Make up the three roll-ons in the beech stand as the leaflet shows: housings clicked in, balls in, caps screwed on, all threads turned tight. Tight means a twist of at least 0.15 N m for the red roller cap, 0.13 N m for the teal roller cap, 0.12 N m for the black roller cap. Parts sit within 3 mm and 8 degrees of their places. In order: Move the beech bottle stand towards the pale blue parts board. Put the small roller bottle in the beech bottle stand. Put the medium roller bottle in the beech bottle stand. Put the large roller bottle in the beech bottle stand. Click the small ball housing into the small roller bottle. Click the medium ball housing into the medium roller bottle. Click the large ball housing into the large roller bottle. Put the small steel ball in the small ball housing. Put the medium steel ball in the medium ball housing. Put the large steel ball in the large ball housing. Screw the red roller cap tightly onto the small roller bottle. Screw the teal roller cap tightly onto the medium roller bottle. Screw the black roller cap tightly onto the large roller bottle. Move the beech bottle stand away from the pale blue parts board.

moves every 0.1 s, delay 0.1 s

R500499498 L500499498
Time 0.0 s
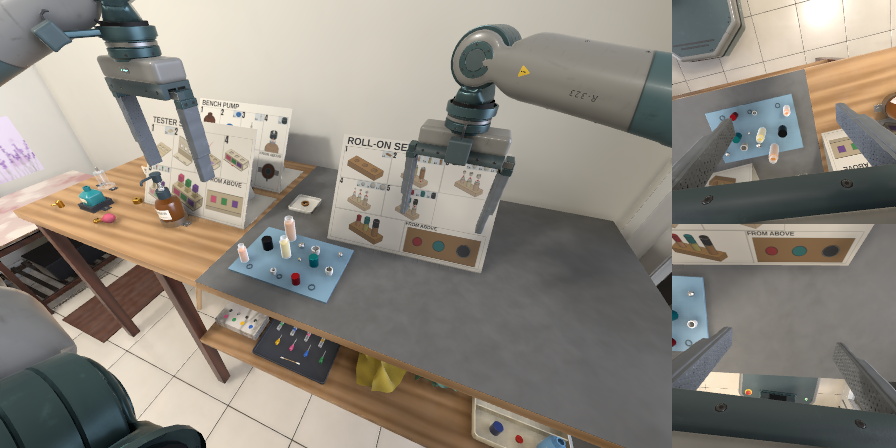C537 R554575359500600500589500454128e610520296 L433552367500600500411500546128e370524326 E527537

R500497498 L501497498
R500493498e498495501 L501493498e501493501
R501486499e498488501 L501486499e501486501
R501478499e498481501 L500478499e501479501
R501472499e498476501 L500471498e502474501
R500468498e497474501 L500468498e502472501
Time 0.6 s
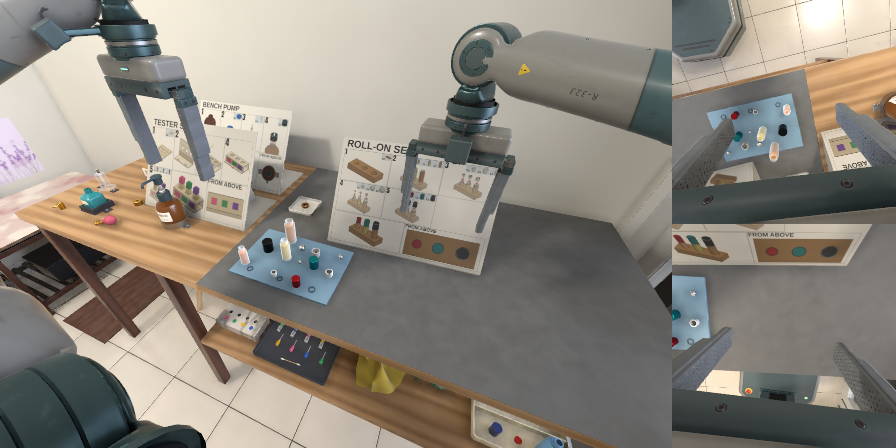C537 R554575359500600500589500454128e610519296 L433552367500600500411500546128e370523325 E527537

R500469498e497474501 L501469498e502472502
R500471498e498475501 L501471499e501473501
R501474499e499476502 L500473499e501474501
R501474499e499475502 L500473499e500473501
R501471499e498473502 L500471498e501472501
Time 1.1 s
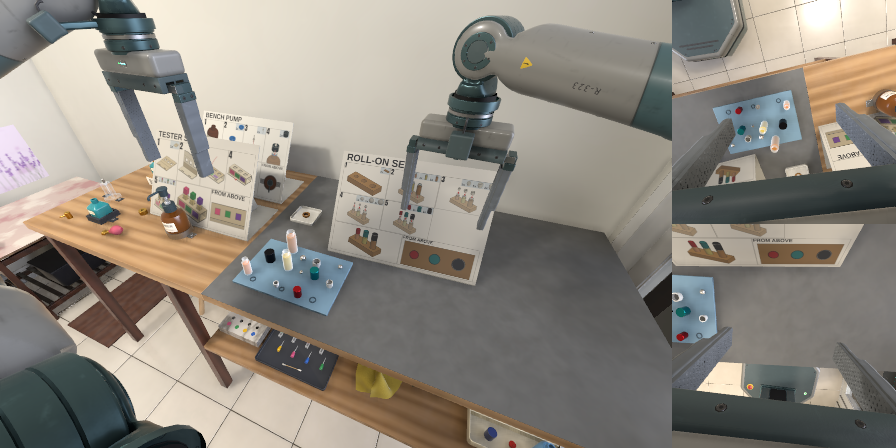C537 R554573359500600500589500454128e609519296 L433550367500600500411500546128e371522326 E527537

R500471498e498473501 L501471498e501472501
R500472498e498474501 L501472498e501473501
R500473498e498475501 L501473498e501473501
R500473498e498475502 L500473498e501473501
R501473499e499475502 L500473498e500473501
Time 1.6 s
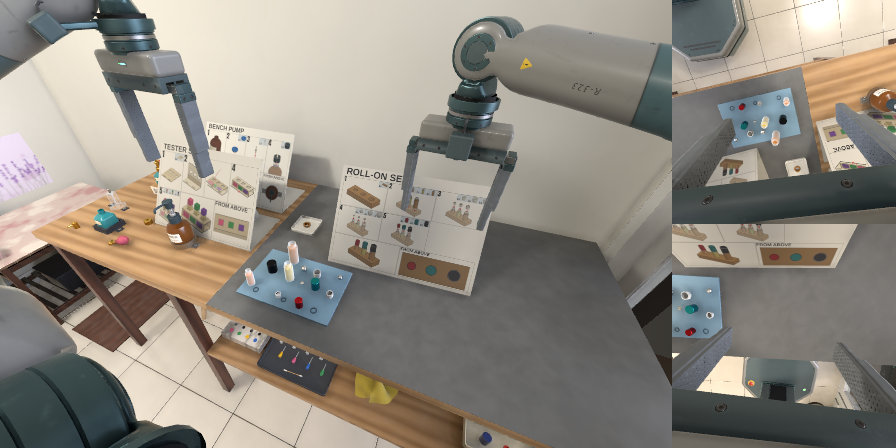C537 R554573359500600500589500454128e609519296 L433550367500600500411500546128e371522326 E527537

R501471498e499473502 L500470498e501472501
R501471498e498472501 L501470498e501471501
R500472498e498474501 L501472498e501472501
R500474498e498475502 L501473498e501473501
R500477499e499477502 L500476499e500475501
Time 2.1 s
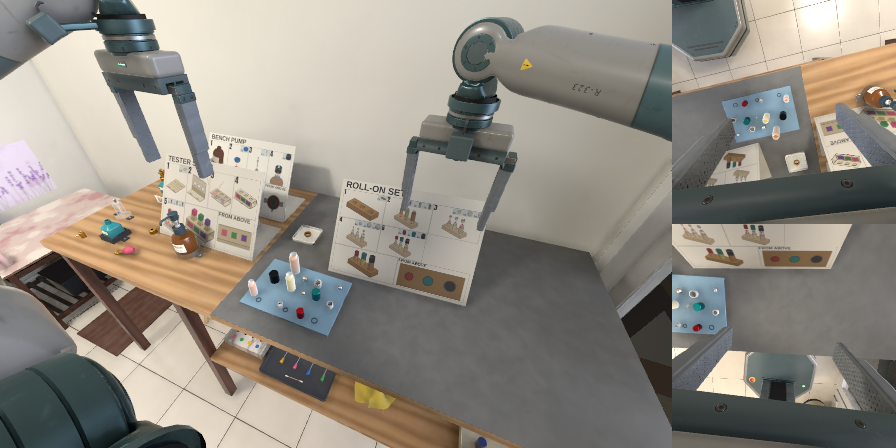C537 R554573359500600500589500454128e610519296 L433550367500600500411500546128e371523325 E527537

R500482499e499481502 L500481499e499480501
R501489499 Le499487500
R501494498
hold
hold
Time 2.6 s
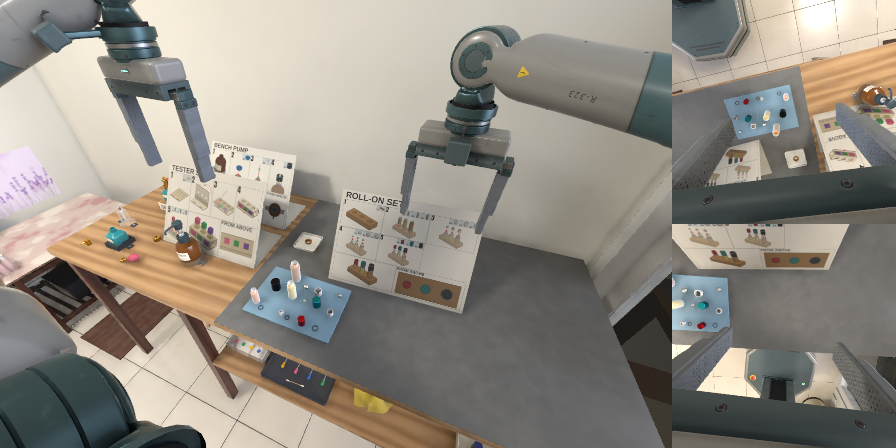C537 R554575359500600500589500454128e610520296 L433553367500600500411500546128e370524325 E527537

hold
B500499504
B501496511
B502493520
B503489529
B504486538
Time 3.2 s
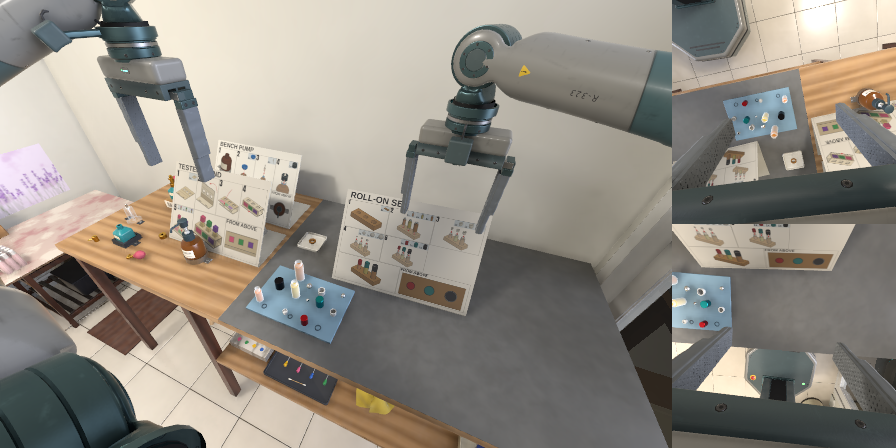C537 R554575359500600500589500454128e610520296 L433552367500600500411500546128e370524325 E527537

B505484547
B505482554
B506479561
B507476567
B508475573
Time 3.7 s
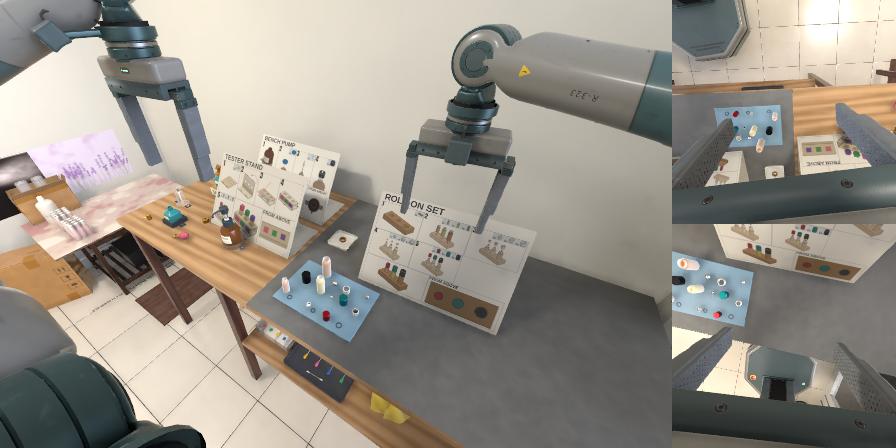C537 R554575359500600499589500454128e610520296 L433552367500600500411500546128e370524325 E527537

B509473577
B509472581
B509471584
B509471585
B510470586
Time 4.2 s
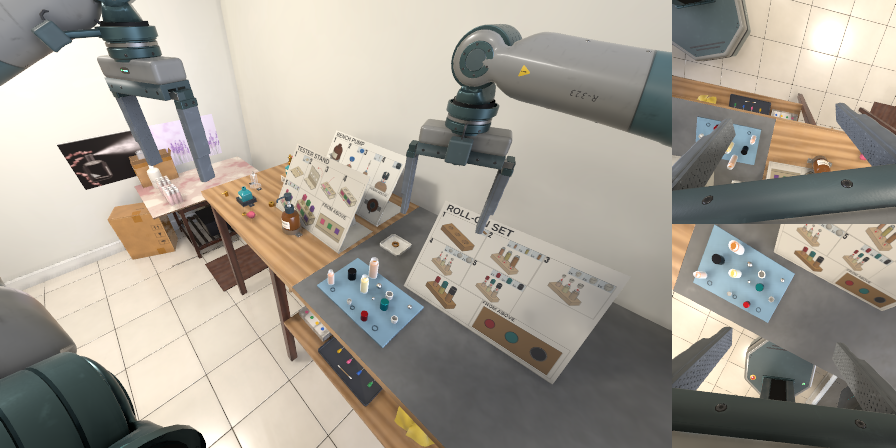C537 R554575359500600499589500454128e610520296 L433552367500600500411500546128e370524325 E527537

B510471586
B510471585
B509472582
B509473579
B508474574
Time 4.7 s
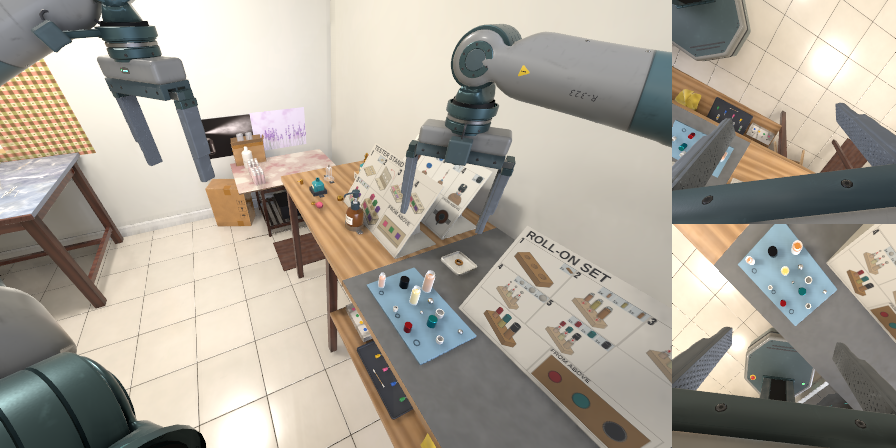C537 R554575359500600499589500454128e610520296 L433552367500600500411500546128e370524325 E527537

B507476569
B506478564
B506480558
B505482550
B504486541
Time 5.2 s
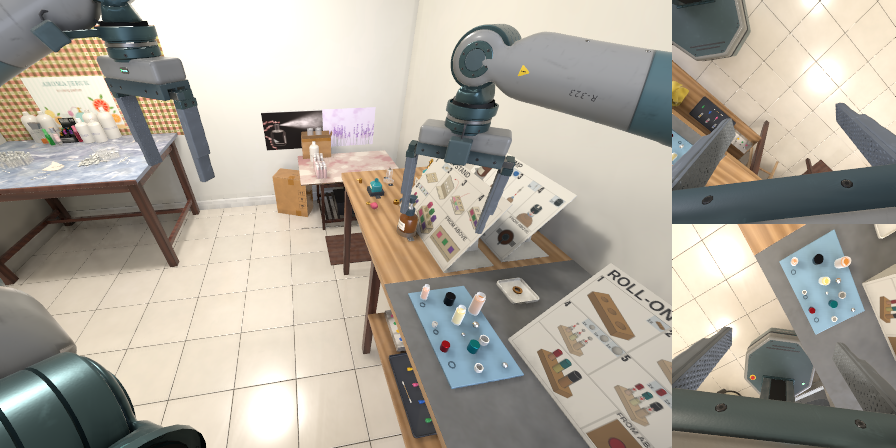C537 R554575359500600499589499454128e610520296 L433552367500600500411500546128e370524325 E527537

B504489533
B503491525
B501494516
hold
hold
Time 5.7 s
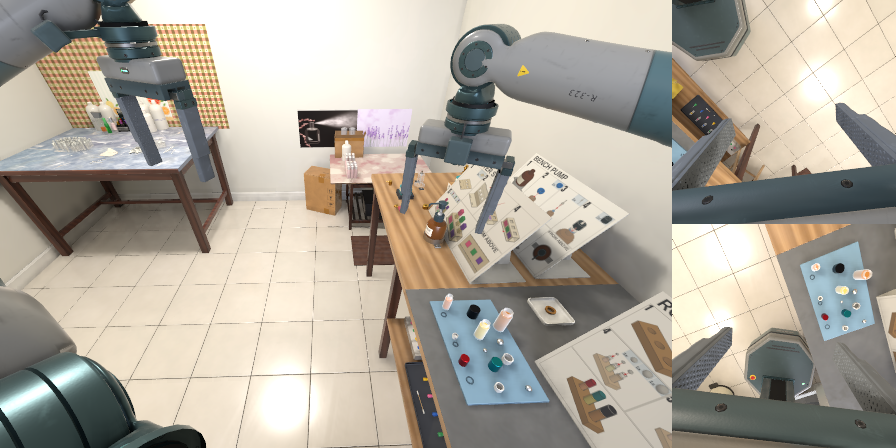C537 R554575359500600499589499454128e610520296 L433552367500600500411500546128e370524325 E527537

hold
hold
hold
hold
hold
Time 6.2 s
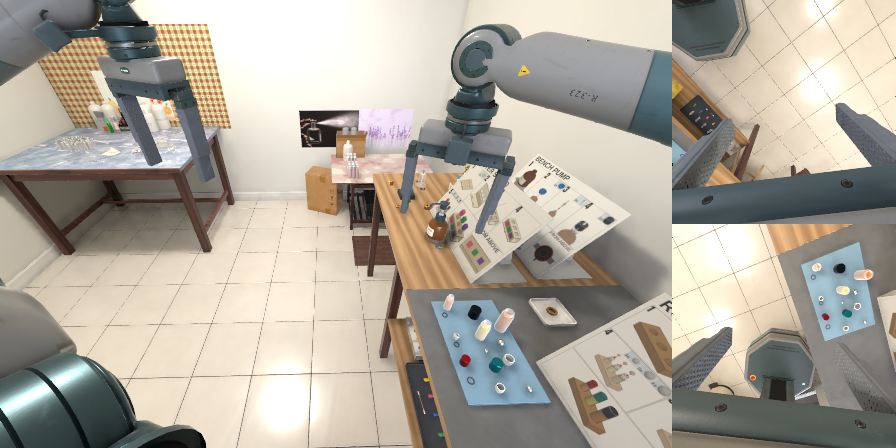C537 R554575359500600500589500454128e610520296 L433552367500600500411500546128e370524325 E527537

R500499498
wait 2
E493502
R501499498 E471506
E438513
E404520
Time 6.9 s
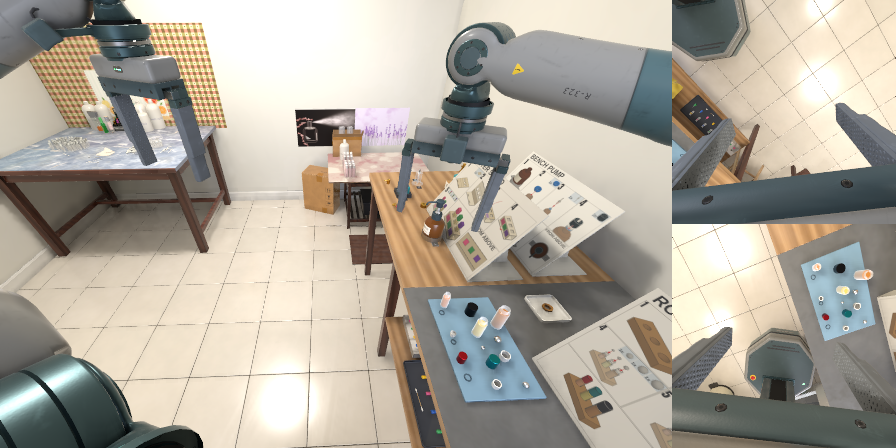C538 R550575361500600500590500456128e608520299 L429552365500600500410500544128e367523321 E526538

E376526
E359529
E357530
E369527
E394522
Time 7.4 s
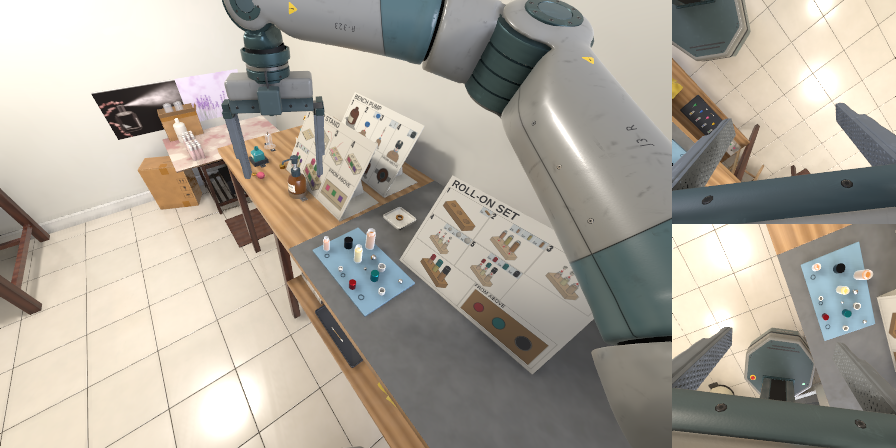C545 R468573366500600500599500516128e551517349 L367550301500600500401500484128e341521229 E491545

E430514
hold
hold
hold
hold
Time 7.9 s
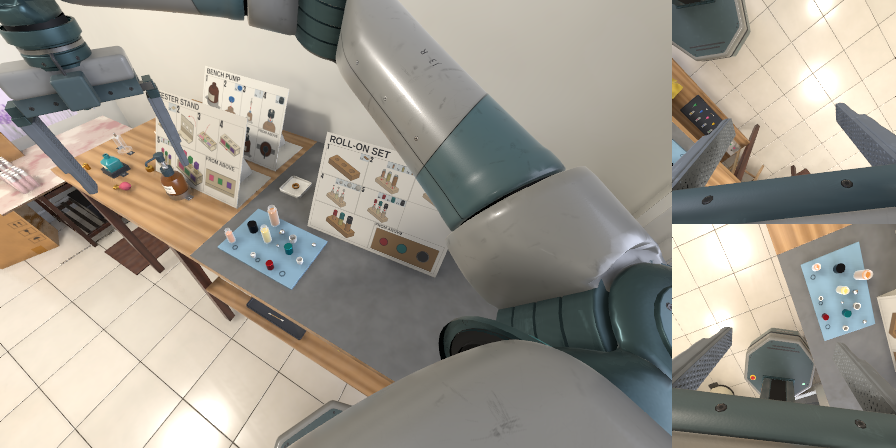C549 R422572345500600500586500551128e505516359 L352549246500600500414500449128e354520171 E469549

hold
hold
R506490503500501500500 L504502507501506500500
R512481509500503500500 L507506515502513500496
R525475520500509500500 L511511526504522500500
R537477530500514500500 L514516533505528501497
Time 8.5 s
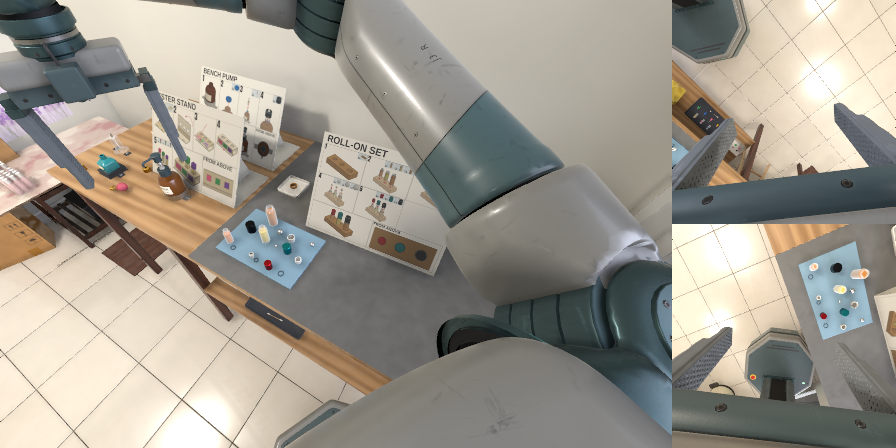C549 R423568346501600500586500550128e505515360 L353550248500600501411501455124e354520171 E469549

R549482539500519500500 L516520540507534501500
R555487544500522500500 L517522544508536502497e496495517
R558493545500524500500 L517524547508538503500
R559497545500525500500 L517526547509538504497
R560501544500526500500e556502514 L518528547509538505500
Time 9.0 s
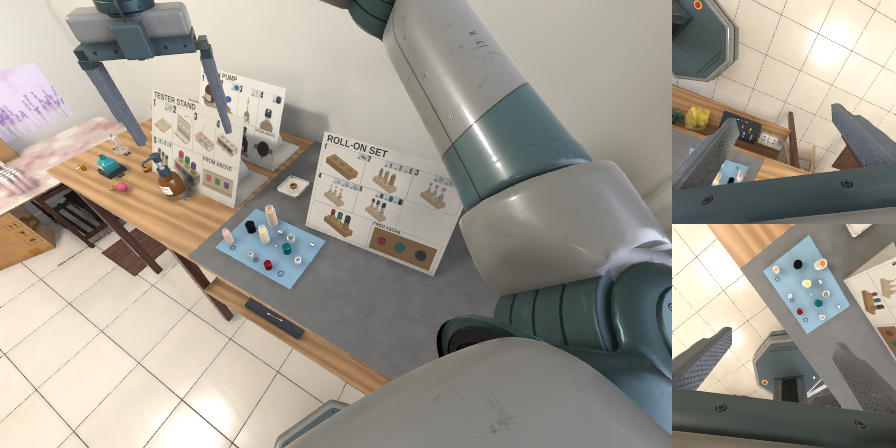C549 R442563362500600500597500524128e523512366 L358559265501600510400501502115e352518177 E469549

R560503544500526500500 L518528547509538505496
R561504543500527500500 L519529548509538507500
R561506543500528500496 L520530548510538508497e494500526
R562507542500528500500 L521531548511537509500e495500526
R562509542500529499497 L522532547511537509496e495501527
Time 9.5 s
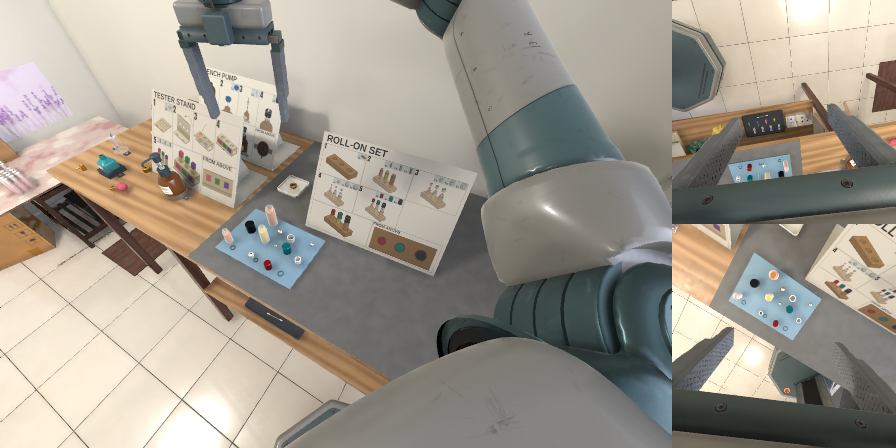C549 R465564379500600500599500487124e547514371 L365571284500598521415489552108e350517186 E469549

R562511541500529499500 L523533547511536510500
R561512540500530499496 L525533546511536511496
R561514540500530500500 L527533546512536512500
R561515539500530500496e544513497 L529533545512536512496
R561516538501530500500e542511495 L531533544513536513500
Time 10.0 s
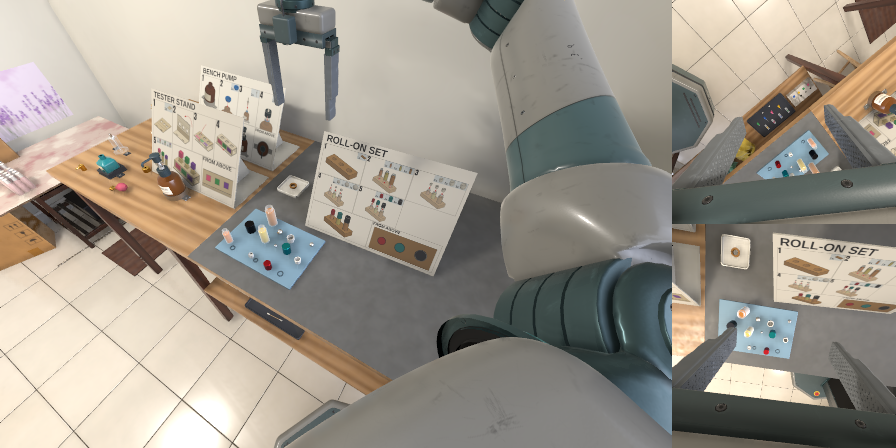C549 R490569396500600499585500448113e568519371 L374585303500594534454470583096e348518197 E469549

R561517537501530500497e539511494 L534533543513535513496e497508537
R561519536500530500500 L537533541513535514500e498509540
R560520535500530500500 L540533539513535514496e498510540
R560523535500530500500 L544533537514534514500e499515542
R560525534501530499500 L548533535515534514496e500518543
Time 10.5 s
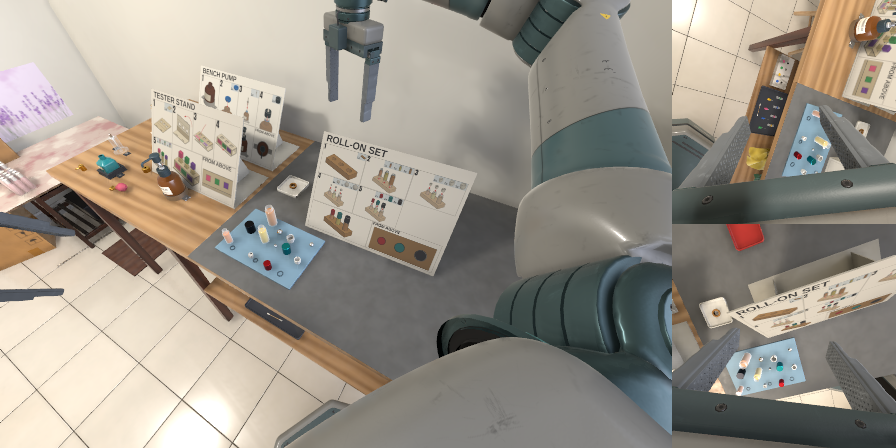C549 R514577411499600499556500417110e585524368 L388599320504587549505451587088e346521212 E469549

R560527533501530499500 L552533533515534515500
R559528532501529499497 L555532530516534515495
R559531531500529500500 L559532527516533515500
R557534530500528500500 L562531524516532514496
R556538527500528500500 L564531520516530514500
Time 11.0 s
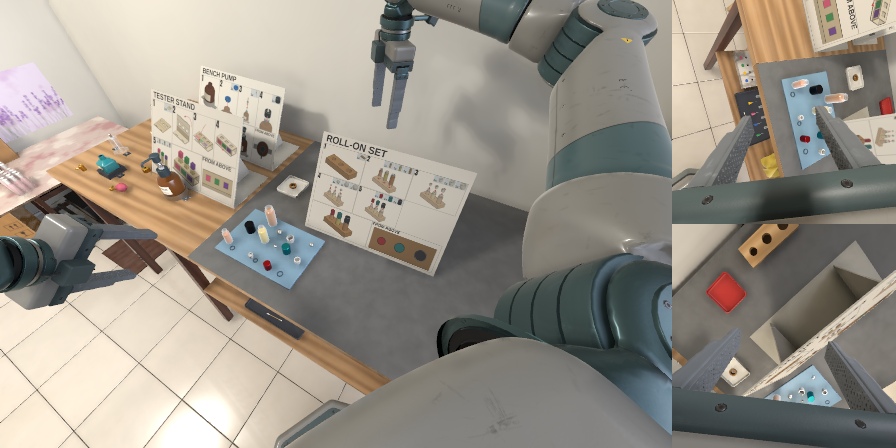C549 R538589425500600499518499402107e597531365 L409612333513578562552442562075e346530230 E469549

R554541526501527499500 L565529517516529513495
R551545523501527499500 L566529514517527513500
R548548522501526499500 L567528511517526513496
R543554519501525500500e506519498 L568528507516524513500
R537558516501524500500 L568527504516522513495
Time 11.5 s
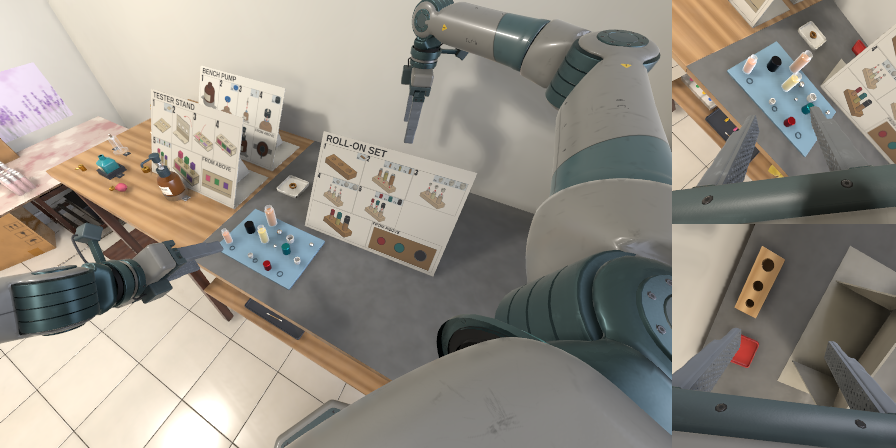C549 R558607435500600499480499402107e603539363 L436625340525567570581445523066e350547248 E469549

R530559512501522500500 L567527502516520513500
R522556508501520500500 L567526500516518513495
R514550504501515500500 L567526498516517513500e537550542
R508542502501510500500 L567526496516515513495e542549542
R504530500 L566527495517513514500
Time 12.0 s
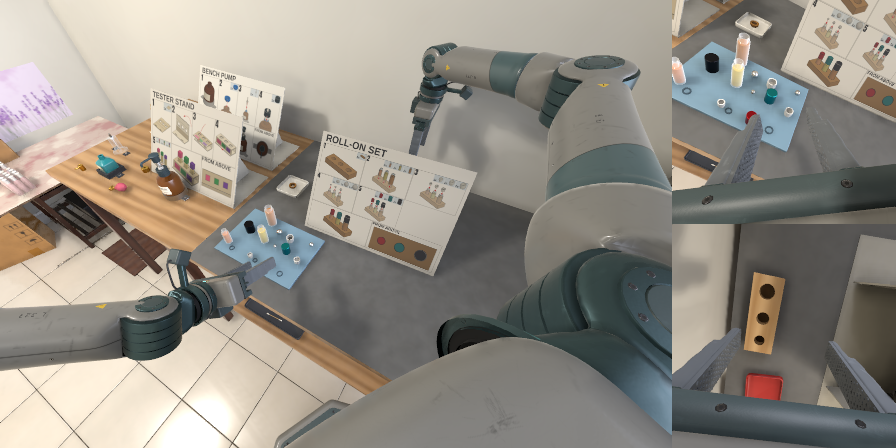C549 R569630440500600499453499412107e604547363 L463636341533557575591461489051e362568266 E469549

R502520499 L565527493517511515494
R500510499501501500500 L561525493518508515500
L557522492518506515496
L547518493517503514500
L538513494515501512500
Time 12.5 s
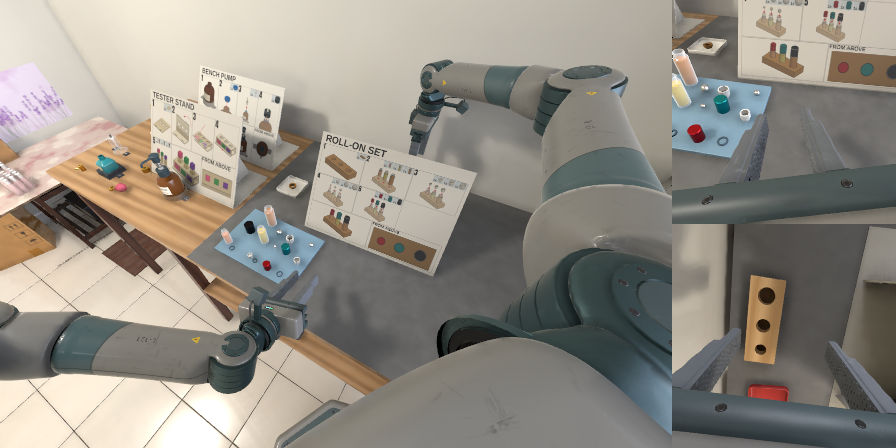C549 R569637440500600500450500413107e603550363 L488647338533545583594485470041e382589280 E469549

L526508495512499509500
L517504496509498506500
L509502497
hold
L500499499501500500500
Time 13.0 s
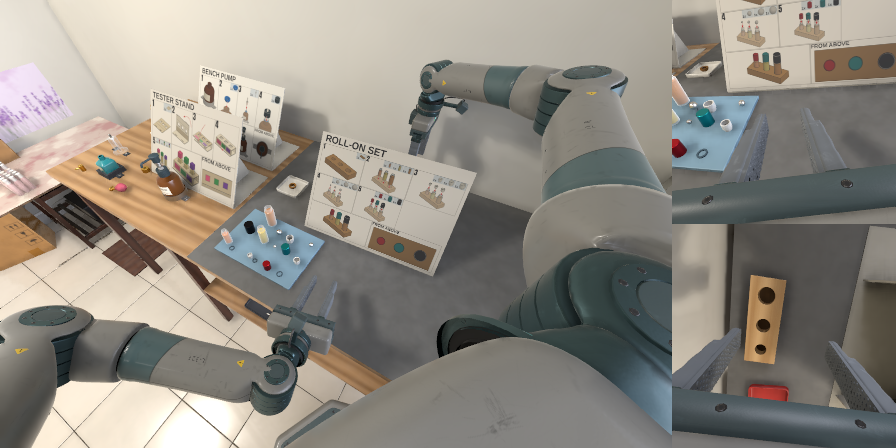C549 R569637440500600500450500413107e603551363 L497650337528536589595500470041e397602284 E469549

hold
hold
L500499499
hold
R500498498
R500497497 L500499498
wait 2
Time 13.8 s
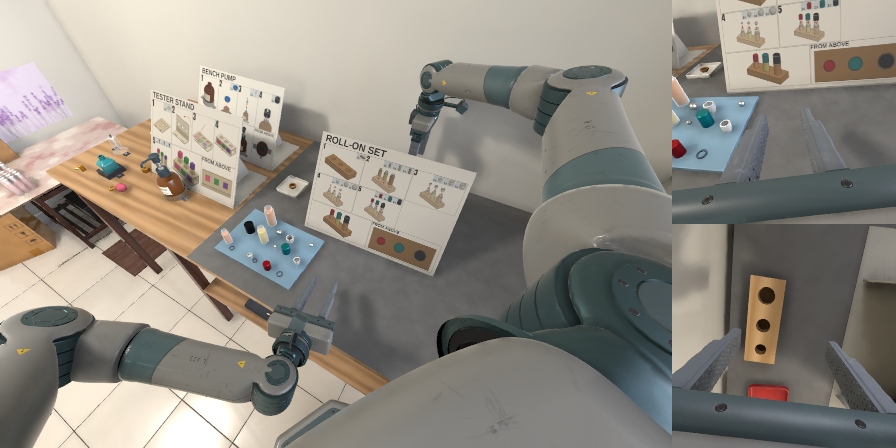C549 R569637440500600500450500413107e603550363 L497650337528535589595500470041e397602284 E469549

hold
R499498498
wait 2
R500506500
R501516502
R501528508
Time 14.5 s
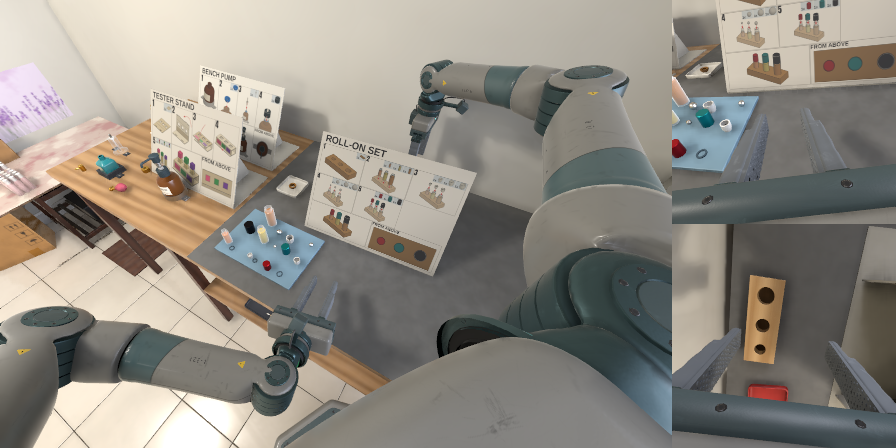C549 R569638440500600500450500413107e603550363 L497650337528535589595500470041e397602284 E469549

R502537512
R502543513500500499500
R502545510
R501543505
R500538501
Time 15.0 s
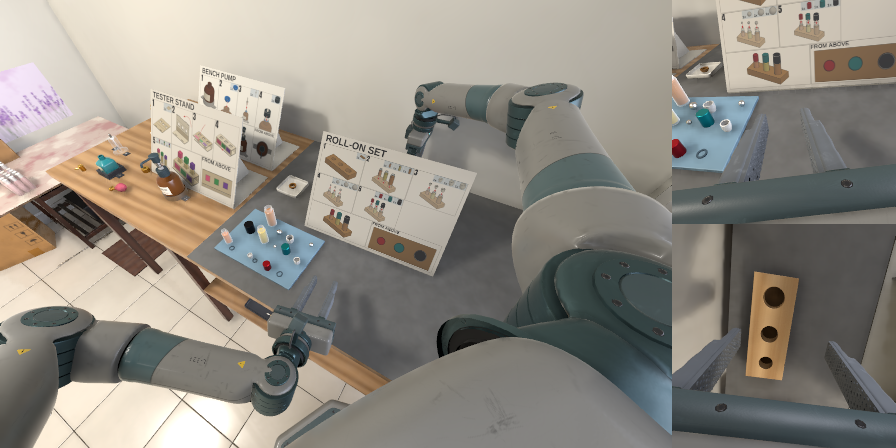C549 R570654444500600499450499413107e595558366 L497650337528535589595500470041e397602284 E469549

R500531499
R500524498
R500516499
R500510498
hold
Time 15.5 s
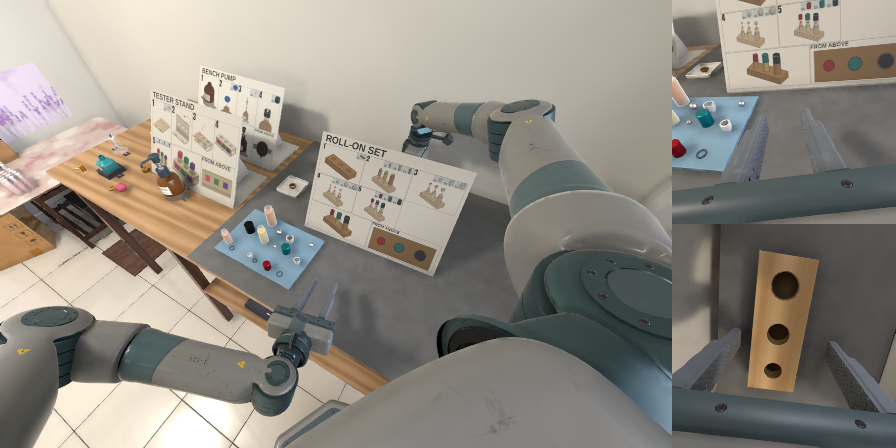C549 R570666445500600500450500413107e590566368 L497650337528535589595500470041e397602284 E469549

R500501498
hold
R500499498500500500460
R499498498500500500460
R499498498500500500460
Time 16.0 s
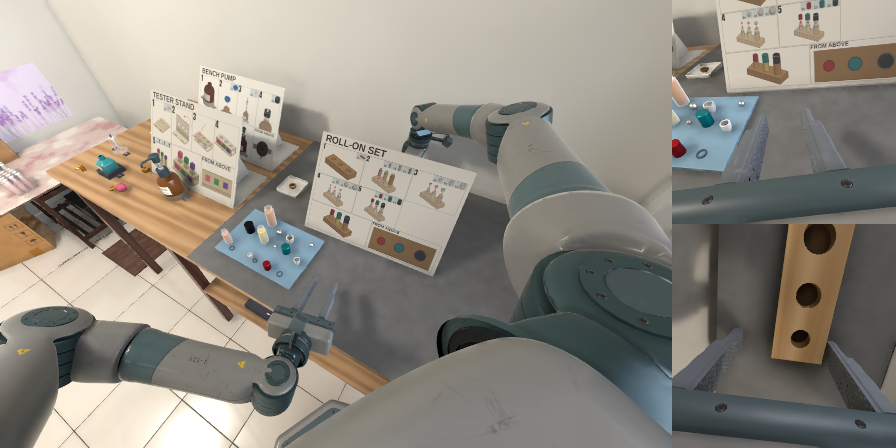C549 R570667445500600500450500413087e589567368 L497650337528535589595500470041e397602284 E469549

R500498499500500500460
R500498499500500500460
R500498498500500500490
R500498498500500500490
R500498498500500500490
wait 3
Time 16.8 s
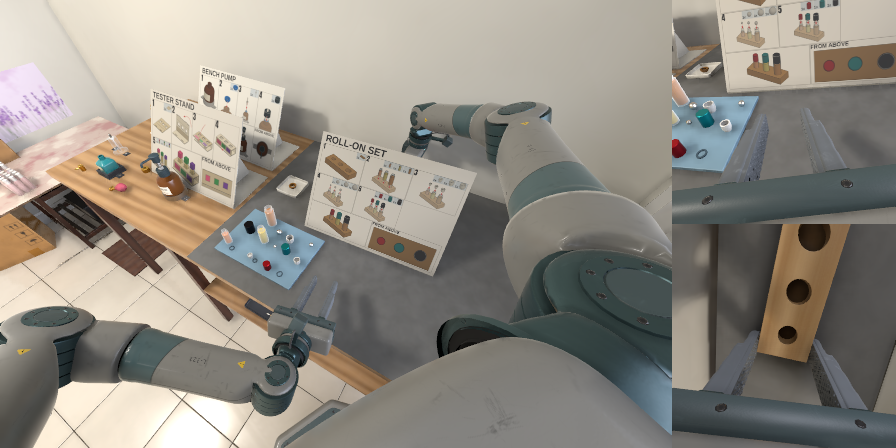C549 R570667445500600499450500413062e589567368 L497650337528535589595500470041e397602284 E469549

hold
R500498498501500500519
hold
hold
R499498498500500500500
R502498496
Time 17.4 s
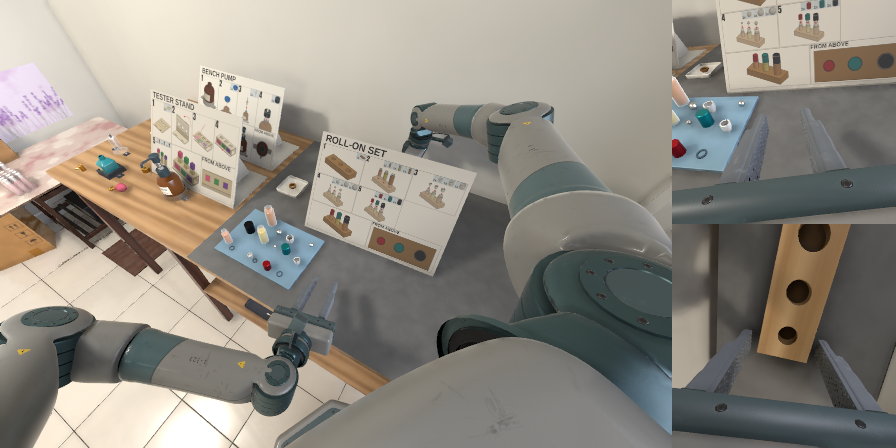C549 R570667445500600500450500413081e589567367 L497650337528535589595500470041e397602284 E469549

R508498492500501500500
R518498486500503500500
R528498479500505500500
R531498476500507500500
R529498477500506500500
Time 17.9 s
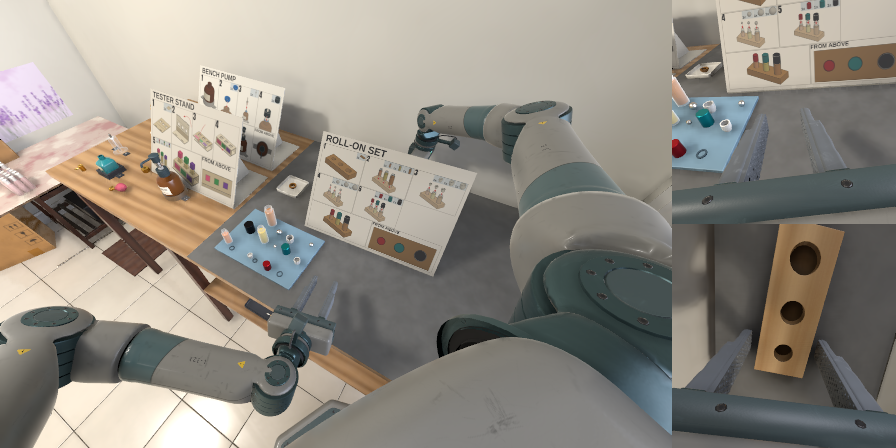C549 R576667441500600500447500415081e595566365 L497650337528535589595500470041e397602284 E469549

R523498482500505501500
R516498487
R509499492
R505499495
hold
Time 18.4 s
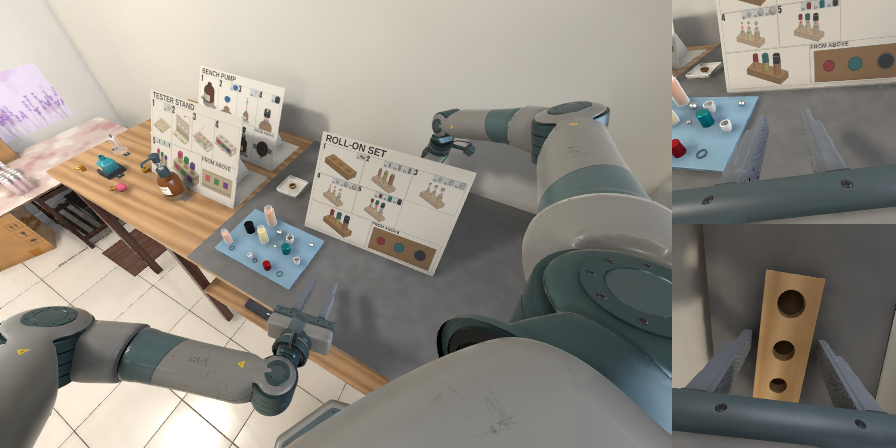C549 R584667435500600500443500418081e606563360 L497650337528535589595500470041e397602284 E469549

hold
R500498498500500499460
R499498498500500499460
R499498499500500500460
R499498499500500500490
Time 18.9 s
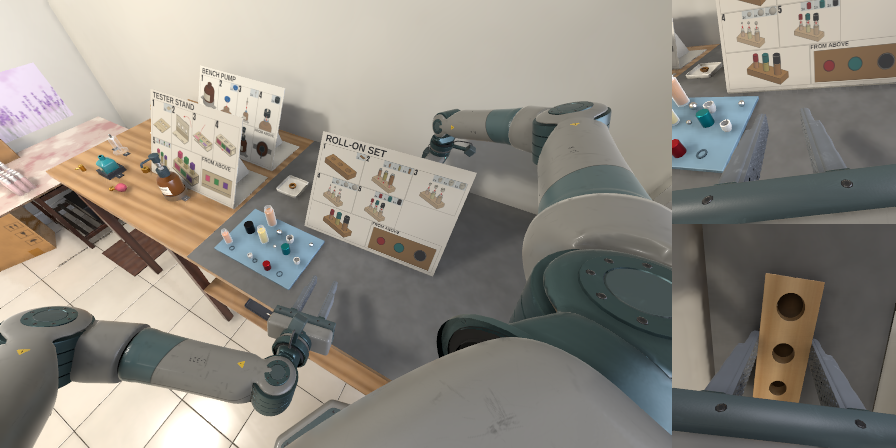C549 R585667435500600500443500418060e606563360 L497650337528535589595500470041e397602284 E469549

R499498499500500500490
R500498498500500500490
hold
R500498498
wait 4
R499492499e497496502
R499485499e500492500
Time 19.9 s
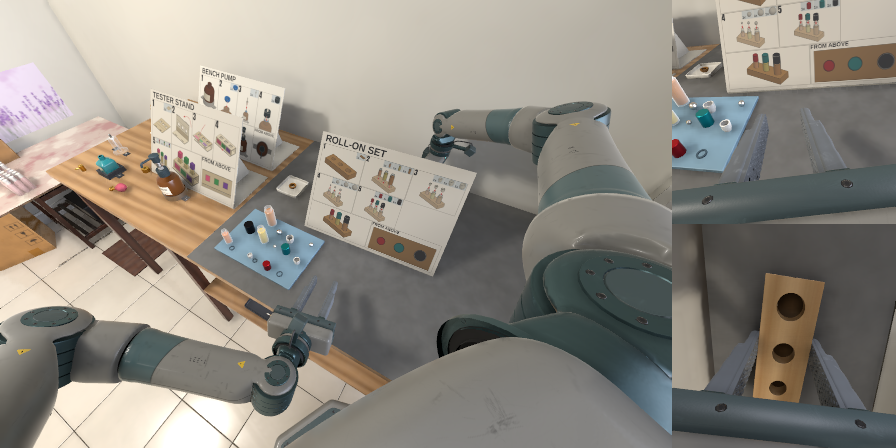C549 R584667435500600500443500418060e606563360 L497650337528535589595500470041e397602284 E469549

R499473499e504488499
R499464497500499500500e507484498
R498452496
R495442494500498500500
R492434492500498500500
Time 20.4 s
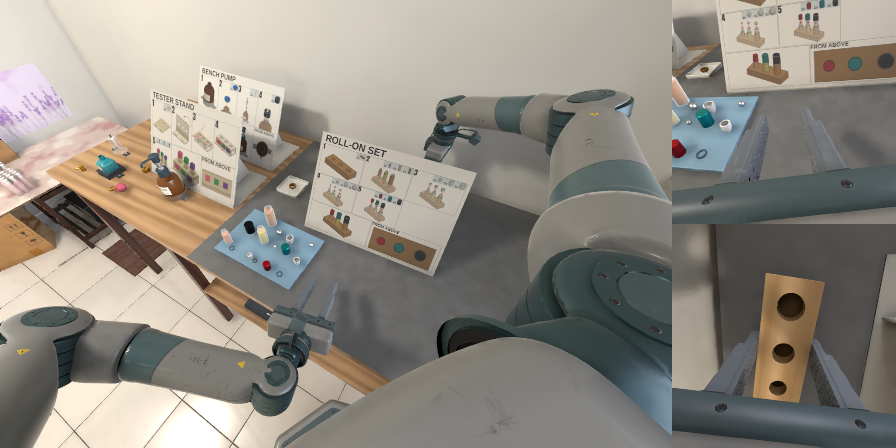C549 R584655434500600500443500418060e609558359 L497650337528535589595500470041e397602284 E469549

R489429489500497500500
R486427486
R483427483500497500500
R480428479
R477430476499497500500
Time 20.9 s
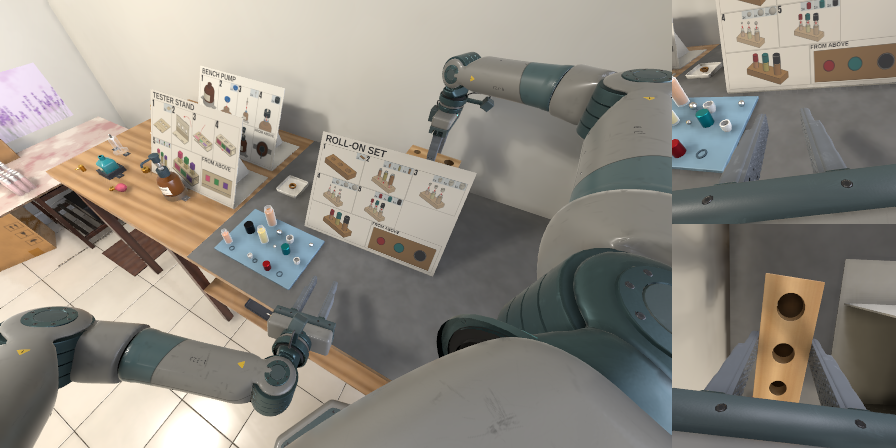C549 R579627430500600501446501416060e617548354 L497650337528535589595500470041e397602284 E469549

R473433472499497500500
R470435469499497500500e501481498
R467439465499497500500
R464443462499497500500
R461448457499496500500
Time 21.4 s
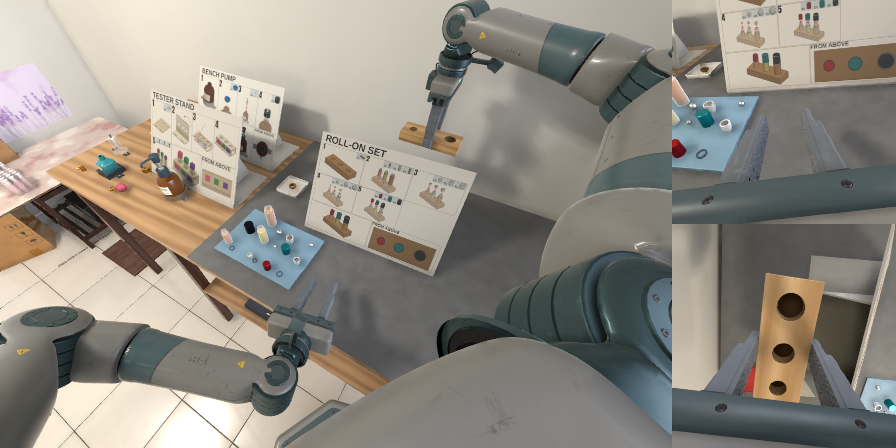C549 R568601419500600501450501414060e620541351 L497650337528535589595500470041e397602284 E469549

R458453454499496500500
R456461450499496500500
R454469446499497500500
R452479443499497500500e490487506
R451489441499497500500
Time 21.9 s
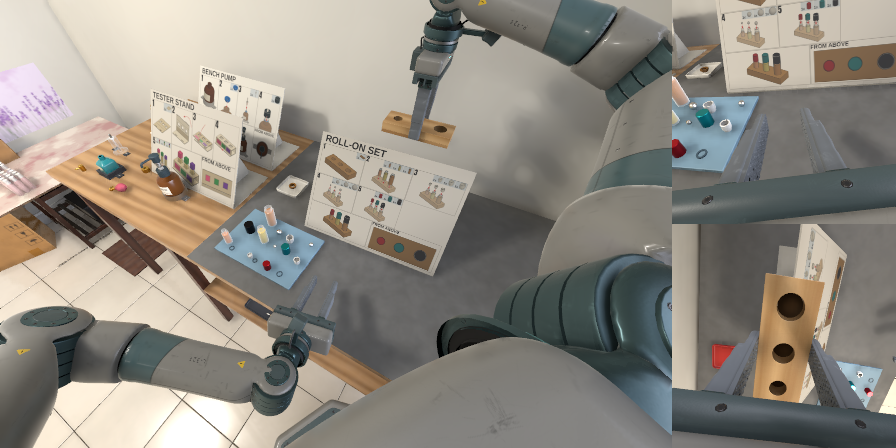C549 R551585401500600501454501411060e619537352 L497650337528535589595500470041e397602284 E469549

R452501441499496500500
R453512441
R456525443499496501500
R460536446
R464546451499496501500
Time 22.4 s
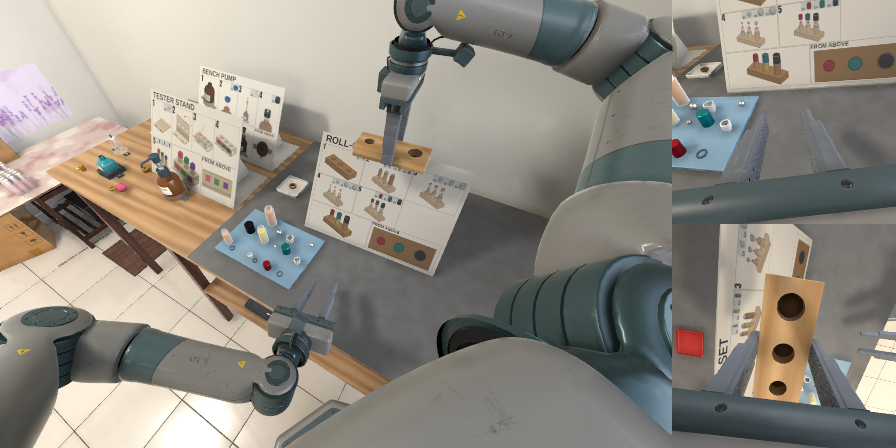C549 R533588379501600501458502409060e614534355 L497650337528535589595500470041e397602284 E469549

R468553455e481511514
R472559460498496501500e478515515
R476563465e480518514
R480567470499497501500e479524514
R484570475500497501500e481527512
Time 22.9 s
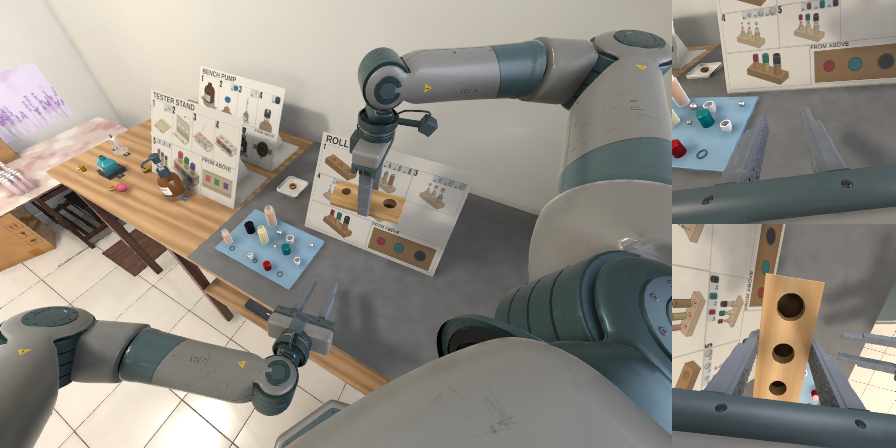C549 R521611363501600500462500408060e606538361 L497650337528535589595500470041e397602284 E469549

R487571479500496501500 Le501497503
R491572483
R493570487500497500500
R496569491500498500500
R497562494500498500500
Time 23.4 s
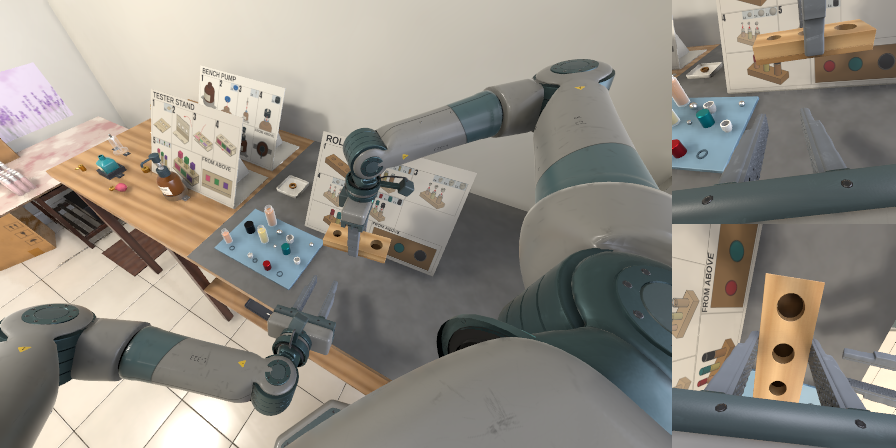C549 R517640356500600500466500406060e599549365 L497650337528535589595500470041e397601285 E469549

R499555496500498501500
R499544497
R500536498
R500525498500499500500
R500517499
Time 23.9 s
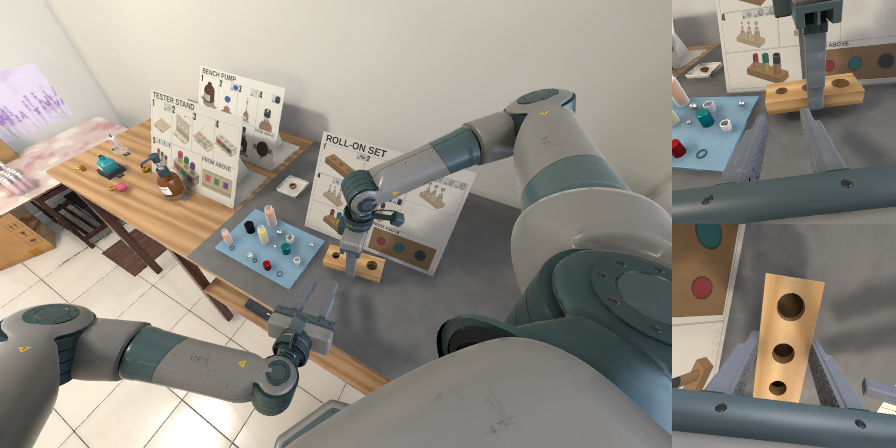C549 R516660355500600500468500405060e595561366 L497650337528535589595500470041e397602285 E469549

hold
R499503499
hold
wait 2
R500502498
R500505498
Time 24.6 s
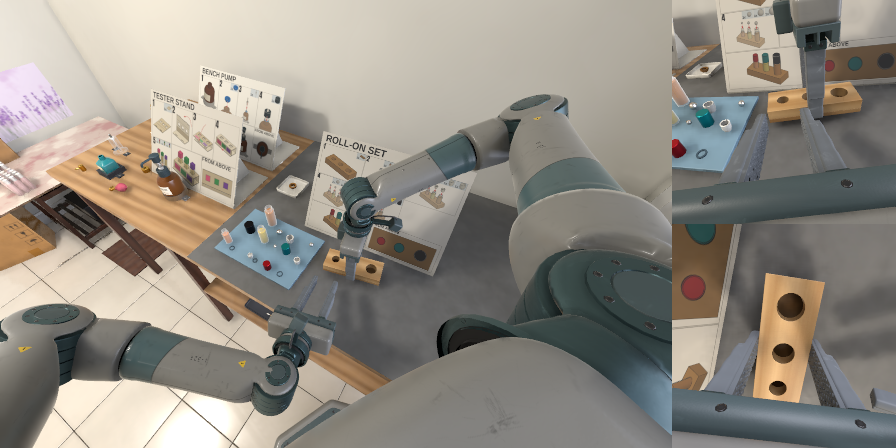C549 R516664355500600500468500405060e594563367 L497650337528535589595500470041e397602285 E469549

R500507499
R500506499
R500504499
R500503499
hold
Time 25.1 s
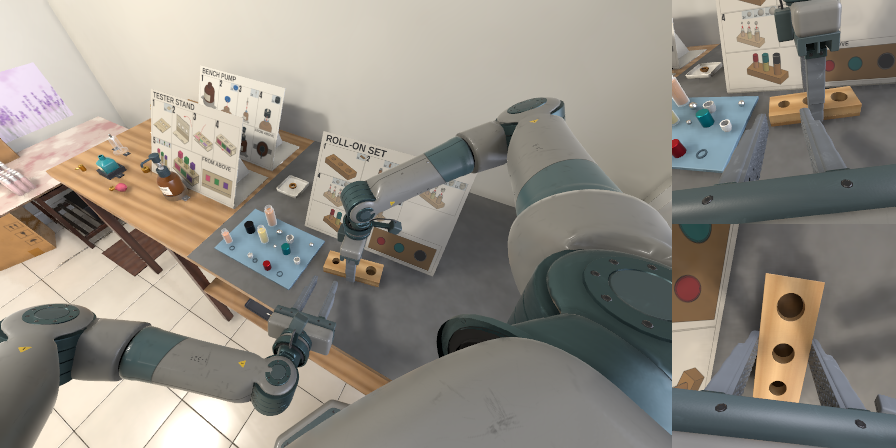C549 R516667355500600500468500405060e593565367 L497650337528535589595500470041e398602285 E469549

hold
hold
hold
R499500498500500500518
hold
hold
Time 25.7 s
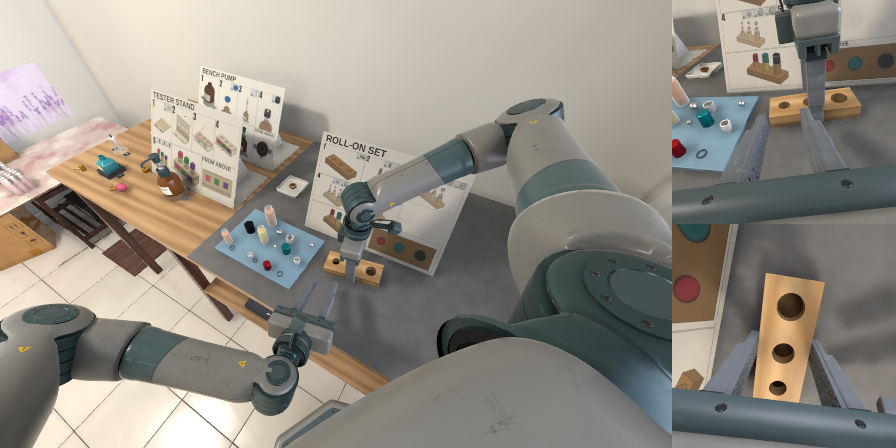C549 R516667355500600500468500405076e593565367 L497650337528535589595500470041e397602285 E469549

R500499499
R500497499501499500500
R500487499501495500500
R499475499500490500500e502483502
R496459500500483500500
R491447502500476500503
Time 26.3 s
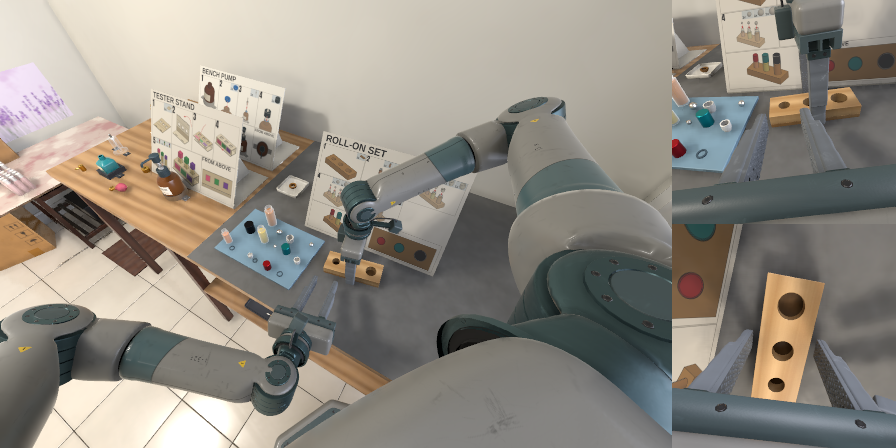C549 R516664355500600500473500404078e594564367 L497650337528535589595500470041e397602285 E469549

R481441505500469500500
R470441510500465500522
R458446514500462499500e464469515
R450453517500460499521e453470516 Le499499500
R443460519500459499500
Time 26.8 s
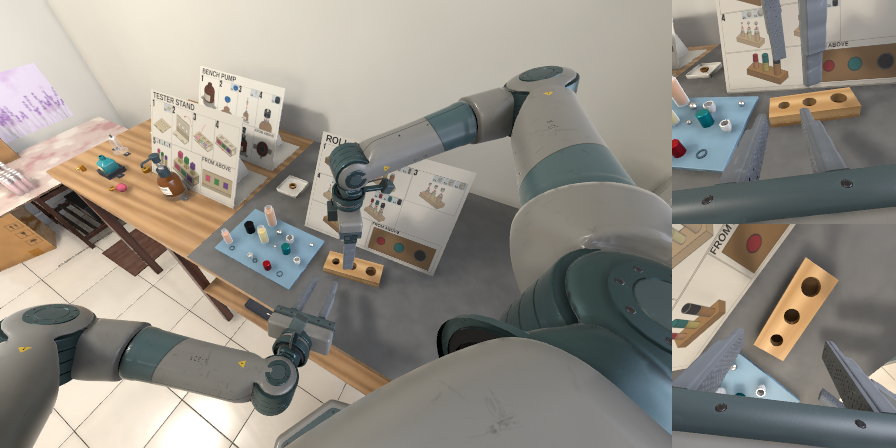C549 R508643359499600500514500401100e589552370 L497650337528535589595500470041e397602285 E469549

R440466520500458500507
R437470520500459500500
R436474520501459500500
R435478520501461500500
R434482520501462500500e436491503
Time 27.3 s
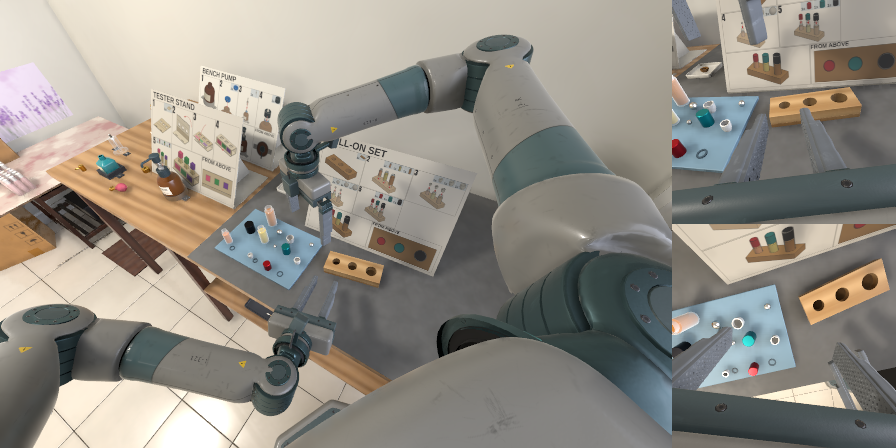C549 R485629367500600500566499425128e567543375 L497650337528535589595500470041e398602285 E469549

R436487519500466500500
R440491518501471501500
R449497514501480501500
R460503510501488501500
R474508506
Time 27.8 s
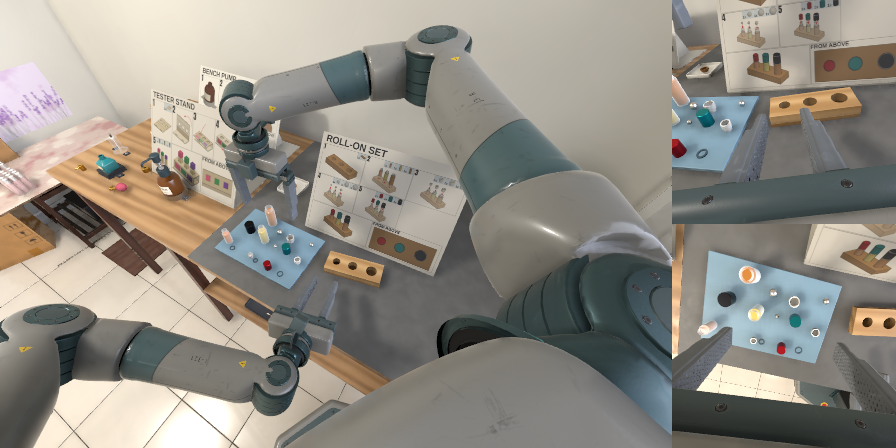C549 R460624375500600500592499461128e543541375 L498650337528535589595500470041e398602285 E469549

R486510503
R495507501501499501500
hold
R500501499
hold
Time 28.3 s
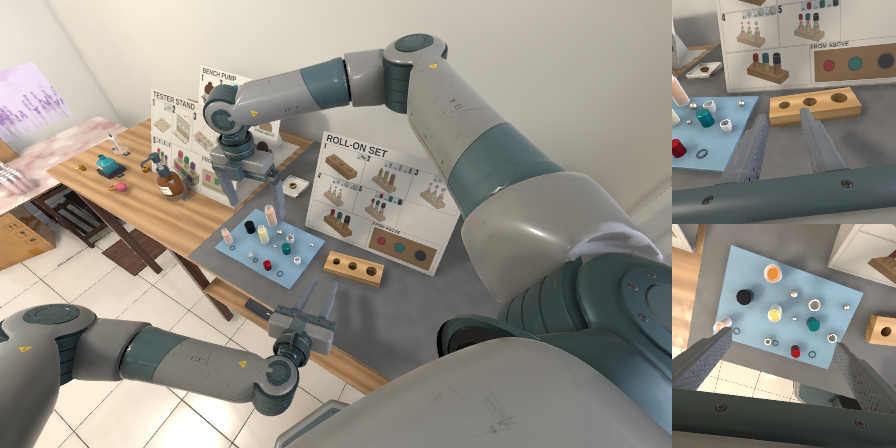C549 R453627377500600500594500466128e537543375 L498650337528535589595500470041e398602285 E469549

hold
hold
hold
R490499500
R478499501500500500483
R462501502
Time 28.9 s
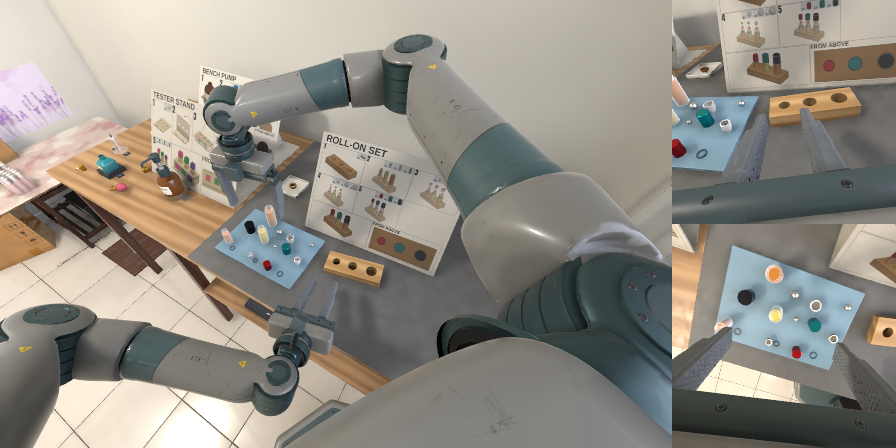C549 R452628378500600500594500466128e536544375 L498650337528535589595500470041e398602285 E469549

R451504503500500500460
R443510504500500500460
R441517505500500500460
R448527504501500500464
R459535503
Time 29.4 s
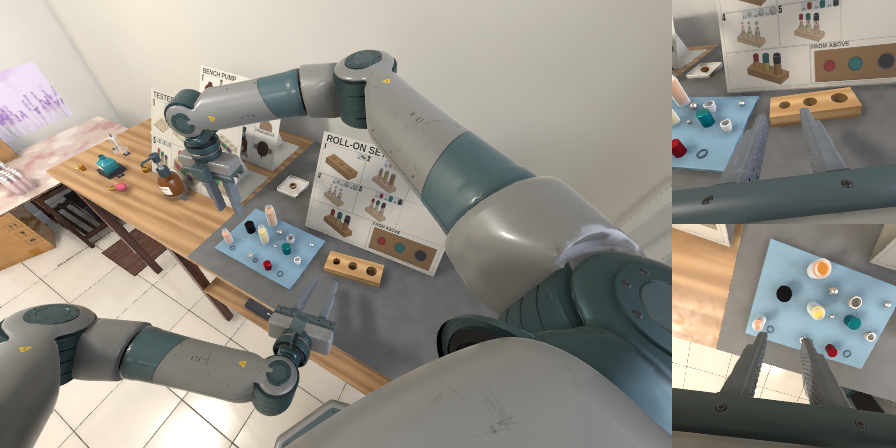C549 R432632380501600499594499466035e517547370 L498650337528535589595500470041e398602285 E469549

R473537502
R485535501
R493527500
R497519500
R500510500
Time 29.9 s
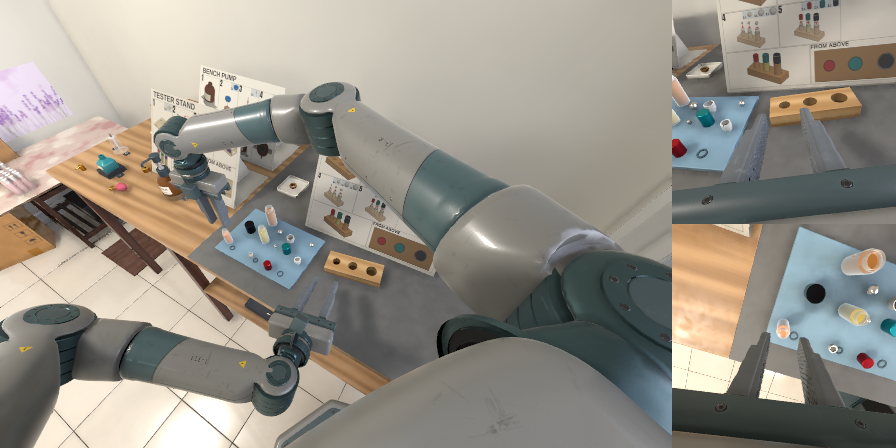C549 R422645381501600500594499466035e504557364 L498650337528535589595500470041e398602285 E469549

hold
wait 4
R501499499
hold
hold
R501507499
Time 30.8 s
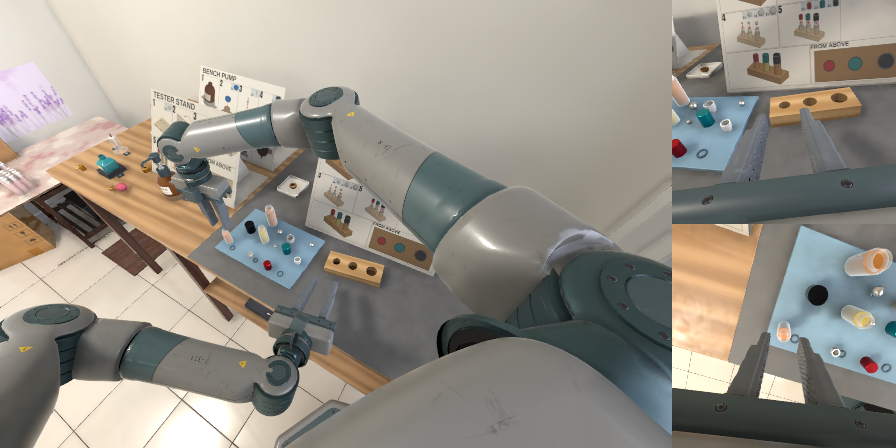C549 R422647381500600500594500466035e503559364 L498650337528535589595500470041e398602285 E469549

R501515499
R501523499
R501526499
R501525499
R501521499
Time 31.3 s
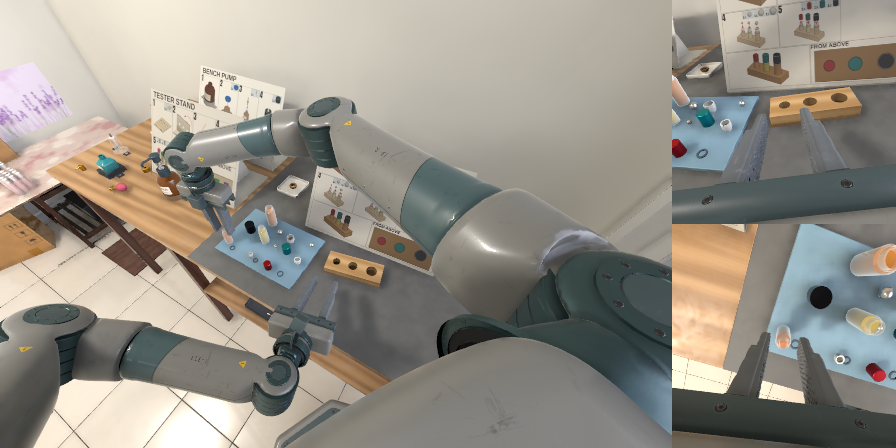C549 R422654381500600500594500466035e503563363 L498650337528535589595500470041e398602285 E469549

R501515499
R501509499
R500504499
hold
hold
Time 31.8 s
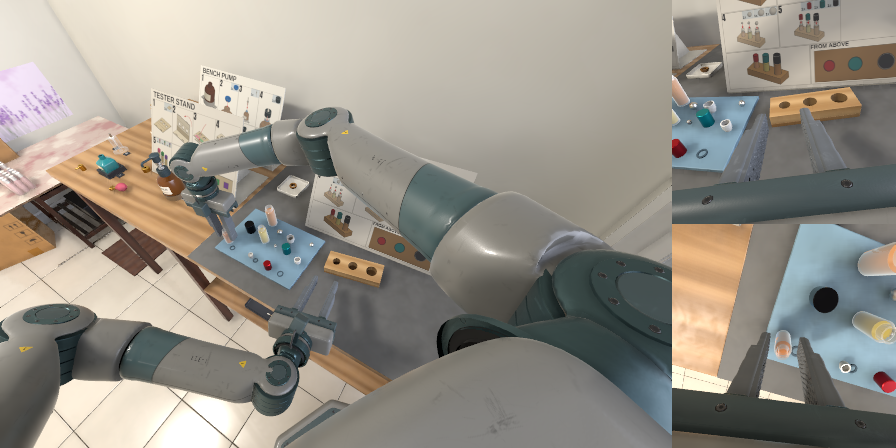C549 R422660381500600500594500466035e502567362 L498650337528535589595500470041e398602285 E469549

R501499499500500500465
hold
hold
hold
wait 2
R501491498
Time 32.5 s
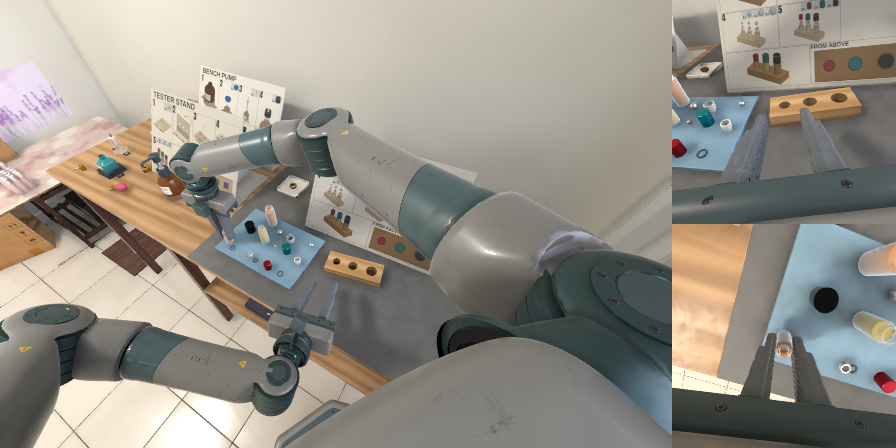C549 R422660381500600500594500466020e502567362 L498650337528535589595500470041e398602285 E469549

R504482497
R514473492
R527469486e529475518
R543469480
R555473476
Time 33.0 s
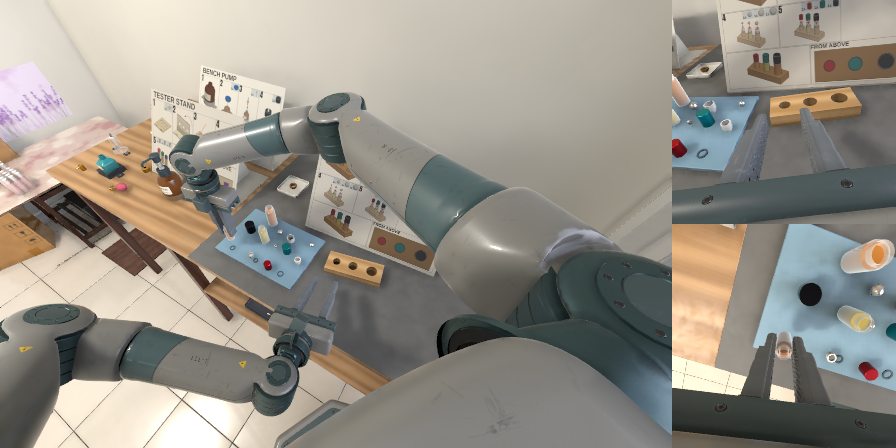C549 R427653378500600501594500466020e507562365 L498650337528535589595500470041e399602285 E469549

R563478474
R567482474
R569486475
R571489475
R572492477
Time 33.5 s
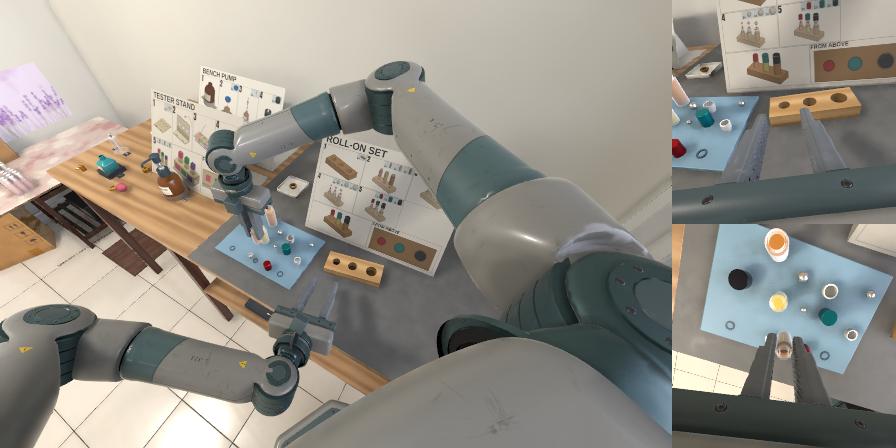C549 R452645369499600501594501466020e531553374 L498650337528535589595500470041e398602285 E469549

R572494479
R573496482e565494502
R573499484e566495499
R571502487e565496496
R567506490
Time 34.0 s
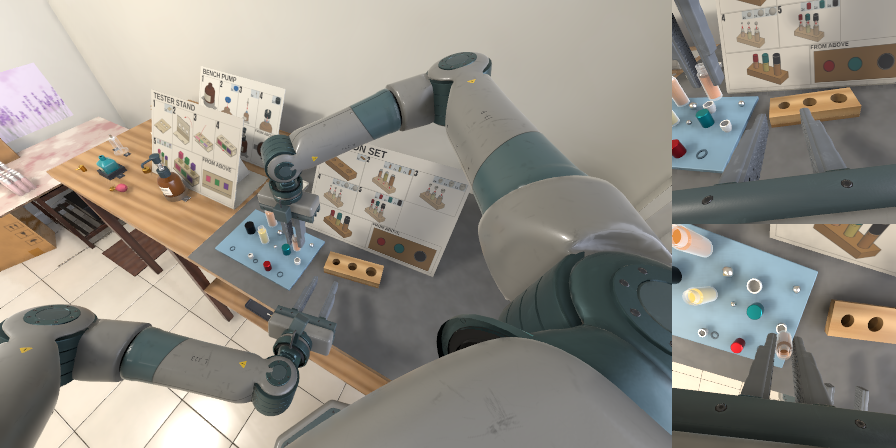C549 R481643362499600501594501466020e558550376 L498650337528535589595500470041e398602285 E469549

R558509494
R549512496
R537515498
R526517499
R516515500
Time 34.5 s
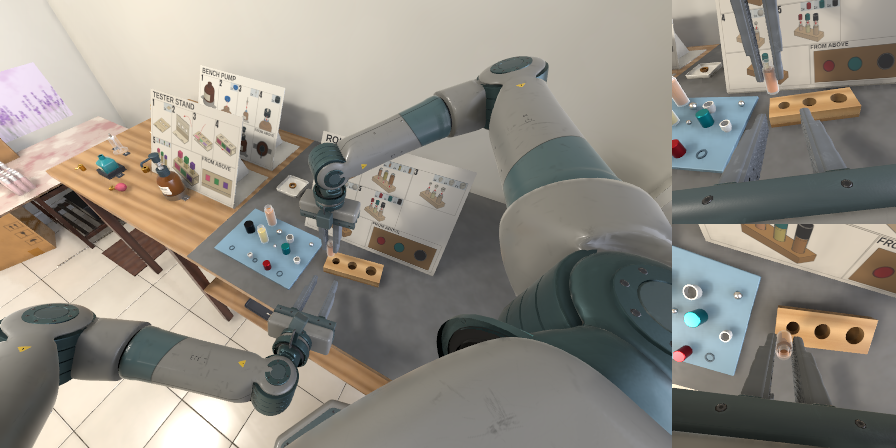C549 R501647360500600500594500466020e579551373 L497649337528535589595500470041e397601285 E469549

R508512499
hold
R500502499
hold
hold
hold
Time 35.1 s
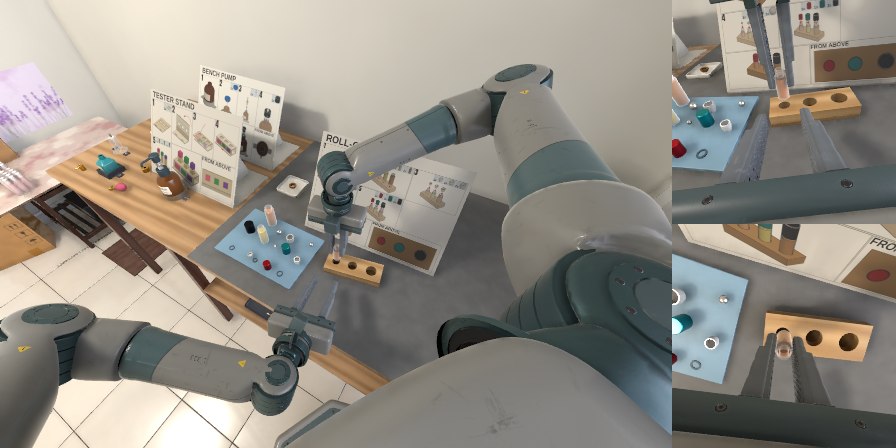C549 R505651360500600500594500466020e583553372 L497650337528535589595500470041e398601285 E469549

hold
R499499498
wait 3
R499499499
R499500499
R499502498
R499504498
R499505498
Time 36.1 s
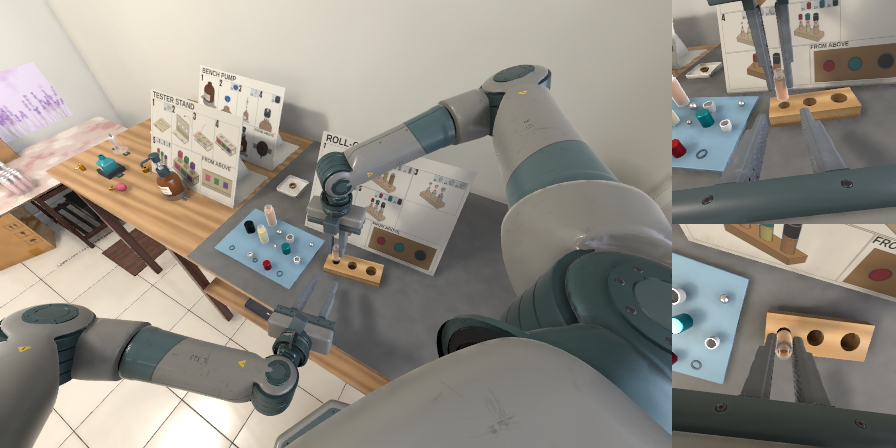C549 R504652360500600500594500466020e582553372 L497650337528535589595500470041e398601285 E469549

R499505499
R500506499
R500506499
R500506499
R500506499
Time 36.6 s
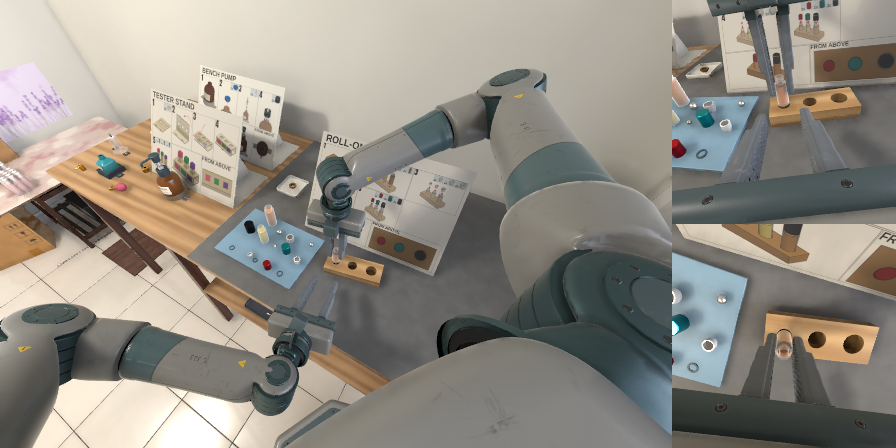C549 R504655360500600500594500466020e582555372 L497650337528535589595500470041e398601285 E469549

R500506499
R500507498
R500507498
R499507498
R499506499
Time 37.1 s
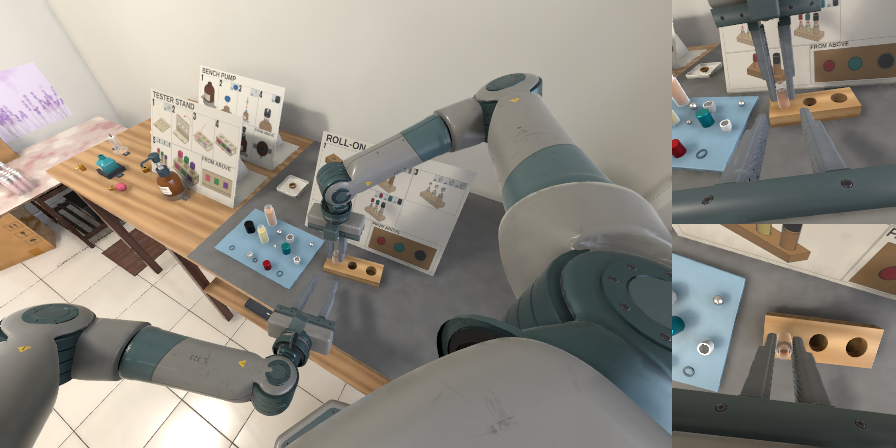C549 R504658360500600500594500466020e581557372 L497650337528535589595500470041e398601285 E469549

R499506499
R500505499
hold
hold
R500499499
hold
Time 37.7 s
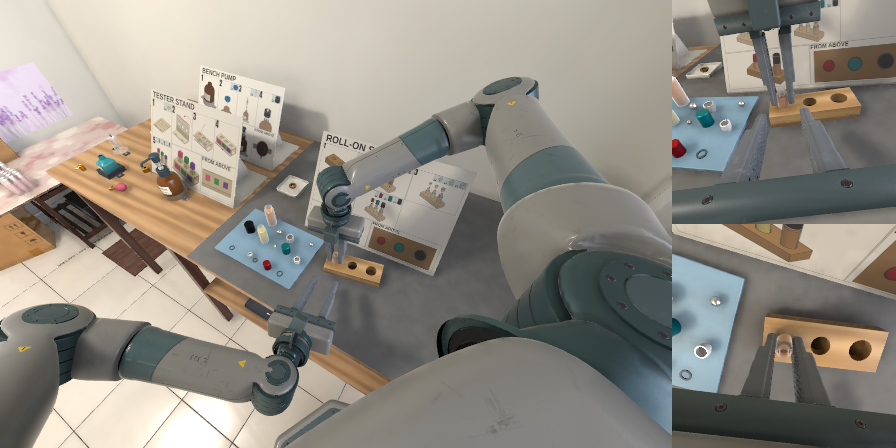C549 R504660360500600500594500466020e581558372 L497650337528535589595500470041e398601285 E469549

hold
hold
hold
hold
R500499498500500500512
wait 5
R499496499
R499486499
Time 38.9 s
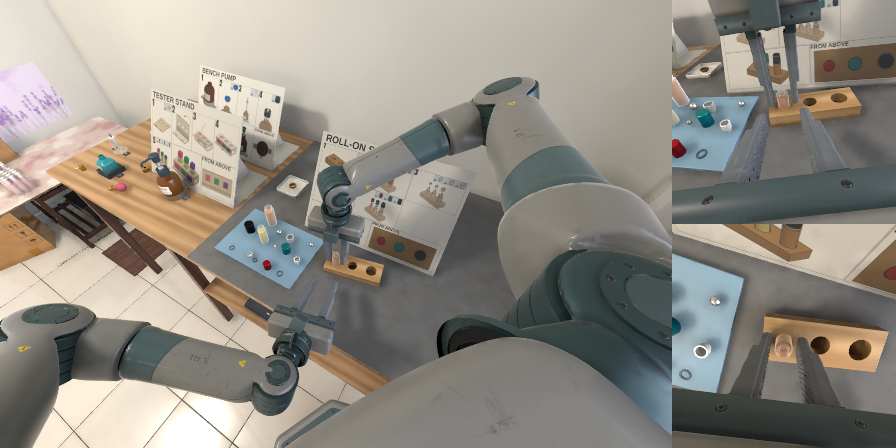C549 R504660360500600500594500466032e581558372 L497650337528535589595500470041e398601285 E469549

R498472500
R496457501
R488448504
R474450510
R458457517500500500505e465476509 Le499499500
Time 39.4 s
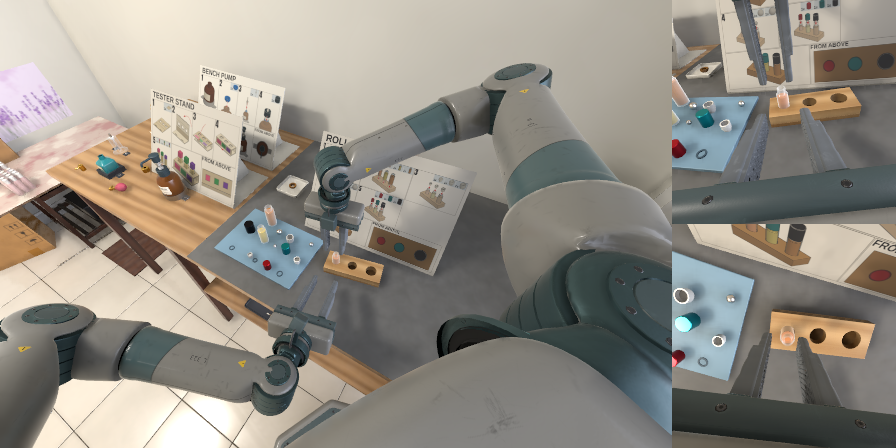C549 R502647361500600500594500466032e582553372 L497649337528535589595500470041e397601285 E469549

R446467522
R439475524
R436483524
R435489524
R434495524
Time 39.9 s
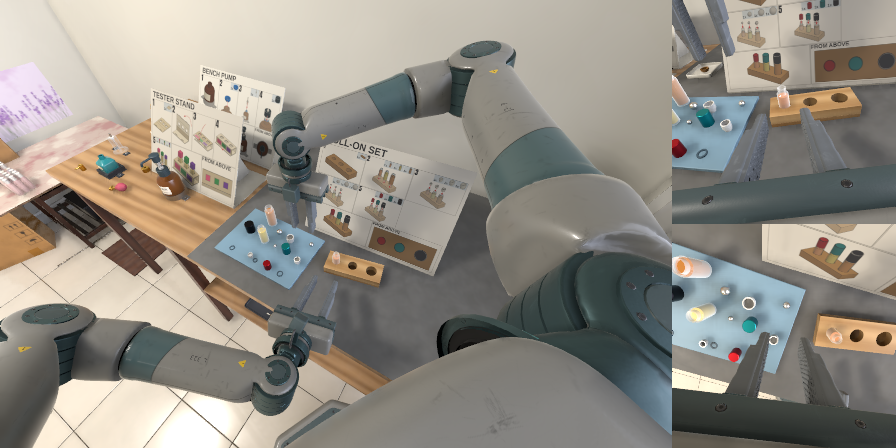C549 R480635370500600499594500466037e565546375 L497650337528535589595500470041e398601285 E469549

R435501523501500500503
R438508521e438510497
R445515518501500501500e444511495
R457520513e455515494
R469522509
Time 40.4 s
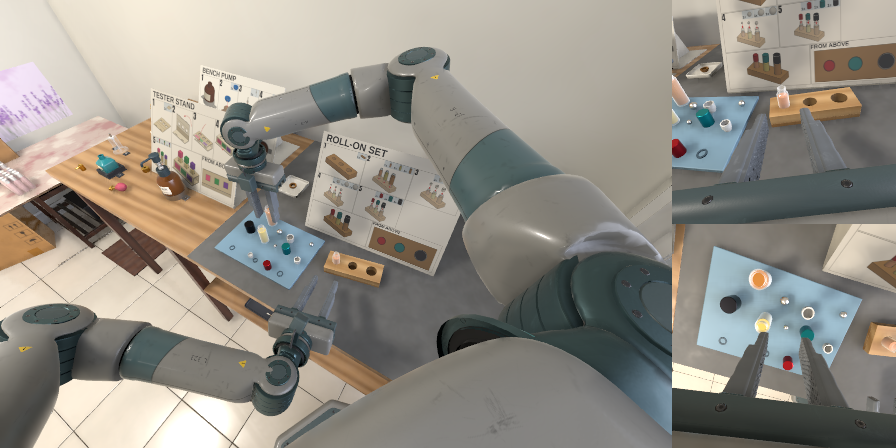C549 R456637379501600499594499466040e540548375 L498649337528535589595500470041e398601285 E469549

R482519505
R492515502
hold
hold
hold
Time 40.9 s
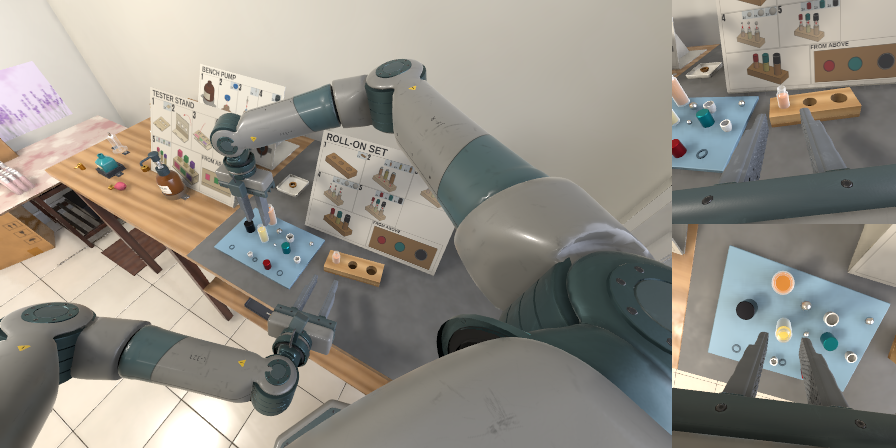C549 R449643381500600500594500466040e531552374 L498649337528535589595500470041e398601285 E469549

hold
hold
R500506499
R500514500
R500523499
R500527499
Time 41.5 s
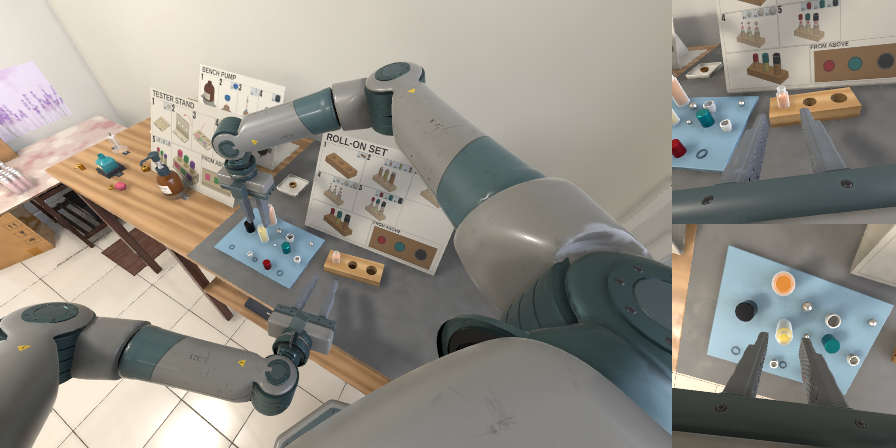C549 R449646382500600500594500466040e531553374 L498649337528535589595500470041e398601285 E469549

R500526498
R500521499
R500515499
R500509499
hold
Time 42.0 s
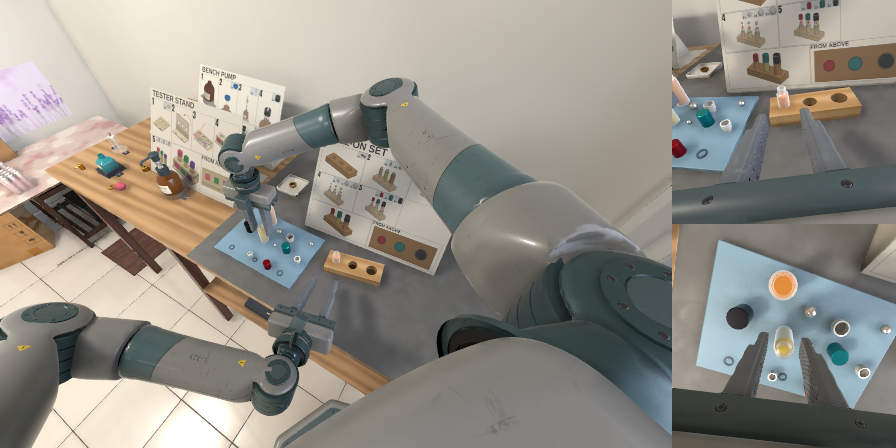C549 R449655382500600500594500466040e530559373 L498649337528535589595500470041e398601285 E469549

hold
R500500499
R500500499500500500460
hold
hold
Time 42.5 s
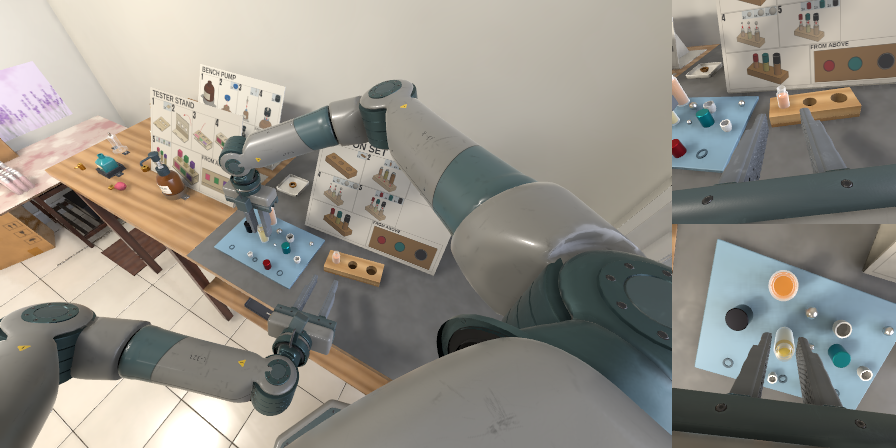C549 R449656382500600500594500466024e529560373 L498649337528535589595500470041e398601285 E469549

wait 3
R501491498
R504482497
R513471494500497500500
R526465490500494500500
R542464484500490500500
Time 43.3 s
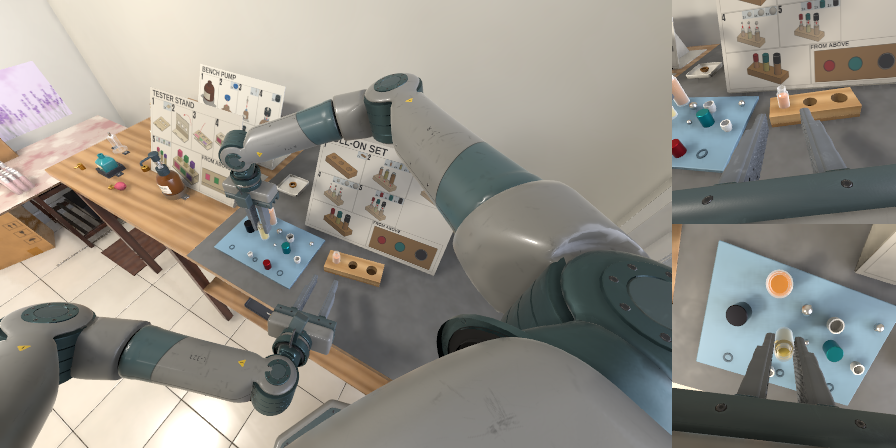C549 R451651381499600500595501468024e532557374 L498649337528535589595500470041e398601285 E469549

R555468479500488499500e553475507
R563473476500485499500
R568477474499484499500
R569482473499483499500
R570484472499483499500
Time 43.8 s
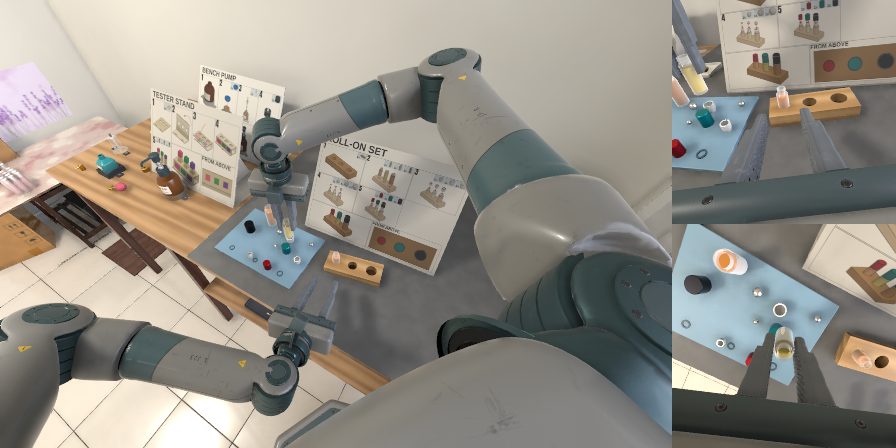C549 R474640373499600501599501485024e553549376 L498649337528535589595500470041e398601285 E469549

R570488471499482499500
R570492471500483499500e566492488
R567498472500484499500
R563504473500485499500
R552513476499487499500
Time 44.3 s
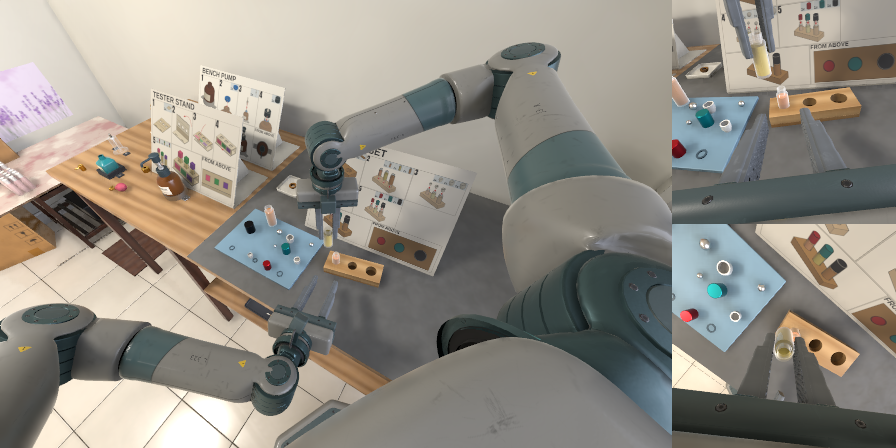C549 R501637362499600501600501509024e580546372 L497650337528535589595500470041e398602285 E469549

R541521480499490499500
R527525487499493499500
R516526491
R507520495
R502514497
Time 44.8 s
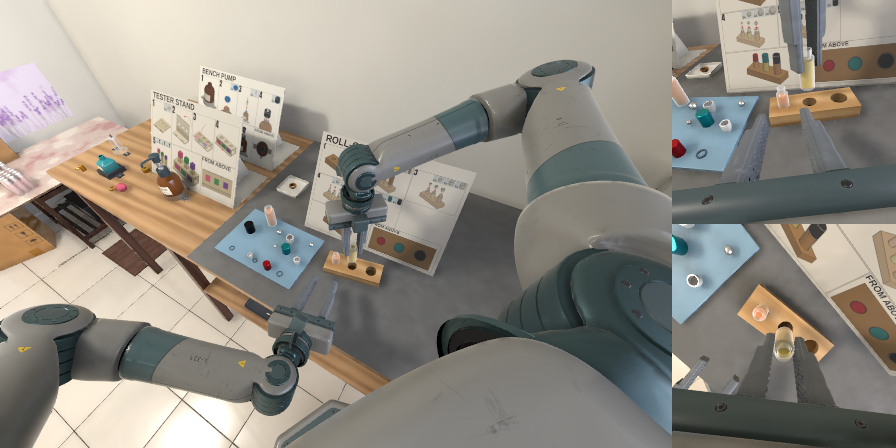C549 R515646356500600500598500521024e594550367 L497650337528535589595500470041e397602285 E469549

R501507498
R500503499
hold
hold
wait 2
R500500499
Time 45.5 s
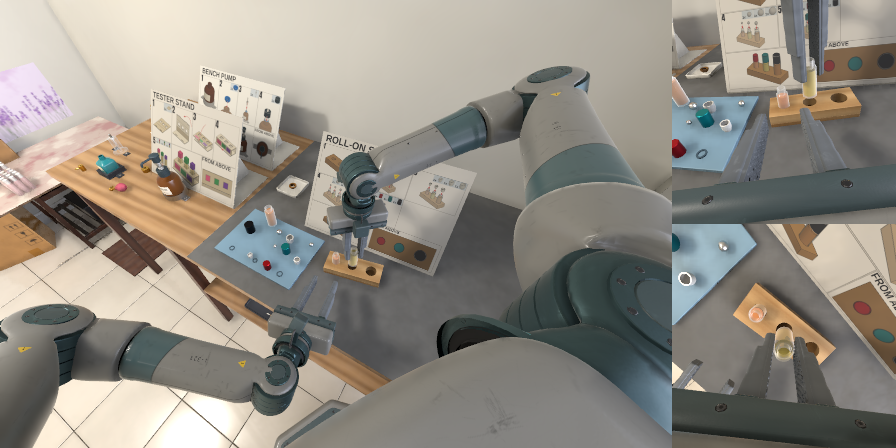C549 R515649356500600500598500521024e594552367 L497650337528535589595500470041e397602285 E469549

R500502499501500500500
R500504500
R500505500
R500505500
R499506499
R499506499
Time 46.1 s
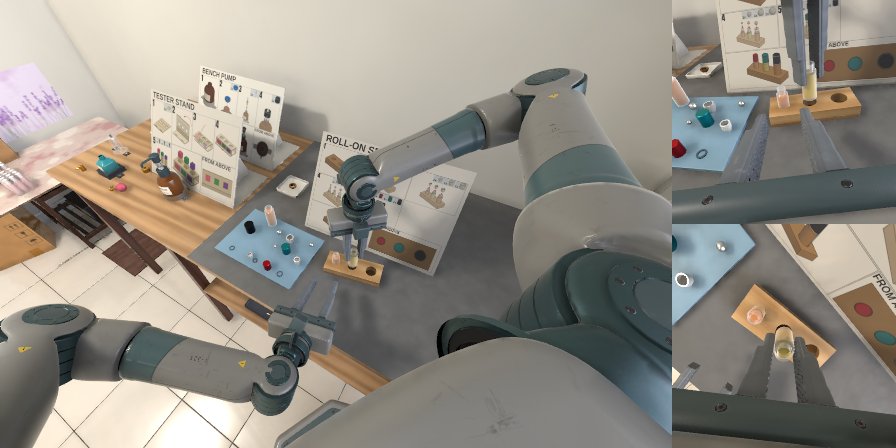C549 R515651356500600500598500521024e594553367 L497650337528535589595500470041e397602285 E469549

R499506498
R500506498
R500506498
R500507499
R500507499
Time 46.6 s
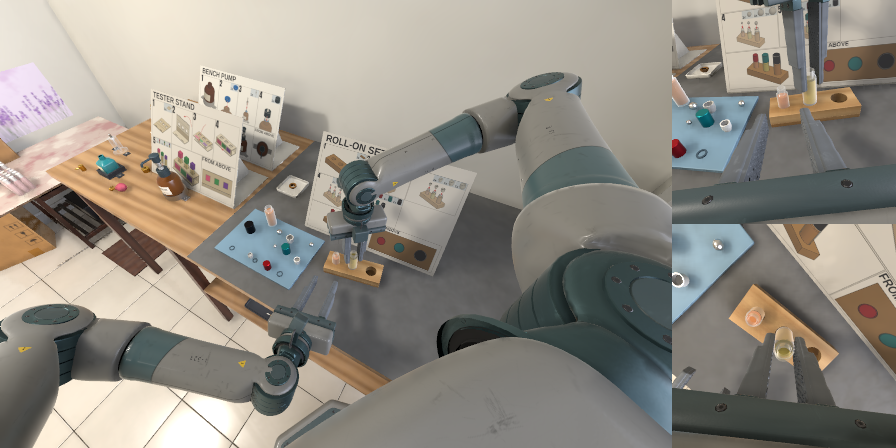C549 R515654356500600500598500521024e593555368 L497650337528535589595500470041e397602285 E469549

R500507499
R500506499
R500506499e496502501
R499505499e496500502
hold
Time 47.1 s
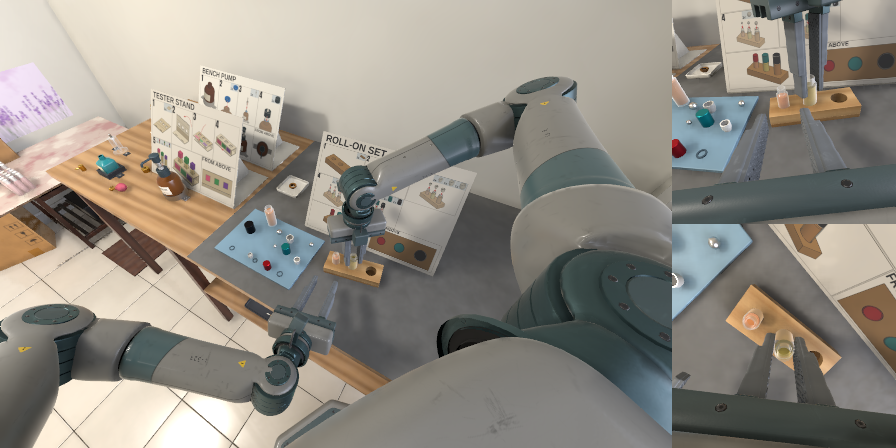C549 R515657356500600500598500521024e593557368 L497650337528535589595500470041e397602285 E469549

R500499499
hold
hold
hold
hold
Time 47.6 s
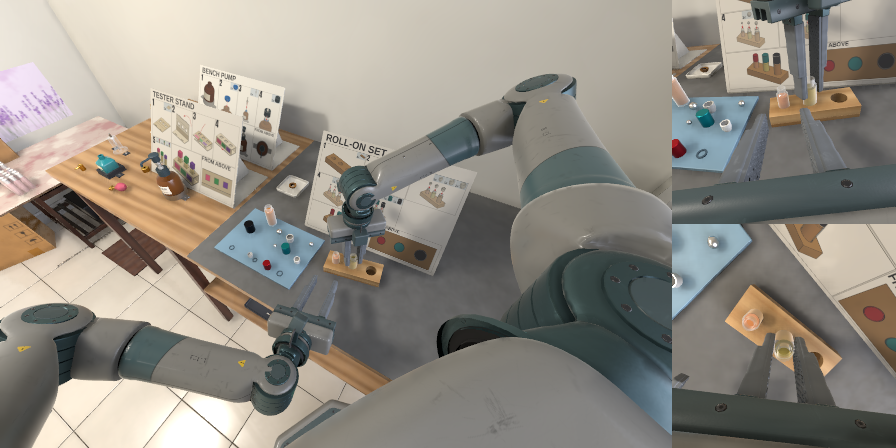C549 R515657356500600500598500521024e592556368 L497649337528535589595500470041e397601285 E469549

hold
R500499499500500500512
hold
hold
R499491498
R499480498
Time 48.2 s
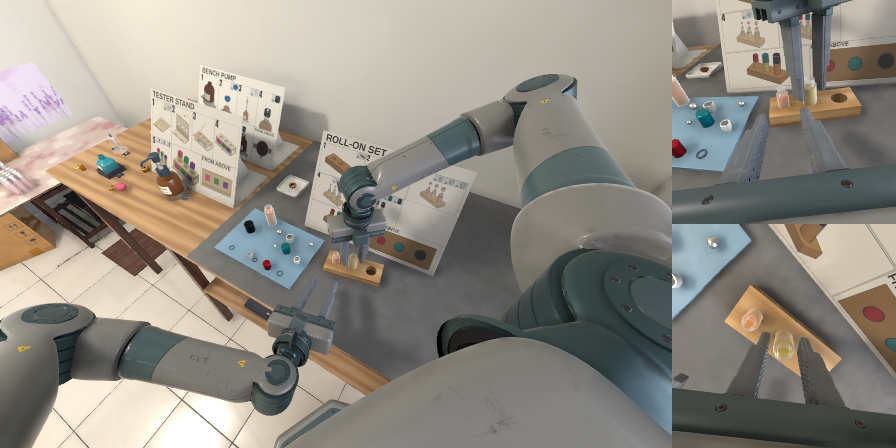C549 R516657356500600500598500521036e593556368 L497649337528535589595500470041e397601285 E469549

R496464500
R492451503
R481448511
R466454522500500499503
R452465532
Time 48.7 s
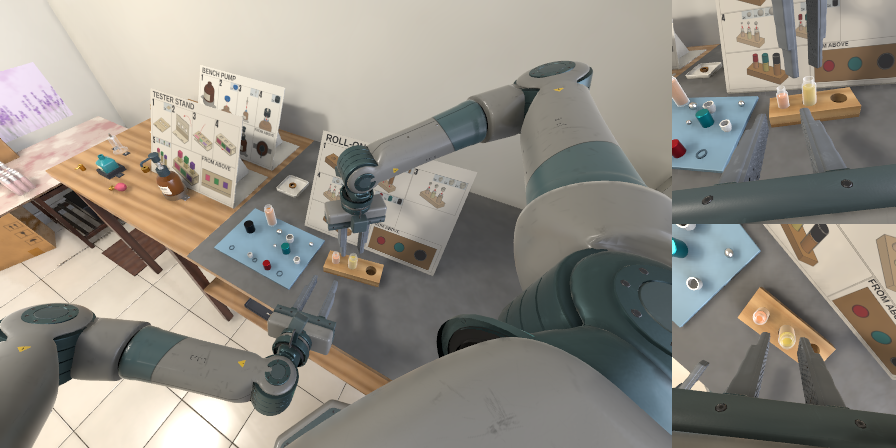C549 R513644357499600500598500521036e593550368 L497649337528535589595500470041e397601285 E469549

R443475537500500499504e446484517
R440482539
R438486540
R438491540
R438494540
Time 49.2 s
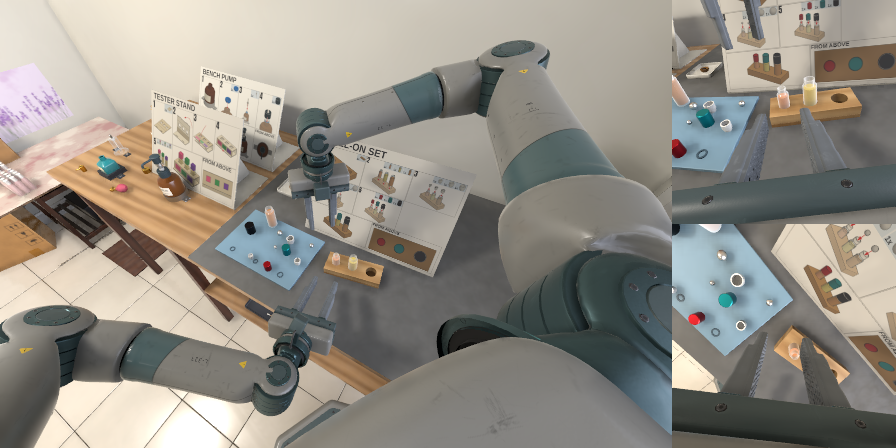C549 R492635372501600500598499521042e574545374 L497651337528535589595500470041e398602284 E469549

R437498540
R438502540e434505502
R440506539
R444510537
R452514531
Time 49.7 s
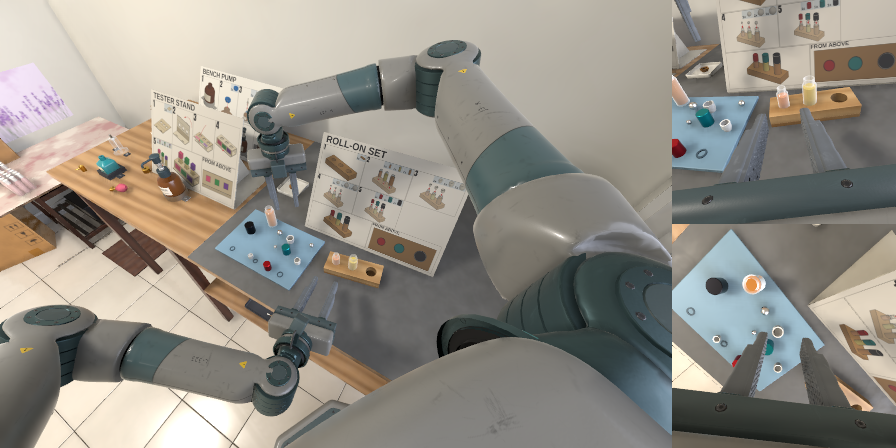C549 R467634389501600499598499521042e548546376 L497650337528535589595500470041e398602284 E469549

R463519523
R476521515
R487519508
R495513503
hold
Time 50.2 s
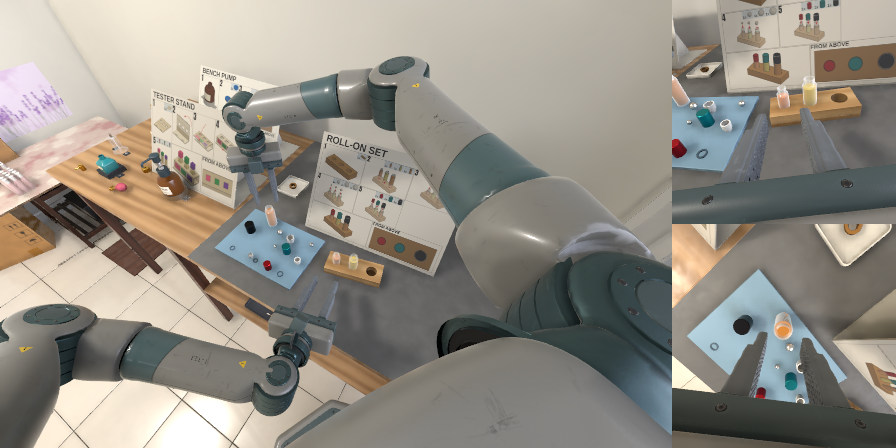C549 R453640398501600499598499521042e532552374 L498650337528535589595500470041e398602285 E469549

hold
R500500499
hold
hold
R501506499
R501514499
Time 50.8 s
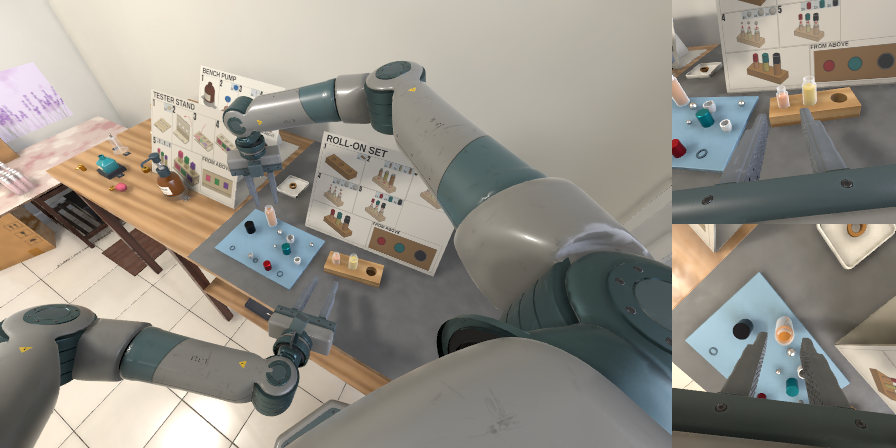C549 R452642399500600500598500521042e531553374 L498650337528535589595500470041e398602285 E469549

R501523499
R500527499
R500525499
R500521498
R500514498
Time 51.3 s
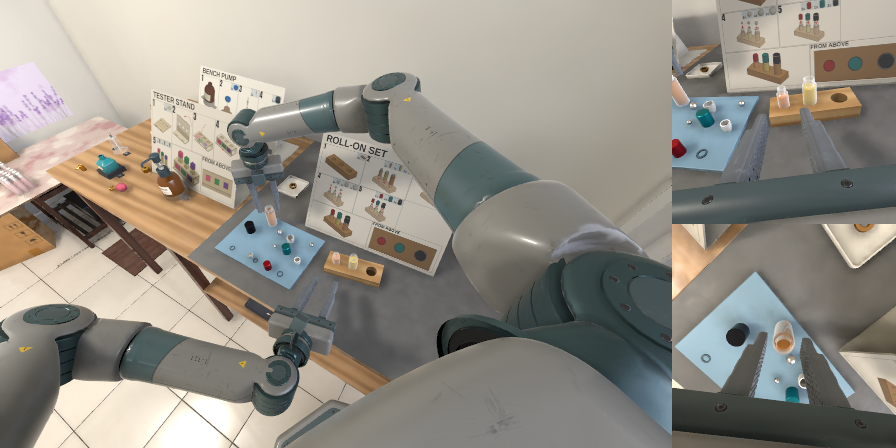C549 R453651399501600500598499521042e530558373 L498650337528535589595500470041e398602285 E469549

R500508499
R500504499
hold
hold
R500499499500500500460
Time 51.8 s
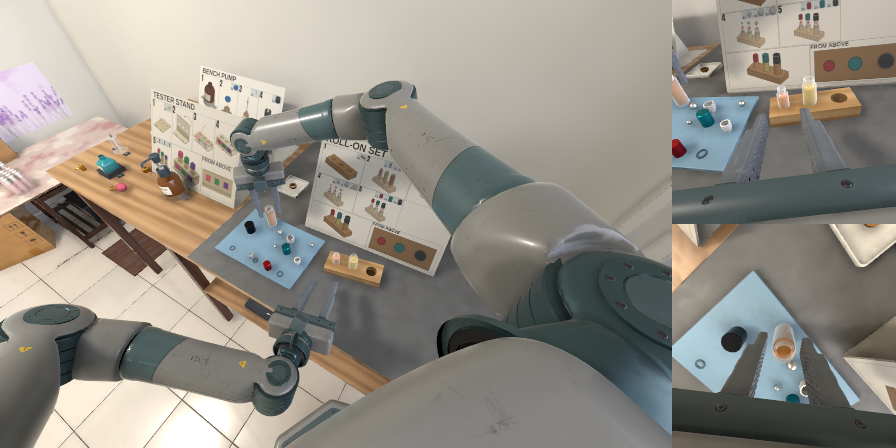C549 R453655399500600500598500521042e529560373 L498650337528535589595500470041e398602285 E469549

R500499499500500500460
R500499499500500500469
hold
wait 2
R501490498
R503481497
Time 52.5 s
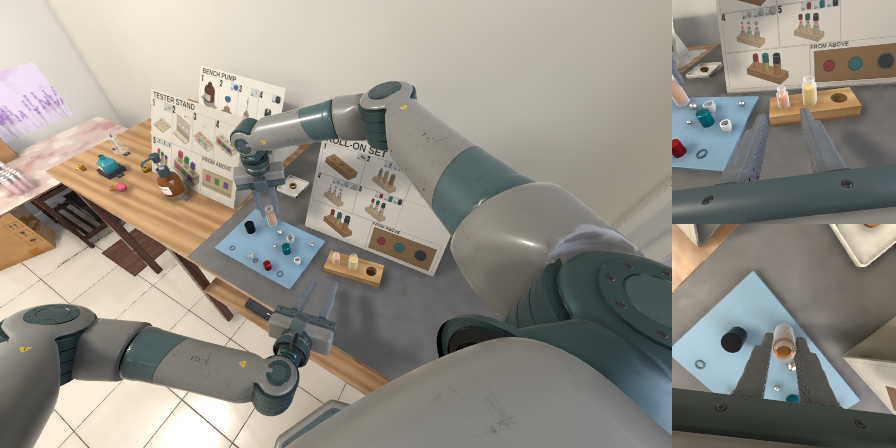C549 R453655399500600500598500521028e529560373 L498650337528535589595500470041e398602285 E469549

R511469495
R522463490
R537460484
R550462478e554472508
R558466474
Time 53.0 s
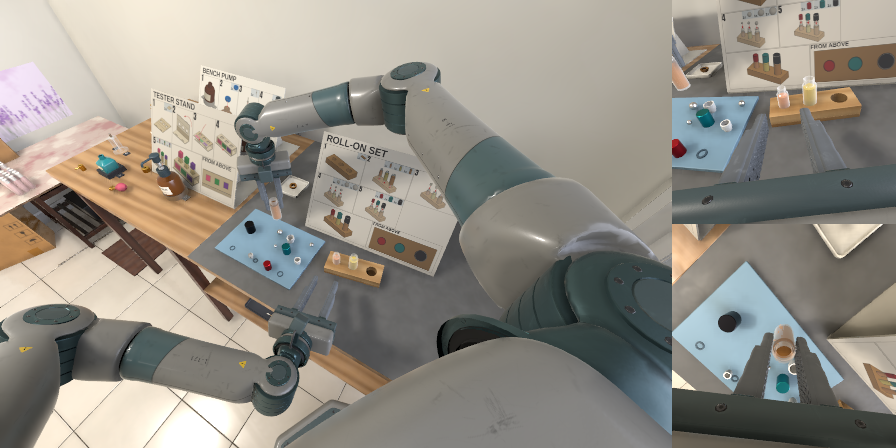C549 R460643396500600501598500521028e538553375 L498650337528535589595500470041e398602285 E469549

R562471471
R564476468
R565480466
R565483464
R565487462e563492488
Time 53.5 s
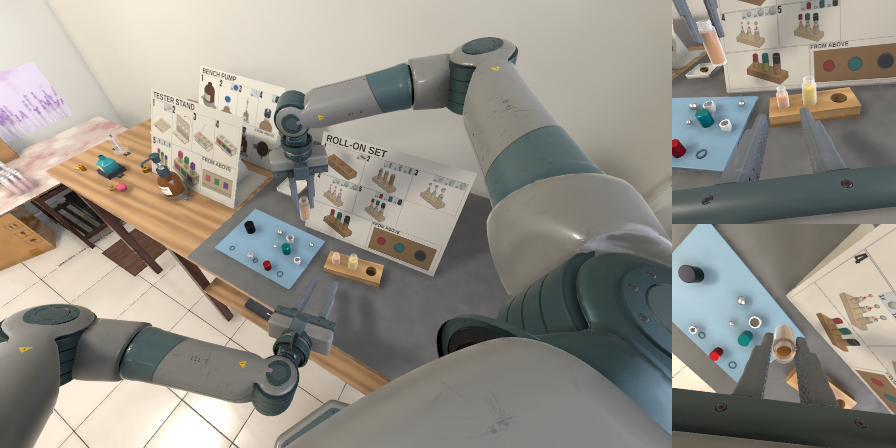C549 R485633384500600501598500521028e565545375 L498650337528535589595500470041e398602285 E469549

R564490461e562494485
R563494458e561497482
R562498456e560502479
R560503455e557506477
R555511455e552511477
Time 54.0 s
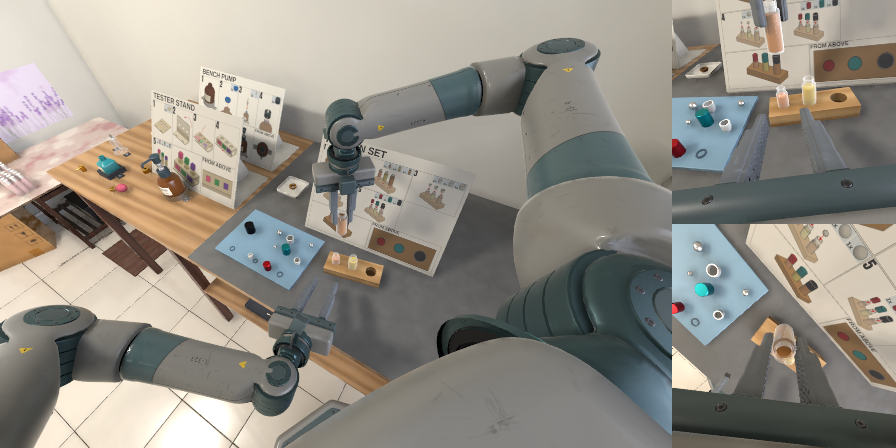C549 R510630369500600501598500521028e591543369 L497650337528535589595500470041e398602284 E469549

R548518457e543513479
R537526462e532516484
R526530469e520515490
R516531479
R509528487
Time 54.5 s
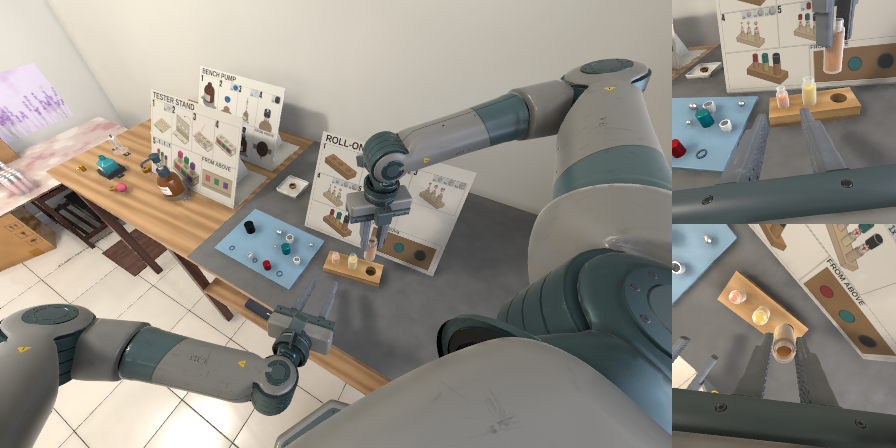C549 R527639354500600500598500521028e607547361 L497650337528535589595500470041e397601285 E469549

R504521493
R501514496
R500507497
hold
hold
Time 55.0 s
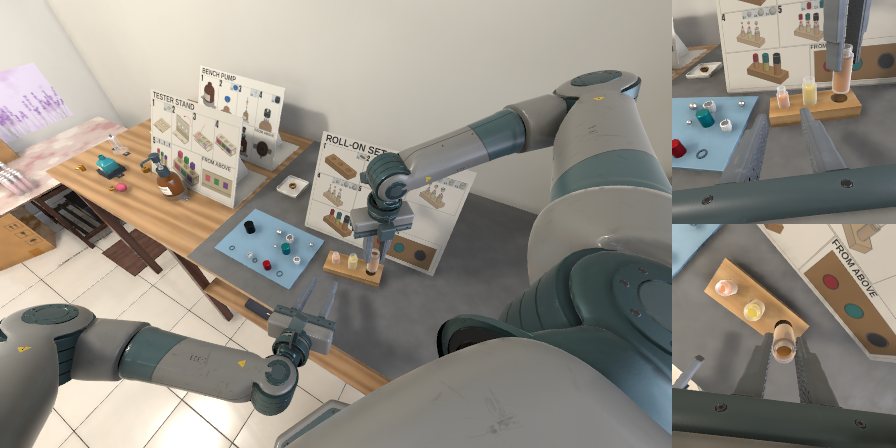C549 R528646351500600500598500521028e608551360 L497650337528535589595500470041e397601285 E469549

R500499499
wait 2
R500500499
R499501499
R499503499
R499504499
R499505499
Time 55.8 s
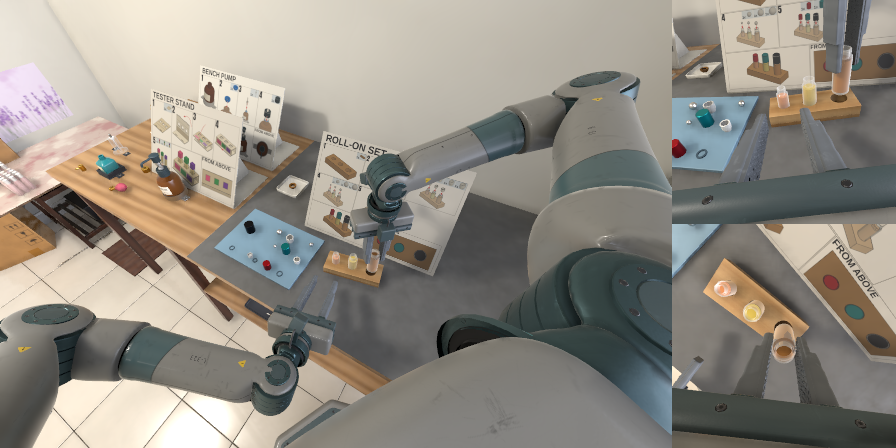C549 R528647352500600500598500521028e608552361 L497650337528535589595500470041e397602285 E469549

R499505499
R500506499
R500506499
R500506499
R500506499
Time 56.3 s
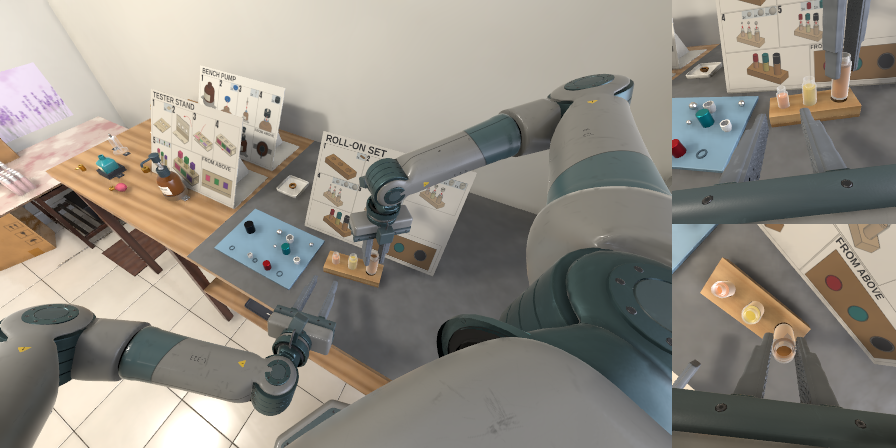C549 R528650352500600500598500521028e607553361 L497650337528535589595500470041e397602285 E469549

R500507499
R500507499
R500507499
R499506499
R500506499
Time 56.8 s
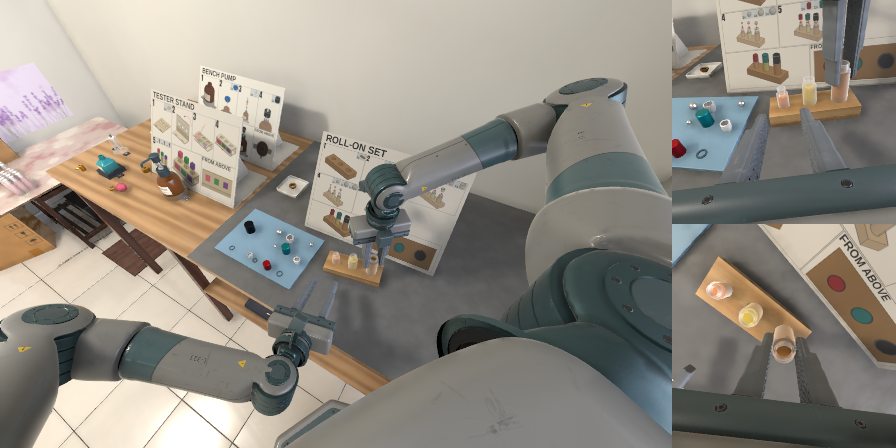C549 R528653352500600500598500521028e606555361 L497650337528535589595500470041e397602285 E469549

R500506499
R500504498
hold
R500499499
hold
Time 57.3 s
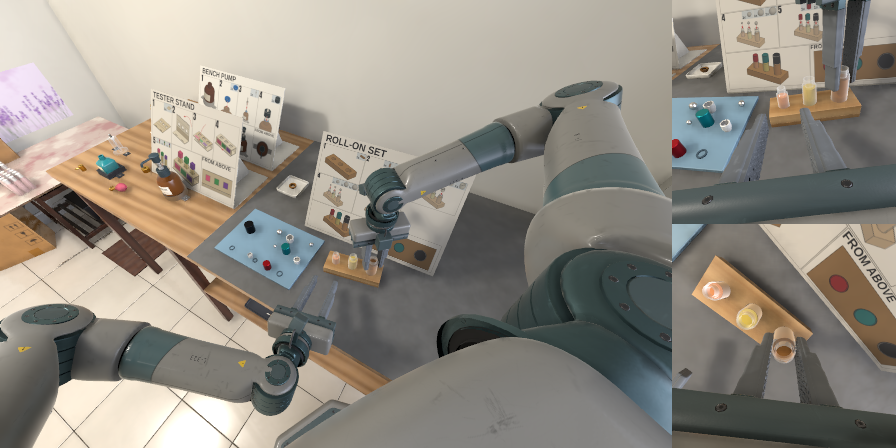C549 R528655352500600500598500521028e606556361 L497650337528535589595500470041e397602285 E469549

hold
hold
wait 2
R499499499500500500512
hold
hold
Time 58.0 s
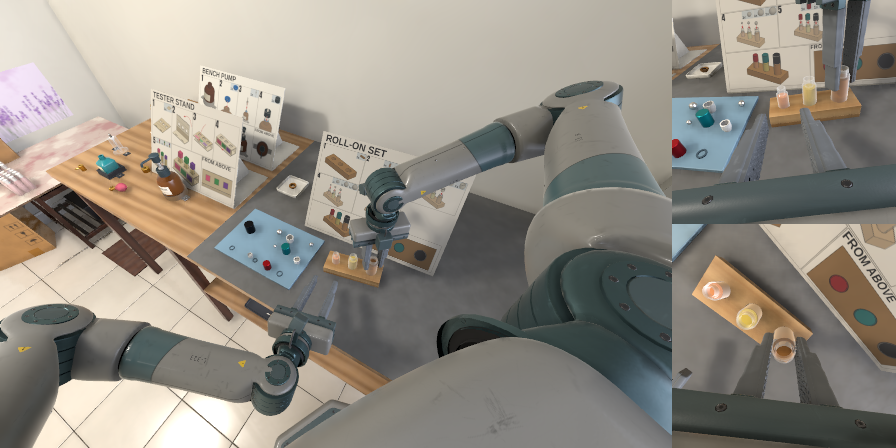C549 R528655352500600500598500521036e606556361 L497650337528535589595500470041e397602285 E469549

hold
R500498498
R500489498
R499477499
R490465501
R479458504
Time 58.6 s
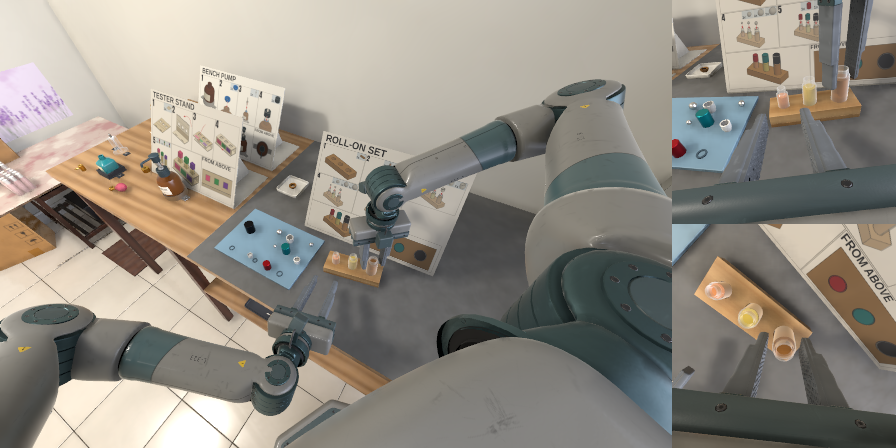C549 R528653352500600500598500521040e607555361 L497650337528535589595500470041e397601285 E469549

R461463508
R446473511500500500497e449486526
R435484512e435491529
R430491512500500500496e430494527
R429497511e428498523
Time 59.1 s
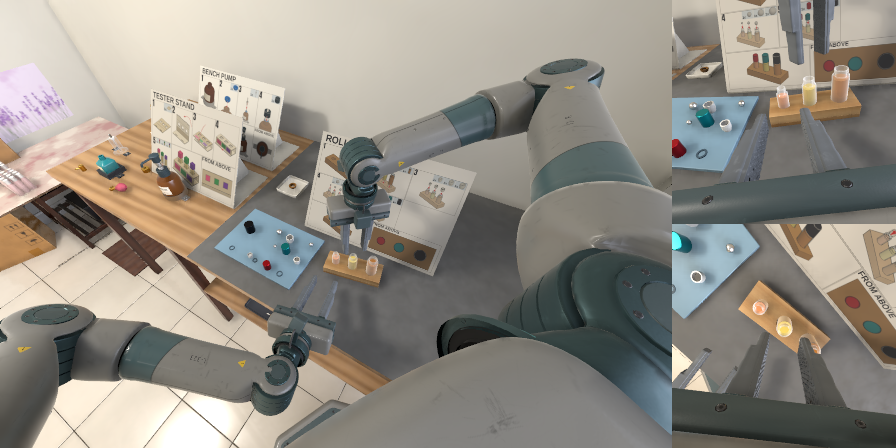C549 R513640356500600500598500521037e593549368 L497650337528535589595500470041e397602285 E469549

R429501510500500500497e428501518
R429504510e430503514
R429507510501500501500
R429509509
R429511508
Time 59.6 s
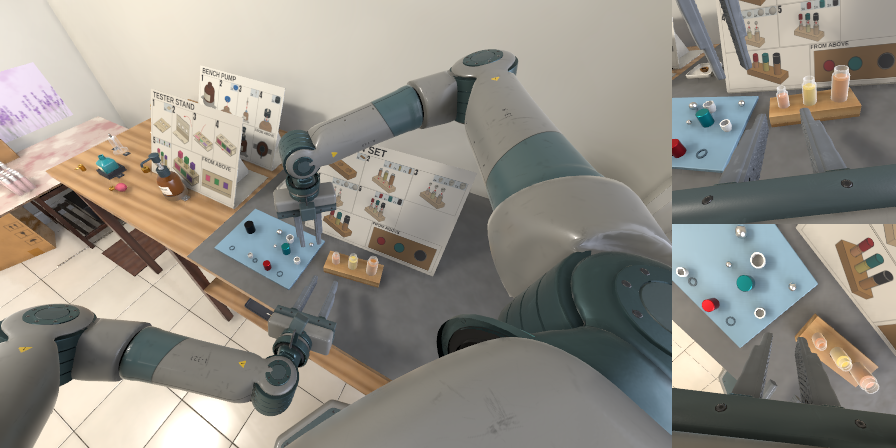C549 R485641361501600499598499521030e564549375 L497650337528535589595500470041e398602285 E469549

R429514508
R431518507
R435521506
R441522505
R451523504
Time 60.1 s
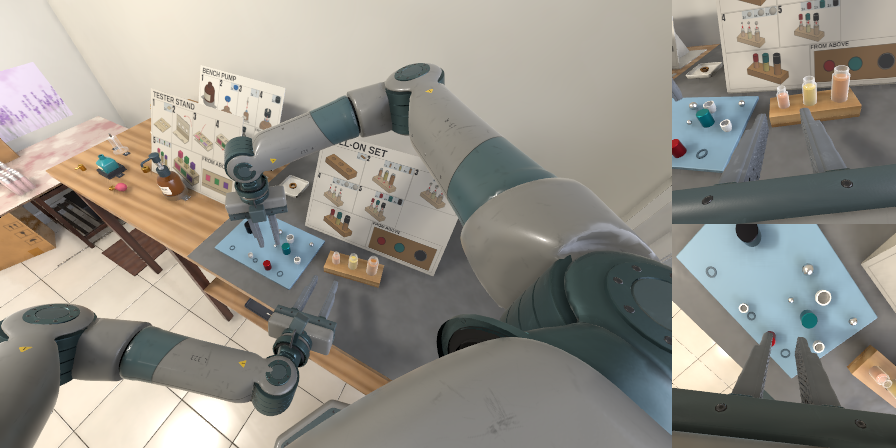C549 R457647364501600499598499521030e537555375 L498650337528535589595500470041e398602285 E469549

R463523503
R476520502
R487516501
hold
R499504500
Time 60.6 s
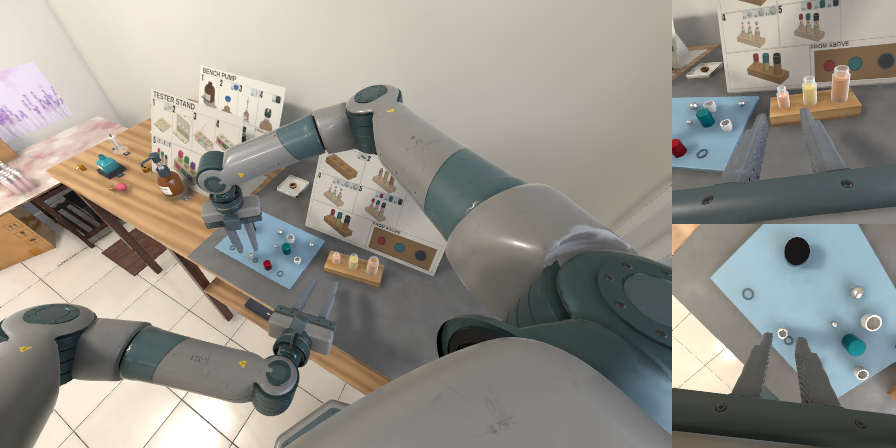C549 R442656366500600500598500521030e523562371 L498650337528535589595500470041e398602285 E469549

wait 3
R500499499
hold
R500502499
R500509499
R501515500
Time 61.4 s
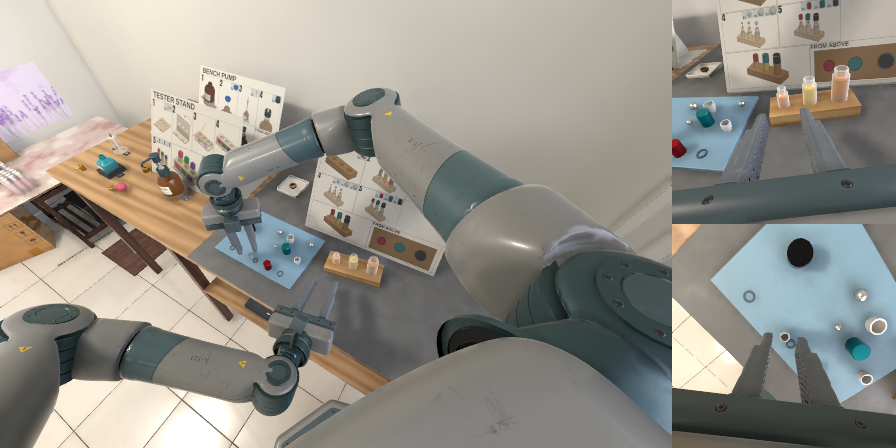C549 R441657366500600500598500521030e522563371 L498650337528535589595500470041e398602285 E469549

R501518500e495509497
R501515500
R500511499
hold
R500503499
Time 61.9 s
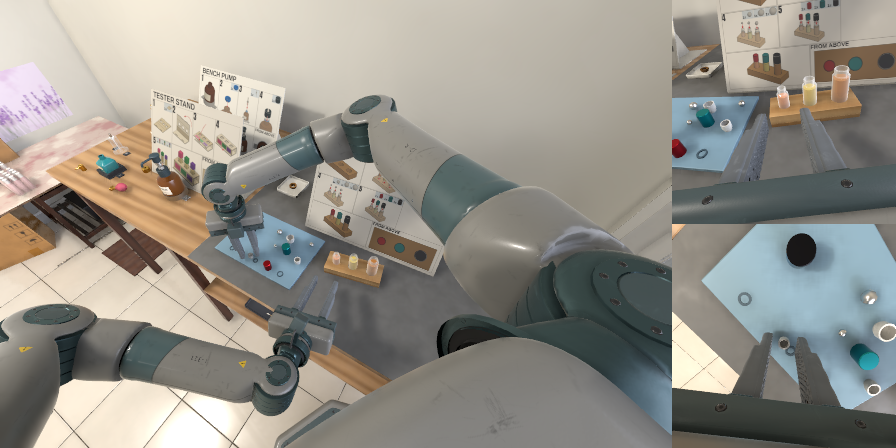C549 R442664366500600500598500521030e521566370 L498650337528535589595500470041e398602285 E469549

hold
R500500499500500500470
hold
hold
hold
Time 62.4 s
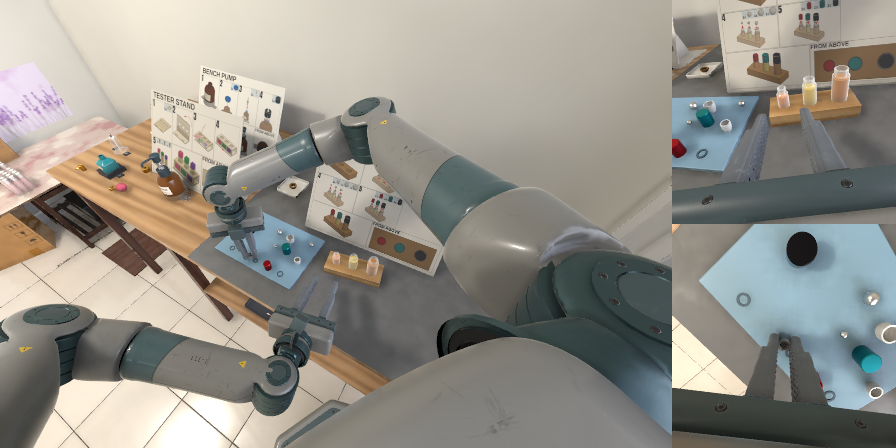C549 R442665366500600500598500521014e521566370 L498650337528535589595500470041e398602285 E469549

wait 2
R501491499
R503482499
R510470499
R520463499
R536461498
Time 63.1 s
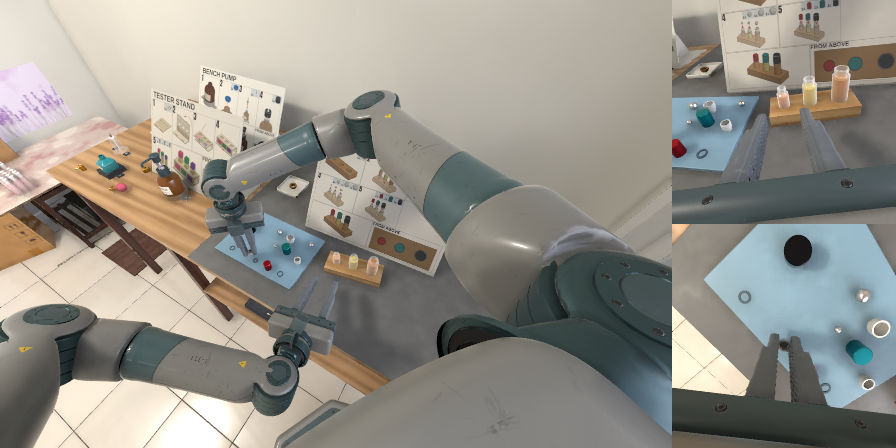C549 R443659366500600500598500521014e523564371 L498650337528535589595500470041e398602285 E469549

R548462498
R559466497
R563470496
R566474495
R567478495
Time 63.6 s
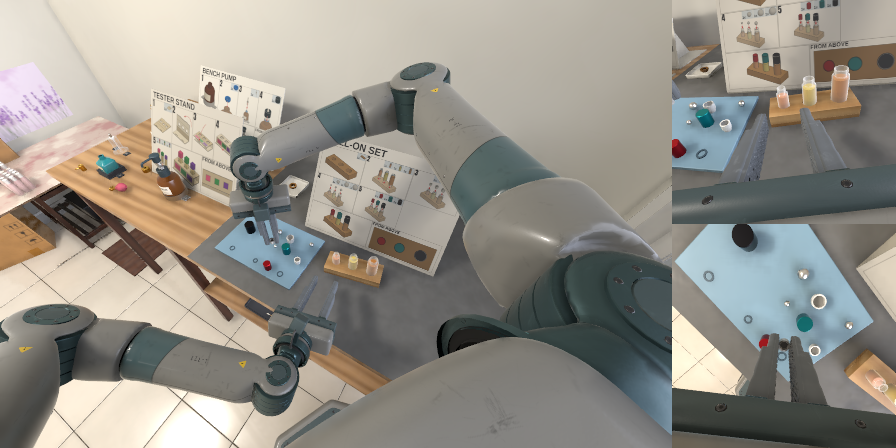C549 R463645366499600501598501521014e542554376 L498650337528535589595500470041e398602285 E469549

R569482494e565486499
R569485493e566489495
R566489492e563492492
R561494492e558496489
R551500492e548500490
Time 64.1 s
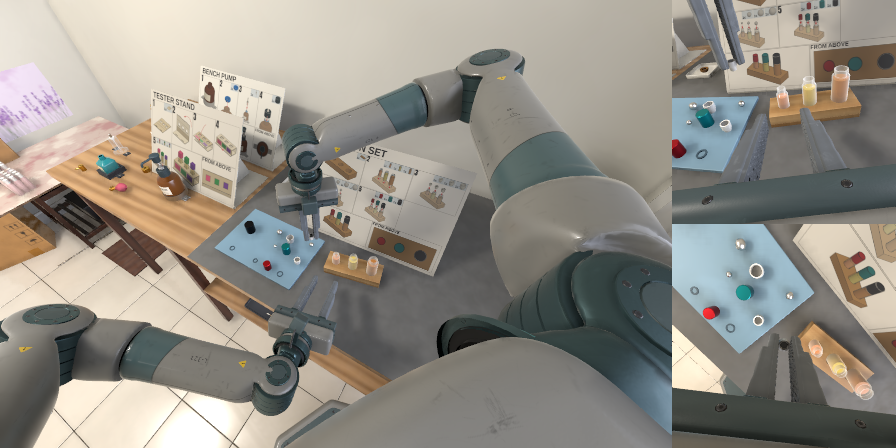C549 R490639364499600501598501521014e569549375 L497650337528535589595500470041e398602285 E469549

R540506493e537503491
R526509495
R515511496
hold
hold
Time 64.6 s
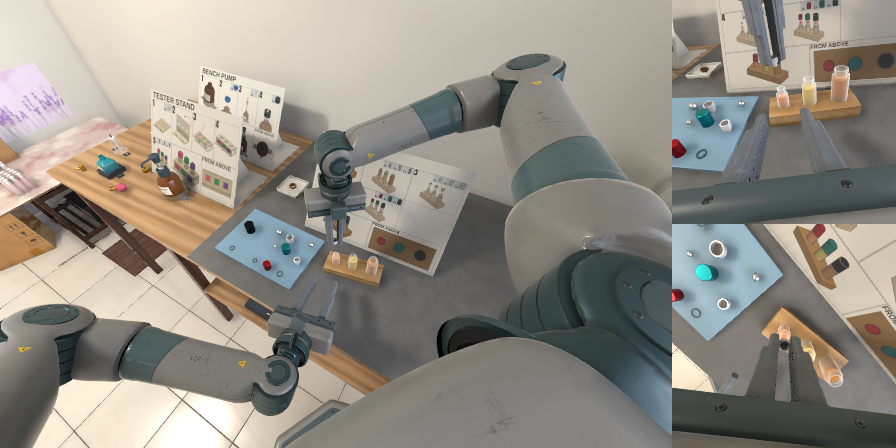C549 R503641362500600500598500521014e584549371 L497650337528535589595500470041e397602285 E469549

hold
hold
R500504496497500499500
R501509494493500498500
R500513493488500497500
R500514494486500497500
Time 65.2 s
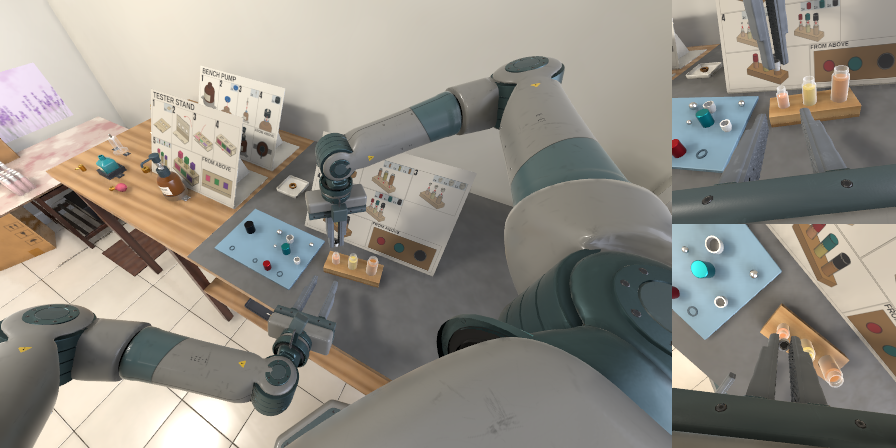C549 R504643361501600497598500521014e584550371 L497650337528535589595500470041e398602285 E469549

R499513496487500498500
R500511497491500498500
R500509498495500499500
R500507498
R500505500
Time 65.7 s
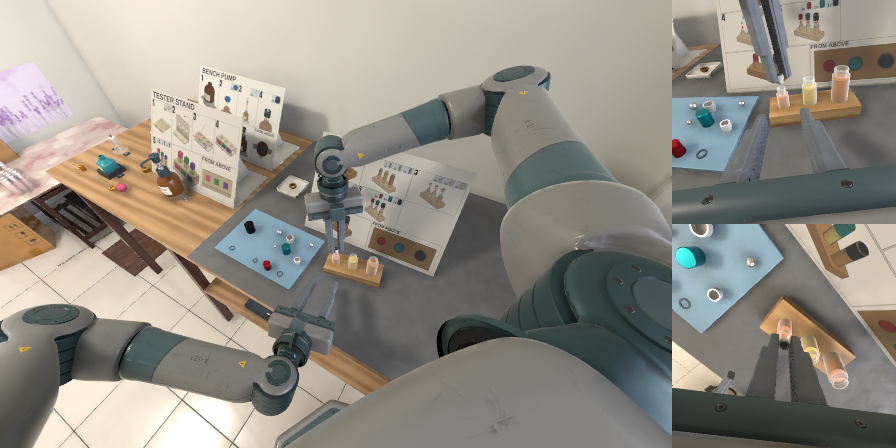C549 R504649360504598481598500521014e582554372 L497650337528535589595500470041e398602285 E469549

R499503500
R499502501
R499502501
R500502500505500501500
R500502499510500502500
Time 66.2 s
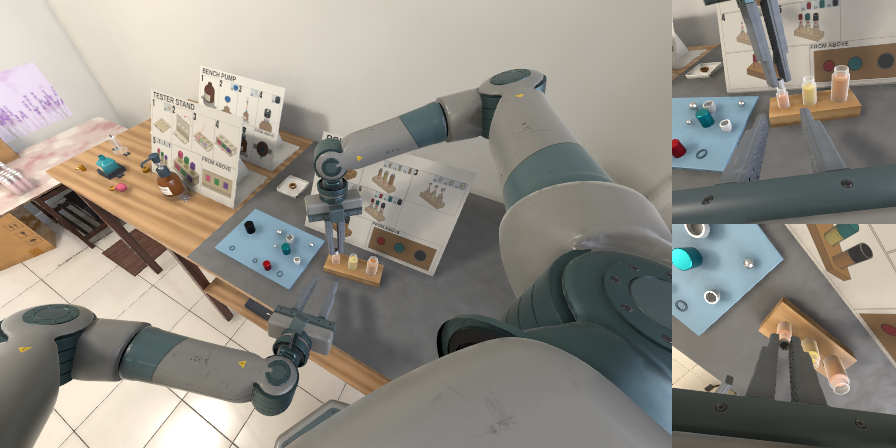C549 R504651360504598481598500521014e581555372 L497650337528535589595500470041e398602285 E469549

R500502497515500503500
R500501497516500504500
R500500497512500503500e501497500
hold
hold
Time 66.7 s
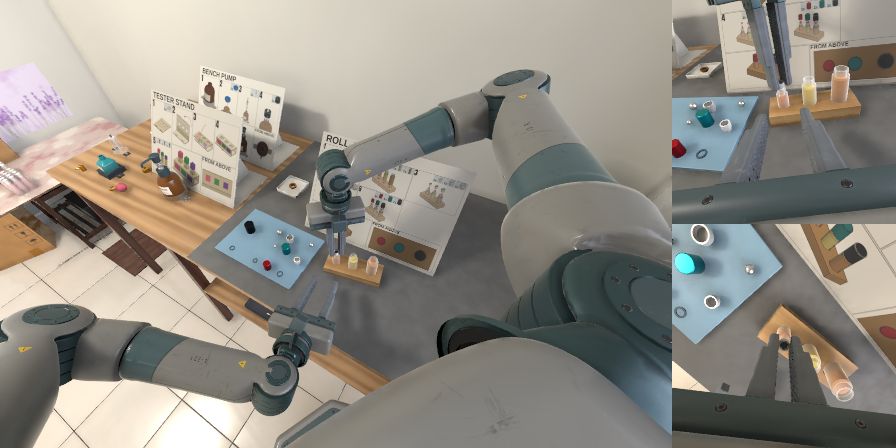C549 R504652360500600498598500521014e583555372 L497650337528535589595500470041e398602285 E469549

hold
hold
hold
R500501498
R500503498
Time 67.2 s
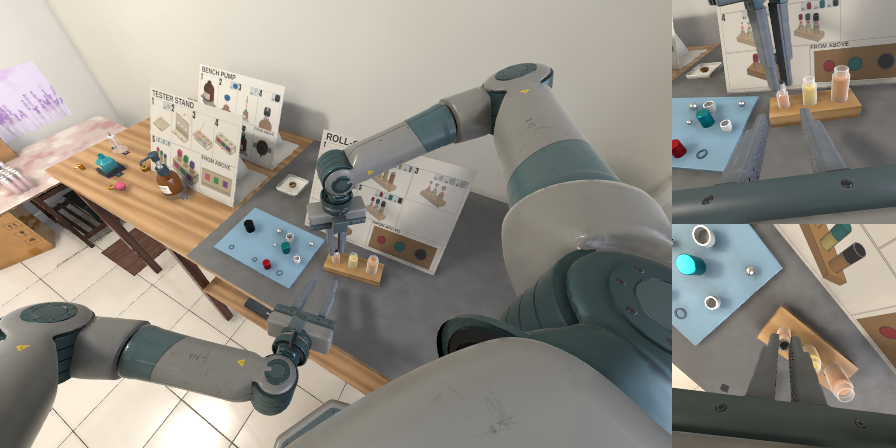C549 R504650360500600500598500521014e583553372 L497648337528535589595500470041e397601285 E469549

R500505499
R500506499
R500507499
R500508498
hold
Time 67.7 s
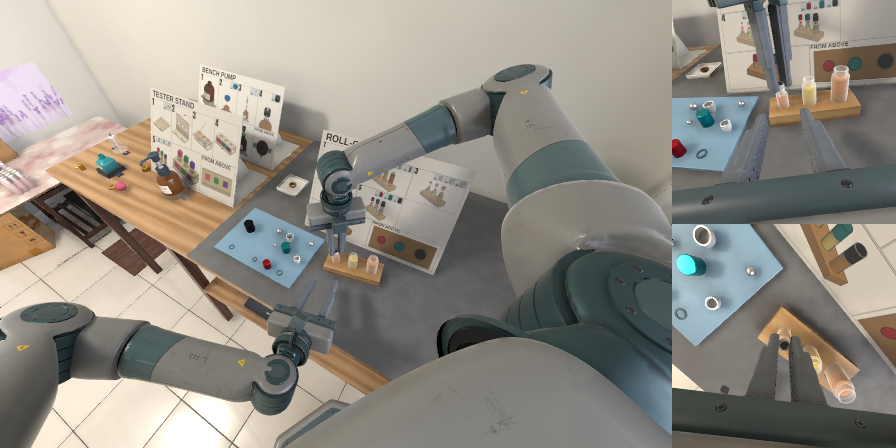C549 R504651360500600500598500521014e582553372 L497648338528535589595500470041e397601285 E469549

hold
R501503499
R501500499
hold
R501499498
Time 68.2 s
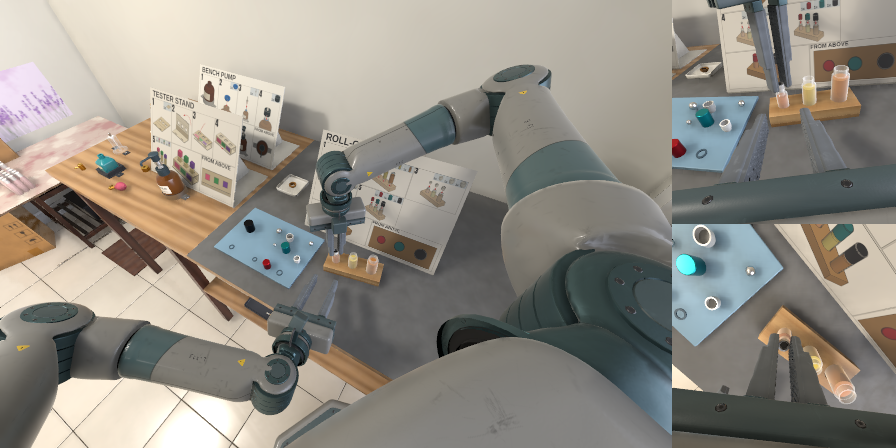C549 R504651360500600500598500521014e582553372 L497649338528535589595500470041e397601285 E469549

hold
hold
hold
hold
R500500499501500500512
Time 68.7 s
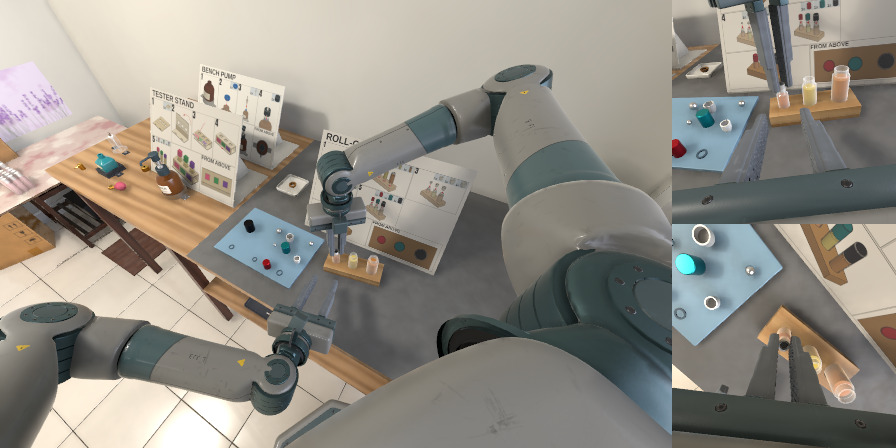C549 R504651360500600500598500521014e583553372 L497648337528535589595500470041e397601285 E469549

hold
hold
hold
R498494498
R496486498
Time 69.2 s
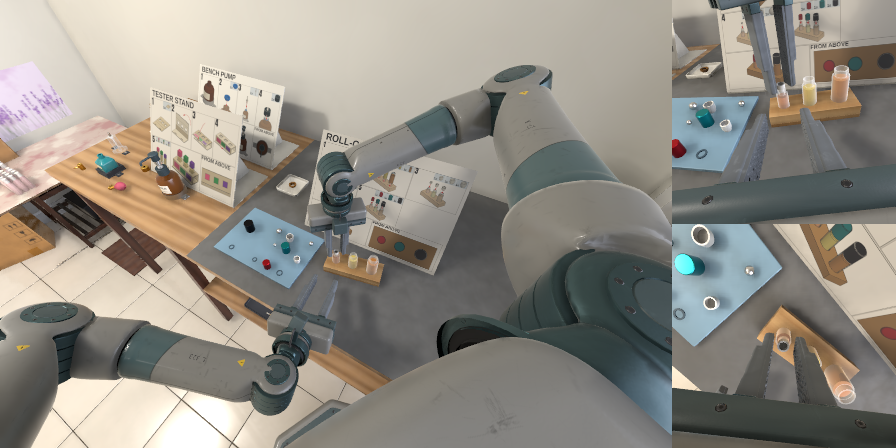C549 R504651360500600500598500521026e583554372 L497648337528535589595500470041e397601285 E469549

R486479499
R473478500
R459484501500500500507
R449494501e447496511
R447505501e444503508
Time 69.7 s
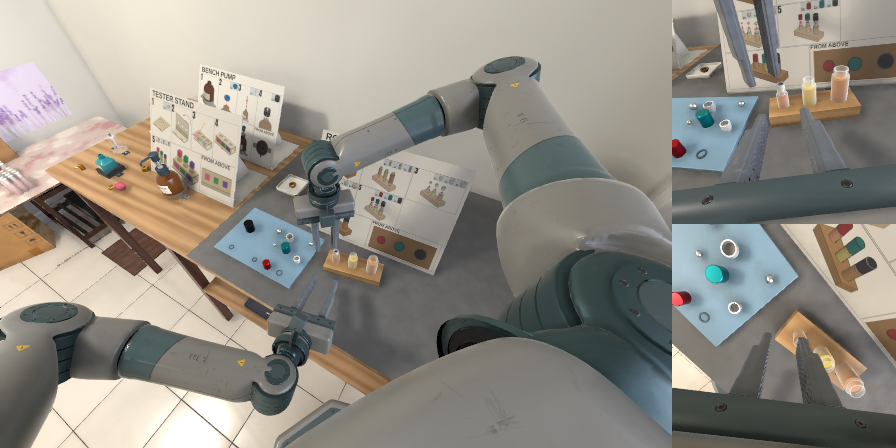C549 R495645360500600500598500521033e577551373 L497648337528535589595500470041e397601285 E469549

R450515501
R460521500500500500500
R471525500
R481522500
R489517500
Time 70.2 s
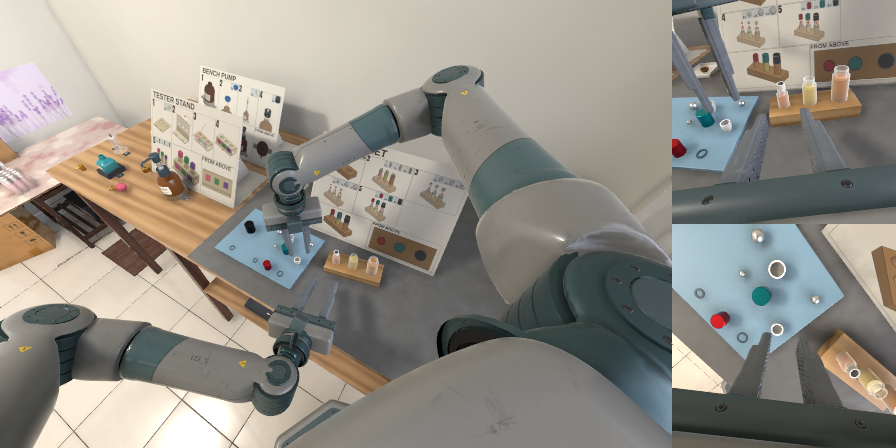C549 R478653361500600500598500521033e557555376 L498650337528535589595500470041e398602285 E469549

R495511499
hold
R499501499
hold
hold
R499506499
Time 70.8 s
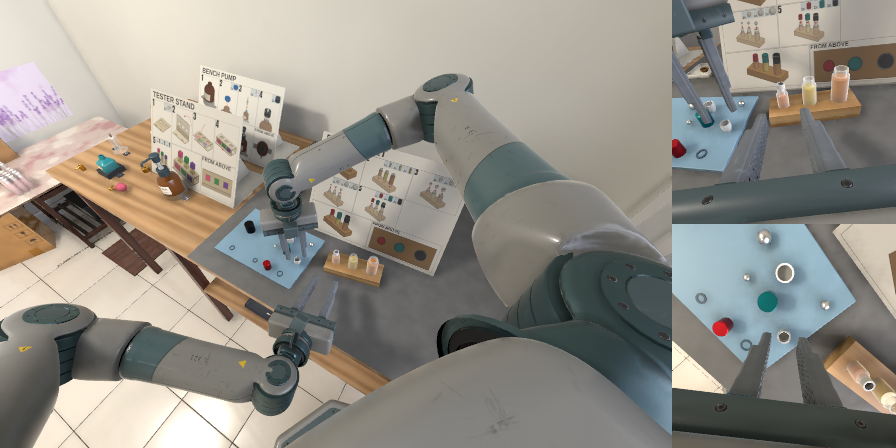C549 R476657361500600500598500521033e554558376 L498650337528535589595500470041e398601285 E469549

R500513500
R500518499
R500518499
R500514498
R499509499
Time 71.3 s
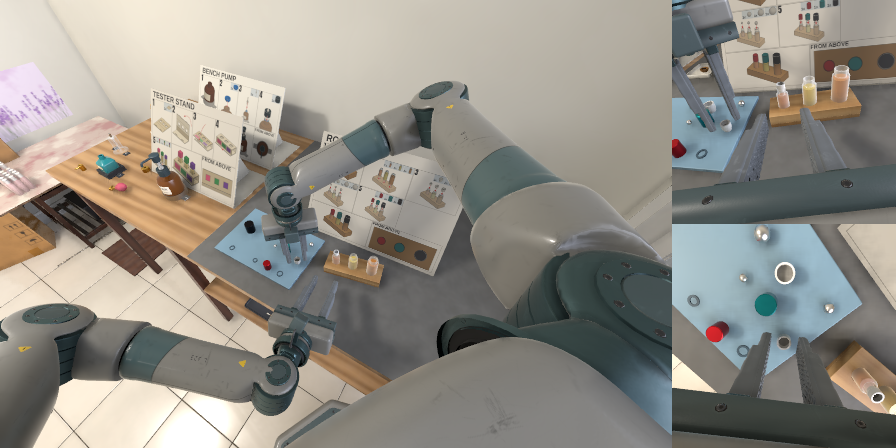C549 R476662361500600500598500521033e553561375 L498650337528535589595500470041e398601285 E469549

hold
R500501499
hold
R500499499500500500467
hold
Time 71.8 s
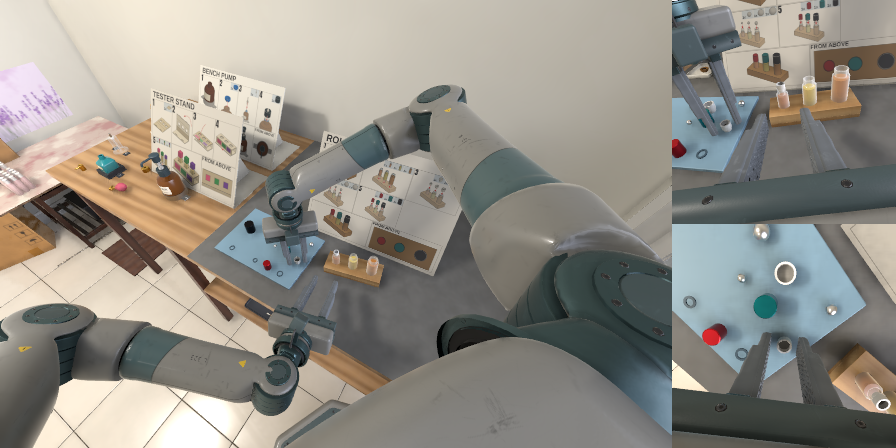C549 R476664362500600500598500521028e553563375 L498650337528535589595500470041e398601285 E469549

hold
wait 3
R500492498
R501484498
R504472498
R510463498
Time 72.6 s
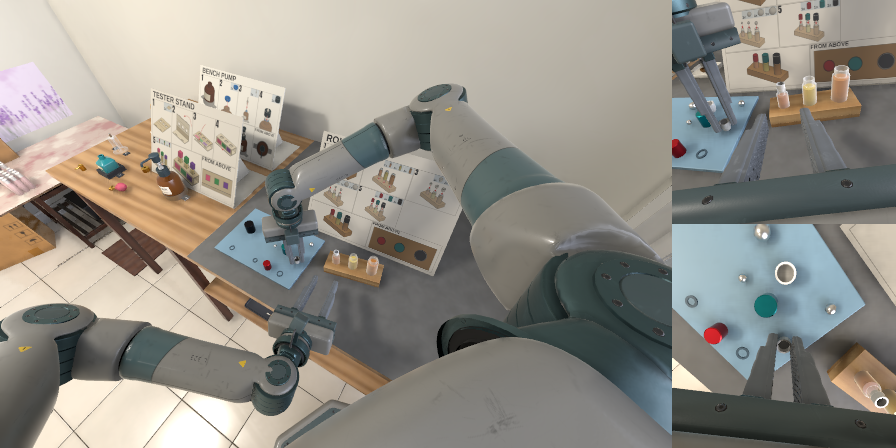C549 R476662361500600500598500521018e553562375 L498650337528535589595500470041e398601285 E469549

R519456497
R530453495
R539455494e541471497 Le499499500
R547459494
R552466494
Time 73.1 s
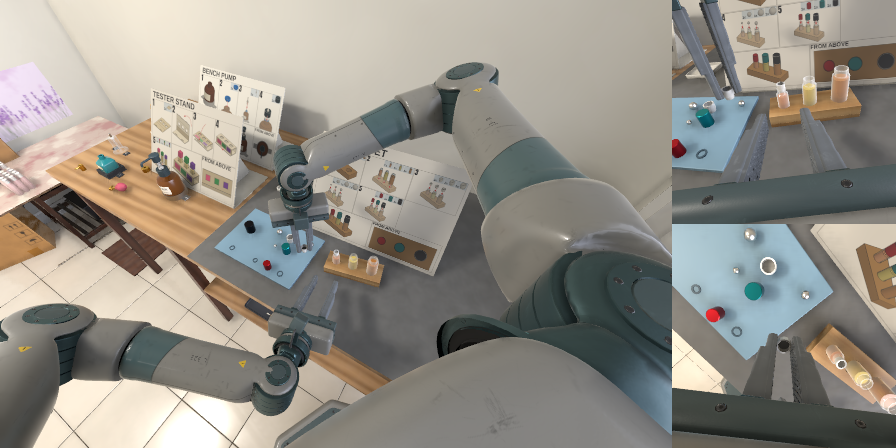C549 R484646361499600500598501521018e564553375 L498650337528535589595500470041e398601285 E469549

R555472494
R555480494
R552488495
R545498496
R535506497
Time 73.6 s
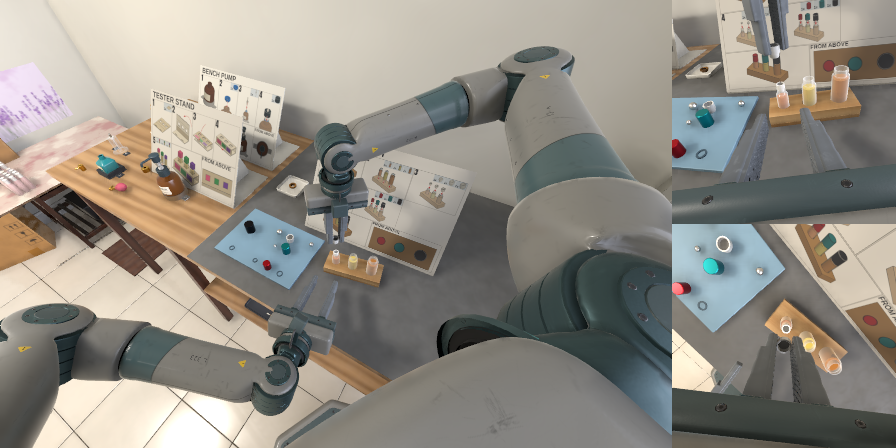C549 R506636359499600500598501521018e587546370 L497650337528535589595500470041e397601285 E469549

R522510498
R511510498
R504507499
hold
hold
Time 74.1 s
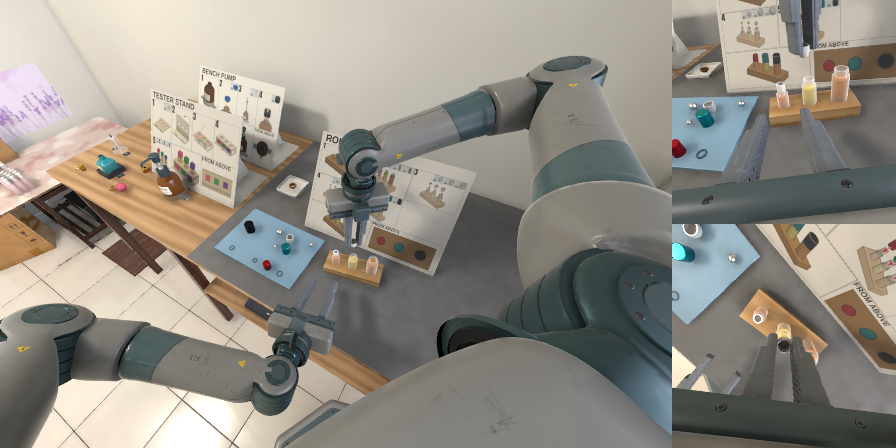C549 R515639358500600500598500521018e596548367 L497650337528535589595500470041e397601285 E469549

hold
R501504495498500497500e492499505
R502509492495500494500e485501507
R502513491492500492500e478502509
R501513493490500491500
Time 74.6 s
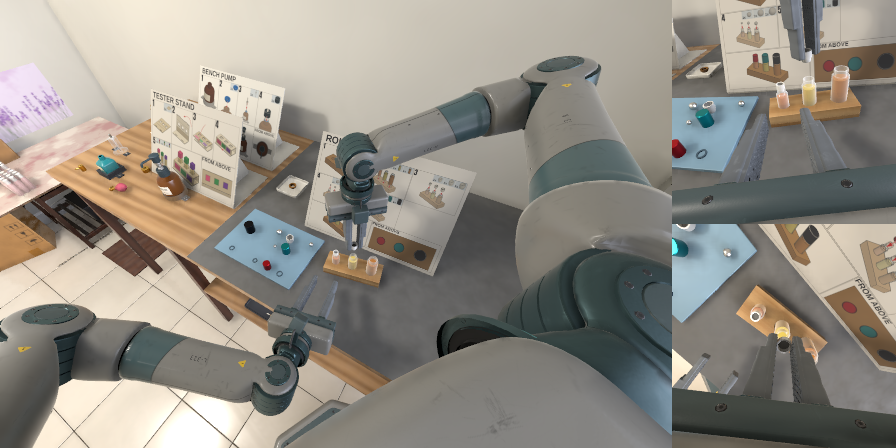C549 R515641357503600497598497521018e595549367 L497650337528535589595500470041e397601285 E469549

R500512495490500492500
R500511497492500493500
R500509498
R500507499
R499505499
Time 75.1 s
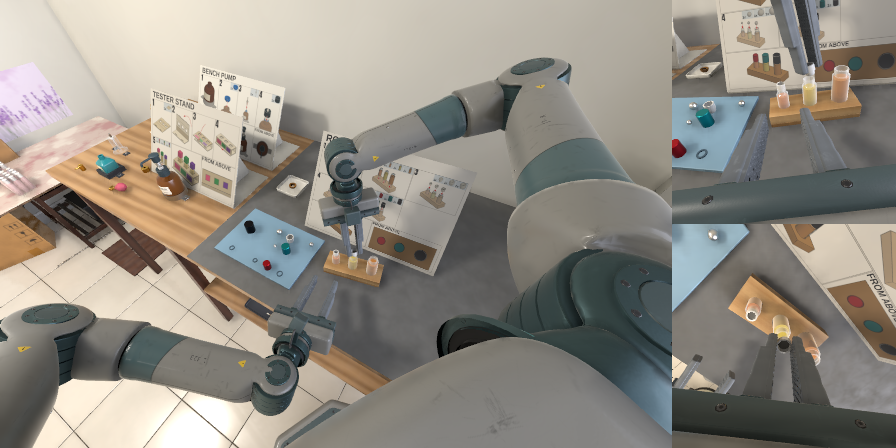C549 R516646356513598485597490522018e587550370 L497650337528535589595500470041e398601285 E469549

R498504500
R498503500
R498502500501500500500
R499502500504500503500
R500501499508500507500
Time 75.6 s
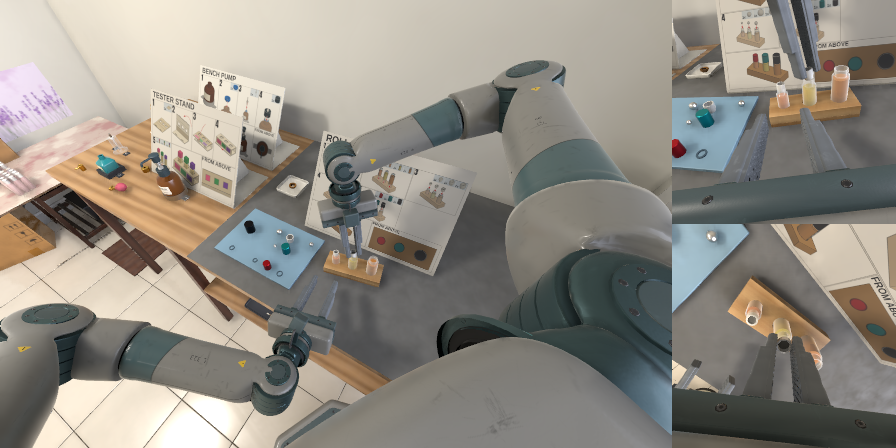C549 R515648356513598486597490522018e586551371 L497650337528535589595500470041e398601285 E469549

R501501498511500510500
R501501497512500512500
R501500497509500509500
hold
hold
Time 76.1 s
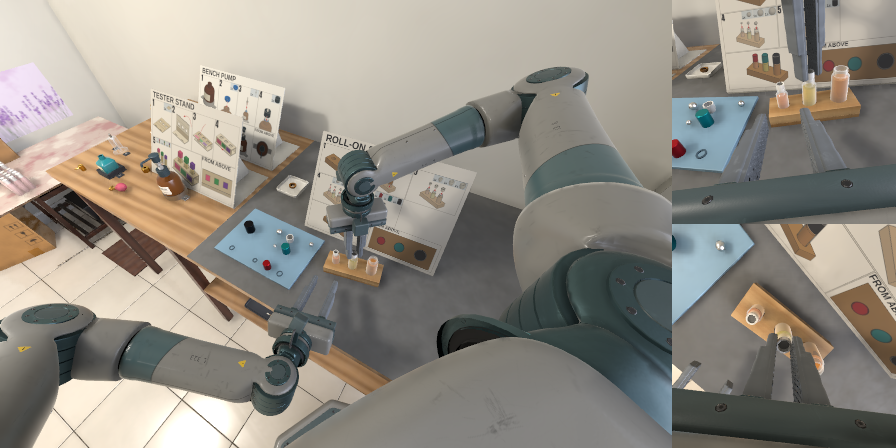C549 R516649356501600499598500521018e594553368 L497649337528535589595500470041e397601285 E469549

hold
hold
hold
R500501498
R500503499
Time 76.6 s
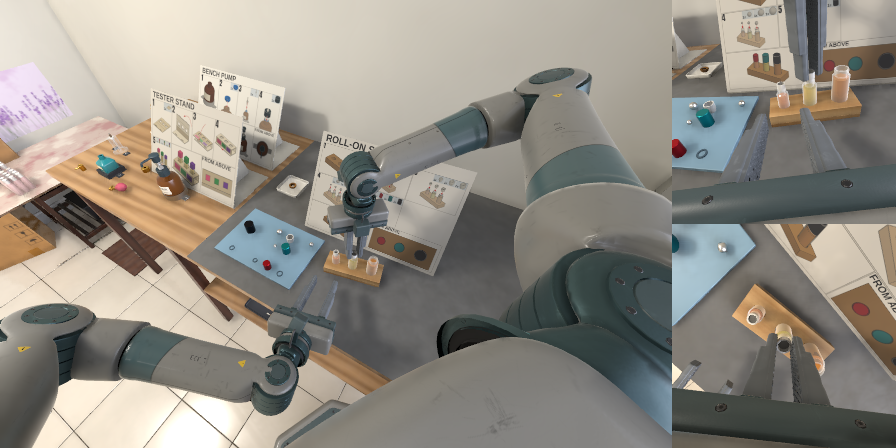C549 R516649356500600500598500521018e595553367 L497650337528535589595500470041e397601285 E469549

R500505499
R500506499
R501507499
R501508499
hold
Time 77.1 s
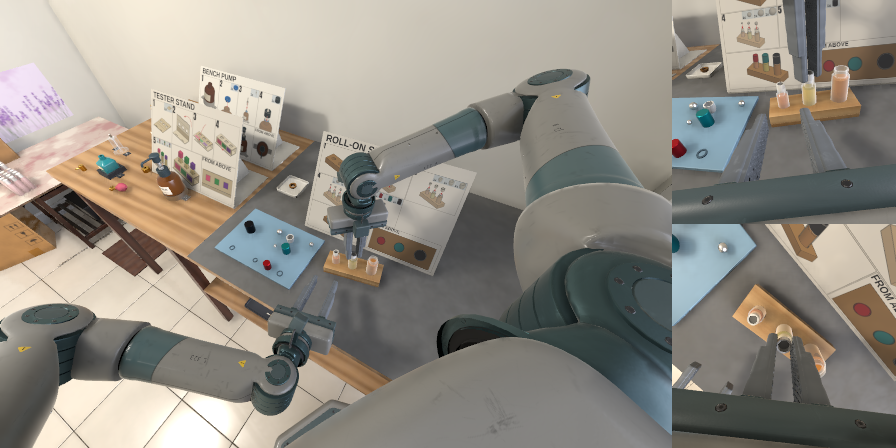C549 R515649357500600500598500521018e595553368 L497650338528535589595500470041e397601285 E469549

hold
R501503498
R501500498
hold
hold
hold
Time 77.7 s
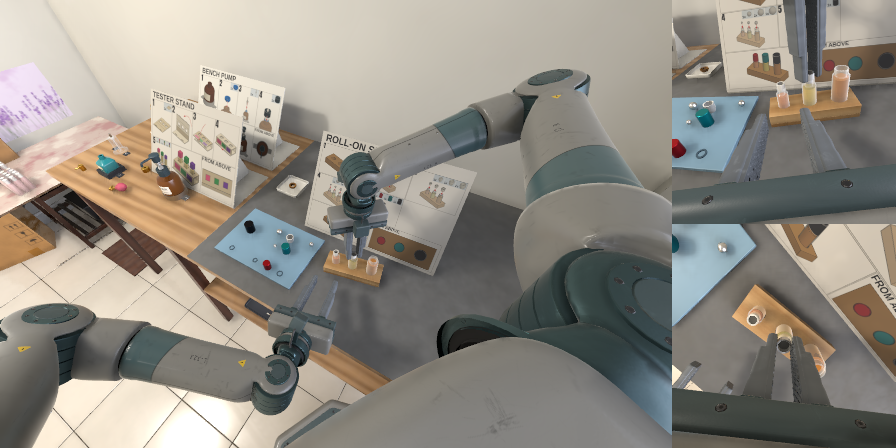C549 R515649356500600500598500521018e595553367 L497650337528535589595500470041e397601285 E469549

R500499498
hold
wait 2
R500499499500500500513
hold
hold
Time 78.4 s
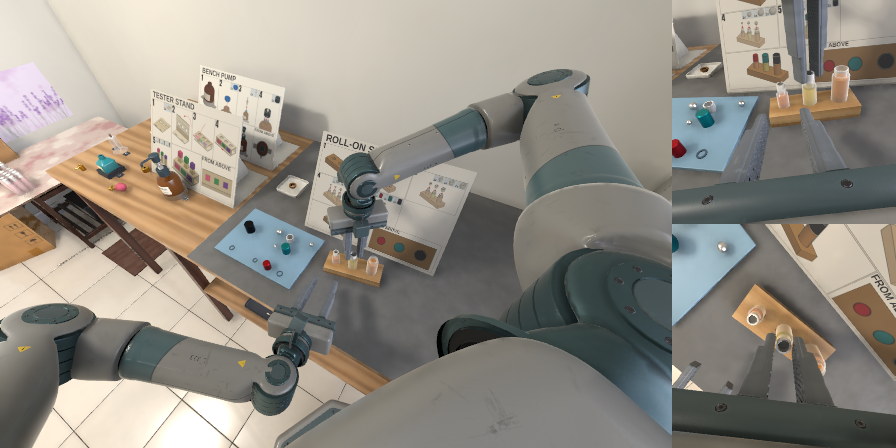C549 R516649356500600500598500521031e595553367 L497649337528535589595500470041e397601285 E469549

R500500499
R500499499
R499491499
R497481500
R486474506
R472474514501500500503
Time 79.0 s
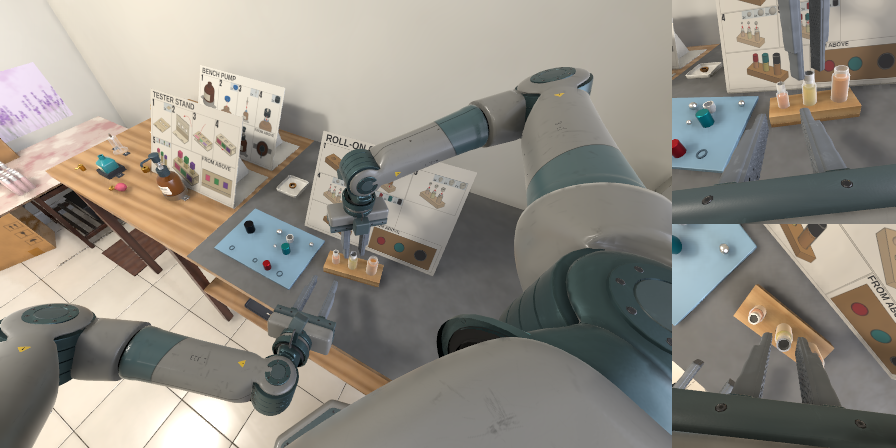C549 R515646356500600500598500521031e595553367 L497649337528535589595500470041e397601285 E469549

R458482521
R448491526500500499504e449493518
R444500528
R442506529
R443512528
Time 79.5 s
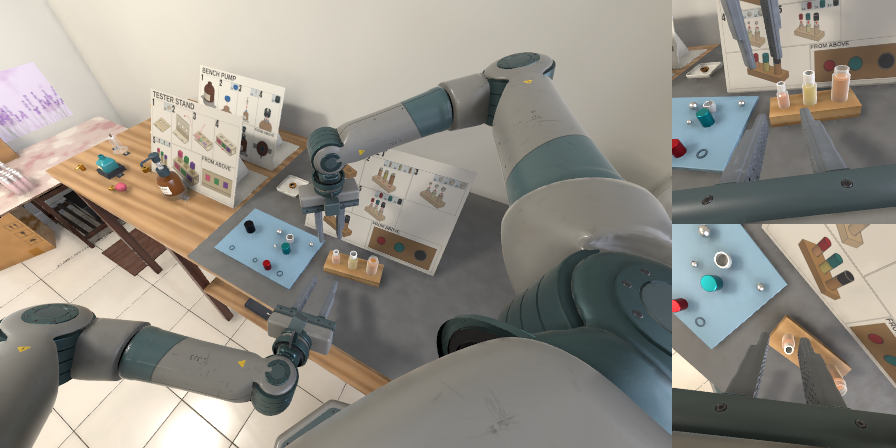C549 R498641366501600500598499521037e581549372 L497649337528535589595500470041e398601285 E469549

R444516527
R447520526
R451522523
R460523519
R469522514
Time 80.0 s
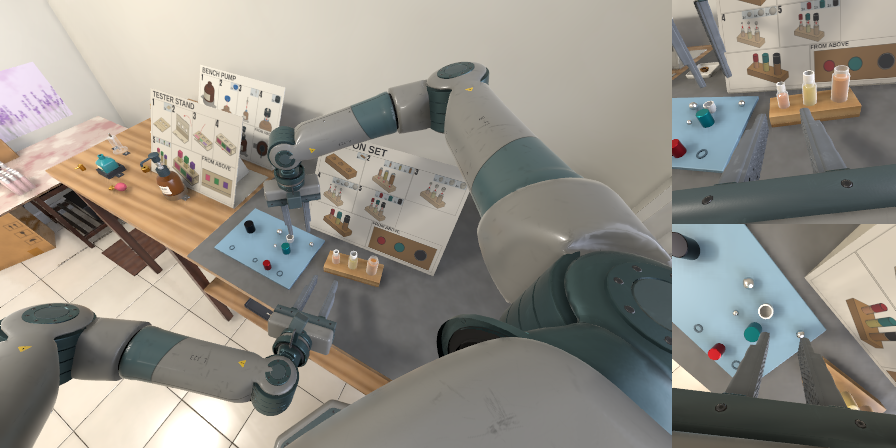C549 R476649377501600499598499521037e558554376 L498649337528535589595500470041e398601285 E469549

R480519509
R489515505
R495509502
hold
hold
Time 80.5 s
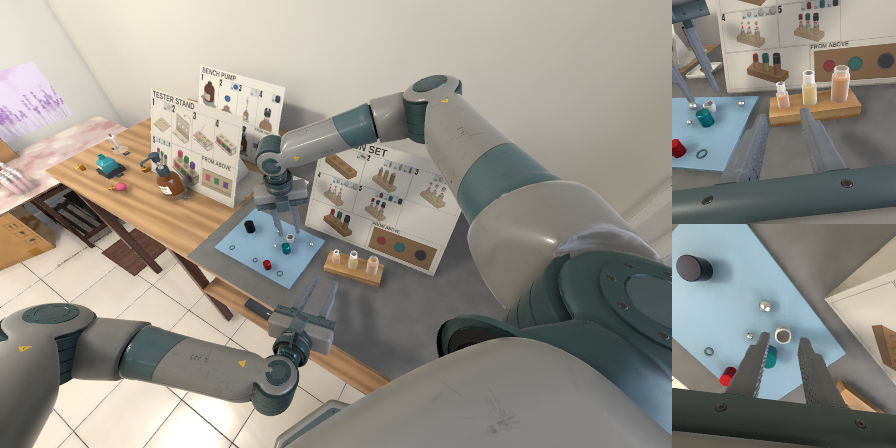C549 R469656381501600500598499521037e549559376 L498649337528535589595500470041e398601285 E469549

hold
R500507499e495501500
R500514499e495506499
R499519499
R499518499
R500515499
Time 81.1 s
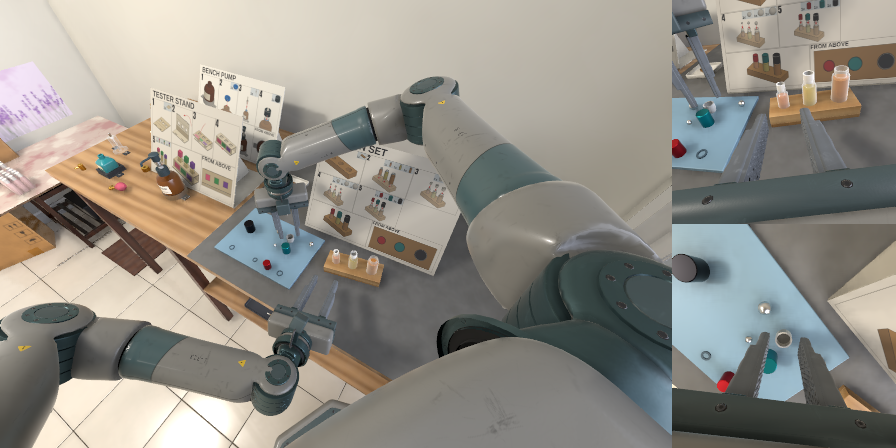C549 R469659381500600500598500521037e548560375 L498649337528535589595500470041e398601285 E469549

R500509499
R500504499
hold
hold
R500499498500500500463
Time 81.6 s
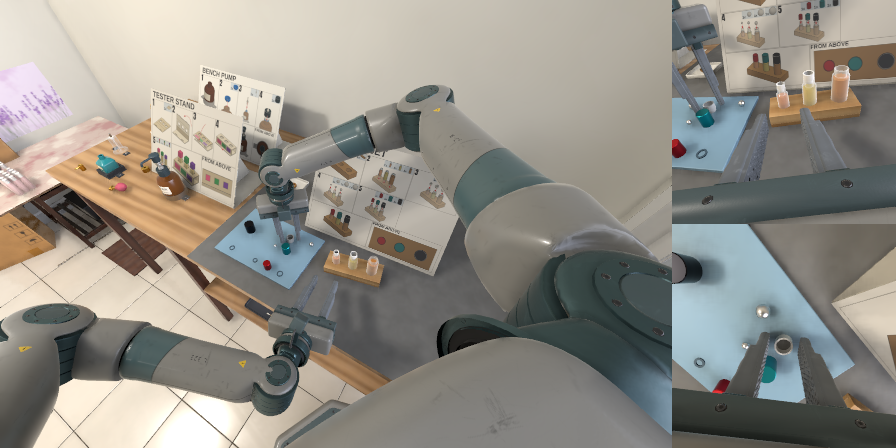C549 R469664381500600500598500521037e547563375 L498650337528535589595500470041e398601285 E469549

hold
hold
R500499499
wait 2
R500491499
R501482498
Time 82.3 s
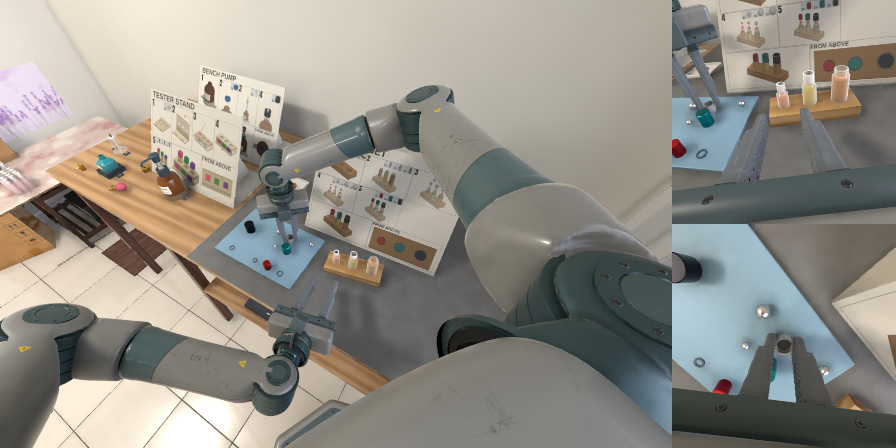C549 R469664381500600500598500521021e547563375 L498650337528535589595500470041e398601285 E469549

R504469497
R509459495
R518451492
R529448488500500500500
R540450484
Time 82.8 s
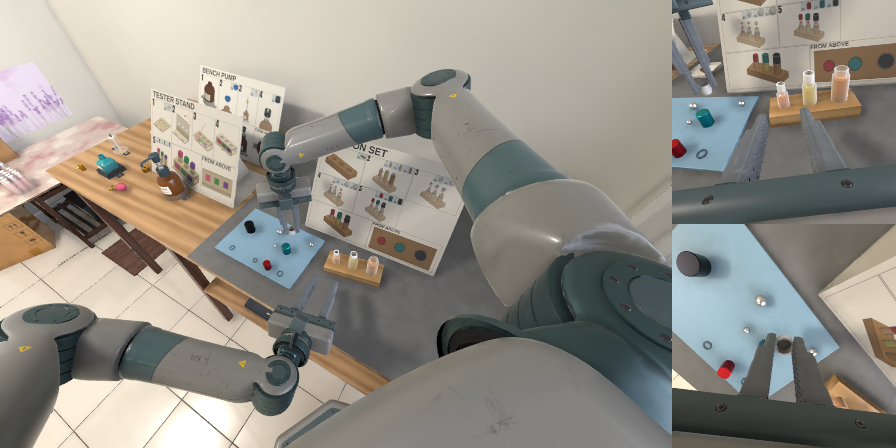C549 R473650380500600500598500521021e552557376 L498650337528535589595500470041e398601285 E469549

R548455480e550473496 Le498499500
R554463478e555477493
R557469476e556481490 Le499499500
R560476474
R561480473
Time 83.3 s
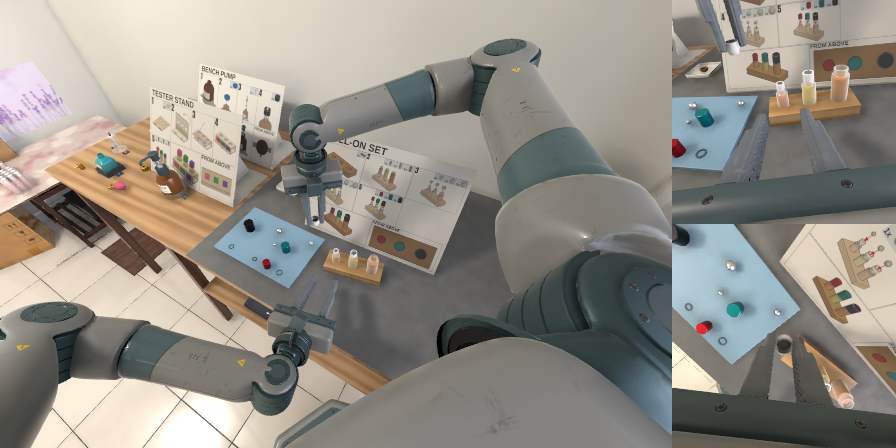C549 R493633372499600501598501521021e573545374 L497648337528535589595500470041e398601285 E469549

R562487471
R562493470
R559499470
R553504471
R543510475e540506479
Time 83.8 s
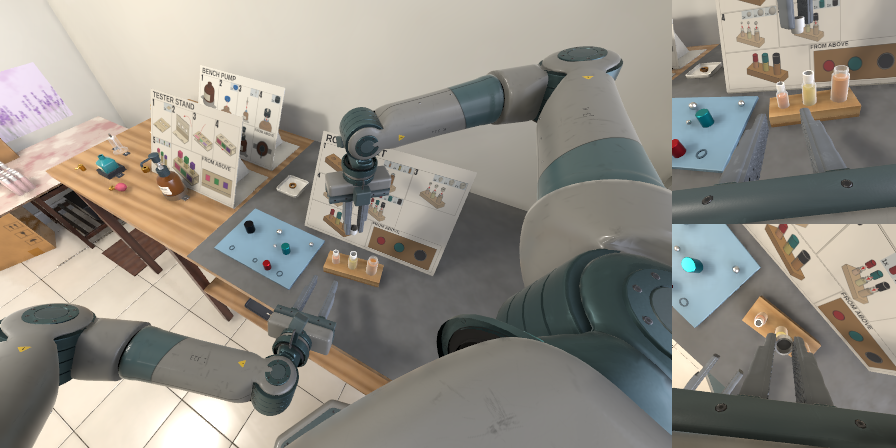C549 R517630361499600501598501521021e598545366 L497650337528535589595500470041e397601285 E469549

R532514480
R519515487
R509513492
R504509496
hold
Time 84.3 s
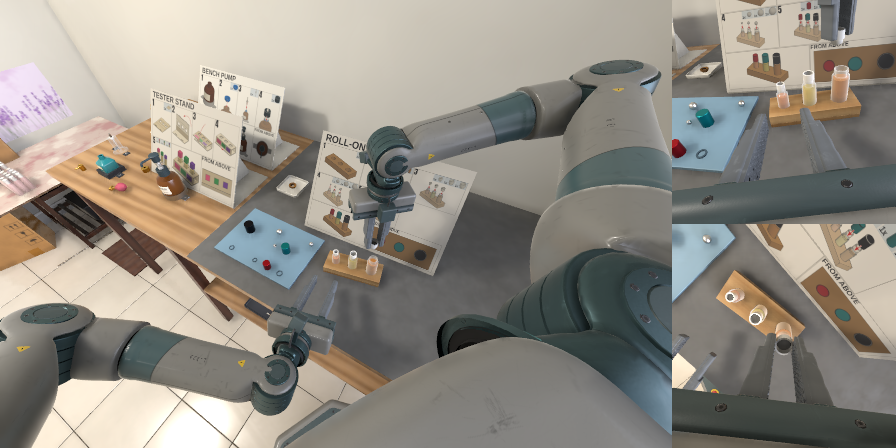C549 R527636355500600500598500521021e609547360 L497649337528535589595500470041e397601285 E469549

hold
hold
hold
hold
R500503495498500497500
R501508491495500495500
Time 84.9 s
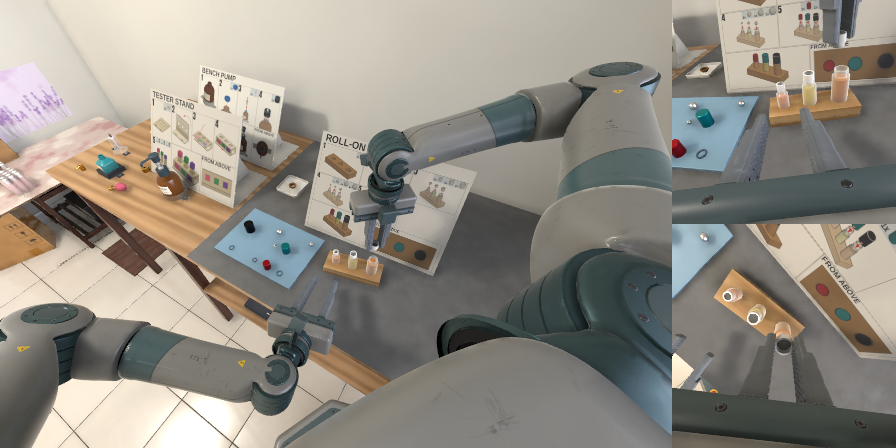C549 R528636355500600500598500521021e610548359 L497649337528535589595500470041e397601285 E469549

R501512489491500492500
R501513490490500491500
R500512494490500491500
R500510496493500493500
R500508498
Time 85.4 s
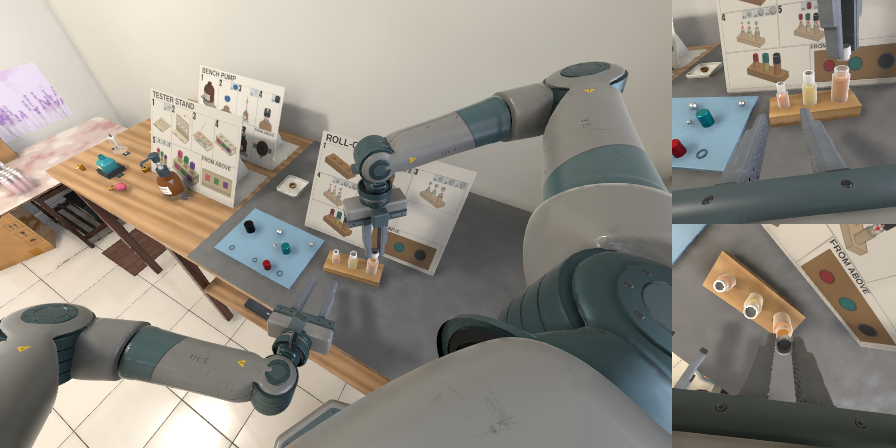C549 R528641352511599488597492521021e603549363 L497649337528535589595500470041e397601285 E469549

R500507498498500498500
R499505499
R499504500
R498503501
R498503501501500501500
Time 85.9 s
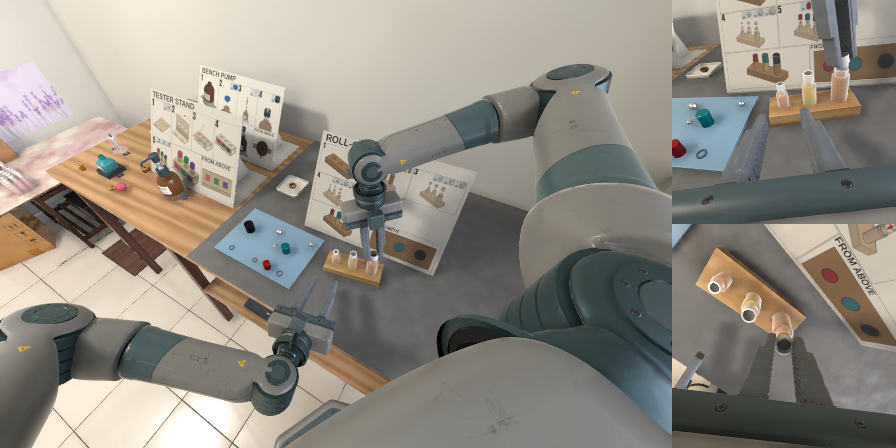C549 R528644352513598485597490522021e599551365 L497649337528535589595500470041e397601285 E469549

R498502500504500504500
R500502499508500507500
R501502498512500510500
R502501496513500511500
R501500496509500509500e518499489
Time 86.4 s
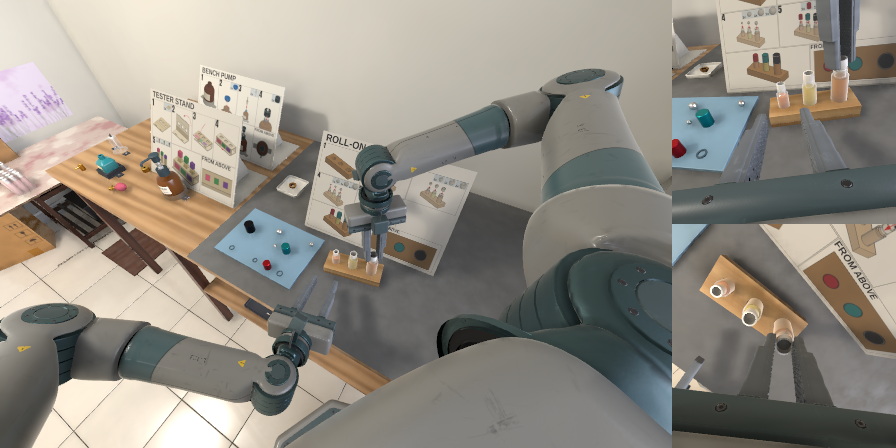C549 R528646352506600494598495521021e603552363 L497649337528535589595500470041e397601285 E469549

R500499497505500505500e510499494
hold
hold
hold
hold
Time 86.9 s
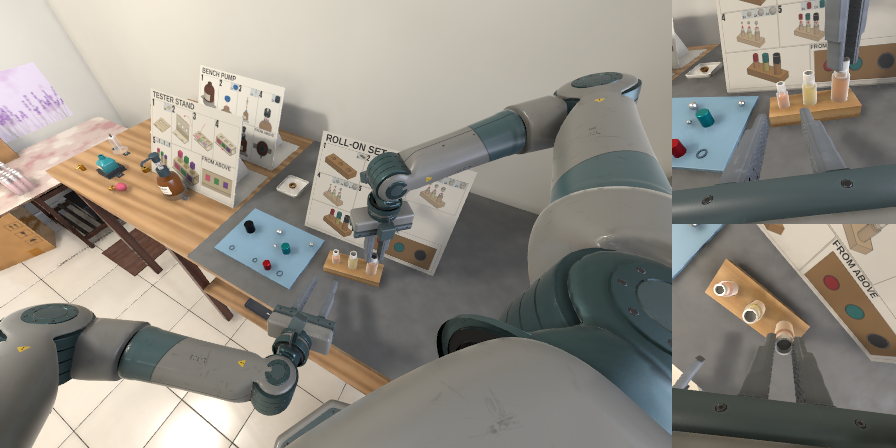C549 R528646352500600500598500521021e608552360 L497649337528535589595500470041e397601285 E469549

R500501499
R500503499
R500505499
R500505499
R500507499
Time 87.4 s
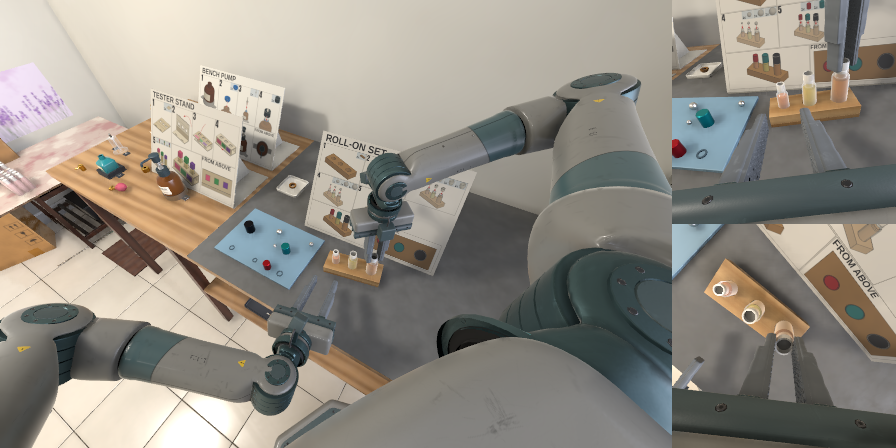C549 R528646352500600500598500521021e608552360 L497649337528535589595500470041e397601285 E469549

R500508499
hold
R500506499
R500503499
R500500499
R500499499
hold
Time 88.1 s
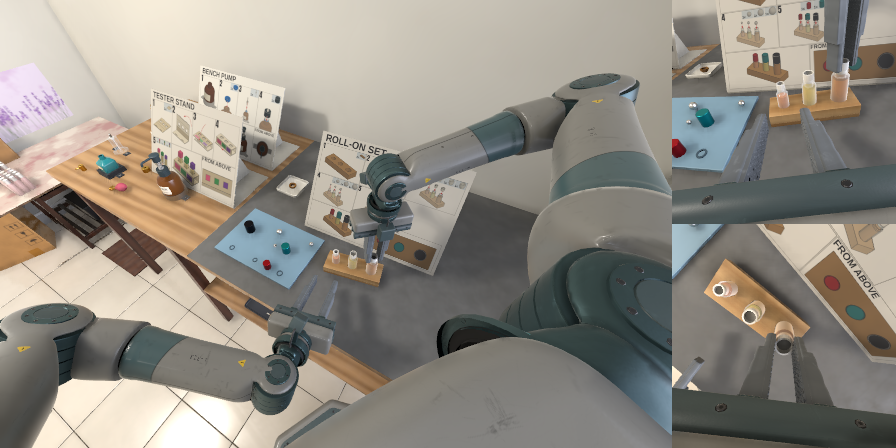C549 R528647352500600500598500521021e608553361 L497649338528535589595500470041e397601285 E469549

R500499498
hold
hold
R500499499500500500513
hold
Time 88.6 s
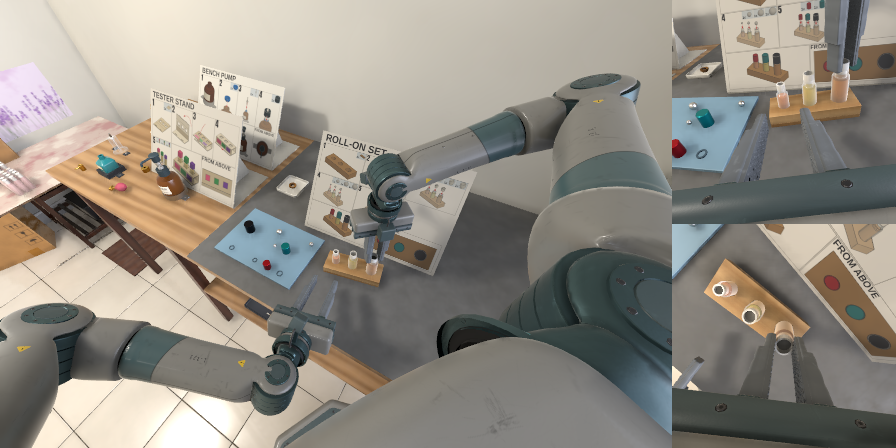C549 R528647352500600500598500521021e608552360 L497649337528535589595500470041e397601285 E469549

hold
hold
R499493499
R497484499500499500500
R488476504500498500500
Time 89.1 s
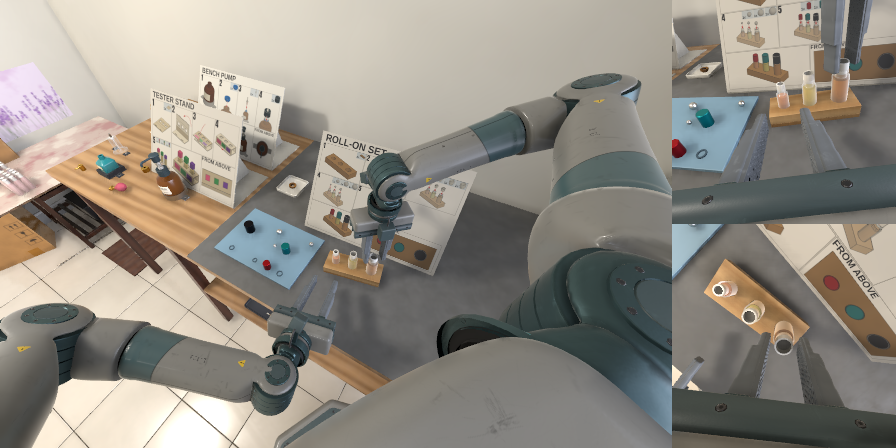C549 R528646352500600500598500521034e608552360 L497649337528535589595500470041e397601285 E469549

R473474511500497500500
R458479517500497500500e460488522
R446486522500496500500e446489526
R440493523500495500496
R438498524501495500500
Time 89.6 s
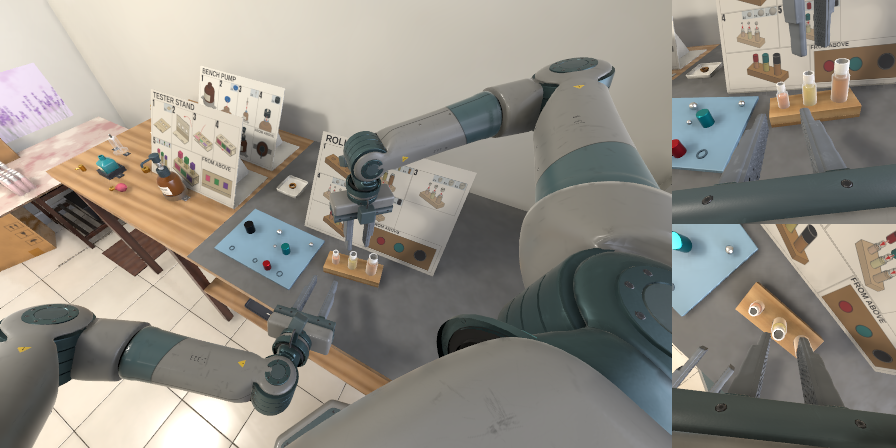C549 R515638358500600500597500525034e598549366 L497650337528535589595500470041e397601285 E469549

R438502523501495500494
R437505522501495500500
R437508520500495500500
R437511519500495501500e436505511
R437514518501495501500e437509507 Le500500500
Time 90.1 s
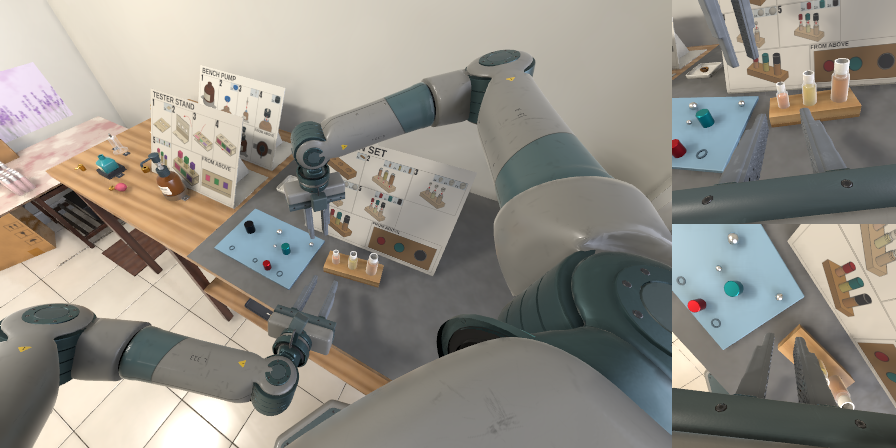C549 R490640367501600500595499532025e573549374 L497650337528535589595500470041e398601285 E469549

R437517517501495501500e436513504
R440520514501495501500e438518501
R445524511501495501500e443520498
R455527508501496501500e453520497
R466527505501497501500
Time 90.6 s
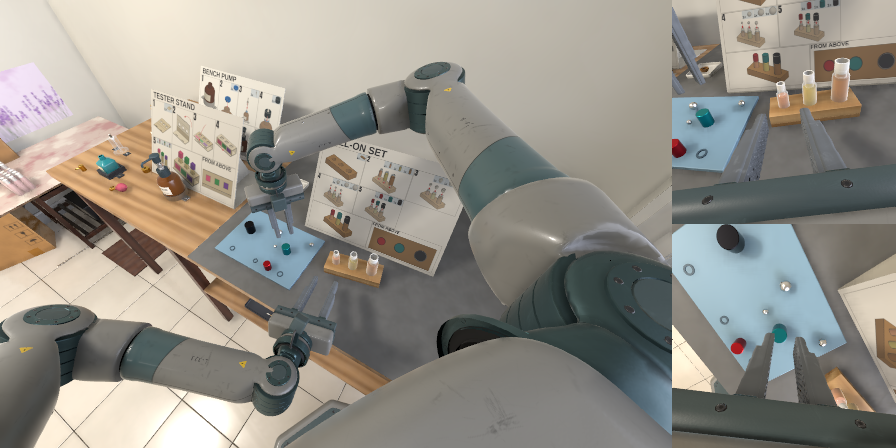C549 R466649374501600499592500539025e549554376 L498650337528535589595500470041e398602285 E469549

R478525503501498501500
R487518501
R494512499
hold
hold
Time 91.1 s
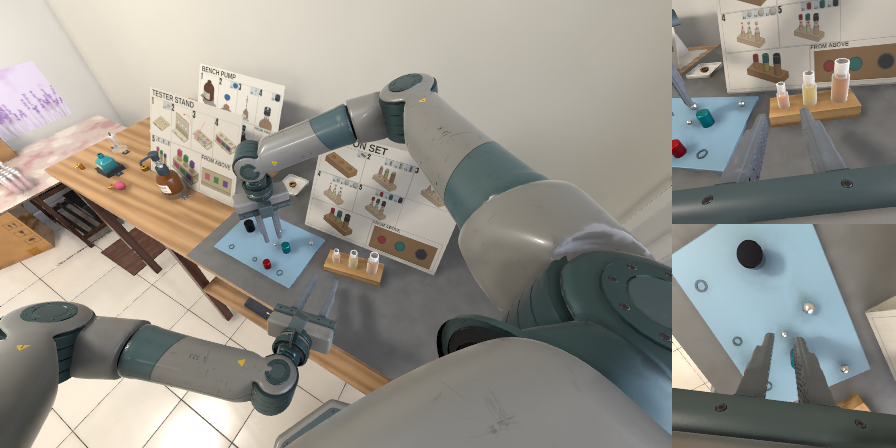C549 R458655375500600500591500541025e538558375 L498648337528535589595500470041e398601285 E469549

hold
hold
R500508500
R500516500
R500522500
R500521500
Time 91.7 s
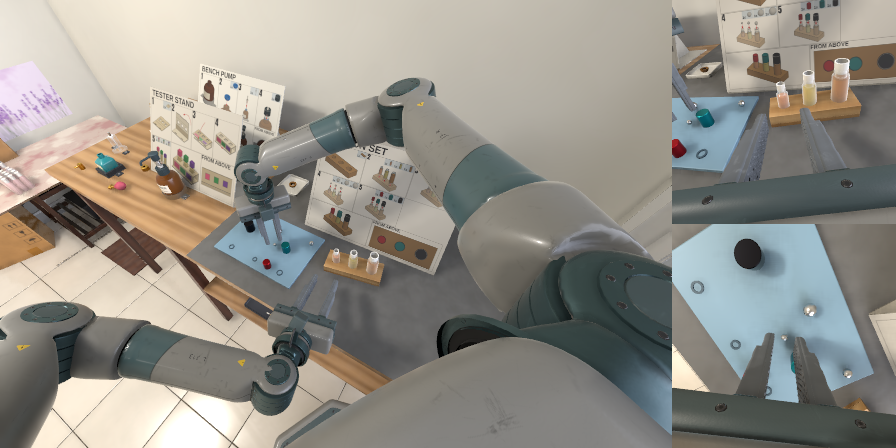C549 R458659376500600500591500541025e538560375 L498648337528535589595500470041e398601285 E469549

R500516499
R500510499
hold
hold
R500500499
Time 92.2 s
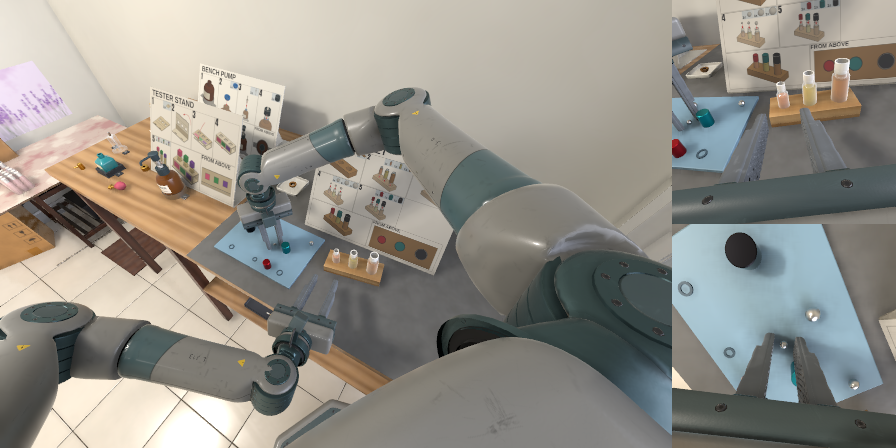C549 R458664376500600500591500541025e537564374 L498648337528535589595500470041e398601285 E469549

R500500499500500500475
hold
hold
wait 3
R500492498
R500483498
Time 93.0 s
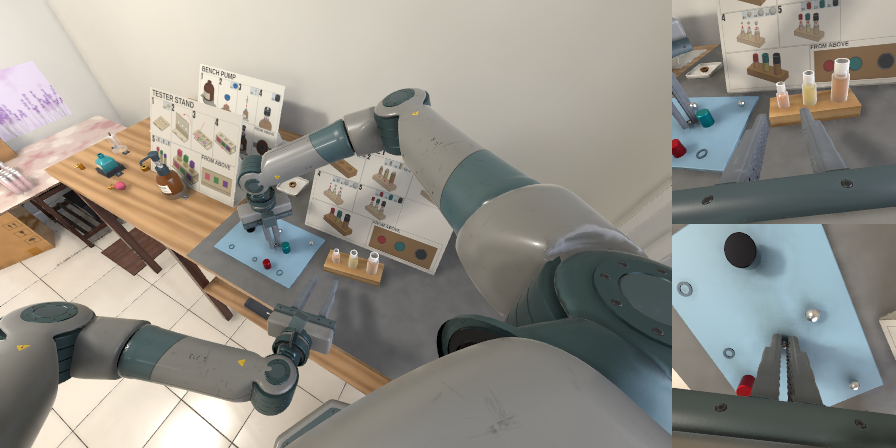C549 R458665376500600500591500541008e537564374 L498648337528535589595500470041e398601285 E469549

R502470498
R505460497e507475503
R513451495
R522447492
R533450488
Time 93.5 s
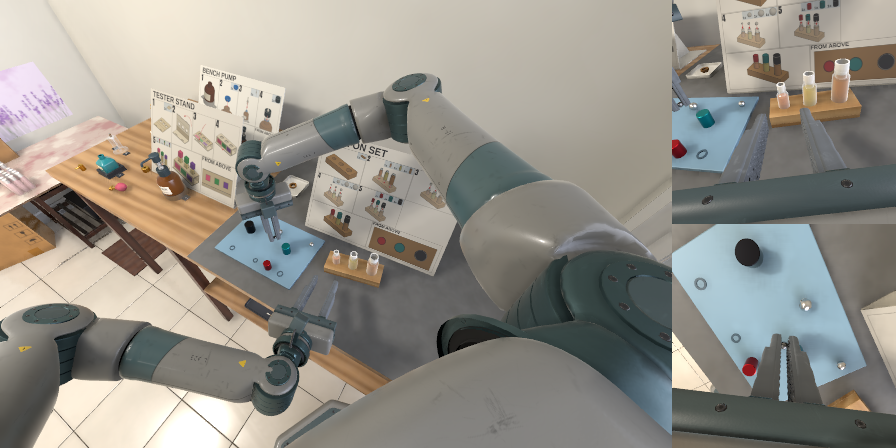C549 R460653375500600500591500541008e540558375 L498650337528535589595500470041e398602285 E469549

R542456485
R549464483
R555472481
R559481480
R560489480e554492493
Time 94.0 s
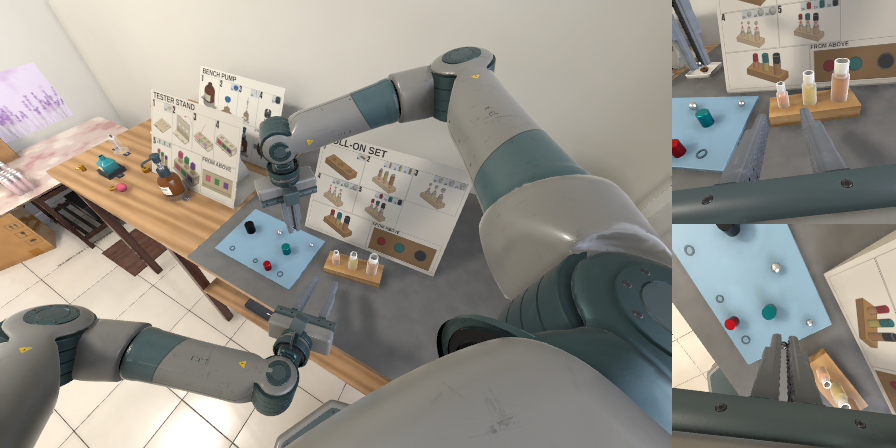C549 R478637369499600501591501541008e558548376 L498650337528535589595500470041e398602285 E469549

R558498481e552496492 Le499499500
R553504482
R544510485
R534515488
R521516493
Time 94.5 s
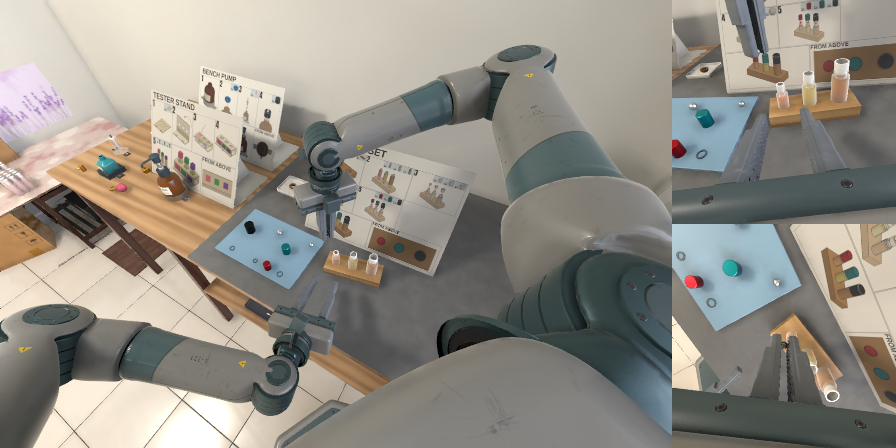C549 R499638362499600500591500541008e579547373 L497650337528535589595500470041e398602285 E469549

R510512496
R504508498
hold
hold
hold
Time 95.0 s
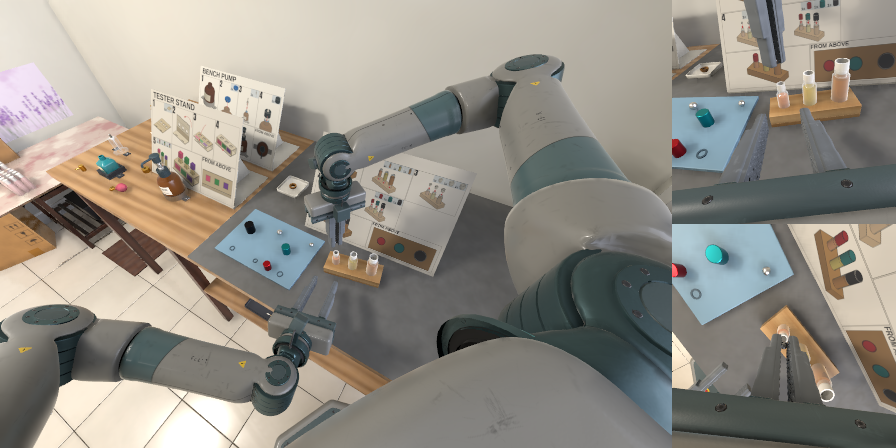C549 R503642361500600500591500541008e584549371 L497650337528535589595500470041e398602284 E469549

hold
R500504497
R500510495
R501514494
R501515495
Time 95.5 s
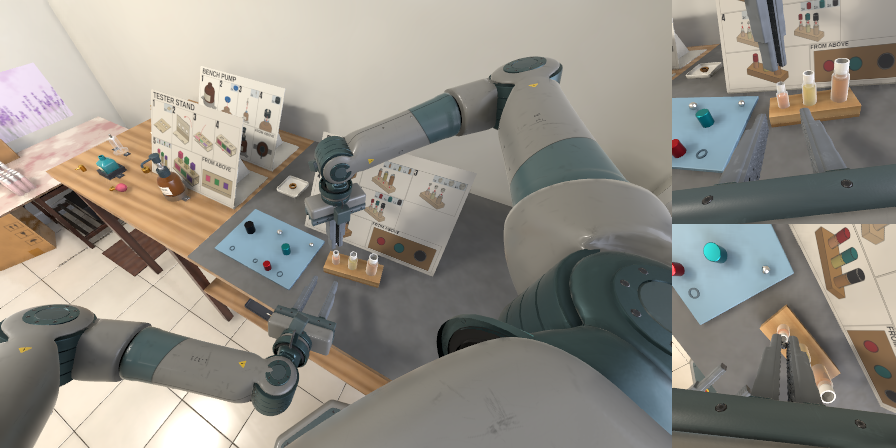C549 R504644361500600500591500541008e584550371 L497650337528535589595500470041e398602285 E469549

R501513496
R500512497
R500509498
R500507499
R500504499
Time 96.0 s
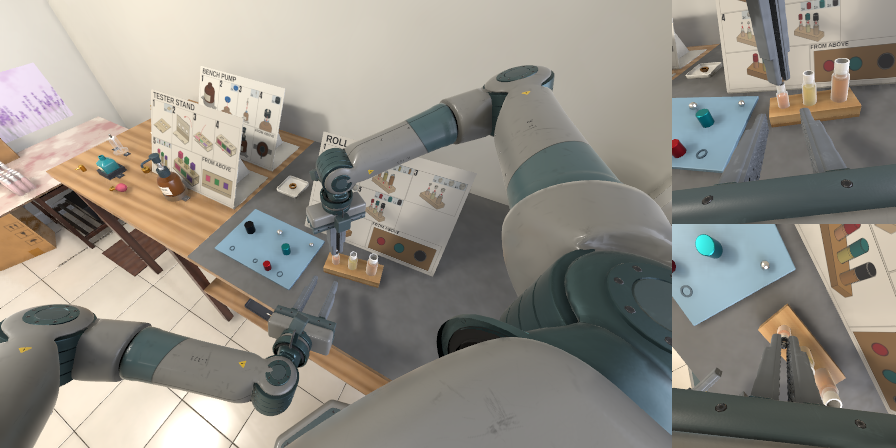C549 R504650360500600500591500541008e583554371 L497650337528535589595500470041e398602285 E469549

R500502499501500500513
hold
hold
hold
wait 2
R495490502
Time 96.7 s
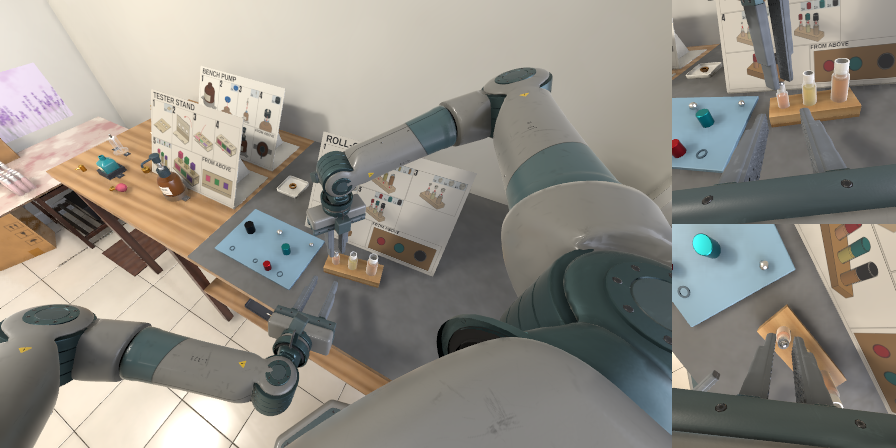C549 R504651360500600501591500541021e583554371 L497650337528535589595500470041e398602285 E469549

R489482508500500500504
R476481519e478489506
R465489529500500500507e468493508
R459504534e460501509
R460517533e457508508
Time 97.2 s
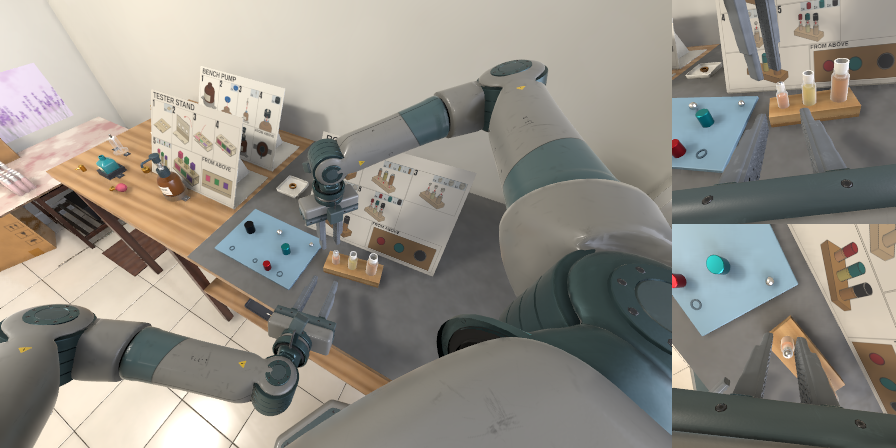C549 R498646365500600501591500541028e578552373 L497650337528535589595500470041e397602285 E469549

R468526526500500500500e462514506
R477528519e472518503
R486523511e483517501
R493517505e490513500
Re494507500
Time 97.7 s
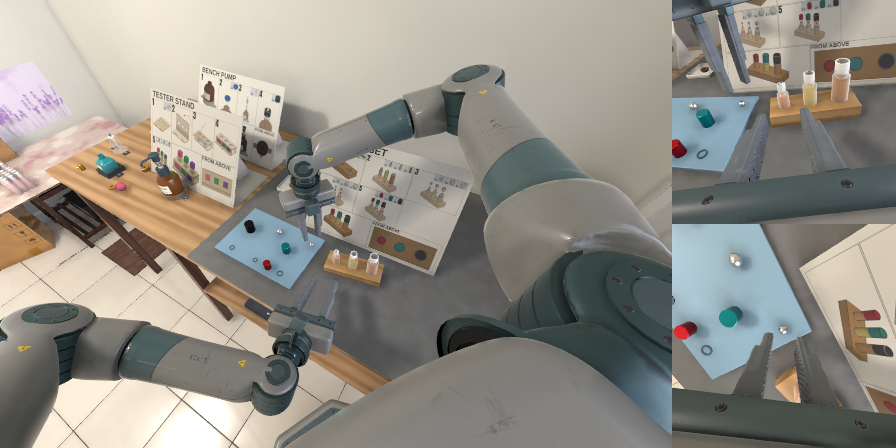C549 R486655376500600499591500541028e565556375 L498649337528535589595500470041e398601285 E469549

R499505499
hold
hold
R500499499
hold
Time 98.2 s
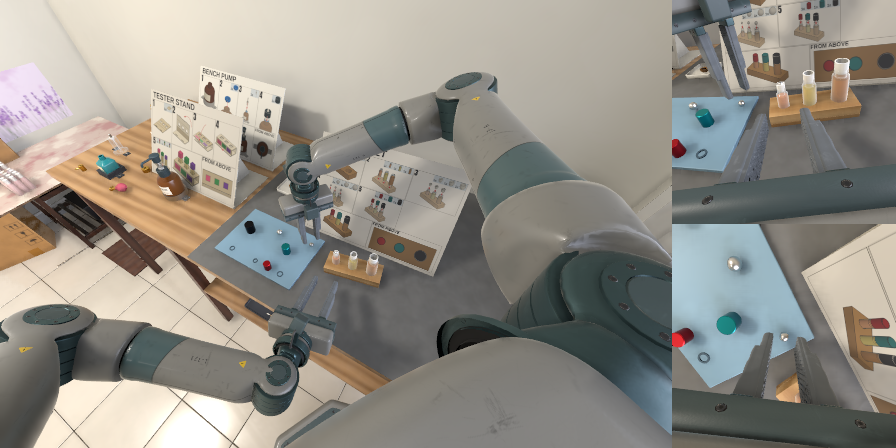C549 R485658376500600500591500541028e564558375 L498650337528535589595500470041e398602285 E469549

R500502499
R500510499
R500516499
R500519499
R500516498
R500512498
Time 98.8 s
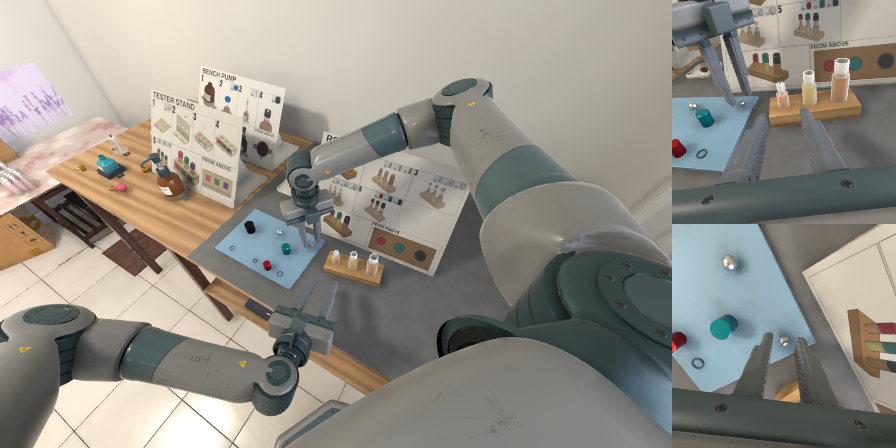C549 R485663376500600500591500541028e563560375 L497650337528535589595500470041e398602285 E469549

R500506499
R500503499
hold
hold
R500499499500500500472
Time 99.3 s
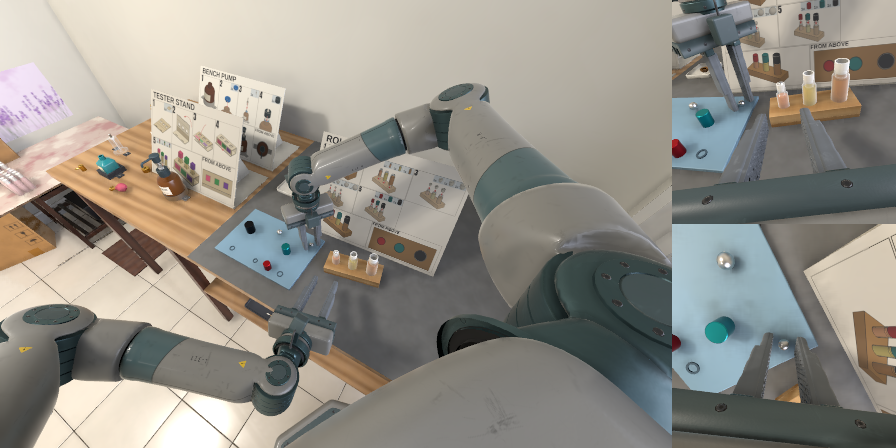C549 R485666376500600500591500541028e563562375 L497650337528535589595500470041e398602285 E469549

hold
hold
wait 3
R500491498
R501481498
R504467496
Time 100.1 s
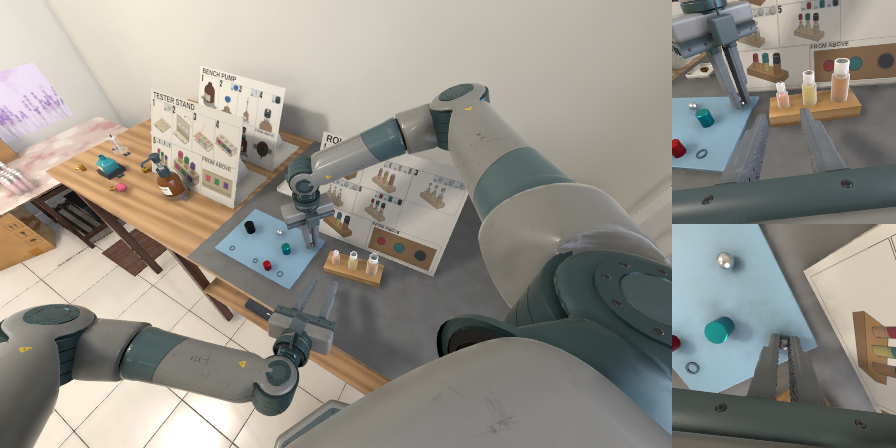C549 R486665376500600500591500541012e563562375 L497650337528535589595500470041e398602285 E469549

R509457493
R519449487
R530446481e534470496
R539449475e543471493
R546454471e547474489
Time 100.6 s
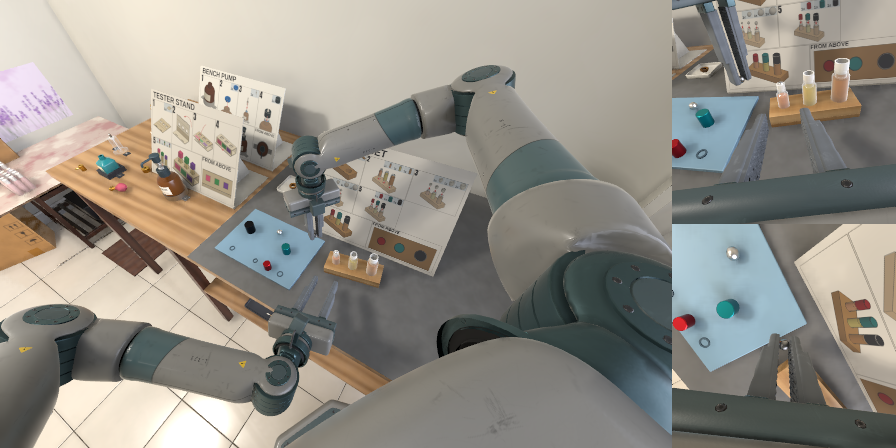C549 R491649373499600501591500541012e571553374 L498650337528535589595500470041e398602284 E469549

R549465468
R548475468
R542489471
R533500477
R522508484
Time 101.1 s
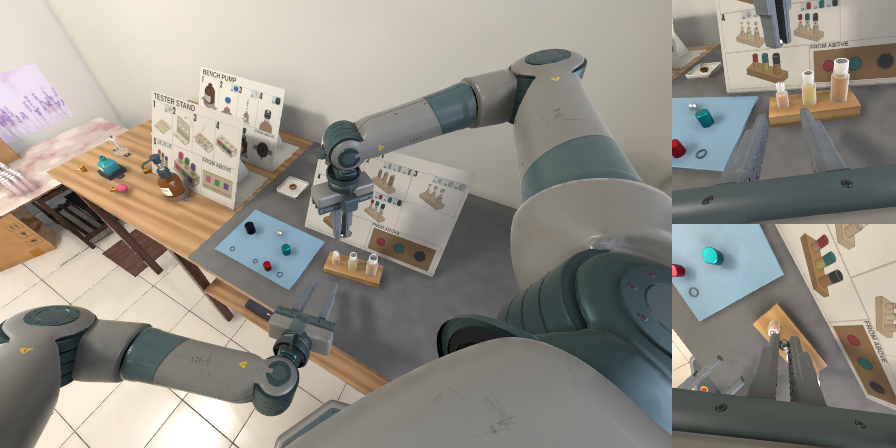C549 R509636362499600501591501541012e591547369 L497651337528535589595500470041e398602284 E469549

R512510490
R505508495
hold
hold
hold
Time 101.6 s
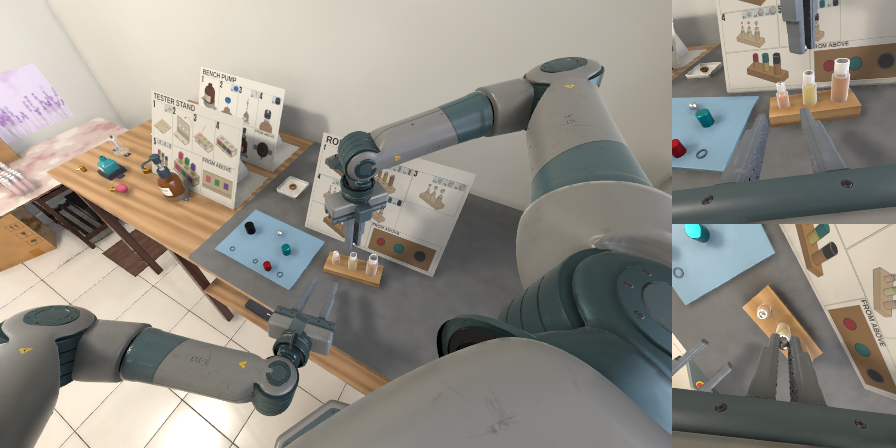C549 R515640358500600500591500541012e596549367 L497651337528535589595500470041e398602284 E469549

hold
R501504496
R502510494
R502514492
R502515492
R501513494
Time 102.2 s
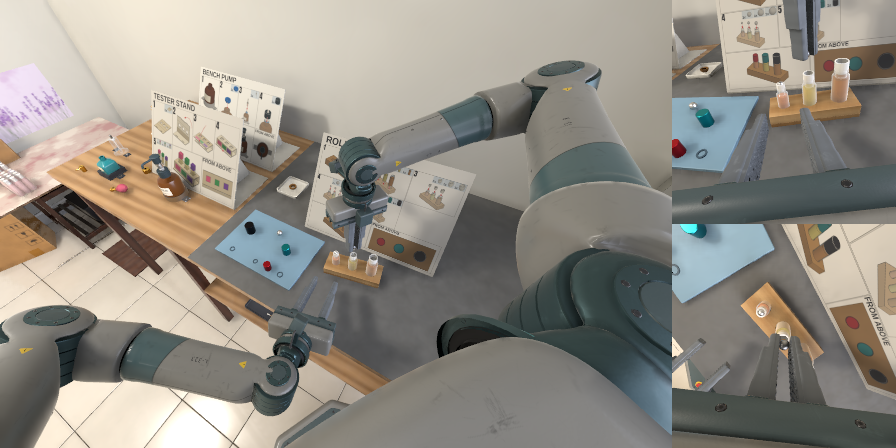C549 R515643357500600500591500541012e596551367 L497651337528535589595500470041e398602284 E469549

R501512496
R500509498
R500507499
hold
R500502499500500500513
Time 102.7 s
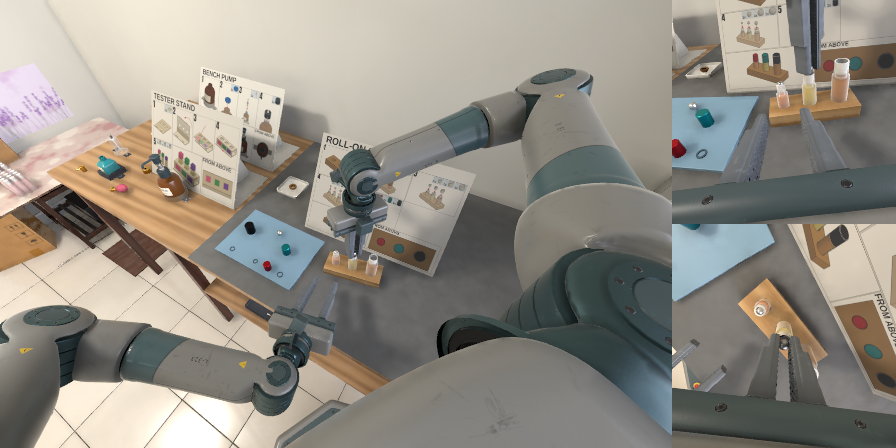C549 R516647356500600500591500541012e595553367 L497651337528535589595500470041e398602284 E469549

hold
hold
hold
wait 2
R497489500e495492502
R492480503
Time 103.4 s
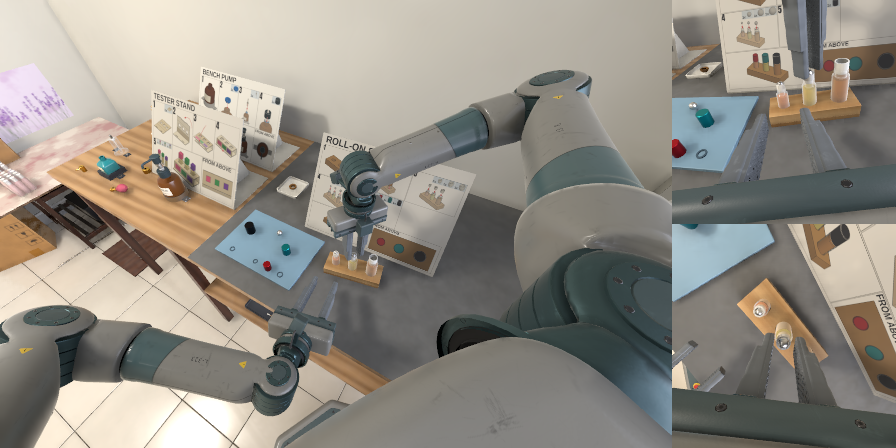C549 R516648356500600500591500541025e595554367 L497651337528535589595500470041e398602284 E469549

R480474512
R467475520
R455482528
R446489532500500500504
R443496533e443498516
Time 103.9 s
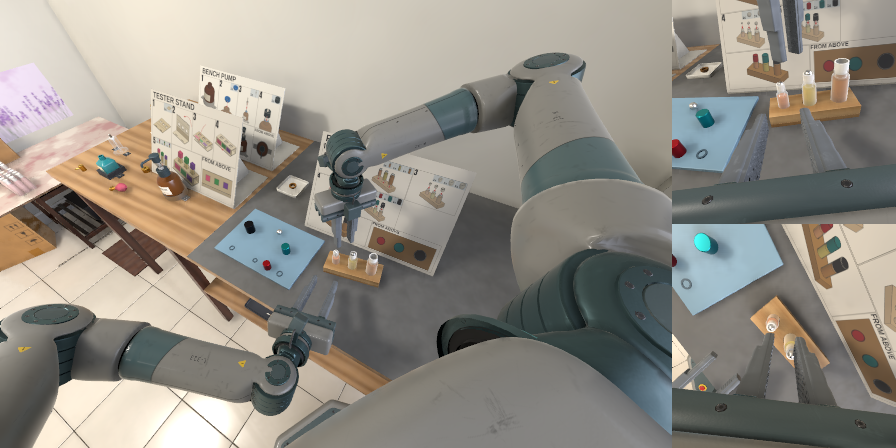C549 R507639362500600500591500541025e588548370 L497650337528535589595500470041e397602285 E469549

R442501533501500500505e440499513
R442506533
R442511532
R442515531
R443519529
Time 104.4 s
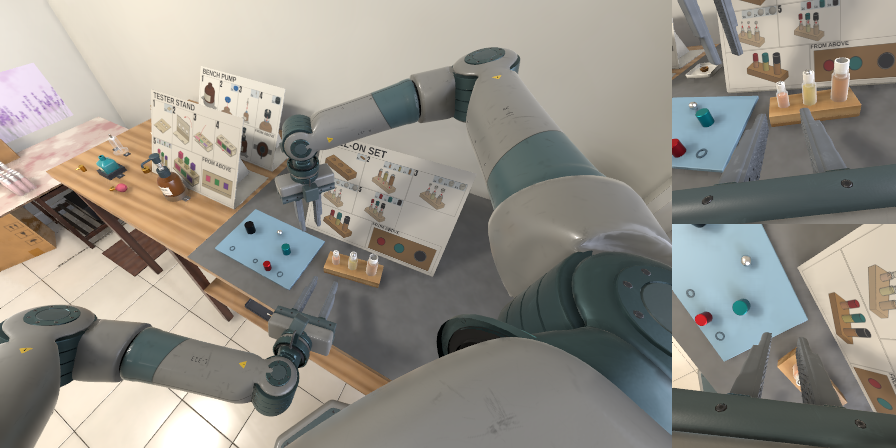C549 R484641376501600500591500541032e565548375 L497650337528535589595500470041e398602284 E469549

R447524525
R453527521
R464528515
R474528510
R485523506
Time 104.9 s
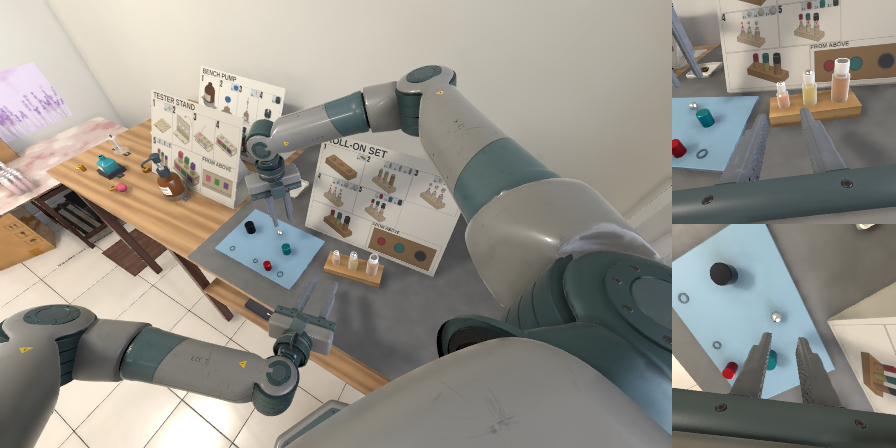C549 R464650386501600499591500541032e544556375 L498650337528535589595500470041e398602284 E469549

R492517502
R497509501
R499504499
hold
hold
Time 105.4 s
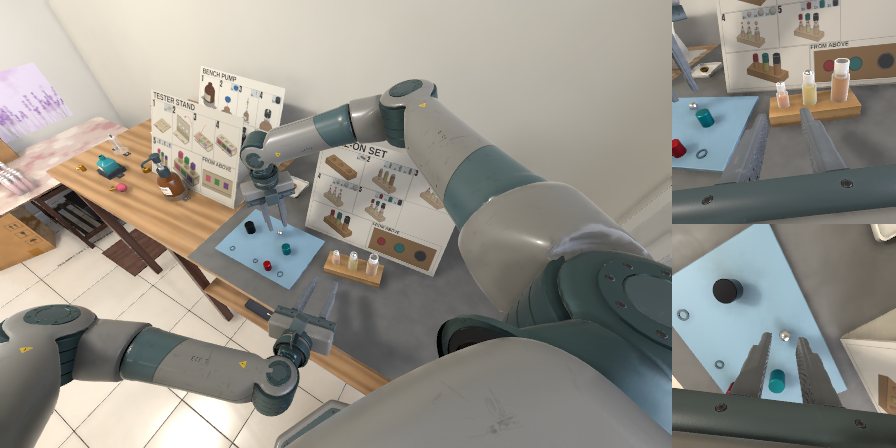C549 R460657388500600500591500541032e539560375 L498650337528535589595500470041e398602284 E469549

hold
R501507499
R501515500
R502520500
R501519500
R500515499
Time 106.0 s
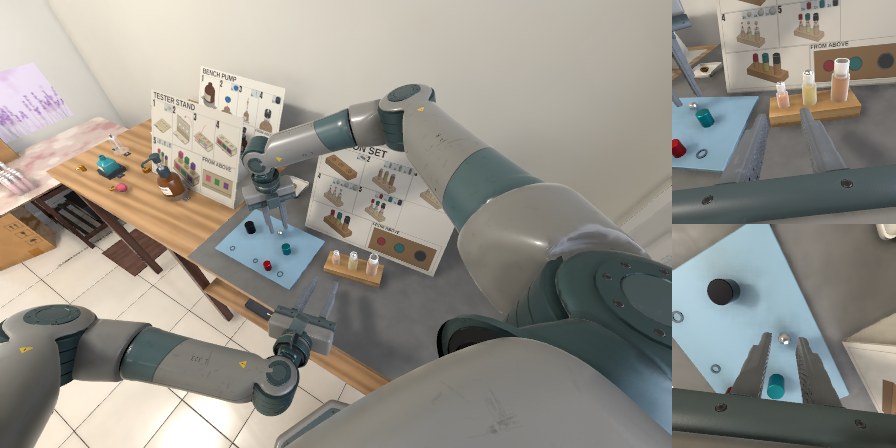C549 R460661388500600500591500541032e538563374 L498650337528535589595500470041e398602285 E469549

R500510498
hold
R500501499
hold
R500499499500500500468
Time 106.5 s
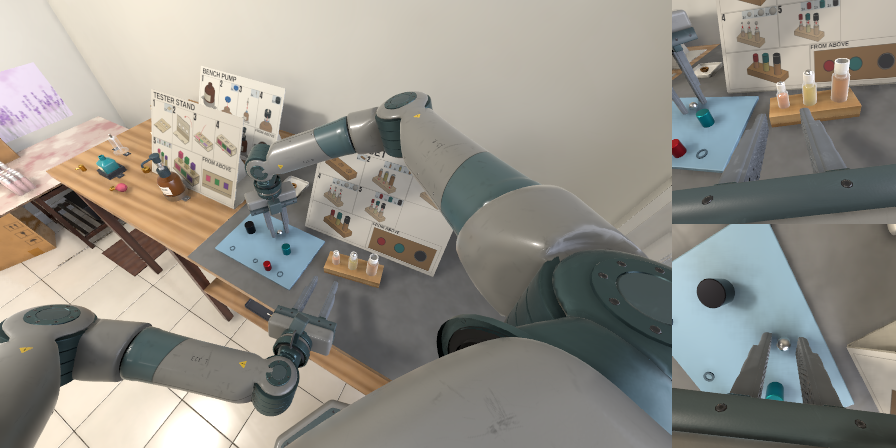C549 R460665388500600500591500541032e538565374 L498650337528535589595500470041e398602284 E469549

hold
hold
hold
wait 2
R500491499
R502482498e502489502
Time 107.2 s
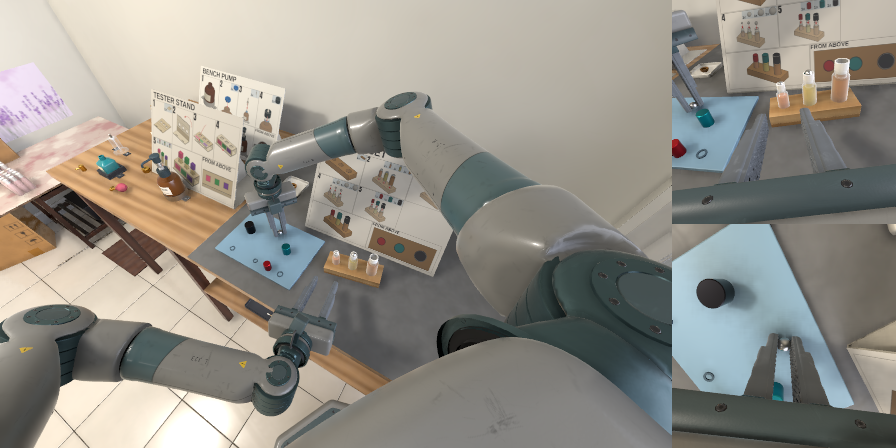C549 R460666388500600500591500541016e538566374 L498650337528535589595500470041e398602284 E469549

R508468496e511480504
R517459493e521475505
R530455487e533470506
R542455482e546471504
R553460477e555474502 Le498501500
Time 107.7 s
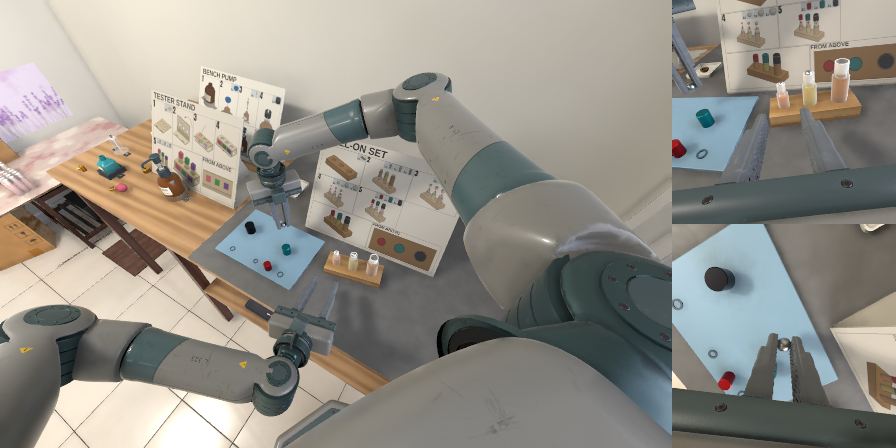C549 R466652386500600501591500541016e544557375 L498650337528535589595500470041e398602284 E469549

R559464475e561479499
R562470472e562483496
R563474470e562484492
R564477469
R565480467
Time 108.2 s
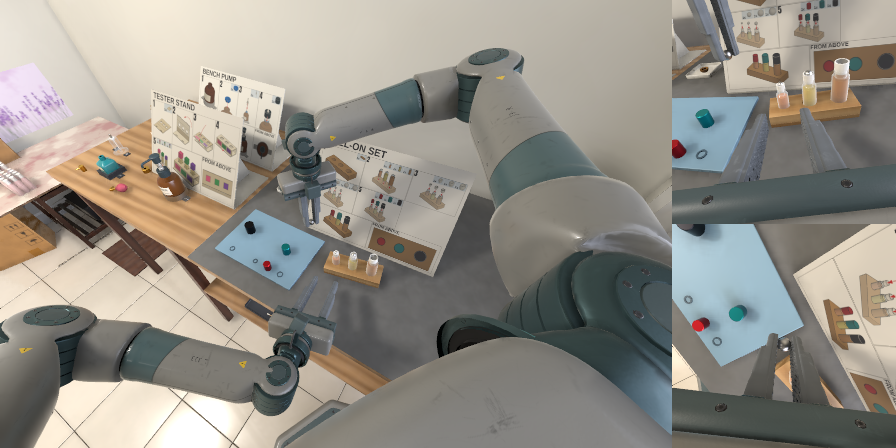C549 R489639376499600501591500541016e569548375 L498650337528535589595500470041e398602284 E469549

R565483466
R564486464
R560490464
R555494466
R546499469
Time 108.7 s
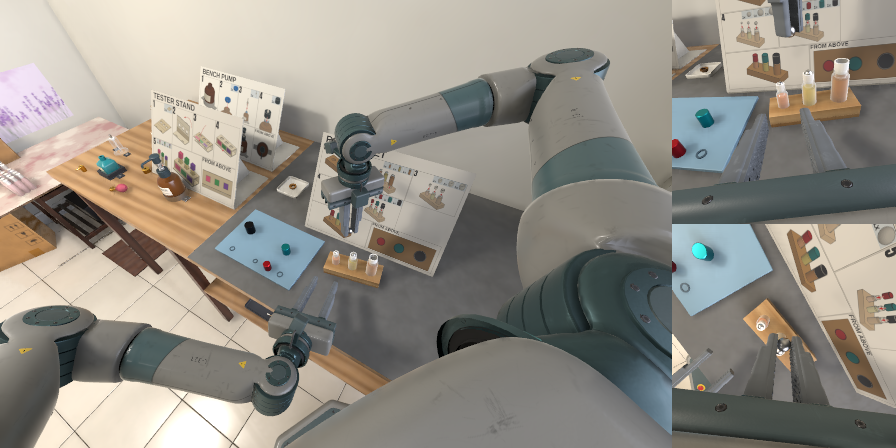C549 R515634363499600501591500541016e595546367 L497651337528535589595500470041e397602284 E469549

R537504474
R524507482e520502488
R513508489
R505506495
hold
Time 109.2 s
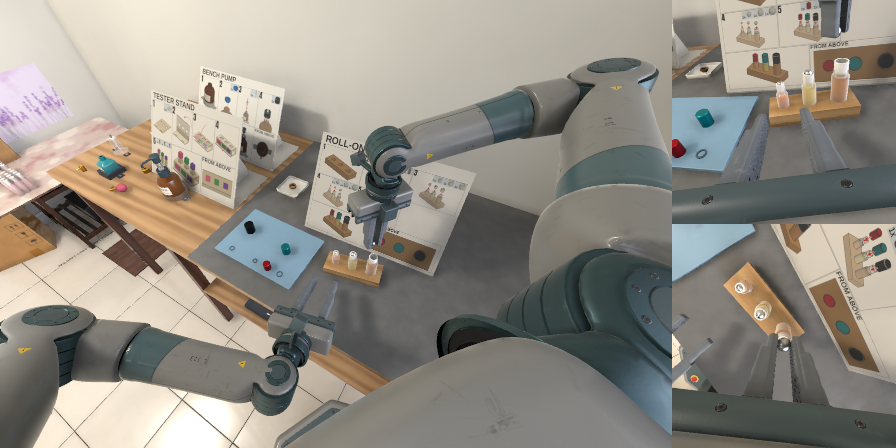C549 R526635355500600500591500541016e608547360 L497650337528535589595500470041e397602284 E469549

hold
hold
hold
hold
R501505495
R503510492
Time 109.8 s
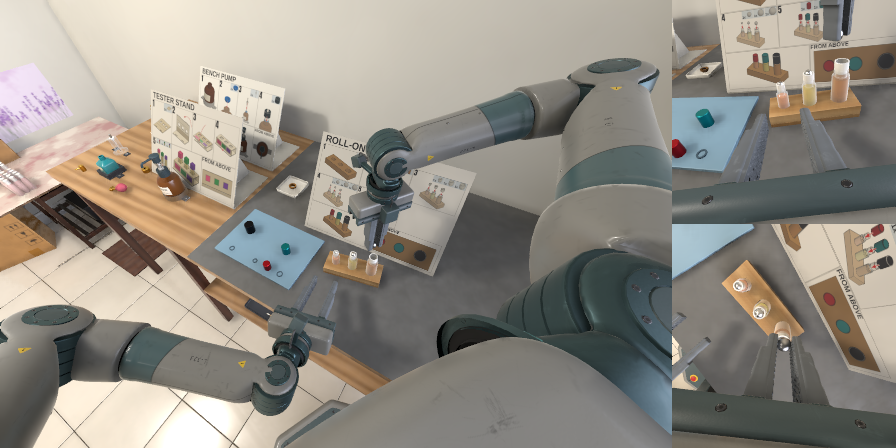C549 R527636355500600500591500541016e609547360 L497650337528535589595500470041e397602284 E469549

R504515490
R503515491
R502513493
R501511496
R500509498
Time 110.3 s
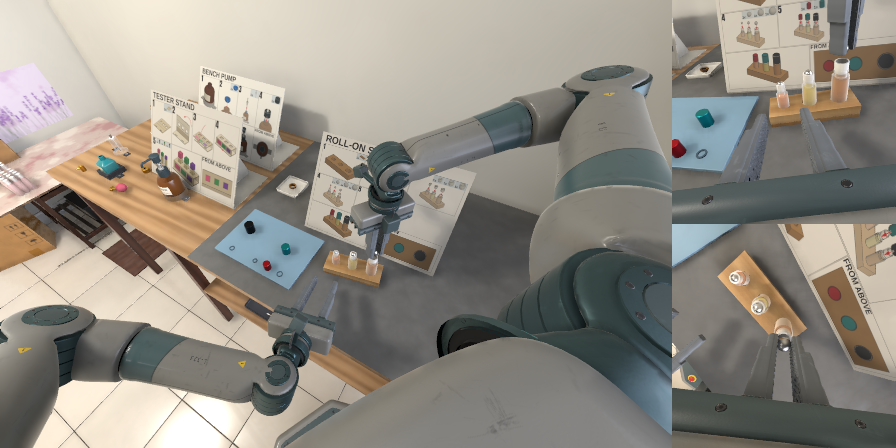C549 R528641352500600500591500541016e609550360 L497650337528535589595500470041e397602284 E469549

R500507499
R499504498
R499502498500500500513
hold
R500500499
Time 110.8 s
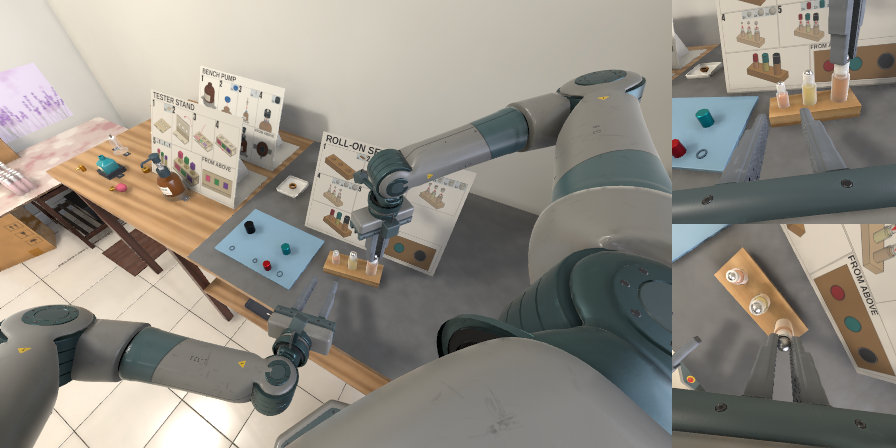C549 R528644351500600500591500541021e608551360 L497650337528535589595500470041e397602284 E469549

hold
R500499499
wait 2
R497489499500499500500
R491480501500497500500
R477474504500495500500
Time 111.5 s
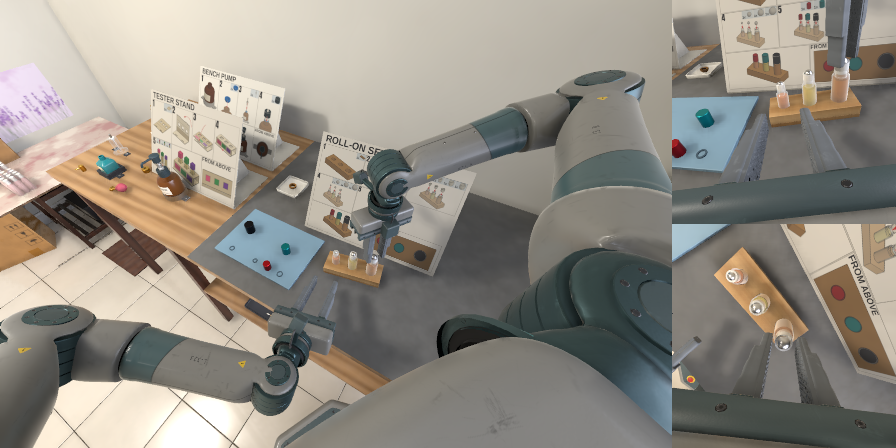C549 R528644352500600500591500541029e608551360 L497650337528535589595500470041e397602284 E469549

R462474507500493500500
R448479509500491500500e447486526
R439485509500489500503
R435492509500487500500
R434497508501487500500
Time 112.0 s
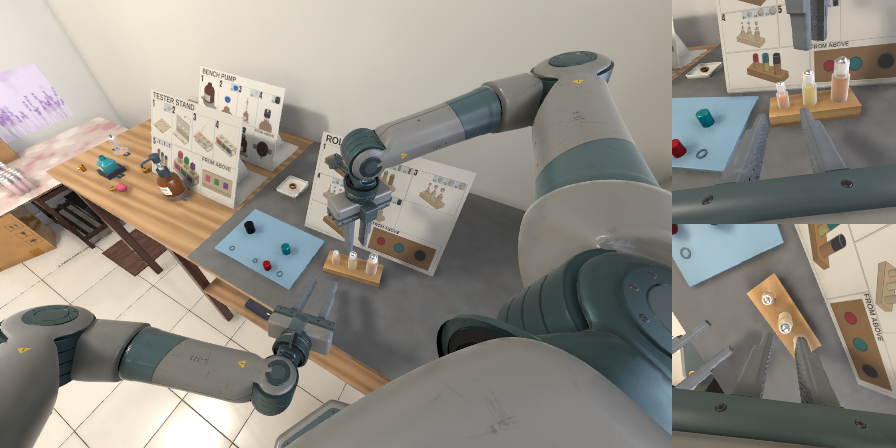C549 R513635355500600500587500550032e594546367 L497650337528535589595500470041e397602284 E469549

R434501506501487500500
R434505504501487501503e430502514
R434510503500487501500e433504511
R435514502500487501500
R436518500500487501500
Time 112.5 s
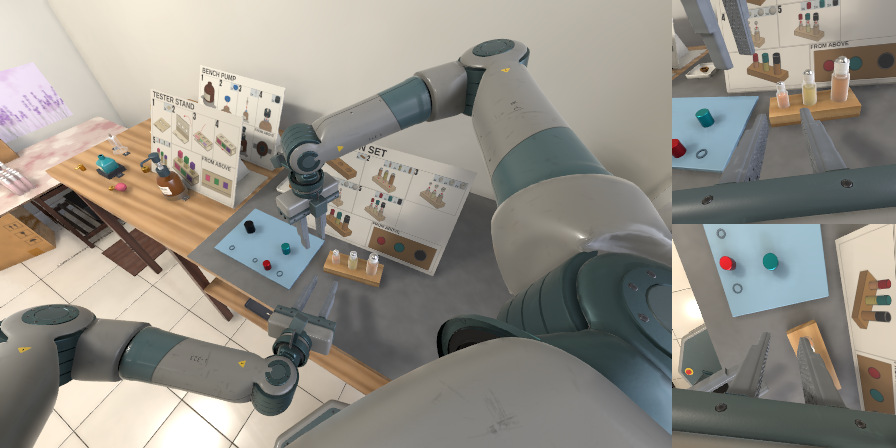C549 R487636358501600500576500565035e566545375 L497649337528535589595500470041e398602285 E469549

R438524498501488501500
R443527496501489501500
R450529496501491501500
R461529495501493500500
R472527496
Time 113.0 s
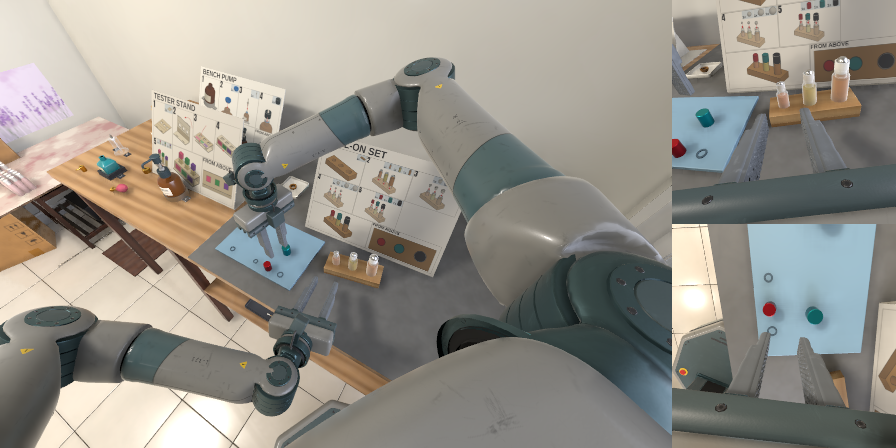C549 R463647358501600500564500576035e542553376 L498651337528535589595500470041e398602284 E469549

R483522496
R491516497500499501500
R497509498
hold
hold
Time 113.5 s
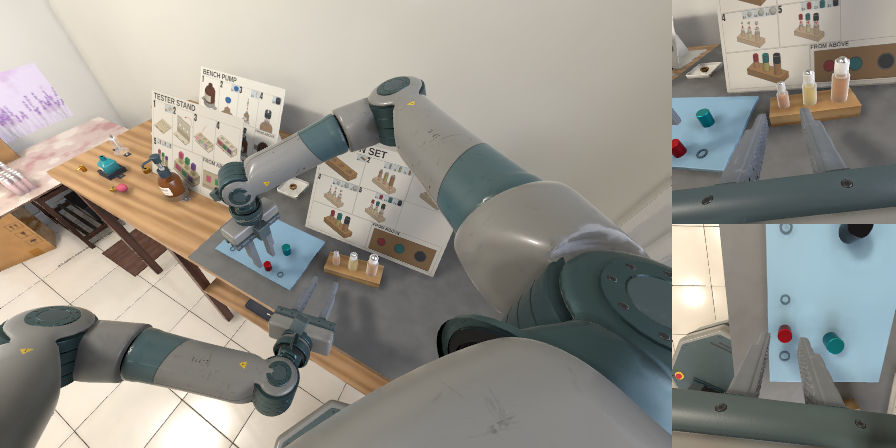C549 R455656357501600500561500579035e533559374 L498651337528535589595500470041e398602284 E469549

hold
hold
R500508500
R501516500
R501522500
R501521499
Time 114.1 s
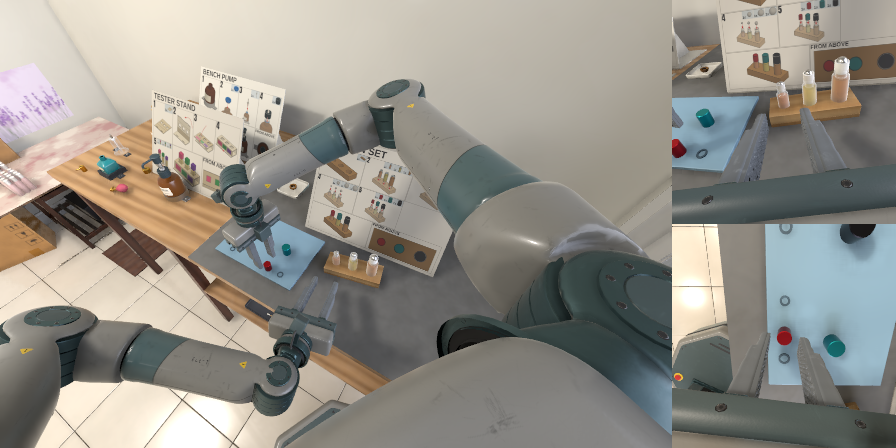C549 R455658357500600500561500579035e533561374 L498651337528535589595500470041e398602284 E469549

R500515499
R500510499
hold
hold
hold
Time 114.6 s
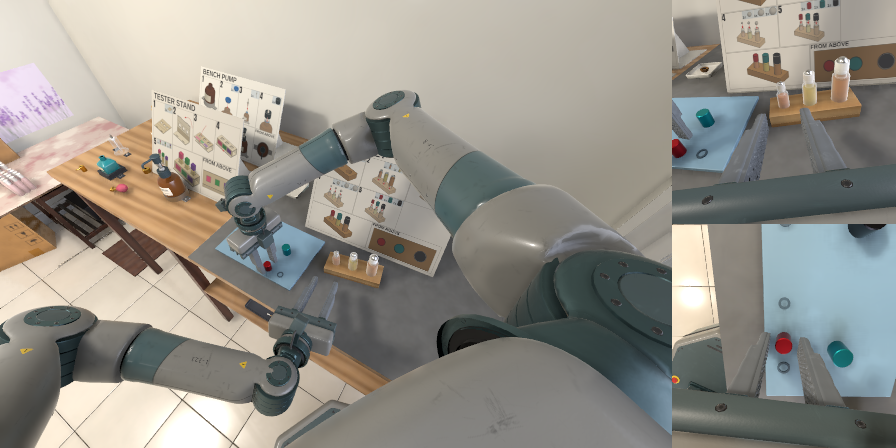C549 R456664357500600500561500579035e533565373 L498651337528535589595500470041e398602284 E469549

R500499499500500500465
hold
hold
hold
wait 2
R500492499
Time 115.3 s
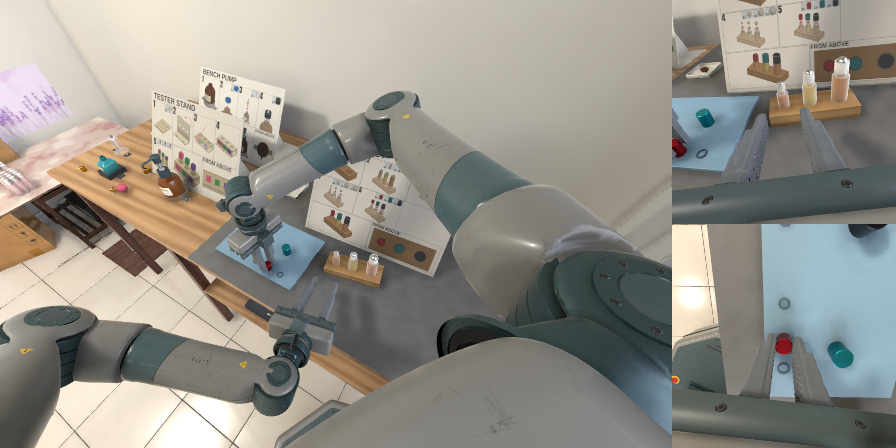C549 R456665357500600500561500579020e533565373 L498651337528535589595500470041e398602284 E469549

R502483499
R509471499501496500500e510479505
R518464499501492500500e518475506
R531459499500487500500e530471507
R543457500500484500500e544469507
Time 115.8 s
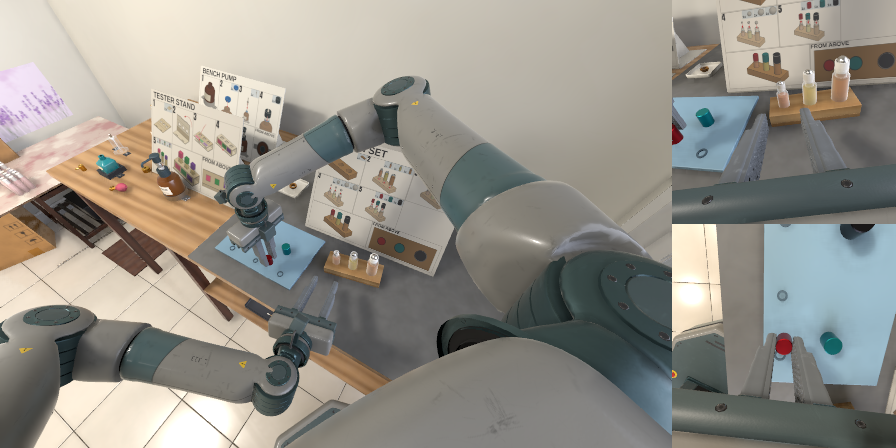C549 R459655357500600501557500582020e536559374 L498650337528535589595500470041e398602284 E469549

R551459500499481500500
R557463501500480499500
R559467502500479499500
R561471502500480499500
R560477502500482499500
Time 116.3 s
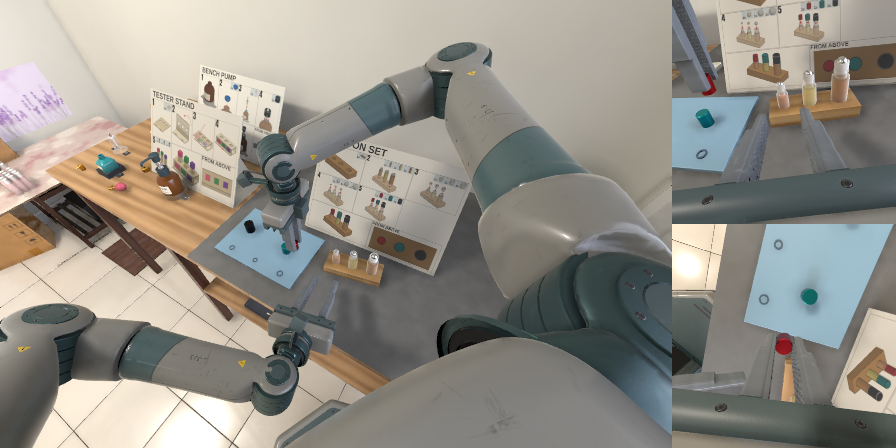C549 R480639358499600501534500594020e556547376 L498649337528535589595500470041e398601285 E469549

R557483502500485499500
R548493502500490499500e547493491
R538502502e536498492
R524508501e521502495
R513510500500499499500e510507497
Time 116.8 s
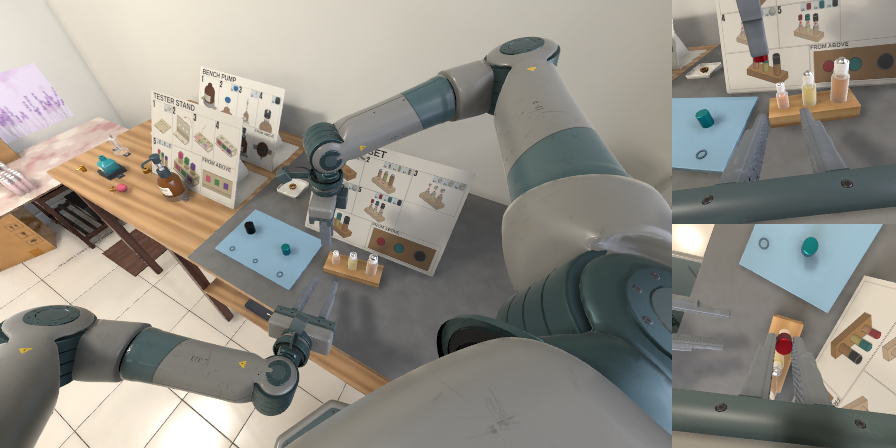C549 R499636360499600500518500598020e579544373 L497651337528535589595500470041e397602284 E469549

R505507499 Le499500502
hold
hold
hold
hold
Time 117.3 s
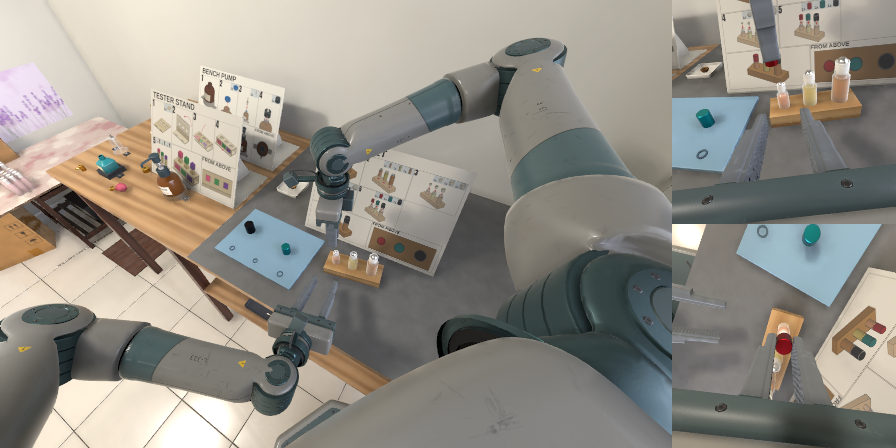C549 R502638360500600500517500599020e582544372 L497650337528535589595500470041e398602285 E469549

hold
R500505499499500496500 L501501504500500500492
R501510499498500492500 L503503510
R502514499498500488500 L504505515
R503515499498500486500 L505507518
R502515499499500487500 L505508519
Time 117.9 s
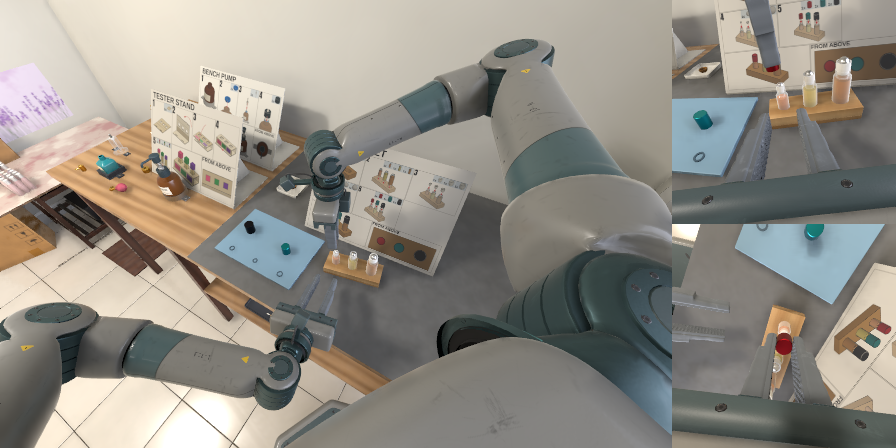C549 R502641360507600499517500599020e577545373 L498651340528535589595500470033e398601286 E469549

R501513499499500490500 L506508521
R500510499 L507508522
R500508499 L507508523
R501506498500500499500 L507509523
R501504498 L506509522
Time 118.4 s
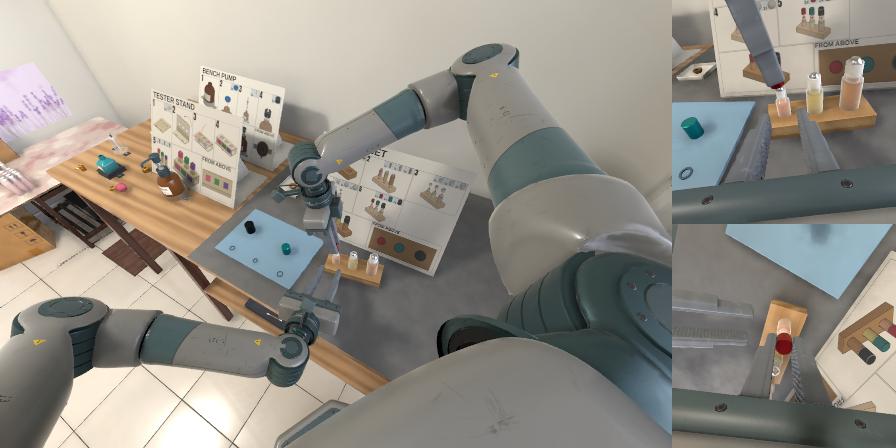C549 R503646360519598497517500599020e567547375 L501655349528535589595500470033e403601288 E469549

R501503498 L506508520
R501502498500500501500 L506506518
R502502498501500505500 L505505515
R502502498502500510500 L504504512
R502502499503500515500 L503503509
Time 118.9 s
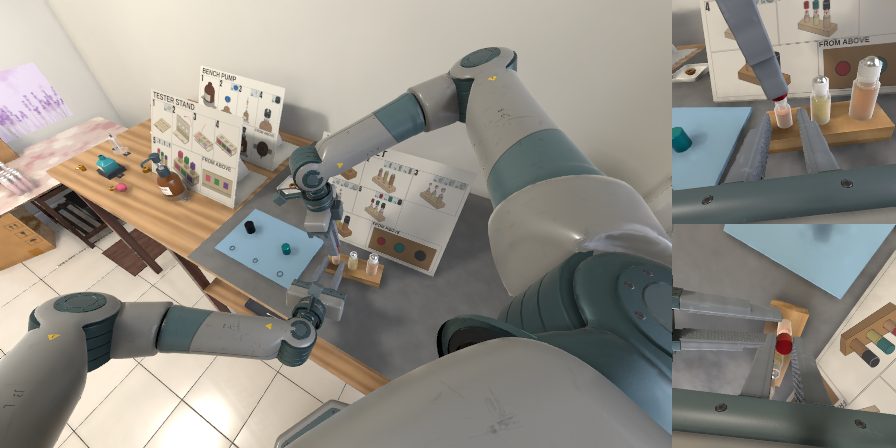C549 R504648360518598497517500599020e568548375 L504658357528535589595500470033e407602290 E469549

R502502499503500517500 L502502506
R501502499502500513500
L500499501
hold
hold
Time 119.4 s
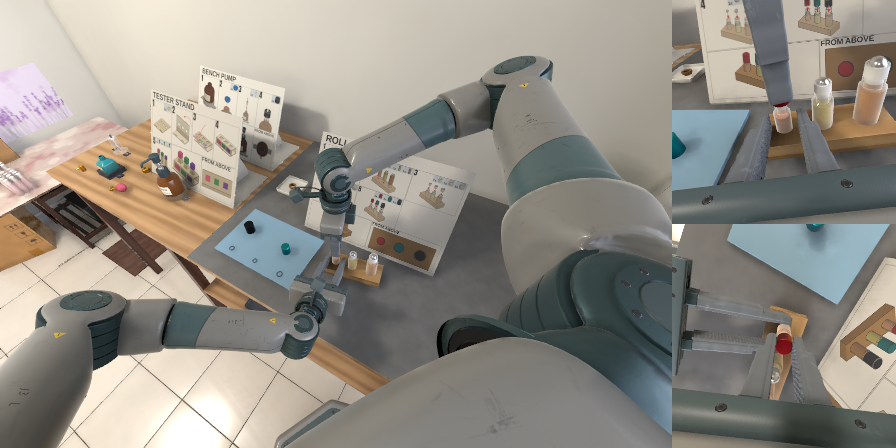C549 R504649360500600500517500599020e581550372 L504659360528536589595500470033e407602290 E469549

hold
L500499499
hold
hold
R500498499
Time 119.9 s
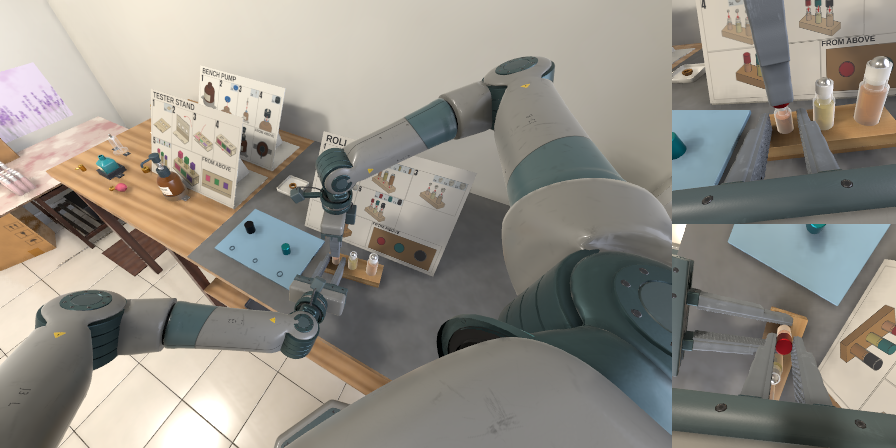C549 R504649360500600500517500599020e582550372 L504659361528535589595500470033e408602290 E469549

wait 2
R500501499
R500504499
R500506499
R500506499 L500499499500500500467
R500504498
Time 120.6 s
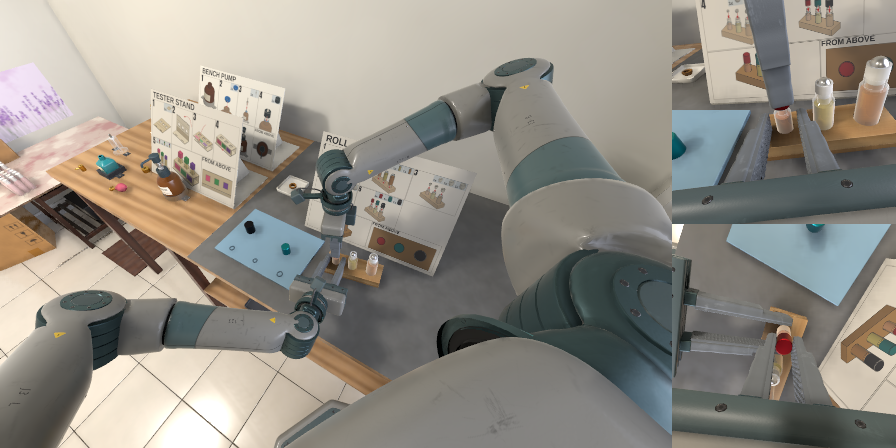C549 R504650360500600500517500599020e582551372 L504659360528535589595500470031e408602290 E469549

R500503498500502500500
R500501498500513500500
R500501499500528500500
R500501499500545500500
R500501499500558500500e503509499
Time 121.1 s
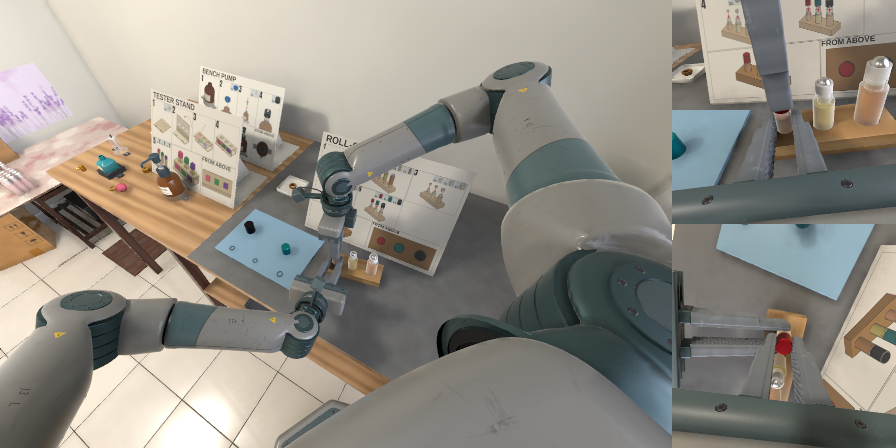C549 R504651360500600500533500594020e582552372 L504659361528536589595500470019e408602290 E469549

R500501499500566500500
R500501499500569500500
R500501499500570500500e502508499
R500501499500571500500
R500501499500571500500
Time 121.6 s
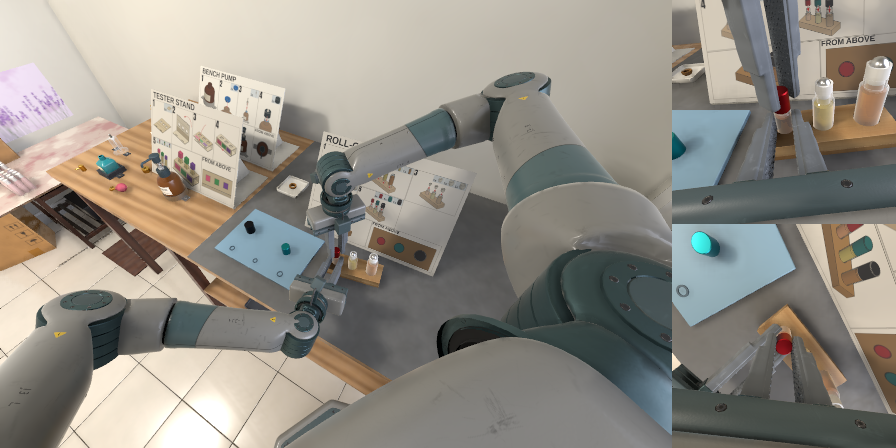C549 R504651360500600500595500532020e583556371 L504659361528536589595500470019e408602291 E469549

R499500498500571500500
R499500499501571500500
R499500499501571500500e501509499
R500500499500571501500
R500500499500571501500
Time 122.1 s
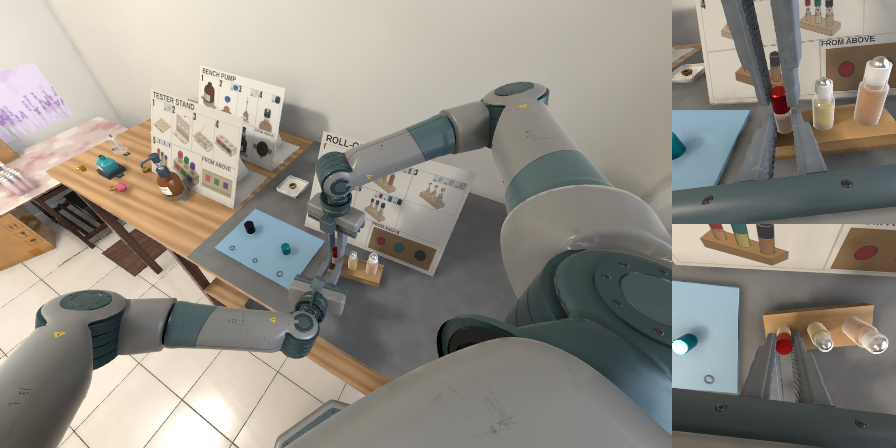C549 R504651360501600500579500439020e584560371 L504659361528535589595500470019e408602290 E469549

R500500499500571501500
R500500499500570500500e500510498
R499500499500570500500
R499500499501570500500
R500500499501570500500e501509498
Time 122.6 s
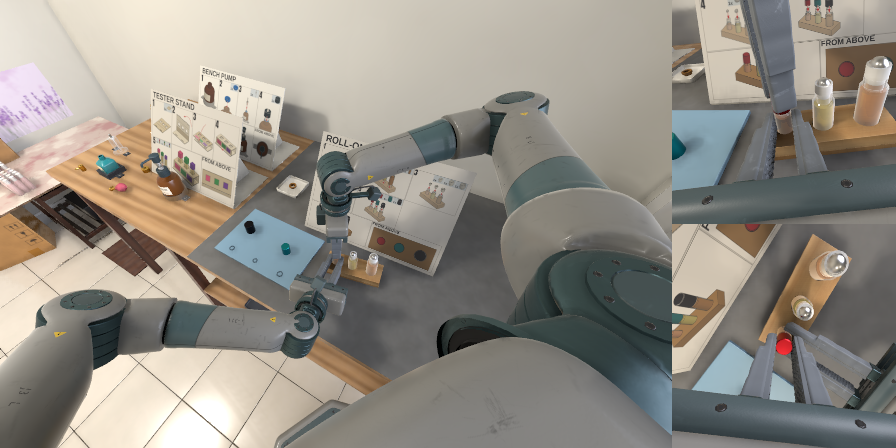C549 R504651360500600499492499400020e586563370 L504659361528536589595500470019e408602291 E469549

R500500499501570500500
R500500499500570501500
R500500499500570500500e502509498
R500500499500570500500
R500500499500570500500
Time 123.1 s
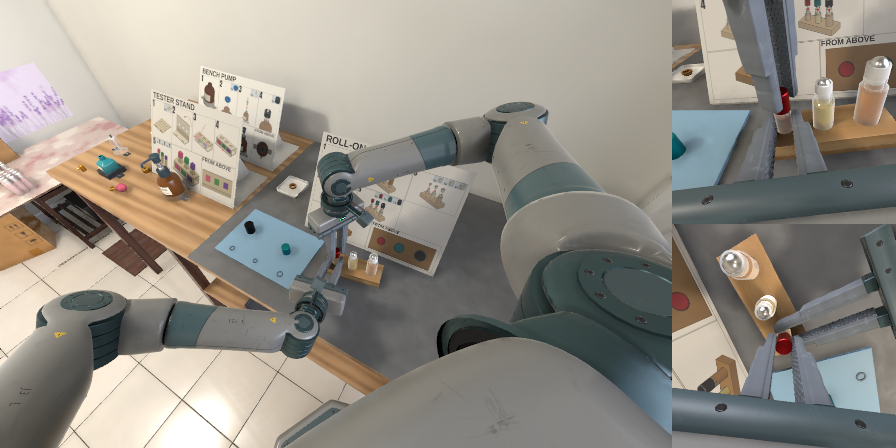C549 R504652360500600500413500451020e587567369 L504659361528536589595500470019e408602290 E469549

R500500499500571500500e500508498
R500500499501570500500
R500500499500568500500
R500500499500565500500
R500500499500558500500
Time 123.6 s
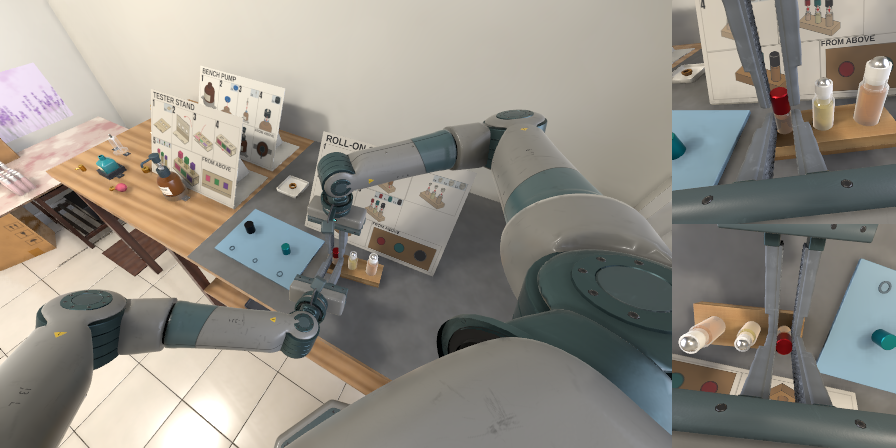C549 R504652360500600500410500544020e587570368 L504659361528536589595500470019e408602291 E469549

R500500499500549500510e499508498
R500500499500533500509
hold
hold
hold
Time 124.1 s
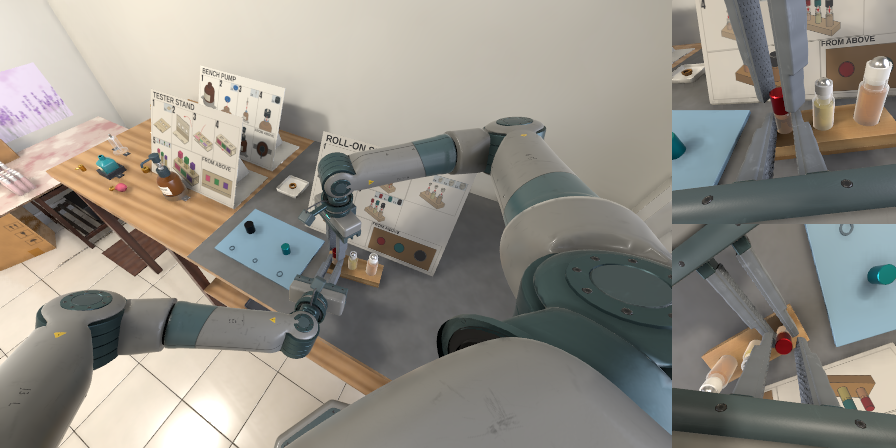C549 R504652360500600500446500584029e588573367 L504659361528535589595500470019e408602290 E469549

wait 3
R499499498
hold
hold
R499499498500488500500
R499499498500474500500
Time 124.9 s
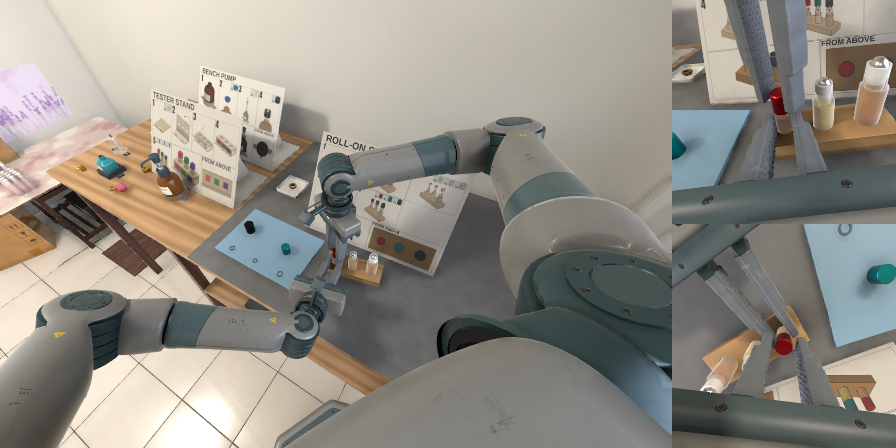C549 R504652360500600500446500584029e588573367 L504659361528536589595500470019e408602290 E469549

R499499499501457500500e496492503
R499499499501445500500
R500499499501437500500
R500499498500434500500
R500498499500433499500
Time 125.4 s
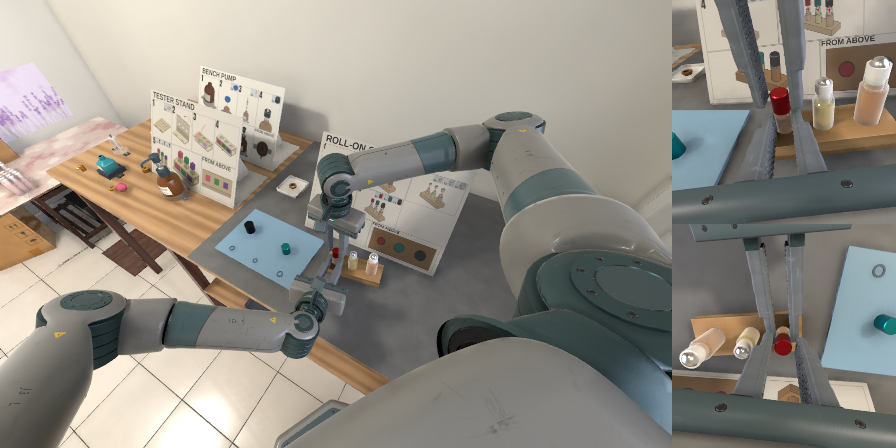C549 R504652360500600500409500542029e587571368 L504659361528536589595500470020e408602290 E469549

R500498499500433499500e496489504
R499499499500433500500 Le501497502
R499499499500433500500
R500499499500433500500
R500499498501433500500
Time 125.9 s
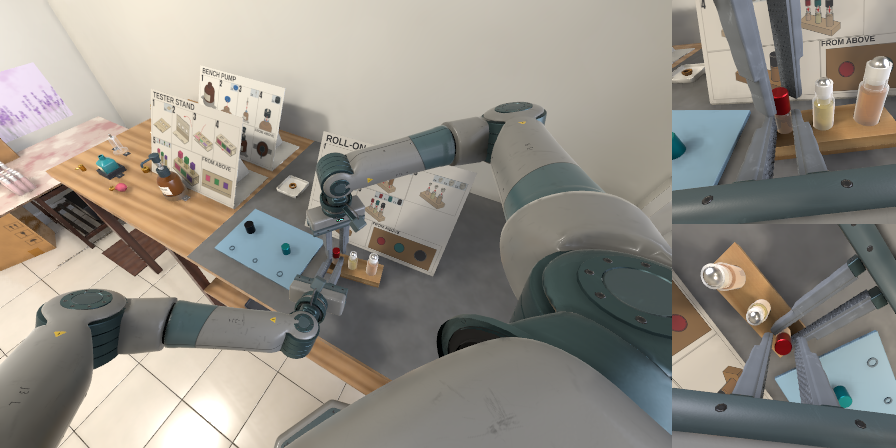C549 R504652360500600500412500452029e586567369 L504659361528536589595500470020e408601291 E469549

R500499498500433500500
R500499499500432500500e496489503
R500499499500432500500
R500499499500433500500
R500498498500433500500
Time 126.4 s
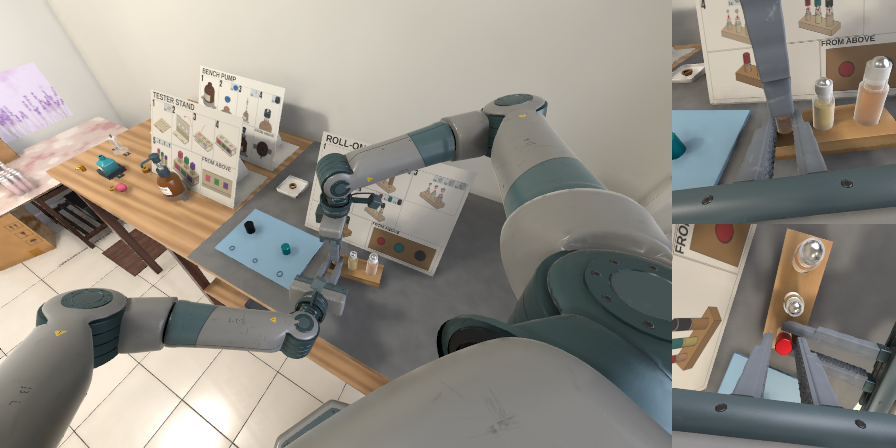C549 R504652360500600500488500401029e585564370 L504659361528536589595500470020e408601291 E469549

R500499498500433500500
R499498499500433500500e497492502
R499499499500433500500
R500499499500433500500e494488503
R500499499501433500500
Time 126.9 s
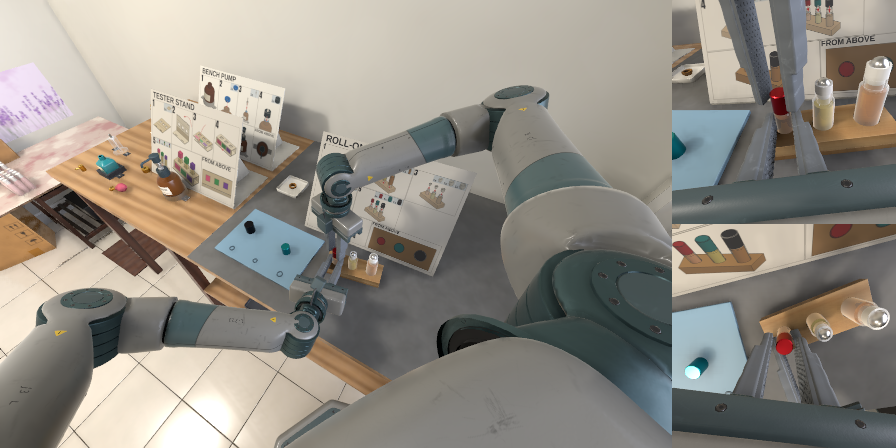C549 R504652360500600500573500431029e584561370 L504659361528536589595500470020e408601291 E469549

R500499499501434500500
R500498499501437500500
R500499498500444499500
R500499498500453499500
R499499499500469500500e495495501
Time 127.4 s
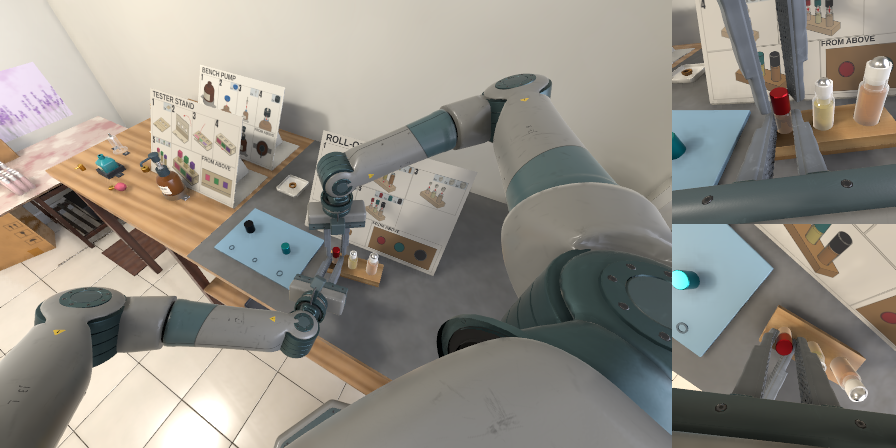C549 R504651360500600500599500514029e584556371 L504659361528536589595500470020e408601291 E469549

hold
hold
R500499498500499500471
hold
hold
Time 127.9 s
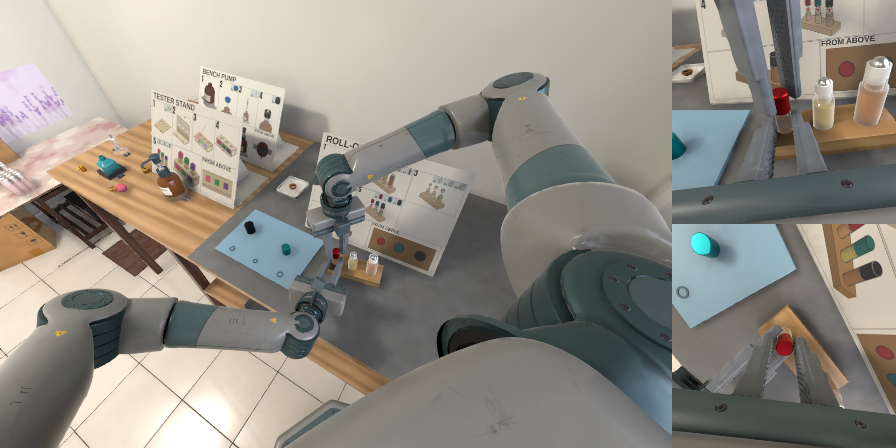C549 R504653360500600500592500540020e583556371 L504660361528535589595500470020e408602291 E469549

hold
R500499499500502500500
R500499499500512500500
R500499499500526500500
R500499499500542500500
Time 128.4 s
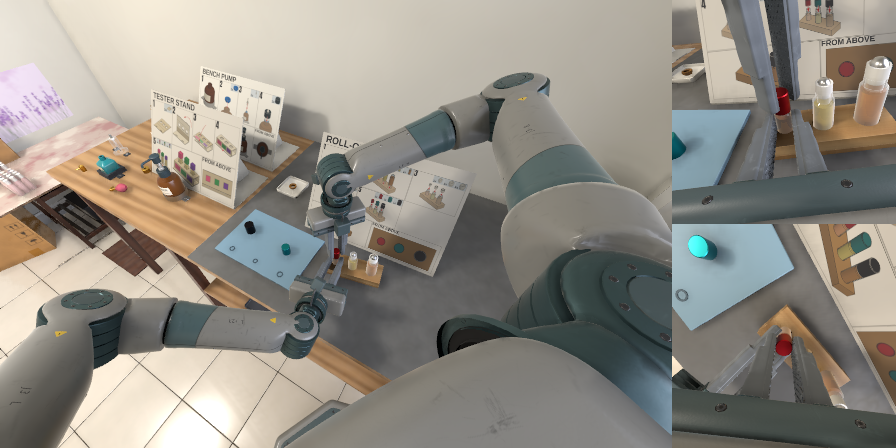C549 R504653360500600500594500534020e583556371 L504660360528536589595500470019e408602291 E469549

R499499499500555500500e500508499
R499499498500562500500
R499499498500565500500
R499499498500566500500e501509499
R500499498500567500500
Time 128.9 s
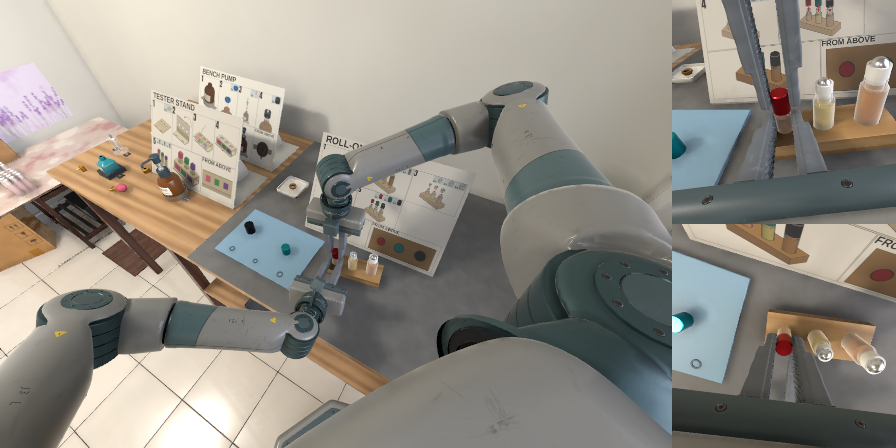C549 R504653360500600500591500459020e584559371 L504660360528536589595500470019e408602291 E469549

R500499499500567500500
R499499499500567501500e503509498
R499499499500567501500
R499499498500567501500
R499499499500567501500e503508498
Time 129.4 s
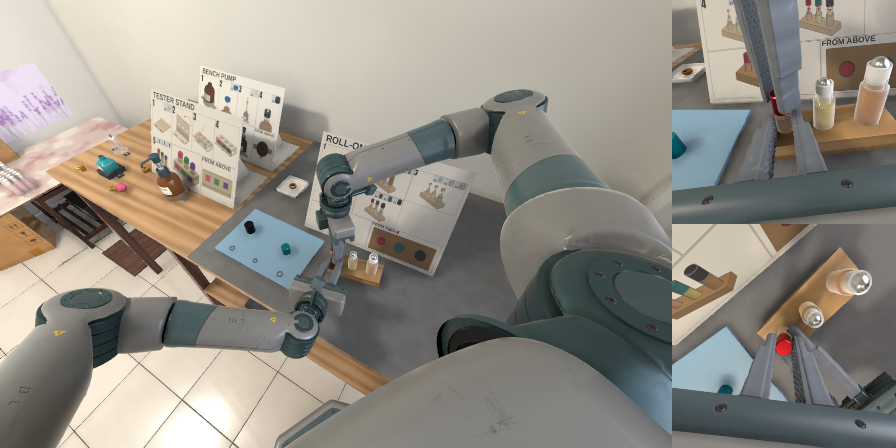C549 R504652360500600500521500402020e585563370 L504659361528536589595500470019e408601291 E469549

R499499499500567501500
R499499499500567501500
R499499499500567500500e501507499
R499499499500567500500
R499499499500567500500
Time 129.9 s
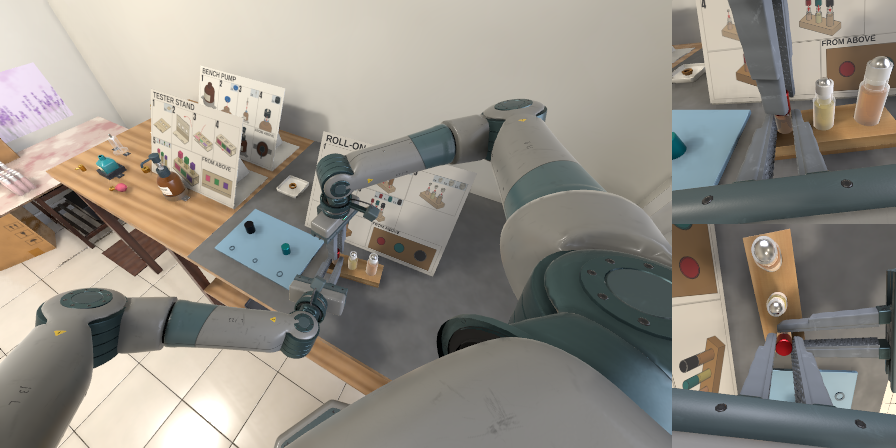C549 R504652360500600500433500426020e586566369 L504659361528536589595500470019e408601291 E469549

R499499499500567501500
R499499499500566501500e503509497
R499499499500563501500
R499499499500559500500 L500499498
R499499499500552500500
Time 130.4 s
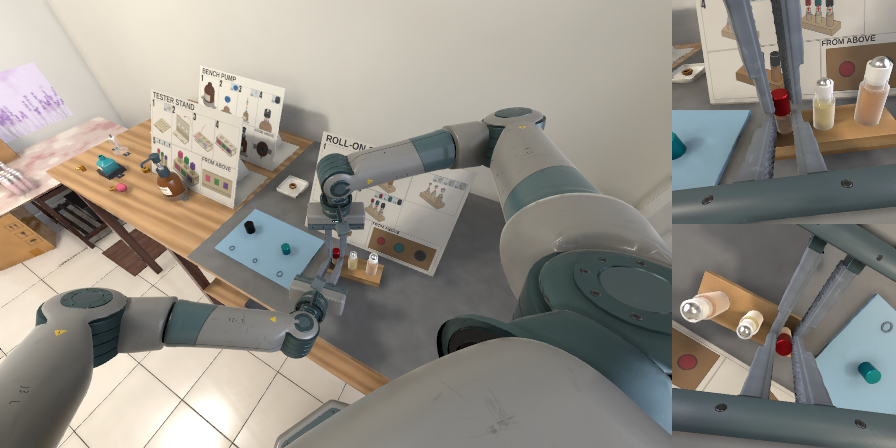C549 R504652360500600500400500508020e587570368 L504659361528536589595500470019e408601291 E469549

R499499499501544500500
R500499499501533500500e501504499
R499499498500524500500
R499499498500515501500
hold
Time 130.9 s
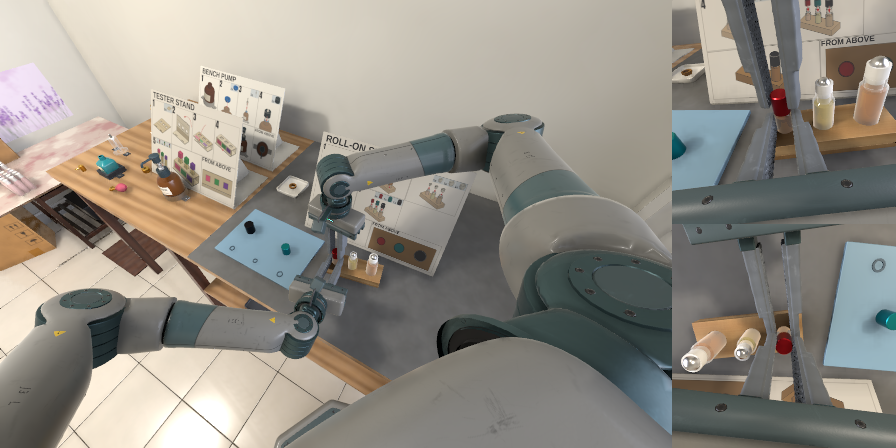C549 R504653360500600500418500557020e587572367 L504659360529536589595500469019e408601291 E469549

hold
R499499499500501500500
hold
hold
R499499499500508500500
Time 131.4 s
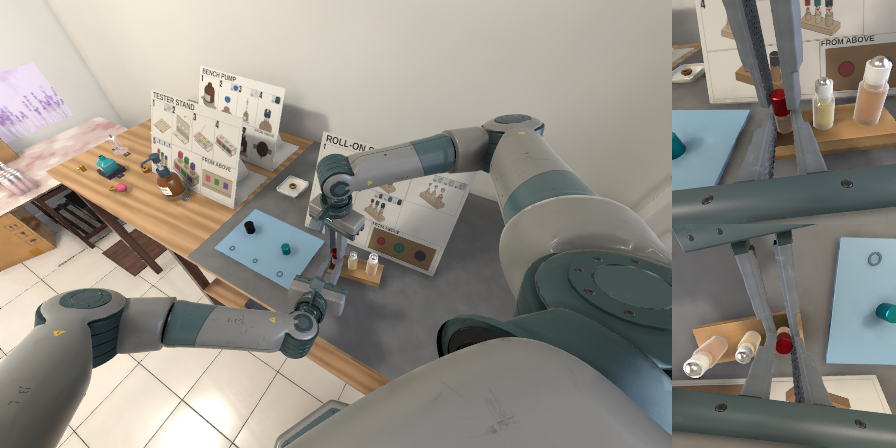C549 R504653360500600500420500560020e587572367 L504659360529536589595500469019e408601291 E469549

R499499499500515500500
R499499499500517500500
R499499499500515500500
hold
hold
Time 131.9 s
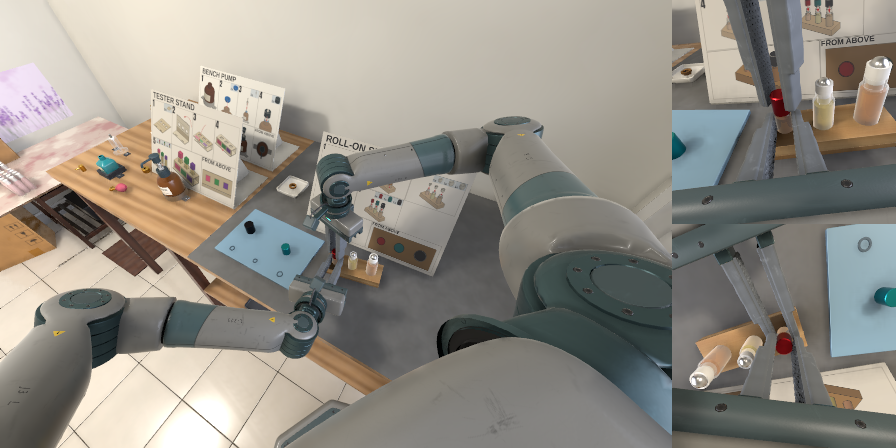C549 R504653360500600500431501573020e587573367 L504659360529536589595499469019e408601291 E469549

hold
hold
R499499499501501501512 L500499499501500500514
R499497499501500501500 L500499498
R500491498500494500500 L498497494
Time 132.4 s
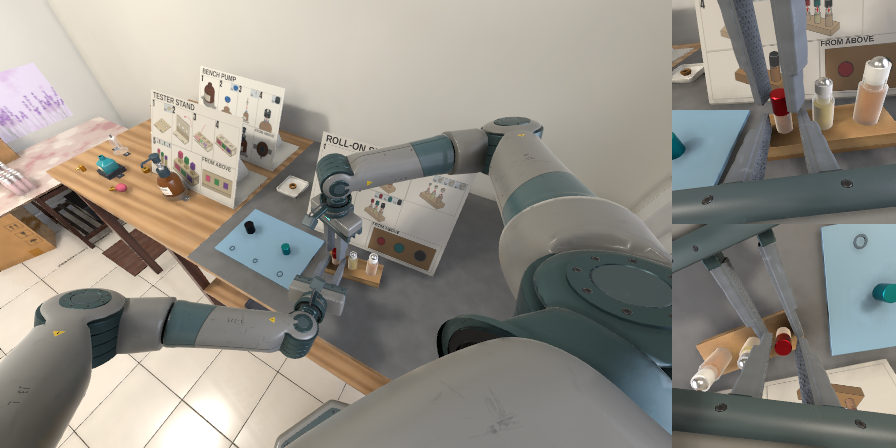C549 R504653360500600500433500574032e587574367 L504659360529535589595499469033e408601291 E469549

R501482499500485500500 L496495489
R500472499500475500500e499482504 L494493484
R498465499500466500500e498476506 L494492481
R492464500500460500500 L494491479
R485466501500456500500 L495491478
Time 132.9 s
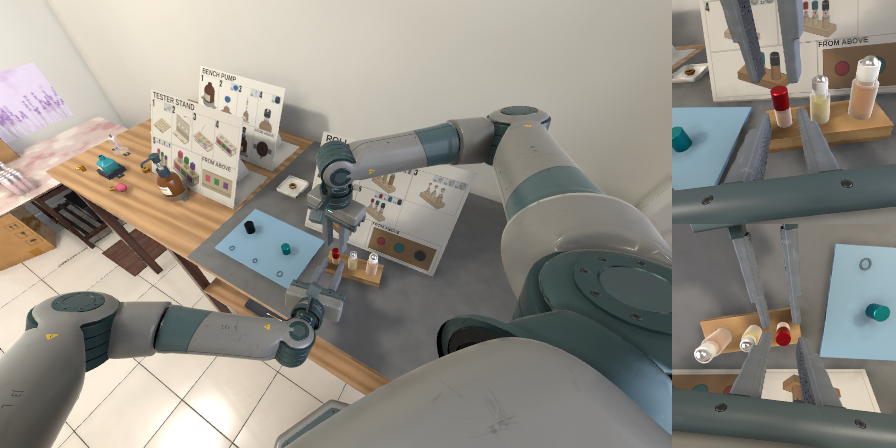C549 R503644360500600500415500553032e588569368 L503657356529535589595500469033e405601290 E469549

R477471503500454499500 L502491479
R471477505500454499504 L510492482
R468484507501454500500 L517493485
R467490508501454500500 L520494489e518504506
R466495509500453500500 L520495491
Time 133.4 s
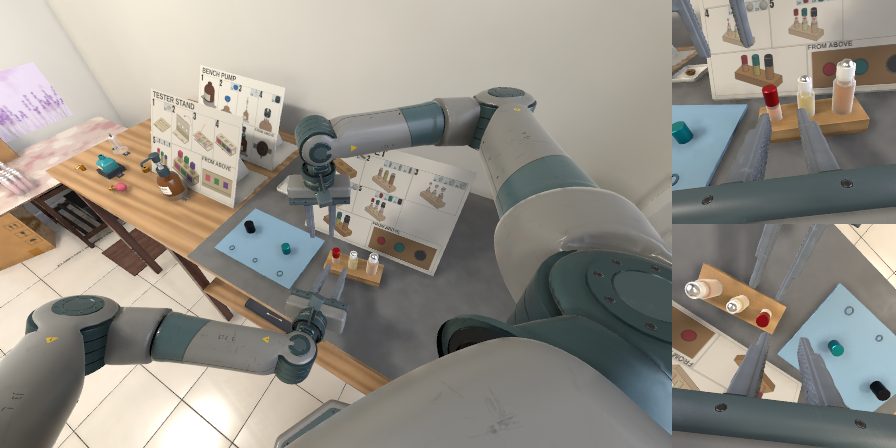C549 R494634362500600500400500492036e579562372 L506654349529535589595500469033e405602289 E469549

R466498509500453500503 L518496493
R466503509500453500500e466496506 L514497494
R466507509501454501500 L511498495
R467511509501454501500
R469515509501454501500
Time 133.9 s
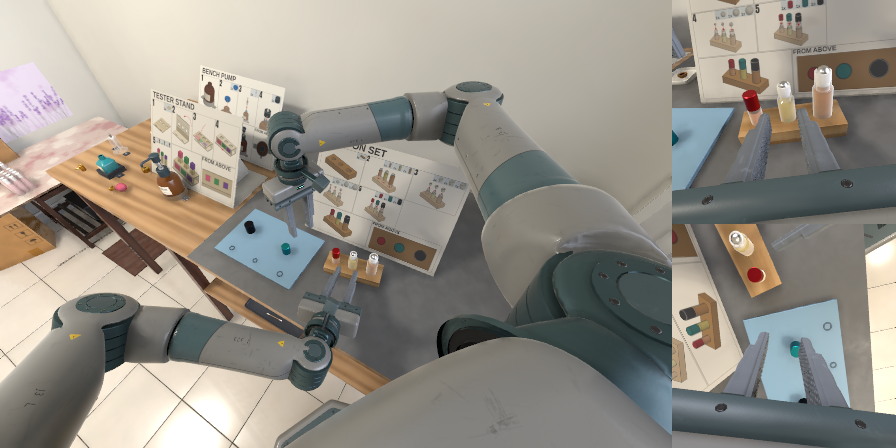C549 R480635366500600500426500433039e566561375 L512653346529535589595500469033e411604290 E469549

R472520509501453500500 L501498499
R474525508501454500500
R478528507501456500500
R483530505500459500500
R489528504501465500500
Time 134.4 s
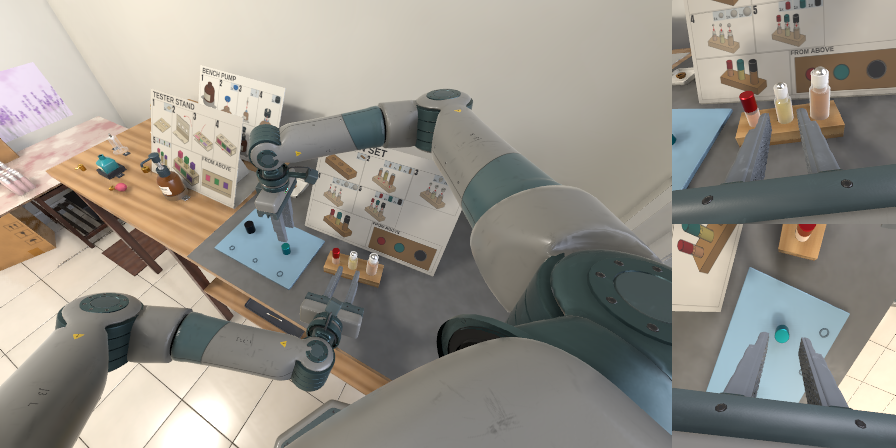C549 R470644370500600500481500402039e554564375 L513653346529535589595500469033e412605291 E469549

R493525502500471501500
R496520500500480501500
R498513499500486501500
R499507499
hold
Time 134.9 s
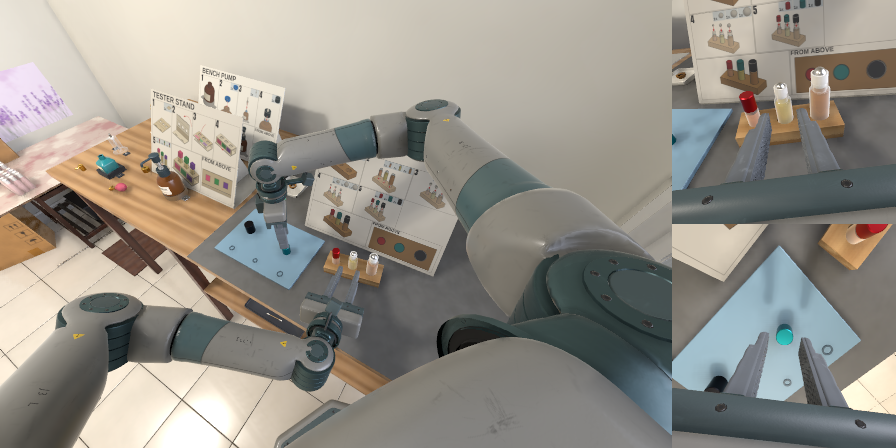C549 R467653371500600500515500401039e551569374 L513653346529535589595500469033e412605291 E469549

hold
hold
hold
R499508498
R499517497
R499523497
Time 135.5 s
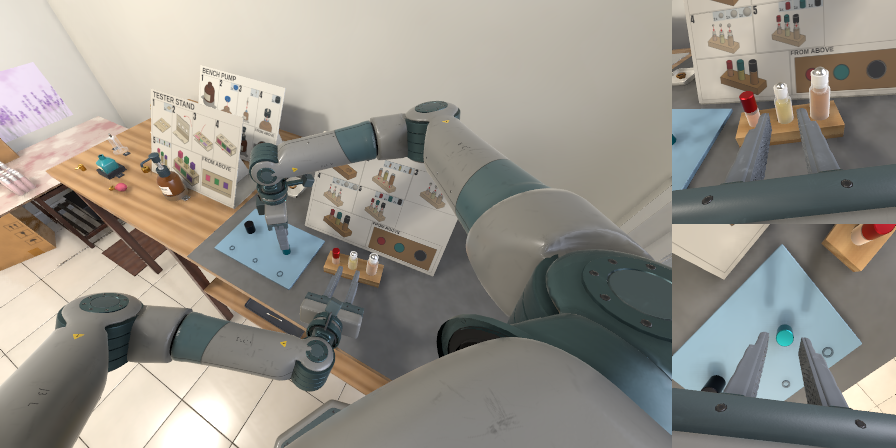C549 R467655371499600500517500401039e551569374 L513653346529535589595500469033e412605291 E469549

R499523498
R500517499
R500512499
R500505499501500500500
R500502499
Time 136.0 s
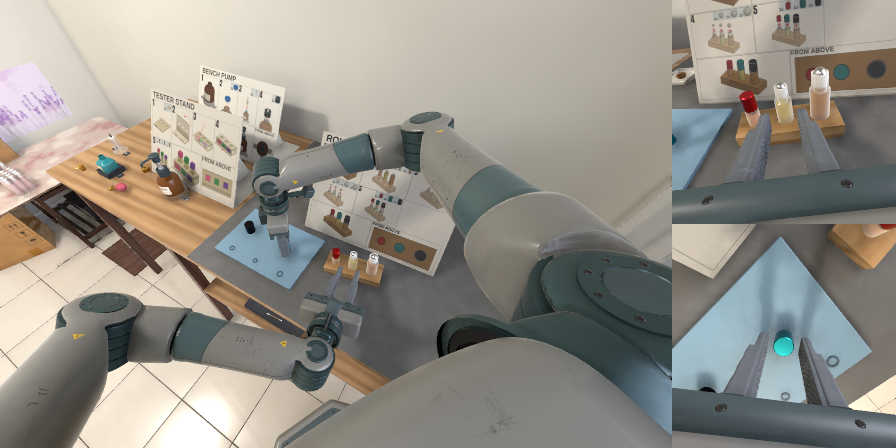C549 R467663371500600500517500401039e550574373 L513653346529535589595500469033e412605291 E469549

hold
R500499499500500500461
hold
hold
hold
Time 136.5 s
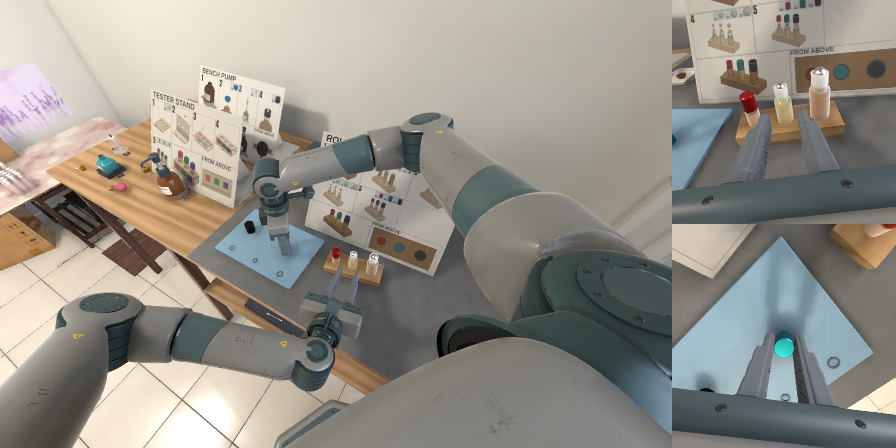C549 R467663371500600500517500401024e550575373 L513653346529535589595500469033e412605291 E469549

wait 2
R500491499500495500500e497491502
R500481498500489500500e499486503
R503466497501479500500
R508456495500470499500
R516449493500461499500
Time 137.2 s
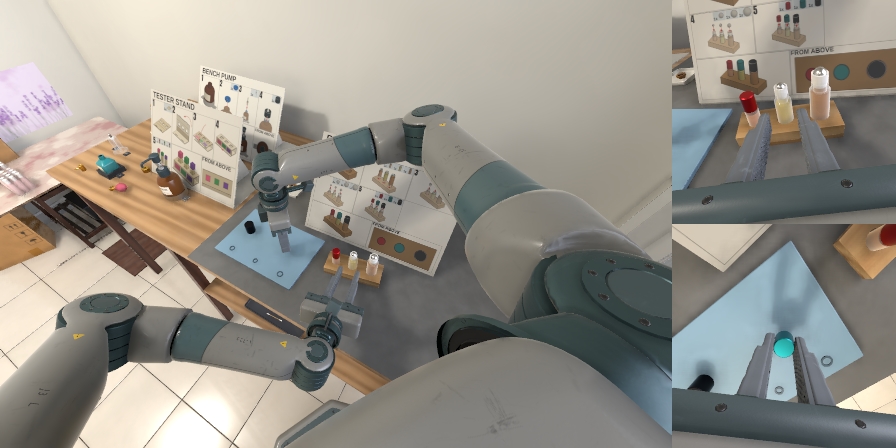C549 R468657371499600500530501405024e550571374 L513653346529535589595500469033e412605290 E469549

R525447490500455499500
R534450487500451499500
R541455485500449499500
R546463484500448499500
R550470483499448499500e547479495
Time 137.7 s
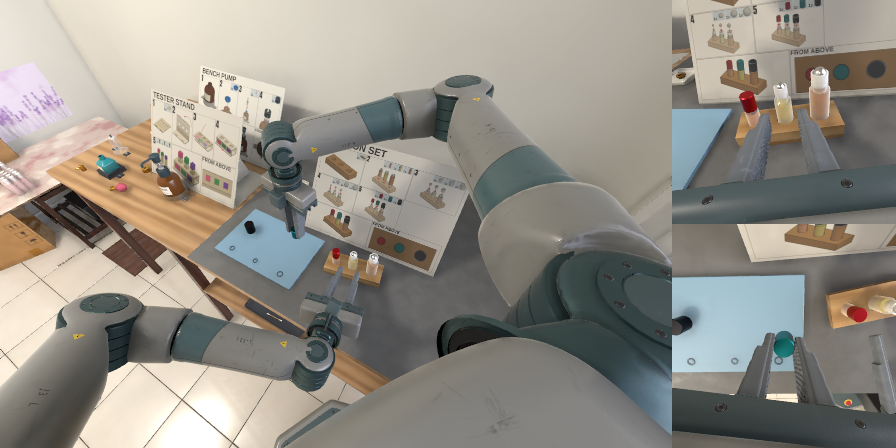C549 R479638367499600501582501442024e561559375 L513653346529535589595500469033e412605291 E469549

R554477483499449499500e552481492
R557482483499449499500
R558489484500451499500
R556496485500455498500
R549505488500462498500
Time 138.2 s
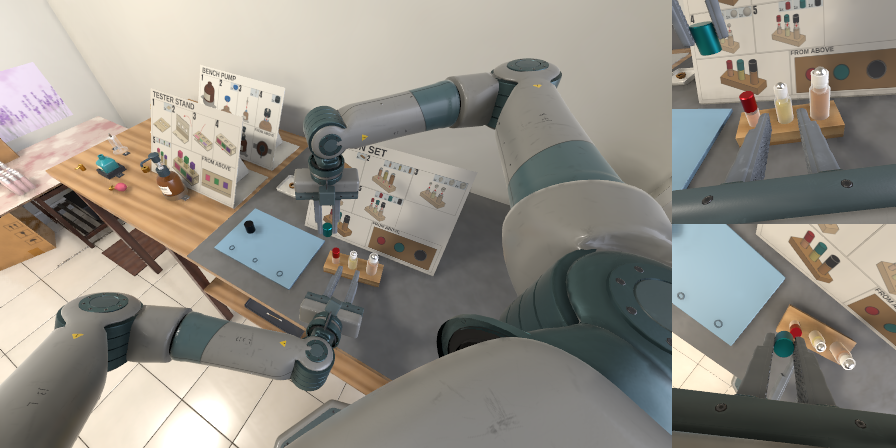C549 R501629361499600501600501510024e583551372 L512653346529535589595500469033e412604291 E469549

R539511491500469499500
R525514494500478499500
R514513497500486500500
R505509498500492499500
hold
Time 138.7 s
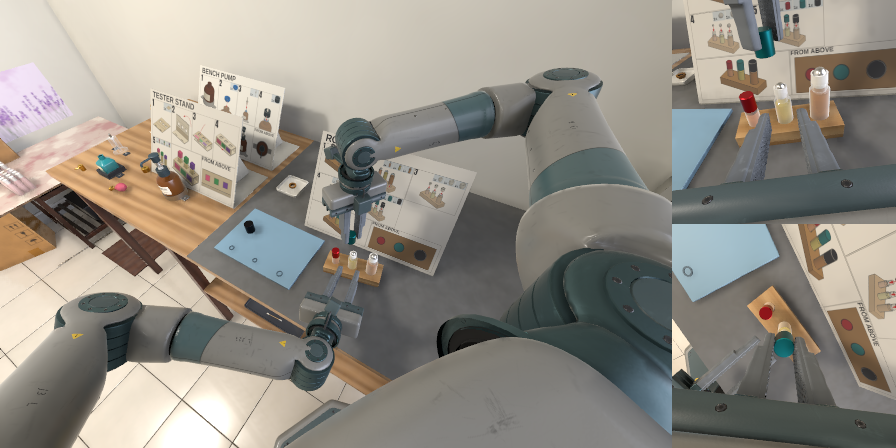C549 R513634358500600500589500545024e596552366 L512653346529535589595500469033e412604291 E469549

hold
hold
hold
R501504496498500497500 L502501503500499501504
R502509494496500494500 L503503508
R502514493494500490500 L505505513
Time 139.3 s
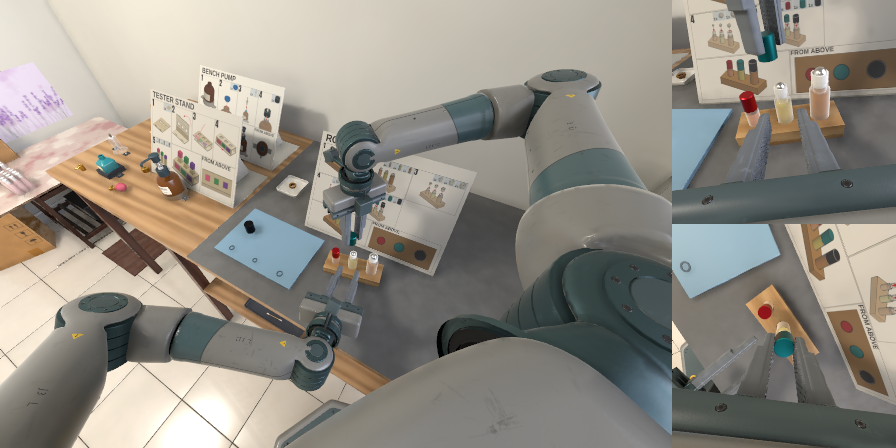C549 R514635358501600500588499547024e596553366 L512653346529535589595500469038e412605291 E469549

R502515494493500488500 L505506516500500500500
R501514495493501489500e472503510 L505506516
R500512496495500491500e478503508 L505506515
R500510498 L504505513
R500508498499500498500 L504504510
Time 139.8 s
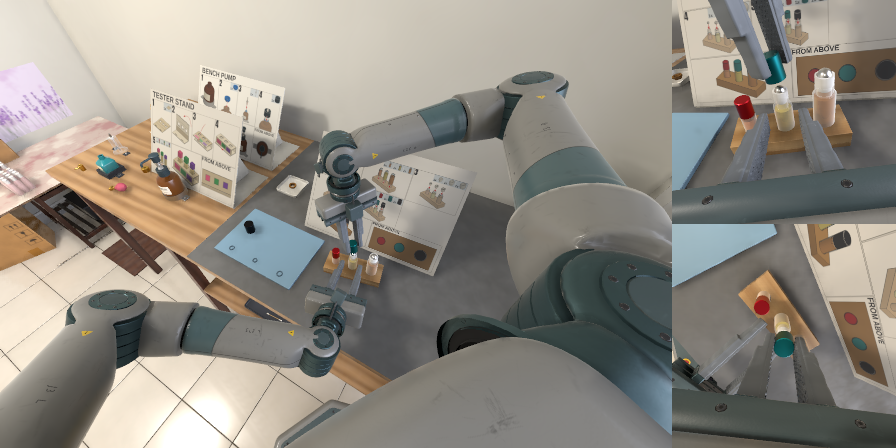C549 R515641356515598491588491547024e587555370 L515656353528535589595500470037e415605292 E469549

R501506498 L503502508
R501504498 L502501506
R501503498 L501500503
R501503498501500501500
R501503497503500504500
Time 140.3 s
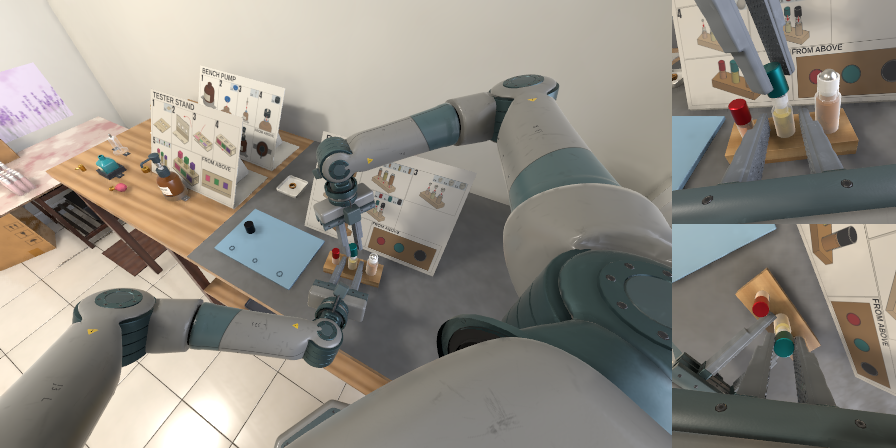C549 R515644356517598490588490547024e585557370 L516658356528535589595500470037e417605293 E469549

R502502497506500508500 L500499499
R502502497508500512500
R501501498509500514500
R500501498506500511500
R500500499504500507500
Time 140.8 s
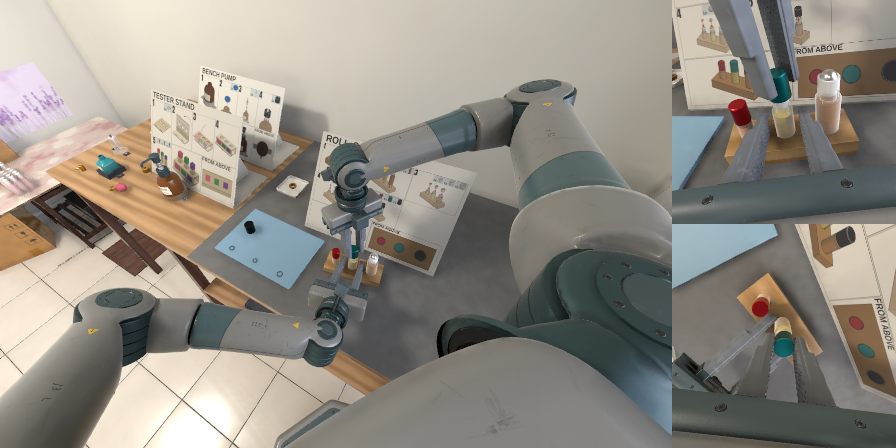C549 R516645356506600497588496546024e593558367 L516658357528535589595500470037e417605293 E469549

hold
hold
R499499499500500500500
hold
hold
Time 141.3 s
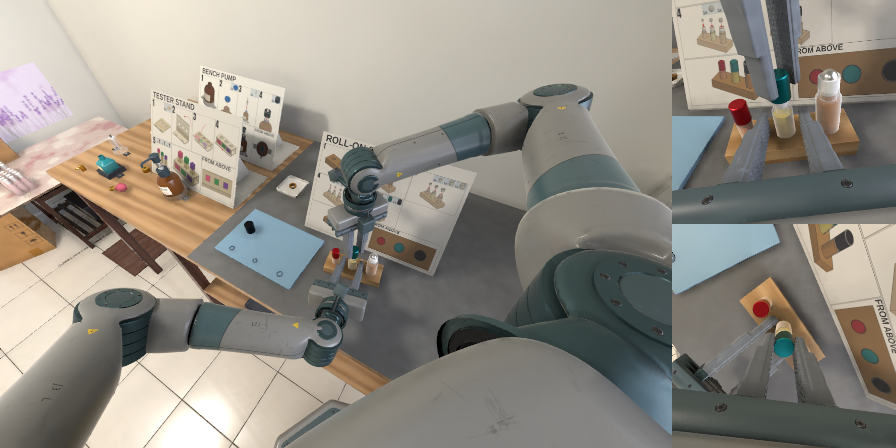C549 R516646356500600500589500546024e598558365 L516658357528535589595500470037e417605293 E469549

hold
L500498498
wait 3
R500502498
R500504498
R500507499
R500506499 L500499499500500500463
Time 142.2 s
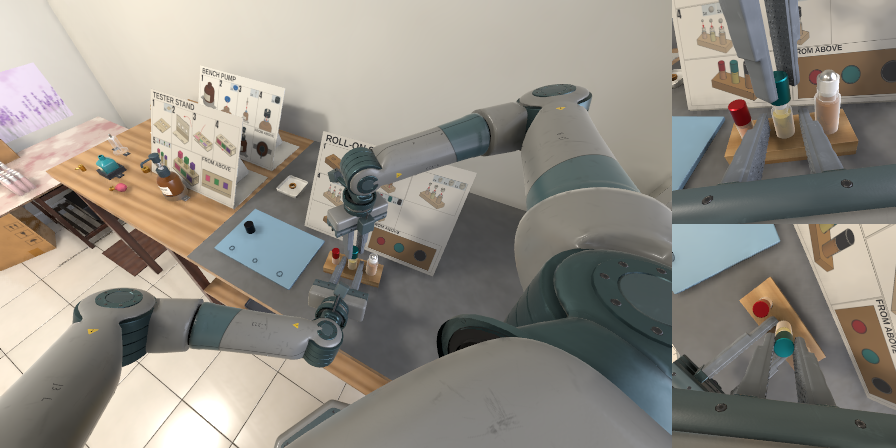C549 R516646356500600500589500546024e597559365 L516657356528535589595500470037e417605293 E469549

R500505499
R500505499500502500500
R500502499500513500500
R500500499500527500500
R500500499500544500500e499505499
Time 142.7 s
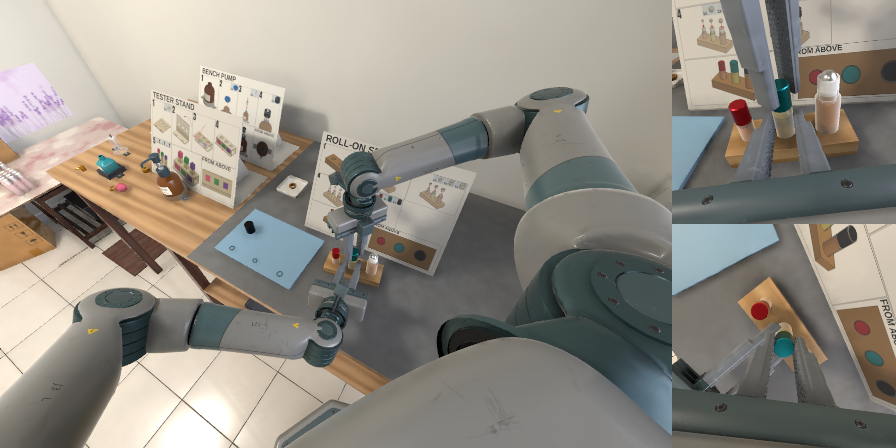C549 R516649356500600500590500544024e597560365 L516657356528535589595500470023e417605293 E469549

R500500499500556500500
R500500499500564500500
R500500499500568500500e500506499
R500500499500569500500
R500500499500570500500
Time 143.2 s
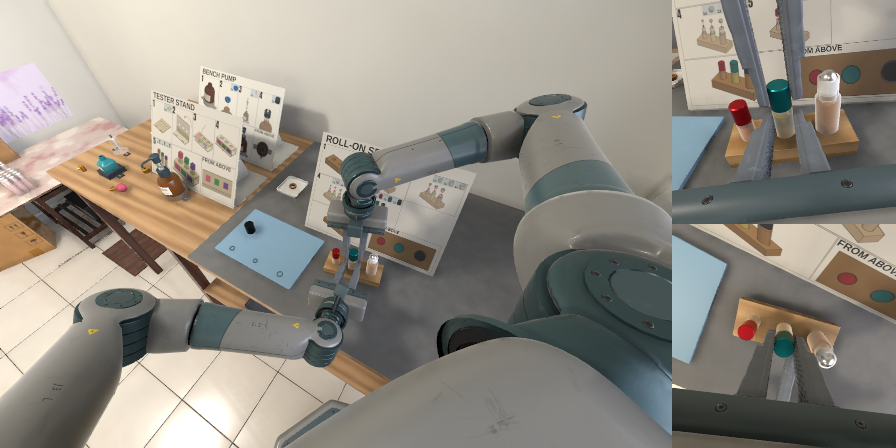C549 R515649356500600500596500472024e598562365 L516658357528535589595500470023e417605293 E469549

R500500499500569500500
R500500499500569500500e499506499
R500500499500569500500
R500500499500569500500
R500500499500569500500
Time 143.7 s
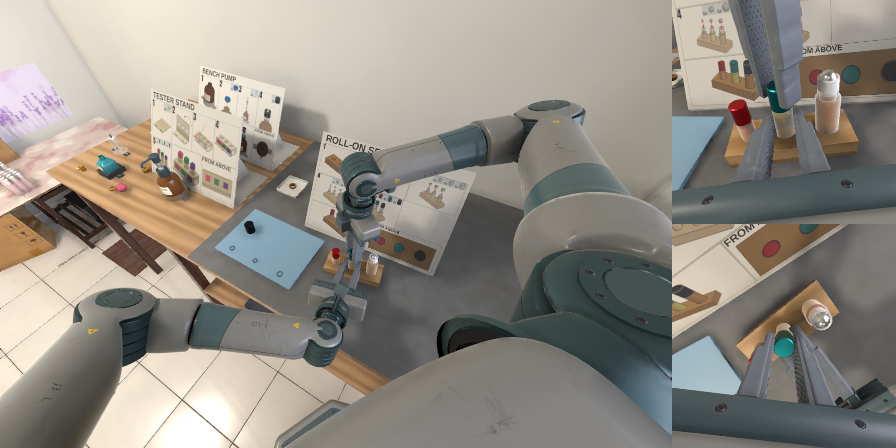C549 R515649356500600500531500405024e598565364 L516657357528535589595500470023e417605293 E469549

R500500499500569500500
R500500499500569500500e501508498
R500500499500569500500
R500500499500569500500
R500500499500569500500e500508498
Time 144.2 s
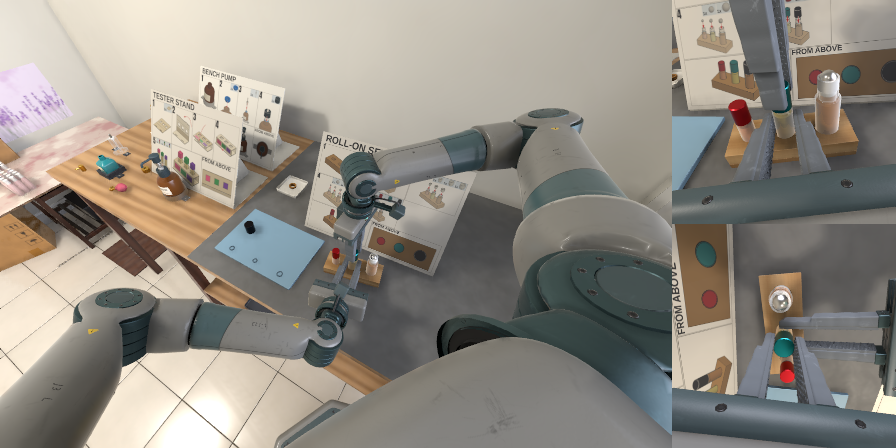C549 R515649356500600500440500420024e599568363 L516657357528535589595500470023e417605293 E469549

R500500499500569500500
R500500499500569500500
R500500498500569500500e500507498
R500500498500569500500
R500500498500567500500
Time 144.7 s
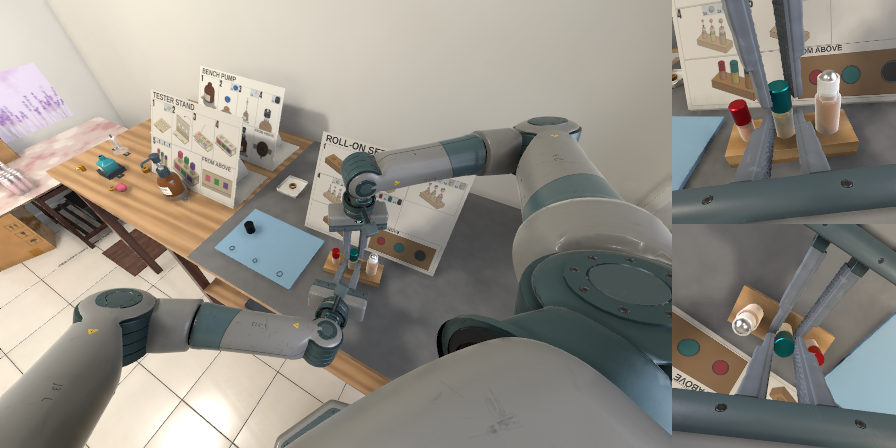C549 R515649356500600500400500504024e600571362 L516657357528535589595500470023e417605293 E469549

R500500498500564500500
R500500498500557500500e499506499
R500500499500548500510
R500499499500532500509
R500499499
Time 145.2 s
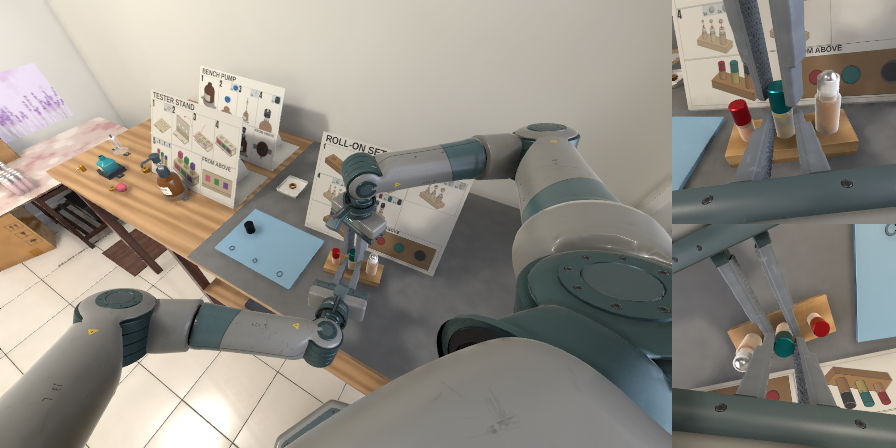C549 R516649356500600500438500578034e600573362 L516657357528535589595500470023e417605293 E469549

hold
hold
hold
hold
R499499499500487500500
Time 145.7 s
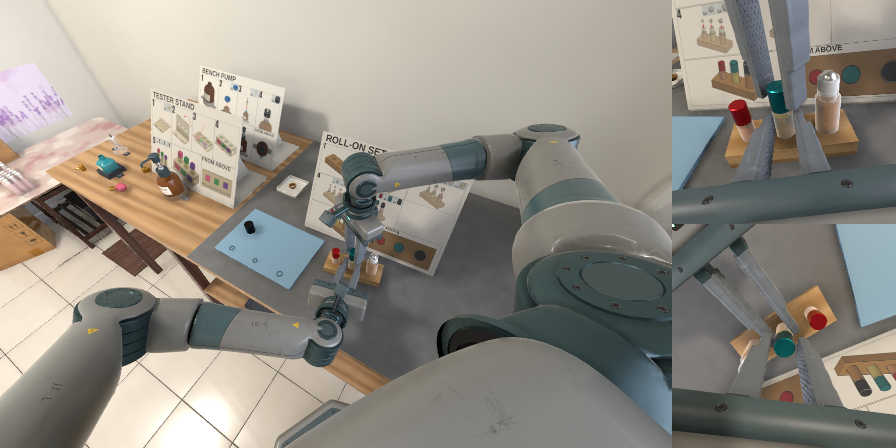C549 R516649356500600500450500586033e600574361 L516657357528535589595500470023e417605293 E469549

R499499499500473500500
R499499499500455500500
R499499498501443500500e496492503
R499499498501436500500
R500499498501432499500
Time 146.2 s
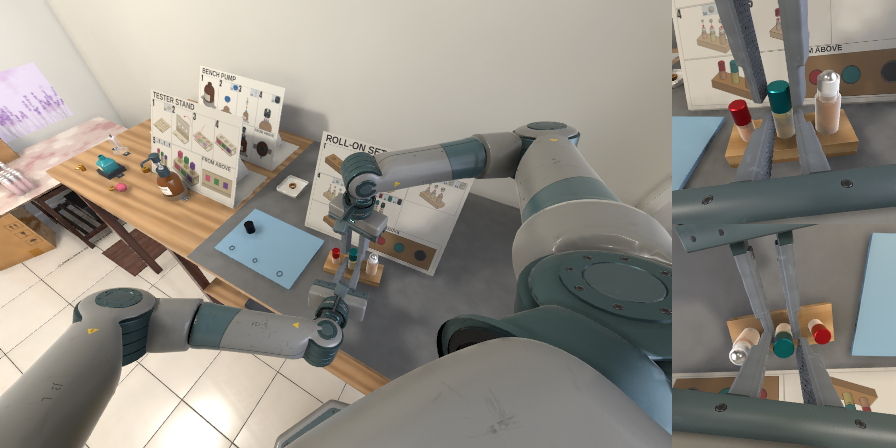C549 R515649356500600500415500552033e600573362 L516657357528535589595500470023e417605293 E469549

R500498499500431499500
R500499499500431499500
R500499499500431500500e499492502
R500499499500431500500
R500499499500431500500
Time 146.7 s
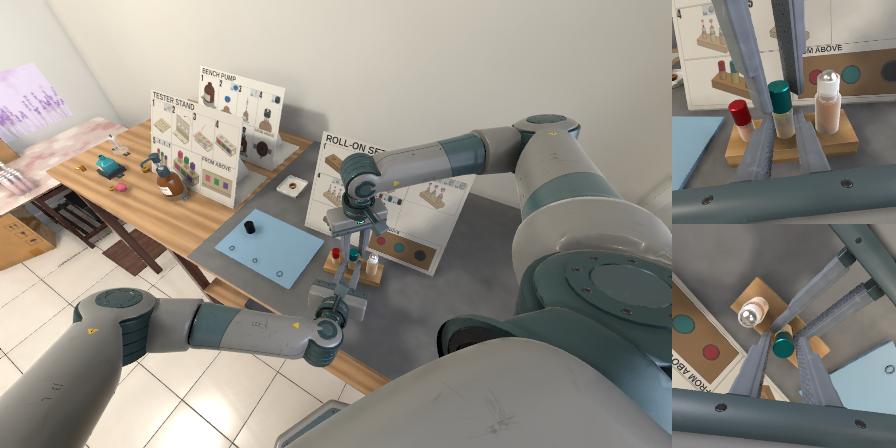C549 R515649356500600500408500460033e599570363 L516657357528535589595500470023e417605293 E469549

R500498499500431500500
R499499499500431500500e497491503
R500499499500431500500
R500499499500431500500
R500499498500431500500
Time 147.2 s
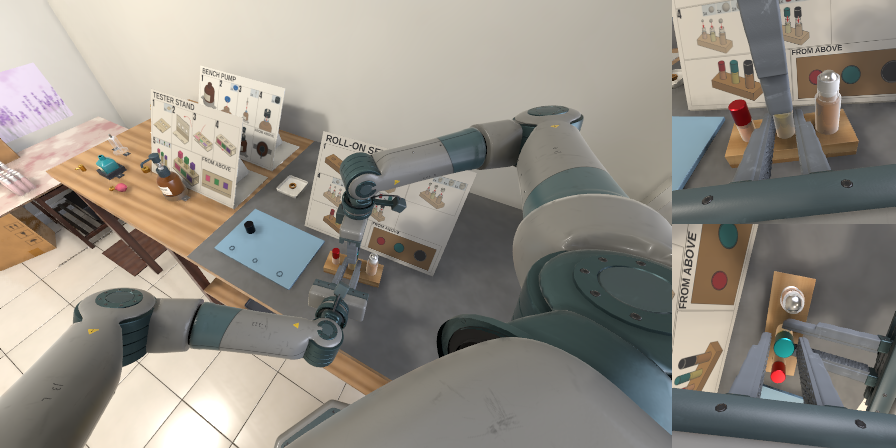C549 R516649356500600500481500402033e598567364 L516657357528535589595500470023e417605293 E469549

R500499498500431500500e498493502
R500499498501431500500
R499499499501431500500
R499499499500431500500
R499499499500431499500e496490504
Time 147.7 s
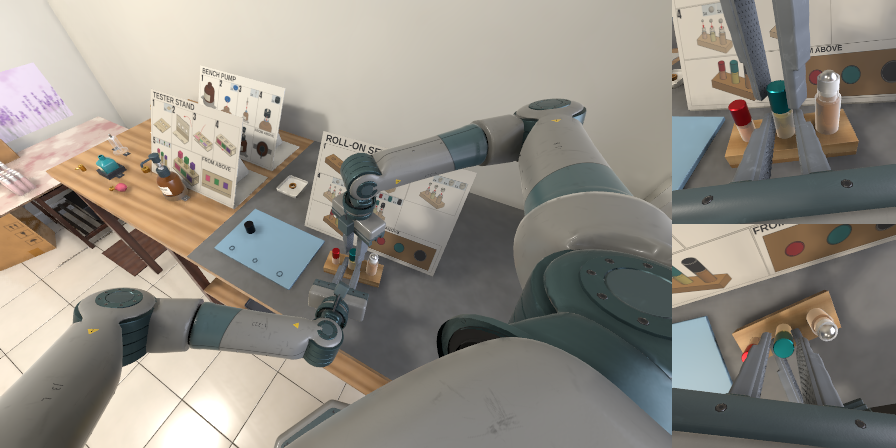C549 R516649356499600501570501428033e598564364 L516657357528535589595500470023e417605293 E469549

R500499499500431499500
R500498499501431499500
R500498498501431500500
R500499498500431500500
R500499499500431500500e496491502
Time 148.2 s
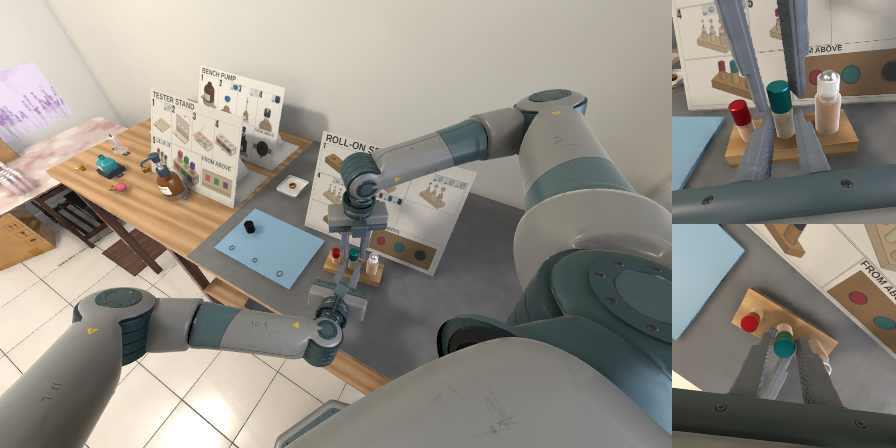C549 R516649356500600500599500517033e597561365 L516657357528535589595500470023e417604293 E469549

R500499499500433499500
R500499499501436499500
R499499499501443500500
R499499499500452500500
R500499499500468500500
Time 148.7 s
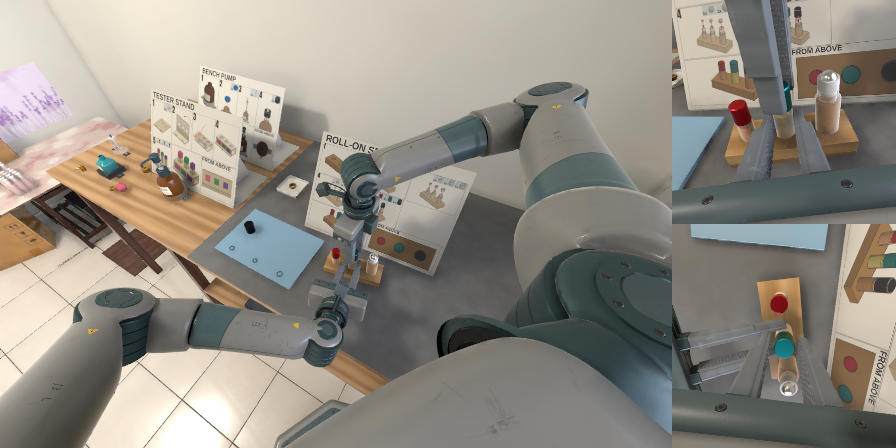C549 R515649356500600500549500587033e596558366 L516657357528535589595500470023e417605293 E469549

hold
hold
R500499498500498500467
hold
hold
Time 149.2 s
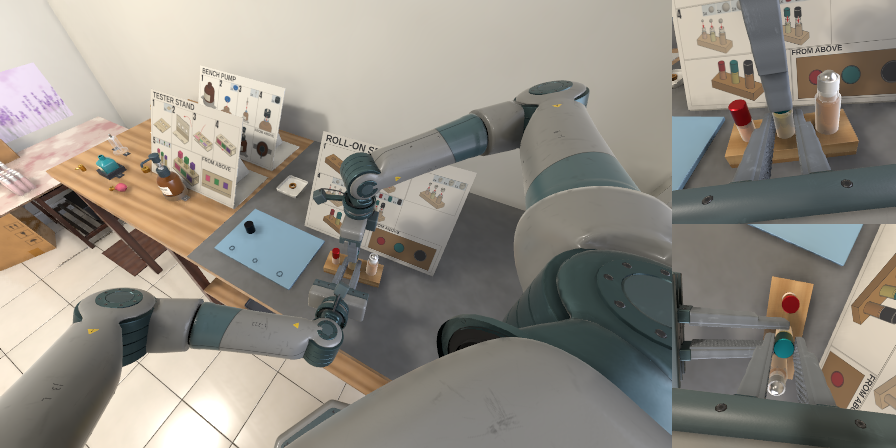C549 R516649356500600500529500596024e596557366 L516657356528535589595500470023e417605293 E469549

hold
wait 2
R499499499500513500500
R499499499500527500500
R499499499500545500500e499503500
R500499499500556500500
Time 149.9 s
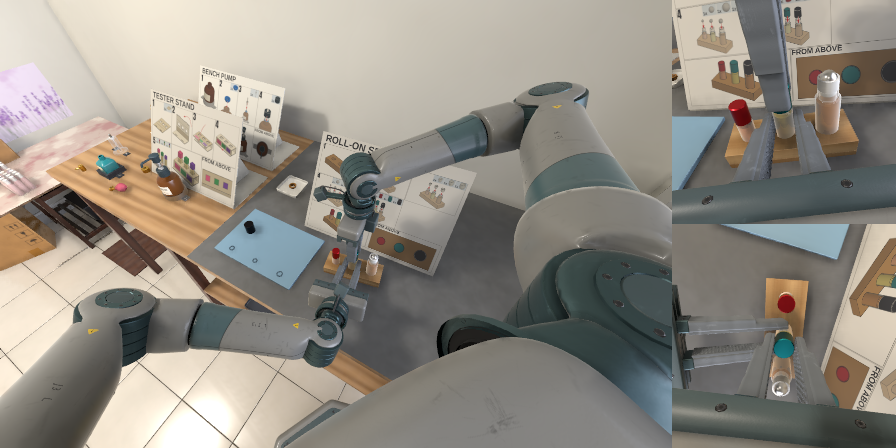C549 R515649356500600500544500590024e596558366 L516657356528535589595500470023e417605293 E469549

R500499499500564500500
R500499499500567500500
R500499498500568500500
R500499498500569500500e501506499
R500499498500569500500
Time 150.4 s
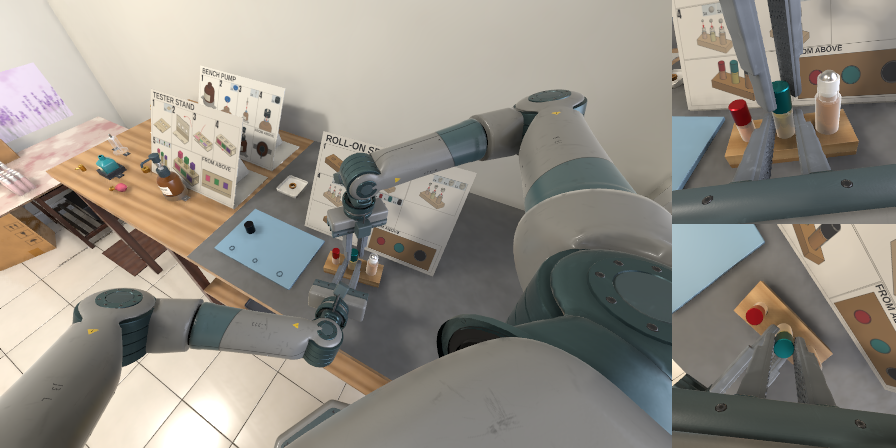C549 R515649356500600500598500522024e597561365 L516657356528535589595500470023e417605293 E469549

R500499498500569500500
R500499498500568500500
R500499498500568500500e500506499
R500499499500569500500
R500499499500569500500
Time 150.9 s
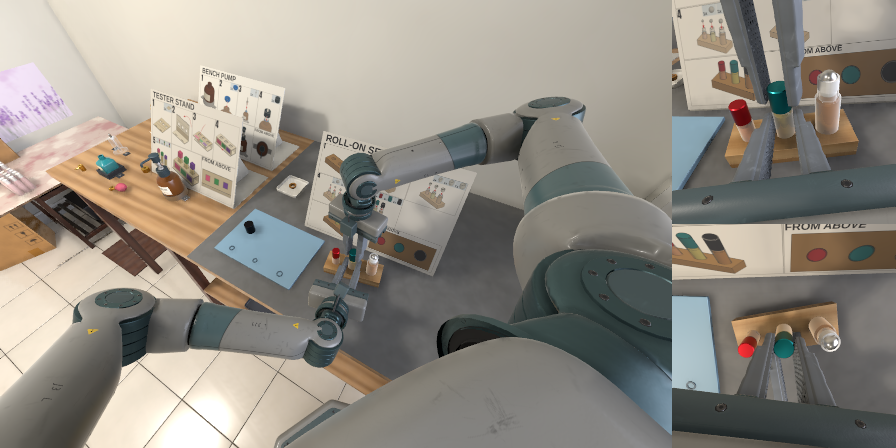C549 R516649356500600500574500433024e598563365 L516657356528535589595500470023e417605293 E469549

R500499499500569500500
R500498499500568500500
R500498498500568500500e502507498
R500498498500569500500
R499499498500569500500
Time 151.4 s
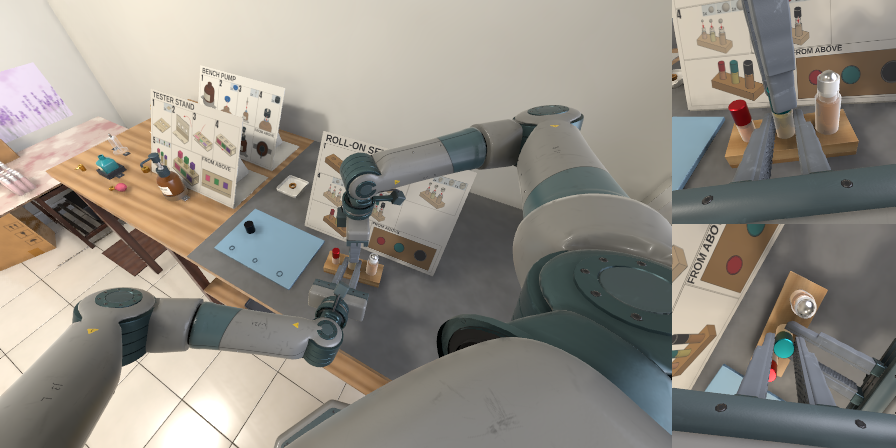C549 R516649356500600500487500401024e598567364 L516657356528535589595500470023e417605293 E469549

R499499498500569500500e501506499
R499499499500568500500
R500498499500568500500
R500498499500569500500
R500498499500568501500e502506497
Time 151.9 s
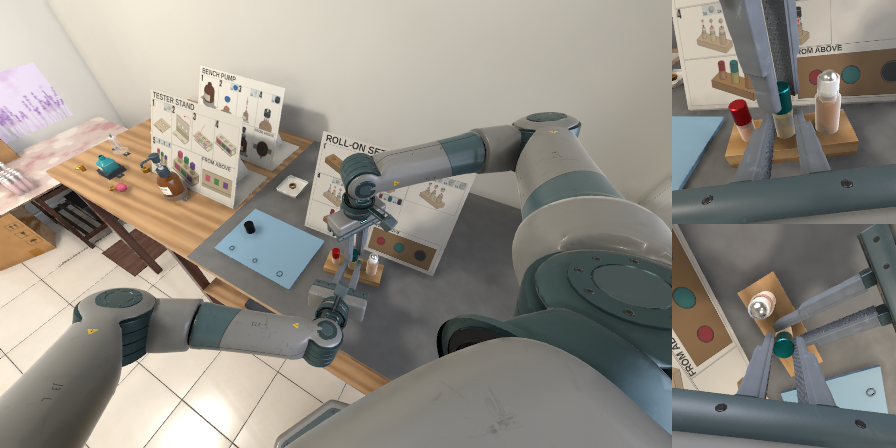C549 R515650356500600500411500454024e599569363 L516657356528535589595500470023e417605293 E469549

R500498499500565500500
R500498499500561500500
R499499499500553500500
R499499499501545500500
R500499498501534500500e499502500
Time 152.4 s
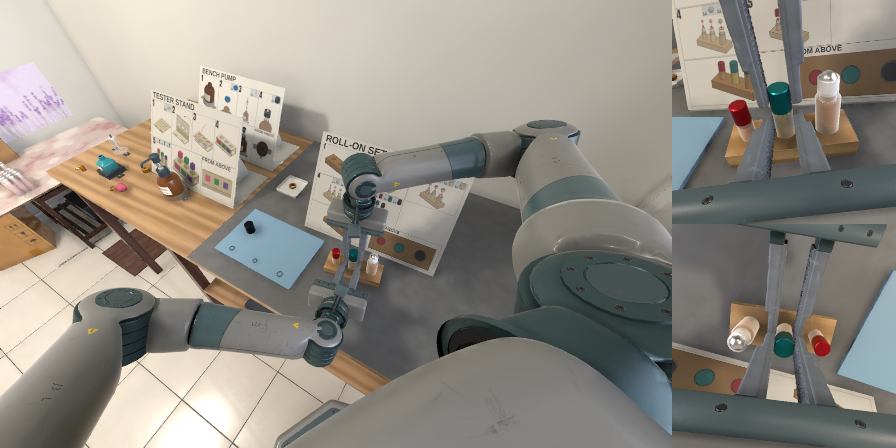C549 R516650356500600500407500537024e600572362 L516657356528535589595500470023e417605293 E469549

R500498498500525500500
R500498498500515500500
R500498499500508500500
hold
hold
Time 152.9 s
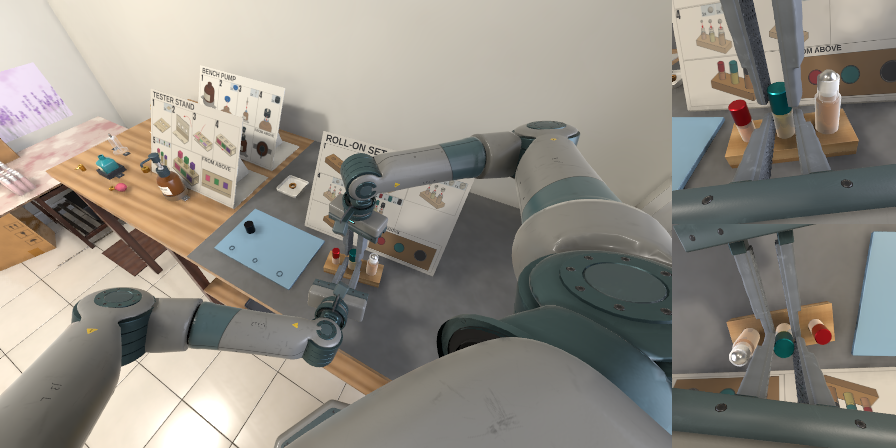C549 R516649356500600500420500561024e600573362 L516657356529535589595500469023e417604293 E469549

hold
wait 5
R500498499500501500512 L499499499500499500514
hold
hold
L500499499
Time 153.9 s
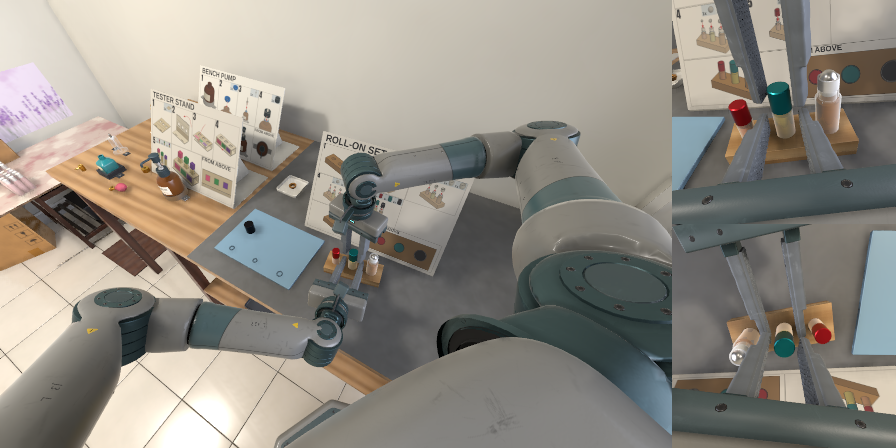C549 R516649356500600500421500561036e600573362 L516657356528535589595500470037e417604293 E469549

R499492498500497500500 L499498496
R499481498500492500500 L497496491
R494468501500483500500 L495493485
R484459505500474500500 L494492481
R469459512500466500500 L493491479
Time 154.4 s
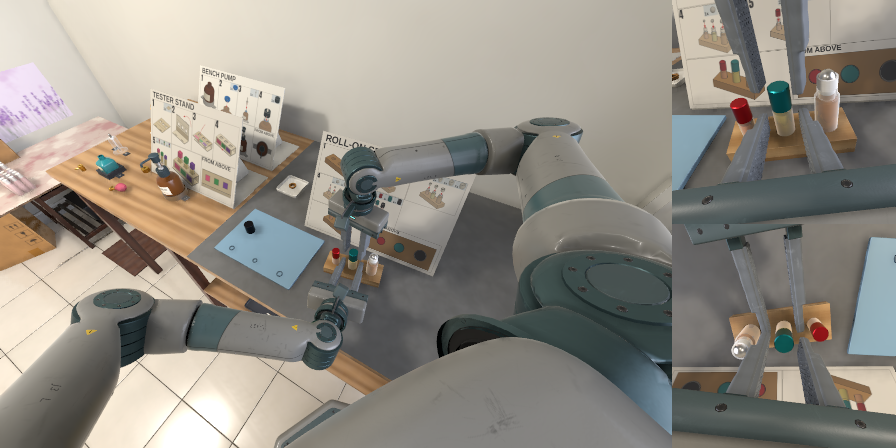C549 R515645356500600500417500555036e600571362 L515657354528536589595500470037e416605292 E469549

R453467519501460499500 L493491478
R441478524501455499503e441493523 L499492478
R435488527501452499500e435493522 L509494480
R434494528500451500504 L518497484
R435499528500450500500 L523498487
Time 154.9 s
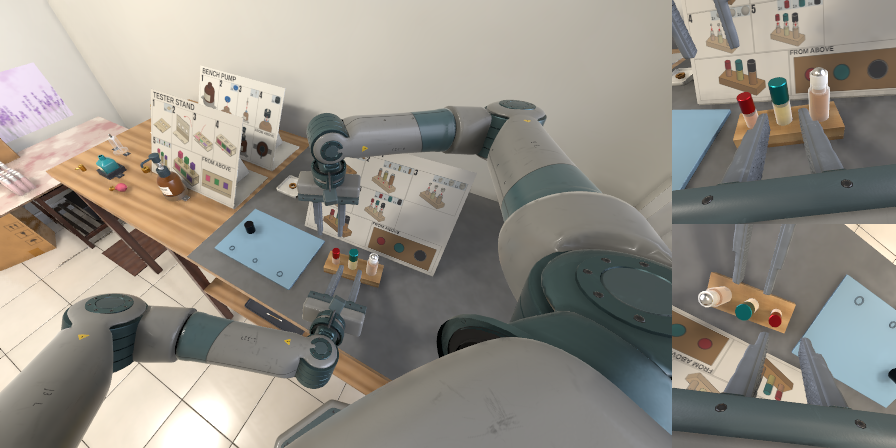C549 R498633364500600500400500503039e582566370 L514654347528535589595500470037e414606291 E469549

R435502528500450501500 L522498490e520505504
R435505527501450501500 L520498492
R435508527501450501500 L517499493
R435511528501450501500 L514500494
R434514529501450501503 L510499495
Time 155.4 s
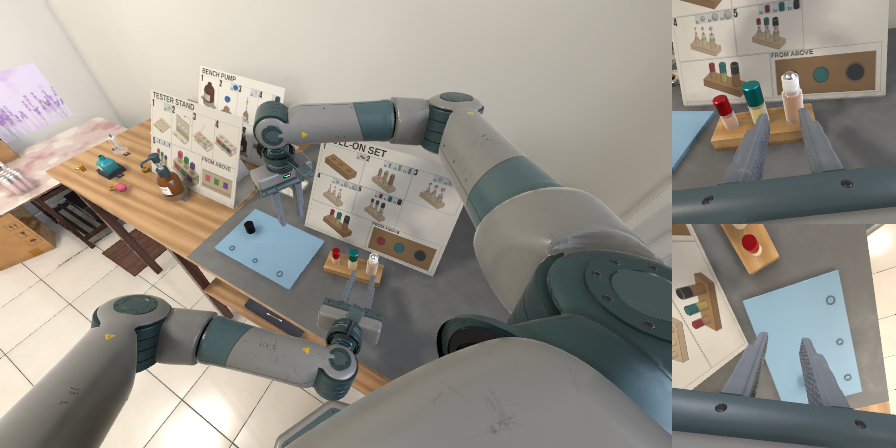C549 R471634376501600499421500438041e556566375 L522653343528535589595500470037e422609292 E469549

R435517529501451501500
R438521527502454501500
R443525525502458501500
R453528520502464501500
R466530515501471501500
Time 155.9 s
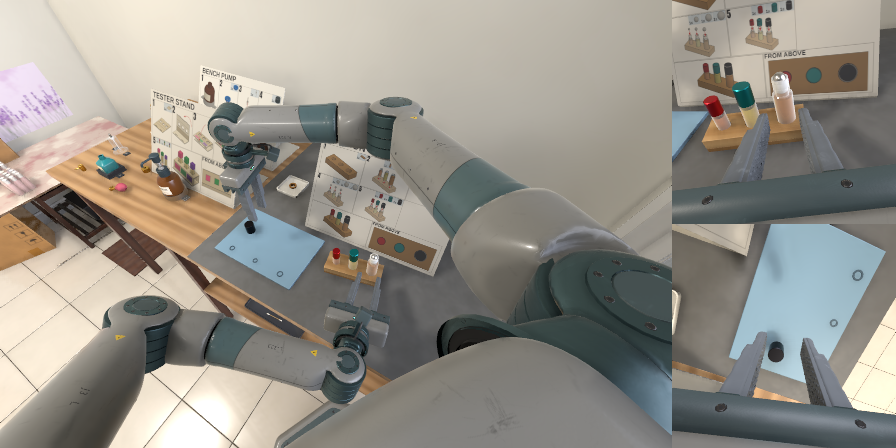C549 R446641387501600499477499403044e529567372 L525653342528535589595500470037e425610292 E469549

R479528510501479501500
R489522506501487501500
R496515502502493501500
hold
hold
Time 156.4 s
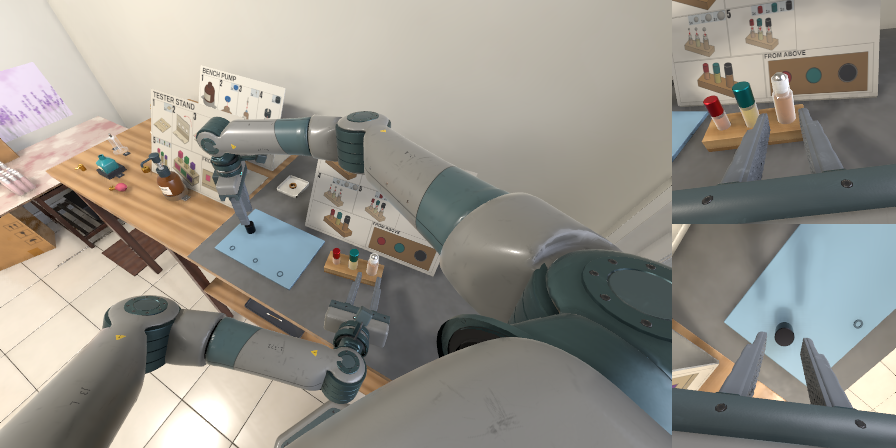C549 R437652392500600499506499400044e517571368 L525653342528535589595500470037e425610292 E469549

R500500499 L500499499
R500499499500500500500
hold
hold
R499509497
R498519497
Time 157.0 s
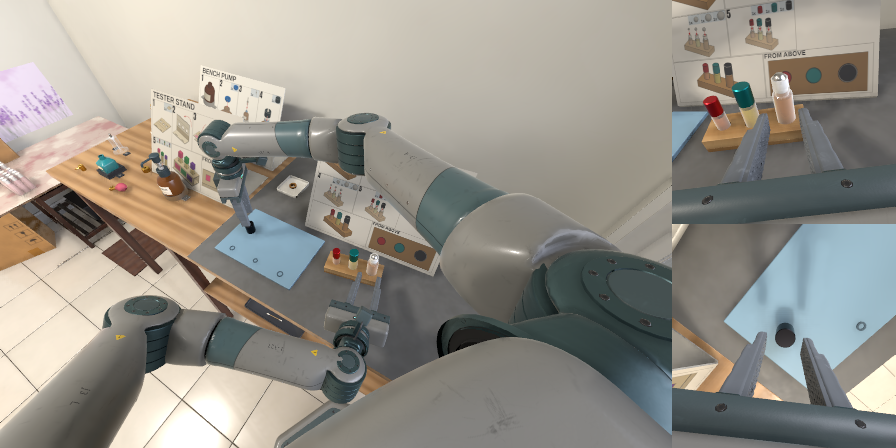C549 R437653392500600500507500400044e518572368 L525653342528535589595500470037e425610292 E469549

R499526497
R499525498
R500519498
R500512498
R500505499
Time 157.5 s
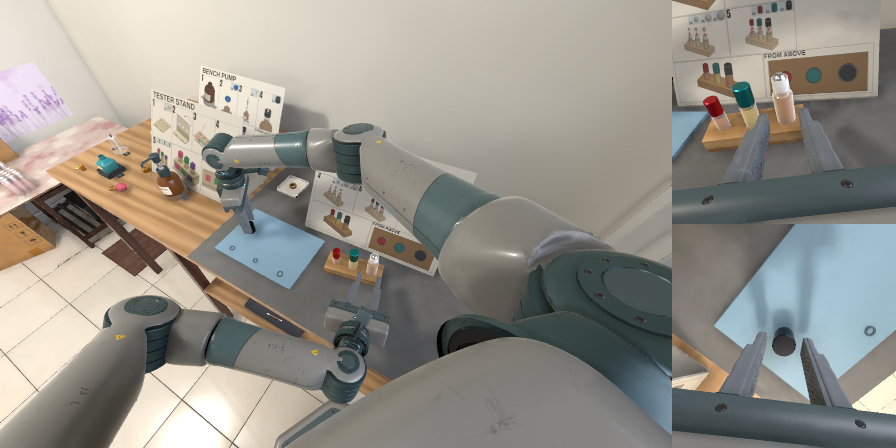C549 R436661392500600500507500400044e516577366 L525653342528535589595500470037e425610292 E469549

R500502499
hold
R500499498500500500460
R500499498500500500460
R500499498500500500460
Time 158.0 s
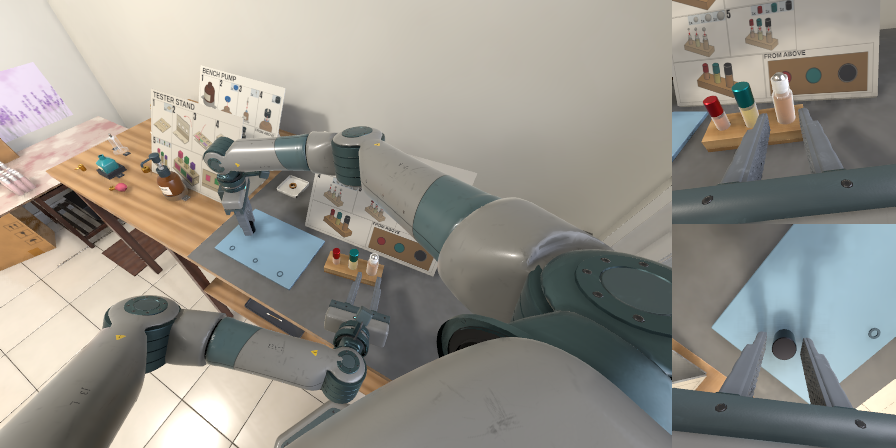C549 R436663392500600500507500400044e516578365 L525653342528535589595500470037e425610292 E469549

R500499499500500500490
R500499499500500500490
R500499499500500500490
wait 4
R500499498
hold
hold
hold
R500492498500496500500
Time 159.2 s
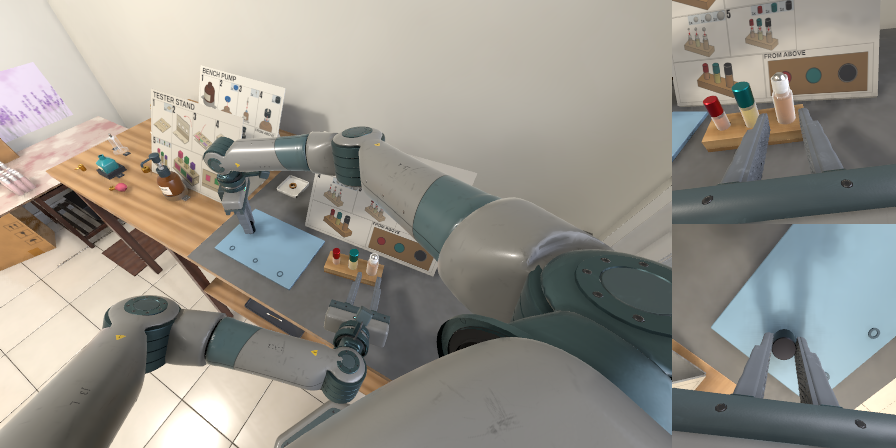C549 R436663392500600500507500400028e516578365 L525653342528535589595500470037e425610292 E469549

R502483498500491500500
R508471495500483500500
R517462492500476500500
R530458486500467500500
R541458481500460499500
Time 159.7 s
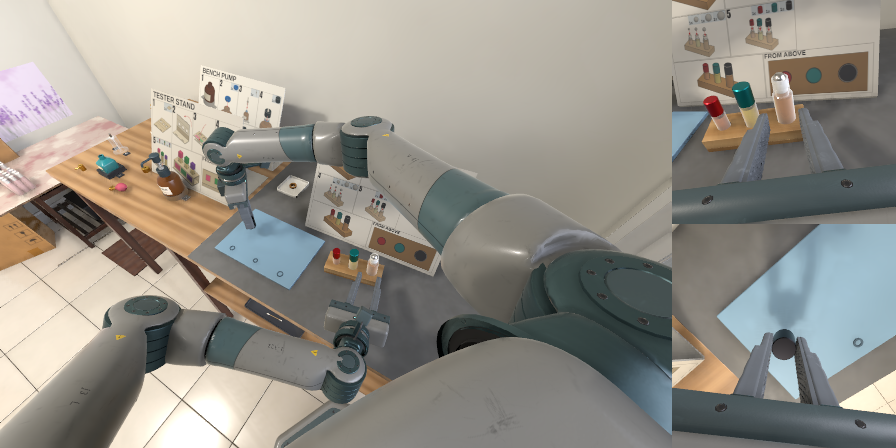C549 R439654390499600501526501404028e520574368 L526653342528535589595500470037e425610292 E469549

R549462477500456499500
R553467475499454499500
R554471475499453499500
R554475475499452498500
R554477475499452498500
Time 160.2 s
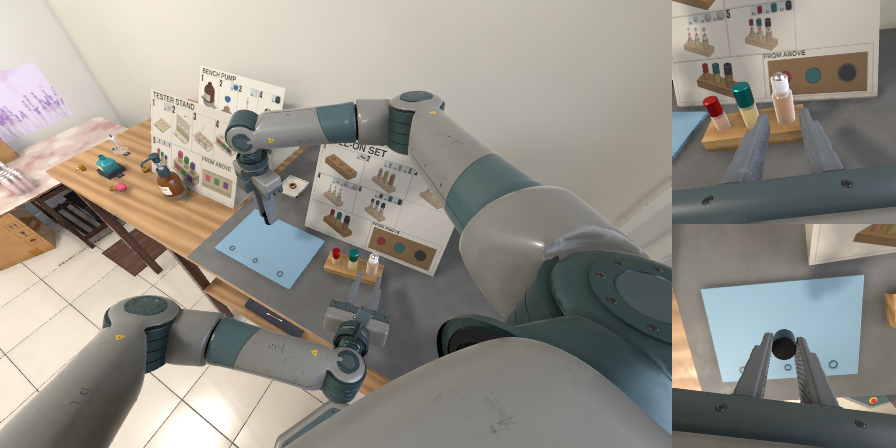C549 R459641382499600501577502437028e541565374 L525653342528535589595500470037e425610292 E469549

R554480474499452498500
R554481475499453499500
R554482475499453499500
R554484475499453499500e551487495
R555485474499452499500e551486493
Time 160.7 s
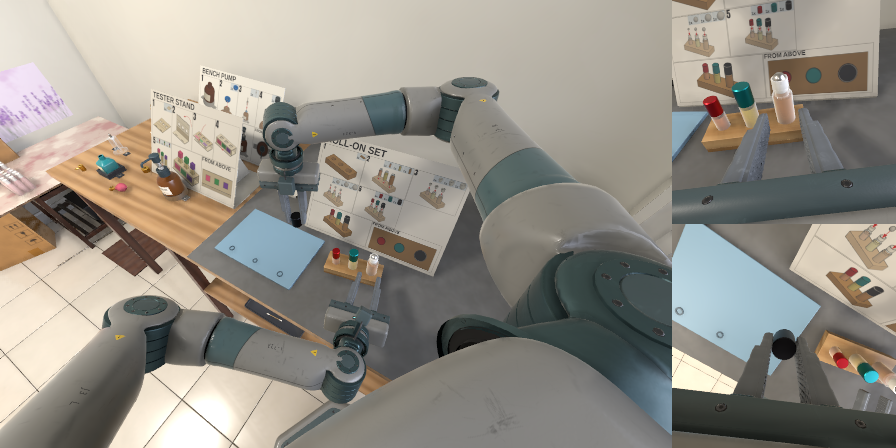C549 R480633372499600501600501498028e563559375 L525653342528535589595500470037e425610292 E469549

R556486474500452499500
R557487473500452499500
R559488473500452499500
R560490472500453499500
R559494473499456499500
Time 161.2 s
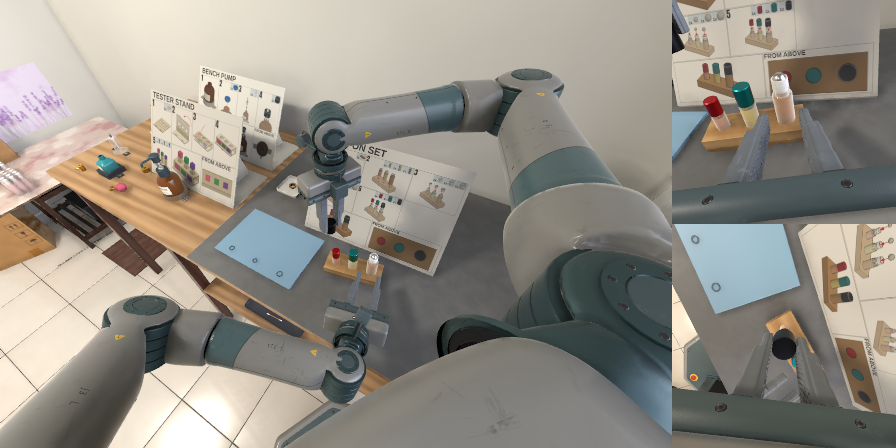C549 R503627362499600501580500561028e585554371 L525653342528535589595500470037e425610292 E469549

R555499474500460499500
R546505478500467498500
R535510483500474499500
R522512489499482499500
R512512493499489499500
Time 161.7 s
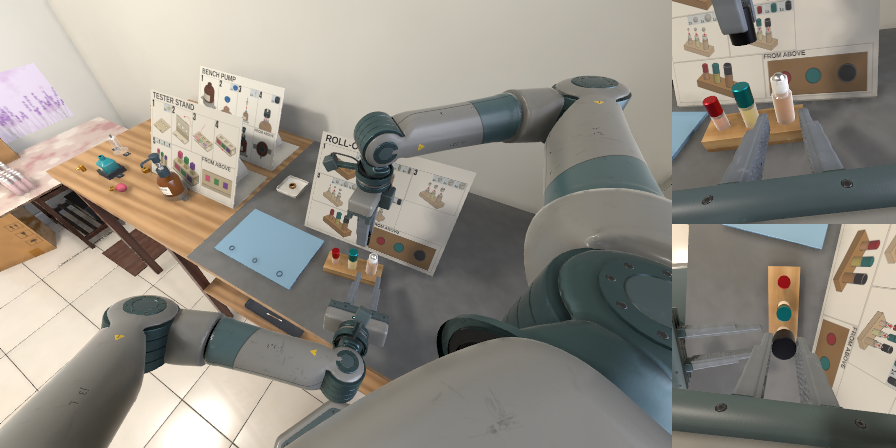C549 R522629354500600501541500591028e605554362 L525653342528535589595500470037e424610292 E469549

R505508497500494499500
hold
hold
hold
R503504497499500497500e495498503 L502501503500500500504
R506509496497500493500 L504503509
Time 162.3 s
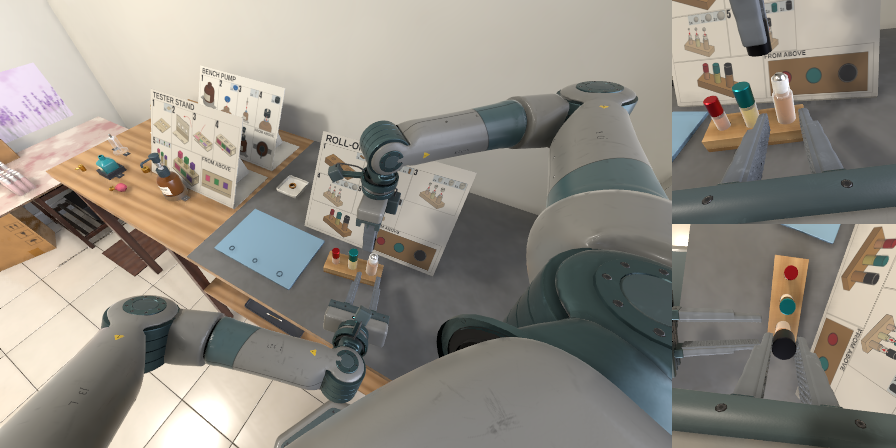C549 R524631353500600500534500594028e608555360 L525653342528535589595500470037e424610292 E469549

R508513496496500489500 L505505514
R508514497495500487500 L505505516
R505513498496500488500 L505505516
R503512498497500490500 L505505515e503504497
R501510498 L504505513e502508494
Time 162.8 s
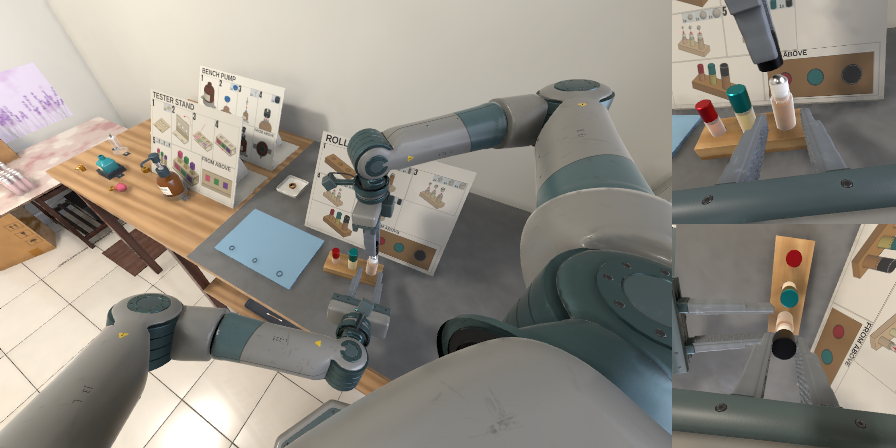C549 R527636352513599495534500594028e601556364 L527655347528536589595500470041e426609293 E469549

R500508498 L503504510e500511492
R500506498 L503503507e500508494
R501504498 L502502505
R502504498 L501500503
R502504498 L501500501
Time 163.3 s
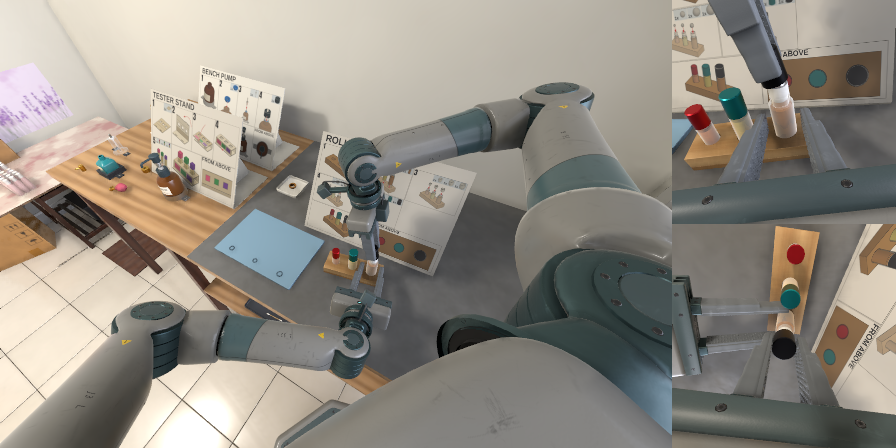C549 R527640352518598493534500594028e597558366 L528657352528536589595500470041e427613290 E469549

R502503498502500504500
R502503498504500509500
R502502498505500514500
R501502498506500516500
R500500498504500513500
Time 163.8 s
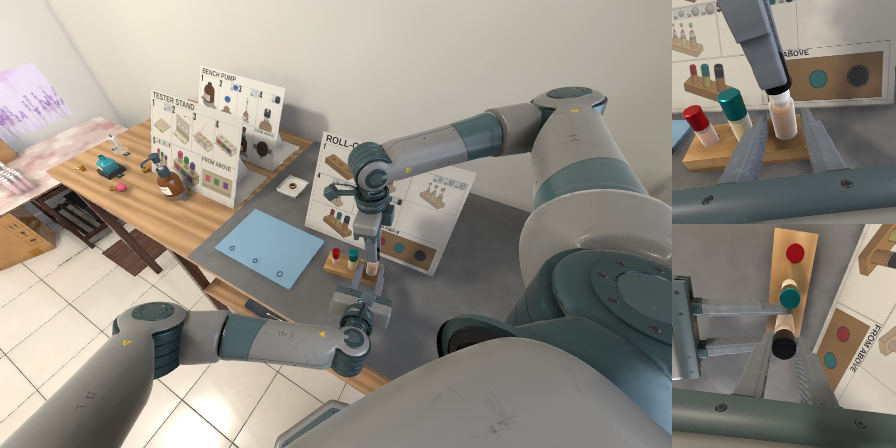C549 R528642351511599496534500594028e603559362 L529658352528536589595500470041e428613290 E469549

hold
R499499499
hold
hold
hold
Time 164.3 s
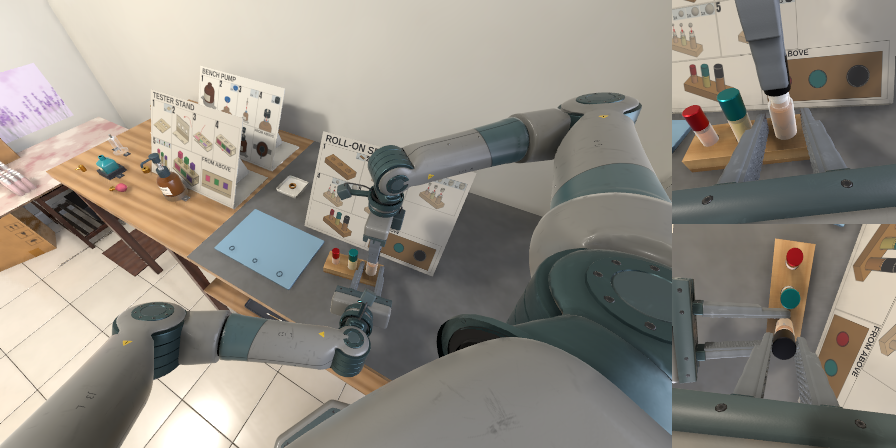C549 R528642351500600500534500594028e611558358 L528658352528536589595500470041e427613290 E469549

hold
R500502498
R500506499
R500508499
R500508499 L499499499500500500460
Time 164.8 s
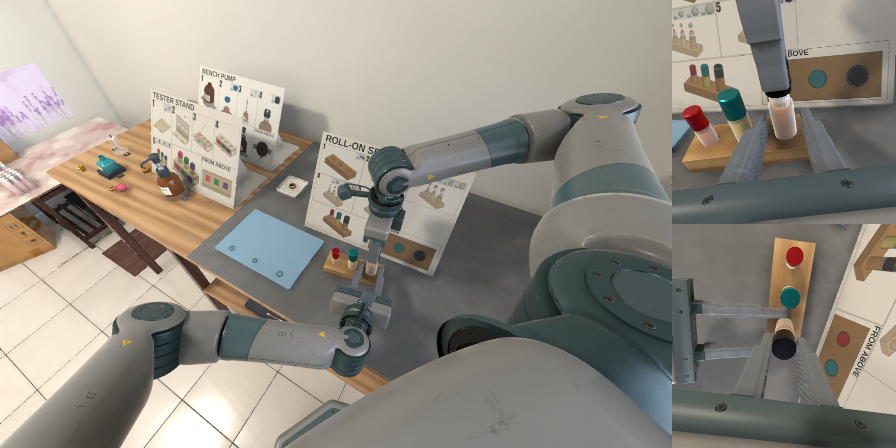C549 R528643351500600500534500594028e611559358 L528658352528536589595500470041e427613290 E469549

R499506499
R499504499501502500500
R499501498501513500500
R500500498500527500500
R500500498500544500500 L500499499
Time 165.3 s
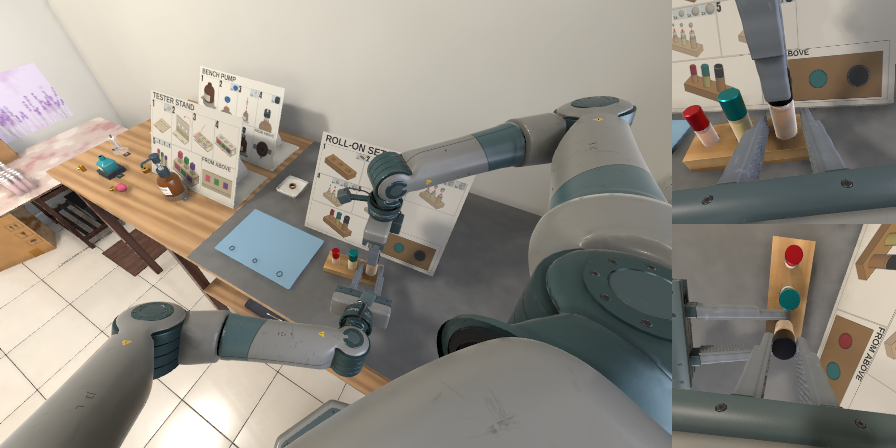C549 R528646352500600500537500593028e610560358 L528658353528536589595500470028e427613290 E469549

R500500498500557500500
R500500498500565500500e501504499
R500500498500568500500
R500500498500569500500
R500500499500569500500
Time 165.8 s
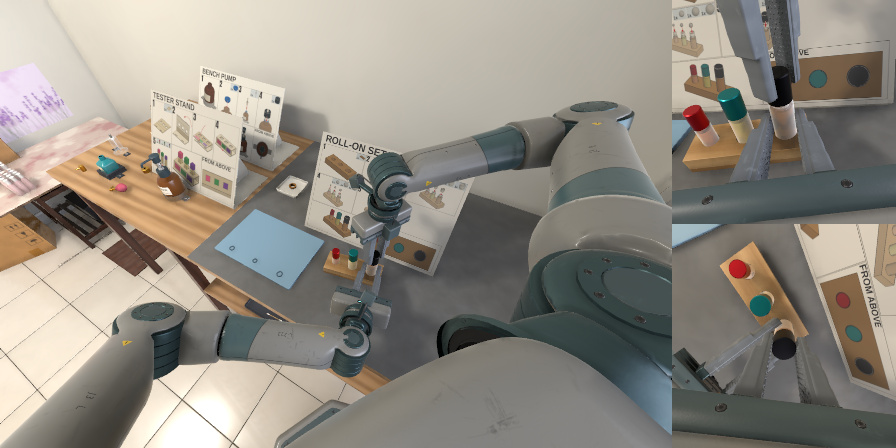C549 R528646351500600500590500543028e611562357 L528658352528536589595500470028e427613290 E469549

R500500499500570500500e499503500
R500500499500570500500
R500500499500569500500
R500500499500569500500
R500500499500569500500
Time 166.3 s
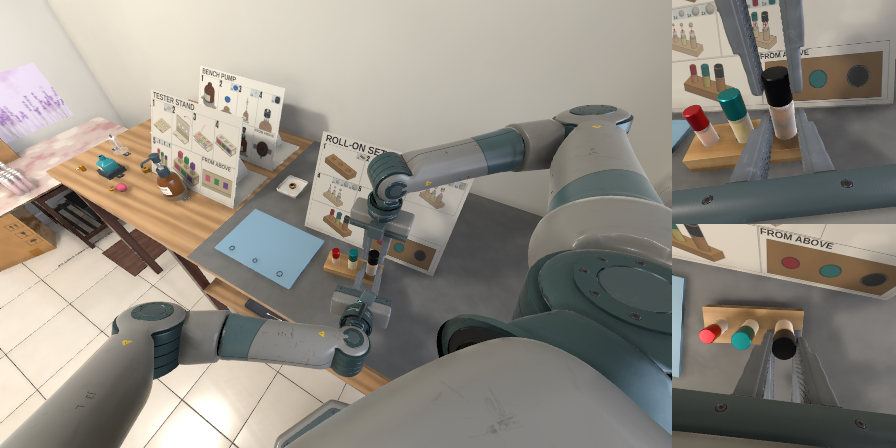C549 R528646352500600500587500450028e611563357 L528658353528536589595500470028e427613291 E469549

R500500499500569500500e501504499
R500500499500569500500
R500500499500569500500
R500500499500569500500
R500500498500569500500
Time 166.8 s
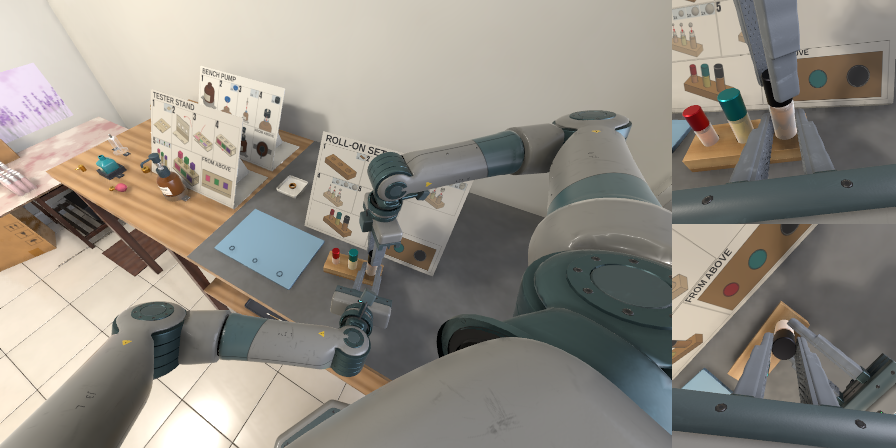C549 R528646352500600500508500400028e612565356 L528658353528536589595500470028e427613291 E469549

R500500498500569500500e498503500
R500500498500569500500
R500500499499569500500
R500500499499569500500
R500500499499569500500
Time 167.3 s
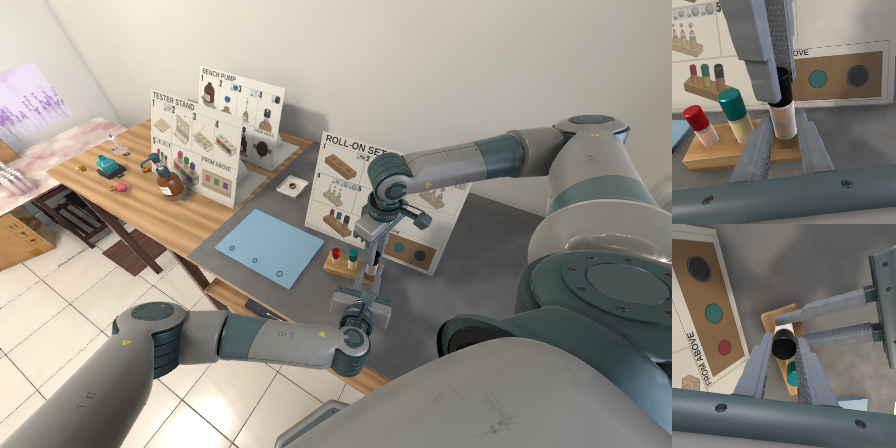C549 R528646352500600500423500436028e612567356 L528658352528536589595500470028e427613290 E469549

R500500498500569500500
R500500498500569500500e500504499
R500500498500569500500
R500500498500568500500
R500500498500565500500
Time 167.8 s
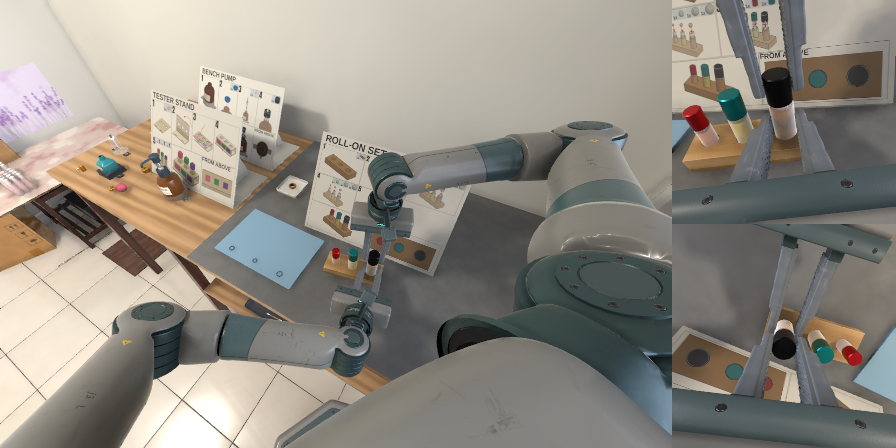C549 R528646352500600500404500527028e612569355 L528658352528536589595500470028e427613290 E469549

R500500498500557500500
R500500498499548500510e499501500
R500500499499532500509
hold
hold
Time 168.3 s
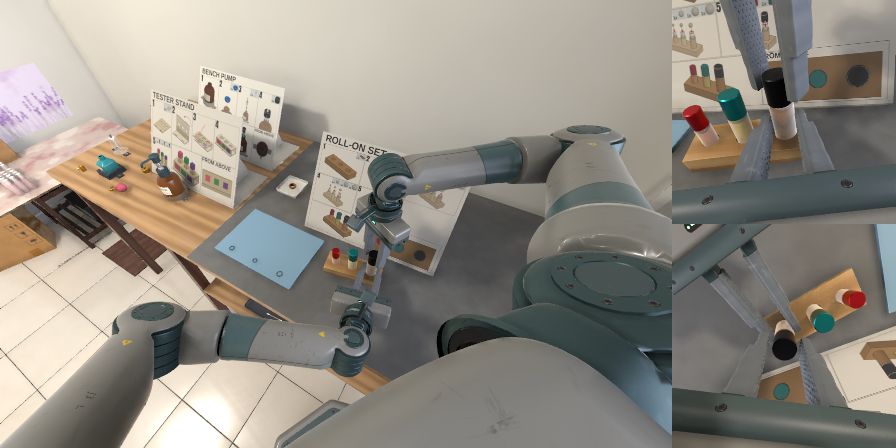C549 R528647351500600500450500586037e612570355 L528658352528536589595500470028e427613291 E469549

hold
hold
R499498498501500500500
hold
hold
R500499499
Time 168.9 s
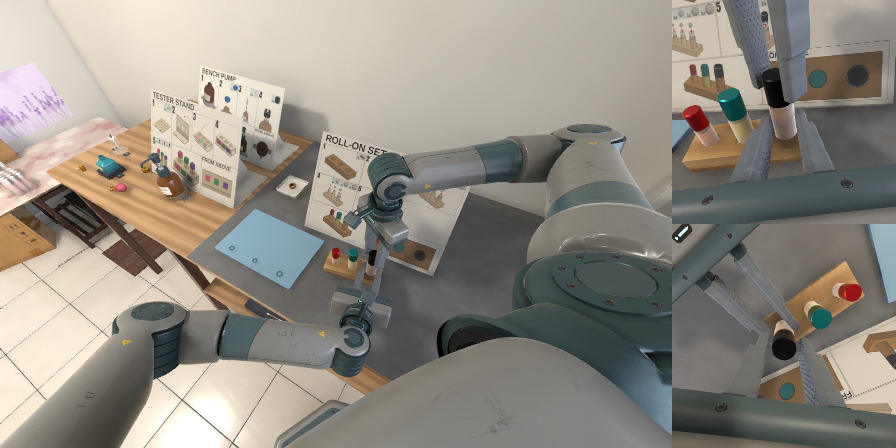C549 R528646352500600500454500589037e612570355 L528658352528536589595500470028e427613291 E469549

hold
R500499499500493500500
R499499499500481500500
R499499498500464500500
R499499498500449500500
R500499498500439499500
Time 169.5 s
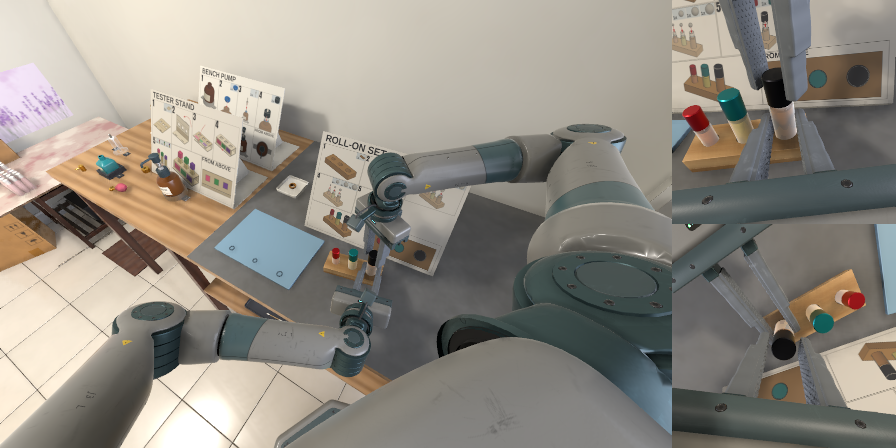C549 R528646352500600500440500580037e612570355 L528658352528536589595500470028e427613290 E469549

R500499499500434499500
R500499499500432500500e499493502
R500499499500431500500
R500499499500431500500
R499499499500430500500
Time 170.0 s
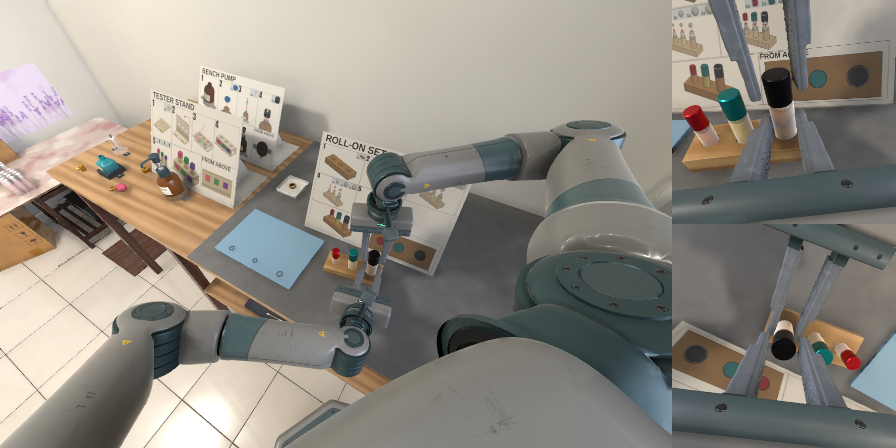C549 R528646352500600500400500503037e612568356 L528658352528536589595500470028e427613290 E469549

R499499499500430500500
R499499499500431500500e499494502
R500499498500431500500
R500499498500431500500
R500499498500431500500
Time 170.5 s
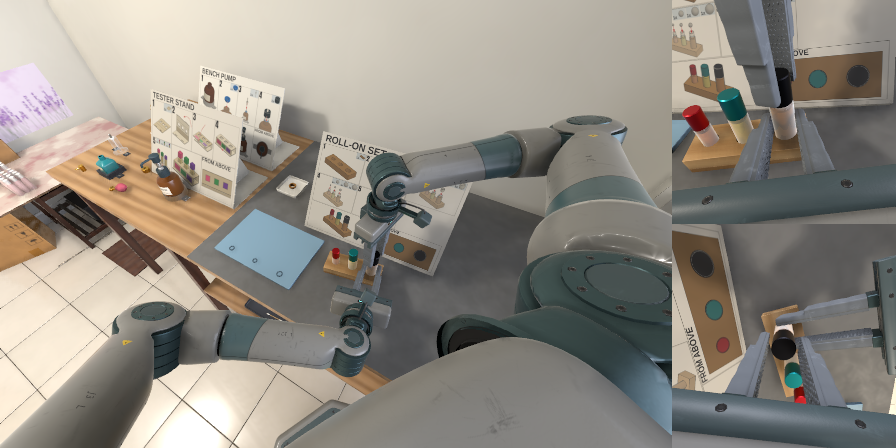C549 R528646352500600500441500419037e611567356 L528658352528536589595500470028e427613290 E469549

R500499499500431500500
R499499499500431500500e500494502
R499499499500431500500
R499499499500431500500
R500498499500430500500
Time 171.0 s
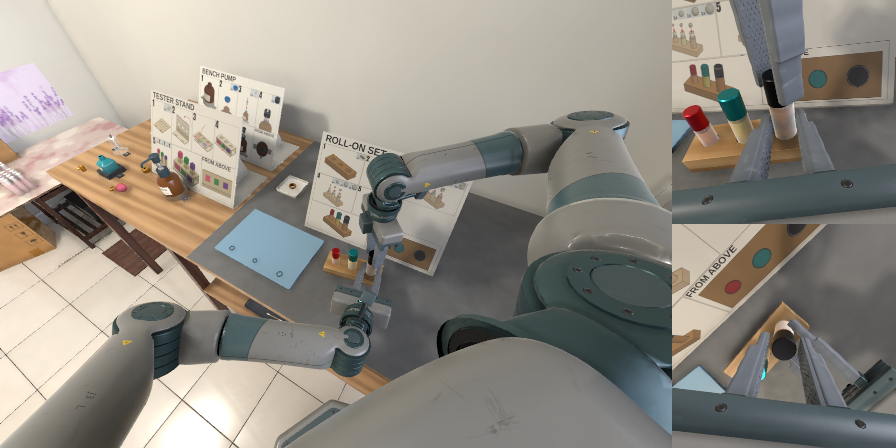C549 R528647352500600500533500406037e611565357 L528658352528536589595500470028e427613290 E469549

R500499498500430500500
R500499498500431500500e500495501
R500499499500432500500
R500498499500434500500
R500499499500439500500
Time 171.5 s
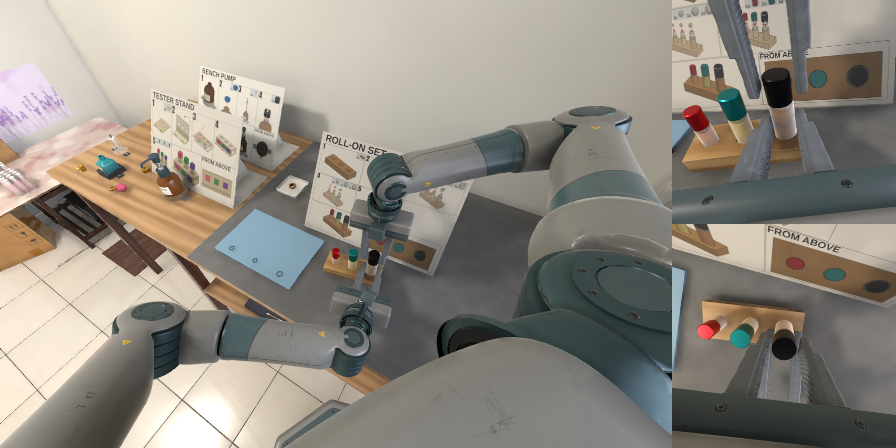C549 R528646351500600500597500474037e611563357 L528658352528536589595500470028e427613290 E469549

R500499499501446500500e498496501
R500499499501459500500
hold
R499499498500489500500
hold
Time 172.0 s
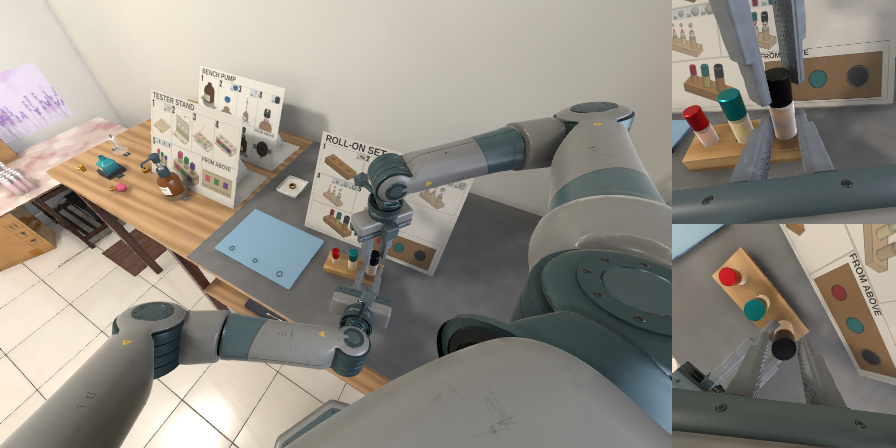C549 R528646352500600500591500542037e611562357 L528658352528536589595500470028e427613290 E469549

R499499499500499499463
hold
hold
hold
R500499499500507500500
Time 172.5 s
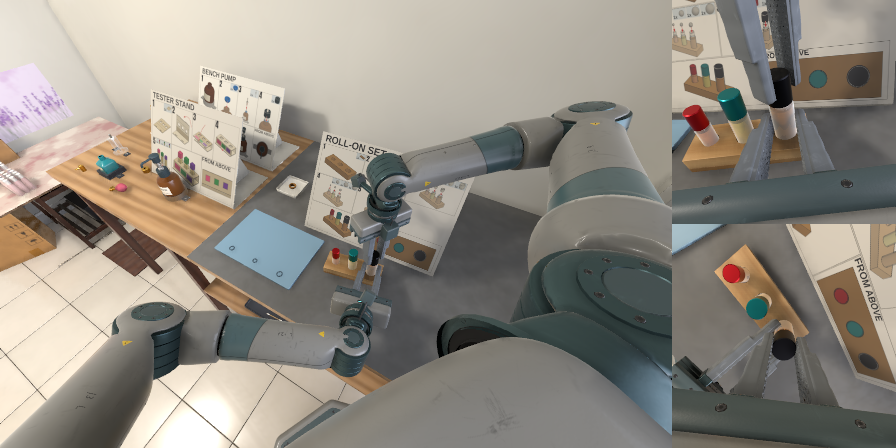C549 R528646352500600500589500545028e610562358 L528658353528536589595500470028e427613290 E469549

R500499499500519500500
R500499499500536500500
R500499498500551500500e501502499
R500499498500561500500
R500499498500565500500
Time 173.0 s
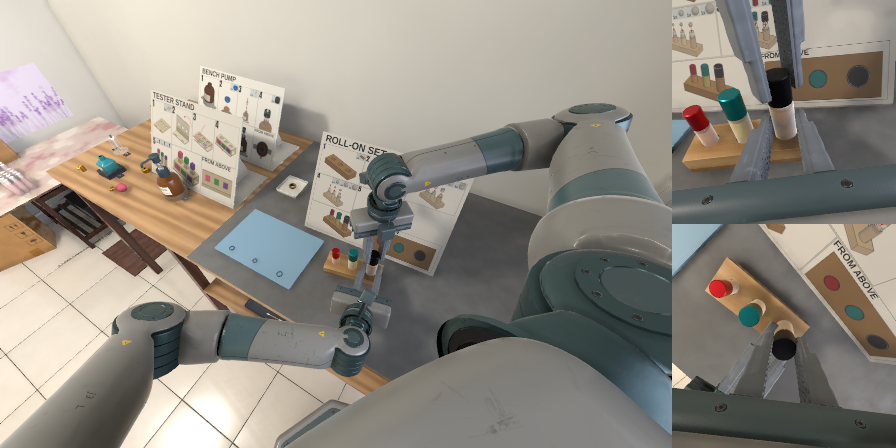C549 R528647352500600500599500515028e611563357 L528658353528536589595500470028e427613290 E469549

R500499499500567500500
R500499499500568500500
R500499499500568500500e500504499
R500499499500568500500 L499499499501500500500
R500499498500568500500
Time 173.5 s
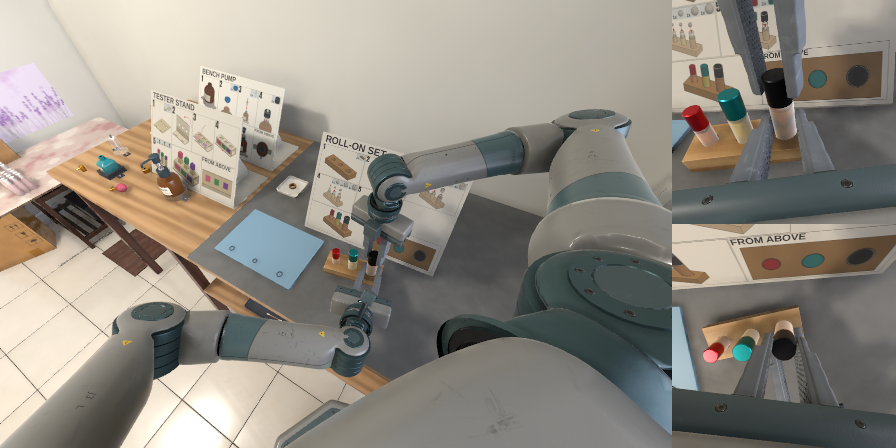C549 R528647352500600500571500429028e611565357 L528658352528536589595500470028e427613290 E469549

R500499498500568500500
R500499499500568500500e499502500
R500499498499568500500
R500499499499568500500
R500499498499568500500
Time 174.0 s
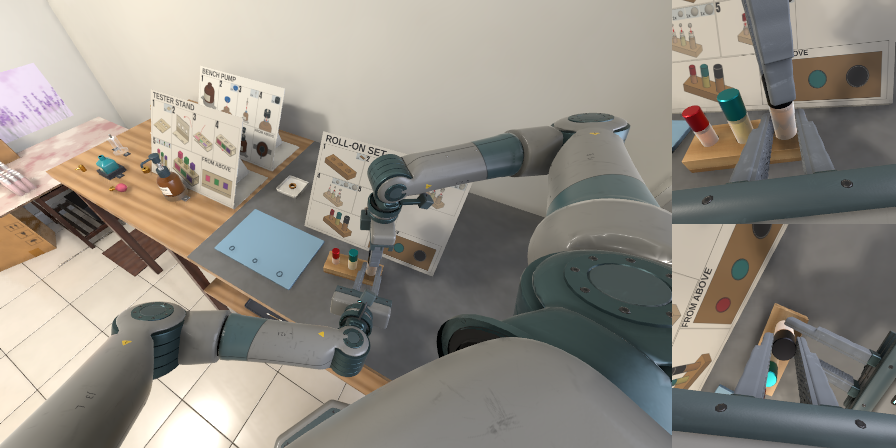C549 R528647352500600501484501401028e612566356 L528658352528536589595500470028e427613290 E469549

R500499498499568500500
R500499498500569500500
R500499498500569500500e501504499
R500499498499568500500
R500499498499566500500
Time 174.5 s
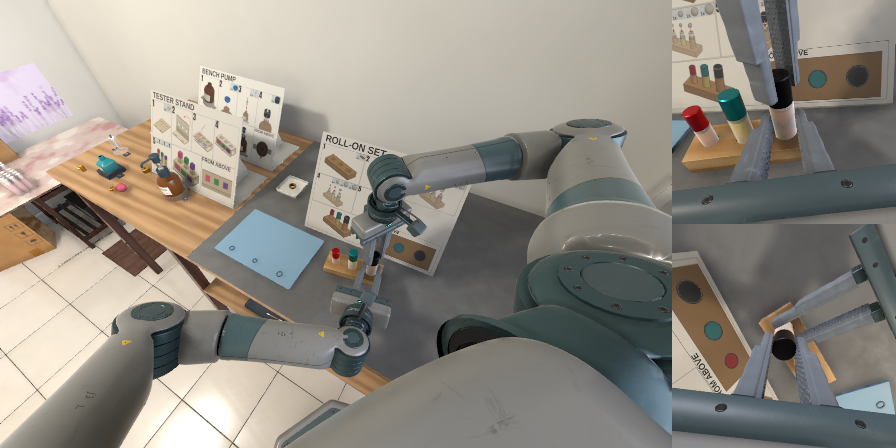C549 R528647352500600501410500457028e612568356 L528658352528536589595500470028e427613290 E469549

R500499499499563500500
R500498498500557500500e501503499
R500498498500549500500
R499498498500539500500
R499498499499530500500
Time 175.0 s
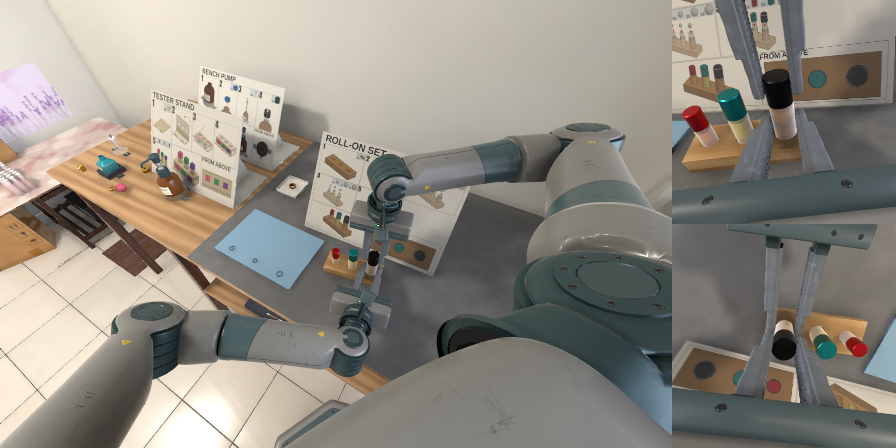C549 R528647351500600501408500539028e612570355 L528658352529535589595500469028e427613290 E469549

R500498499499520500500
R500498499500512500500
hold
hold
hold
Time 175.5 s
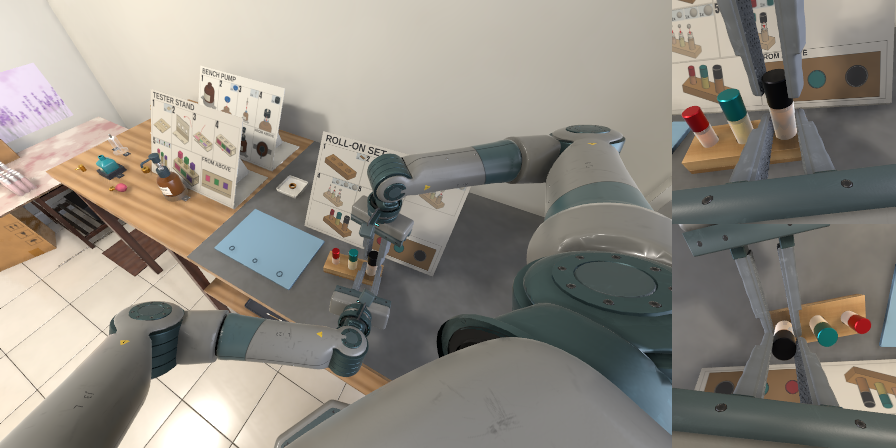C549 R528647351500600500421500562028e612571355 L528658352529535589595500469028e426612290 E469549

hold
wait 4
R500498499500502500513 L499499499500499500513
R500497499500500500500 L499499498
R500494499500494500500 L498497493
R499491499500484500500 L496494486
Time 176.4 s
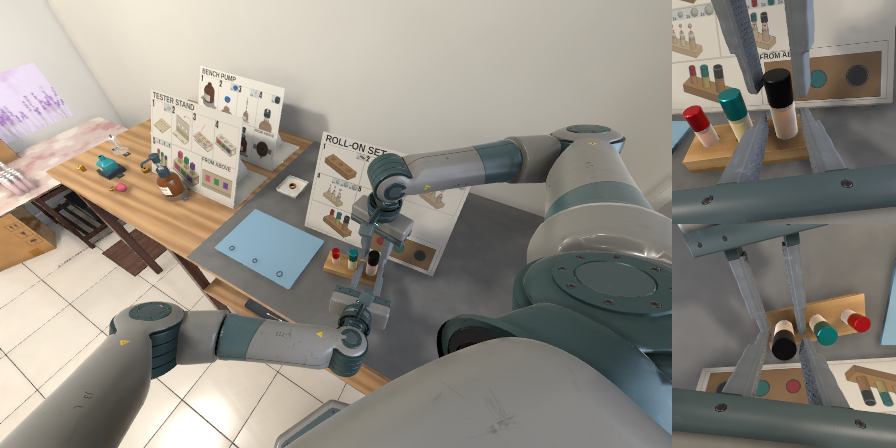C549 R528646352500600500422500562041e612570355 L528658352529535589595500469041e426612290 E469549

R499487499500473500500 L493489475
R499484499500463500507e500491502 L490485466
R499483499500456500500e499488503 L487482457
R497482499500453500519 L485481454
R495484500500451500500 L486482456
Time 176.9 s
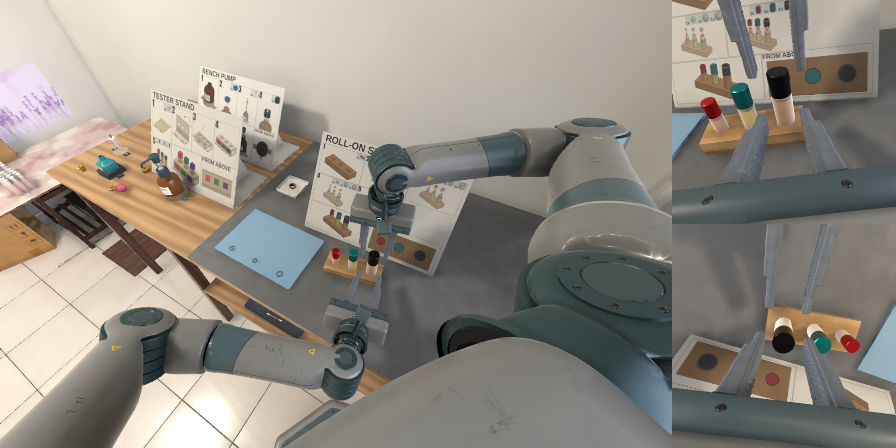C549 R528641352500600500403500523062e612568355 L525653341529535589595500469041e423614288 E469549

R492485502500450500516 L488485463
R490488503500450500500 L492488473
R488490504501450500500 L495492482
R487492505501450500500 L497495489
R485494504500450500500e484496510 L498498494
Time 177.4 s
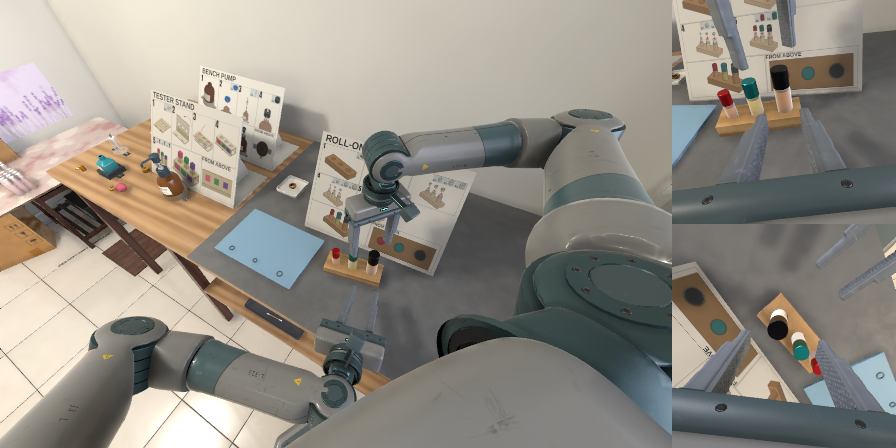C549 R525636353500600500411500455083e610565358 L521648329529535589595500469041e419616285 E469549

R485497504500453500500
R485499503500456500500
R487503502500463500500
R490505501501469500500
R493506500501479500500
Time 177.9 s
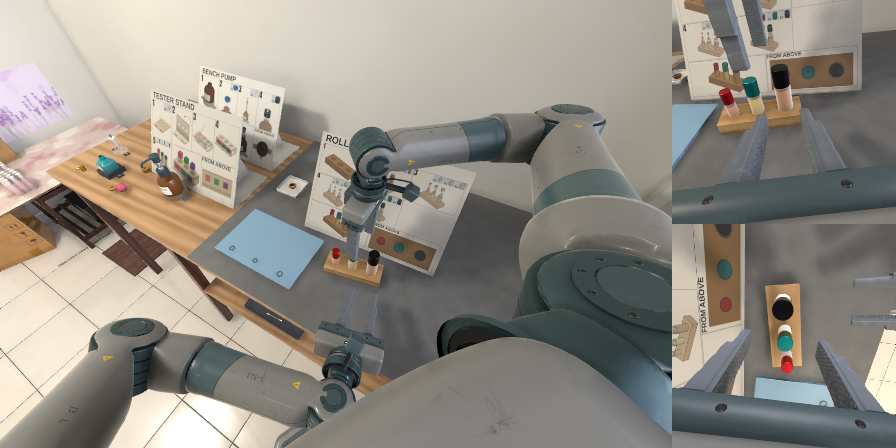C549 R519636355500600499453500412083e604565361 L521648328529535589595500469041e419616285 E469549

R496506500501487500500
R497504499500494500500
hold
hold
hold
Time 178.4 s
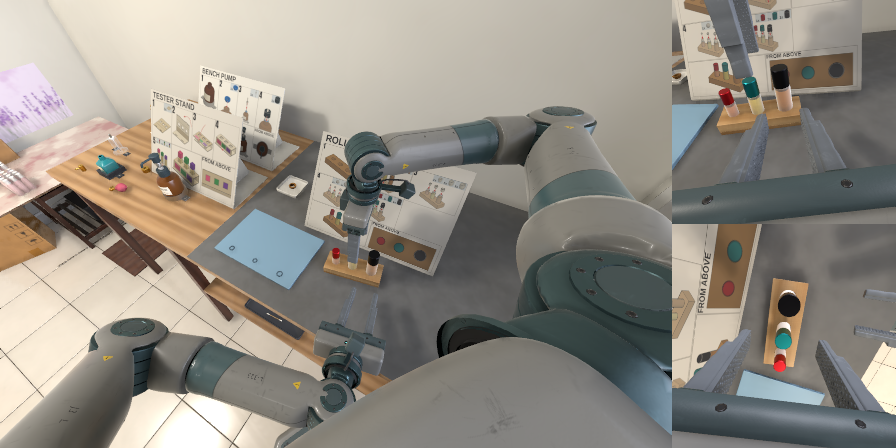C549 R517638355500600500468500405083e602566362 L521648328529535589595500469041e419616285 E469549

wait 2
R500507499
R500516498
R500529498
R501538497
R500543498
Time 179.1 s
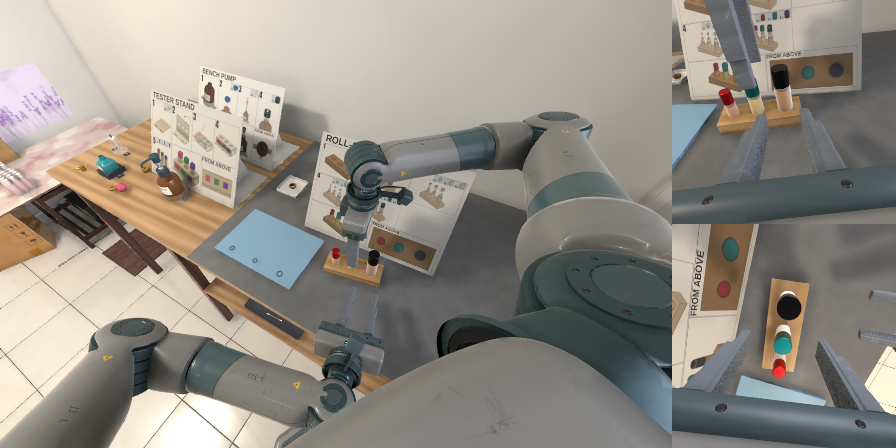C549 R517644355500600500468500405083e601568362 L521648328529535589595500469041e419616285 E469549

R500545498e497518497
R500542498
R500537499
R500530499
R500524499
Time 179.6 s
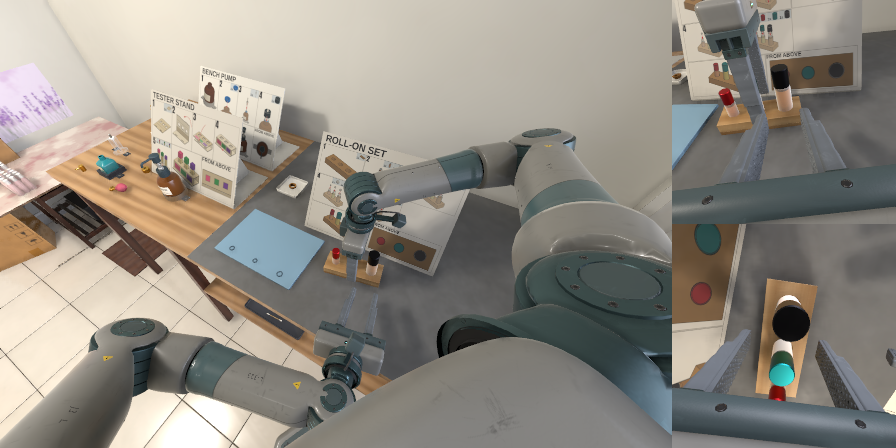C549 R518662355500600500468500405083e600576361 L521648328529535589595500469041e419616285 E469549

R500516499
R500510498
hold
hold
hold
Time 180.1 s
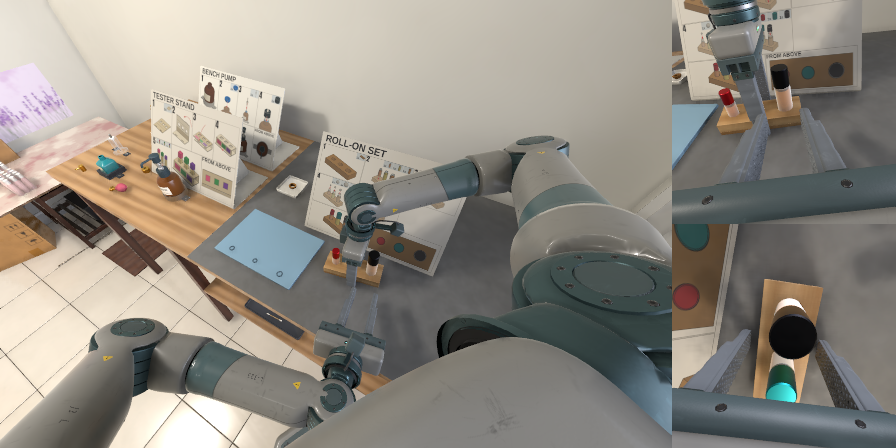C549 R518667355500600500468500405083e600579360 L521648328529535589595500469041e419616285 E469549

R499499499500500500460
R500499499500500500460
R500499499500500500460
R500499499500500500490
R500499499500500500490
R500499499500500500490
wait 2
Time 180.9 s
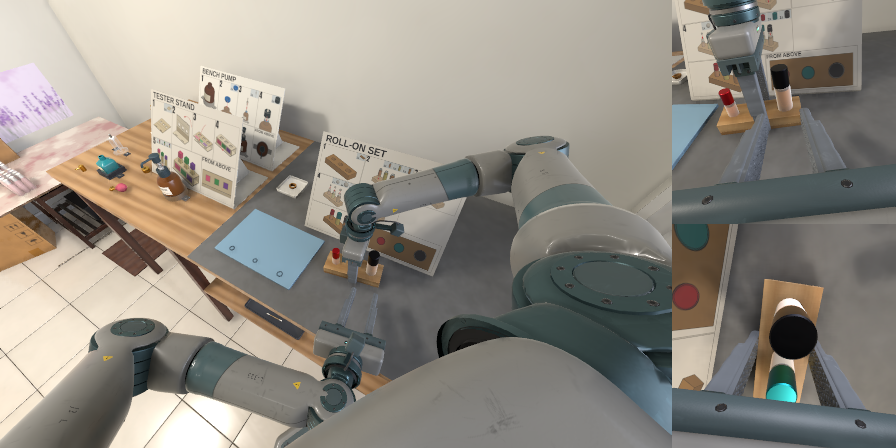C549 R518668355500600500468500405060e600579360 L521648328529535589595500469041e419616285 E469549

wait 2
R500494499
R500489499
R499480499
R499472498
R499463499
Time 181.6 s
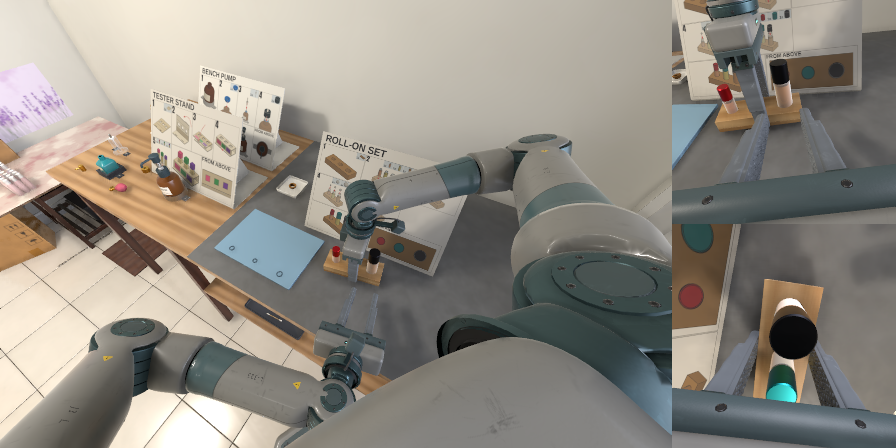C549 R518664355500600500468500405060e600578360 L521648328529535589595500469041e419616285 E469549

R500456498
R500447500500501500500
R501441501e503471505
R502434505500502500500
R504430509
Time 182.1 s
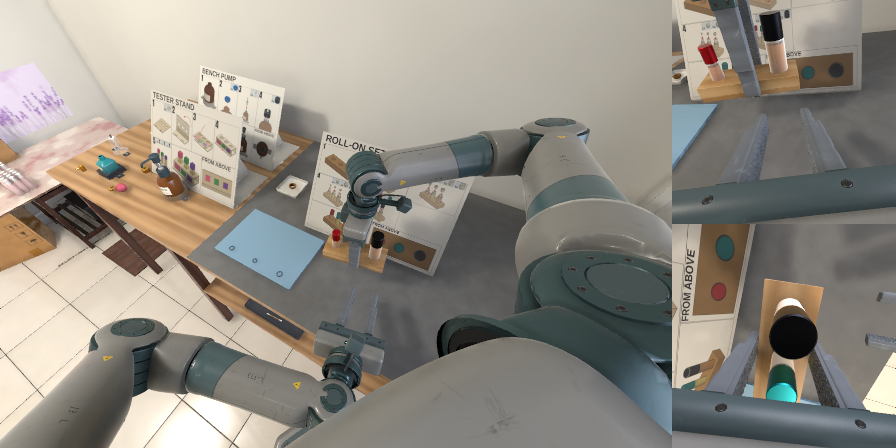C549 R518645355500600500467500406060e602571361 L521648328529535589595500469041e419616285 E469549

R506428513500502499500
R508428517500502499500
R511430523
R513432528500502500500
R516436533500502500500
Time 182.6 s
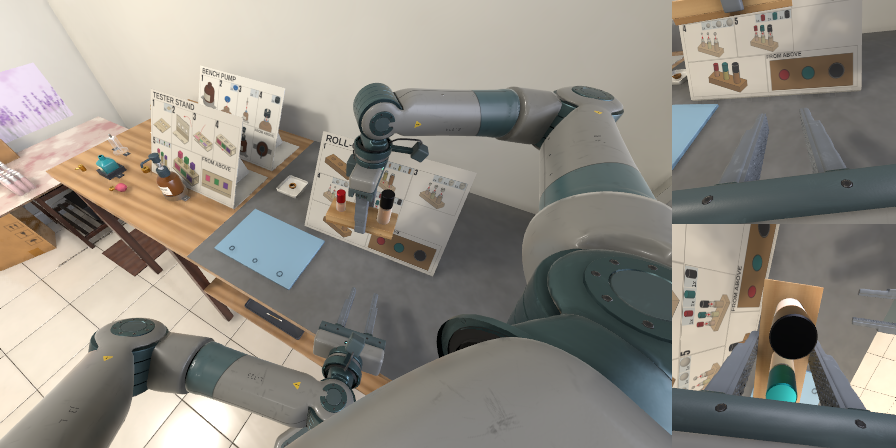C549 R521617362500600500464500407060e605558362 L521648328529535589595500469041e419616285 E469549

R519439538e510475495 Le498499500
R523445543500502500500 Le501497503
R526450547501502500500
R530458551501503500500
R533465554501503499500
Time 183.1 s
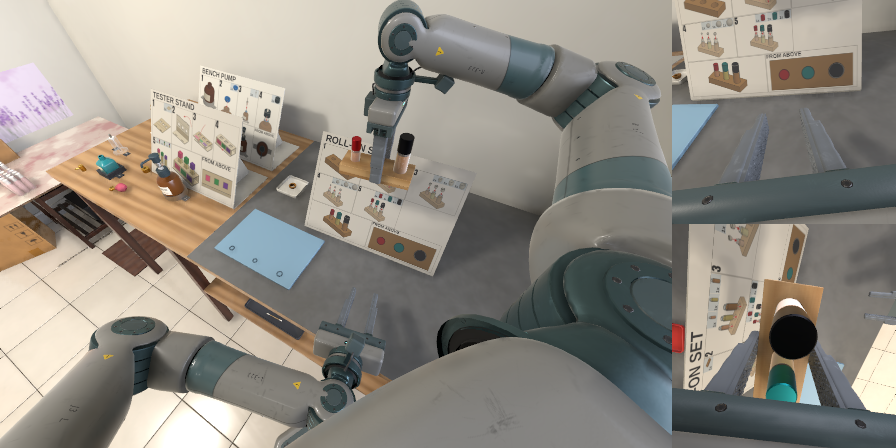C549 R530595379500600499462499408060e609548359 L521648328529535589595500469041e419616285 E469549

R536475556501503499500
R538484558
R540495558501502499500
R541505558501502499500
R542516555501503499500e501502499
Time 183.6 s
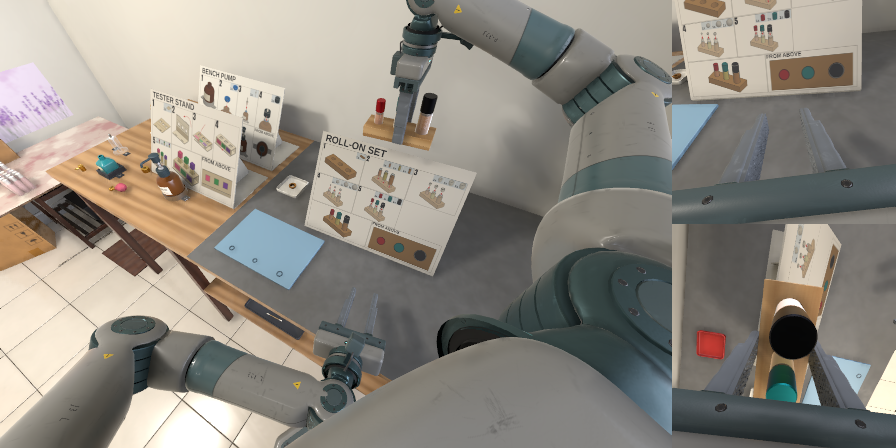C549 R544587403500600499459499409060e611546358 L521648328529535589595500469041e419615285 E469549

R542525553
R541533548502503499500
R539541545
R536548539502503499500
R533554535
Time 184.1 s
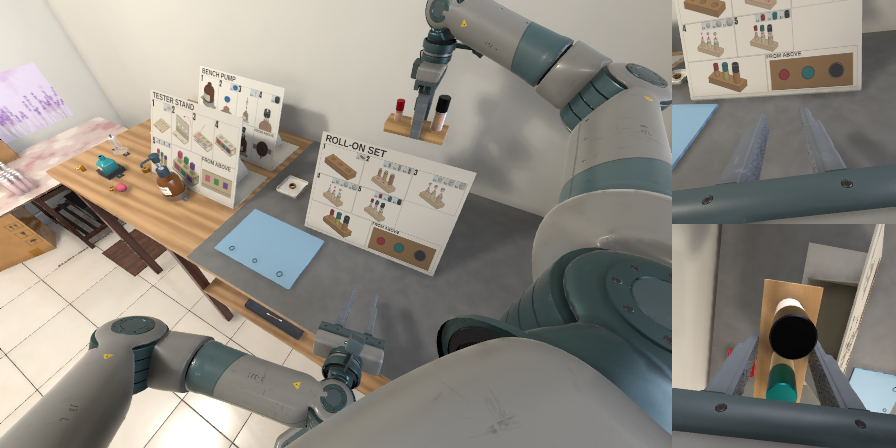C549 R561600423500600499456499410060e612548357 L521648328529535589595500469041e419615285 E469549

R530558530501502499500
R527561526501502500500
R524565522
R522567518502502499500
R518567514502502499500
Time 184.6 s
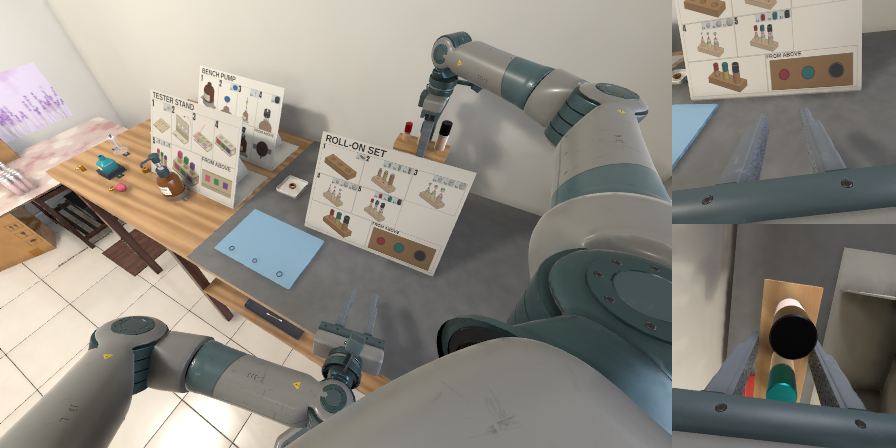C549 R572624435499600499453498412060e610555358 L520648328529535589595500469041e419615285 E469549

R514566510
R510562507501502499500
R507557504
R505549502
R503542500
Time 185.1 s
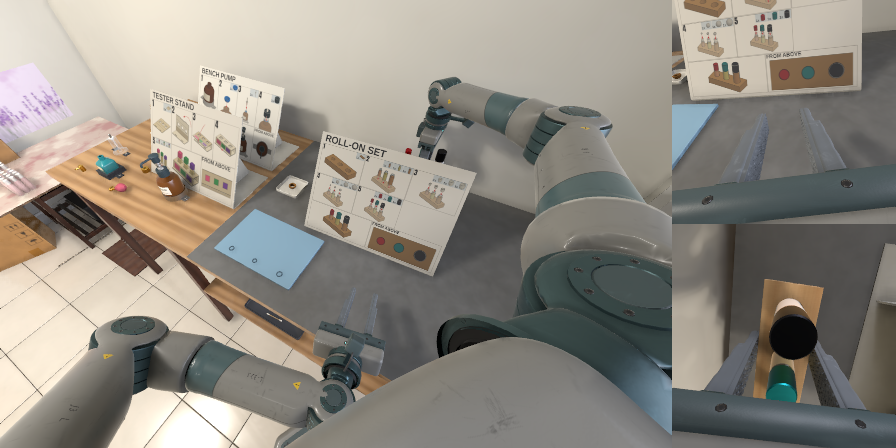C549 R577650439500600499451499413060e605565360 L520648328529535589595500469041e419615285 E469549

R502534499501501500500
R500527499
R500519498
R500511498
R500505498
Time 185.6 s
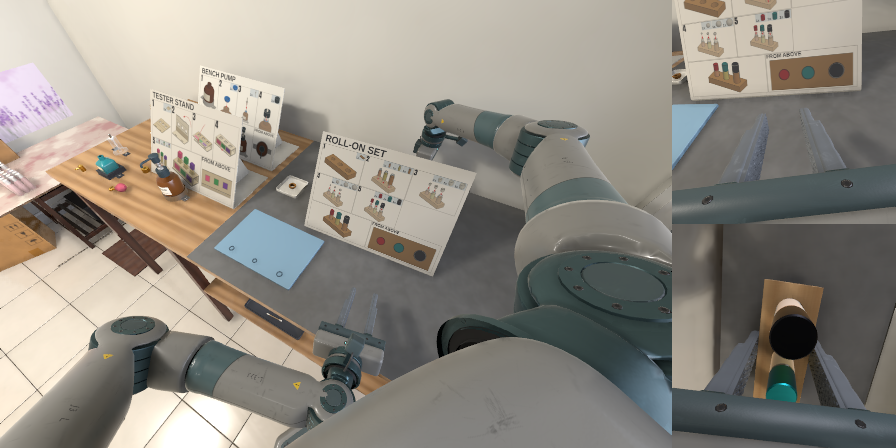C549 R578663440500600500450500413060e602572361 L520648328529535589595500469041e419615285 E469549

hold
hold
hold
R499500498
R499503498
R499505498
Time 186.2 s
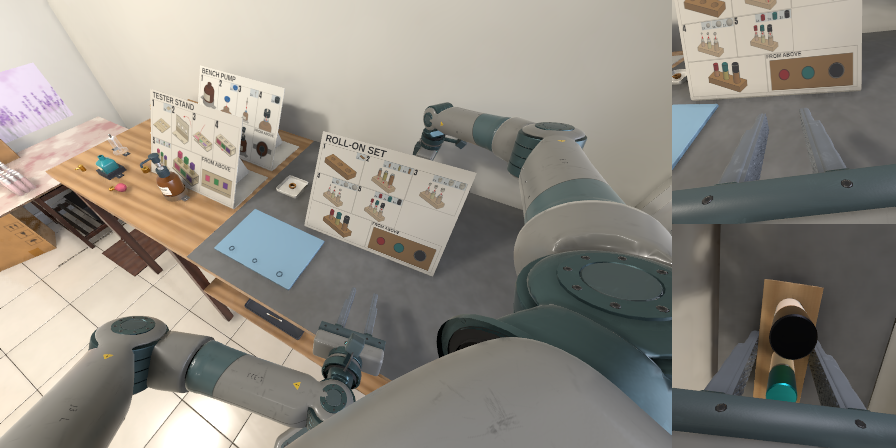C549 R578665440500600500450500413060e601573361 L520648328529535589595500469041e419615285 E469549

R500504498
R500502498
R500501498
hold
hold
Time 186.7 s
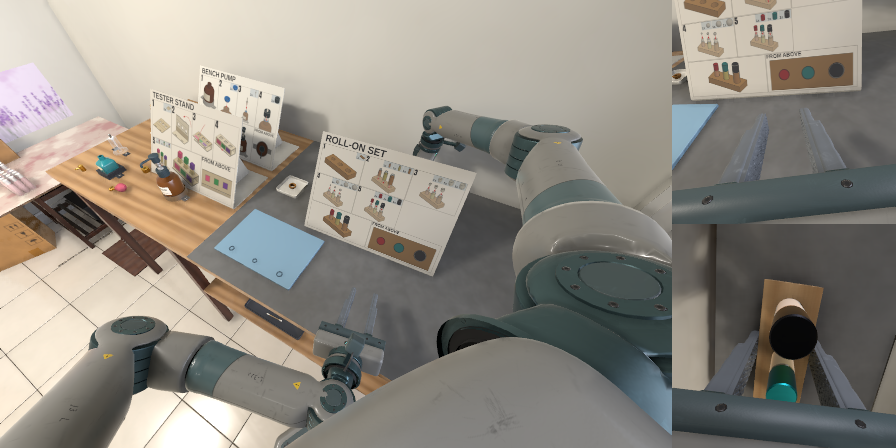C549 R578667440500600500450500413060e600574361 L520648328529535589595500469041e419615285 E469549

hold
R500499499500500500524
hold
hold
hold
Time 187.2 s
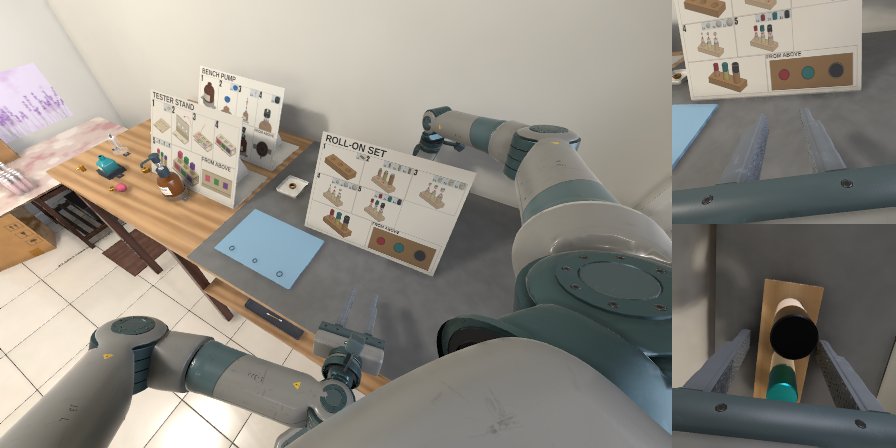C549 R578668440500600500450500413084e600574361 L521648328529535589595500469041e419615285 E469549

R500495498
R500489498
R500477498e504488501
R499465498
R499452498
R499442498
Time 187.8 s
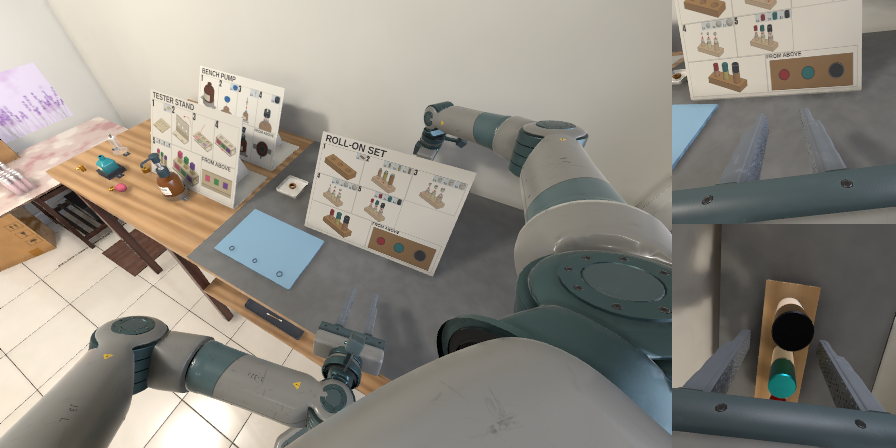C549 R578662440500600500450500413084e602571361 L521648328529535589595500469041e419616285 E469549

R499434497
R498431495
R496431492
R495436489
R493443487
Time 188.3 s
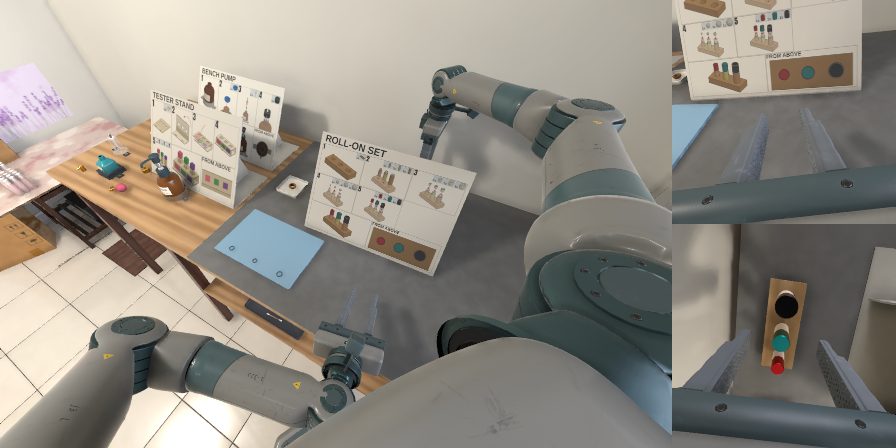C549 R578638439500600500450500413084e608561359 L521648328529535589595500469041e419616285 E469549

R494453487
R494463489
R496475491
R497484494
hold
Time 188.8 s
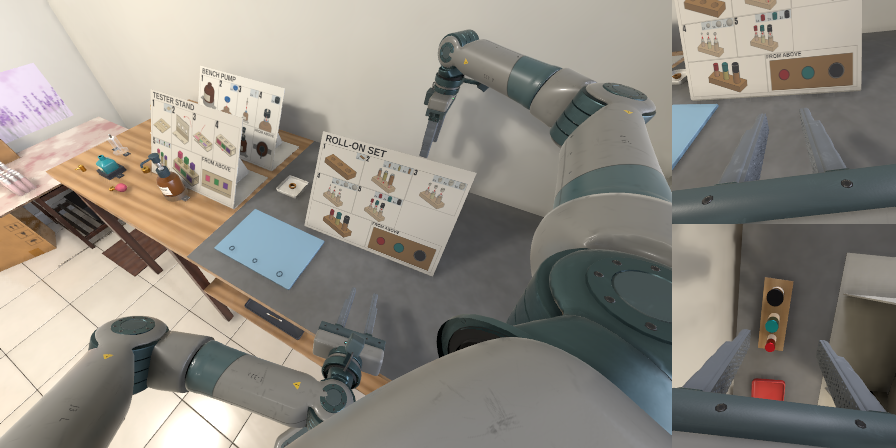C549 R575619435500600500450500413084e612555357 L521648328529535589595500469041e419616285 E469549

R499495497
hold
hold
hold
hold
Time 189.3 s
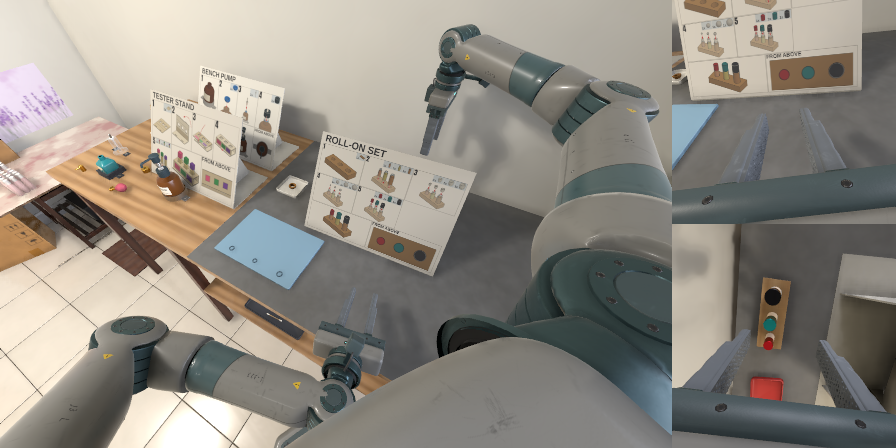C549 R575618434500600500450500413084e612554357 L520648328529535589595500469041e419615285 E469549

hold
hold
hold
hold
hold
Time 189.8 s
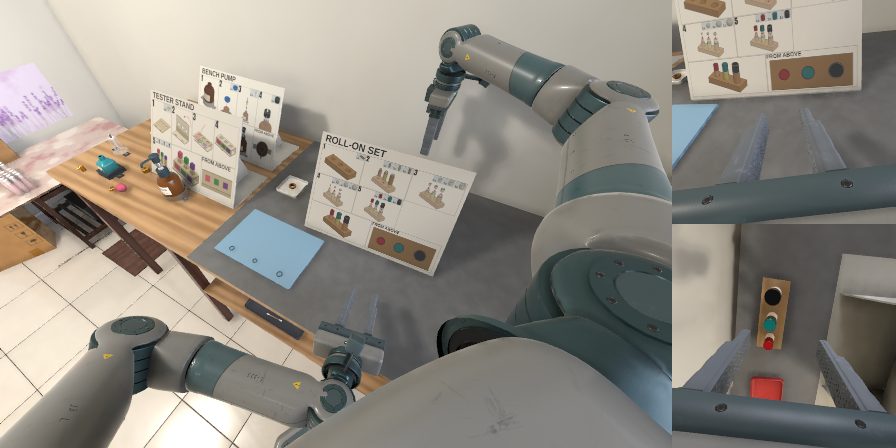C549 R575618434500600500450500413084e612554357 L520648328529535589595500469041e419615285 E469549

done
